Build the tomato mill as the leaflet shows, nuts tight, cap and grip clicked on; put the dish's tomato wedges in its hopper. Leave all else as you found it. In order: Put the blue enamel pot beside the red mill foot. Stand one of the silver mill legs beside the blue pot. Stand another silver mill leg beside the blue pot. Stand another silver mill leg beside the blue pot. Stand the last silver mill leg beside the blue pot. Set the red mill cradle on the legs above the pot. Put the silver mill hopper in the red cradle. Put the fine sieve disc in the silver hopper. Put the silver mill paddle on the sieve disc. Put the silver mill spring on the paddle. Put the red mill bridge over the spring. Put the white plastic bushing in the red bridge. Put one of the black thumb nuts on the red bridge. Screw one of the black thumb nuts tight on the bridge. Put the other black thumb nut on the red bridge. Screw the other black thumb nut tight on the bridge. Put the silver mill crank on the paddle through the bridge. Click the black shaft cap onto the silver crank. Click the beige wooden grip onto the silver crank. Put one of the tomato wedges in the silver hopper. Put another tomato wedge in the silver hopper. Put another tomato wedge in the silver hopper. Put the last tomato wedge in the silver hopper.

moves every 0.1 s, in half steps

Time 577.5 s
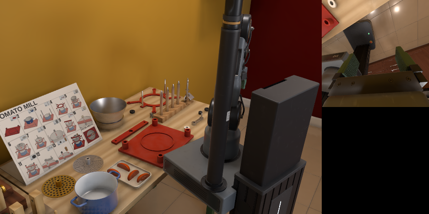C527 R592657603501600500578500563094e568566533

hold
B500500502
B500500508
B500500517
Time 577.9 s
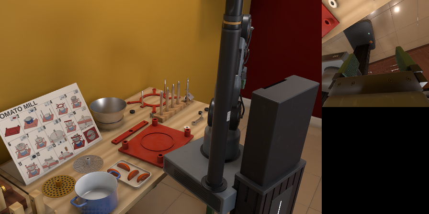C527 R590657603500600500577500564094e568566533

B500500526
B500500534
R499500501 B500500542
B500500549
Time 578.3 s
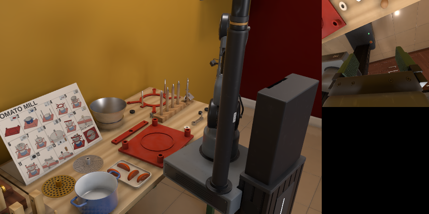C527 R579657605501600500570500572094e565566532

B500500555
R499500499 B500500561
B500500566
B500500571
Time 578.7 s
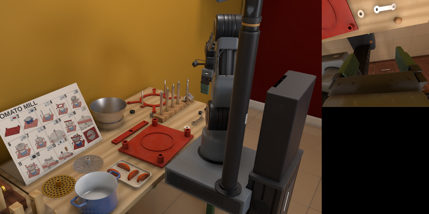C527 R560657604501600500555500583094e560566531

B500500575
B500500580
B500500582
B500500583
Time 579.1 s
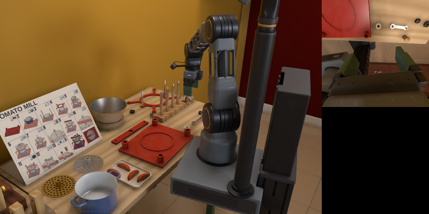C527 R537657599501600500534500594094e554566527

B500500585
B500500585
B500500584
B500500582
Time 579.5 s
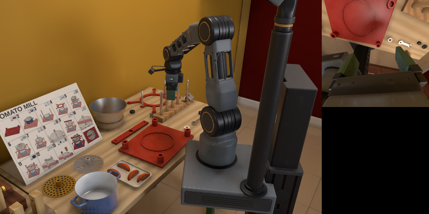C527 R514657587501600500510500600094e548566522

B500500580
B500500576
B500500571
B500500567
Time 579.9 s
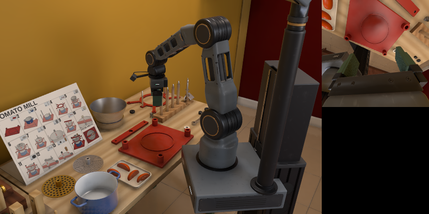C527 R497657572501600500487500599094e545566516

B500500561
B500500556
B500500549
B500500541
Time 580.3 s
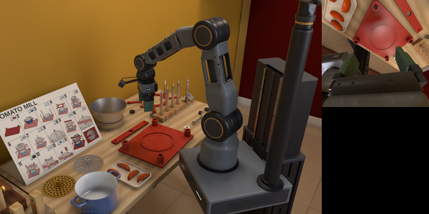C527 R487657559501600500472500596094e543566511

B500500532
B500500525
R501500501 B500500517
B500500509
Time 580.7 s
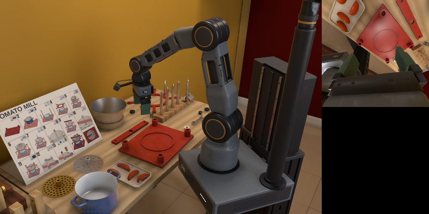C527 R483657554501600500465500594094e542566509

B497500506
B491500516
B482499532
B474499548
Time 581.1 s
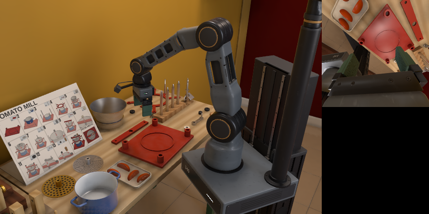C527 R485657550501600500459500591094e545566509

R500498500 B467498557
B462498566
B460497570
B460497569
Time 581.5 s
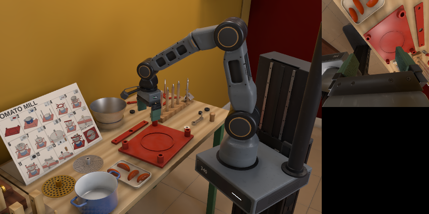C527 R492657538500600501442500581094e559566511

B462498565
B468498555
R499502499 B474499546
B482499532
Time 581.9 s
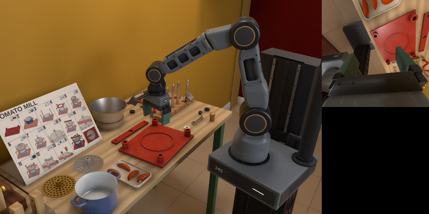C527 R499657531500600501430500571094e570566514

R499500501 B490500515
B497500500
B499500486
B497500474
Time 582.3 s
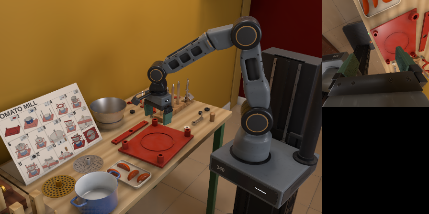C527 R500657533500600501430500572094e572566516

B495500462
R503500503 B494500452
B493500442
R500500503 B492500434
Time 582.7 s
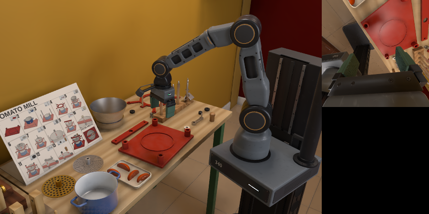C527 R505657550500600501442500581094e574566521

B491500427
B491500423
B491501421
B490501419
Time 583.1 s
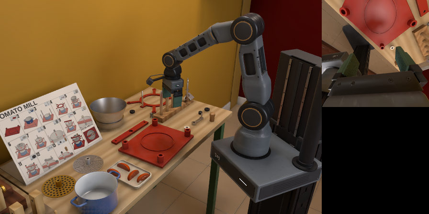C527 R517657574501600500462500592094e577566530

B490501422
B491501425
B491500431
B492500438
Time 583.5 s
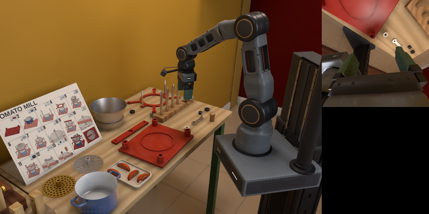C527 R533657593501600500482500598094e583566538

B493500447
R499500499 B495500457
B496500470
B498500482
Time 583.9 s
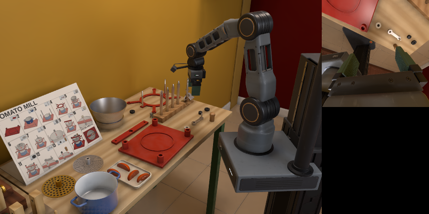C527 R544657602501600500494500600094e587566542

R499500499 B499500493
hold
hold
hold
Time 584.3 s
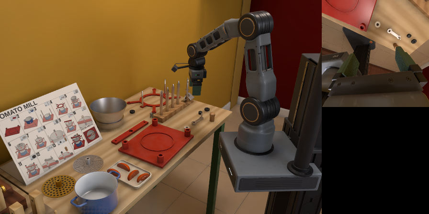C527 R544657602501600500495500600094e587566542

R488504481500494500460 B500500500
R474510459500486500460
R460516434500478500460
R451520418500472500500
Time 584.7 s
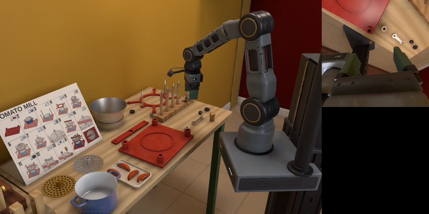C527 R538660592501600501483500599081e587566540

R445522410500468500460
R442524407499468501460
R443524409499468501467
R445524407499468501500
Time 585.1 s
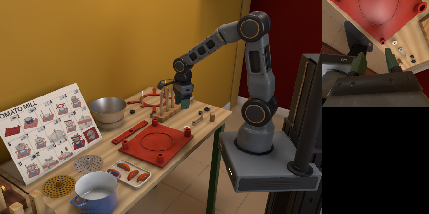C527 R525665573501600501460499592045e584566536

R442524404499468501500
R442524407497468500500
R442522407497466500500
R442524407499466501500
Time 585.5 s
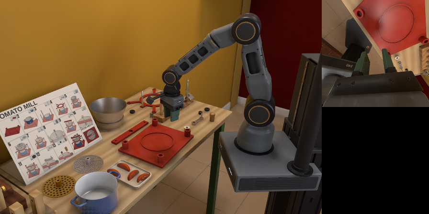C527 R513670553501600500439500579034e577567534

R442524407499468501500
R442524407499468501500
R442522407500468500500
R442522407500468500500
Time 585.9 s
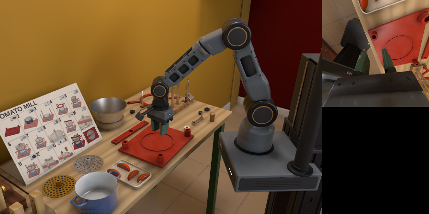C527 R500675533501600501422500563034e567570529

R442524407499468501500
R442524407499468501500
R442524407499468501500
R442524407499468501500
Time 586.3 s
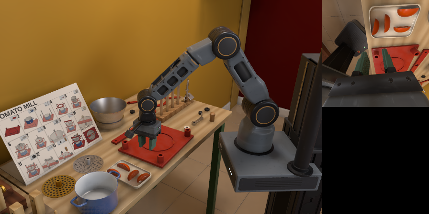C527 R488680513500600501409500542034e556577522

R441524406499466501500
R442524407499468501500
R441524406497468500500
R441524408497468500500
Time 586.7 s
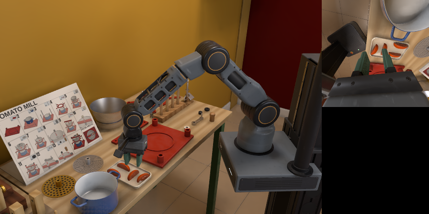C527 R476685493501600500402500520034e545586512

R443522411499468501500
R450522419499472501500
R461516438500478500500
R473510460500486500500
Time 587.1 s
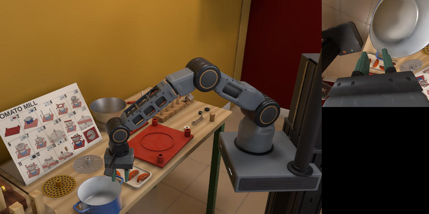C527 R466689478501600501400501501034e537599504

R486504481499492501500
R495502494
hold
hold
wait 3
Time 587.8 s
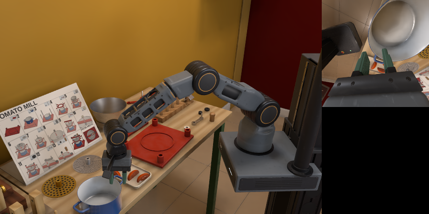C527 R465689476500600500400500499034e536601502

R504500486500504500500
R510500472500506500500
R510500469500506500500
R507500475
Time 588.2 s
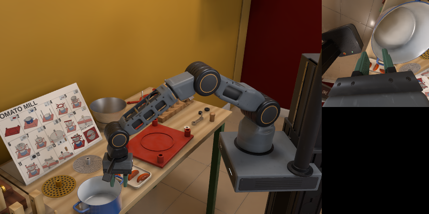C527 R466689471500600500400500502034e537601500

R504500486500502500500
hold
hold
hold
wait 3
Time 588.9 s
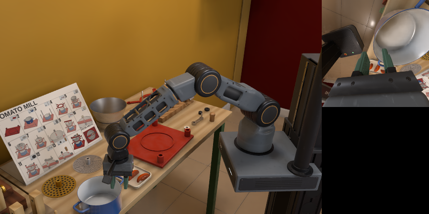C527 R467689470500600500400500503034e537602500

R501518499500502500500
R500536497500504500500
R500550497
R500550500
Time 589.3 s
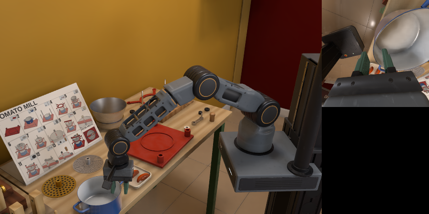C527 R467696469500600500400500505034e535605499

R500540500
R500526500
R500512500
R500504500
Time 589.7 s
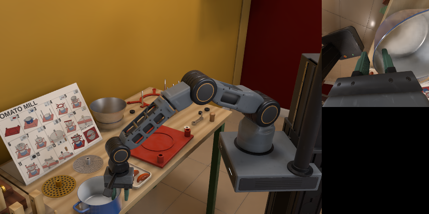C527 R467702469500600500400500505034e534608498

hold
R500500500500500500466
hold
hold
hold
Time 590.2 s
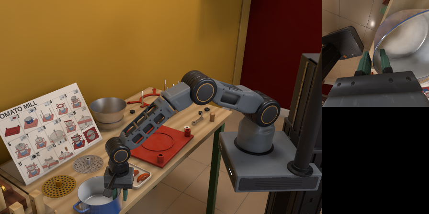C527 R467702469500600500400500505021e534608498

hold
hold
hold
hold
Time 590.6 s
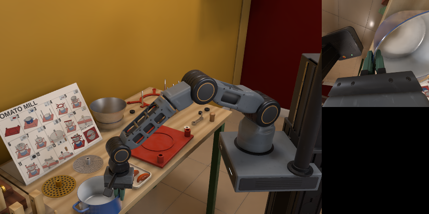C527 R467702469498600500400498504007e534608498

hold
hold
R505482506
R509462516
R516452539500500500500
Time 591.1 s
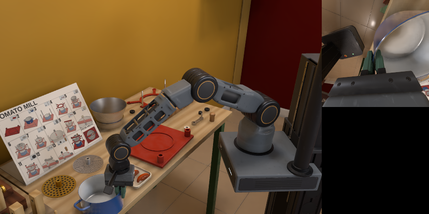C527 R468699471501600500400501505007e535605499

R526452563
R534458574500498503500
R535466573
R531478569
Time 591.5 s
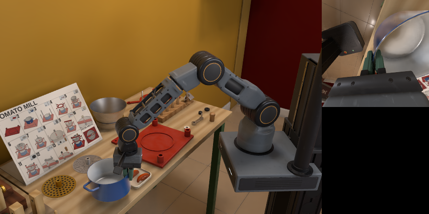C527 R475691485500600499400501504007e541593507

R531484569501498504500
R536486577
R542484591
R545484596501498501500
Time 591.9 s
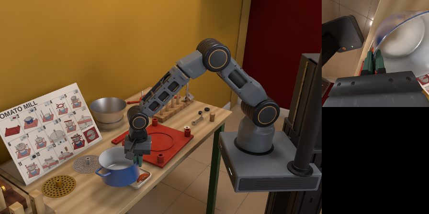C527 R483688502499600499400499503007e547584515

R545484599
R545484596501498501500
R546486598500496503500
R546490598
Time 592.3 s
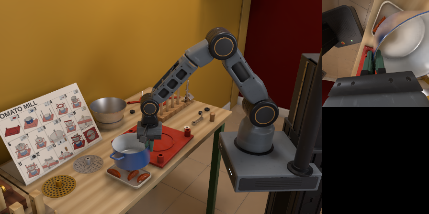C527 R493685522499600499400499500007e555577525

R545492599
R543494598501498501500
R544496595
R544496595501498504500
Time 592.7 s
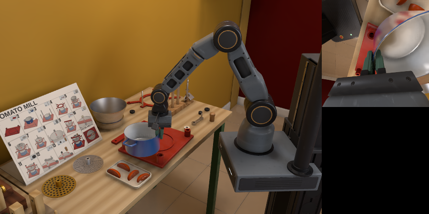C527 R503684543499600499400499499007e561573533

R542498593
R537506582501498501500
R532516573501498501500
R531526571
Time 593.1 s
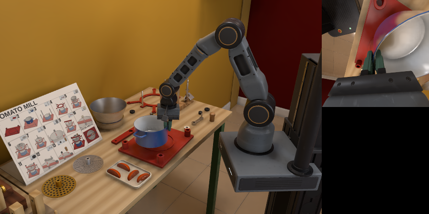C527 R511686561498600499400498497007e564573540

R532532573500498503500
R525526558
R517516538
R507506517
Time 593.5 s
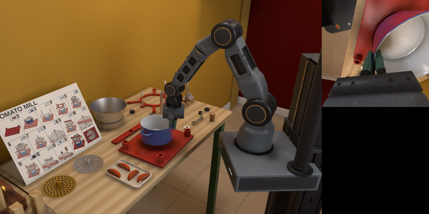C527 R517692574497600499400497496007e563575547

hold
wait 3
R499498501500500503500
hold
hold
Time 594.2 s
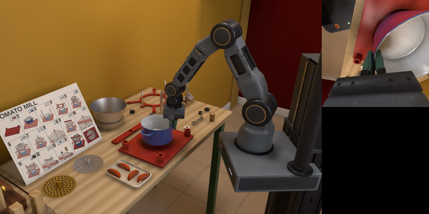C527 R517693574497600499400497496007e563575548

hold
R501508499501500504500
R503518497501498504500
R502520496501498504500
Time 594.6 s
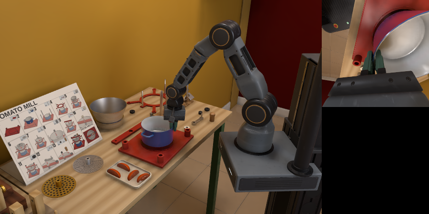C527 R518695574496600499400496495007e562576548

R500516497
R500512500
R500510500
hold
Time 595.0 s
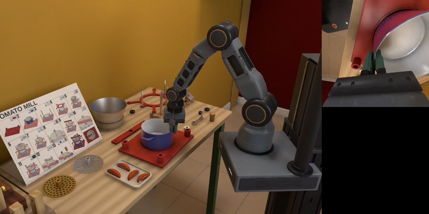C527 R518698574495600500400495495007e560578549

hold
R500504500500500500512
hold
hold
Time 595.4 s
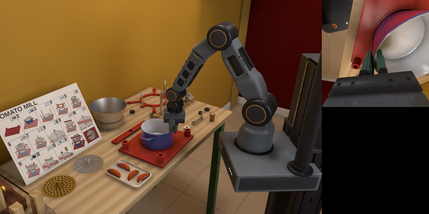C527 R517699574496600499400496495016e560578550

hold
hold
hold
hold
R500478500
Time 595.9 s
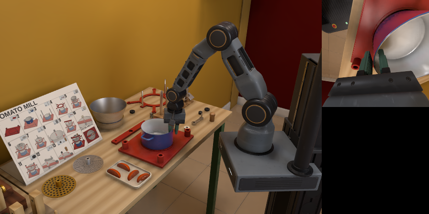C527 R518699574495600500400495495019e560578550

R500456500500500500517
R498440510
R494436524
R488446553499504499500
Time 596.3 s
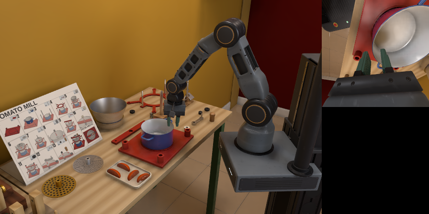C527 R517687576495600500400495495032e566573546

R482458577500506497500
R479466591500506497500
R478466596500506497500
R478468596500506497500
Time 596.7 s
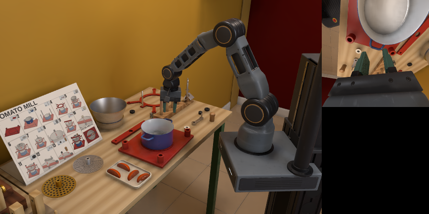C527 R513679595497600500400497500036e566576553

R478468596500508497500
R478468596501508499500
R479468594501506499500
R482470585501506499500
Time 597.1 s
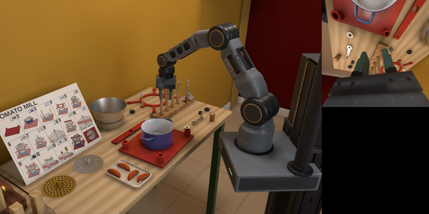C527 R509672615499600500400499505036e562582562

R484476576501506499500
R486486566
R486494560500504500500
R488500550
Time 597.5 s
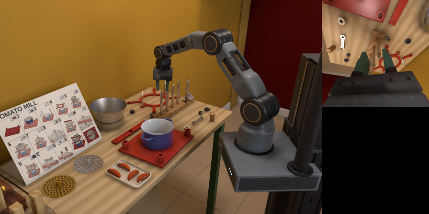C527 R506668630500600500400500509036e559590570

R492502536501502499500
R495500518
hold
R500500500
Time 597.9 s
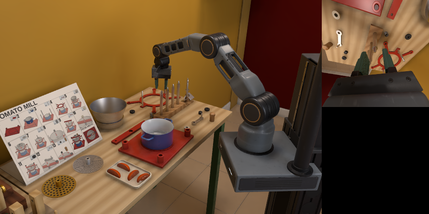C527 R505668635500600500400500510036e557594573

hold
hold
hold
hold
R501514501
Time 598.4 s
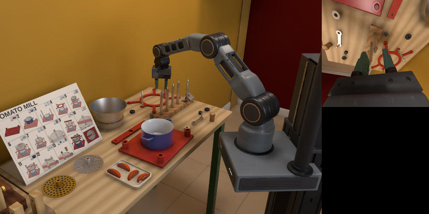C527 R505668635500600500400500510036e557594573

R501532501
R501546501
R501550501
R500550500
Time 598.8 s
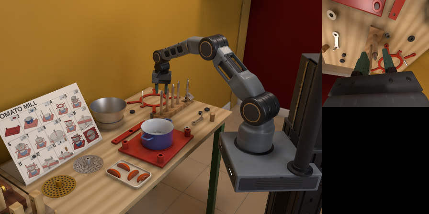C527 R505676635500600500400500510036e556597575

R500546500
R500536500
R500524500
R500510500
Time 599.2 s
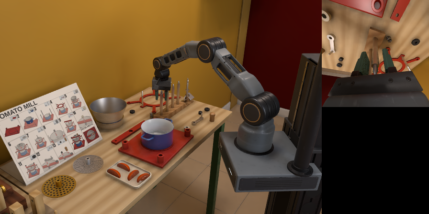C527 R505685635500600500400500510036e555600576

R500502500
hold
R500500500500502500492
hold
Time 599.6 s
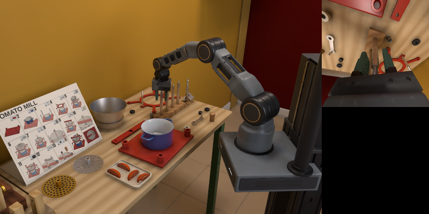C527 R505685635500600500401500511036e555600577

hold
hold
hold
R500500500500500500492
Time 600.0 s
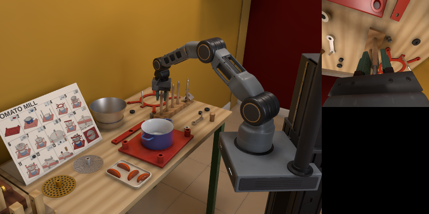C527 R505685635500600500401500511028e555600577

hold
R500500500500500500492
hold
R500500500500500500493
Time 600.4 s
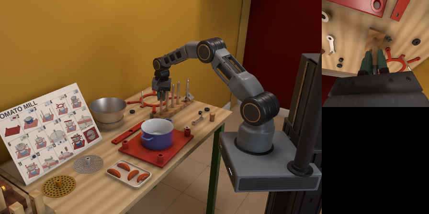C527 R505685635500600500401500511015e555600577

hold
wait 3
R500478500
R500454497
R499434487500496500500
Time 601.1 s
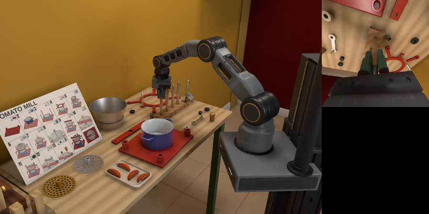C527 R505681635500600500401500511015e556598575

R499428472500494500500
R499436445500488500500
R499448421500482500500
R500456406499478499500
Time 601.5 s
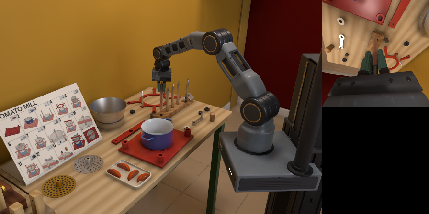C527 R505667624500600501400500502015e559587567

R499456402497478500500
R498456403499478501500
R499460411500480500500
R500470428499484499500
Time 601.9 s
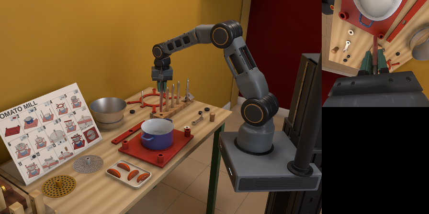C527 R504658604500600501401500486015e565576554

R499482445499488499500
R499492445499488501500
R497496430500484500500
R500498412500480500500
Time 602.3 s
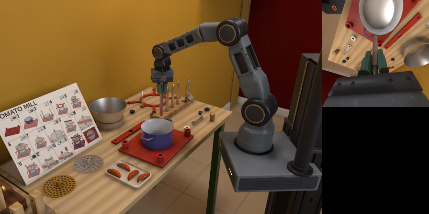C527 R504656591500600500403500476015e568572547

R499500399500478500500
R498500392499476499500
R500498391497476500500
R498498392499476501500
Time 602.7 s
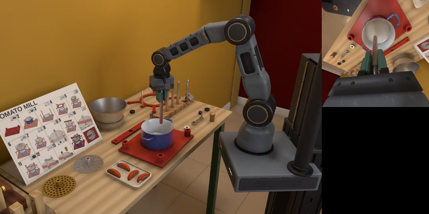C527 R504656569500600500409500460015e573569538

R499500397500478500500
R500504412499480499500
R499510429497484500500
R497526436499486501500
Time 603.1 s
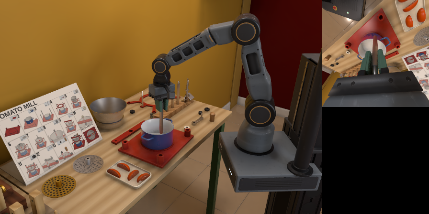C527 R503657549500600500416500446015e576567532

R498544435500486500500
R500552439500486500500
R499548448499488501500
R501540467
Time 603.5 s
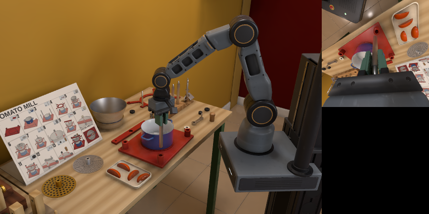C527 R503667536500600500421500438015e572568529

R500528484500498500500
R500516494
R501504499500498500500
hold
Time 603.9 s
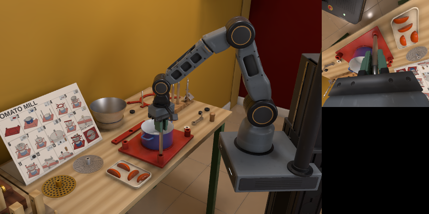C527 R503671534500600500422500437015e570569529

hold
R499500501
hold
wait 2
R497508500
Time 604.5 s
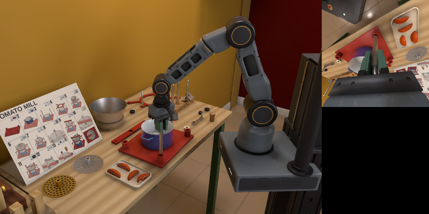C527 R503671534500600500422500437015e570569529

R496518501
R497522500
R500518500
R500520500
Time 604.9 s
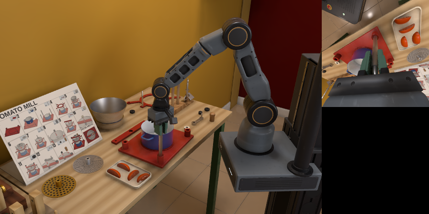C527 R503676535500600500422500437015e567570529

R500524500500500500500
R500526500
R500526500
R500524500
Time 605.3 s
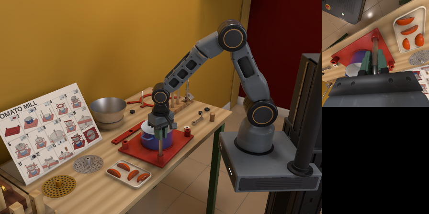C527 R503681535500600500422500437015e564572529

R500518500
R500510500
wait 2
R500506500500500500512
hold
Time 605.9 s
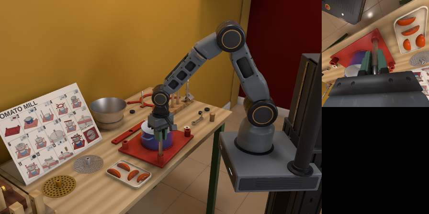C527 R503683535500600500422500437015e562573529

hold
hold
hold
hold
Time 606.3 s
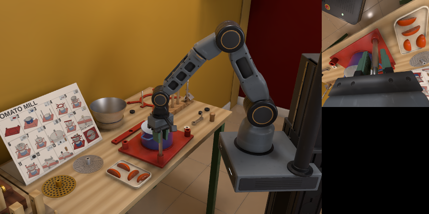C527 R503684534500600500422500437027e562573529

hold
hold
R500478500
R500454500
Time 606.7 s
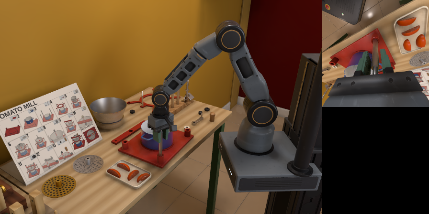C527 R503682534500600500422500437027e563572529

R500434500
R500428500500500500509
R498440504
R501458513500502500500
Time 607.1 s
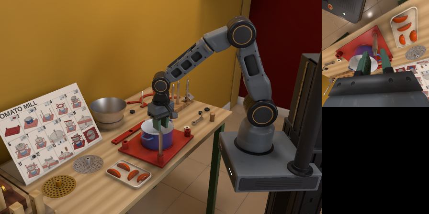C527 R503668535500600500422500437029e572568529

R502482536500508500500
R503494558500512500500
R506500583500516500500
R508502597500520500500
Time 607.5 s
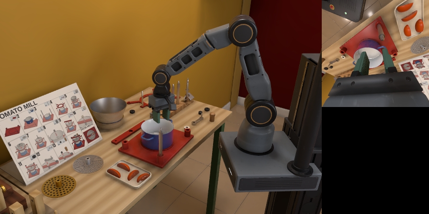C527 R504665546500600500418500443036e573568532

R509504604500522500500
R508504603501520499500
R509504604501520499500
R509504604501520499500
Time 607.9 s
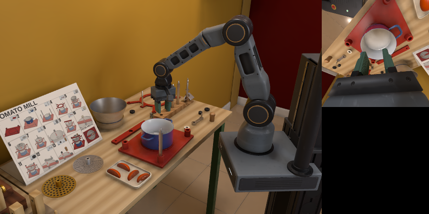C527 R506666569500600500410500457036e570570539

R509504607500522500500
R508504605500522500500
R508504605501522499500
R508504605503520500500
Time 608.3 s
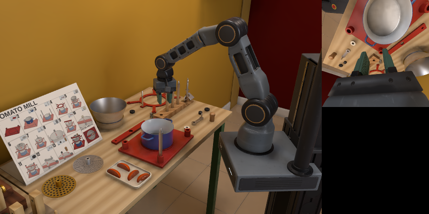C527 R508667591500600499404500472036e567574549

R508504605501520501500
R508504605500522500500
R508504605501522499500
R508504605501520499500
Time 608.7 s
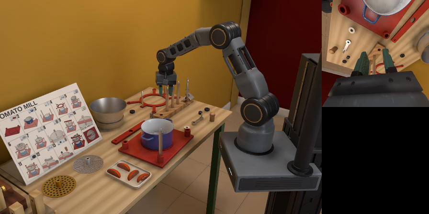C527 R510667614500600499401500488036e564580560

R509502604501520501500
R509504604501522501500
R507504598501520499500
R504504590501518499500
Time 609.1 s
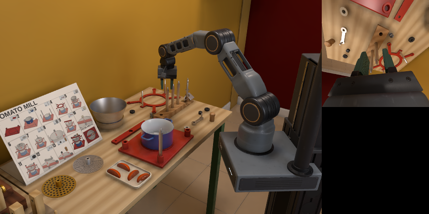C527 R512668636500600499400500503036e561591573

R504502568501514501500
R504502544501508501500
R502500520500504500500
R500500506
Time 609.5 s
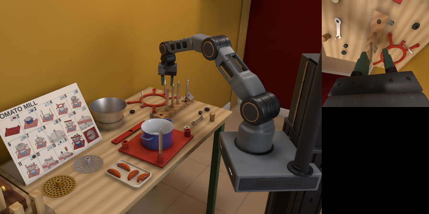C527 R513668646500600499401500510036e560598579

hold
hold
hold
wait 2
R501516499
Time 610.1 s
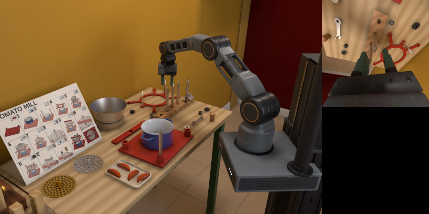C527 R513668646500600499401500510036e560598579

R503532500
R503546500
R501550501
R500550500
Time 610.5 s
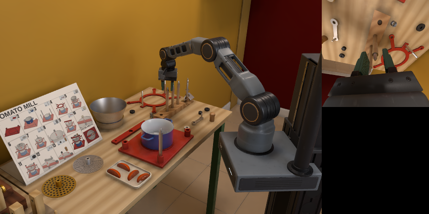C527 R513677646500600499401500510036e559601581

R500546500
R500534500
R500524500
hold
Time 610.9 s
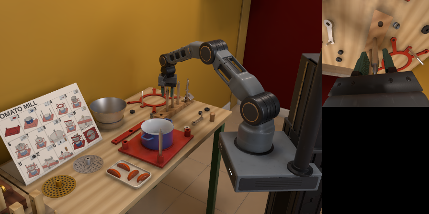C527 R513685646500600499401500510036e558604582

R500504500
hold
R500500500500500500492
hold
hold
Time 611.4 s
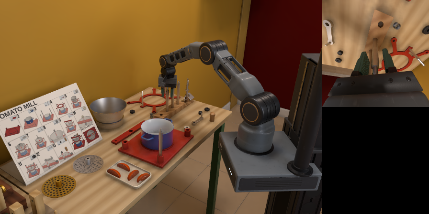C527 R513686646500600499401500510033e558604582

hold
R500500500500500500492
hold
R500500500500500500492
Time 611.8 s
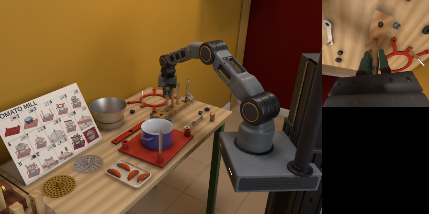C527 R513686646500600499401500510020e558604582

hold
R500498500500500500493
hold
hold
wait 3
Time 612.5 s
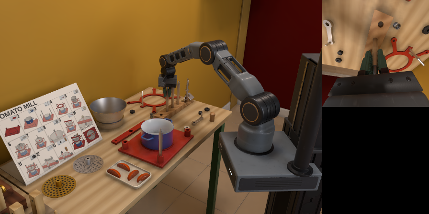C527 R513685646500600499401500510015e558604582

R500478500
R499454499
R492440491500498500500
R481442482500496500500
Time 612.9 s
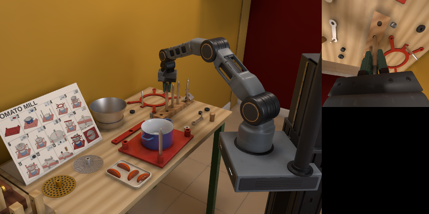C527 R512676645500600500400500510015e559601580

R460460463500488500500
R440480444500482500500
R428492430500478500500
R425494424500478500500
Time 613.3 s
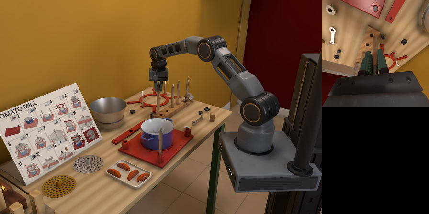C527 R499672633500600500400500496015e555597574

R427494420500476500500
R430494415500476500500
R436496412499476501500
R440496411499476501500
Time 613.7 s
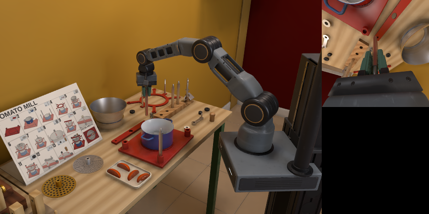C527 R484671615500600500402500478015e549596566

R442494407499476501500
R448494405500476500500
R454494402500476500500
R457494402499476501500
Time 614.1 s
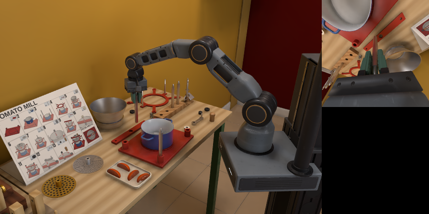C527 R473670594500600500408500461015e544594557

R460494400499476501500
R465496397500476500500
R470496396500476500500
R474496398499478499500
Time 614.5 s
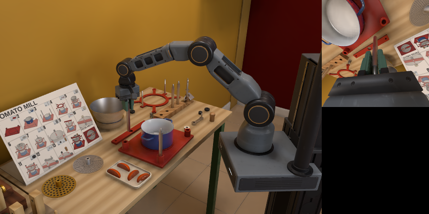C527 R465669572500600500416500445015e542592547

R481496412497482500500
R489500433499486501500
R495510461500492500500
R497518484500496500500
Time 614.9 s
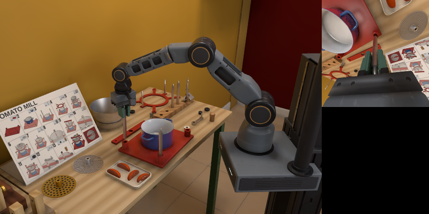C527 R463670560500600499421500438015e540591541

R499514496
hold
hold
hold
hold
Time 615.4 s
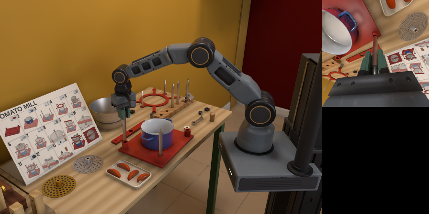C527 R463671560500600499422499438015e540591541

hold
hold
R499510501500498497500
R498520504
R499522501
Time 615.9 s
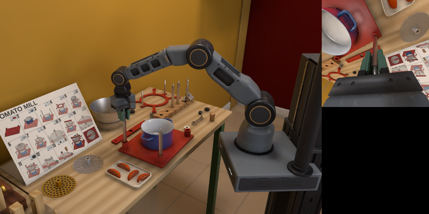C527 R463674560501600499422500437015e539593541

R500518500
R500520500
R500524500
R500526500
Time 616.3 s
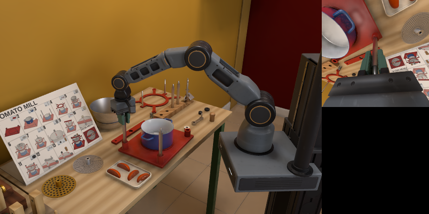C527 R463679560501600499422500437015e538594541

R500528500
R500524500
R500518500
R500510500
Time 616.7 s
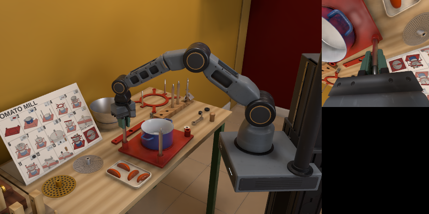C527 R463683560501600499422500437015e536596542

hold
hold
R500506500500500500512
hold
hold
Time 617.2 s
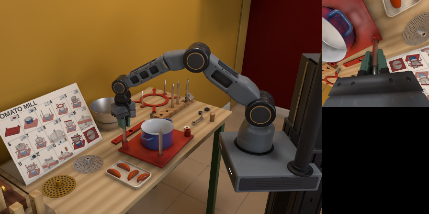C527 R463683560501600499422500437020e536596542

hold
R501502501
hold
hold
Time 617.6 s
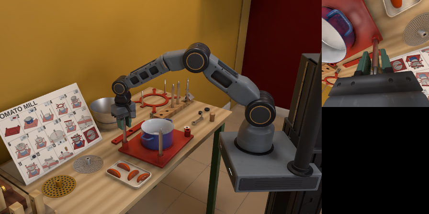C527 R463684560501600499422500437027e536597542

hold
hold
R500478500
R500454500
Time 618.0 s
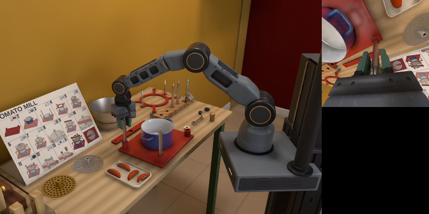C527 R463682560501600499422500437027e537596542

R500432500
R500426500500500500509
R503438503
R506460510500502500500
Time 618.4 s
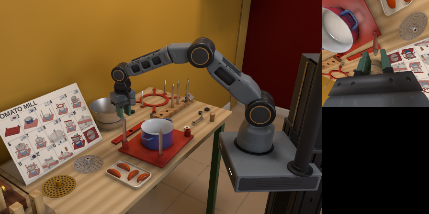C527 R463668560501600499422500437027e540591541

R516482531500506500500
R531494553500512500500
R544500574500516500500
R550502584500520500500
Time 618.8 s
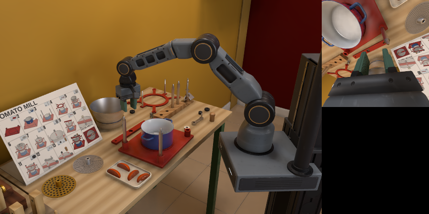C527 R469666571501600499418500443036e544588545

R551502591500522500500
R552502593501520499500
R554504591501520499500
R552504590500522500500
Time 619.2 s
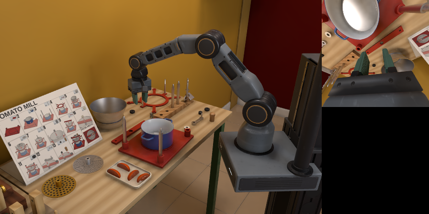C527 R481666590501600499410500457036e550586552

R552502590500522500500
R554502591501520499500
R554504591503520500500
R554504591501522501500
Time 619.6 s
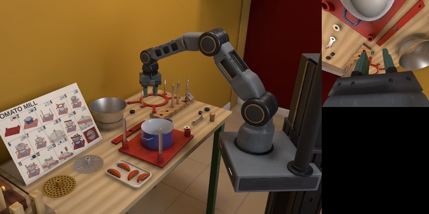C527 R492667610500600499404500472036e554587561

R554502591500522500500
R554504591501520499500
R551504591501520499500
R552504590500522500500
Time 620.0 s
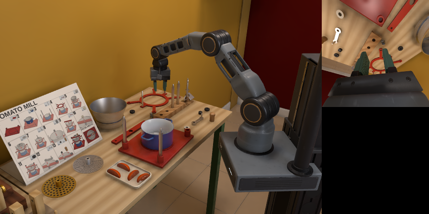C527 R504668629500600499401500487036e558591570

R552502593500522500500
R552502590501520499500
R548504585503518500500
R545504578501518501500
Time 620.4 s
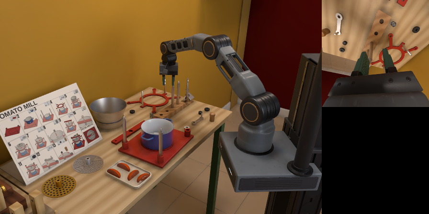C527 R515668648500600500400500503036e561598580

R536502559500514500500
R522502537500508500500
R509500516501504499500
hold
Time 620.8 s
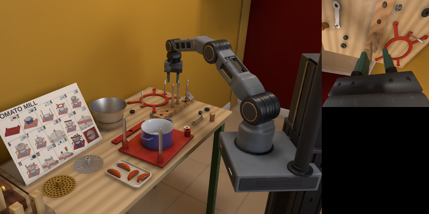C527 R521669657500600499401500510036e563604586

hold
R500500500
hold
hold
hold
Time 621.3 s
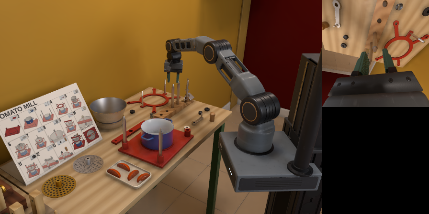C527 R521669658501600500401501510036e563604586

R500514500
R501532499
R501546499
R501550499
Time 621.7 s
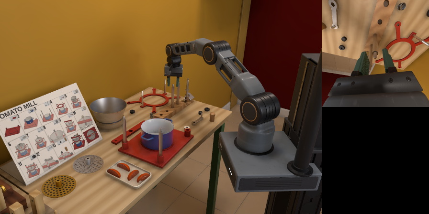C527 R521676657501600500401501510036e562605586

R500550500
R500544500
R500534500
R500522500
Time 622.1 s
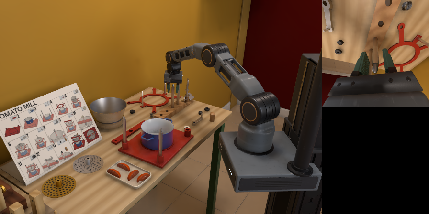C527 R521684658501600500401501510036e562609588

R500512500
hold
hold
R500500500500500500492
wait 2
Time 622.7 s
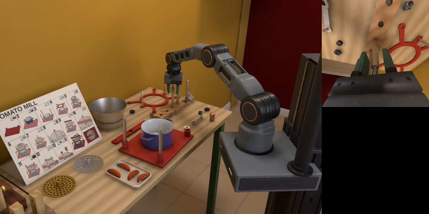C527 R521686658501600500401501510036e561609588

hold
R500498500500500500492
hold
R500500500501500501492
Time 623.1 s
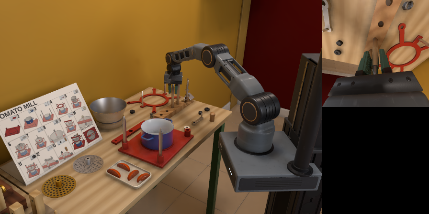C527 R521685658501600500401501510023e561609588

hold
R500500500500500500493
hold
hold
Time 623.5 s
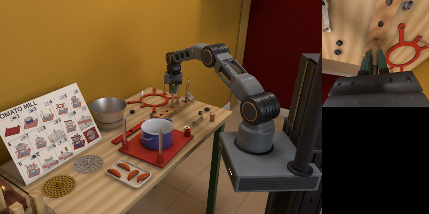C527 R521685658500600500401500510015e562609588

hold
R499478499
R500456497
R502440490
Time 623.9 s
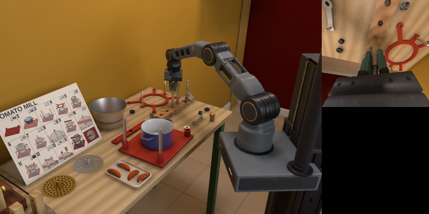C527 R521679657500600500401500510015e562607587

R506440476500496500500
R512456450500490500500
R518476423500484500500
R521488406499480499500
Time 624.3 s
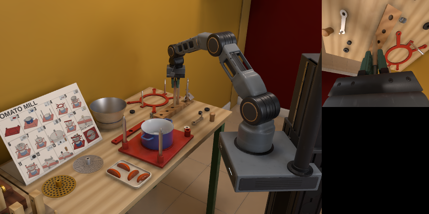C527 R524672645500600501400500501015e565594579

R523492399497478500500
R523492397499478501500
R523492397500478500500
R525492395499478499500
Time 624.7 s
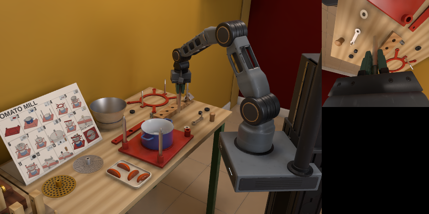C527 R529670623500600500401500485015e571579565

R525494395499478499500
R523494397499478499500
R522492398499478499500
R520492411497482500500
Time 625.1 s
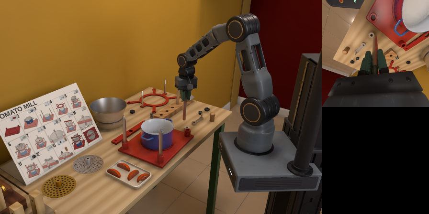C527 R534669600500600500405500469015e578570550

R516496427499484501500
R512498438500486500500
R512500447499490499500
R508510466499494499500
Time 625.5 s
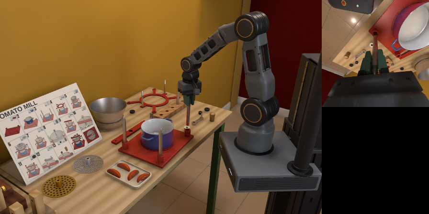C527 R537669588500600500408500461015e583567541

R504518486
R500514497
hold
hold
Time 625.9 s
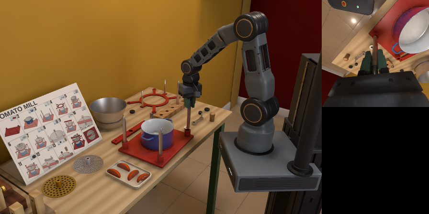C527 R537671587501600499408500460015e583567542

hold
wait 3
R499510501501498501500
R499518501501496501500
R499522501
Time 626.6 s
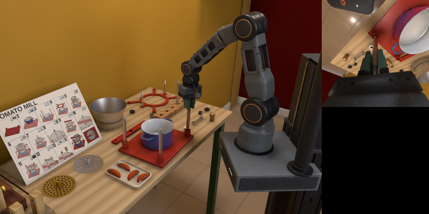C527 R536673587500600500409500459015e582567543

R499520501
R500520500
R500524500
R500526500
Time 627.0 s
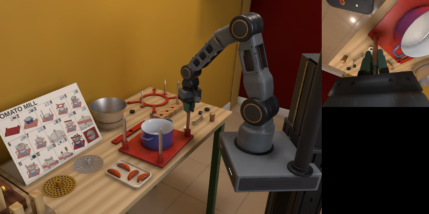C527 R536678587500600500409500459015e579568545

R500526500
R500524500
R500518500
R500510500
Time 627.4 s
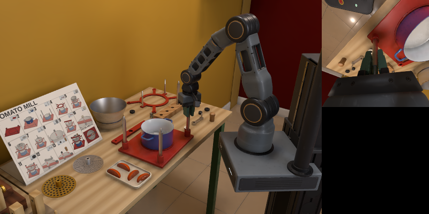C527 R536683587500600500409500459015e577570548

hold
hold
R500506500500500500512
hold
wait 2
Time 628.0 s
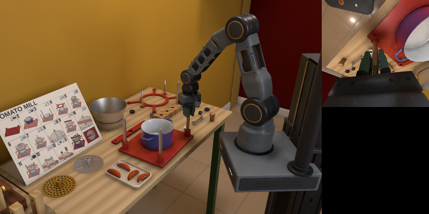C527 R536683587500600500409500459024e576570548

hold
hold
hold
hold
R500478500
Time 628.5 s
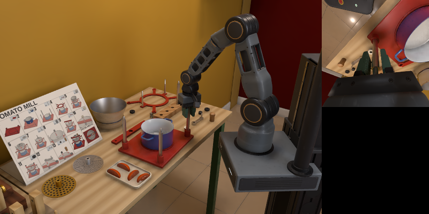C527 R536683587500600500409500459027e576570548

R500454500
R500432500
R500424500
R500434500
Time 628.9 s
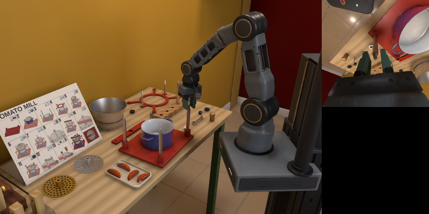C527 R536670587500600500409500459027e583567541

R500456500
R500480500
hold
hold
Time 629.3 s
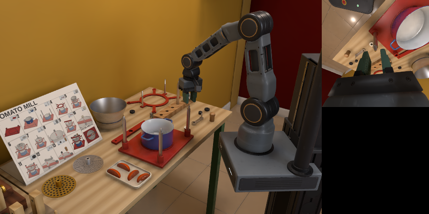C527 R537664587500600500409500459027e586566539

hold
B503500496
B511500485
R497500500 B523499468
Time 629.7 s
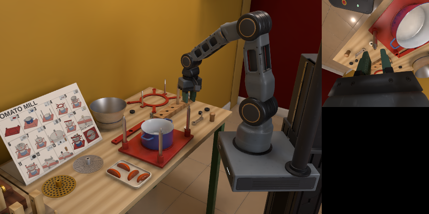C527 R535664589500600500408500461027e584566539

R496500501 B534498452
R497500503 B543498440
B548497434
B551497430
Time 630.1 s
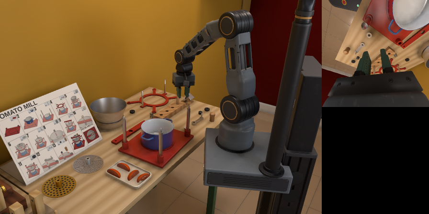C527 R529664603500600500402500479027e569566544

B550497431
B547497437
B540498445
B531499460
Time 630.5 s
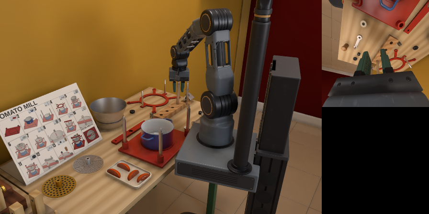C527 R525664618500600500400500497027e554566553

B520499475
hold
R500500497
hold
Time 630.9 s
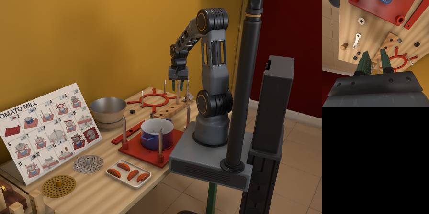C527 R524664620500600500400500500027e550566556

hold
hold
hold
R502502520500502500509
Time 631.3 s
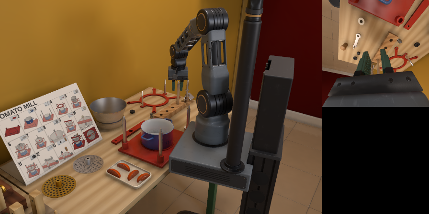C527 R524664621500600500400500500027e550566556

R503504543
R506506564500504500500
R508506581500506500500
R508506594500506500500
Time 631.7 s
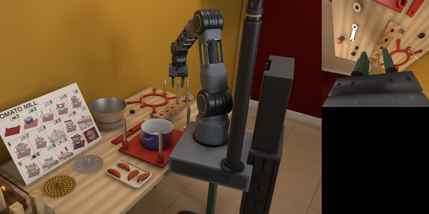C527 R526666636500600500400500503036e547569566

R508508597500504500500
R508508597500506500500
R509508598501506499500
R508508591503506500500
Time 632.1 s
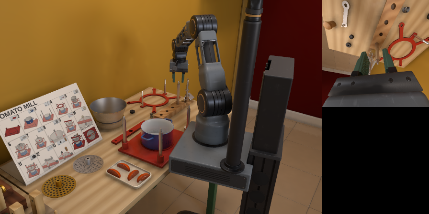C527 R528667657500600499400500507036e545577582

R508506581
R505504560500504500500
R502504538
R500502518
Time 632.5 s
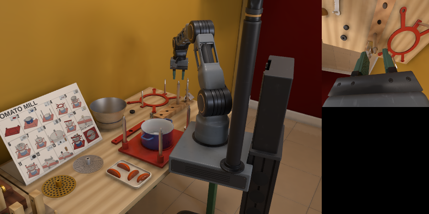C527 R529668668500600499400500510036e545584592

hold
hold
hold
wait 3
R501516501
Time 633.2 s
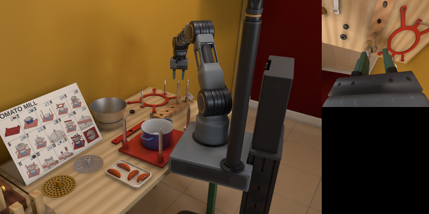C527 R529668668500600500400500510036e545585592

R501532501
R501546501
R500550500
R501550499
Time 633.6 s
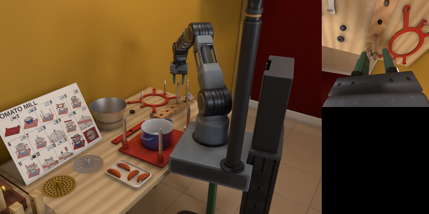C527 R529677668500600499400500510036e544588595

R500546500
R500534500
R500522500
R500512500
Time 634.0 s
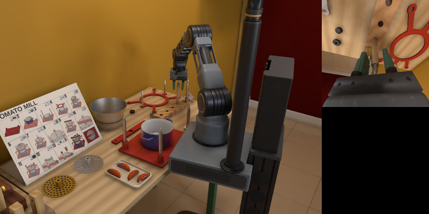C527 R529685668500600499400500510036e543591598

hold
hold
R500498500500500500492
hold
hold
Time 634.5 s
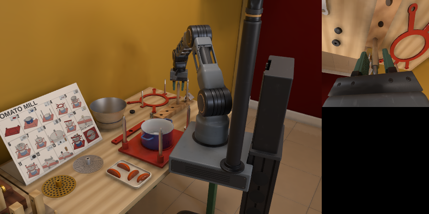C527 R529685668500600499400500510032e543591598

R500500500500500500492
R500500500500500500492
R500500500500500500492
R500500500500500500492
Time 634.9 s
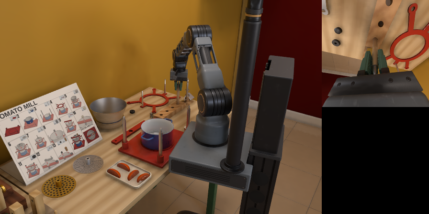C527 R529685668500600500400500510016e543591598

R499500499500500500493
hold
R500500500500500500493
hold
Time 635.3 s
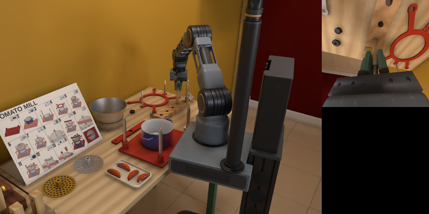C527 R529685668500600499400500510015e543591598

hold
R500480500
R499460499
R496444493
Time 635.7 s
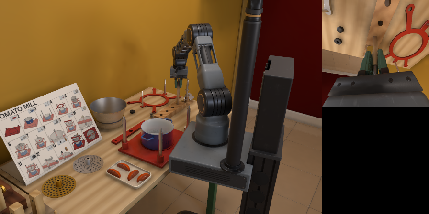C527 R529680668500600500400500510015e544589596

R491440484
R478454463500496500500
R467474441500492500500
R457486424500488500500
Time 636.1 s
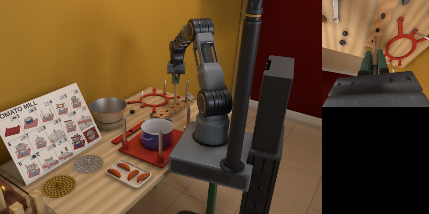C527 R524672659500600500400500506015e543582588

R452490415499488501500
R452492412499488501500
R452492412500490500500
R450492410500490500500
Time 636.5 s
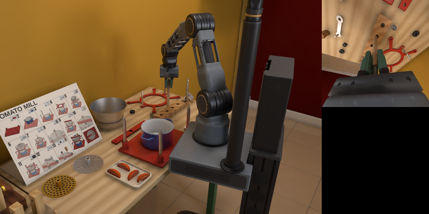C527 R513670640500600501400500497015e541574576

R450492413499488501500
R454494418497488500500
R455494422497490500500
R460494431499492501500
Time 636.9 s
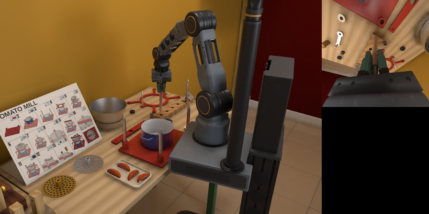C527 R503669623500600500401500489015e540570566

R468496443499492501500
R472500453499494501500
R476502460500496500500
R485510474500496500500
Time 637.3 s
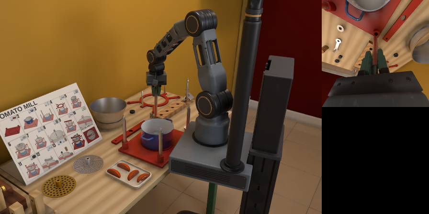C527 R497669613500600500401500485015e540568560

R494516490
R497514497
hold
R501500499
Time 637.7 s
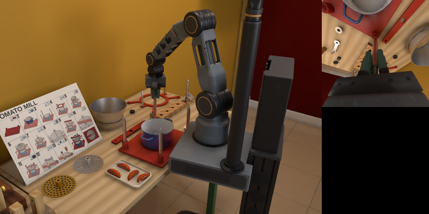C527 R497671612499600499401499484015e539569561

hold
hold
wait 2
R497508503500500497500
R496518504500498497500
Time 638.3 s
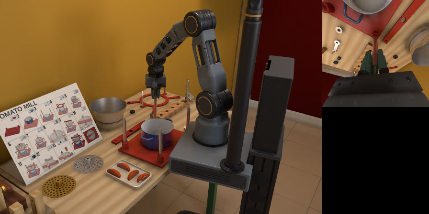C527 R497672612500600500401500484015e538569561

R496520504
R500518503
R500520500
R500524500
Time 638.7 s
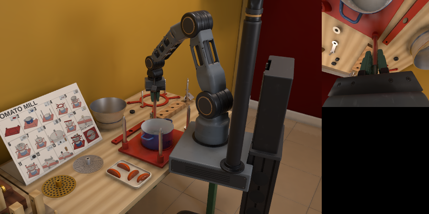C527 R496676613501600499401501483015e536570564

R500526500
R500526500
R500522500
R500518500
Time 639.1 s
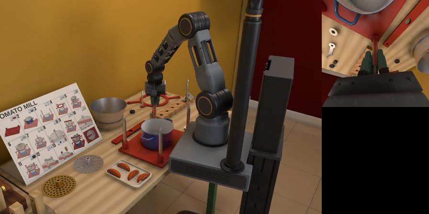C527 R496682613501600499401501483015e534572566

R500510500
hold
hold
R500506500500500500512
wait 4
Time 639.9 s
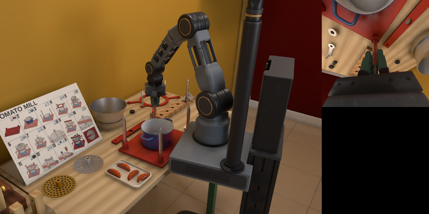C527 R496683613501600499401501483015e533572567

hold
hold
hold
hold
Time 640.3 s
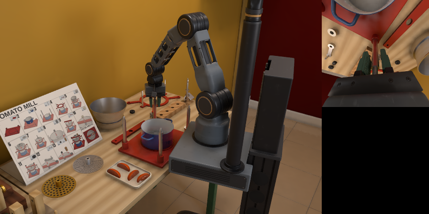C527 R496683612501600499401501483027e533572567

hold
hold
hold
R500476500
R500450500
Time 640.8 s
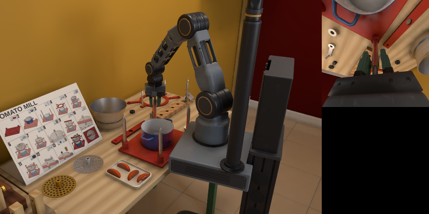C527 R496682613501600499401501483027e534572566

R500428500
R500424500500502500505
R498442504500504500500
R498468510499508499500
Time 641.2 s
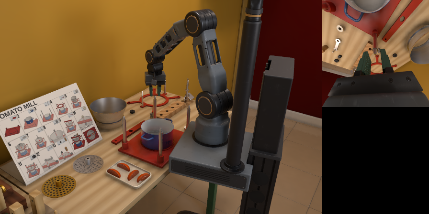C527 R496667613500600500401500485027e540568559

R493486519499520499500
R491496526500530500500
R490500531500536500500
R489502533500538500500
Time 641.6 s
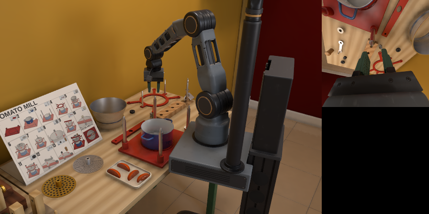C527 R495665618501600499400501504032e538569562

R488502535500538500500
R489504533500538500500
R489508533500540500500
R489510533500540500500
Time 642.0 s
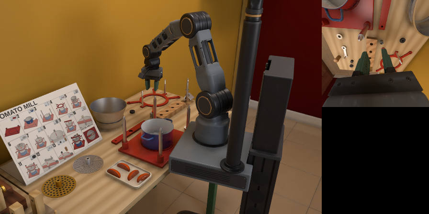C527 R492666625501600499406501533032e535572568

R489512533500538500500
R489512533500538500500
R488514535501538501500
R488514535501538501500
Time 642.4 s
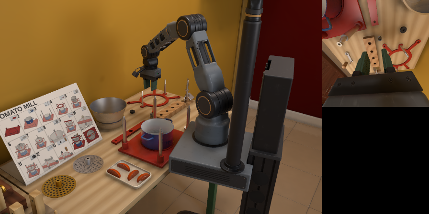C527 R490669632500600499419501559032e532576573

R489514533500538500500
R489514533500538500500
R489514533500538500500
R489514533500538500500
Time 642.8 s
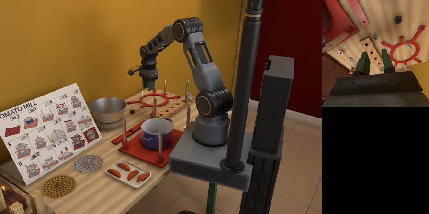C527 R488672640500600499439501579032e529580579

R489514533501538499500
R489514533501538499500
R489514533500538500500
R489514533500538500500
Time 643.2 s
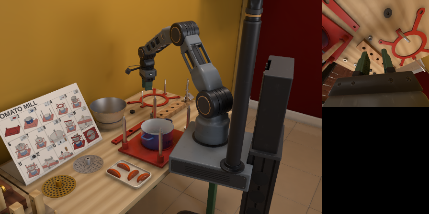C527 R485675647500600499464501593032e526585585

R489514533500540500500
R489514533500540500500
R489514533501538501500
R488514535501538501500
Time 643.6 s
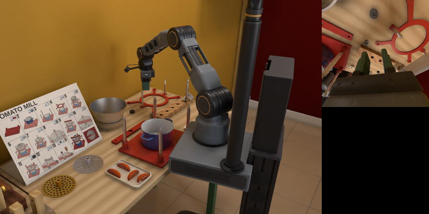C527 R483678654500600499493501600032e524591590

R488514535500538500500
R489514533500538500500
R489514533500538500500
R489512533500538500500
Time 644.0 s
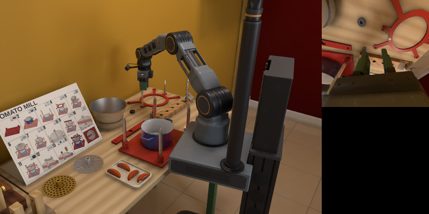C527 R481681662500600500522500598032e522598595

R489514533500538500500
R489514533500538500500
R490514531500536500500
R491512529501534499500
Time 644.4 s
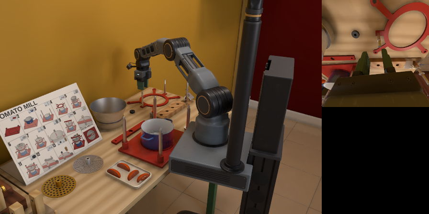C527 R478684668500600499548501588032e519607600

R493508522503526500500
R495506515501516501500
hold
R500500503500502500500
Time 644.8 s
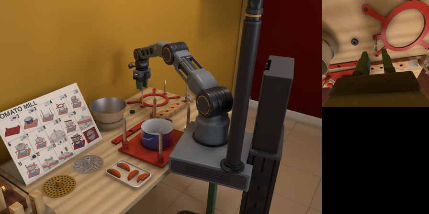C527 R477685672500600500559500580032e519612602

R500500500
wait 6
R497500500
hold
hold
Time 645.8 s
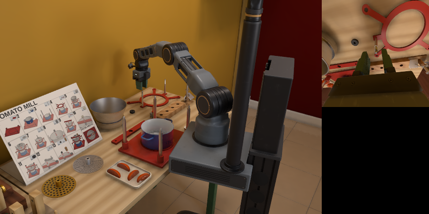C527 R477685672500600500560500580032e518612602

hold
R503516500
R504534499
R504548499
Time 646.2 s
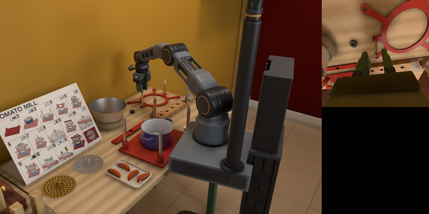C527 R478690672500600500560500580032e518613602

R501552499
R500554500
R499548501
R500538500
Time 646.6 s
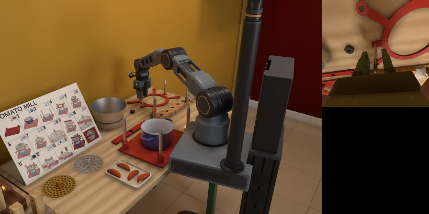C527 R478701672500600500560500580032e517619604

R500526500
R500512500
hold
hold
R500500500500500500468
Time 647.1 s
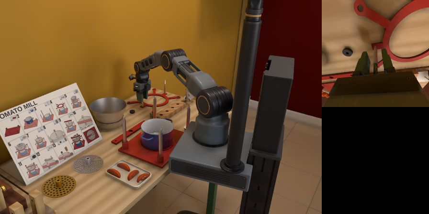C527 R478703672500600500560500580032e517620604

R500500500
hold
hold
hold
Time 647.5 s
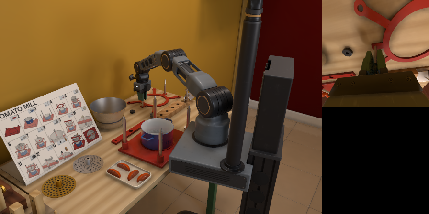C527 R478703672500600500560500580010e517620604

hold
hold
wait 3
R500478497
R501454492
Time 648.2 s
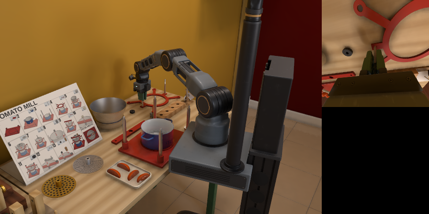C527 R478702672500600499560501580010e517619604

R501428477
R502412460
R503406446
R505408437
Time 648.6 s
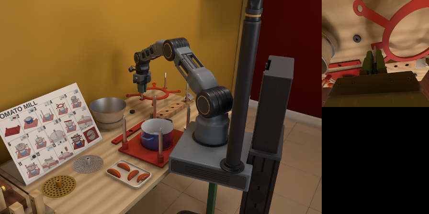C527 R478686664499600499560501580010e520603598

R506412434503498497500
R504412435
R505412437
R505412437503498497500
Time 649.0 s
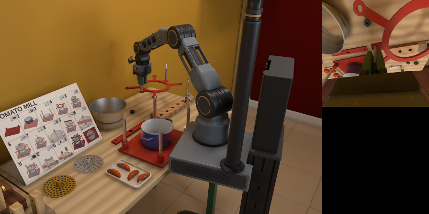C527 R479668650499600499559501581010e524587585

R504418441
R503426446
R503446455
R504464459503498497500
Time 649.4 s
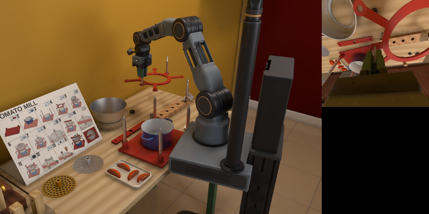C527 R480653638499600500559501581010e529577574

R503482446
R506492428503498497500
R508494410
R508494400503498497500
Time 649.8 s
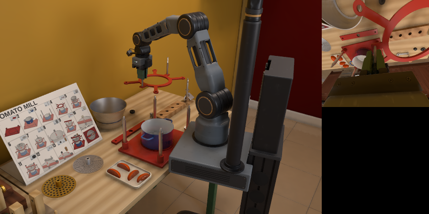C527 R481651624499600500558501581010e534571564

R507496396
R508496394503498497500
R508496394
R508496394502498496500
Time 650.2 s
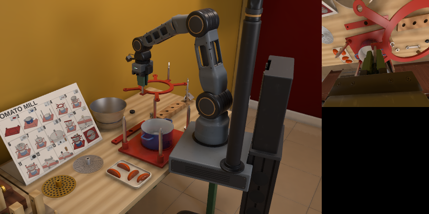C527 R482651601499600501557500582010e542566551

R508498394
R508498397501496499500
R508496394
R508496394
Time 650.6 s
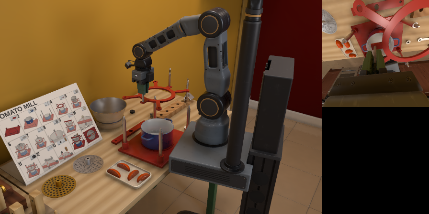C527 R483651578499600501556500583010e551564543

R508498394503498497500
R508498397
R507498408
R505498424
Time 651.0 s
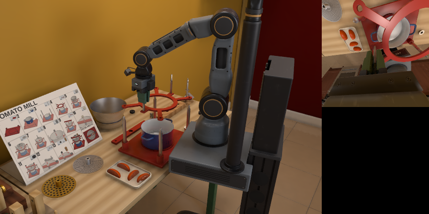C527 R485651557499600501555499584010e559564539

R502504451
R502508475502498496500
R501506492
hold
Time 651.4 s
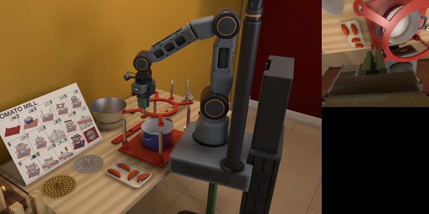C527 R485653549500600501554499584010e560564539

hold
R501496501504500499500
R501498501506500498500
hold
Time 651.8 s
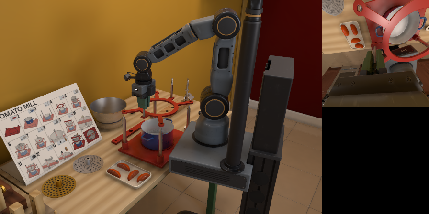C527 R485653549500600502554498584010e560564540

hold
hold
hold
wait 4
R500508503503498497500
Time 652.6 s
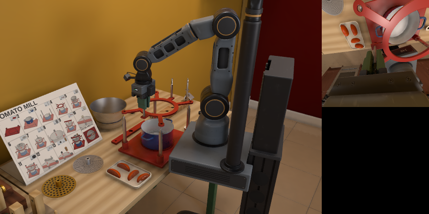C527 R485653549500600502554498584010e560564540

R497518503504496496500
R497520503
R499516501
R501516501
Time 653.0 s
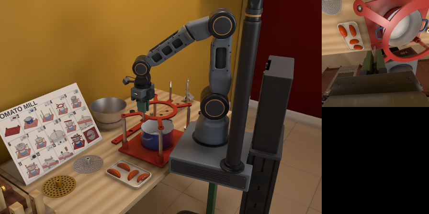C527 R485658550501600502553497585010e556564540

R501516501
R501516501
R501514501
hold
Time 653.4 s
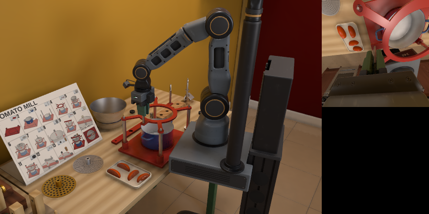C527 R484662550501600502553498585010e554564540

hold
R500504500500500500512
hold
hold
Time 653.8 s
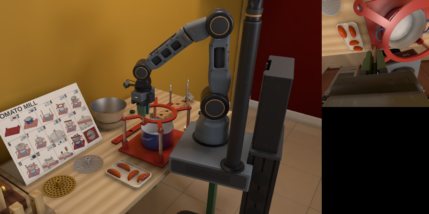C527 R484662550500600501553499585016e554564540

hold
hold
hold
R500478500
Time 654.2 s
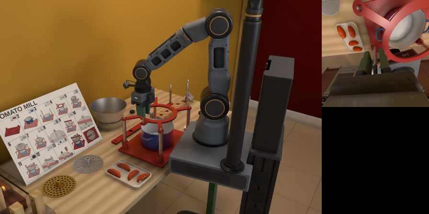C527 R485662550501600502553498585022e553564540

R500454500
R501432501
R500422500500500500512
R498434504
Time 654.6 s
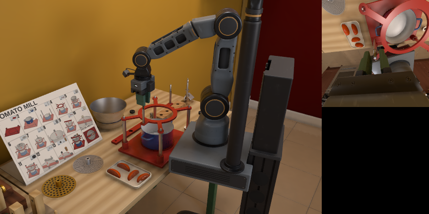C527 R485647550500600502553498585022e561564539

R496458511
R488480532496500501500
R481496551494502502500
R475508565494502505500
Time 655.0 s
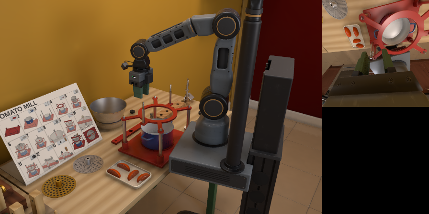C527 R482643558499600499554501584034e560564539

R473518569494502505500
R471528579493502507500
R468540587491502505500
R466544591493502507500
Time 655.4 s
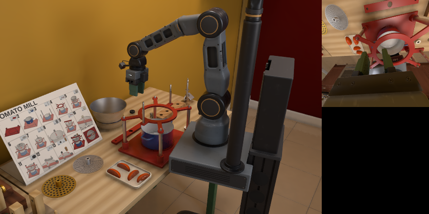C527 R475650575495600493554509583034e548564543

R466544591493502507500
R467544590493502507500
R467546593493502507500
R466546591493502507500
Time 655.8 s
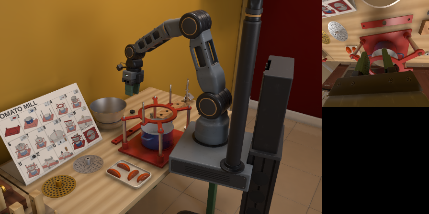C527 R469660595491599486555517582034e534568555

R467544590493502507500
R466544591493502507500
R466544591493502507500
R465544590493502507500
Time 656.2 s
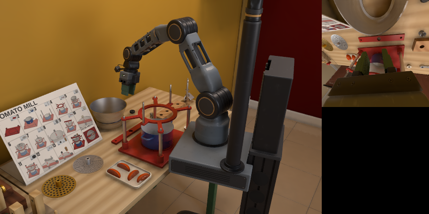C527 R462669614486597480555524580034e523578570

R466546591493502507500
R466546591493502507500
R466544589491502508500
R466542586493502507500
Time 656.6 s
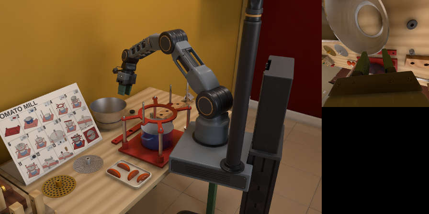C527 R455678634481595474555532577034e515594586

R469540580493502507500
R477530558494502505500
R485520537
R492508518
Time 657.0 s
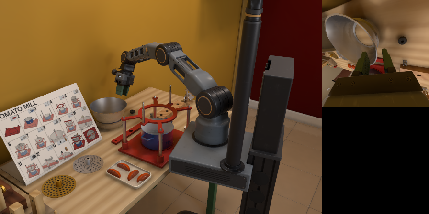C527 R451684645479593470554536576034e511610596

R496504504500500500500
R500500500
R500500500
hold
hold
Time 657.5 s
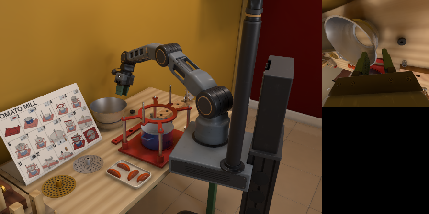C527 R451684645479593470554536576034e511612596

hold
hold
hold
R499500499
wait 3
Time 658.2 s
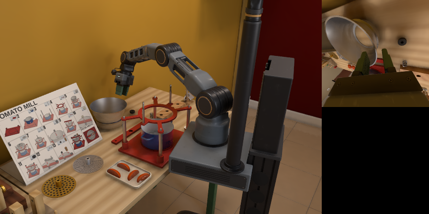C527 R450684645479593470554536576034e511612596

R495518494
R491538487
R490552482
R490552482
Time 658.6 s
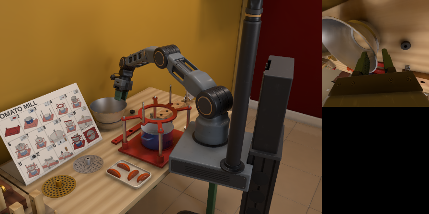C527 R449692642479593470554537576034e509614596

R490544485
R492530491
R498514494
hold
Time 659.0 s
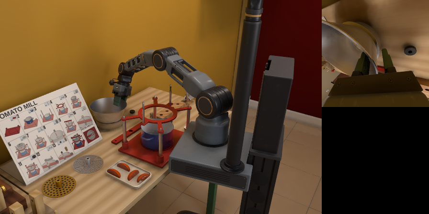C527 R447698640479593470554536576034e508616596

R500500500
R500500500500500500466
hold
hold
hold
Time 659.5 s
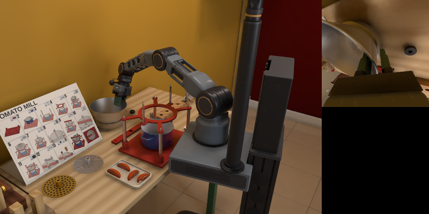C527 R447698640479593470554536576020e508616596

hold
hold
hold
hold
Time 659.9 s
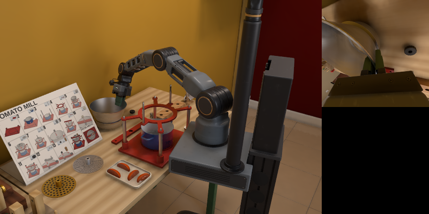C527 R447698640479593471554536576006e508616596

hold
hold
R503478500
R509454495
R522428480499494501500
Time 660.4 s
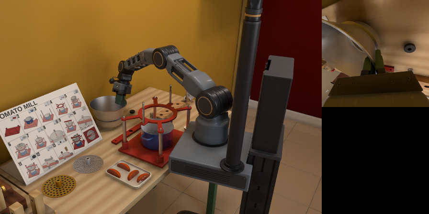C527 R448694640479593471555536576006e508613595

R537416467499488501500
R546410459499486501500
R551412455497488503500
R551412455496488501500
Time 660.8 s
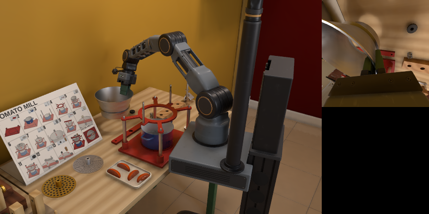C527 R456678633481594470548535580006e516594587

R552410457497486500500
R552410457499486501500
R551414455499486501500
R545424460497488500500
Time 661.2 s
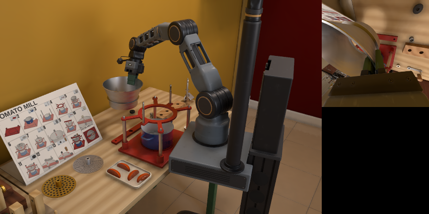C527 R468658622484593468539536585006e526580577

R538438464497490500500
R533460468497490500500
R537480467497490500500
R551492458499486501500
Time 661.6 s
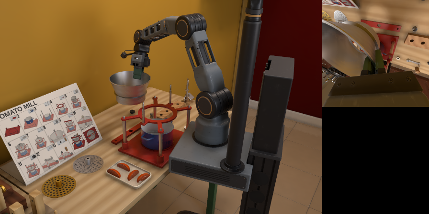C527 R476649615488593466532536588006e532574569

R567496443499482501500
R581496431497480500500
R581498431497478500500
R573498438497480500500
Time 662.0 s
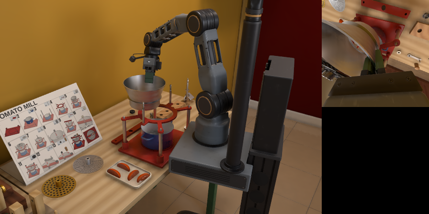C527 R492649602492593465519535592006e542567558

R563498444497484500500
R542504463497490500500
R521510481497494500500
R507510493
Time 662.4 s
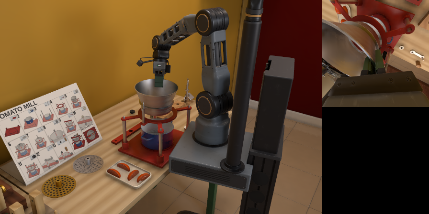C527 R501650593495593465511536593006e548565550

hold
R501498499497500500500
hold
R499498501496500501500
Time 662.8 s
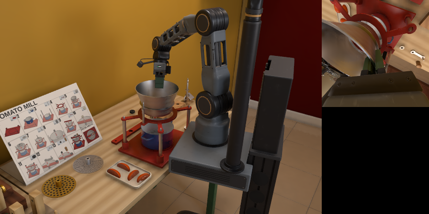C527 R502651593496593464510536593006e548565550

hold
R500498500
hold
hold
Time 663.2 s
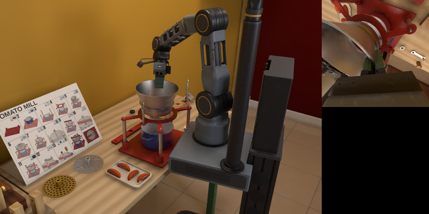C527 R501651593495593464510537592006e548565551

hold
R503508500499498499500
R504520502
R504522502500498500500
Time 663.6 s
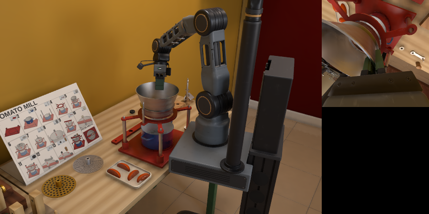C527 R502654593496593464510536593006e548565551

R503518500
R501518499
R500522500
R500528500
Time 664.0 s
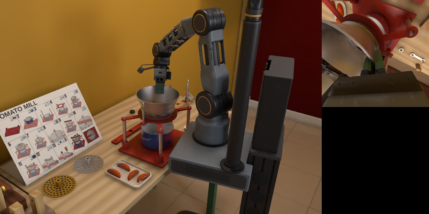C527 R502659593496593465509536593006e546565553

R500530500
R500524500
R500518500
hold
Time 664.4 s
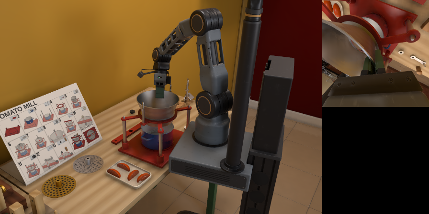C527 R502664593496593464509536593006e544566556

hold
R500504500500500500512
hold
hold
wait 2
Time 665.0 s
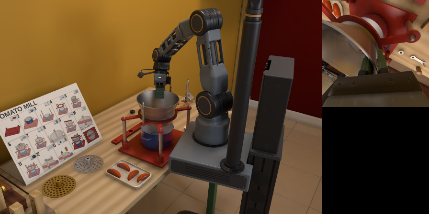C527 R502664593496593465509536593018e544566556

hold
hold
hold
R501478507
R500456516500500500524
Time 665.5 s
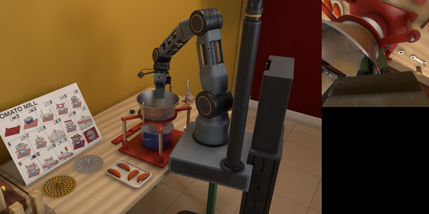C527 R502662594496593464509536593018e545566556

R500442518
R496442517
R486450502501504499500
R473464484504508496500
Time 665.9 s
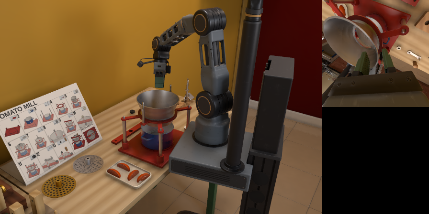C527 R501651597496594465510535593039e547565552

R453480462506514495500
R434494446507518493500
R422500436507520493500
R416502432508522491500
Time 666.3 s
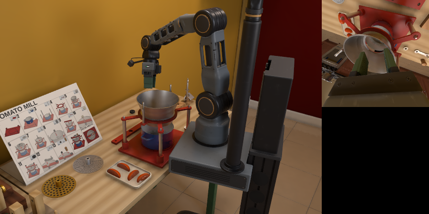C527 R490648588497595470521530593042e546565549

R415504431508524491500
R415506431508524491500
R419508433506524492500
R423514437506522492500
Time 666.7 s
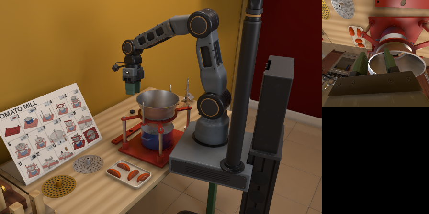C527 R472649573500597477539522590042e539566548

R430532442506520492500
R435552448505518493500
R435566448503518492500
R435572448503520492500
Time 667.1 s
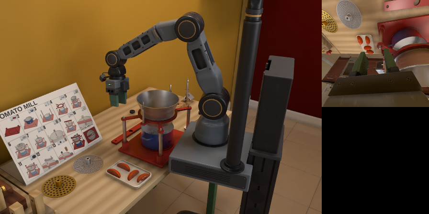C527 R456659560503598481554514583042e526570548

R438576448503518492500
R441580451503516492500
R442582452502516493500
R443586454502516493500
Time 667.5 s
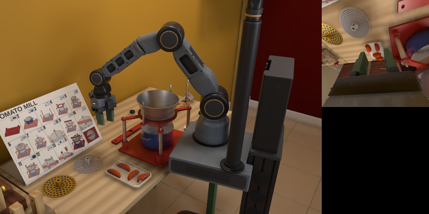C527 R443675549508598483565508575042e509580547

R446586454502516493500
R446586454502516493500
R448582456502514493500
R451576460503514495500
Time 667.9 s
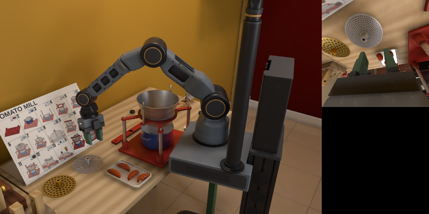C527 R431693539512598484574502568042e494595543

R462558469502510496500
R474540480500508497500
R488520492
hold
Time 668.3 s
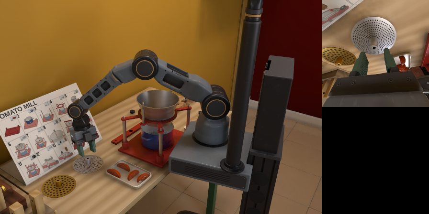C527 R425702535514598484578500563042e488604541

R500500500
hold
hold
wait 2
R499514501
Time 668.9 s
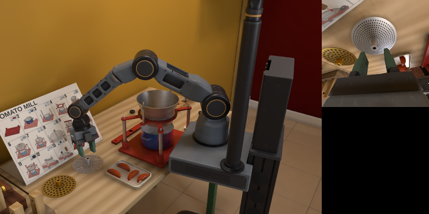C527 R425702534513598484578500563042e488604541

R497530500
R497540500
R499540499
R500532500
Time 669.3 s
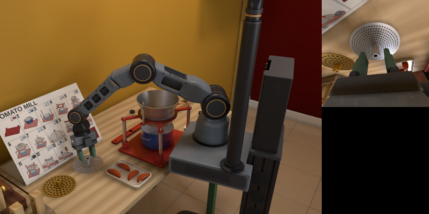C527 R425709534513598484578500563042e485609541

R500522500
R500512500
R501504501
hold
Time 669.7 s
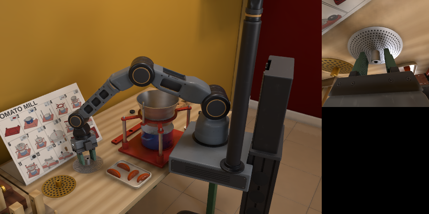C527 R425713534513598484578500563042e484611541

R500498500500500500492
hold
hold
R500500500500500500492
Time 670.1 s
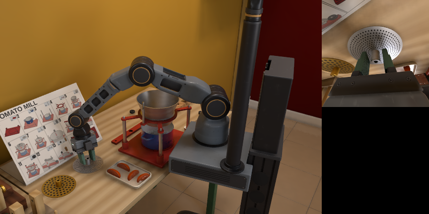C527 R425712534513598484578500563034e484611541

R500500500500500500492
R500500500500500500492
R501500501500500500492
R501500501500500500492
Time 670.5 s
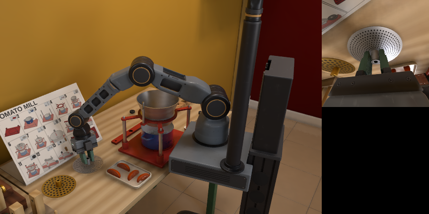C527 R425712534513598484577500563021e484611541

hold
hold
R500500500500500500492
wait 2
R500478503
R504454507
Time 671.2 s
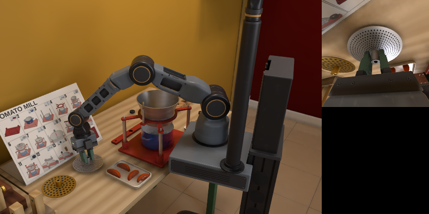C527 R425709535513598484578500563021e485610541

R515430516
R524416527
R530408534
R533408537
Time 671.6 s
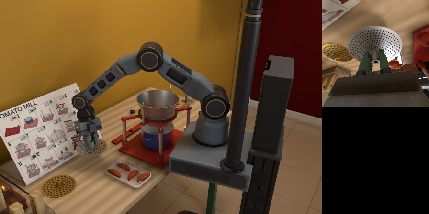C527 R430692541513598484578500563021e492597543

R533406537
R535406536
R536406535
R535408533
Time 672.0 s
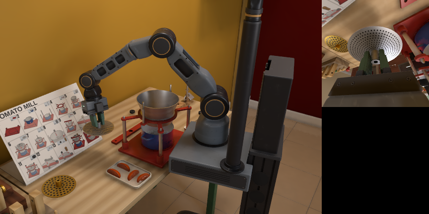C527 R438672548513598484578500563021e504584546

R535418533
R536428532
R547432536
R560432541
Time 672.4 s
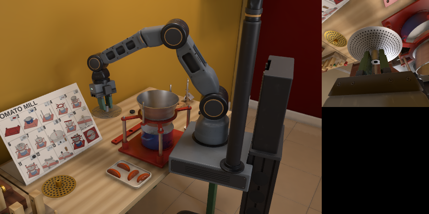C527 R447656556513598484578500563021e515576548

R568434544500500500500
R574438544
R580446542
R585454539
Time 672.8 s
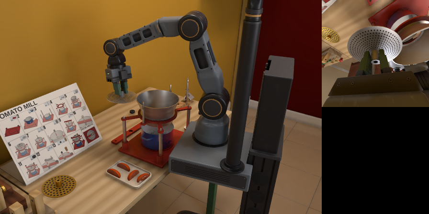C527 R463644565512598484578501563021e531568548

R584462535
R580470531
R578484525
R578500519
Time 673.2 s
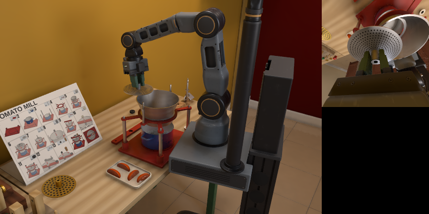C527 R481639571513598484578501563021e546565545

R581522514
R582538511
R569550509
R553556506500502500500
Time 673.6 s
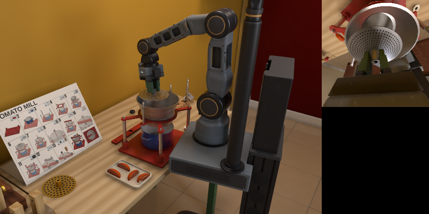C527 R497648573513598483578501563021e555564540

R530570503
R511576501
R503564500
R500542500
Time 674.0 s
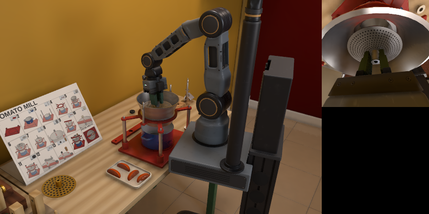C527 R499662573513598483578500562021e551564543

R501520499
hold
hold
hold
R499498501
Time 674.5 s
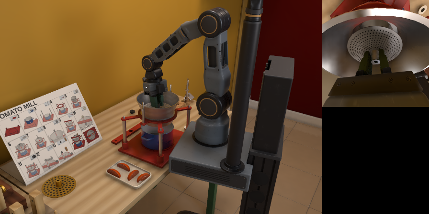C527 R499664573513598483578501562021e550564544

hold
hold
hold
R501512501500498497500
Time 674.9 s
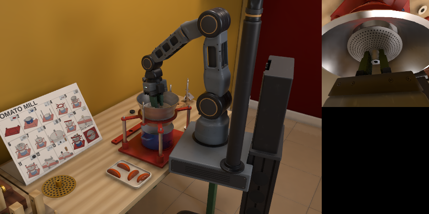C527 R499664573513598483578500562021e550564544

R503524503
R501524501
R503520500
R501520499
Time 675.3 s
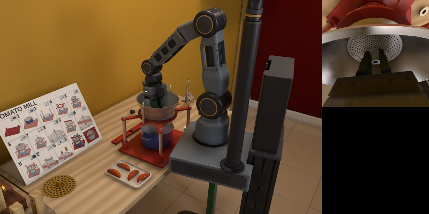C527 R500669573514598483578500563021e546565546

R500522500
R500528500
R500532500
R500528500
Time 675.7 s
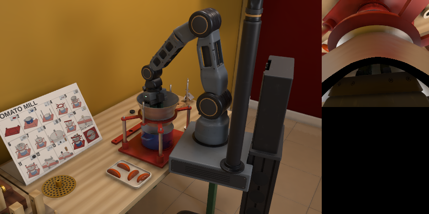C527 R500676573514598483578500563021e542565549

R500520500
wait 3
R500504500500500500512
hold
hold
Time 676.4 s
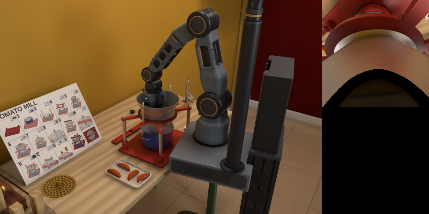C527 R500677573514598483578500563021e541566550

hold
hold
hold
hold
hold
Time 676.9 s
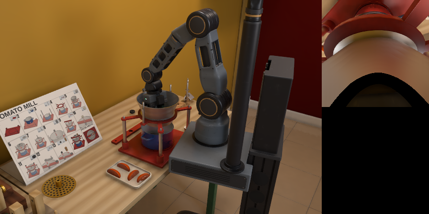C527 R500678573514598483578500563033e540566550

R501476501
R501452504
R506428516
R510412529501498501500
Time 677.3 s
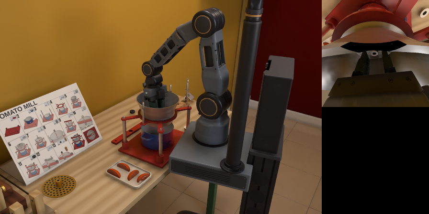C527 R500668575514598484578500563033e547565546

R516408542501496501500
R519410552501496501500
R519420555501496501500
R518434551503496500500
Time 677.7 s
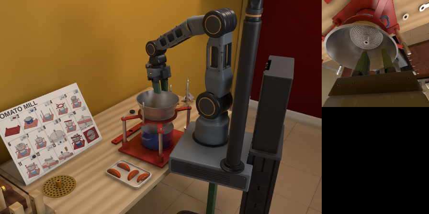C527 R504649585512598485576501565033e555564541

R517456544503496500500
R516478542
R520494559503496500500
R528504580504494502500
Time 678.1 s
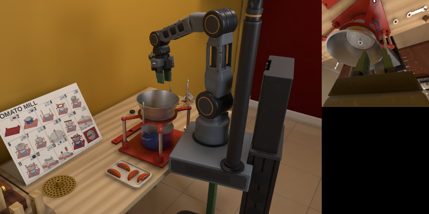C527 R508643595512598487574500567033e554564542

R534512593504494504500
R536518599504494504500
R539526602505494503500
R537532603505492503500
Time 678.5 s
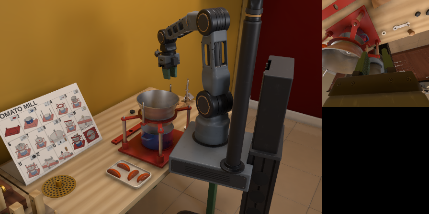C527 R516646616509599490571501570033e549565552

R536534599505492503500
R536536599505494503500
R536536599505494503500
R535534600504494504500
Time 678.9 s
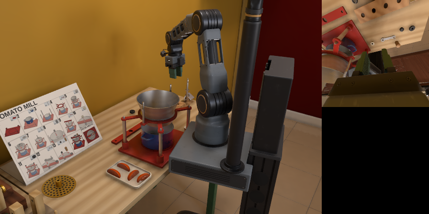C527 R524654637507599493568501574033e546569568

R536534601505494506500
R538536600507494505500
R536536599505492503500
R535534600505492503500
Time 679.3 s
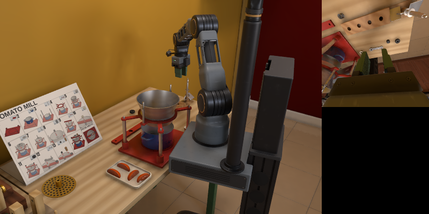C527 R532661658504600495564501577033e546578584

R535536600505494503500
R536536599504494504500
R534534596504494504500
R531530587505494503500
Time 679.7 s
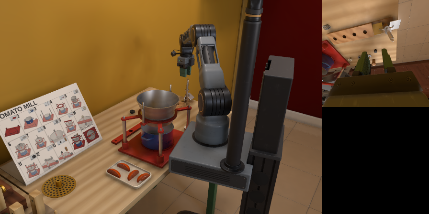C527 R540668679501600498560501580033e548592600

R522526564505496503500
R513520542
R504510520
R500504506
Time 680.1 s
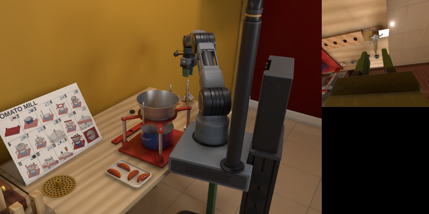C527 R543672689500600499559500581033e550602607

hold
R500500500
hold
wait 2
R501516499500498500500
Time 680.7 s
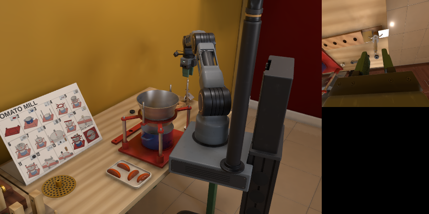C527 R543672689500600500559500581033e550601607

R503532497
R501546499
R500552500
R500552500
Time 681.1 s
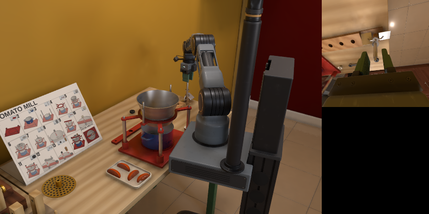C527 R544681688500600500558500582033e550604608

R500546500
R501536499
R500524500
R500512500
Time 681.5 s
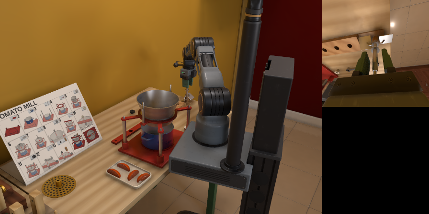C527 R544689688500600500558500582033e550607610

hold
hold
R500500500500500500467
hold
hold
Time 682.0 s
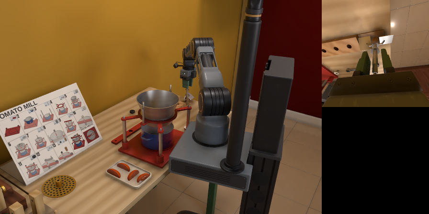C527 R544690688500600500558500582026e550608610

hold
hold
hold
hold
hold
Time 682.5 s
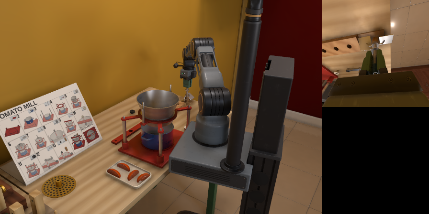C527 R544690688500600500558500582011e550608610

R500478500
R499454499
R496430490
R491420478
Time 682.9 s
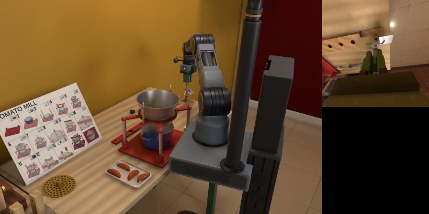C527 R543679687500600500558500582011e550603608

R483422456
R476432433
R471438419
R468440416
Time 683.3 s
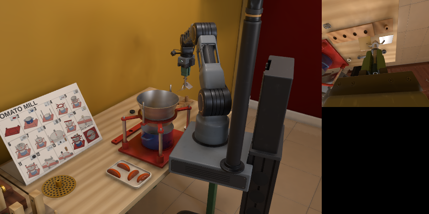C527 R538665673500600500558500582011e549587596

R468440416499498501500
R468442416
R468440416
R468440416
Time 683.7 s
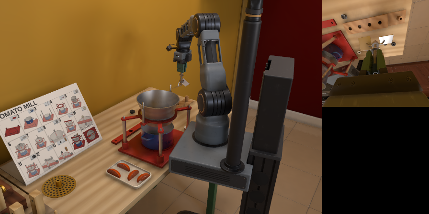C527 R531652655499600500557500582011e548575579

R468440416
R468440416500498500500
R470440417
R470440417
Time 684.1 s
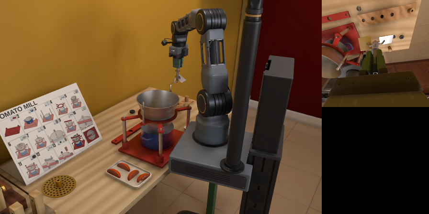C527 R524640637500600501557499582011e549567561

R468440416
R468442416497498500500
R468444416
R467446414
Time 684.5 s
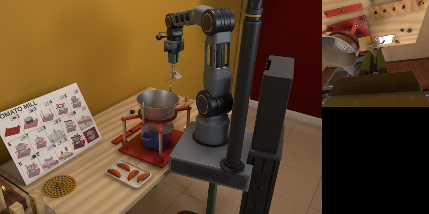C527 R518628619500600500556500583011e554564546

R466454410
R466462413
R471472427499498501500
R475480439
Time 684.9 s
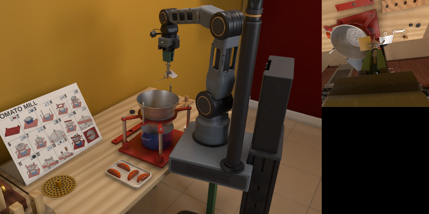C527 R511621602499600500555500583011e560564534

R477490438
R475496429
R471498424
R471500424
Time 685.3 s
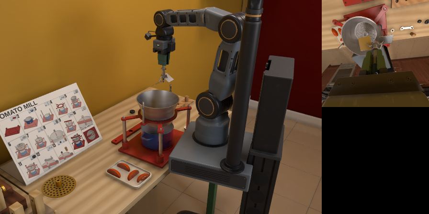C527 R505620587499600500555500583011e567565530

R475512439499498501500
R482528452
R484552458
R484570461
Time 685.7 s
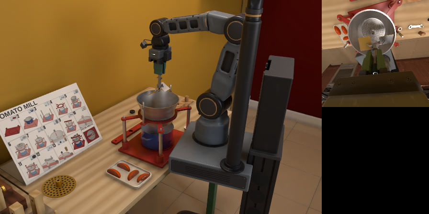C527 R501628576499600500554501584011e571566530

R488580471
R494580484
R499562493
R500542497
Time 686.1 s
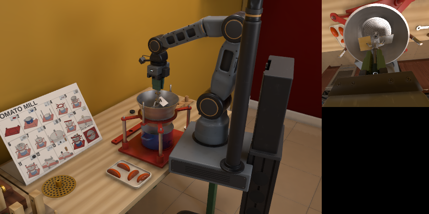C527 R500644573499600500554501584011e569565532

R500520500
hold
hold
hold
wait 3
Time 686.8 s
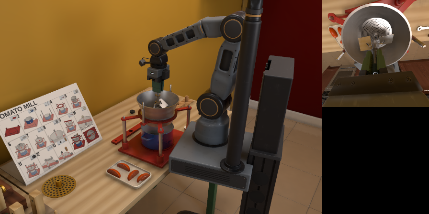C527 R500645573499600500554501584011e568565533

R501514501501498499500
R500528503
R500530503501498499500
R500524500
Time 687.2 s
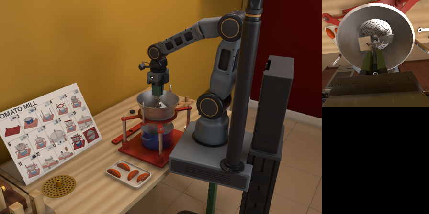C527 R500651574500600501553499585011e566565534

R500518500
R500516500
R500518500
R500518500
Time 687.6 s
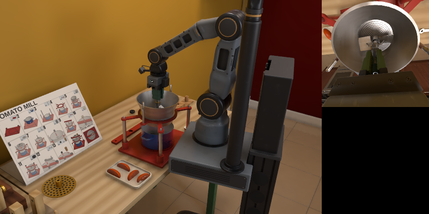C527 R500654573500600501553499585011e564564535

R500516500
R500514500
R500508500
R500502500
hold
hold
R500502500500500500512
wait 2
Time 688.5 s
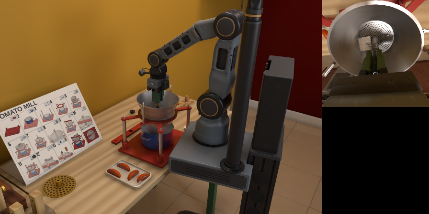C527 R500657573500600501553499585011e563564536

hold
hold
hold
hold
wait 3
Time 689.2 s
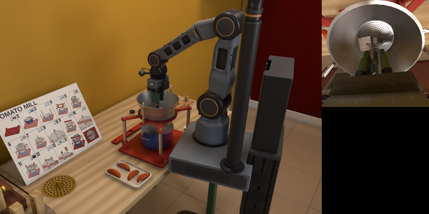C527 R500658573500600501553499585023e563564536

R500478500
R500454500
R500432500
R500424500500500500517
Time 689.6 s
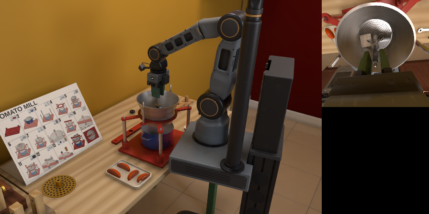C527 R500649573500600501553499585023e567565534

R500436506
R499458514
R495480537
R492496558499502499500
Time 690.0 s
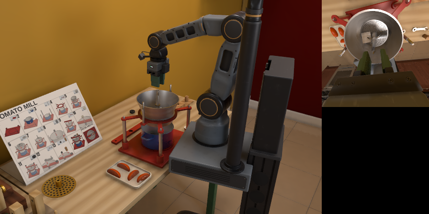C527 R499639577499600501553499585031e568565532

R490510567
R488518572500502500500
R489530582
R487542591503502500500
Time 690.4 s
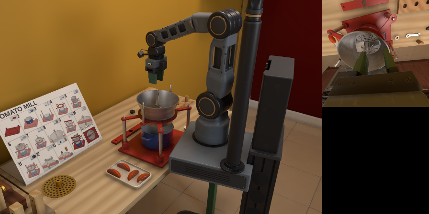C527 R497642593500600500554500584040e557564539

R488550596501504499500
R489554593
R487560588501502501500
R489568584501502501500
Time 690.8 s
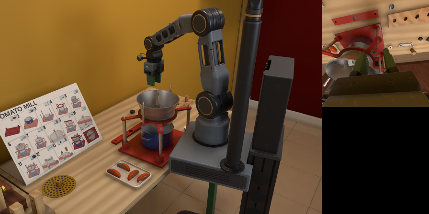C527 R495654612500600500556500583040e544566554

R491576577
R490582570503502500500
R492590560503502500500
R494594551
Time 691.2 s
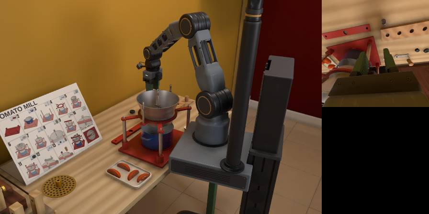C527 R493671628500600500557500582040e534573571

R493598543500502500500
R493600541
R496598538
R495588534503502500500
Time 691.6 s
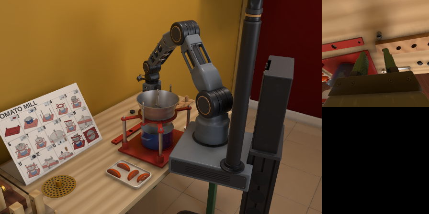C527 R492692637500600499558501582040e526585584

R496566525
R498544515
R498522507
hold
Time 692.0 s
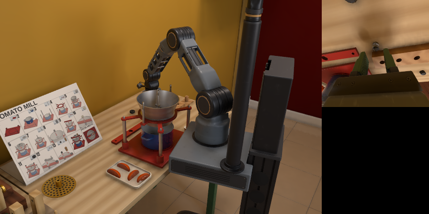C527 R492703640500600500558500581040e523592590

hold
hold
hold
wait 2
R501512501
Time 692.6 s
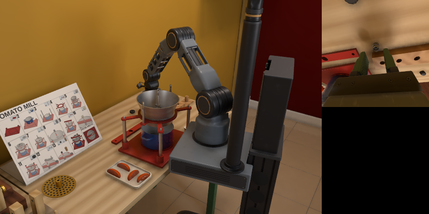C527 R491703640500600500558500581040e523592590

R503526503
R503534503
R501534501
R500528500
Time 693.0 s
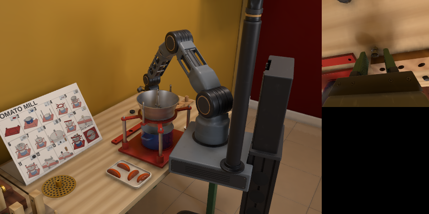C527 R492710641500600500558500581040e522596593

R499520499
R499510499
hold
hold
R501500501500500500492
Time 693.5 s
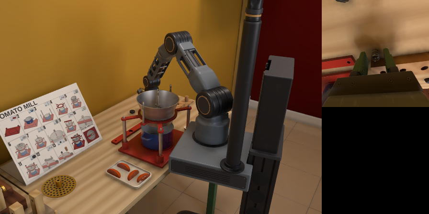C527 R492712641500600500558500581040e521597594

hold
hold
hold
R499500499500500500492
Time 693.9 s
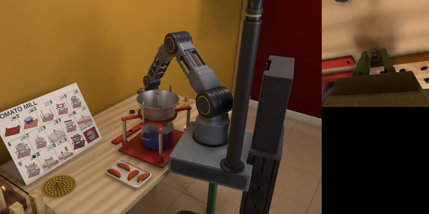C527 R492712641500600500558500581032e521597594

hold
R500500500500500500492
hold
R500500500500500500492
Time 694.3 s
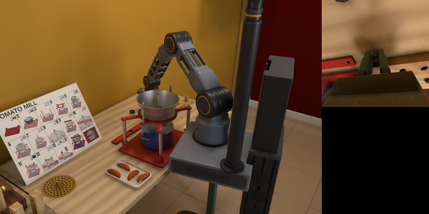C527 R492712641500600500558500581019e521597594

hold
R500500500500500500492
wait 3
R501476499
R502450496
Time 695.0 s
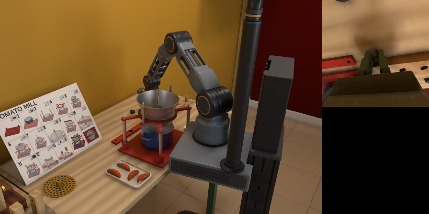C527 R492710641500600500558500581019e521596593

R502424487500502500500
R503408476
R503398468499504501500
R504398462499504501500
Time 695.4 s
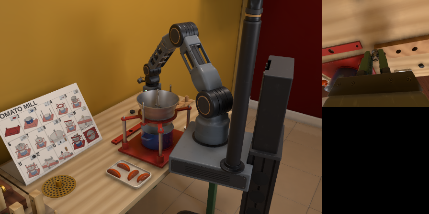C527 R492691636500600500560500580019e527584584

R504398459499504499500
R504398459499504499500
R506402452499506499500
R506408444500506500500
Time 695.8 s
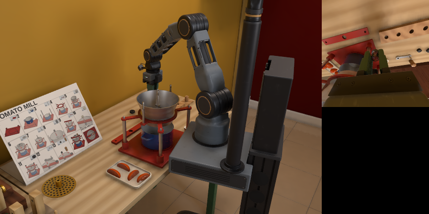C527 R493669627500600500563500578019e535573569

R507416430500508500500
R511424421497510500500
R511428416497510500500
R510432414497510500500
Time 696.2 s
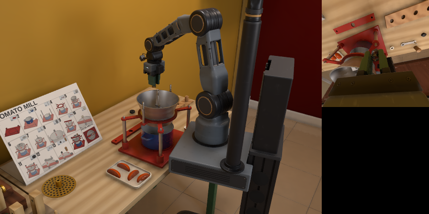C527 R495652611499600501568500573019e545566553

R511436410499510499500
R511440407499510499500
R511444407497510500500
R511452410497510500500
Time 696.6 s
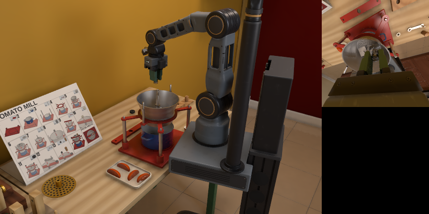C527 R498639592500600501573500568019e559564538

R509464428500508500500
R506476444500506500500
R506488449497506500500
R506498452497506500500
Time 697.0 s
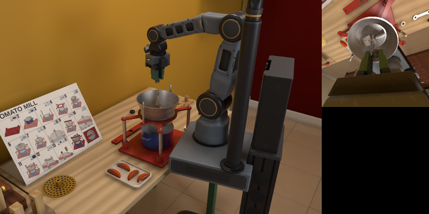C527 R499634578500600501577500564019e568565532

R505508466
R501516483
R499514496
hold
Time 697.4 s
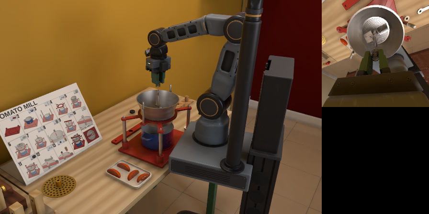C527 R500636573500600500578500563019e571566531

R500500500
hold
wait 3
R500510500501502499500
R500520500
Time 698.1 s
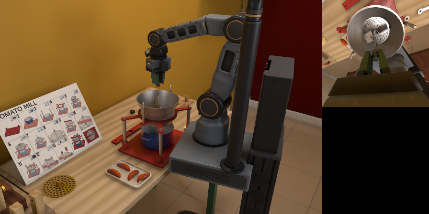C527 R500637573500600501578500563019e571565532

R500524500
R500524500
R500528500
R500536500
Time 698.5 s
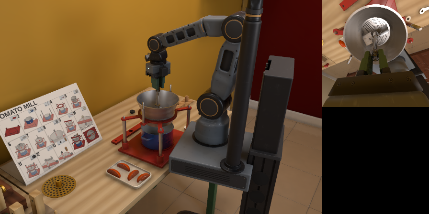C527 R500642573500600501578499562019e569565533

R500542500
R500546500
R500546500
R500544500
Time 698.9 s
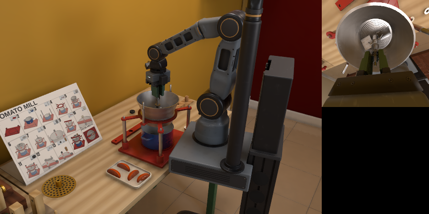C527 R500652573500600501578499562019e565564535

R500534500
R500524500
R500512500
hold
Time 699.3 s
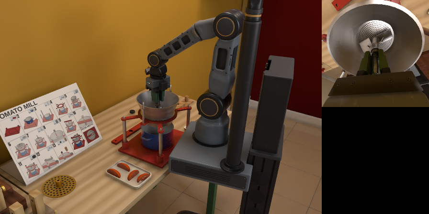C527 R500658573500600501578499562019e562564536

hold
R500500500499500499512
hold
hold
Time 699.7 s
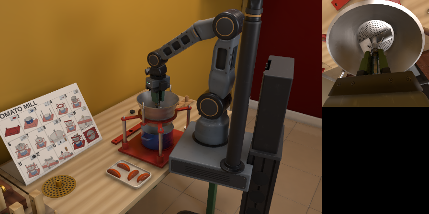C527 R500658573501600500578499562019e562564537

hold
hold
hold
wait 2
R500496500
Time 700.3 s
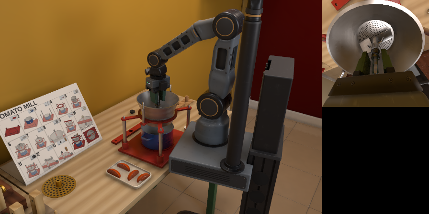C527 R500658573501600500578499562031e562564537

R500482500e501482499
R500464500e501464499
R500454500e501456499
R500454500e503458497
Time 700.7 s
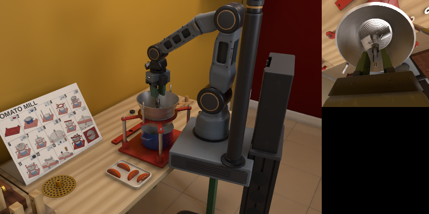C527 R500650573501600500578499562031e563558536

R500460500e500460500
R500474500e497464503
hold
hold
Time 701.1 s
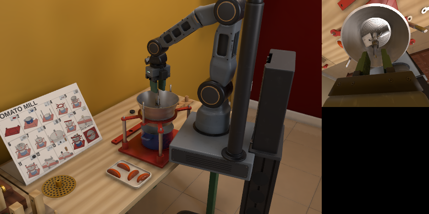C527 R500645573501600500578499562031e562551537

hold
hold
hold
R499482501
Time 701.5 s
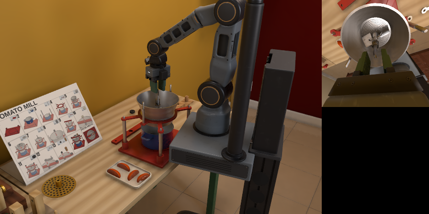C527 R500645573501600500578499562031e562552536

R496466501500502500521
R486468499500510500500
R472482498500518500500
R459494499500528500500
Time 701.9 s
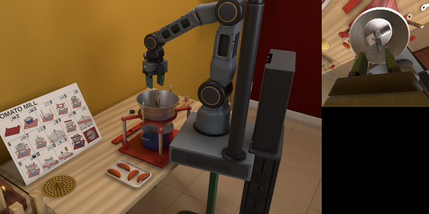C527 R495639573501600500584499555050e563552536

R453498501500534500500
R451500505500536500500
R451502508500538500500
R455510513500538500500
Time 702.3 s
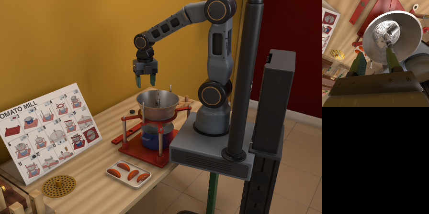C527 R485640575501600500596499529052e554551541

R459516517500536500500
R462518520501536501500
R463520522501538501500
R466520525499538501500
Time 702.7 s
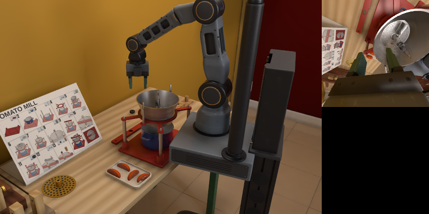C527 R477644579501600500600499502052e544552546

R467520529499536501500
R471520534501536501500
R475520535501538501500
R476522537500538500500
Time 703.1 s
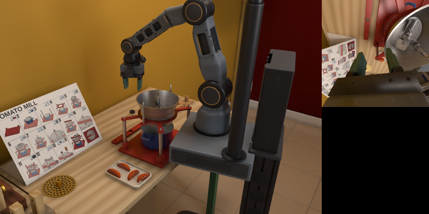C527 R471648586500600500597500474052e536555551

R479524540500536500500
R482540540500532500500
R486560536501528501500
R491582532501524501500
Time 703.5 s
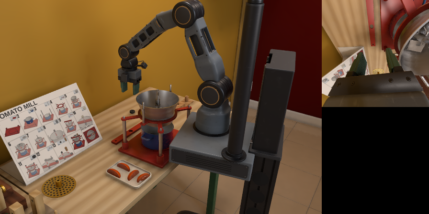C527 R467659594500600500588500452052e527559557

R493596525500518500500
R496604517500512500500
R498606513503508500500
R499606508503506500500
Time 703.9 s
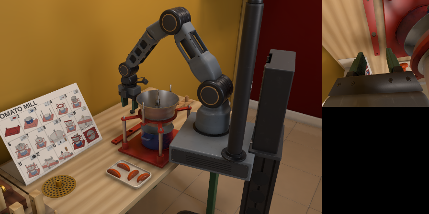C527 R466681598501600500583500445052e516568565

R498606507500504500500
R498602507500504500500
R501592507501504501500
R500570506
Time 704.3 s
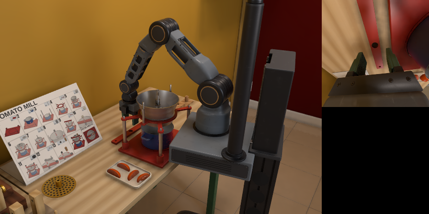C527 R466700599501600500582499442052e505580573

R500546503500502500500
R499520501
hold
hold
hold
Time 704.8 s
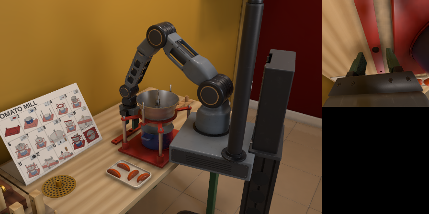C527 R466706600501600500581499441052e503584575

hold
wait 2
R501514499
R501528499
R500536500
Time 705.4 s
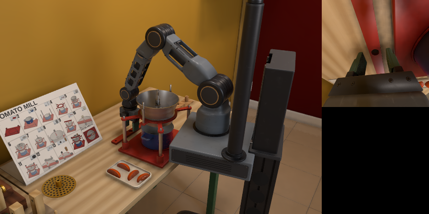C527 R466710600501600500581499441052e501586575

R500536500
R500528500
R500520500
R500510500
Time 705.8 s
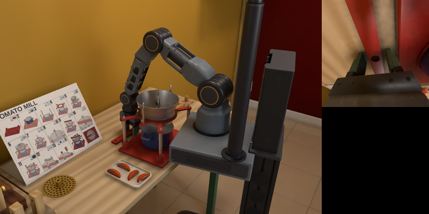C527 R466716600501600500581499441052e499591577

hold
hold
R500500500501500501492
hold
R500500500500500500500
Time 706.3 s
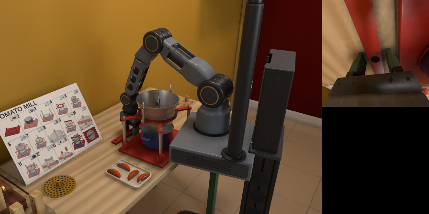C527 R466716600500600501581500441052e499591577

hold
hold
R500498500500500500492
hold
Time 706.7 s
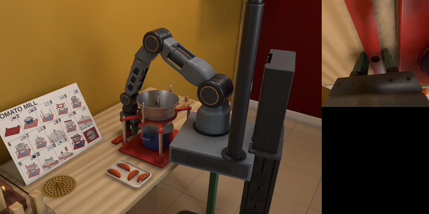C527 R466716600500600501581500441036e499591577

R500500500500500500492
hold
R500502500500500500492
hold
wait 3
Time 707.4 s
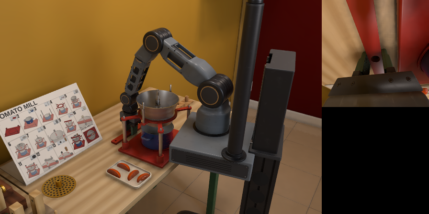C527 R466716600500600501581500442032e499591577

R500480500
R501456499
R501428499
R503408497
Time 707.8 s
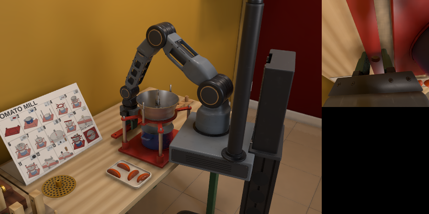C527 R466705599500600501581500441032e502584575

R503396497
R504394496
R504394496
R504396496
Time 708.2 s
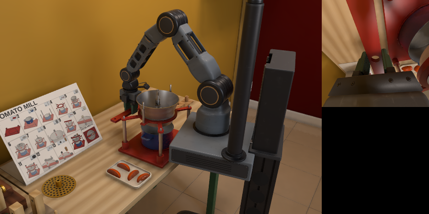C527 R467682599500600501581500441032e513570568

R504394496
R509394492
R516396485
R527402479499498499500
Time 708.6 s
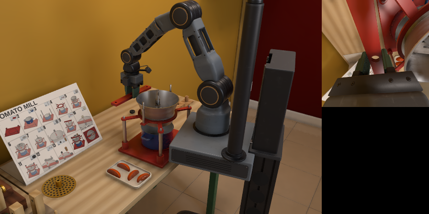C527 R470660596500600501581500441032e525560560

R537410470
R551420461500498500500
R561432451500498500500
R567444446499498499500
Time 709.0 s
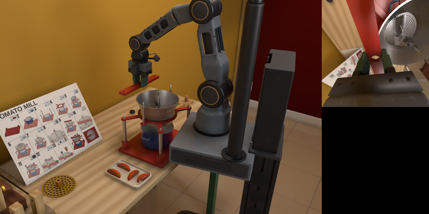C527 R482644587500600501582500443032e542553549

R561456451499498499500
R551466461
R548478463499498499500
R546488465
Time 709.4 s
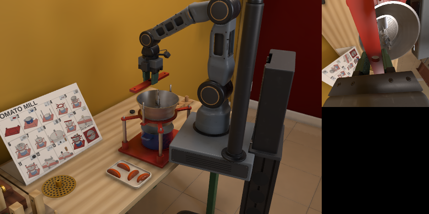C527 R493638579501600501583500444032e557551540

R542496466500498500500
R537502470500498500500
R525512480
R510518494
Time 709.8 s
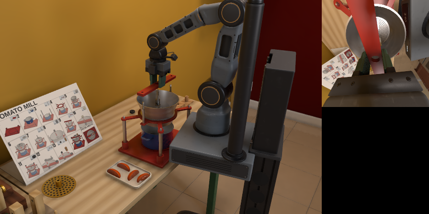C527 R500639573501600501583500445032e565552535

R500512500
hold
R501498499
hold
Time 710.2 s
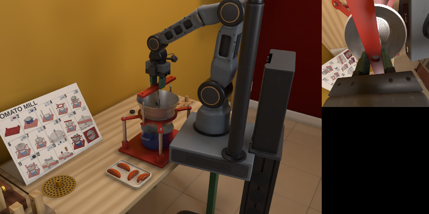C527 R500640573501600501583500445032e565552535

hold
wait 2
R500514503500496500500
R501530504500494500500
R501530504
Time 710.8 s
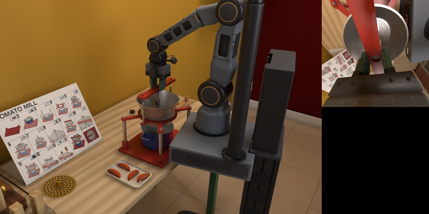C527 R500644574501600501585499447032e563552536

R500520503500498500500
R500518500
R500520500
R500524500
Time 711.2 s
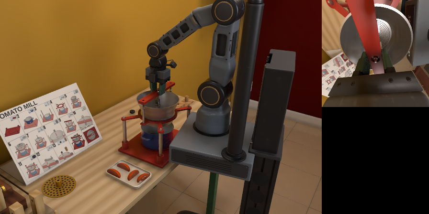C527 R500649574501600500585499448032e560551538

R500528500
R500526500
R501520499
hold
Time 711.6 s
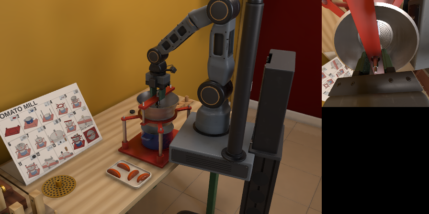C527 R500654574501600501585499448032e556551540

R500502500
hold
hold
R500504500500500500512
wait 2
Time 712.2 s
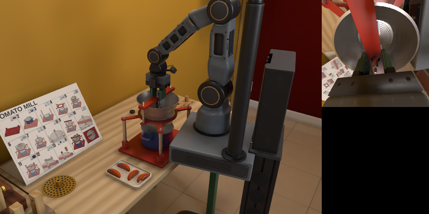C527 R500654574501600501585500448032e556551540

hold
hold
hold
hold
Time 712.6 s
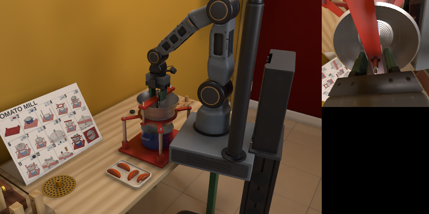C527 R500655574501600501585500448044e556551540

hold
R500480500
R500460500
R500442500
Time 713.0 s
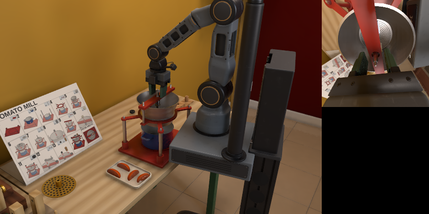C527 R500649574501600501585500448044e559551538

R500434500
R500442500
R500462500
R499482501
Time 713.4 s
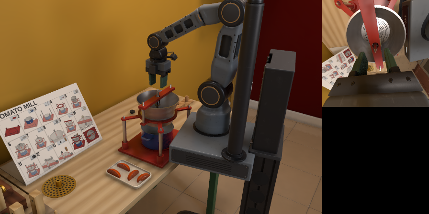C527 R500638574501600501585500447044e565552535

hold
R500500500
hold
B499500500
B492500494
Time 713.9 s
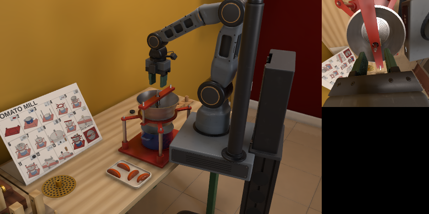C527 R500638574501600501585500448044e566552535

B479500482
B464501465
R506498500 B452503449
B444504443
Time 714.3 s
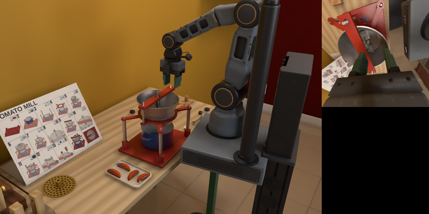C527 R519638573501600501580500441044e578552530

B441504443
B444504448
B450504453
B462503464
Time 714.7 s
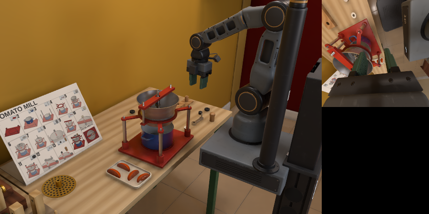C527 R546638571501600501571500430044e599552519

B476503478
B490502492
R496502501
hold
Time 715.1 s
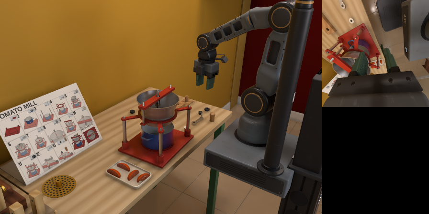C527 R550638570501600500569500428044e604552516

hold
hold
hold
hold
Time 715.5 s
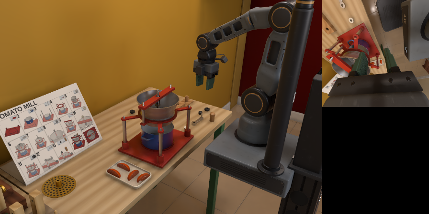C527 R550638570501600501570500428044e604552515

hold
R504506507500492500500 B500500500
R506512516500484500500
R508518525500476500500
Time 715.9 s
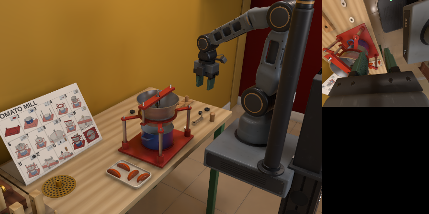C527 R551640572501600500575500434044e603552516

R511522530500468500497
R511526533500464500500
R511526533500464500500
R508526533501464501500
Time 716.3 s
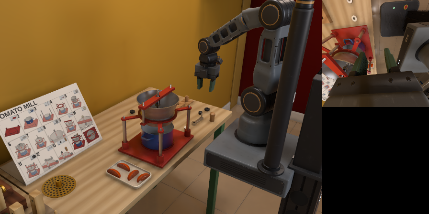C527 R553645579501600500590500456042e598551521

R505526533501462501500
R504528531501462499500
R501528531501464499500
R500526530500464500500
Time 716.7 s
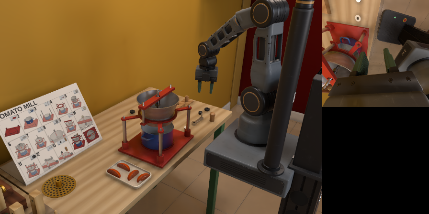C527 R554651586500600500598500483041e593551528

R497526530500462500500
R495526528501462501500
R493526528501462501500
R491526526500464500500
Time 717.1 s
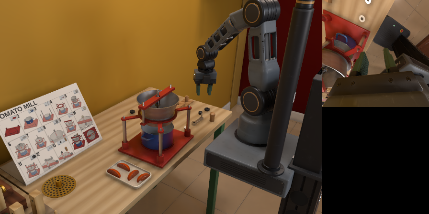C527 R553657592500600500599500511041e588553536

R488526526500464500500
R486526526500462500500
R484526525501462499500
R481526524501464499500
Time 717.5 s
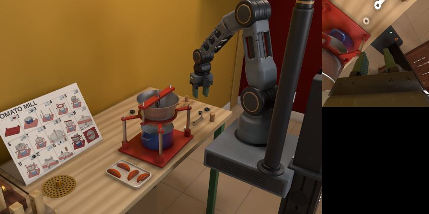C527 R550663597500600500592499538041e583555543

R477526523500464500500
R476526521500464500500
R475526522501462501500
R473528521501462501500
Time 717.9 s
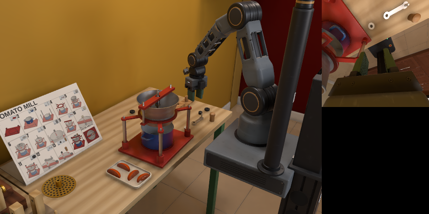C527 R544669602500600500578500562041e578559551

R472532519500464500500
R469542519500464500500
R472556517500468500500
R481578512500478500500
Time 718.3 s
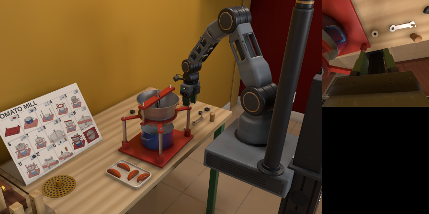C527 R538679606500600500561500579041e571565559

R490596506500488500500
R497600503
R500592500501500501500
R500570500
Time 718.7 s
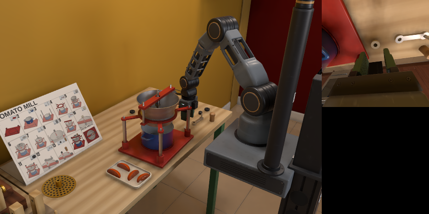C527 R537700606500600500558500582041e563576569

R500544500
R501522499
hold
hold
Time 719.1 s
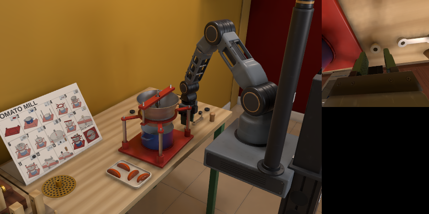C527 R537704606500600500558500581041e561580572

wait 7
R501500501
hold
hold
hold
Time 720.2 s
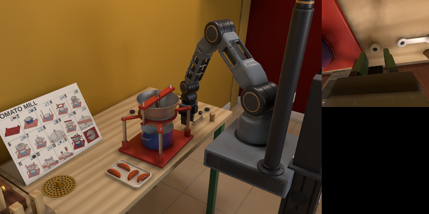C527 R538704606500600500558500581041e561580572

R500520500
R500540500
R500544500
R500532500
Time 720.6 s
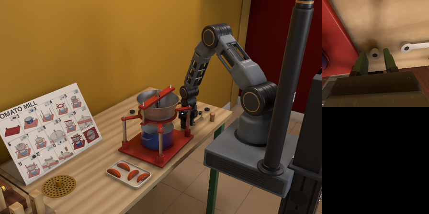C527 R538711606500600500558500581041e559584575

R500516500
hold
R500500500
R501500499500500500460
hold
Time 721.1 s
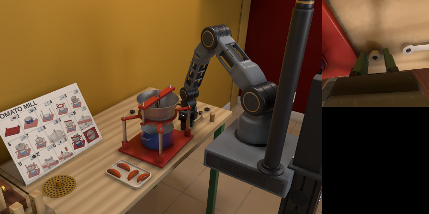C527 R538713606500600500558500581039e558586576

R500500500
hold
hold
hold
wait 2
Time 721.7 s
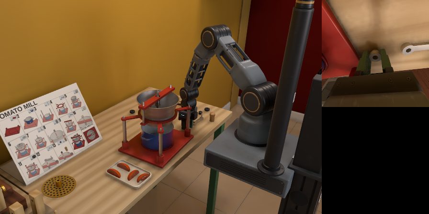C527 R538713606500600500558500581027e558586576

R500478500
R500452500
R500424500
R500406500
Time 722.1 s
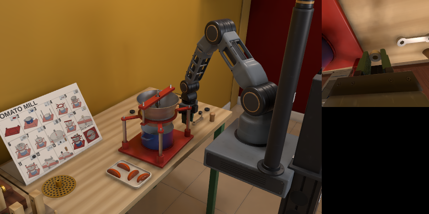C527 R538701607500600500558500581027e561579572

R500396500
R499392499
R496392496
R492392494
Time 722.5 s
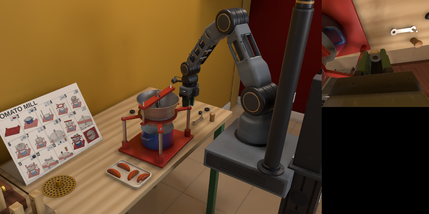C527 R537677606500600500558500581027e569566560

R489392491499502499500
R484392488
R476396479499504501500
R469400474499506501500
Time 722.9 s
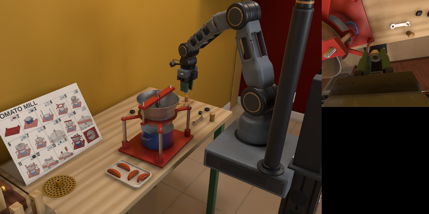C527 R533655602500600500560500580027e577558548

R460414466500508500500
R451426460500510500500
R438448448499512501500
R429464437499514501500
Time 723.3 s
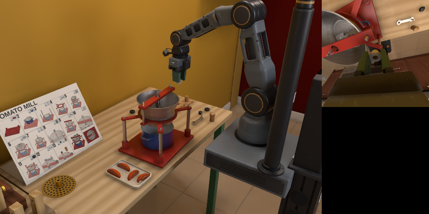C527 R522641593500600500566500575027e579555540

R421472431497516500500
R421474431499516501500
R430480439499514501500
R442484450499512501500
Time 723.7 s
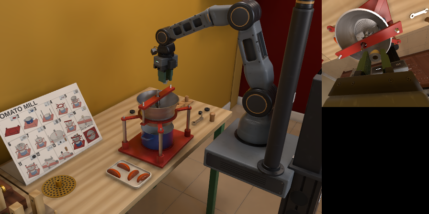C527 R506635579500600500574500567027e575556537

R454490460500510500500
R465498469500506500500
R478510482
R492520494499502501500
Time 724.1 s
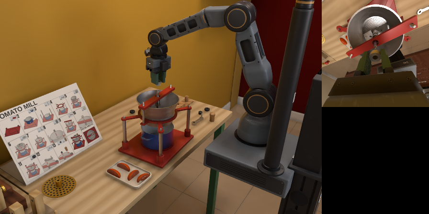C527 R500636573500600500577500564027e571557536

R499516499
hold
hold
hold
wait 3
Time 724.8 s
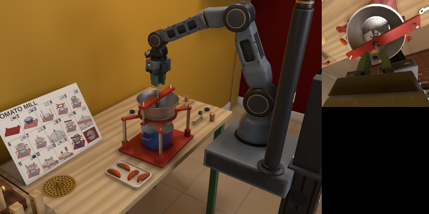C527 R500637573499600500577501563027e570557536

R500510503501500499500
R500520503
R500524503501500499500
R499522501
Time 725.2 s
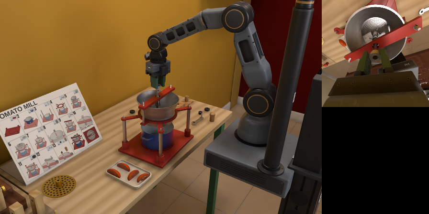C527 R500641574500600501577499563027e569558537

R500524500
R500528500
R503528500
R501524499
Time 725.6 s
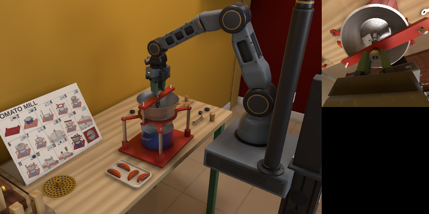C527 R500646574500600501577499563027e567559538

R500520500
R500516500
R500510500
hold
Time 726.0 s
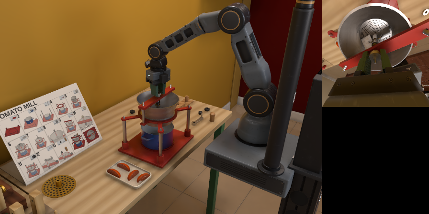C527 R500649574500600501577500563027e566559539

hold
R500504503487500498500
R500502503477500499500
R503502503488500508500
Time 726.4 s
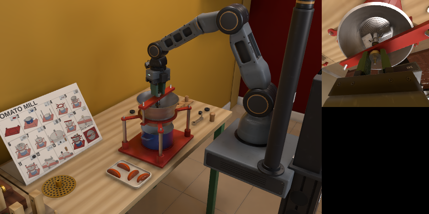C527 R500649574500600493577504563027e565560540

R503500500506500519500
R503498497517500517500
R500498497525502507500
R497500497523502493500
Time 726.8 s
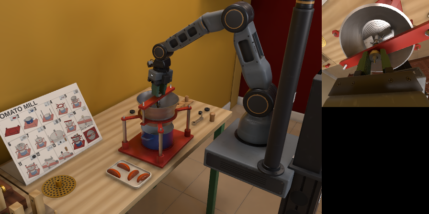C527 R500649574491600503577505564027e570557537

R497500497518500481500
R497500500506500476500
R499500501494502476500
R497500503483502483500
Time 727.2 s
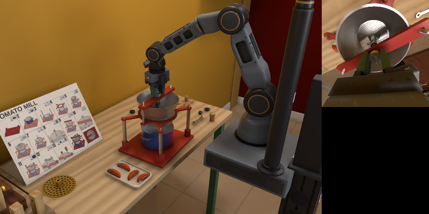C527 R500649574506599508577490563027e564560538

R498500504475500493500
R501500504474500507500
R503500503483502517500
R503500500502500514500
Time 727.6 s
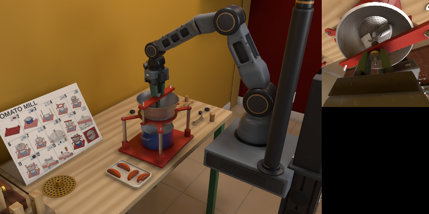C527 R500649574503600492577502563027e564561541

R503502497517500507500
R500502497515500502500
hold
hold
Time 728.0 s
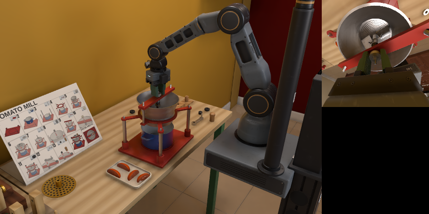C527 R500650574500600501577499564027e566559539

R500508500
R500516500
hold
hold
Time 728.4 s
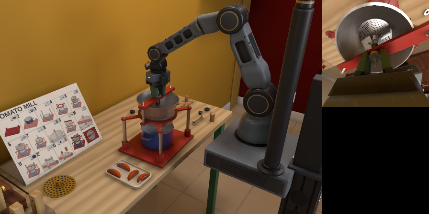C527 R500651574500600501577499564027e565560539

R500504500500500500512
hold
hold
hold
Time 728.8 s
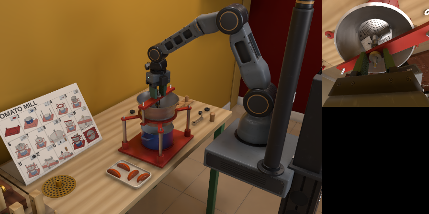C527 R500652574500600501577499564039e565560539

hold
hold
R500484500
R500466500
R500450500
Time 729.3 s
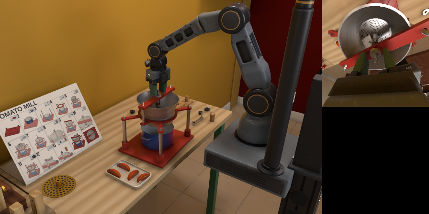C527 R500647574500600501577499564039e566559538

R500446500
R500454500
R500468500
R500484500
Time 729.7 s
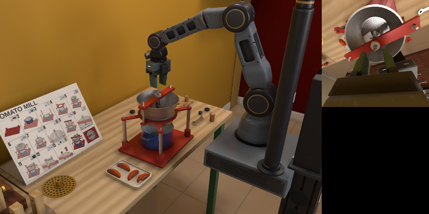C527 R500638574500600501577499564039e570557537

hold
hold
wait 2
B500500498
hold
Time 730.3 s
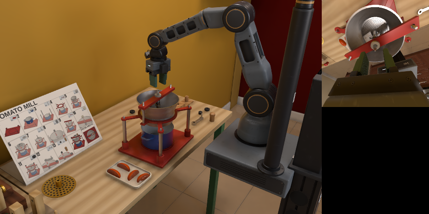C527 R500638574500600501577499564039e570557537

B503500498
B514500499
B529500500
B543500500
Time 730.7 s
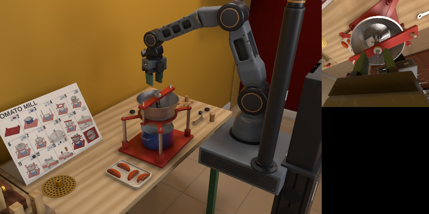C527 R494638579500600501577499563039e565557540

B551500500
B555500500
B554500500
B547500500
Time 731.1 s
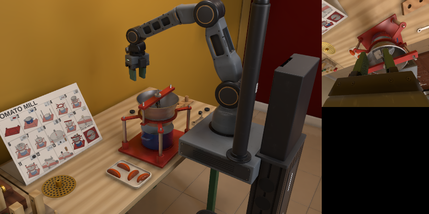C527 R475638593500600501577499563039e547557554

B534500500
B518500501
hold
hold
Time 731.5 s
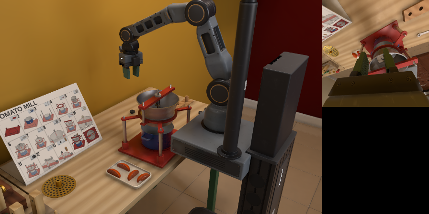C527 R469638596500600501577499563039e539557559

hold
hold
hold
hold
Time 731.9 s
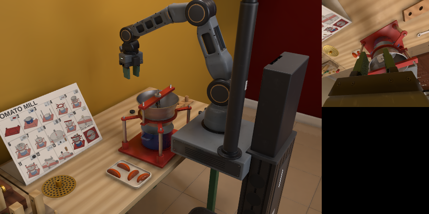C527 R469638596500600501577499563039e539557559

hold
R503502503500500500509
R518510511500496500500
R535522522500490500500
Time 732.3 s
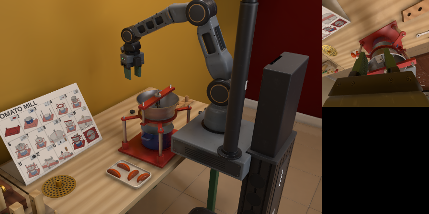C527 R472639598500600501576499565047e540557559

R554536537500484500500
R568548547500478500500
R578552552500476500500
R580552552500476500500
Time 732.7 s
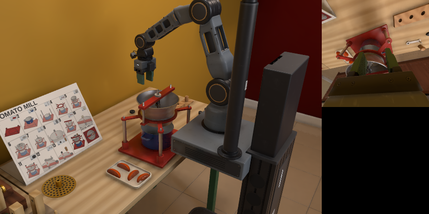C527 R487650608500600500565500576048e543556562

R580552552500476500500
R582554553501476499500
R582554553501478499500
R579552553501478499500
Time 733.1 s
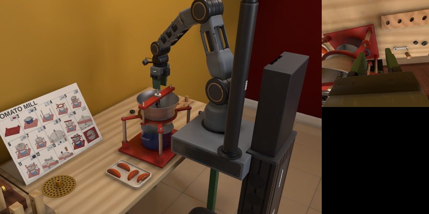C527 R504661619500600500550500586048e546557567

R579552553501476499500
R580554555501476499500
R582554553500476500500
R580554552500476500500
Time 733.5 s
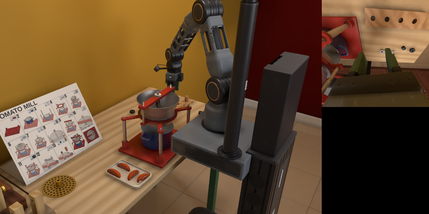C527 R522673630500600500534501594048e548560577

R580554555501476499500
R580552555501476499500
R579552553501476499500
R579554553501476499500
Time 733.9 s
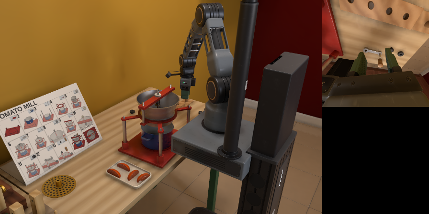C527 R539684641500600500516500599048e552566589

R580554555501476499500
R580554555501476499500
R580554555501476499500
R580552555500478500500
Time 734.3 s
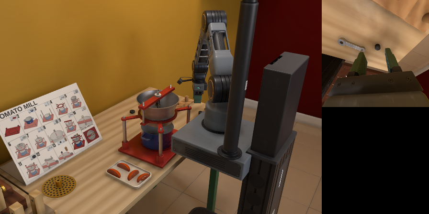C527 R556696652500600500499500600048e559576602

R576550553500478500500
R569548548501478499500
R552536537501484499500
R534522523501490499500
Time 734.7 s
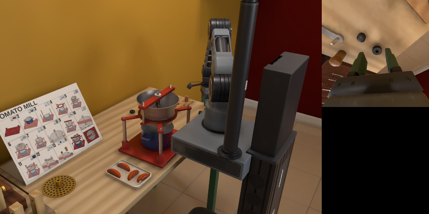C527 R569705661500600499485500599048e567586610

R516510512
hold
hold
R500500500
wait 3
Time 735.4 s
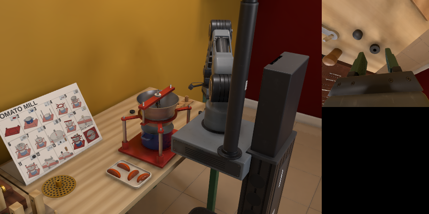C527 R571706662500600500484500599048e568588611

R501512499
R501526499
R501534499
R500534500
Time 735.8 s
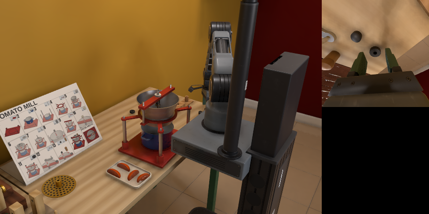C527 R571710662500600500484500599048e568591613

R501528499
R500520500
R500510500
hold
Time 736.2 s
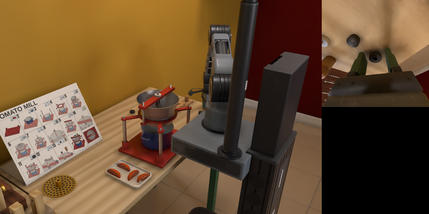C527 R571715662500600500484500599048e568594615

hold
R500500500500500500460
R500500500500500500460
R500500500500500500460
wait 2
R500500500500500500460
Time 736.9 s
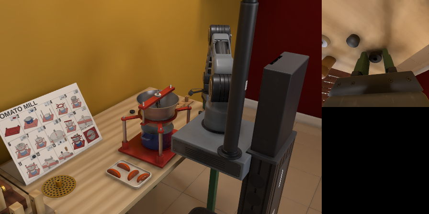C527 R571715662500600500484500599031e568594615

hold
hold
hold
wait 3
R500478500
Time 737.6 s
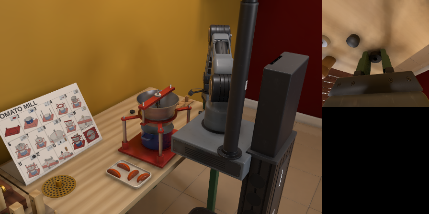C527 R571715662500600500484500599028e568594615

R496458496
R484444482
R468442464
R456436451
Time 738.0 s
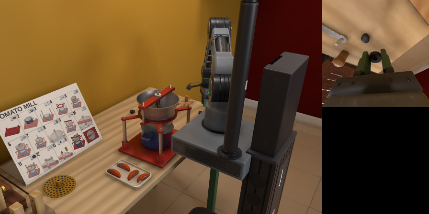C527 R567702657500600500484500599028e566585609

R451430442
R449430439
R446428439
R447428440
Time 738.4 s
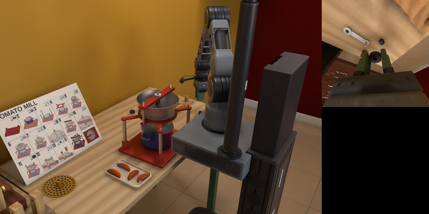C527 R555687644500600501484499599028e561570596

R449428439
R449430439499500501500
R447428437
R446428439
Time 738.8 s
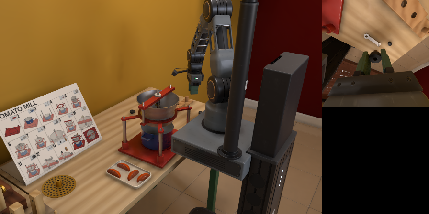C527 R544672631500600501484499599028e558559578

R447428440
R447428440499502501500
R447428440
R447428440
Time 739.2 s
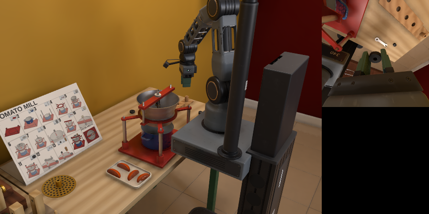C527 R533656618500600501485499599028e559553560

R447428440
R452436446
R459446454
R466462461
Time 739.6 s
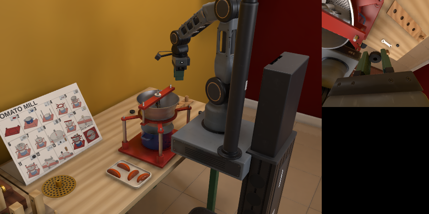C527 R524644608500600501485499599028e565551547

R468476464
R464488460
R460496458499500501500
R471510467
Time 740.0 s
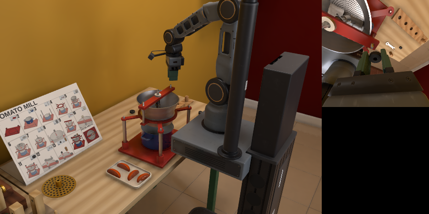C527 R516641598500600501485499599028e567551544

R484518482
R495514494
hold
hold
hold
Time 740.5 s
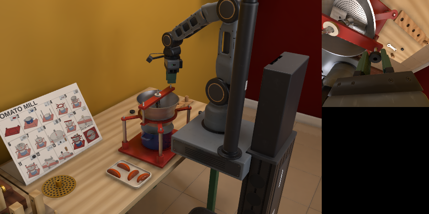C527 R515644597500600500485500599028e567551544

hold
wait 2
R499510501501498499500
R499518501
R499520501
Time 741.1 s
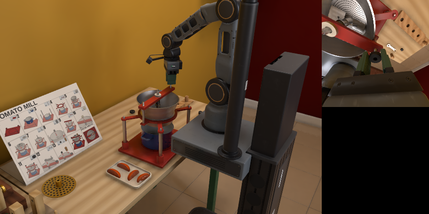C527 R515646597500600501484499599028e566551545

R500518500
R500518500
R500516500
R500510500
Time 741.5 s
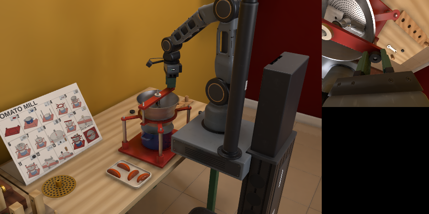C527 R515649597500600501484499599028e564551547

hold
hold
R500504500500526500500
R500504500500554500500
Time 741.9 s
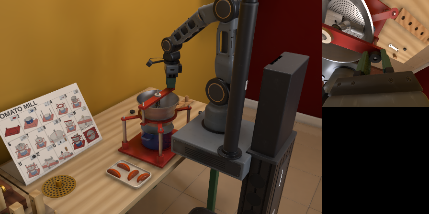C527 R515649597500600501497499600028e564551547

R500504500500578500500
R500506500500594500500
R500506500500600500500
R500506500500602500500
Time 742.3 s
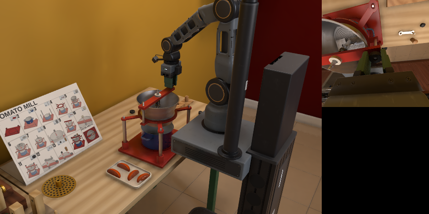C527 R515649597501600501560499580028e564551547

R500506500499604501500
R500506500500604503500
R500506500501602501500
R500504500499602501500
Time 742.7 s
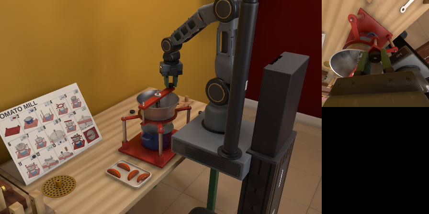C527 R515649597501600501599499517028e564551547

R499504501499604501500
R499504501500604503500
R500506500501602501500
R500504500501602501500
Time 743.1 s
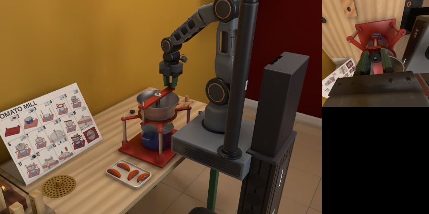C527 R515649597501600501583500444028e564551547

R500504500500602503500
R500504500500604503500
R500504500501604501500
R500504500500604500500
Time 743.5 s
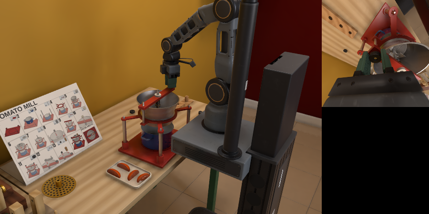C527 R515649597500600501522501402028e564551547

R500504500501602501500
R500504500501600501500
R500504500500586500500
R500504500500568500500
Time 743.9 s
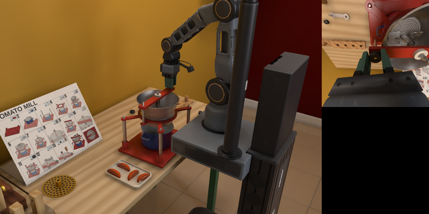C527 R514649597500600501457501410028e564551547

R500504500500540500500
R500504500500516500500
hold
hold
R500504500500500500510
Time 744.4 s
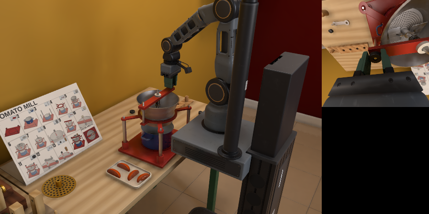C527 R514649597500600501446501416028e564551547

R500504500500500500508
hold
hold
R500502500500496500500
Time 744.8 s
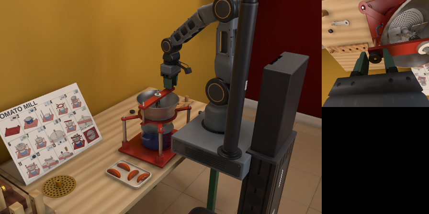C527 R514650597500600501447501416037e563551547

R500500500500472500500
R500500500500442500500
R500500500500416500500
R500500500500398500500
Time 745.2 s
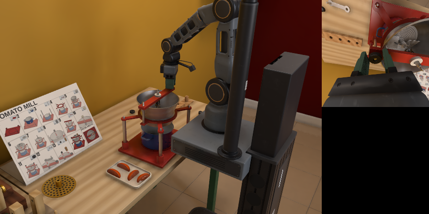C527 R514650597500600501492501400036e563551547

R500500500501390499500
R501500501501390499500
R500500500500390500500
R500500500499390499500
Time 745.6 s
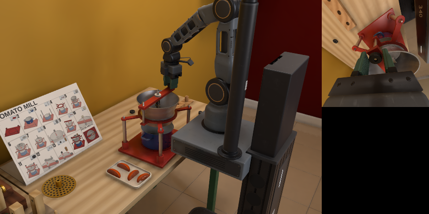C527 R514650597500600501567501426036e564551547

R500500500500390497500
R500500500500390500500
R500500500500388500500
R500500500500388500500
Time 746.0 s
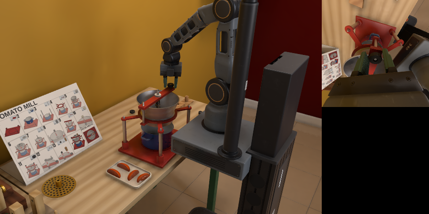C527 R515650597500600501600500499036e563551547

R500500500500390500500
R500500500501390499500
R500500500501390499500
R500500500500390500500
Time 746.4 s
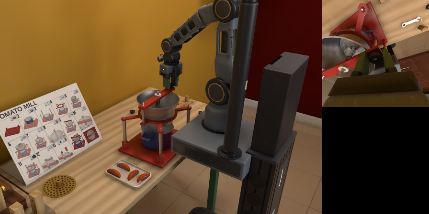C527 R514650597500600501569499572036e563551547

R501500501499390499500
R500500500501390499500
R500500500501388499500
R500500500500388500500
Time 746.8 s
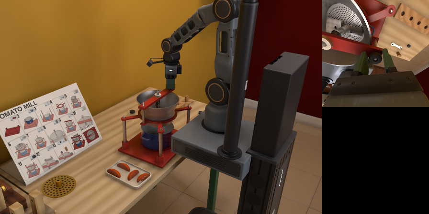C527 R515650597500600501494499600036e563551547

R500500500500390500500
R500500500501390499500
R500500500501390499500
R500500500499390499500
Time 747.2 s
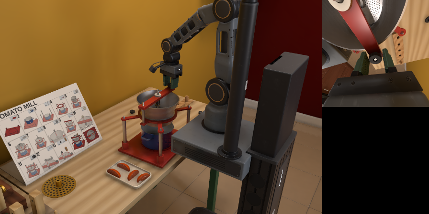C527 R514650597500600501423500564036e563551547

R500500500499390499500
R500500500500390500500
R500500500501390501500
R500500500501392499500
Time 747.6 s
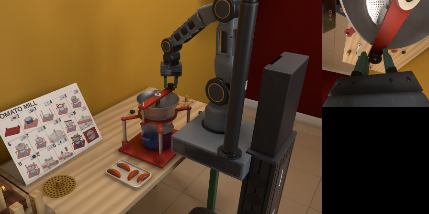C527 R515650597500600501401500487036e563551548

R500500500501406499500
R500500500500426500500
R501498501500458500500
hold
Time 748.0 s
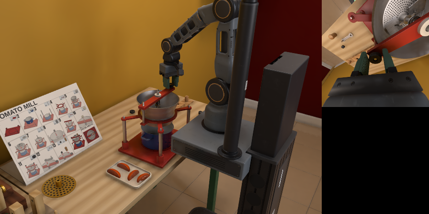C527 R515650597500600501416501445036e563551547

R500500500500498500500
hold
hold
R500500500500500500464
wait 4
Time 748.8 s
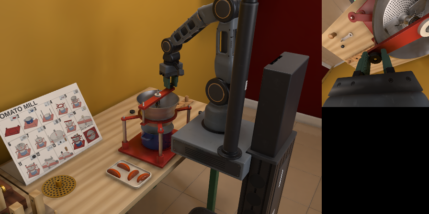C527 R515650597500600501417501445029e563551547

hold
R500500500500506500500
R500500500500530500500
R500500500500558500500
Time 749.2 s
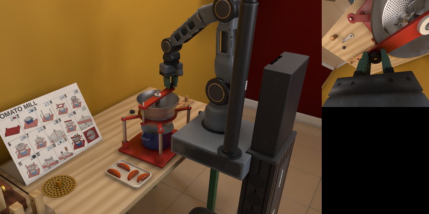C527 R515650597501600501412501453028e563551547

R500500500500584500500
R500500500499600501500
R500500500499608501500
R500500500500612503500
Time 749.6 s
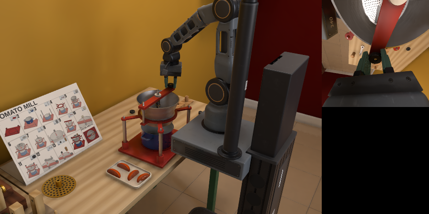C527 R515650597501600501402501521028e563551548

R500500500500610503500
R499500501500610503500
R499500501501610501500
R500500500501610501500
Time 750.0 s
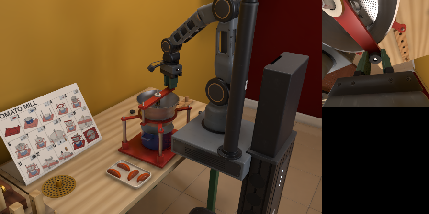C527 R515650597501600500440500580028e563551548

R500500500501610501500
R499500501501612501500
R499500501501612501500
R500500500501612501500
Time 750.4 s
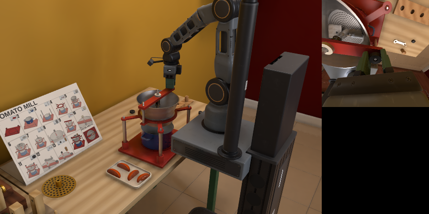C527 R515650597501600500528500596028e563551548

R500500500501610501500
R500500500501610501500
R499500501503610500500
R499500501503610500500
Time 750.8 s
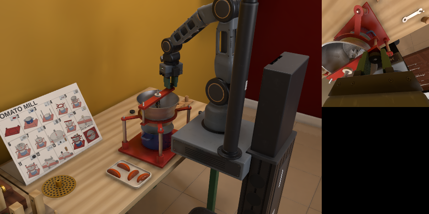C527 R515650597500600500589500545028e563551548

R500500500501610501500
R500500500501610501500
R500500500500610500500
R500500500500610500500
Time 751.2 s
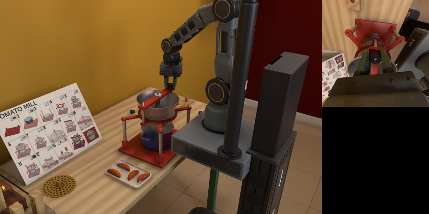C527 R515650597500600501594500466028e563551548

R500500500501612501500
R500500500501610501500
R499500501500610500500
R500500500500612500500
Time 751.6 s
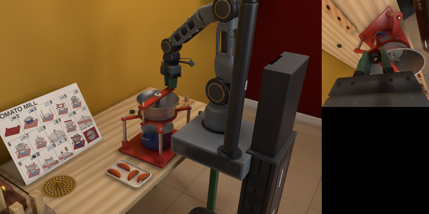C527 R514650597501600501539500408028e563551548

R500500500501612501500
R500500500501606501500
R500500500501594501500
R500500500501574501500
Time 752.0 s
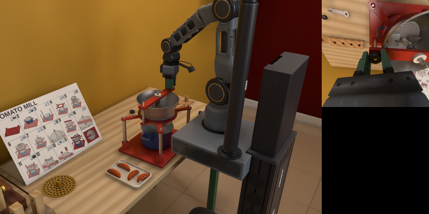C527 R515650597501600501463501407028e563551548

R500500500501542501500
hold
hold
R500500500501500501510
R500500500501500501508
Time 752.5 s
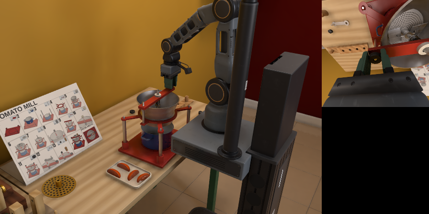C527 R515650597500600501447501416028e563551548

hold
hold
hold
R499500501500500500500
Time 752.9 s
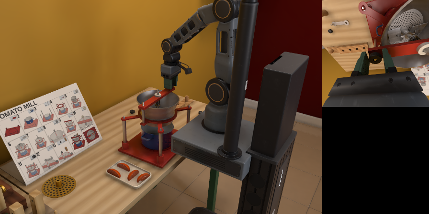C527 R515650597500600501447501415036e563551547

R499500501500496500500
R500500500500472500500
R501500499500442500500
R500500500501416499500
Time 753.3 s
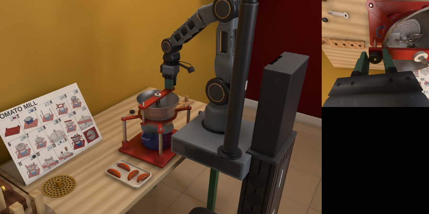C527 R515650597500600501473501404036e563551548

R499500501501400499500
R500500500500390500500
R501500501500390500500
R501500501500390500500
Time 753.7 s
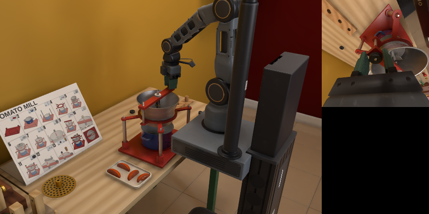C527 R515650597500600501551501414036e563551548

R500500500500390497500
R500500500500390497500
R500500500500390500500
R500500500500390500500
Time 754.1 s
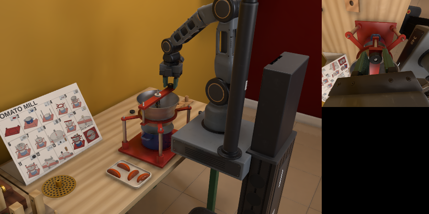C527 R515650597500600501598500478036e563551548

R500500500500390500500
R500500500500390500500
R500500500501390499500
R500500500501388499500
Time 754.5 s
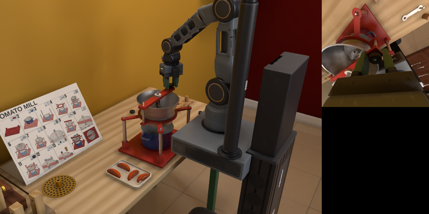C527 R515650597500600501582499557036e563551548

R500500500499390499500
R500500500499390499500
R500500500501390499500
R500498500501388499500
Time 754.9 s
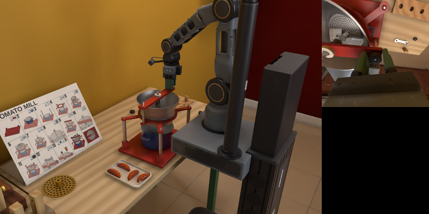C527 R515650597500600501515499599036e563551548

R500498500500388500500
R500500500500390500500
R500502500500390500500
R500500500501388499500
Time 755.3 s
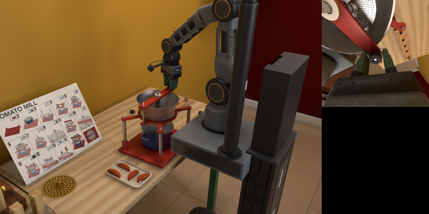C527 R515650597500600501437500578036e563551548

R500500500501390499500
R500500500500390500500
R500500500500390500500
R500500500501390499500
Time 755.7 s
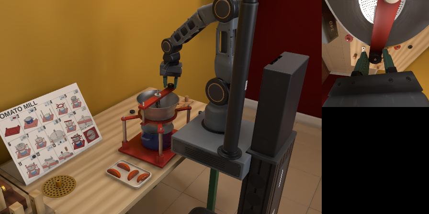C527 R514650597500600501400500508036e563551548

R500500500501392499500
R500500500500406500500
R501500501500426500500
R500500500500458500500
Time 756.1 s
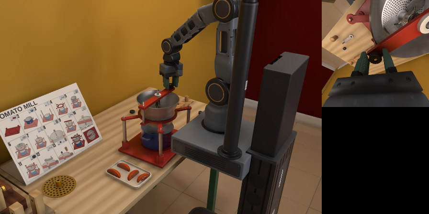C527 R515650597500600501415501447036e563551548

hold
hold
hold
R501500501500500500464
hold
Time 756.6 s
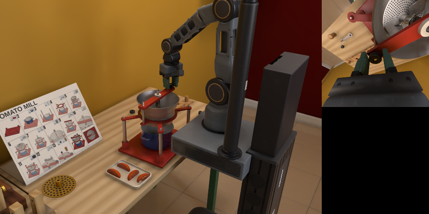C527 R515650597500600501416501445036e563551548

hold
hold
hold
hold
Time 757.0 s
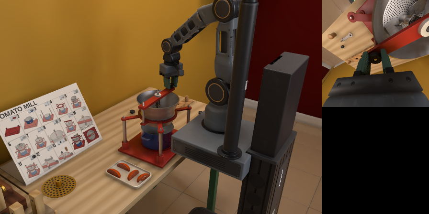C527 R515650597500600501416501445028e563551548

R500500500500516500500
R500500500500544500500
R500500500500572500500
R500500500500594500500
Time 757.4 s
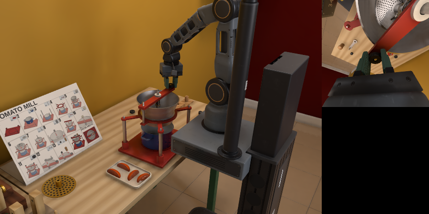C527 R515651597500600501402501481028e563551548

R500500500500606500500
R500500500499608501500
R500500500499610501500
R500500500499610501500
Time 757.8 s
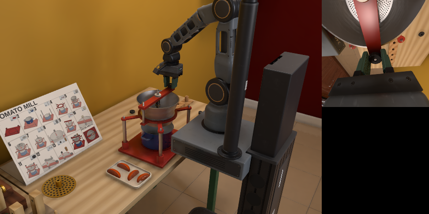C527 R515651597501600501419500558028e563551548

R500500500500612503500
R500500500501610501500
R499500501501612501500
R499500501501610501500
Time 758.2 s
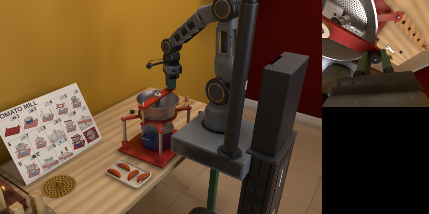C527 R515651597501600501488500599028e563551548

R500500500501610501500
R500500500501610501500
R499500501501610501500
R499500501501610501500
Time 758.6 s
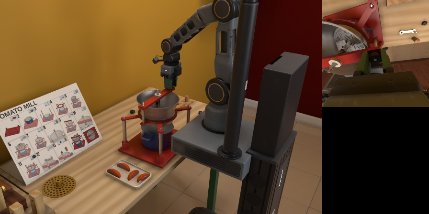C527 R515651597501600500564499577028e563551548

R500500500501610501500
R500500500501610501500
R500500500501610501500
R499500501501612501500
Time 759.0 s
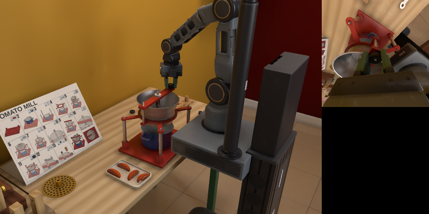C527 R515651597501600501600499505028e563551548

R499500501500610503500
R500500500500610503500
R500500500500612503500
R500500500500612503500
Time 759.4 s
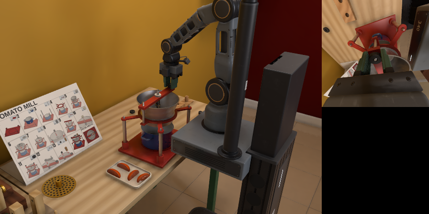C527 R515651597501600501572500430028e563551548

R499500501501610501500
R500500500501610501500
R500500500501610501500
R501500501501610501500
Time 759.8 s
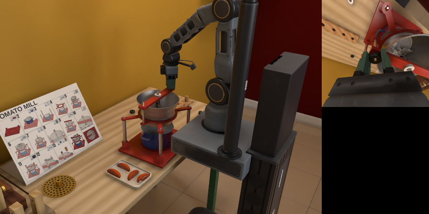C527 R515651597501600500498500400028e563551548

R500500500501602501500
R500500500501586501500
R500500500501558501500
R500500500501526501500
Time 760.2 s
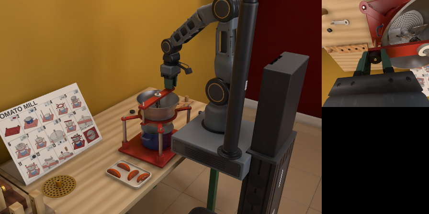C527 R515651597500600501447501415028e563551548

hold
hold
R500500500500500500510
R500500500500500500508
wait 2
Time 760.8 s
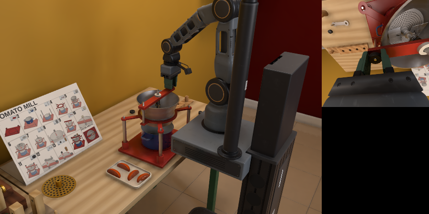C527 R515651597500600501446501416033e563551548

hold
hold
R500498500500496500500
R500498500500472500500
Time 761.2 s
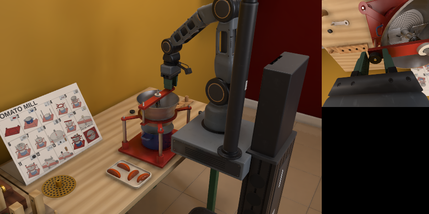C527 R515651597500600501449501414036e563551548

R499500501501442499500
R499500501501416499500
R500500500500398500500
R503500500500390500500
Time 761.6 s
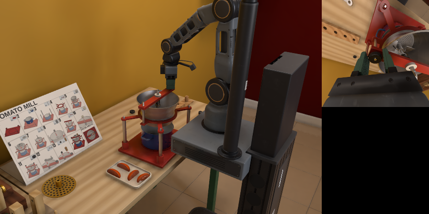C527 R514651597500600501512501401036e563551548

R501500501500390500500
R500500500500390500500
R500500500500388500500
R500500500501388499500
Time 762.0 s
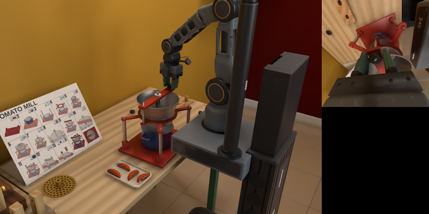C527 R515651597500600501581501442036e563551548

R499500501501390499500
R500500500499390499500
R500500500499390499500
R500500500500390500500
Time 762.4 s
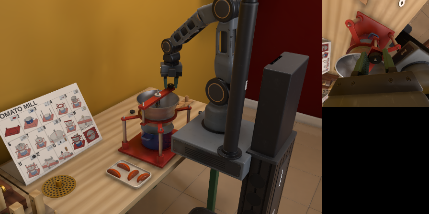C527 R515651597500600501598500519036e563551548

R500500500501390499500
R500500500501390499500
R500500500500390500500
R500500500500390500500
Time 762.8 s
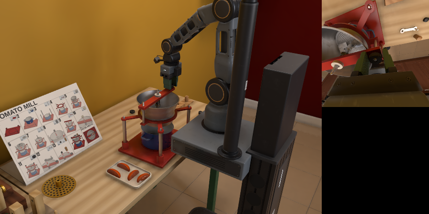C527 R515651597500600501553499585036e563551548

R500500500500390500500
R500500500501388499500
R500500500501388499500
R500500500500390497500
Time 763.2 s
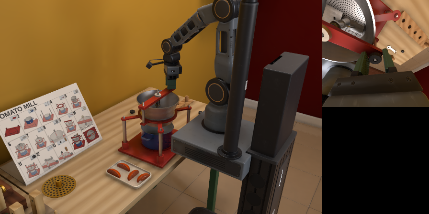C527 R515651597500600501474499596036e563551548

R500500500499390499500
R500500500500390500500
R500500500500390500500
R500500500501390499500
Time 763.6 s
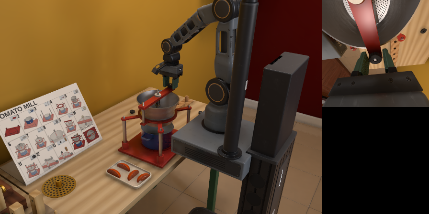C527 R514651597500600501411500546036e563551548

R500500500501390499500
R500500500500390500500
R500500500500392500500
R501500501500406500500
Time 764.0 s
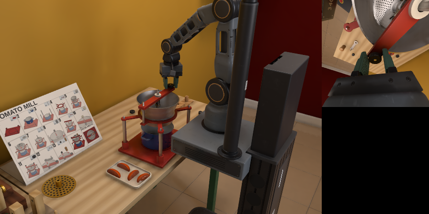C527 R514651597500600501403501477036e563551548

R500500500500426500500
R500498500500458500500
R500500500500486500500
R500500500
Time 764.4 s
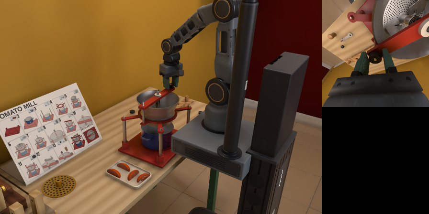C527 R515651597500600501416501445036e563551548

hold
R500500500500500500464
hold
hold
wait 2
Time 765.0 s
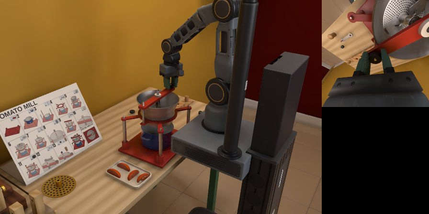C527 R515651597500600501416501445029e563551548

hold
R500500500500506500500
R500500500500530500500
R500500500500558500500
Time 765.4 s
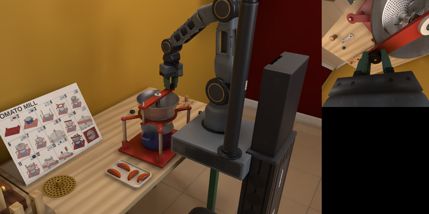C527 R515651597500600501412501453029e563551548

R500500500500584500500
R500500500500600500500
R500500500500610500500
R500500500500610500500
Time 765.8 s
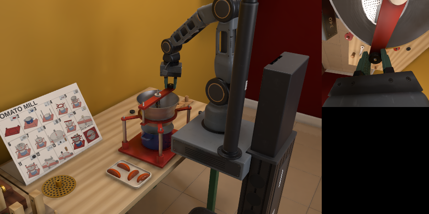C527 R515651597501600501402501521029e563551548

R500500500499610501500
R500500500500610503500
R500500500501612501500
R499500501501612501500
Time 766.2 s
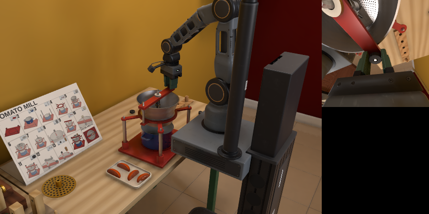C527 R515651597501600501448500586029e563551548

R499500501501612501500
R500500500501610501500
R500500500501610501500
R500500500501612501500
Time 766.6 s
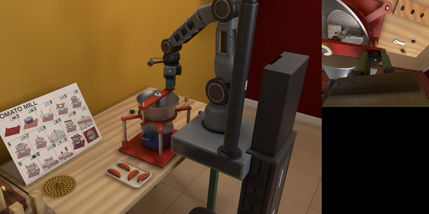C527 R515651597501600500528500596029e563551548

R499500501501612501500
R499500501501610501500
R500500500501610501500
R500500500501610501500
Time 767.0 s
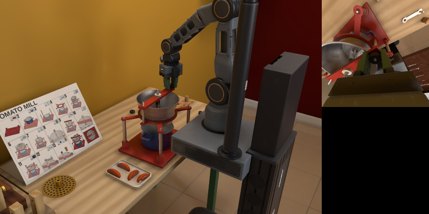C527 R515651597501600500589499545029e563551548

R500500500501612501500
R499500501501612501500
R500500500501612501500
R500500500501610501500
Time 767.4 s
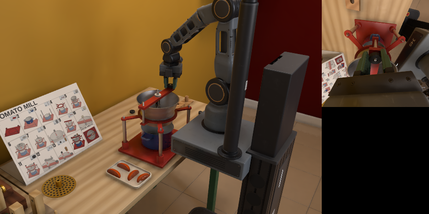C527 R515651597501600501593500464029e563551548

R500500500501610501500
R499500501501610501500
R499500501501612501500
R500500500501610501500
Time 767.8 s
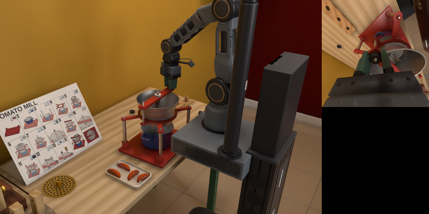C527 R514651597501600501538500407029e563551548

R500500500501610501500
R500500500501608501500
R500500500501594501500
R500500500501574501500
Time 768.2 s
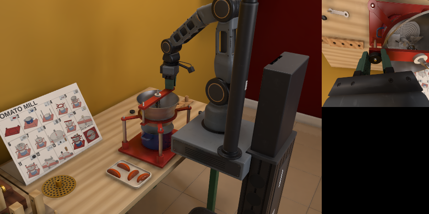C527 R515651597501600500463501407029e563551548

R500500500501544501500
hold
hold
hold
R500500500501500501510
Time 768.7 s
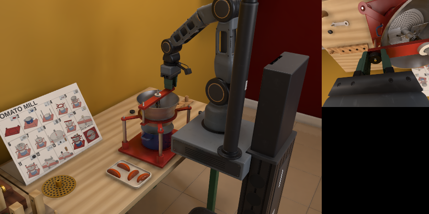C527 R515651597501600500446501416029e563551548

R500500500501500501507
hold
hold
R499498501501484499500
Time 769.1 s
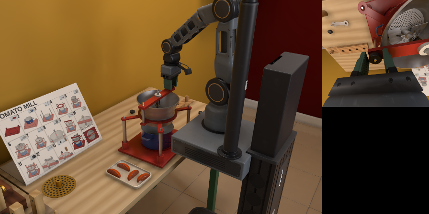C527 R515651597500600501446501416036e563551548

R499498501501456499500
R500500500500428500500
R501502501500406500500
R501500501500394500500
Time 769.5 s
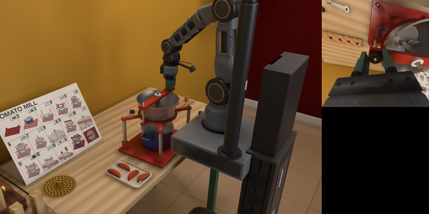C527 R515651597500600501491501400036e563551548

R500500500500390497500
R500500500500388497500
R500500500500390500500
R500500500500388500500
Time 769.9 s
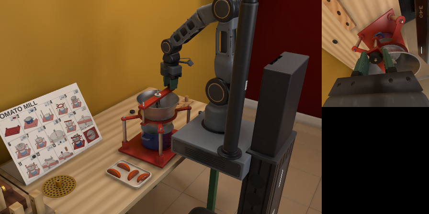C527 R514651597500600501567501426036e563551548

R500500500500390500500
R500500500500390500500
R500500500500390500500
R500500500501390499500
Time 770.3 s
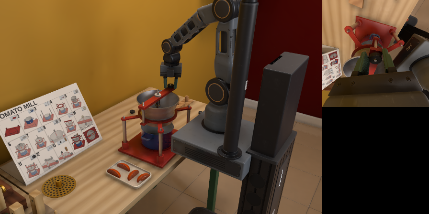C527 R515651597500600501600500499036e563551548

R500500500500390497500
R500500500500388497500
R500500500500390500500
R500500500500390500500
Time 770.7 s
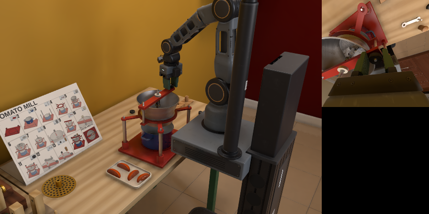C527 R515651597500600501569499572036e563551548

R500500500500390500500
R500500500500390500500
R500500500501388499500
R500498500501390499500
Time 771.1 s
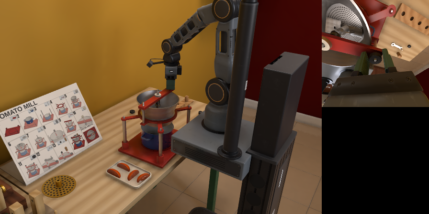C527 R515651597500600501504499600036e563551548

R500498500500390500500
R500500500500388500500
R500500500501390499500
R500500500501390499500
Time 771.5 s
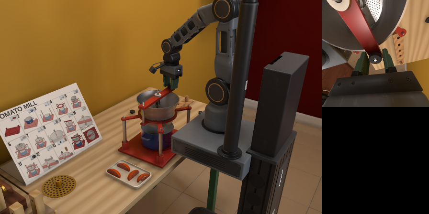C527 R515651597500600501423500564036e563551548

R500500500501390499500
R500500500500388500500
R500500500499390499500
R501500501501398499500
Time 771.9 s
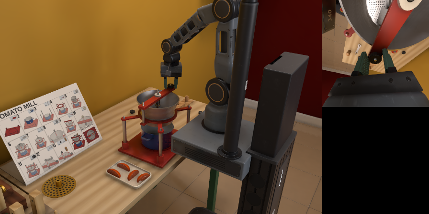C527 R515651597500600501401500487036e563551548

R500500500500414500500
R500500500500442500500
R499500501500474500500
R500500500
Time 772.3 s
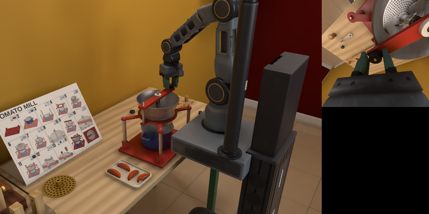C527 R514651597500600501416501445036e563551548

hold
hold
R500500500500500500464
hold
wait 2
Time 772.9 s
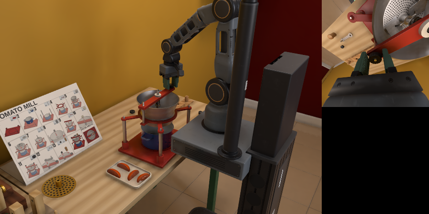C527 R515651597500600501417501445034e563551548

hold
hold
R500500500500516500500
R500500500500542500500
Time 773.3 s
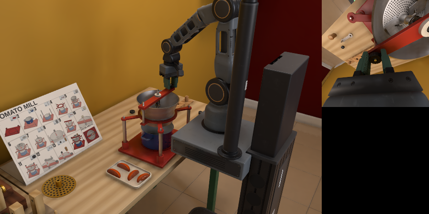C527 R515651597500600501414501449029e563551548

R500500500500568500500
R500500500500588500500
R500500500500600500500
R500500500500602500500
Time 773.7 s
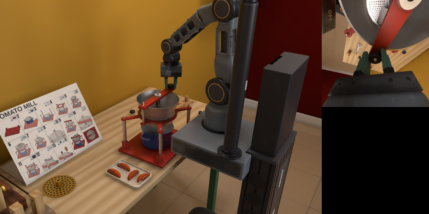C527 R515651597501600501400501507029e563551548

R500500500499604501500
R500500500500604503500
R500500500501604501500
R499500501501604501500
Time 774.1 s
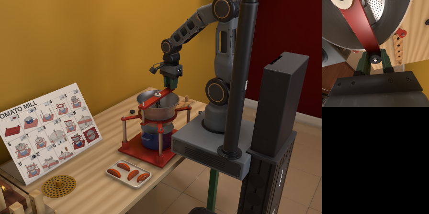C527 R515651597501600501434500575029e563551548

R499500501501604501500
R500500500501604501500
R500500500501604501500
R500500500501604501500
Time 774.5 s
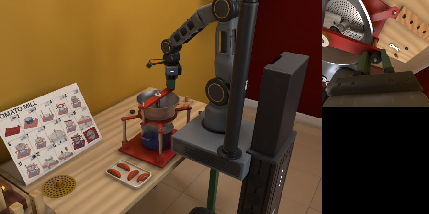C527 R515651597501600500504500600029e563551548

R499500501501604501500
R499500501501604501500
R500500500501604501500
R500500500501606501500
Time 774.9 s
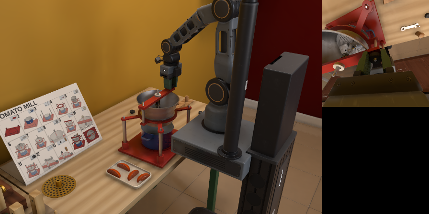C527 R515651597501600500573499568029e563551548

R500500500501604501500
R499500501501604501500
R500500500501604501500
R500500500501604501500
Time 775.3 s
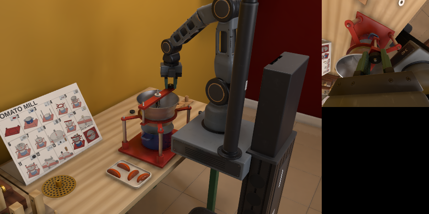C527 R515651597501600501600499498029e563551548

R500500500501606501500
R499500501501604501500
R499500501501596501500
R500500500501582501500
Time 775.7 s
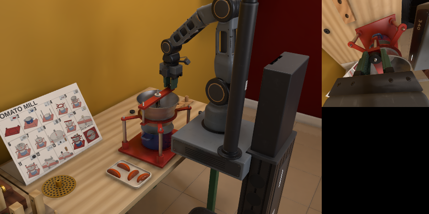C527 R515651597501600501572500430029e563551548

R500500500501556501500
R500500500501526501500
R499500501501508501500
hold
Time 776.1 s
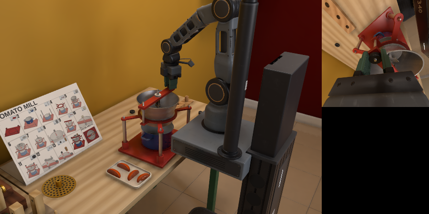C527 R515651597501600500552500414029e563551548

hold
R500500500501500501512
hold
hold
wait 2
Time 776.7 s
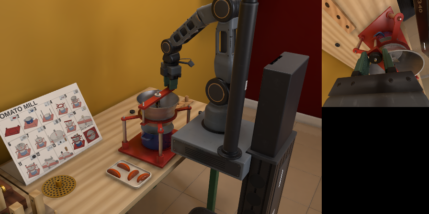C527 R514651597501600501552500414039e563551548

hold
hold
hold
R500478500
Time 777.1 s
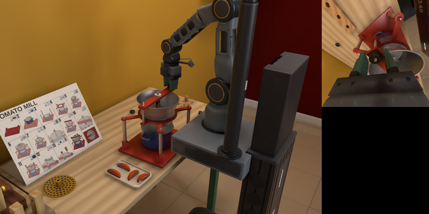C527 R515651597501600501552500414041e563551548

R499460501500500500507
R495460507500496500500
R486476515500492500500
R471488531500482500500
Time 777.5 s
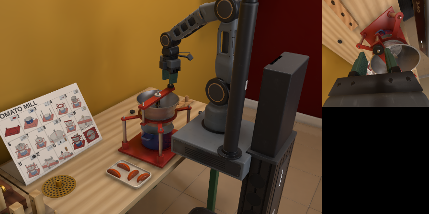C527 R513644599500600501554501416045e565551546

R459498544500474500500
R457506548500470500500
R460516546500472500500
R459538547500472500500
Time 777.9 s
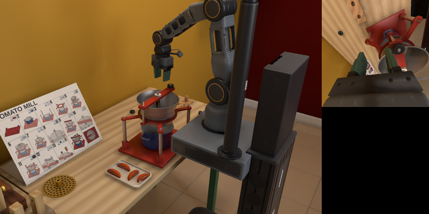C527 R504646609500600501572500430048e556553555

R454558551500470500500
R450572555500468500500
R448576556501466501500
R448578559501464501500
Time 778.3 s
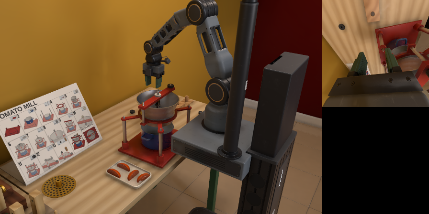C527 R493661621500600500587500450048e542559570

R448578559501464501500
R448580559501464501500
R447580558501466501500
R447580558500466500500
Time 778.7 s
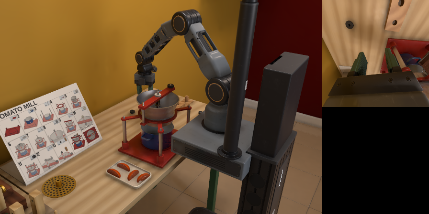C527 R482678634500600500597500474048e528573584

R448580559500466500500
R448580559501464501500
R450580558501464501500
R451574554501468501500
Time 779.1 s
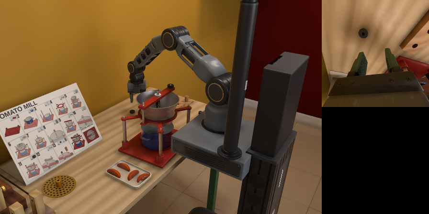C527 R471695646501600500600499500048e518592595

R454570551501470501500
R463554540501476501500
R477534525501484501500
R489514512
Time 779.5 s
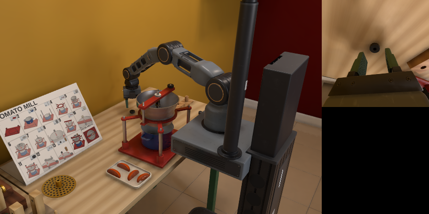C527 R464705653500600500599500516048e513610600

R496504504
hold
R500500500
hold
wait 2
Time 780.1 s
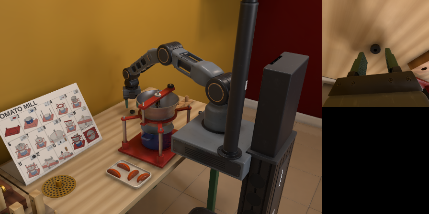C527 R464706654500600500599500516048e513611600

R499512499
R500526497
R500534497
R500532500
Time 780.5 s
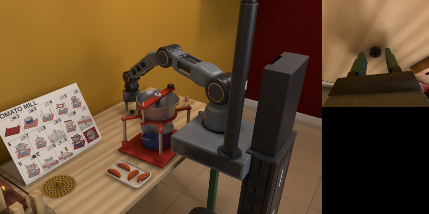C527 R464711653500600500599500516048e512614601

R500528500
R500520500
R500510500
hold
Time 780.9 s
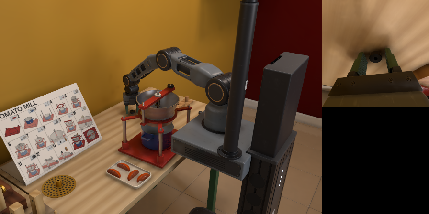C527 R464715653500600500599500516048e512618601

hold
R500500500500500500460
R500500500500500500460
R500500500500500500460
hold
R500500500500500500460
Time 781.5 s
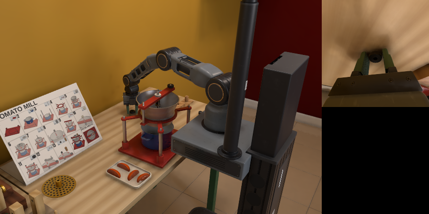C527 R464715653500600500599500516032e512618601

R500500500500500500464
hold
hold
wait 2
R500478497
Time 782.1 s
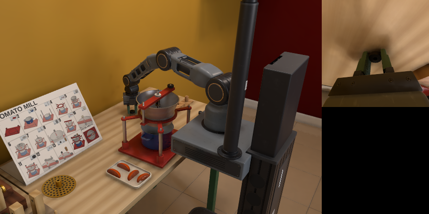C527 R464714653500600500599500516029e512618601

R501456489500496500500
R496436466500486500500
R494428444500476500500
R491422433500472500500
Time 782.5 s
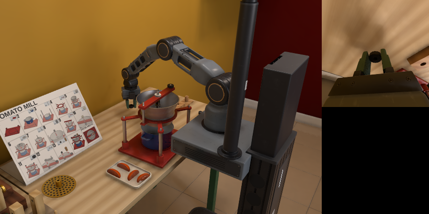C527 R463701645499600501596500528029e513604597

R495422427499470499500
R496424426499470499500
R498424425499470499500
R499424423500468500500
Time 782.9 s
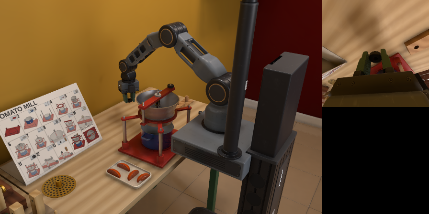C527 R462684629500600501588500548029e515587586

R500424425499468501500
R502426424497468500500
R505430421499466499500
R508436415499464499500
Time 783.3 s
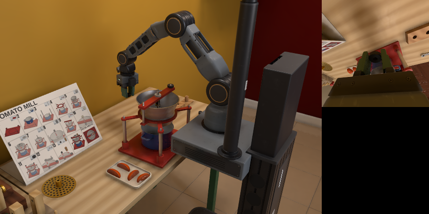C527 R463669612499600500573500568029e521573575

R511438413500464500500
R514440413500464500500
R517440413499462499500
R519442416499462499500
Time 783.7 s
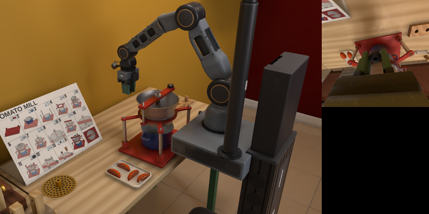C527 R466656594500600500552500585029e530562563

R519446419499464501500
R522456425497468500500
R524464431499470499500
R527472428500468500500
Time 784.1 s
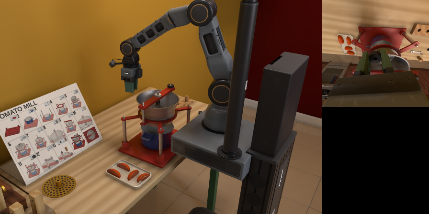C527 R470648580499600500533501594029e540556554

R532476421500464500500
R536476417499462499500
R536478420499464499500
R534482430499468499500
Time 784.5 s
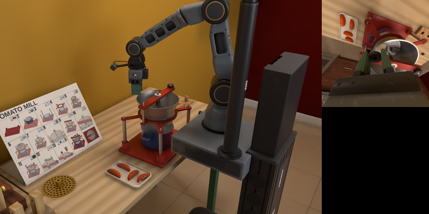C527 R477643563500600500507500600029e551553548

R534486438499470499500
R529492448497474500500
R525500456499480501500
R516510473500488500500
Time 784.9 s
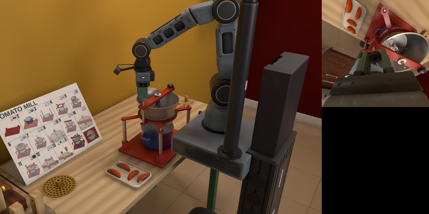C527 R484641550499600499487501599029e559552546

R508518488
R500514497
hold
hold
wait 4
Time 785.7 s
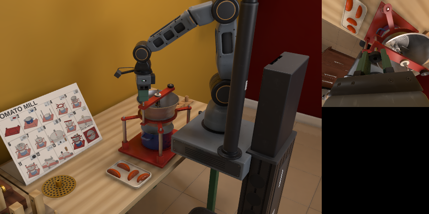C527 R484644549500600499486501599029e558552545

R501510501500498500500
R501518501500496500500
R501520501
R500518500
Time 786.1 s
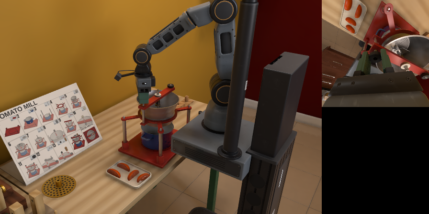C527 R485646550500600499484501599029e557552546

R501516501
R500516500
R500510500
hold
R501504501500500500500
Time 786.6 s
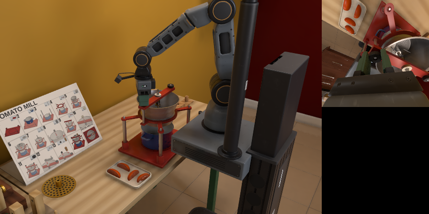C527 R485649550500600499484501599029e555552546

hold
R500504500500504500500
R500504500500526500500
R500504500500554500500
R501504501500578500500
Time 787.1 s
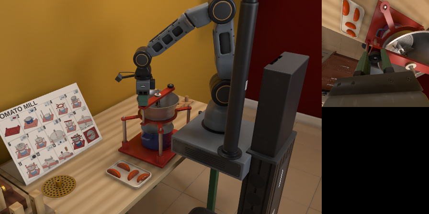C527 R485649550500600499504501600029e555552546

R501504501499596499500
R500504500499604499500
R500504500499604499500
R500504500499604499500
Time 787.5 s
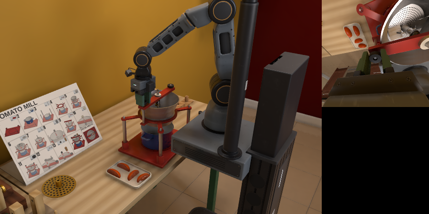C527 R484649550499600500569501572029e555552546

R501504501499604499500
R501504501499604499500
R501504501499604499500
R500504500499604499500
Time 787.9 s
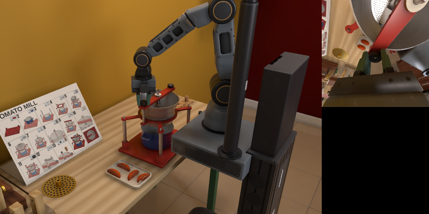C527 R485649550499600500600501505029e555552546

R500504500499604499500
R501504501499604499500
R503504500499604499500
R503504500497604497500
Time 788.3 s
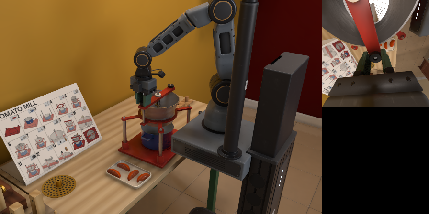C527 R485649550499600500575501434029e555552546

R500504500497602497500
R500504500499588499500
R503504500499570499500
R503504500499540499500
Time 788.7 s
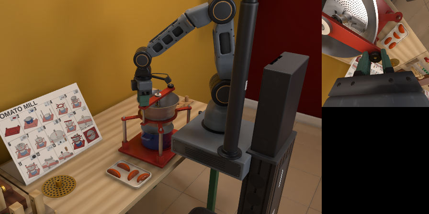C527 R485649550499600501521501402029e555552546

R500504500499514499500
hold
hold
R503504500499502499510
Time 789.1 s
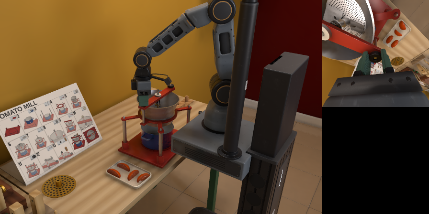C527 R484649550500600501515501401029e555552546

R503504500499502499507
hold
R500502500
R500498500499494501500
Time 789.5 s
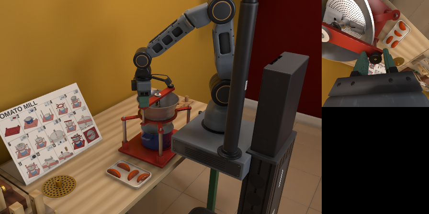C527 R485650550500600500515500401036e555552546

R500498500499470501500
R500500500500442500500
R499500501500416500500
R499500501501400501500
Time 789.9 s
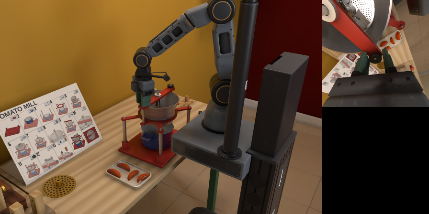C527 R485650550500600500559500419036e555552546

R500500500501392501500
R501500499500390500500
R500500500500388500500
R499500501500390500500
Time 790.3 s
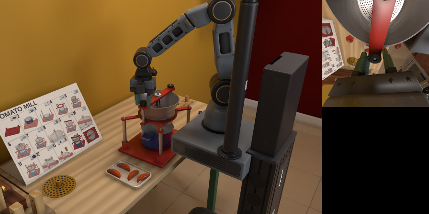C527 R485650550500600500599500489036e555552546

R500500500500390500500
R500500500501390501500
R500500500500390503500
R500500500499388501500
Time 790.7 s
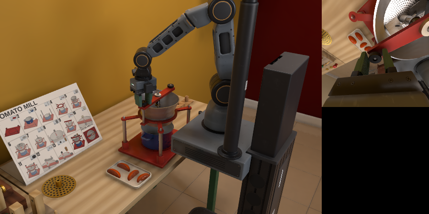C527 R485650550499600499576501565036e555552546

R500500500500390500500
R500500500501388501500
R500500500501390501500
R501500501500390500500
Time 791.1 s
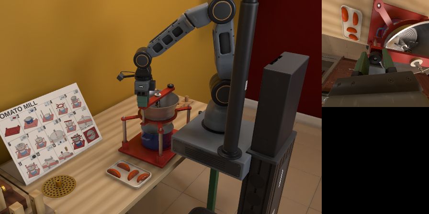C527 R485650550500600500505501600036e555552546

R500500500500390500500
R500500500501388501500
R500500500501390501500
R500500500501390501500
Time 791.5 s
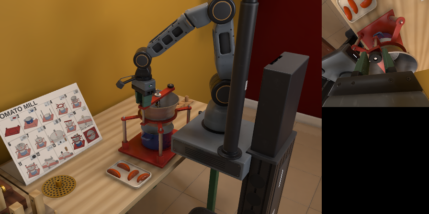C527 R485650550500600500430500571036e555552546

R500500500500390500500
R500500500500388500500
R500500500501388501500
R501500501501388501500
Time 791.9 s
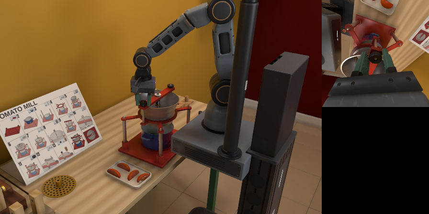C527 R485650550500600500400500496036e555552546

R501498501500390500500
R500500500500390500500
R500500500499390501500
R500500500500392503500
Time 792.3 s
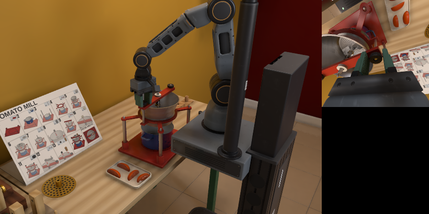C527 R485650550500600499434500425036e555552546

R500500500501406501500
R500500500500426500500
R500500500500458500500
hold
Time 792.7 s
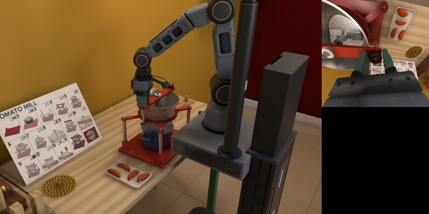C527 R485650550500600500474500404036e555552546

R500500500500498500500
hold
hold
R500500500500500500464
hold
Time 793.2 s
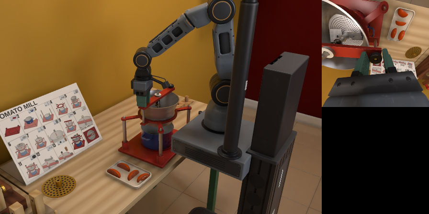C527 R485650550500600500474500403036e555552546

hold
hold
hold
hold
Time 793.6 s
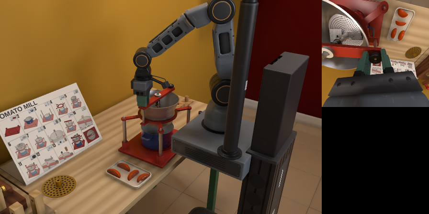C527 R485650550500600500474500403028e555552546

R500500500500506500500
R501500501500530500500
R501500501500556500500
R500500500500584500500
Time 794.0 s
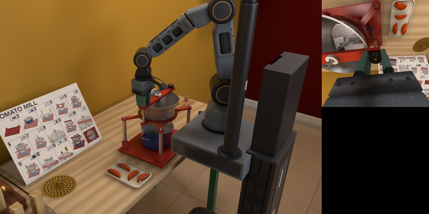C527 R485650550500600500447500415028e555552546

R500500500500600500500
R500500500499610499500
R501500501499610499500
R500500500499610499500
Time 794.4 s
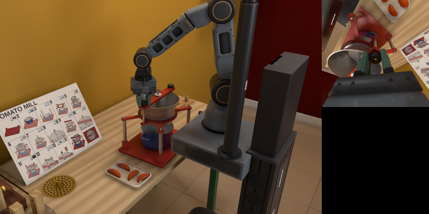C527 R485650550500600500402500479028e555552546

R500500500499610499500
R501500501499610499500
R501500501499610499500
R501500501499612499500
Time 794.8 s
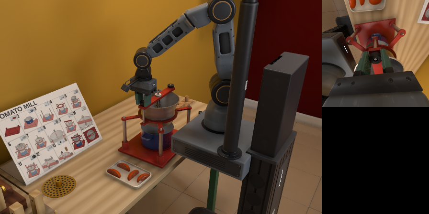C527 R485650550499600501418499557028e555552546

R501500501497612497500
R500500500496610498500
R501500499497610500500
R501500499499610499500
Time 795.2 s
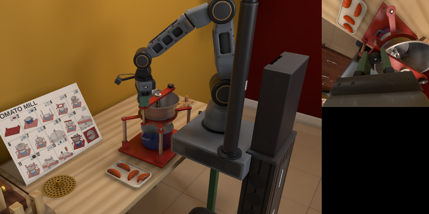C527 R485650550499600501486499599028e555552546

R500500500497610500500
R501500501497612500500
R501500501497610500500
R500500500497610500500
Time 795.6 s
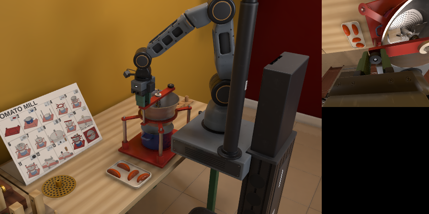C527 R485650550500600501563499578028e555552546

R500500500497612500500
R501500499497612500500
R501500499497610500500
R500500500497612500500
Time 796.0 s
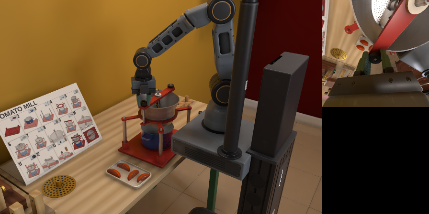C527 R485650550500600500600500506028e554552546

R500500500499610501500
R500500500499610501500
R500500500499610501500
R500500500499612501500
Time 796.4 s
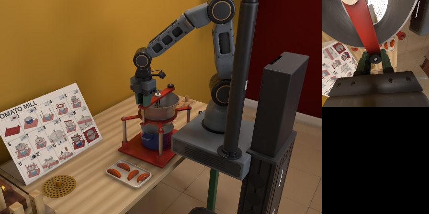C527 R485650550500600500573500431028e554552546

R500500500500608500500
R500500500500594500500
R500500500500574500500
R500500500500542500500
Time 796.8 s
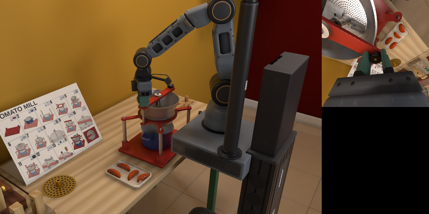C527 R485650550500600500519500402028e554552546

hold
R500500500500502500500
hold
R500500500499500501510
R500500500499500501508
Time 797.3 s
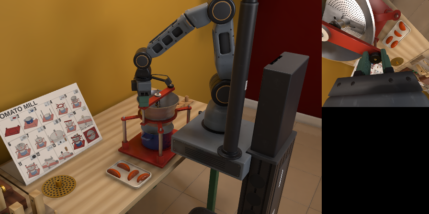C527 R485650550500600500516500401028e555552546

hold
hold
hold
hold
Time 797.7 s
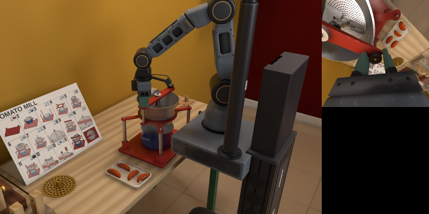C527 R485650550499600500516500401036e555552546

R500498500500496500500
R500498500500472500500
R500500500500442500500
R500500500500416500500
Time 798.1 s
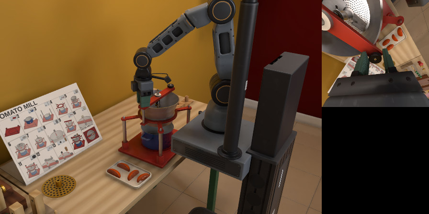C527 R485650550500600500544500410036e555552546

R500500500500400500500
R500500500501390501500
R500500500501388501500
R501500501500390500500
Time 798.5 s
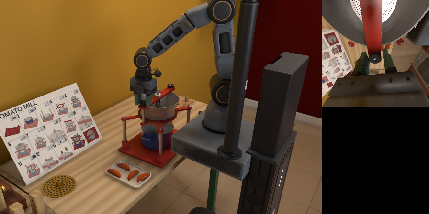C527 R485650550500600500595500469036e555552546

R501500501500390500500
R500500500500390500500
R500500500501390501500
R500500500501390501500
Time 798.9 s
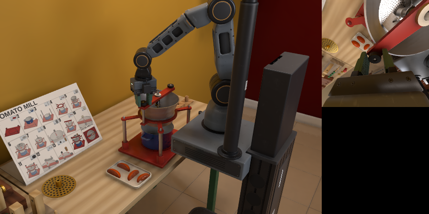C527 R485650550500600500587500549036e555552546

R500500500500390500500
R500500500500390500500
R499500501500390500500
R500500500500388500500
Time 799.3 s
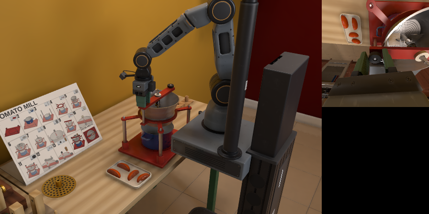C527 R485650550500600500524500597036e555552546

R500500500500390500500
R500500500501390501500
R500500500500390503500
R500500500500388500500
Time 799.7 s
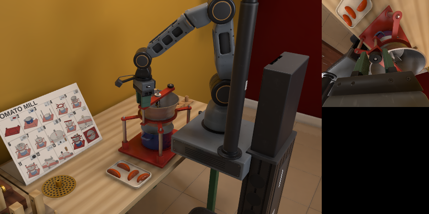C527 R485650550500600499445500584036e555552546

R500500500500390500500
R500500500500390500500
R501498501501390501500
R500498500501388501500
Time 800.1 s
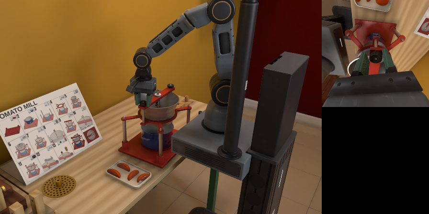C527 R485650550500600500401500516036e555552546

R500500500500390500500
R500500500500390500500
R500500500500390503500
R500500500500390503500
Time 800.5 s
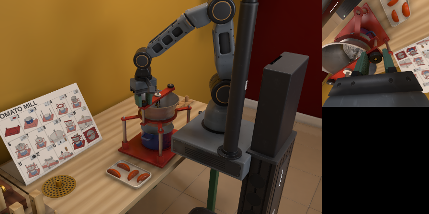C527 R485650550500600500420500440036e555552546

R500500500500392500500
R499500501500406500500
R500500500500426500500
R501500501501458501500
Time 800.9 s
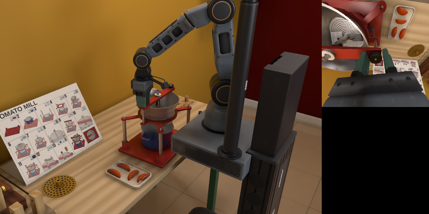C527 R485650550500600500472500404036e554552546

R500500500500486500500
hold
hold
R500500500500500500464
hold
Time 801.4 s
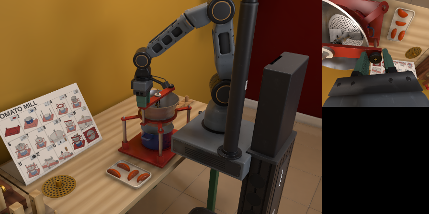C527 R485650550500600500474500403036e554552546

hold
hold
hold
hold
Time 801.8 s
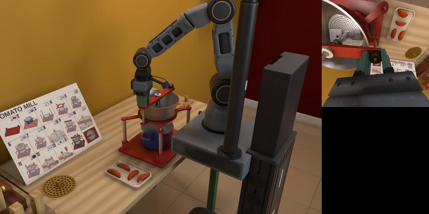C527 R485650550500600500474500403028e554552546

R501500501500506500500
R501500501500530500500
R500500500500558500500
R500500500500584500500
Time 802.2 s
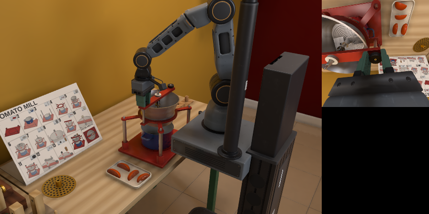C527 R485650550500600500447500415028e554552546

R500500500500602500500
R501500501500608500500
R500500500499610499500
R500500500499610499500
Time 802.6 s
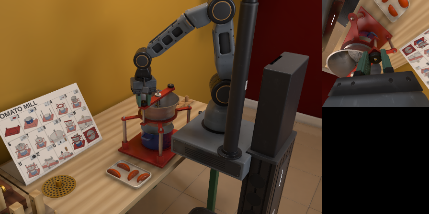C527 R485650550500600500402500479028e555552546

R500500500499610499500
R501500501499612499500
R501500501499612499500
R501500501499610499500
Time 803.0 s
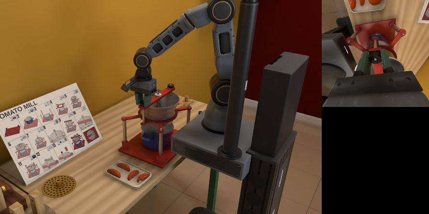C527 R485650550499600500413500549028e555552546

R500500500499610499500
R500500500499612499500
R501500501497610497500
R503500500497610497500
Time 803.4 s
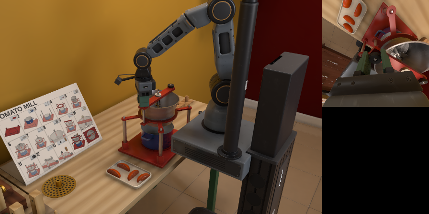C527 R485650550500600500486500599028e555552546

R501500499499612499500
R500500500499612499500
R500500500497610500500
R500500500497610500500
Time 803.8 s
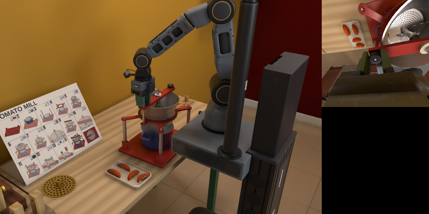C527 R485650550500600501563500577028e554552546

R501500499497610500500
R500500500497610500500
R500500500497612500500
R500500500499612501500
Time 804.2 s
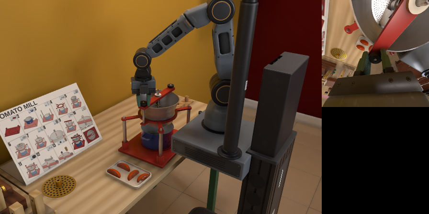C527 R485650550500600500599500516028e554552546

R500500500500610500500
R500500500500610500500
R500500500500610500500
R500500500500610500500
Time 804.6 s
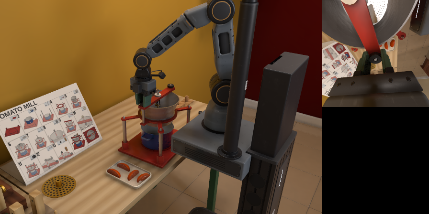C527 R485650550500600500572500431028e554552546

R500500500499608499500
R500500500499594499500
R501500499499574499500
R501500499499542499500
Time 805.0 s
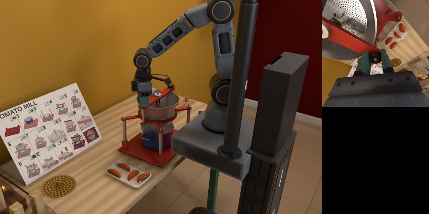C527 R485650550500600501518501402028e554552546

hold
hold
hold
R500500500497500500510
R500500500497500500508
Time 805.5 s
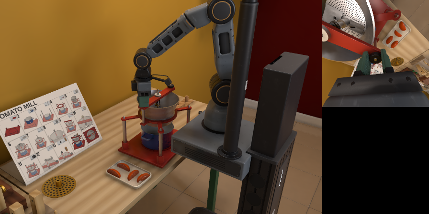C527 R485650550500600500516500401028e554552546

hold
hold
R500500500500484500500
R500500500500458500500
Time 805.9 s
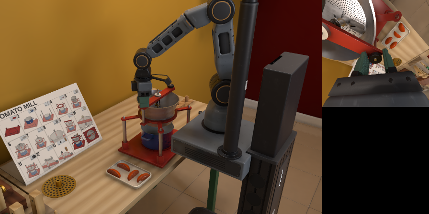C527 R485650550500600500525500403036e554552546

R500500500500430500500
R500500500501406501500
R500500500501392501500
R501498501500390500500
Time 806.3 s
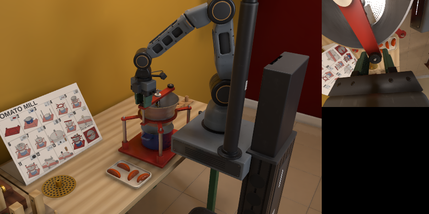C527 R485650550500600500582500442036e554552546

R501498501500390500500
R500500500500390500500
R500500500500390500500
R499500501499390501500
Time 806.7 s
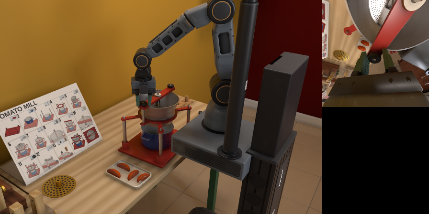C527 R485650550500600500598500520036e554552546

R499500501500390503500
R500500500501390501500
R501500499501390501500
R500500500500390500500
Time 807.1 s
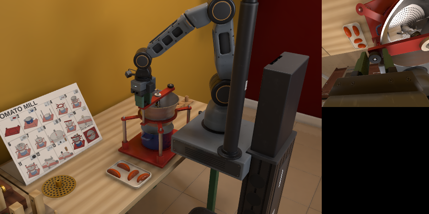C527 R485650550499600500552501585036e555552546

R500500500500388500500
R500500500500388500500
R500500500501390501500
R500500500501390501500
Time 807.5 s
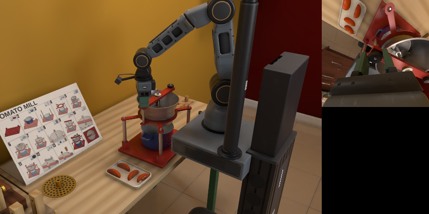C527 R485650550500600500473500596036e554552546

R500500500501388501500
R500500500500390500500
R500500500500390500500
R500500500500390500500
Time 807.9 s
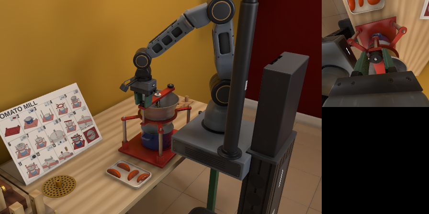C527 R485650550500600500411500546036e554552546

R500500500501388501500
R500500500501388501500
R501500501500390500500
R500500500500390500500
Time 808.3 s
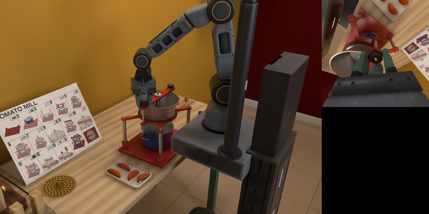C527 R485650550501600500406501466036e554552546

R499500501499390501500
R500500500500390503500
R500500500501400501500
R500498500500414500500
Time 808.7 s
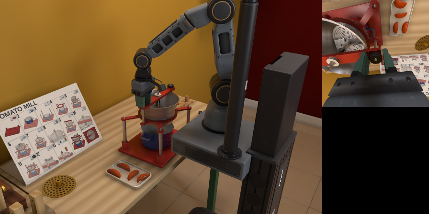C527 R485650550500600500457500410036e554552546

R500500500500442500500
R501500501500474500500
hold
hold
hold
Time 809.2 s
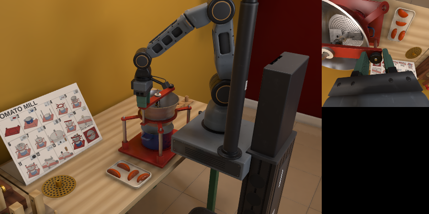C527 R485650550500600500474500403036e554552546

R500500500500500500464
hold
hold
hold
hold
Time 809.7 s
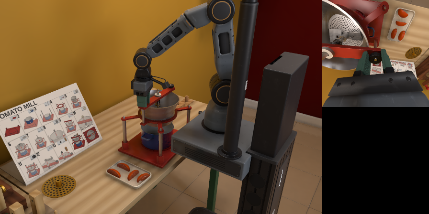C527 R485650550500600500474500403029e554552546

hold
R500500500500516500500
R500500500500544500500
R499500501500572500500
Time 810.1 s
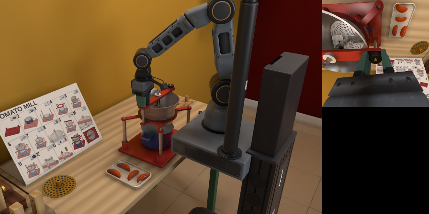C527 R485650550500600500454500411029e554552546

R499500501500594500500
R500500500500606500500
R500500500499610499500
R501500501499610499500
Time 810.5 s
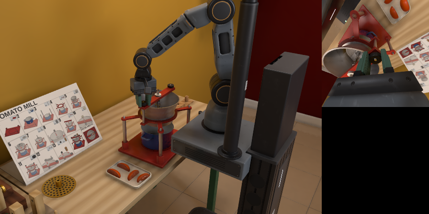C527 R485650550500600500405500469029e554552546

R501500501499610499500
R501500501499612499500
R501500501499610499500
R501500501499610499500
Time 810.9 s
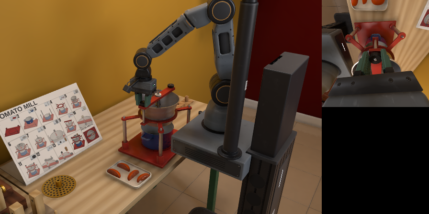C527 R484650550499600500413499549029e554552546

R501500501499610499500
R501500501499612499500
R503500500497612497500
R503500500497610497500
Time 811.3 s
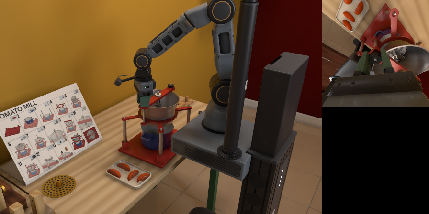C527 R484650550499600500476499597029e554552546

R501500499497610497500
R501500499497612500500
R501500499497612500500
R500500500497612500500
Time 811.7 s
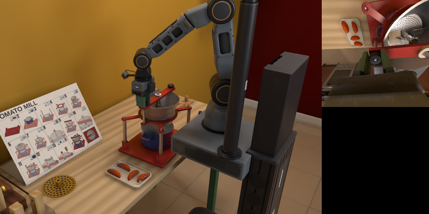C527 R485650550500600501555500583029e554552546

R500500500497610500500
R500500500497610500500
R500500500497610500500
R500500500497612500500
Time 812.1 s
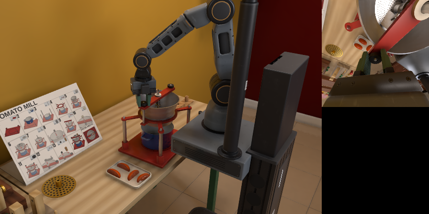C527 R485651550500600500599500516029e554552546

R501500499497612500500
R501500499500610500500
R500500500500610500500
R500500500500610500500
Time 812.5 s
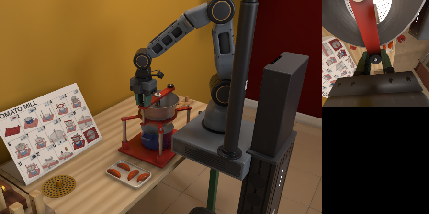C527 R485651550500600500579500439029e554552546

R500500500499610499500
R500500500499602499500
R500500500499586499500
R500500500499558499500
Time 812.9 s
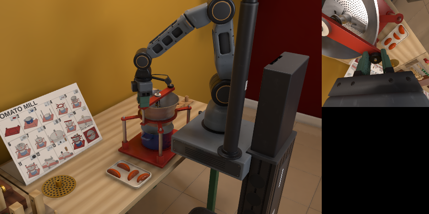C527 R485651550500600500522500403029e554552546

R500500500499526499500
hold
hold
R500500500499500499510
R500500500499500499507
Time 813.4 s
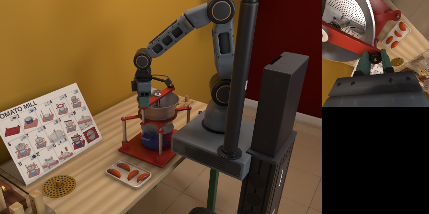C527 R485651550500600500516500401029e554552546

hold
hold
R500500500500496500500
R500500500500472500500
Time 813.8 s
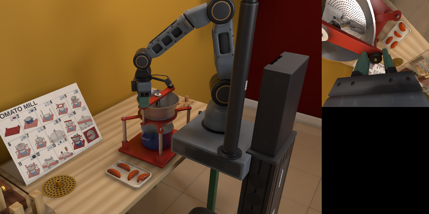C527 R485651550500600500520500402036e554552546

R500500500500442500500
R500500500499416501500
R500500500500398503500
R500500500501392501500
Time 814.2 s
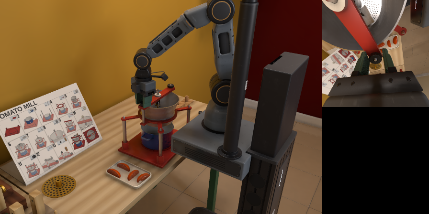C527 R485651550499600500575500434036e554552546

R500500500500390500500
R500500500500388500500
R500500500501388501500
R500498500501390501500
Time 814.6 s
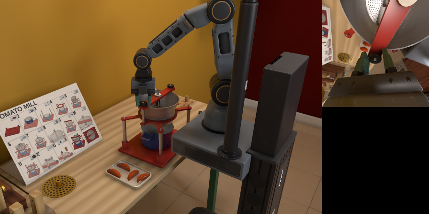C527 R485651550500600500600500500036e554552546

R500500500500390500500
R501500501500390500500
R501500501500390500500
R500500500500390500500
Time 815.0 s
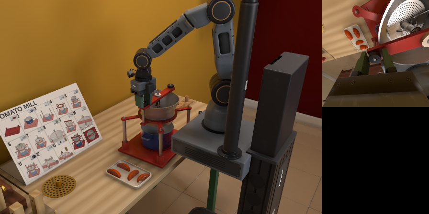C527 R485651550500600500561500579036e554552546

R500500500500388500500
R500500500501388501500
R500500500500390503500
R500500500500390500500
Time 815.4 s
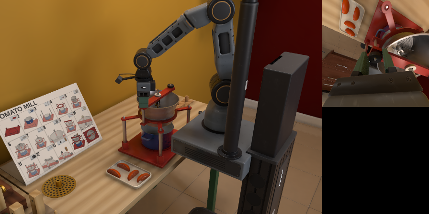C527 R485651550500600499483501599036e554552546

R500500500500390500500
R500500500501390501500
R500500500501390501500
R500500500500390500500
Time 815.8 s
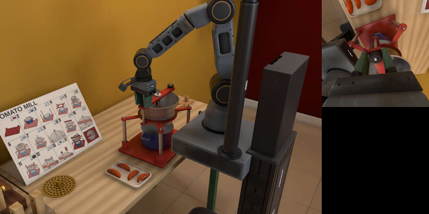C527 R485651550500600500416500555036e554552546

R500500500500390500500
R500498500500390500500
R500498500501390501500
R499500501500388503500
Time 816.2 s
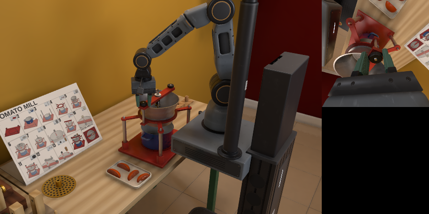C527 R485651550500600500403500476036e554552546

R500500500499388501500
R501500501500390500500
R500500500501394501500
R500500500501406501500
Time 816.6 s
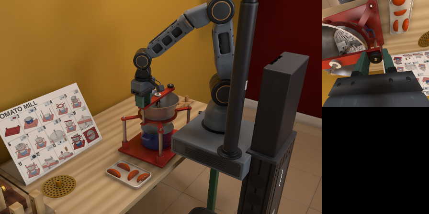C527 R485651550500600500450500414036e554552546

R500500500500426500500
R500500500500460500500
R500500500500486500500
hold
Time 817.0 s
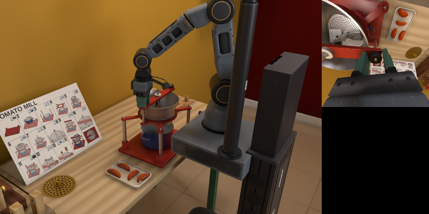C527 R485651550500600500474500403036e554552546

hold
R500500500500502500464
hold
hold
hold
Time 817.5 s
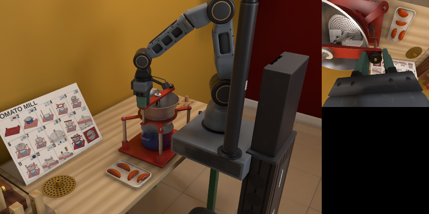C527 R485651550500600500473500404032e554552546

hold
hold
R500500500500504500500
R500500500500528500500
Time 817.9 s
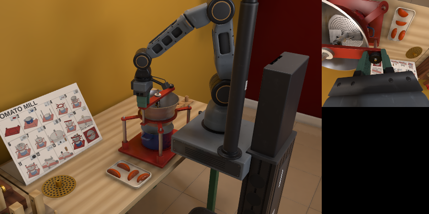C527 R485651550500600500472500404029e554552546

R500500500500558500500
R501500501500584500500
R501500501499600499500
R500500500499610499500
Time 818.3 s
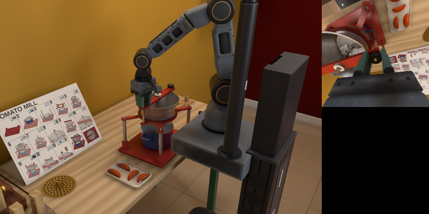C527 R485651550500600500425500434029e554552546

R500500500499612499500
R500500500499610499500
R501500501499612499500
R501500501499612499500
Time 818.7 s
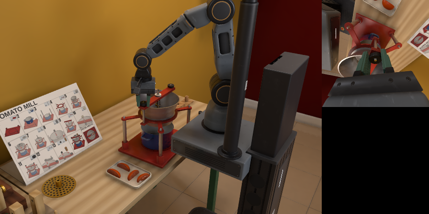C527 R485651550500600500401500510029e554552546

R501500501499610499500
R501500501499612499500
R500500500499612499500
R500500500499612499500
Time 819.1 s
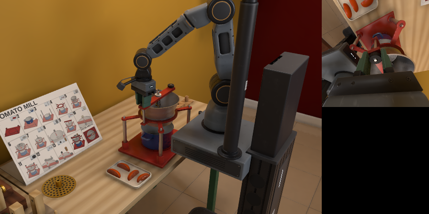C527 R485651550499600500439499579029e554552546

R501500501497612497500
R503500500497612497500
R501500499497612500500
R501500499497612500500
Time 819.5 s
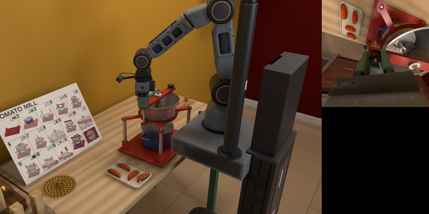C527 R485651550500600501517500599029e554552546

R500500500497612500500
R500500500497612500500
R501500499497610500500
R501500499497612500500
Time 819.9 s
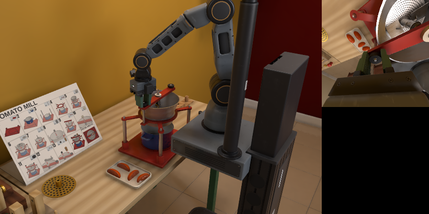C527 R485651550500600500583500555029e554552546

R500500500497614500500
R500500500500612500500
R500500500500612500500
R501500499500612500500
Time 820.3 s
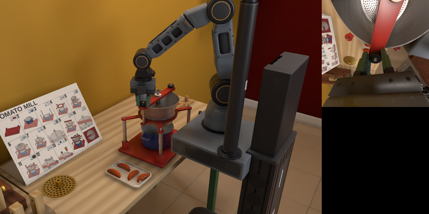C527 R485651550500600500597500477029e554552546

R501500501500614500500
R501500501499614499500
R500500500500612500500
R501500499500596500500
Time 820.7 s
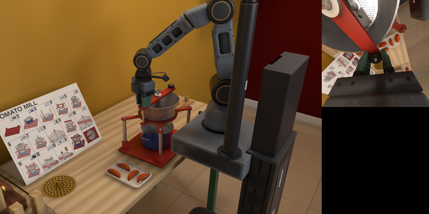C527 R485651550500600500550500413030e554552546

R501500499499578499500
R500500500499544499500
hold
R500500500500506500500
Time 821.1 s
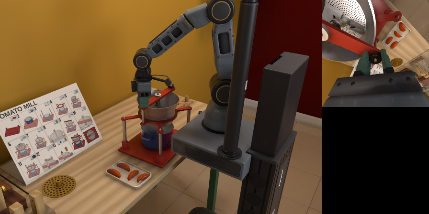C527 R485651550500600500518500402029e554552546

hold
R500500500500504500510
R500500500500504500508
hold
hold
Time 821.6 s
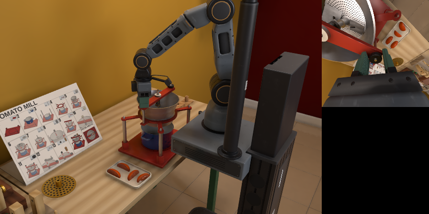C527 R485651550500600500516500401039e554552546

R500500500500498500500
R500500500500476500500
R500500500500448500500
R500500500500424500500
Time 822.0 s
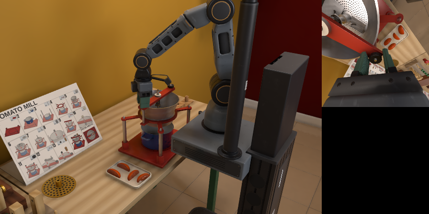C527 R485651550500600500534500406036e554552546

R500500500501410501500
R500500500501404501500
R501500501500402500500
R501500501500402500500
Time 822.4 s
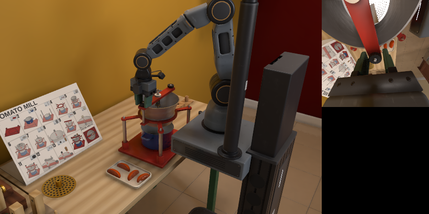C527 R485651550500600500587500450036e554552546

R500500500500402500500
R500500500500402500500
R500500500500402500500
R500500500499402501500
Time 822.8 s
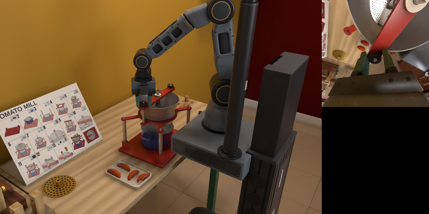C527 R485651550500600500598500521036e554552546

R500500500499404501500
R500500500501416501500
R500500500501434501500
R500500500500462500500
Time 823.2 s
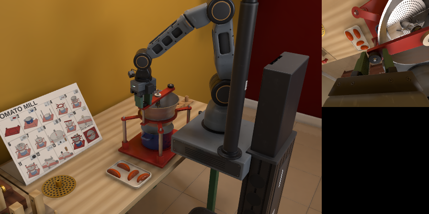C527 R485651550500600500568501574036e554552546

hold
hold
hold
R500498500500500500464
hold
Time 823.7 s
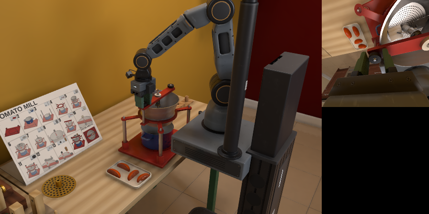C527 R485651550500600499563501577036e554552546

hold
hold
hold
hold
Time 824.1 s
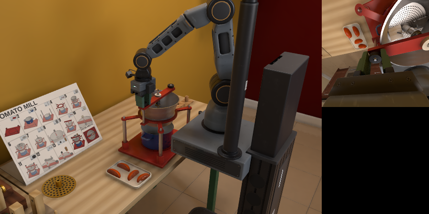C527 R485651550500600499563501577028e554552546

R501500501500504500500
R501500501500524500500
R500500500500550500500
R500502500500576500500
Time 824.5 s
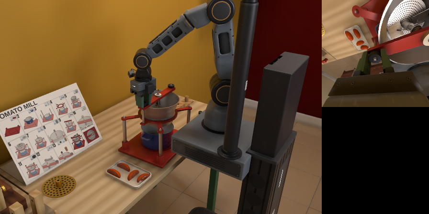C527 R485651550500600500575500566029e554552546

R501502501499590499500
R501502501499582499500
R501500501500566500500
R500500500500538500500
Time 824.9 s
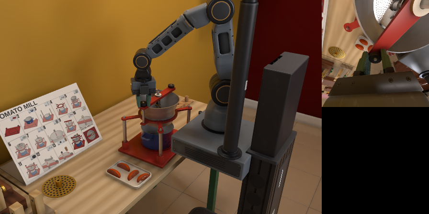C527 R485651550500600500599500516029e554552546

R501500501500518500500
hold
hold
R501500501500502500512
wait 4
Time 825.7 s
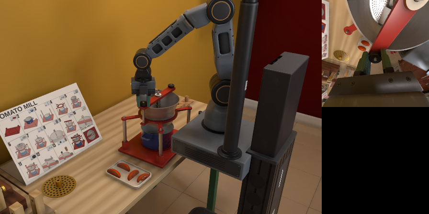C527 R485651550500600500600500510029e554552546

hold
hold
hold
hold
hold
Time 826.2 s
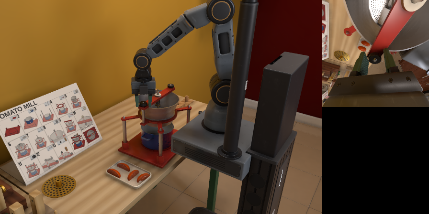C527 R485651550500600500600500509041e554552546

R500480500
R500462500
R500458500
R500468500
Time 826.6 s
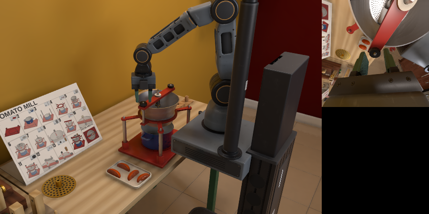C527 R485645550500600500600500508041e558552546

R499482499
R500494500
hold
hold
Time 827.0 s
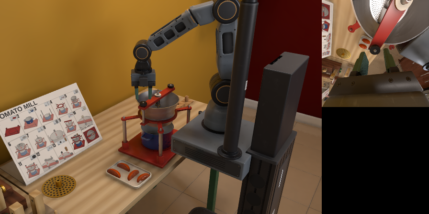C527 R485642550500600500600500509041e559552545

R500500500 B499500501
B492500509
B478500524
B463499542
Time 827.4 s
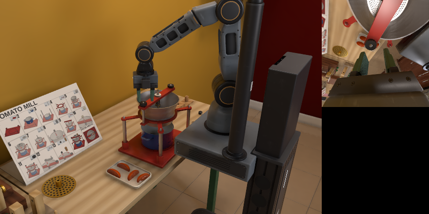C527 R489643543500600500599500513041e562552543

R506498495 B451498555
R502498496 B445497561
B444497560
B449497555
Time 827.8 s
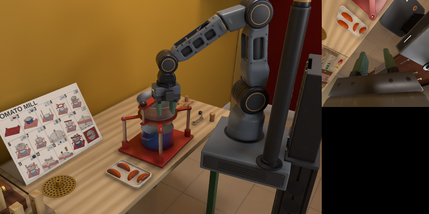C527 R510642514500600500595500530041e580552528

B459498543
R498502504 B472499529
B488500511
R494502505
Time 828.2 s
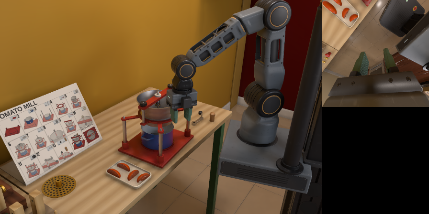C527 R520642504500600500593500537041e592552522

hold
hold
hold
hold
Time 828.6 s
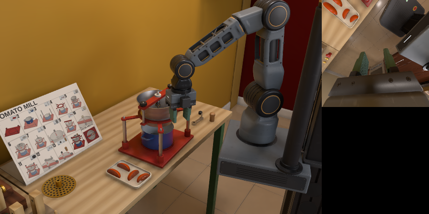C527 R519642504500600500593500537041e592552522

hold
hold
R506502522500506500500
R511506546500512500500
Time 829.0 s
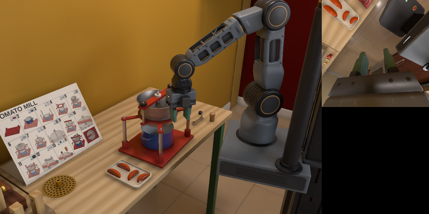C527 R520643507500600500594500534041e592552522

R517508573500518500500
R521510591500522500500
R524510599500526500500
R525510604501528499500
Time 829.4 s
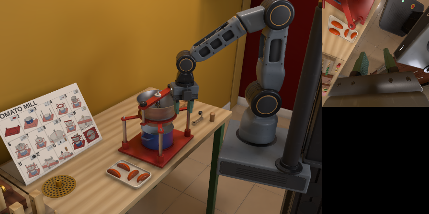C527 R525645527500600499598500518041e597551523

R523510605503528500500
R524512606503526500500
R524512606501526499500
R524512606501528499500
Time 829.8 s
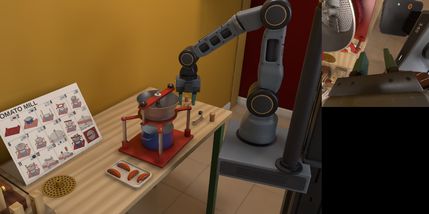C527 R530647549500600499600500498041e597551524

R523512605503528500500
R524510606503526500500
R524512606501526499500
R523516605501526499505
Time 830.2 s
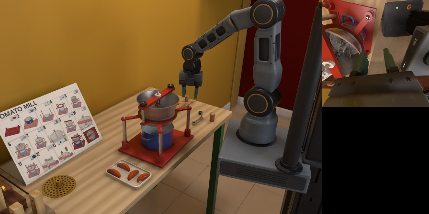C527 R536650572500600499597500478041e592552528

R523522605501526499500
R522528603503526500500
R523534602503526500500
R524538599501526499500
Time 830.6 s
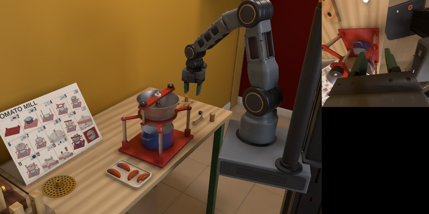C527 R541656593500600500591500459046e584554539

R524540599501526499500
R522542601501526499500
R520546595503526500500
R519554585501524501500
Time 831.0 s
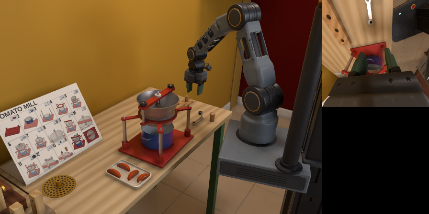C527 R546666614500600500582500443046e579561555

R513574563500516500500
R507592539501508499500
R503604519
R501606510
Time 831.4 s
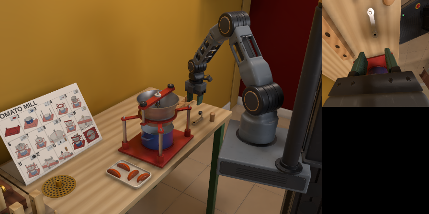C527 R547685621500600500579499438046e574571569

R501604507
R501596507501502501500
R501572504
R500546500
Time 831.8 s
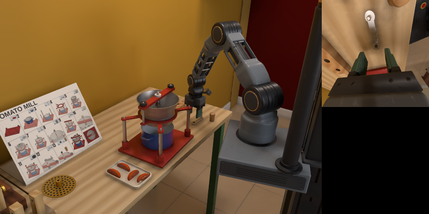C527 R548703622500600500578500437046e569582579

R500522500
hold
hold
hold
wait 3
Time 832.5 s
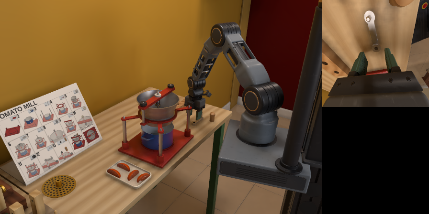C527 R548705622500600500578500438046e569584580

R501514499
R504530499
R503540500
R501538501
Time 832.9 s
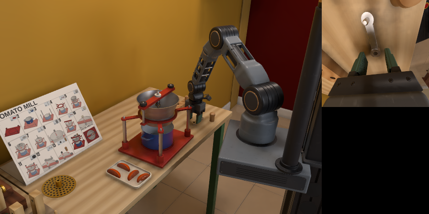C527 R548710622500600500578500438046e568588582

R500532500
R500522500
R500510500
R500502500
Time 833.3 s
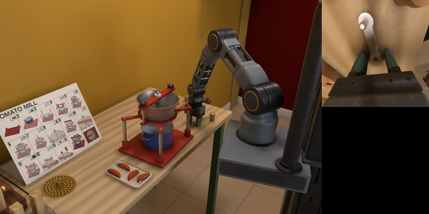C527 R548715622500600500578500438046e567592584

R500500500500500500460
R500500500500500500460
R500500500500500500460
R500500500500500500460
hold
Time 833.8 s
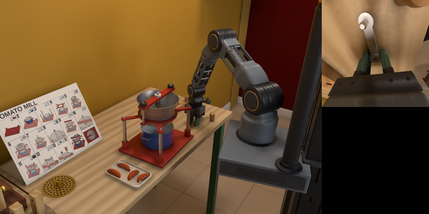C527 R548715622500600500578500438026e567592584

hold
hold
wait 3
R500478500
R499452499
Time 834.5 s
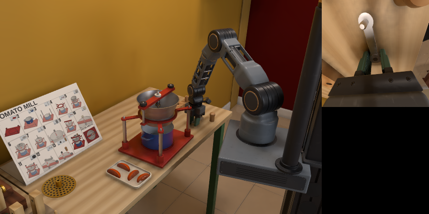C527 R548714622500600500578500438025e567590584

R497424497
R497406497
R496396496
R496392496
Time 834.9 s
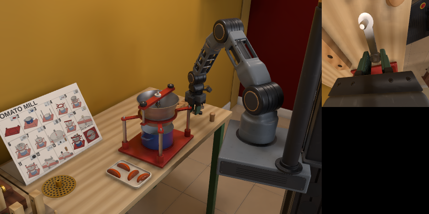C527 R548695622499600501578501437025e571577575

R496392496
R493392495
R487394488
R479400479499498499500
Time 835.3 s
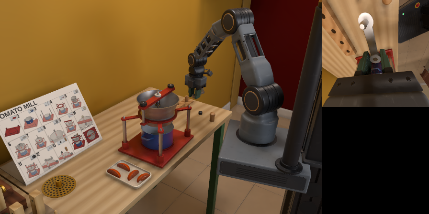C527 R546672620500600501578501437025e576566563

R465410464
R451420450500496500500
R443428444500496500500
R443432444499496501500
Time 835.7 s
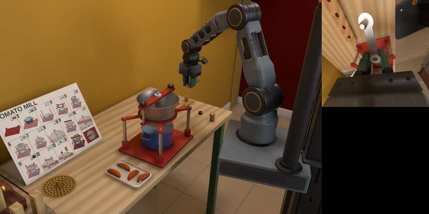C527 R537654610500600501580500439025e578559551

R449440451499496501500
R457450458
R463466464500498500500
R464478465
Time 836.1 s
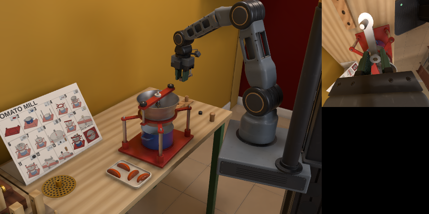C527 R527643601500600501581500441025e579557544

R455484455499496501500
R440484438499494501500
R429484429
R429484429500496500500
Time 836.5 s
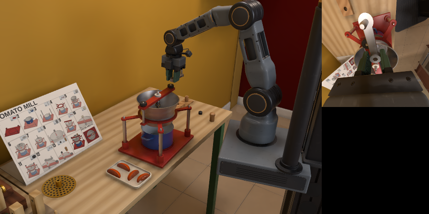C527 R515639589500600501582501443025e576556540

R439488439500496500500
R449490449499496501500
R456494456
R464500462500498500500
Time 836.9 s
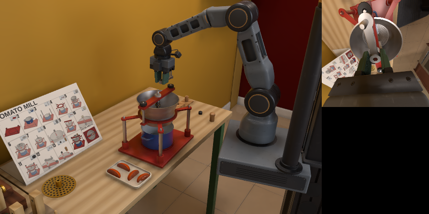C527 R503637577499600500584501446025e572557538

R476512476500498500500
R488518489
R497514497
hold
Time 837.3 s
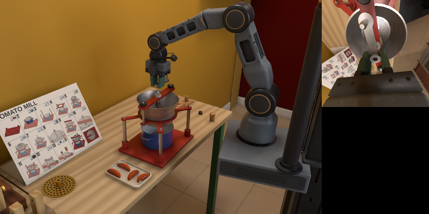C527 R500640574499600500584501446025e570558538

hold
hold
hold
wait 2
R501502501500492500500
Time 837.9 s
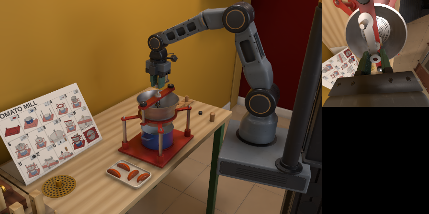C527 R500640574499600500584501446025e570558538

R500506503501486499500
R499508501501482499500
R500508500501482499500
R501510499
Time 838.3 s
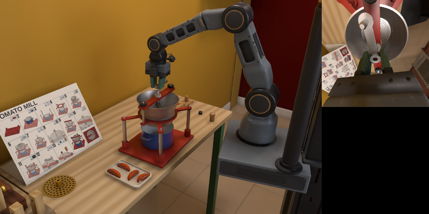C527 R500641574500600501590500457025e569558538

R500512500500496500500
R499516501
R500518500
R501520499
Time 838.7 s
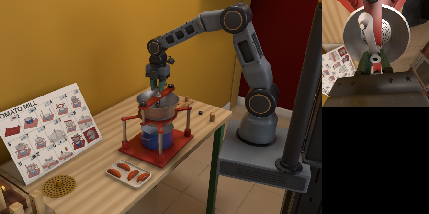C527 R500644574500600501591500459025e568559538

R500520500
R500520500
R501518501
R500510500
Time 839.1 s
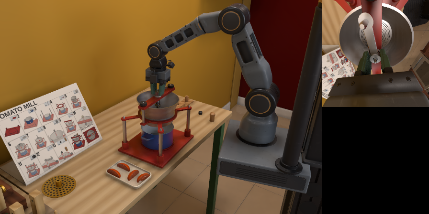C527 R500649574500600501591500459025e567560539

hold
hold
R500502500500504500500
R500502500500510500500
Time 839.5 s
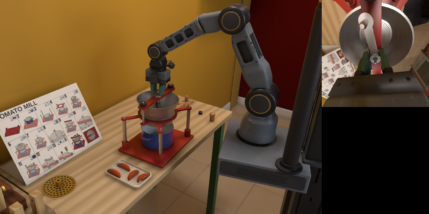C527 R500649574500600501590500457025e567560539

R500500500500514500500
R500500500500516500500
R500500500500514500500
R500498500500510500500
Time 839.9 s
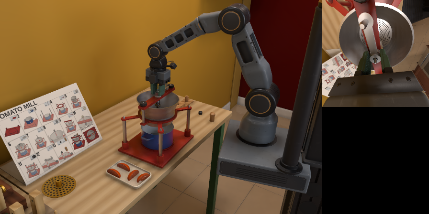C527 R500649574500600501585500448025e567560539

hold
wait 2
R500500500500500500512
hold
hold
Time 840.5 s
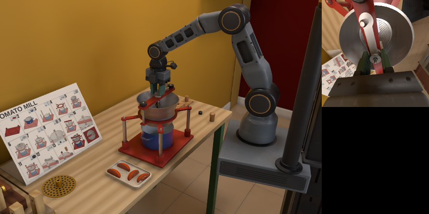C527 R500649574500600501585500447033e567560539

hold
hold
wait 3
R500478500
R501458504500500500505
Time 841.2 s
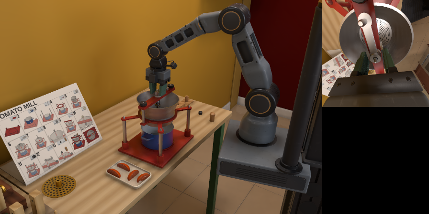C527 R500647574500600501585500447037e567559539

R510450515500498500500
R522458528
R538470552500496500500
R552484568500494500500
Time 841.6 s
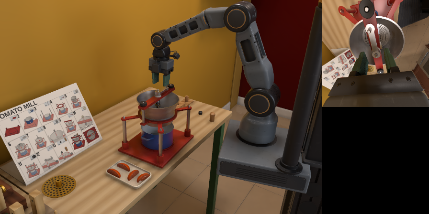C527 R504638580500600501586500448042e572557539

R557494577500494500500
R556500576500496500500
R551512567501496499500
R546524561501496499500
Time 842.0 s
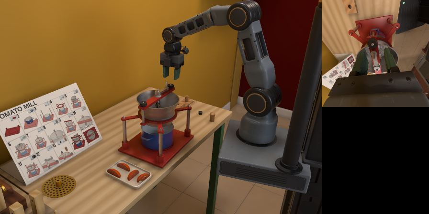C527 R517638596500600500587500452042e576557543

R547538562500496500500
R551550567500496500500
R552562568501494499500
R550566565501494499500
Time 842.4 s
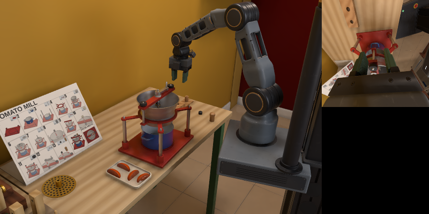C527 R527649610500600500589500455042e575560551

R548568564500496500500
R547568565500496500500
R548570564501496499500
R546572561501496499500
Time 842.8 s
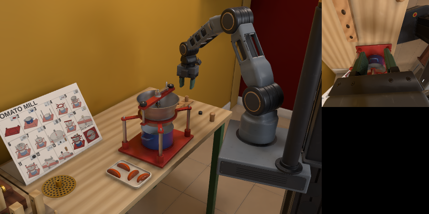C527 R538663623500600500591500458042e574566563

R544576559503496500500
R542578556501496501500
R540580555500496500500
R540582555501496499500
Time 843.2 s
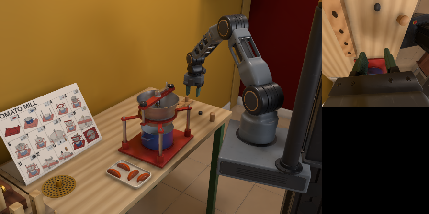C527 R547680635500600499592500461042e574576576

R540582555501496499500
R539580553501496501500
R537576550501496501500
R534570547
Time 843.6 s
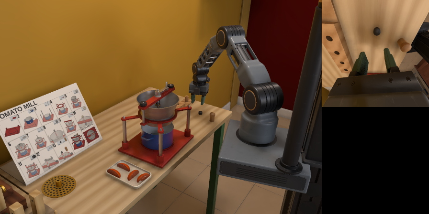C527 R555695645500600499593500463042e576590587

R526554536501498499500
R517534522
R508516512
hold
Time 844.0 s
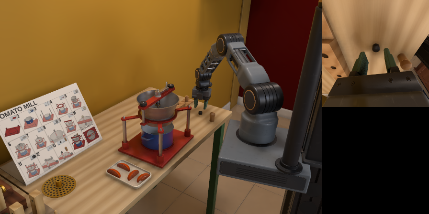C527 R560706652500600500593500464042e577598592

hold
hold
hold
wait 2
R501512499
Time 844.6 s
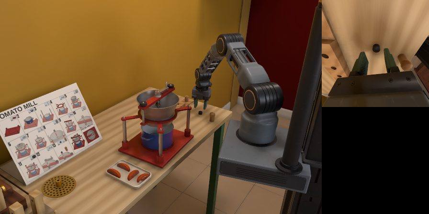C527 R560706652500600500593500464042e577598592

R503526497
R503536497
R501536499
R500528500
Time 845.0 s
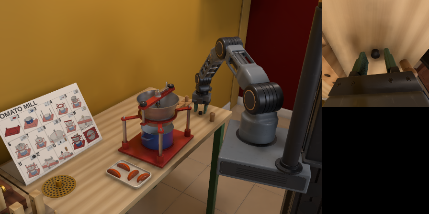C527 R561713652500600500593500464042e577603594

R500520500
R500510500
R500504500
hold
R500500500500500500460
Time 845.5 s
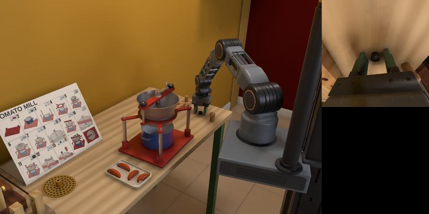C527 R561715652500600500593500464042e577605595

R500500500500500500460
R500500500500500500460
R500498500500500500460
hold
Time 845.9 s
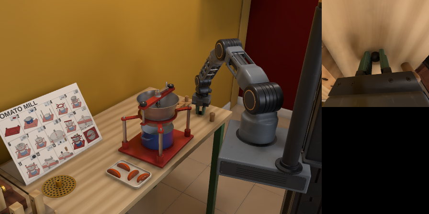C527 R561715652500600500593500464021e577605595

R500500500
hold
hold
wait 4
R497478497
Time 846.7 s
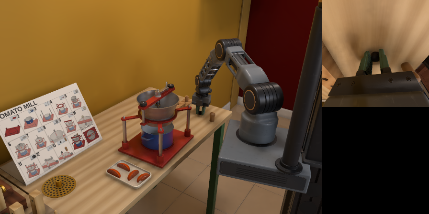C527 R561715652500600500593500464021e577605595

R493456493500498500500
R482436476500492500500
R470428460500484500500
R462420451500480500500
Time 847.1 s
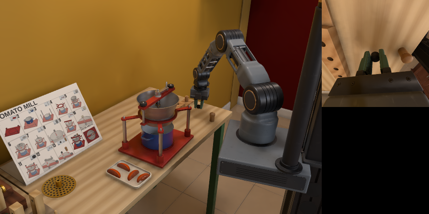C527 R556701646500600501596500472021e576593589

R460418445500480500500
R460420445497480500500
R460420445497478500500
R458420446500478500500
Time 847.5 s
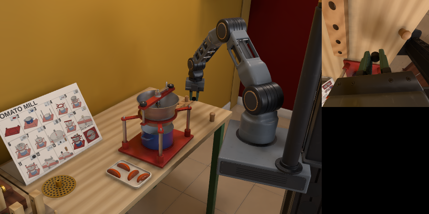C527 R547683635500600501599500487021e573579578

R458420444500480500500
R458420444497480500500
R458420446497480500500
R458420446500480500500
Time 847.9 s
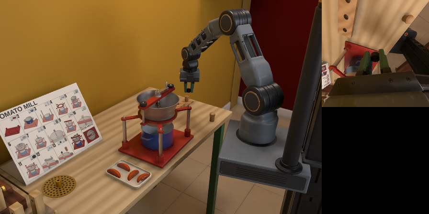C527 R539668624500600501600500500021e573568565

R458420444500478500500
R458420444497478500500
R458420446497480500500
R458426446500480500500
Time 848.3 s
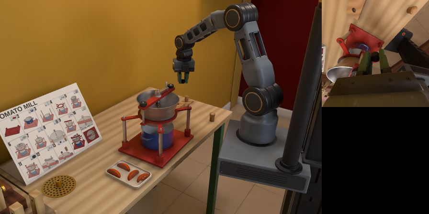C527 R529649611500600501598500518021e575561553

R455432443500478500500
R453440438499476501500
R449450433497474500500
R446468430499474499500
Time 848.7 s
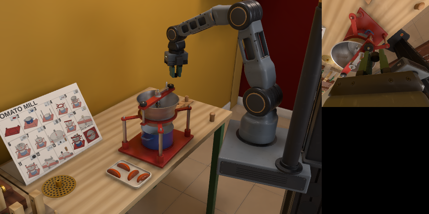C527 R519637597500600500594500535021e577557544

R442482428500472500500
R440494423499470501500
R440502420499470501500
R444506427500474500500
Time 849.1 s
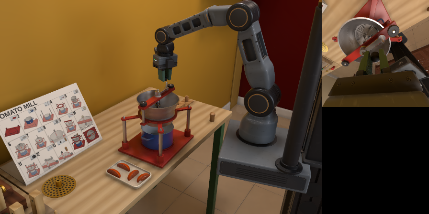C527 R506636581500600500584500554021e574557539

R453510440500478500500
R471516461499486501500
R486518481499492501500
R495510494
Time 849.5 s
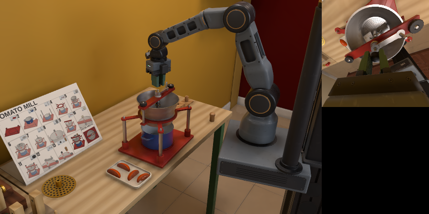C527 R500639574500600500578500562021e570558537

hold
R500500500
hold
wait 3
R501512501
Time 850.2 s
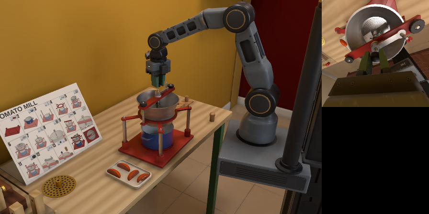C527 R500639574500600500578500562021e570558537

R501522501501498499500
R500524503
R499520501
R500516500
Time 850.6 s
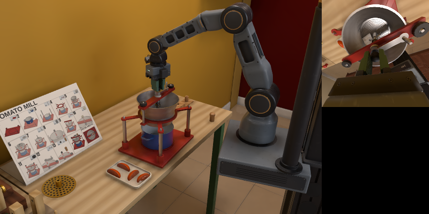C527 R500644574500600501578499563021e568559538

R500516500
R500516500
R500518500
R501518501
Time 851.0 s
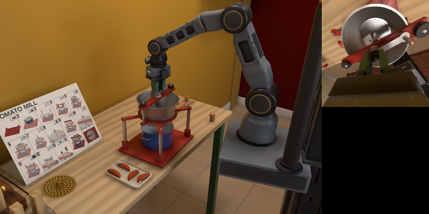C527 R500645574500600501578500563021e568559538

hold
hold
R500512500
R500504500
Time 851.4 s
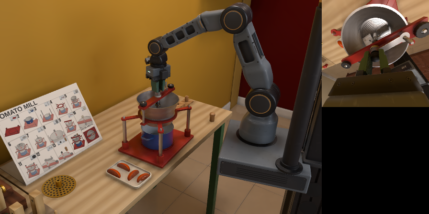C527 R500645574500600501578500563021e568559538

R500498500
R501492501
hold
R500494500
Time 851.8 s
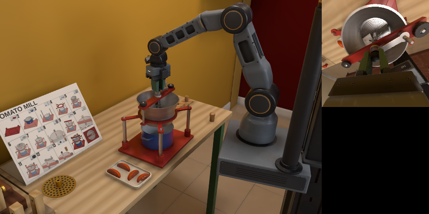C527 R500644574500600501578499563021e568559538

hold
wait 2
R500502500
R500506500
R500506500
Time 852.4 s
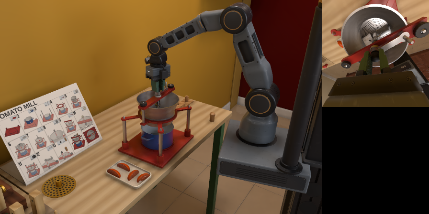C527 R500645574500600501578499563021e568559538

hold
hold
R500502500500500500512
hold
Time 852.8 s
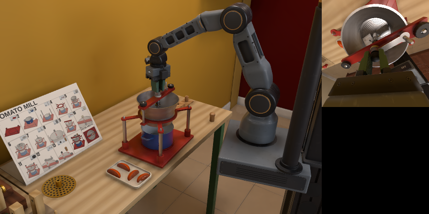C527 R500645574500600501578499563021e568559538

hold
hold
hold
hold
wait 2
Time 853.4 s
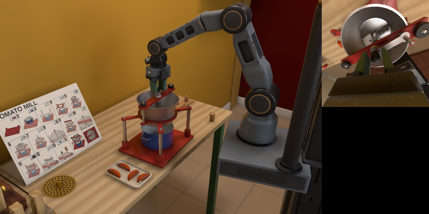C527 R500645574500600501578499563033e568559538

R500478500
R503460503500500500517
R515460511
R528474523
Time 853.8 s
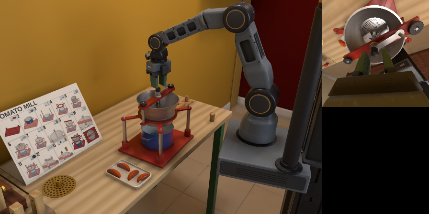C527 R501639575500600501578499563037e571558538

R550488541
R567496555
R578500562
R577502563
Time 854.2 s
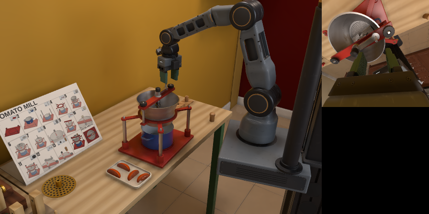C527 R515637585500600500578500563050e578556538

R566508554
R555518545
R555536545
R559554549
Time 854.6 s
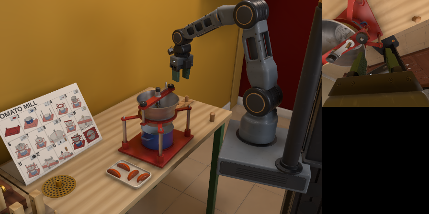C527 R528641596500600500578500563050e581555541

R563568551
R563574551
R561576548
R559578549
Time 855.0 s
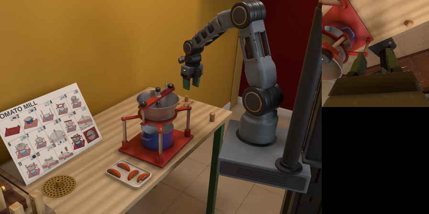C527 R541657607500600500578500563050e580558549

R561578551
R562576549
R562576549
R559576549
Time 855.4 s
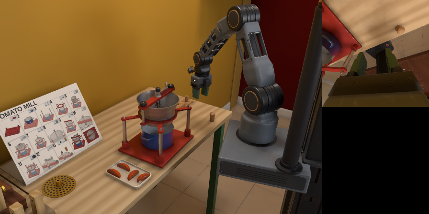C527 R555673617500600500578500563050e580564562

R559578549
R561578551
R556572549
R551566543
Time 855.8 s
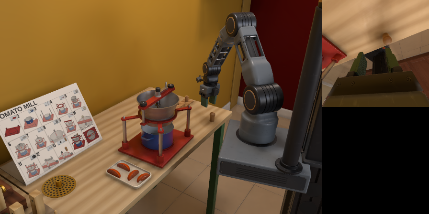C527 R567690627500600499578500563050e582574576

R540552534
R527534522
R512516511
hold
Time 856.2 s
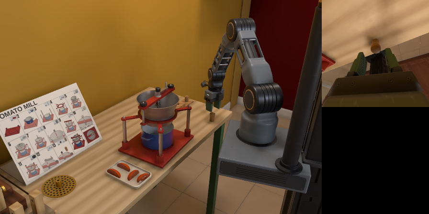C527 R574698632500600500578500563050e584580583

hold
hold
hold
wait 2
R500516500
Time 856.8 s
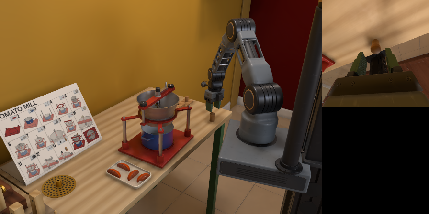C527 R574698632500600500578500563050e584580583

R501534499
R501546499
R500548500
R500538500
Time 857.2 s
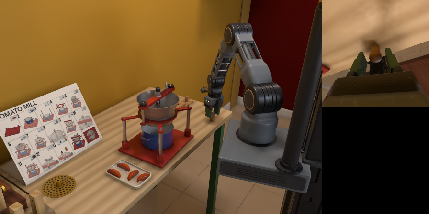C527 R574708632500600500578500563050e583586587

R500526500
R500512500
R500504500
hold
R500500500500500500460
R500500500500500500460
R500500500500500500460
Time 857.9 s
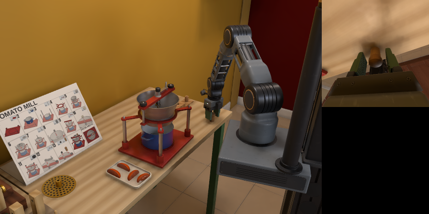C527 R574710632500600500578500563050e583588588

hold
R500500500500500500460
R500500500500500500461
hold
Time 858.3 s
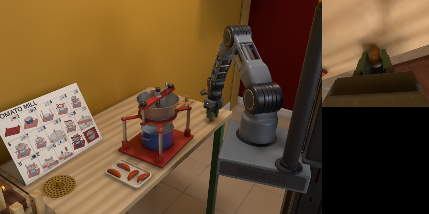C527 R574710632500600500578500563029e583588588

hold
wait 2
R497480497
R492458494
R475436484
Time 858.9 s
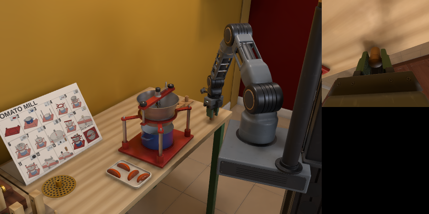C527 R573706632500600500578500563029e583585586

R458426473499500501500
R448422466
R446422463497500503500
R443422462
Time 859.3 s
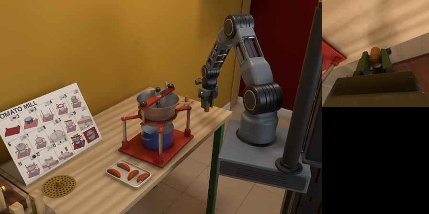C527 R563690625499600500578501563029e580573575

R443422462
R443422462
R443422462496500501500
R443422462
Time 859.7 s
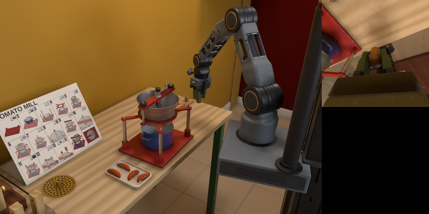C527 R551673617499600499578502563029e578565562

R441422464497500503500
R443422462
R443422462
R441422464499500501500
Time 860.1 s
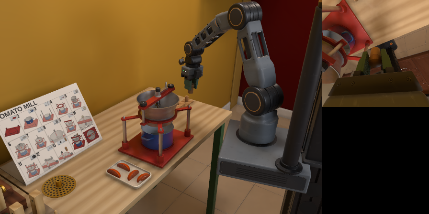C527 R539656609498600498578503563029e579559551

R441422464
R443422462497500503500
R442422461
R437432459
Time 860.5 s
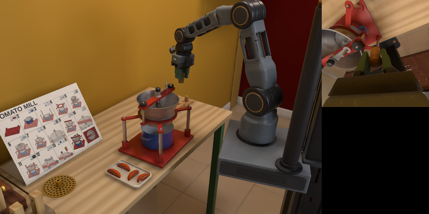C527 R526639601497600497578504563029e580556544

R433444458497500500500
R435464459496500501500
R444484464
R465504478
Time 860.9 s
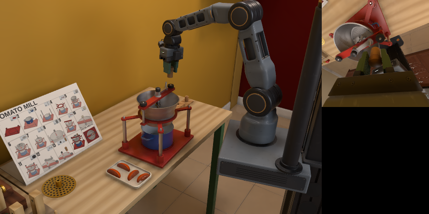C527 R513631592497600495578506562029e576557542

R482514489
R495514497
hold
hold
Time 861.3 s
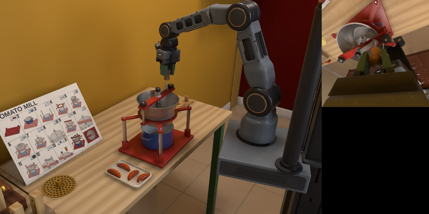C527 R510633591496600495578506562029e575557542

hold
hold
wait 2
R497510503499498501500
R494520502497498500500
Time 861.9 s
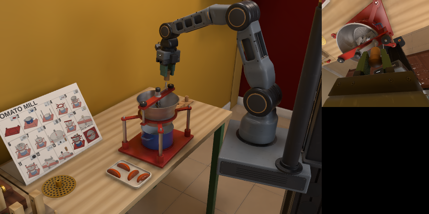C527 R510633591496600495577507563029e574557542

R494522502497498500500
R497520500
R501522499
R499524499
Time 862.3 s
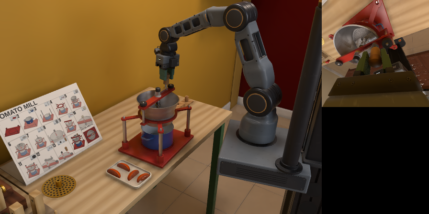C527 R510638591496600493577507564029e573558544

R499522499
R499518499
R499516499
R499516499
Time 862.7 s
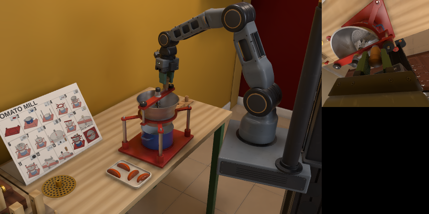C527 R509643591496600493577507564029e571559545

R500514500
R500518497
R499518499
hold
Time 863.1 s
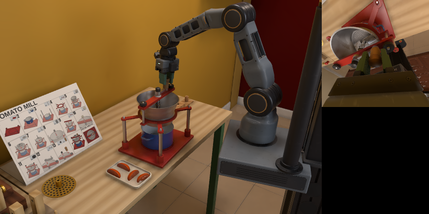C527 R509643591495600494577508564029e571559545

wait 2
R501508499
R501500499
R500492500
R500486500
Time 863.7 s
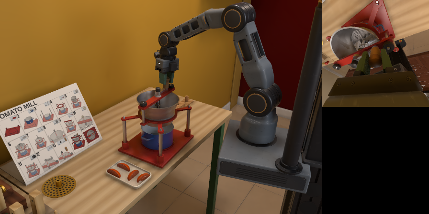C527 R509643591496600493577507563029e571559545

R500488500
hold
hold
hold
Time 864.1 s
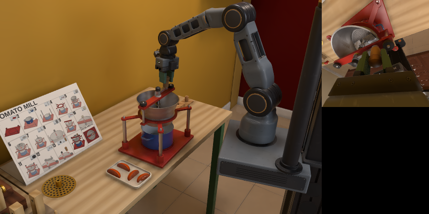C527 R509642591496600494577507564029e572559544

R501498501
hold
hold
hold
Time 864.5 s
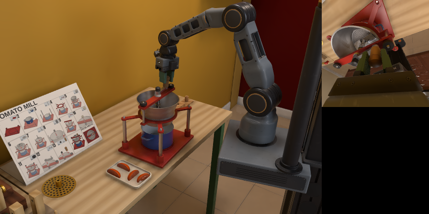C527 R509642591496600494577507564029e572559545

R500504500
R500508500
R499506499
hold
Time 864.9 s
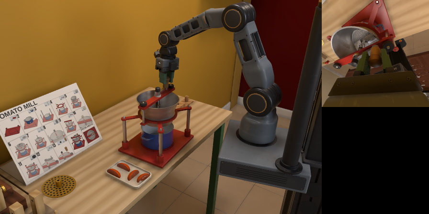C527 R509642591496600493577508563029e572559545

hold
R500502500501500499512
hold
hold
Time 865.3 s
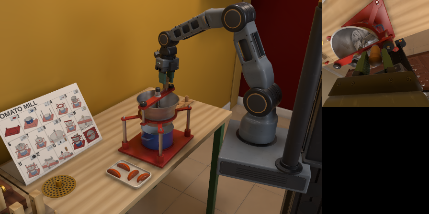C527 R509643591496600493577507563037e571559545

hold
hold
hold
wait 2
R501478501
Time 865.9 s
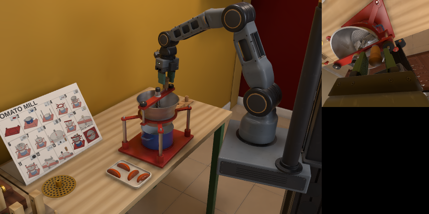C527 R509642591496600494577507564041e571559545

R501456501500500500495
R500448500
R496456496
R483472478500498500500
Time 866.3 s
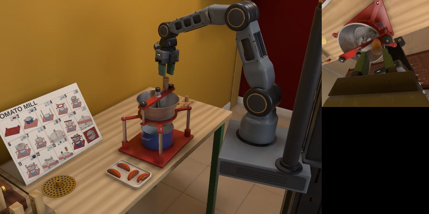C527 R509632590496600494577507564036e574558543

R470488454500494500500
R455502433501492499500
R444510419503490497500
R440518414501488499500
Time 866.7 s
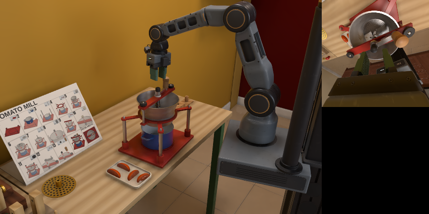C527 R500633578497600495573505568036e571558539

R440524414501490499500
R443528414503490500500
R443528414503490500500
R442526413501488499500
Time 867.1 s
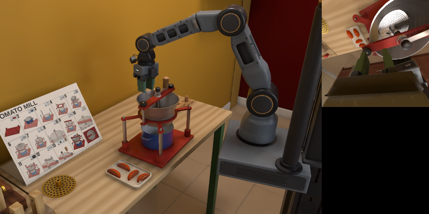C527 R486639557499600497567503574036e564560535

R442528416501488499500
R444532421503490500500
R449538427501492501500
R460556442500492500500
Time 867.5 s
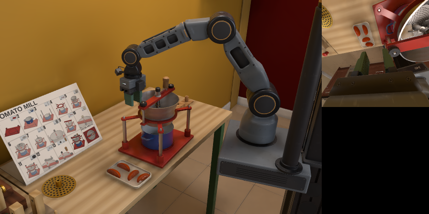C527 R474646540499600499561501579036e554565530

R470576457
R479592470500498500500
R484600476501498501500
R486604481501496501500
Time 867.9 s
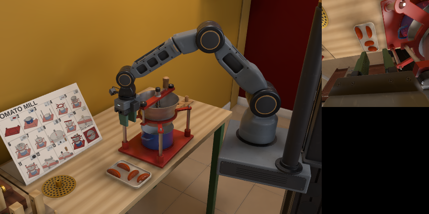C527 R469666534500600500559500580036e544573528

R486606481
R486604481500498500500
R488604481500498500500
R488600481
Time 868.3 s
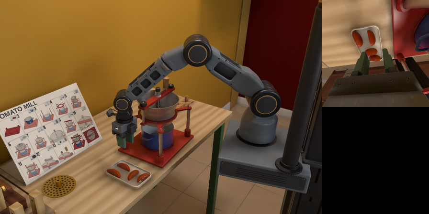C527 R467689529500600500558500582036e534585526

R488590484501498501500
R492568488
R496544493
R497520497
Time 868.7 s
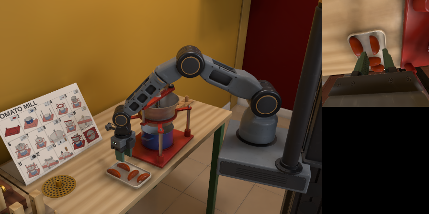C527 R465702527500600500557500582036e528595525

R499506499
hold
hold
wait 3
R500518500
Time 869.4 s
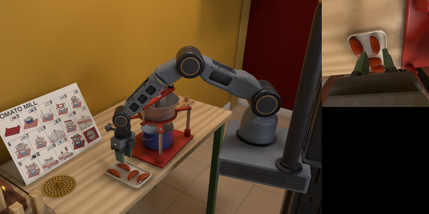C527 R465702527500600500557500582036e528595525

R499536499
R499540499
R497534500
R500530500
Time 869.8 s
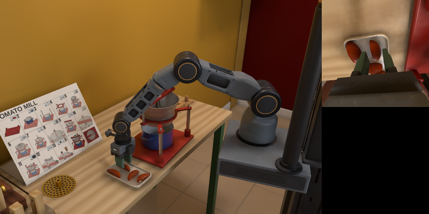C527 R464710527500600500557500582036e525601524

R500526500
R500514500
R500504500
hold
R501500501500500500497
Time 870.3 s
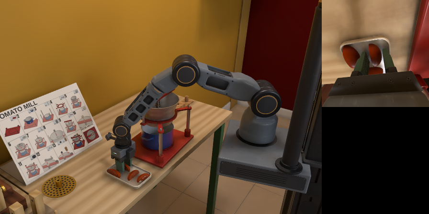C527 R464713527500600500557500582036e524603524

R500500500500500500496
R500500500
hold
R500500500500500500497
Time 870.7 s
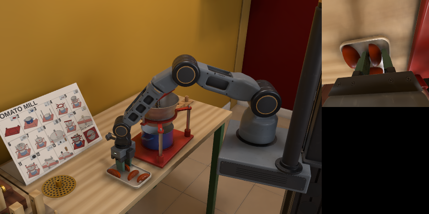C527 R464713527500600500557500582032e524603524

hold
R500500500500500500497
hold
R500500500500500500497
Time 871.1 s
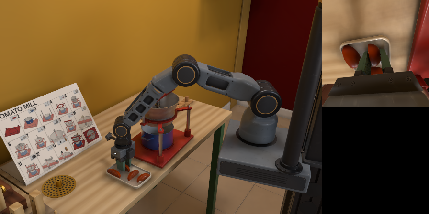C527 R464713527500600500557500582026e524603524

hold
R500500500500500500497
hold
hold
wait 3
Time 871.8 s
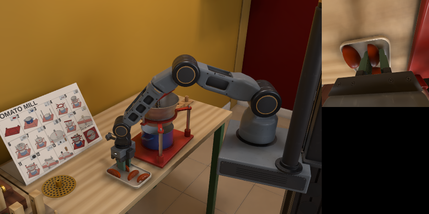C527 R464713527500600500557500582021e524603524

R500478500
R500454503500502500500
R498428513501508499500
R497414524502516496500
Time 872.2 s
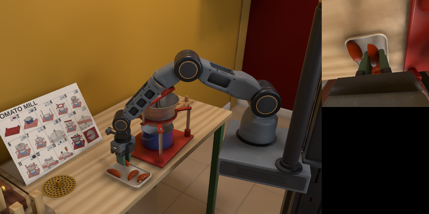C527 R464705528500600501559499581021e527597525

R493408538503524495500
R493410549506530495500
R494408553507534493500
R495410552506534492500
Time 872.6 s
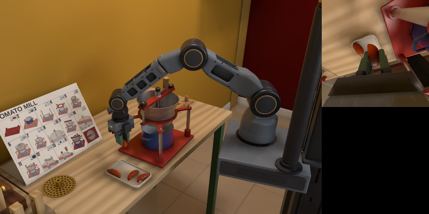C527 R463685537504600504575494566021e532588528

R497408551505534493500
R500412551505534493500
R504422550505534490500
R508436549505534490500
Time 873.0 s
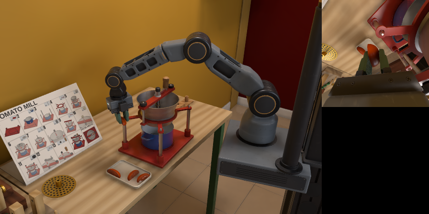C527 R463666548511599506589488545021e535584533

R510448547503536492500
R513456548503536492500
R514462546502534490500
R516464545502534490500
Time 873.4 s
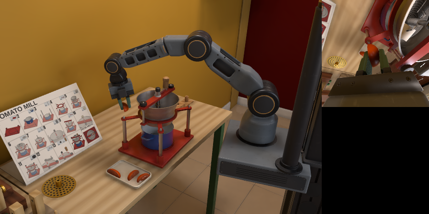C527 R466656558519598504596481519021e536584537

R519466542502534490500
R520470541501534492500
R523478541499534490500
R527486540499534490500
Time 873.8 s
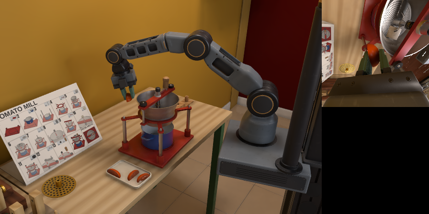C527 R470650567525597499597475495021e537585542

R530492537499534490500
R532494536498534491500
R535496536498536491500
R537496536498536491500
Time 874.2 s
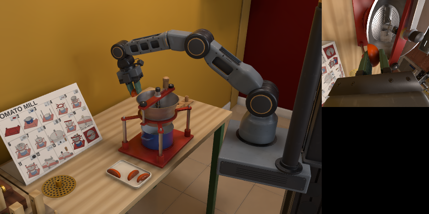C527 R477648575530595490590468470021e539585548

R538494534498532491500
R535496531496528493500
R525498523498522494500
R518498514499514496500
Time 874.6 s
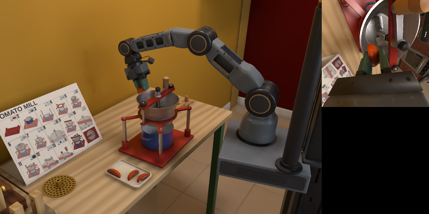C527 R484647582532593481580463453021e542583552

R508498506499508499500
hold
R500500500
hold
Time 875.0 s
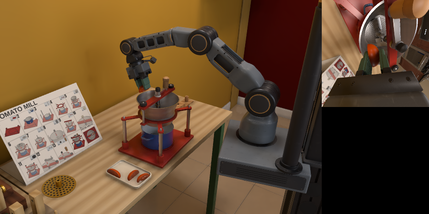C527 R486647582532593480578462450021e542583553

hold
hold
R506514498
R513530494
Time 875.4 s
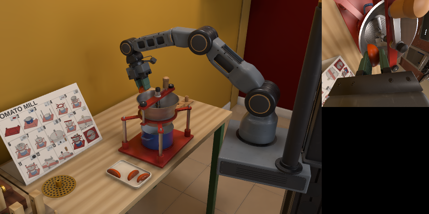C527 R486648582532593480578462450021e542583553

R518542490
R518546490
R518546490
R516544491
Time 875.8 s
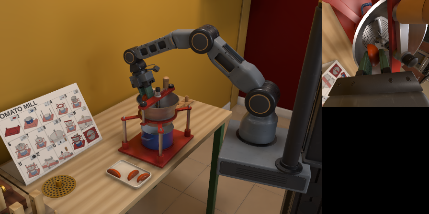C527 R490658580532592480578462450021e543582552

R512536492
R509524495500500500506
R504512496
hold
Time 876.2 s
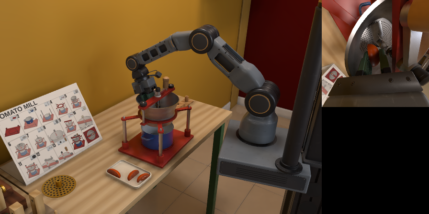C527 R492664579532592480578462450021e543582552

R500500500
hold
hold
hold
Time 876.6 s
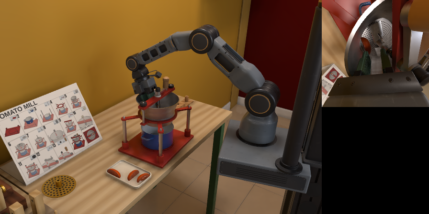C527 R492664579532592480578462450027e543582552

hold
R493480504
R485458510
R479440513
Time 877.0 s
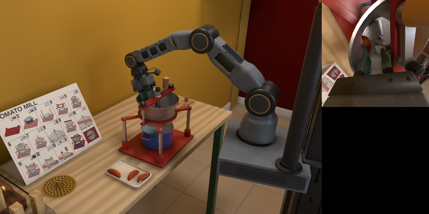C527 R490659580532592480578462450027e543582552

R478438514500500500509
R480450507
R479472497501500501500
R464488481503500503500
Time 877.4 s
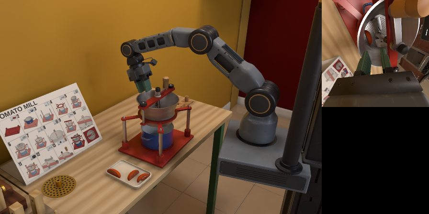C527 R486649581532593480578463450029e542583552

R447498464504500504500
R434508446505502509500
R428518433506502510500
R431528425508502512500
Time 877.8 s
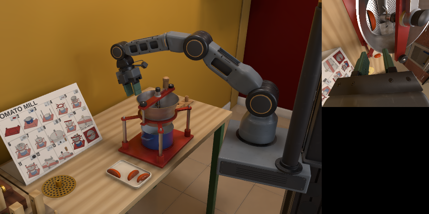C527 R472650570526595484579469448036e536588547

R440538423506502513500
R454550423506502513500
R466560426508502512500
R479562431506502510500
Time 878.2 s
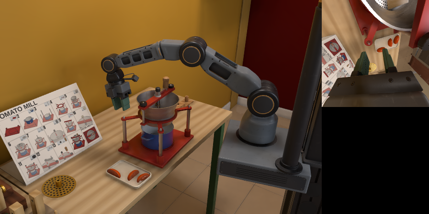C527 R462661554518598489581479446036e532590539

R490562434506502510500
R501568435506502510500
R508576434505502509500
R517578432505502509500
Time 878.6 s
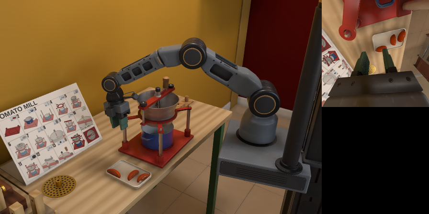C527 R461673542512599493582486444036e531590532

R523576429506502510500
R531572430506502510500
R537572433505502509500
R539566439504502507500
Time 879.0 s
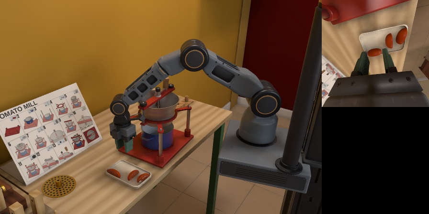C527 R467692525504600497581495442036e531589524

R539560442504500507500
R530544455504500504500
R520530472503500503500
R509514489
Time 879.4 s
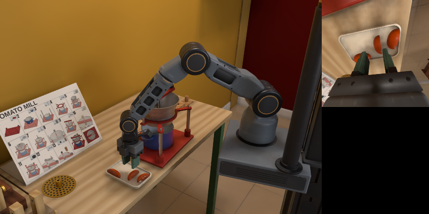C527 R473702515500600500581500442036e531590518

R504504496
hold
hold
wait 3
R499518501
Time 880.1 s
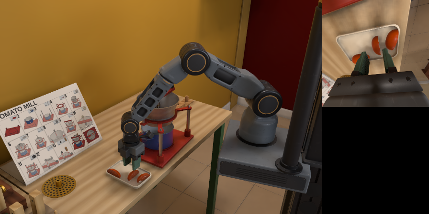C527 R474702514500600500581500442036e531590518

R497534500500502500500
R497540500
R500534500
R500530500
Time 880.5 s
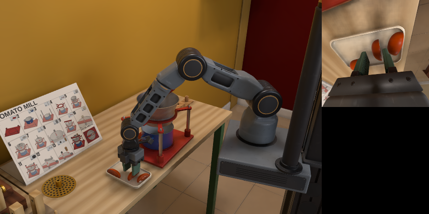C527 R473710514500600500581500441036e528595518

R500526500
R500514500
hold
R500500500
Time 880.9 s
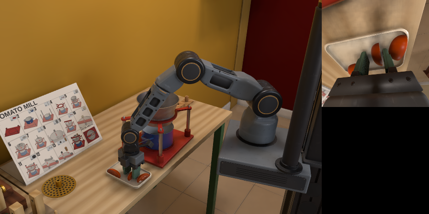C527 R473713514500600500581500441036e527598518

R500500500500500500497
R500500500500500500496
hold
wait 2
R500500500500500500497
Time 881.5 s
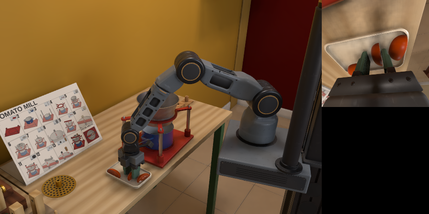C527 R473713514500600500581500441032e527598518

hold
R500500500500500500497
hold
R500500500500500500497
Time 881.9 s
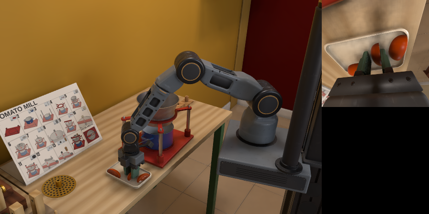C527 R473713514500600500581500441026e527598518

hold
R500500500500500500497
hold
hold
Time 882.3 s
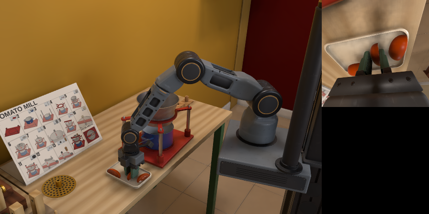C527 R473713514500600500581500441022e527598518

hold
hold
R499478501500500500497
R497452505500500500496
R486432520499500499508
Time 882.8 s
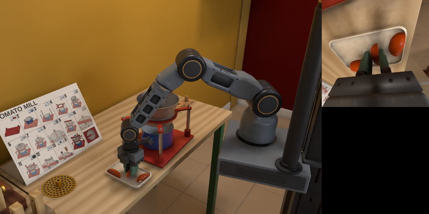C527 R473708515500600500581500441021e528594518

R475424538496498496500
R464422553496498493500
R461424561495498491500
R461426564495498491500
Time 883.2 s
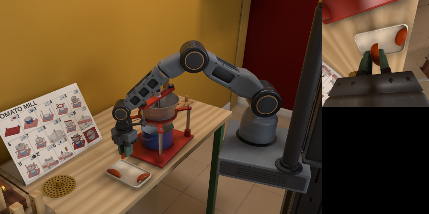C527 R466692525505600497581494442021e531590524

R465426566493498493500
R473422566493498493500
R480420568495498491500
R486418569495498491500
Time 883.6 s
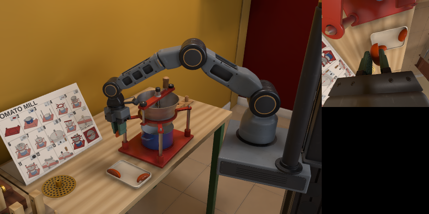C527 R460675540511599493582487444021e531590532

R494418569495498491500
R507422571494498490500
R518426575494498490500
R528434577492498488500
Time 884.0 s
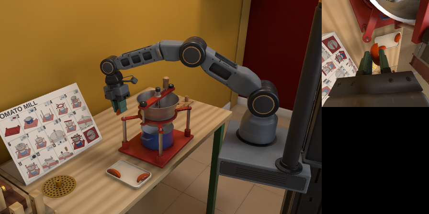C527 R461660553517598489581480445021e533590540

R539442578492498488500
R554460580494498487500
R566476578494498487500
R572486570492498488500
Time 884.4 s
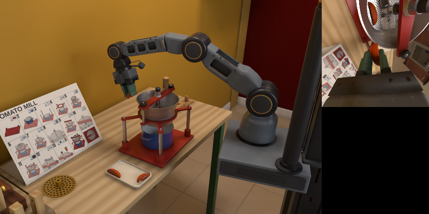C527 R473649572526595483580469448021e537588548

R571492560494498490500
R558494545496498493500
R538496528498500494500
R519500513
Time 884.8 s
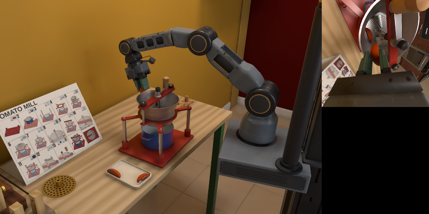C527 R485647582532593479578462450021e542583553

hold
hold
hold
hold
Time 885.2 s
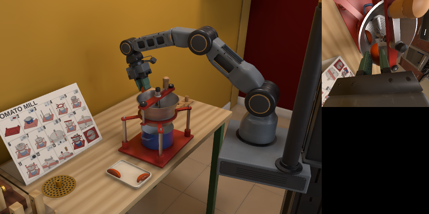C527 R486647582532592479578462450021e542583553

hold
R506514498
R512530492
R516540491
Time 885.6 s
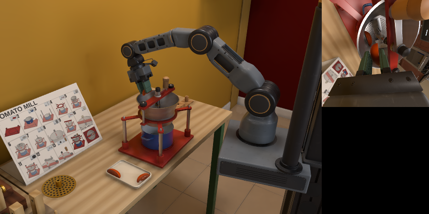C527 R487652581532592479578462450021e543583553

R518544490
R518546490
R515544490
R512536492
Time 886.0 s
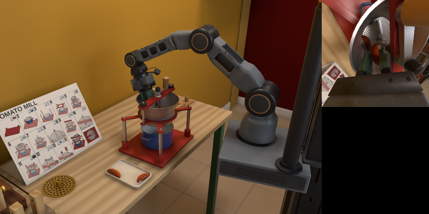C527 R491661579532592479578462450021e543582552

R509526495500500500510
R506512498500500500506
R501504499
hold
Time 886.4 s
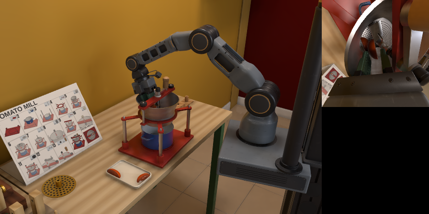C527 R492664578532592479578462450027e543582552

hold
hold
hold
hold
R494480505
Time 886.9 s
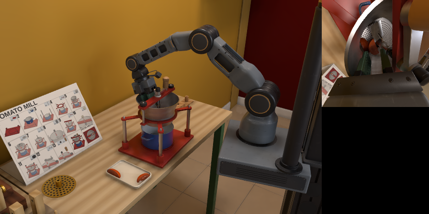C527 R492663579532592479578462450027e543582552

R485456510
R479440513
R477436513500500500509
R480452507
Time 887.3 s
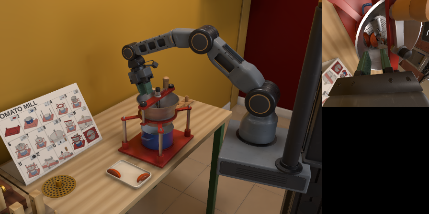C527 R487651581532593480578462450027e543582552

R480470496501500501500
R470488475503504503500
R455498455504506504500
R442504434505510509500
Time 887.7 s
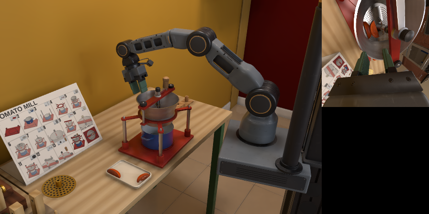C527 R479649575529594481577465447036e541584550

R438508421506512510500
R445518413508512512500
R453534411508512512500
R467548412508514512500
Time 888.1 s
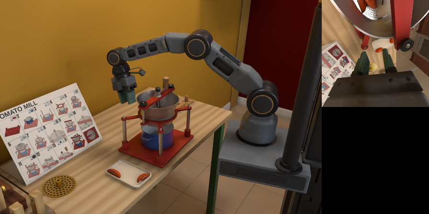C527 R468654556519597484574475438036e537584542

R480560414509514510500
R493564416509512510500
R502566418509512510500
R513570424508512509500
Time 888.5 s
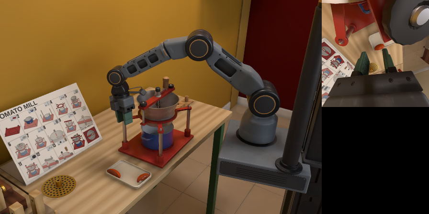C527 R467668538511599490570485430036e537582533

R523576432507510507500
R529578437507510507500
R536578439507510507500
R541576440507510507500
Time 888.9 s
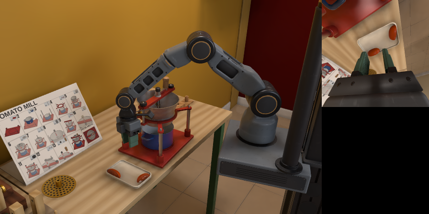C527 R473685524505600494565492424036e536581525

R545574442508508506500
R547570445507508505500
R546562449505508506500
R536548463504506504500
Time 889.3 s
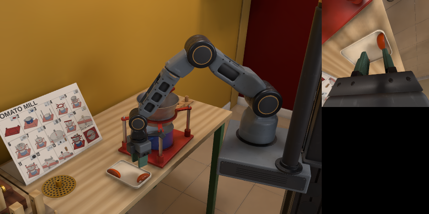C527 R483700513501600499560499420036e535583518

R523530477
R512514489
R503504497500500500500
hold
hold
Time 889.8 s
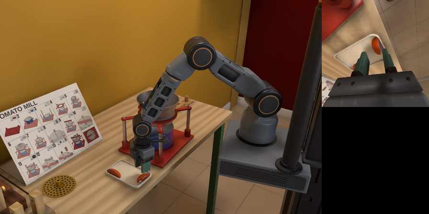C527 R485702510500600500560500420036e535584516

R500500500
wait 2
R499514499
R499530499
R499534499
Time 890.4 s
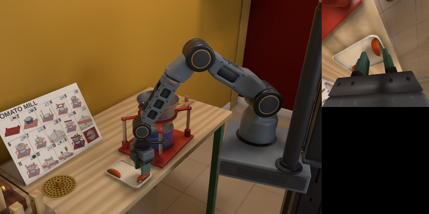C527 R485706510500600500560499420036e533586515

R501530499
R501524499
R499522501
R494512508
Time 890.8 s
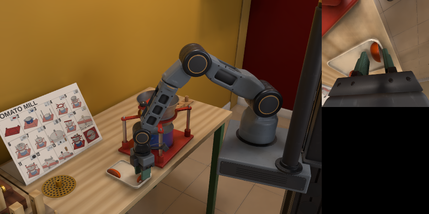C527 R485711510500600500560500420036e531590515

R491504514
R488500516
R488500516
R489500515
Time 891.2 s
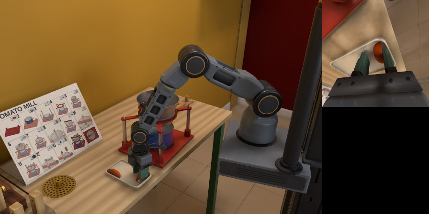C527 R482712513500600500560499420036e530592517

R491500514
R494500508
hold
R503500497
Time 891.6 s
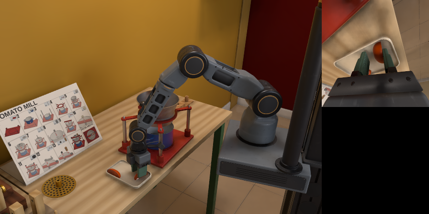C527 R481712515500600500560499420036e529592518

R505502493
R503506495
R501510499
hold
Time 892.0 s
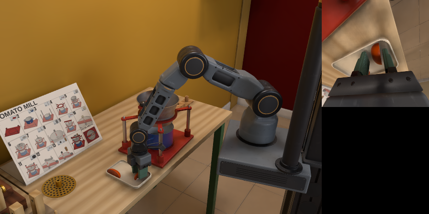C527 R482713514500600500560499420036e529593517

hold
R500498500501500501497
hold
R500500500
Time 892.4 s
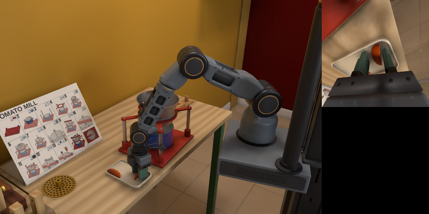C527 R482713514500600500560500420036e529593517

hold
R500500500500500500497
R500500500
R500500500500500500497
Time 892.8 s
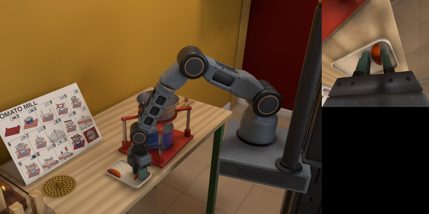C527 R482713514500600500560500420030e529593517

hold
R500500500500500500497
hold
R500500500500500500497
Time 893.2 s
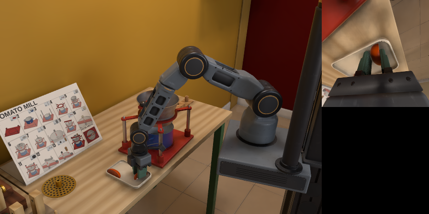C527 R482713514500600500560500420024e529593517

hold
R500500500500500500497
hold
hold
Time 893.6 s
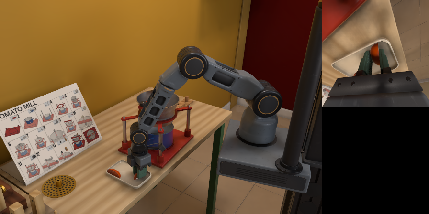C527 R482713514500600500560500420021e529593517

hold
R501478501
R501452504
R508426512501498501500
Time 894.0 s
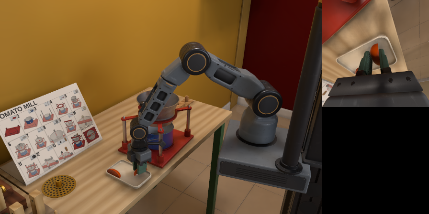C527 R482707515500600500560501420021e531589518

R513410521504496502500
R518400527505494503500
R522398531505492503500
R522400534505492503500
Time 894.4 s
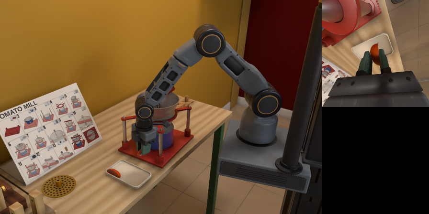C527 R485688520497600504563505423021e543574520

R520398535505494503500
R522402537507492505500
R526404541507492505500
R531410547508490506500
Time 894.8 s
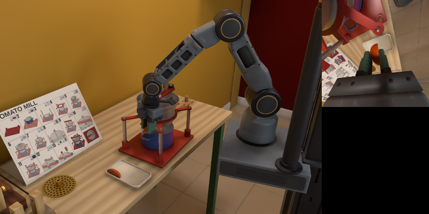C527 R491664529492599508567511427021e559562523

R534416553509488508500
R531428550508490506500
R526444544507492505500
R524466540507492505500
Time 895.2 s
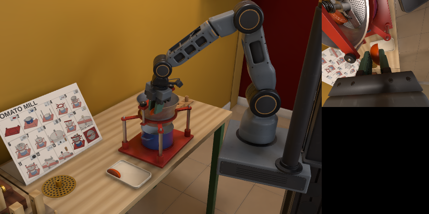C527 R498650539486598513572519433021e574555525

R526482541507492507500
R536490559509488510500
R546492577512484513500
R551494583512484513500
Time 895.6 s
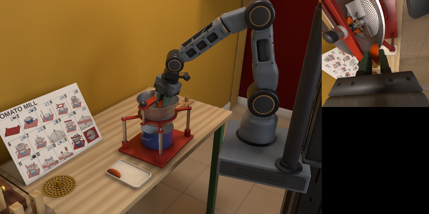C527 R506648553476596518576529442021e584553526

R550494578512484513500
R539496559509488510500
R526498538507492507500
R512500519
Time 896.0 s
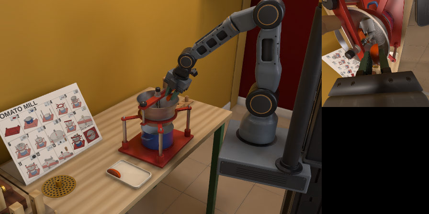C527 R514647564468593520578538450021e592552526

hold
R499498501
hold
hold
hold
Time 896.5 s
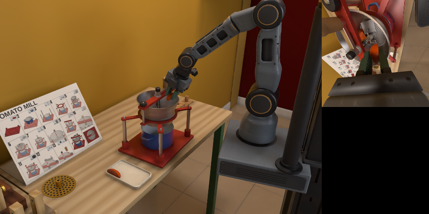C527 R513647564468593521578538450021e592552526

R496516504
R491532511
R485544513
R484548512
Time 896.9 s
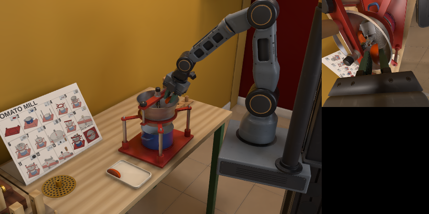C527 R512653566469593521578538450021e587552529

R484550512
R485546510
R487536509
R491526505500500500506
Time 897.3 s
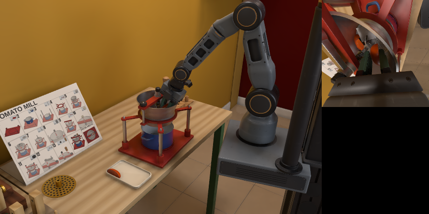C527 R508663568469593521578538450021e577555533

R496514501
hold
hold
hold
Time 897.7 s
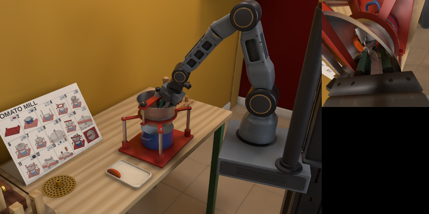C527 R508664568469593521578538450027e575555534

hold
R500496500
R507480496
R515460492
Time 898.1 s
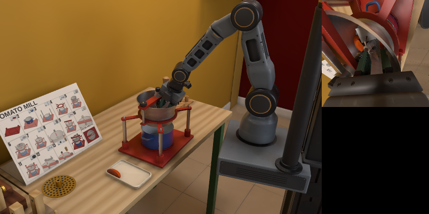C527 R508663568469593521578537450027e577555533

R521442487
R521436484500500500509
R515448487500498500500
R506466489500496500500
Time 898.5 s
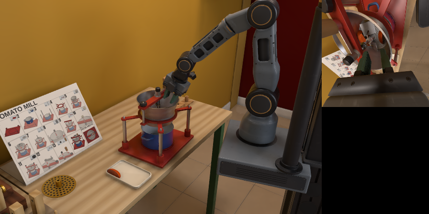C527 R512651565468593521578538451027e589552527

R496486480499490499500
R487496467496482496500
R477502453496474493500
R471502446496468493500
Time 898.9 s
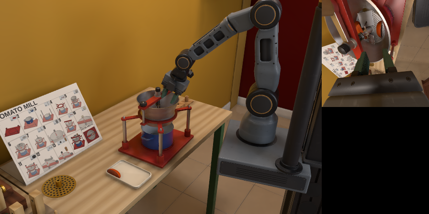C527 R510649558469594515585535460036e589552527

R467502441496466493500
R468502443498464491500
R465502445498464491500
R464502447498464491500
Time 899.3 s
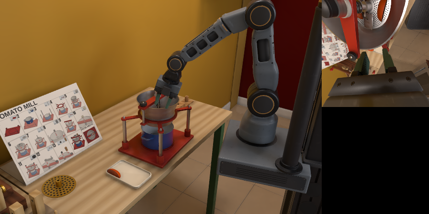C527 R503649546472596506594528483036e584553527

R462502451498466491500
R463504455498468491500
R467510463499472493500
R472518471500476494500
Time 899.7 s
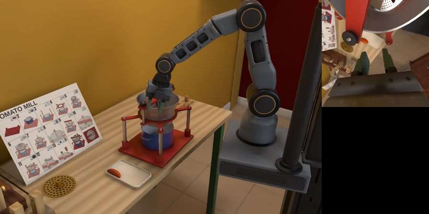C527 R495650536478598499597522506036e576555527

R469536471500474494500
R461552468502470493500
R455562465502466493500
R453566464502464493500
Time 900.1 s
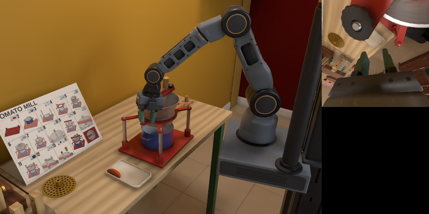C527 R487660530484599496595517528036e562560526

R450572467503464492500
R448578471503466492500
R445582474503466492500
R443582475505464493500
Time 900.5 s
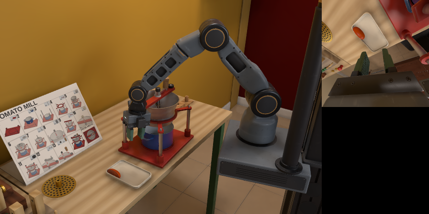C527 R476677523492600495585509552036e545572524

R442582477506464495500
R440580481506466495500
R440578483506468495500
R446570487504470496500
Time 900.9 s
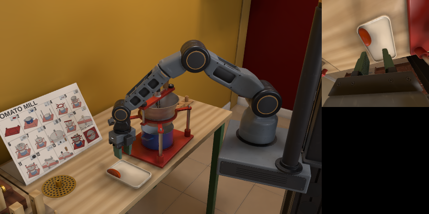C527 R463694519498600498569502572036e530591521

R460552490504476499500
R473534494503484500500
R487516498
hold
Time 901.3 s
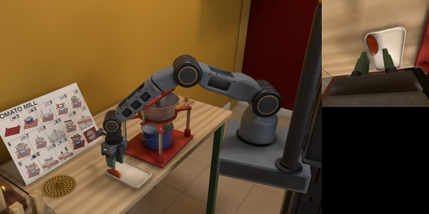C527 R457703517500600500560500580036e525602519

R499498501
R499498501500500500500
hold
hold
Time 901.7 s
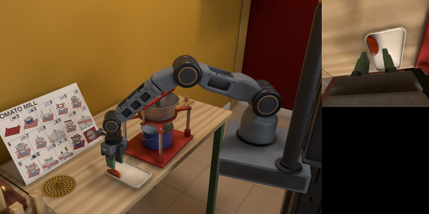C527 R457703517500600500559500580036e525602520

hold
R499514499500496500500
R497526497500494500500
R497532497500494500500
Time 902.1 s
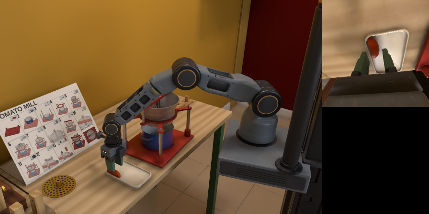C527 R456705517500600500558500582036e524604519

R500530500
R500528500500500500500
R501522501
R507512507
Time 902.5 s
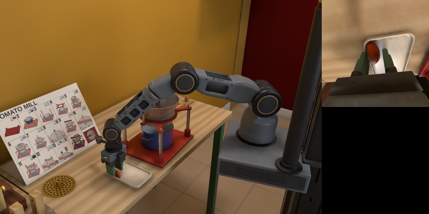C527 R456712517500600500557500582036e523609519

R512504516
R513500521
R513500518
R506500510
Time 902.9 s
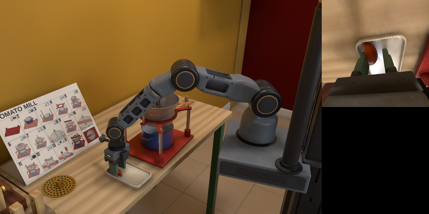C527 R459712521500600500557500582036e523607521

hold
R497500497
R498502494
R498506494
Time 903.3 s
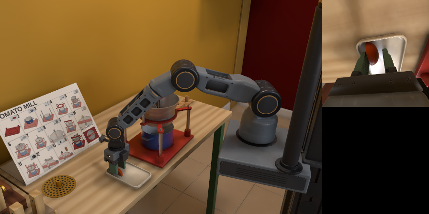C527 R459712520500600500557500582036e523607521

R499510499
hold
hold
R500500500500500500497
R500500500500500500496
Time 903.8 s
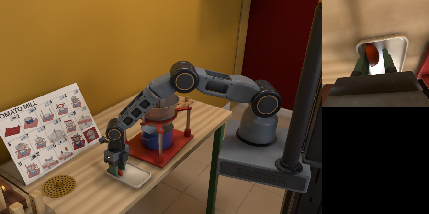C527 R459713520500600500557500582036e523608521

hold
hold
R500500500500500500497
hold
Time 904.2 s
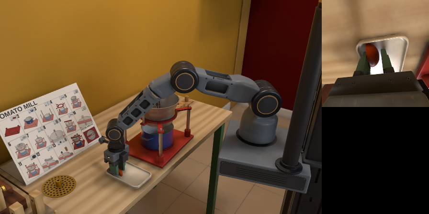C527 R459713520500600500557500582029e523608521

R500500500500500500497
hold
R500500500500500500497
hold
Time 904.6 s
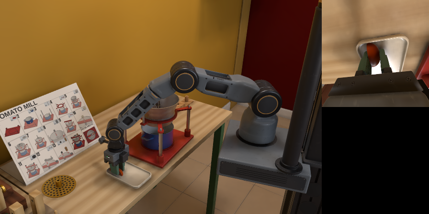C527 R458713520500600500557500582023e523608521

R500500500500500500497
hold
hold
hold
R503480500
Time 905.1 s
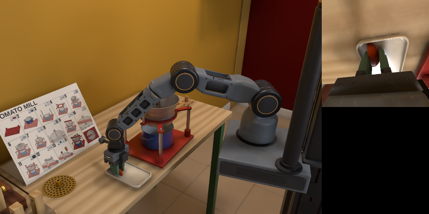C527 R459713520500600500557500582021e523608521

R508456501500502500500
R527436497497512503500
R547430496496522504500
R563428495494530505500
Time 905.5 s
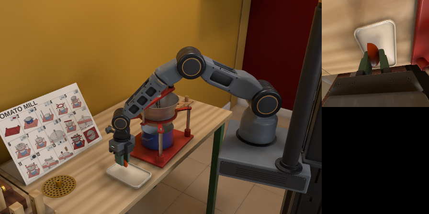C527 R464701519498600499563502577021e528595521

R570430494494534505500
R571432499494536505500
R569432503494536505500
R565432507495536507500
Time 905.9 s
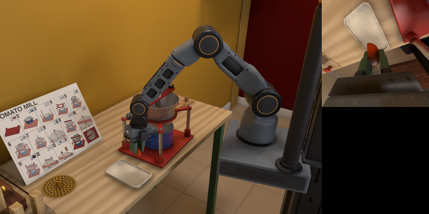C527 R481685519491600495582510556021e541576522

R562432510495536507500
R559432515495536507500
R555430520495536507500
R552432526497534505500
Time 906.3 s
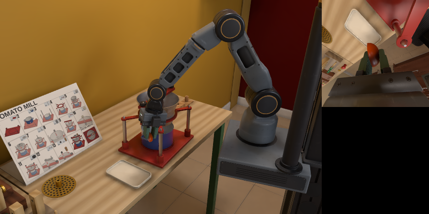C527 R493670522484599495593517532021e559562523

R548436530498534507500
R542442535498536507500
R539448541499536508500
R537450545499536508500
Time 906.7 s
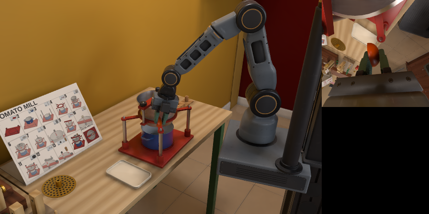C527 R502658530477597499597523507021e576555525

R535452546499536508500
R530458546501532507500
R523466544501528507500
R520478549501528507500
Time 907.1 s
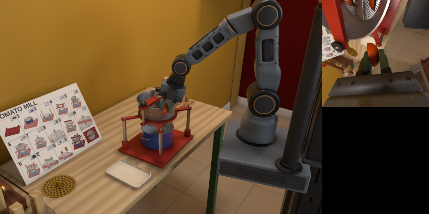C527 R508649540471596505594529484021e589552525

R519488558502530506500
R517494568502534506500
R514494573504534507500
R511494573504532507500
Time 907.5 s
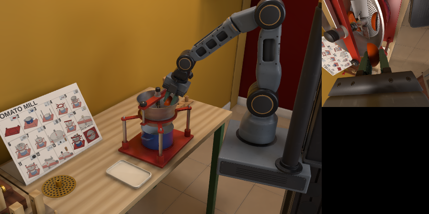C527 R512648554469594514586534462021e593551525

R511494567504530507500
R508496552504524504500
R505498533503516503500
R500498516
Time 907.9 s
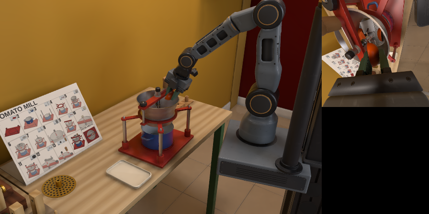C527 R514647564468593520578537450021e592552526

R500500506
hold
hold
hold
R494514505
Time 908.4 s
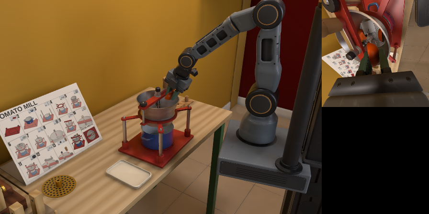C527 R514648564468593520578538450021e592552526

R487530509
R484544512
R484548512
R485548510
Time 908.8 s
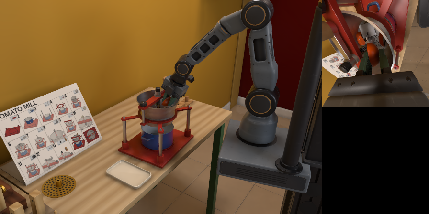C527 R510657567468593520578537450021e584553530

R484544509
R488536508
R491526505501500501506
R497514503
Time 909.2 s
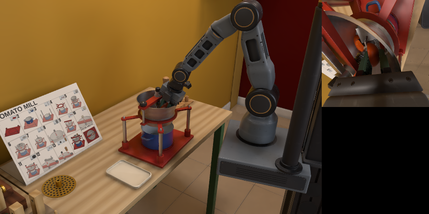C527 R508664568468592521578538450021e576555534

R499504501500500500500
hold
hold
hold
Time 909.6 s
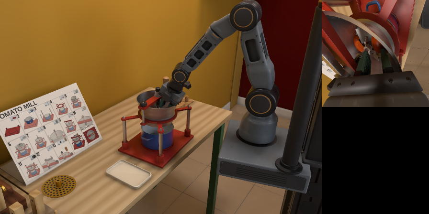C527 R508664568468593521578538450027e575555534

R501496499
R506482495
R512464492
R519442488
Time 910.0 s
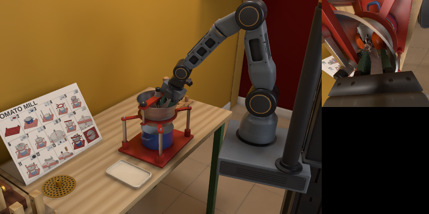C527 R509659567468593521578538450027e579554532

R524426484
R521414487
R515414492499500499540
R513430494492500488540
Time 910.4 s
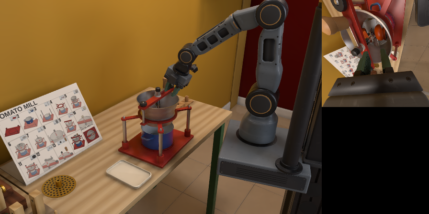C527 R514641565469593520578537450027e594551525

R516450491484500476540
R519460488482500471539
R523462487482500471500
R525464489482500473500
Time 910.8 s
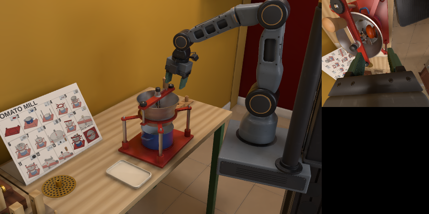C527 R518632562488599508583514447062e596551525

R520468490484500476500
R515476492488500481500
R509484495492500488500
hold
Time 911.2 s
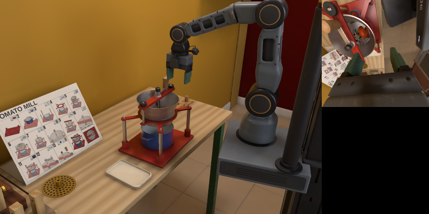C527 R521627561500600500584500446070e594551525

hold
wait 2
R501500501
hold
hold
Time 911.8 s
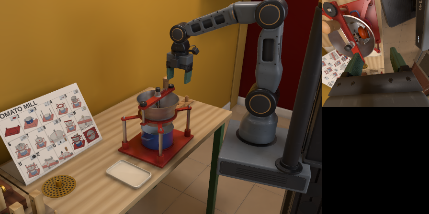C527 R521627561500600500584500446070e594551525

hold
hold
hold
hold
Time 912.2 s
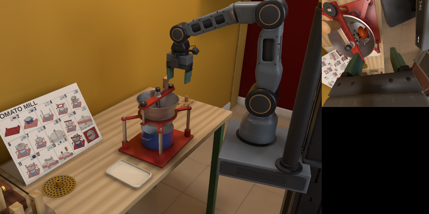C527 R521627561500600500584500446070e594551525

hold
hold
hold
hold
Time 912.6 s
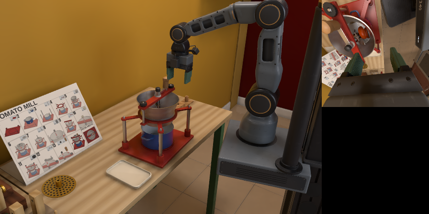C527 R521627561500600500584500446070e594551525

done
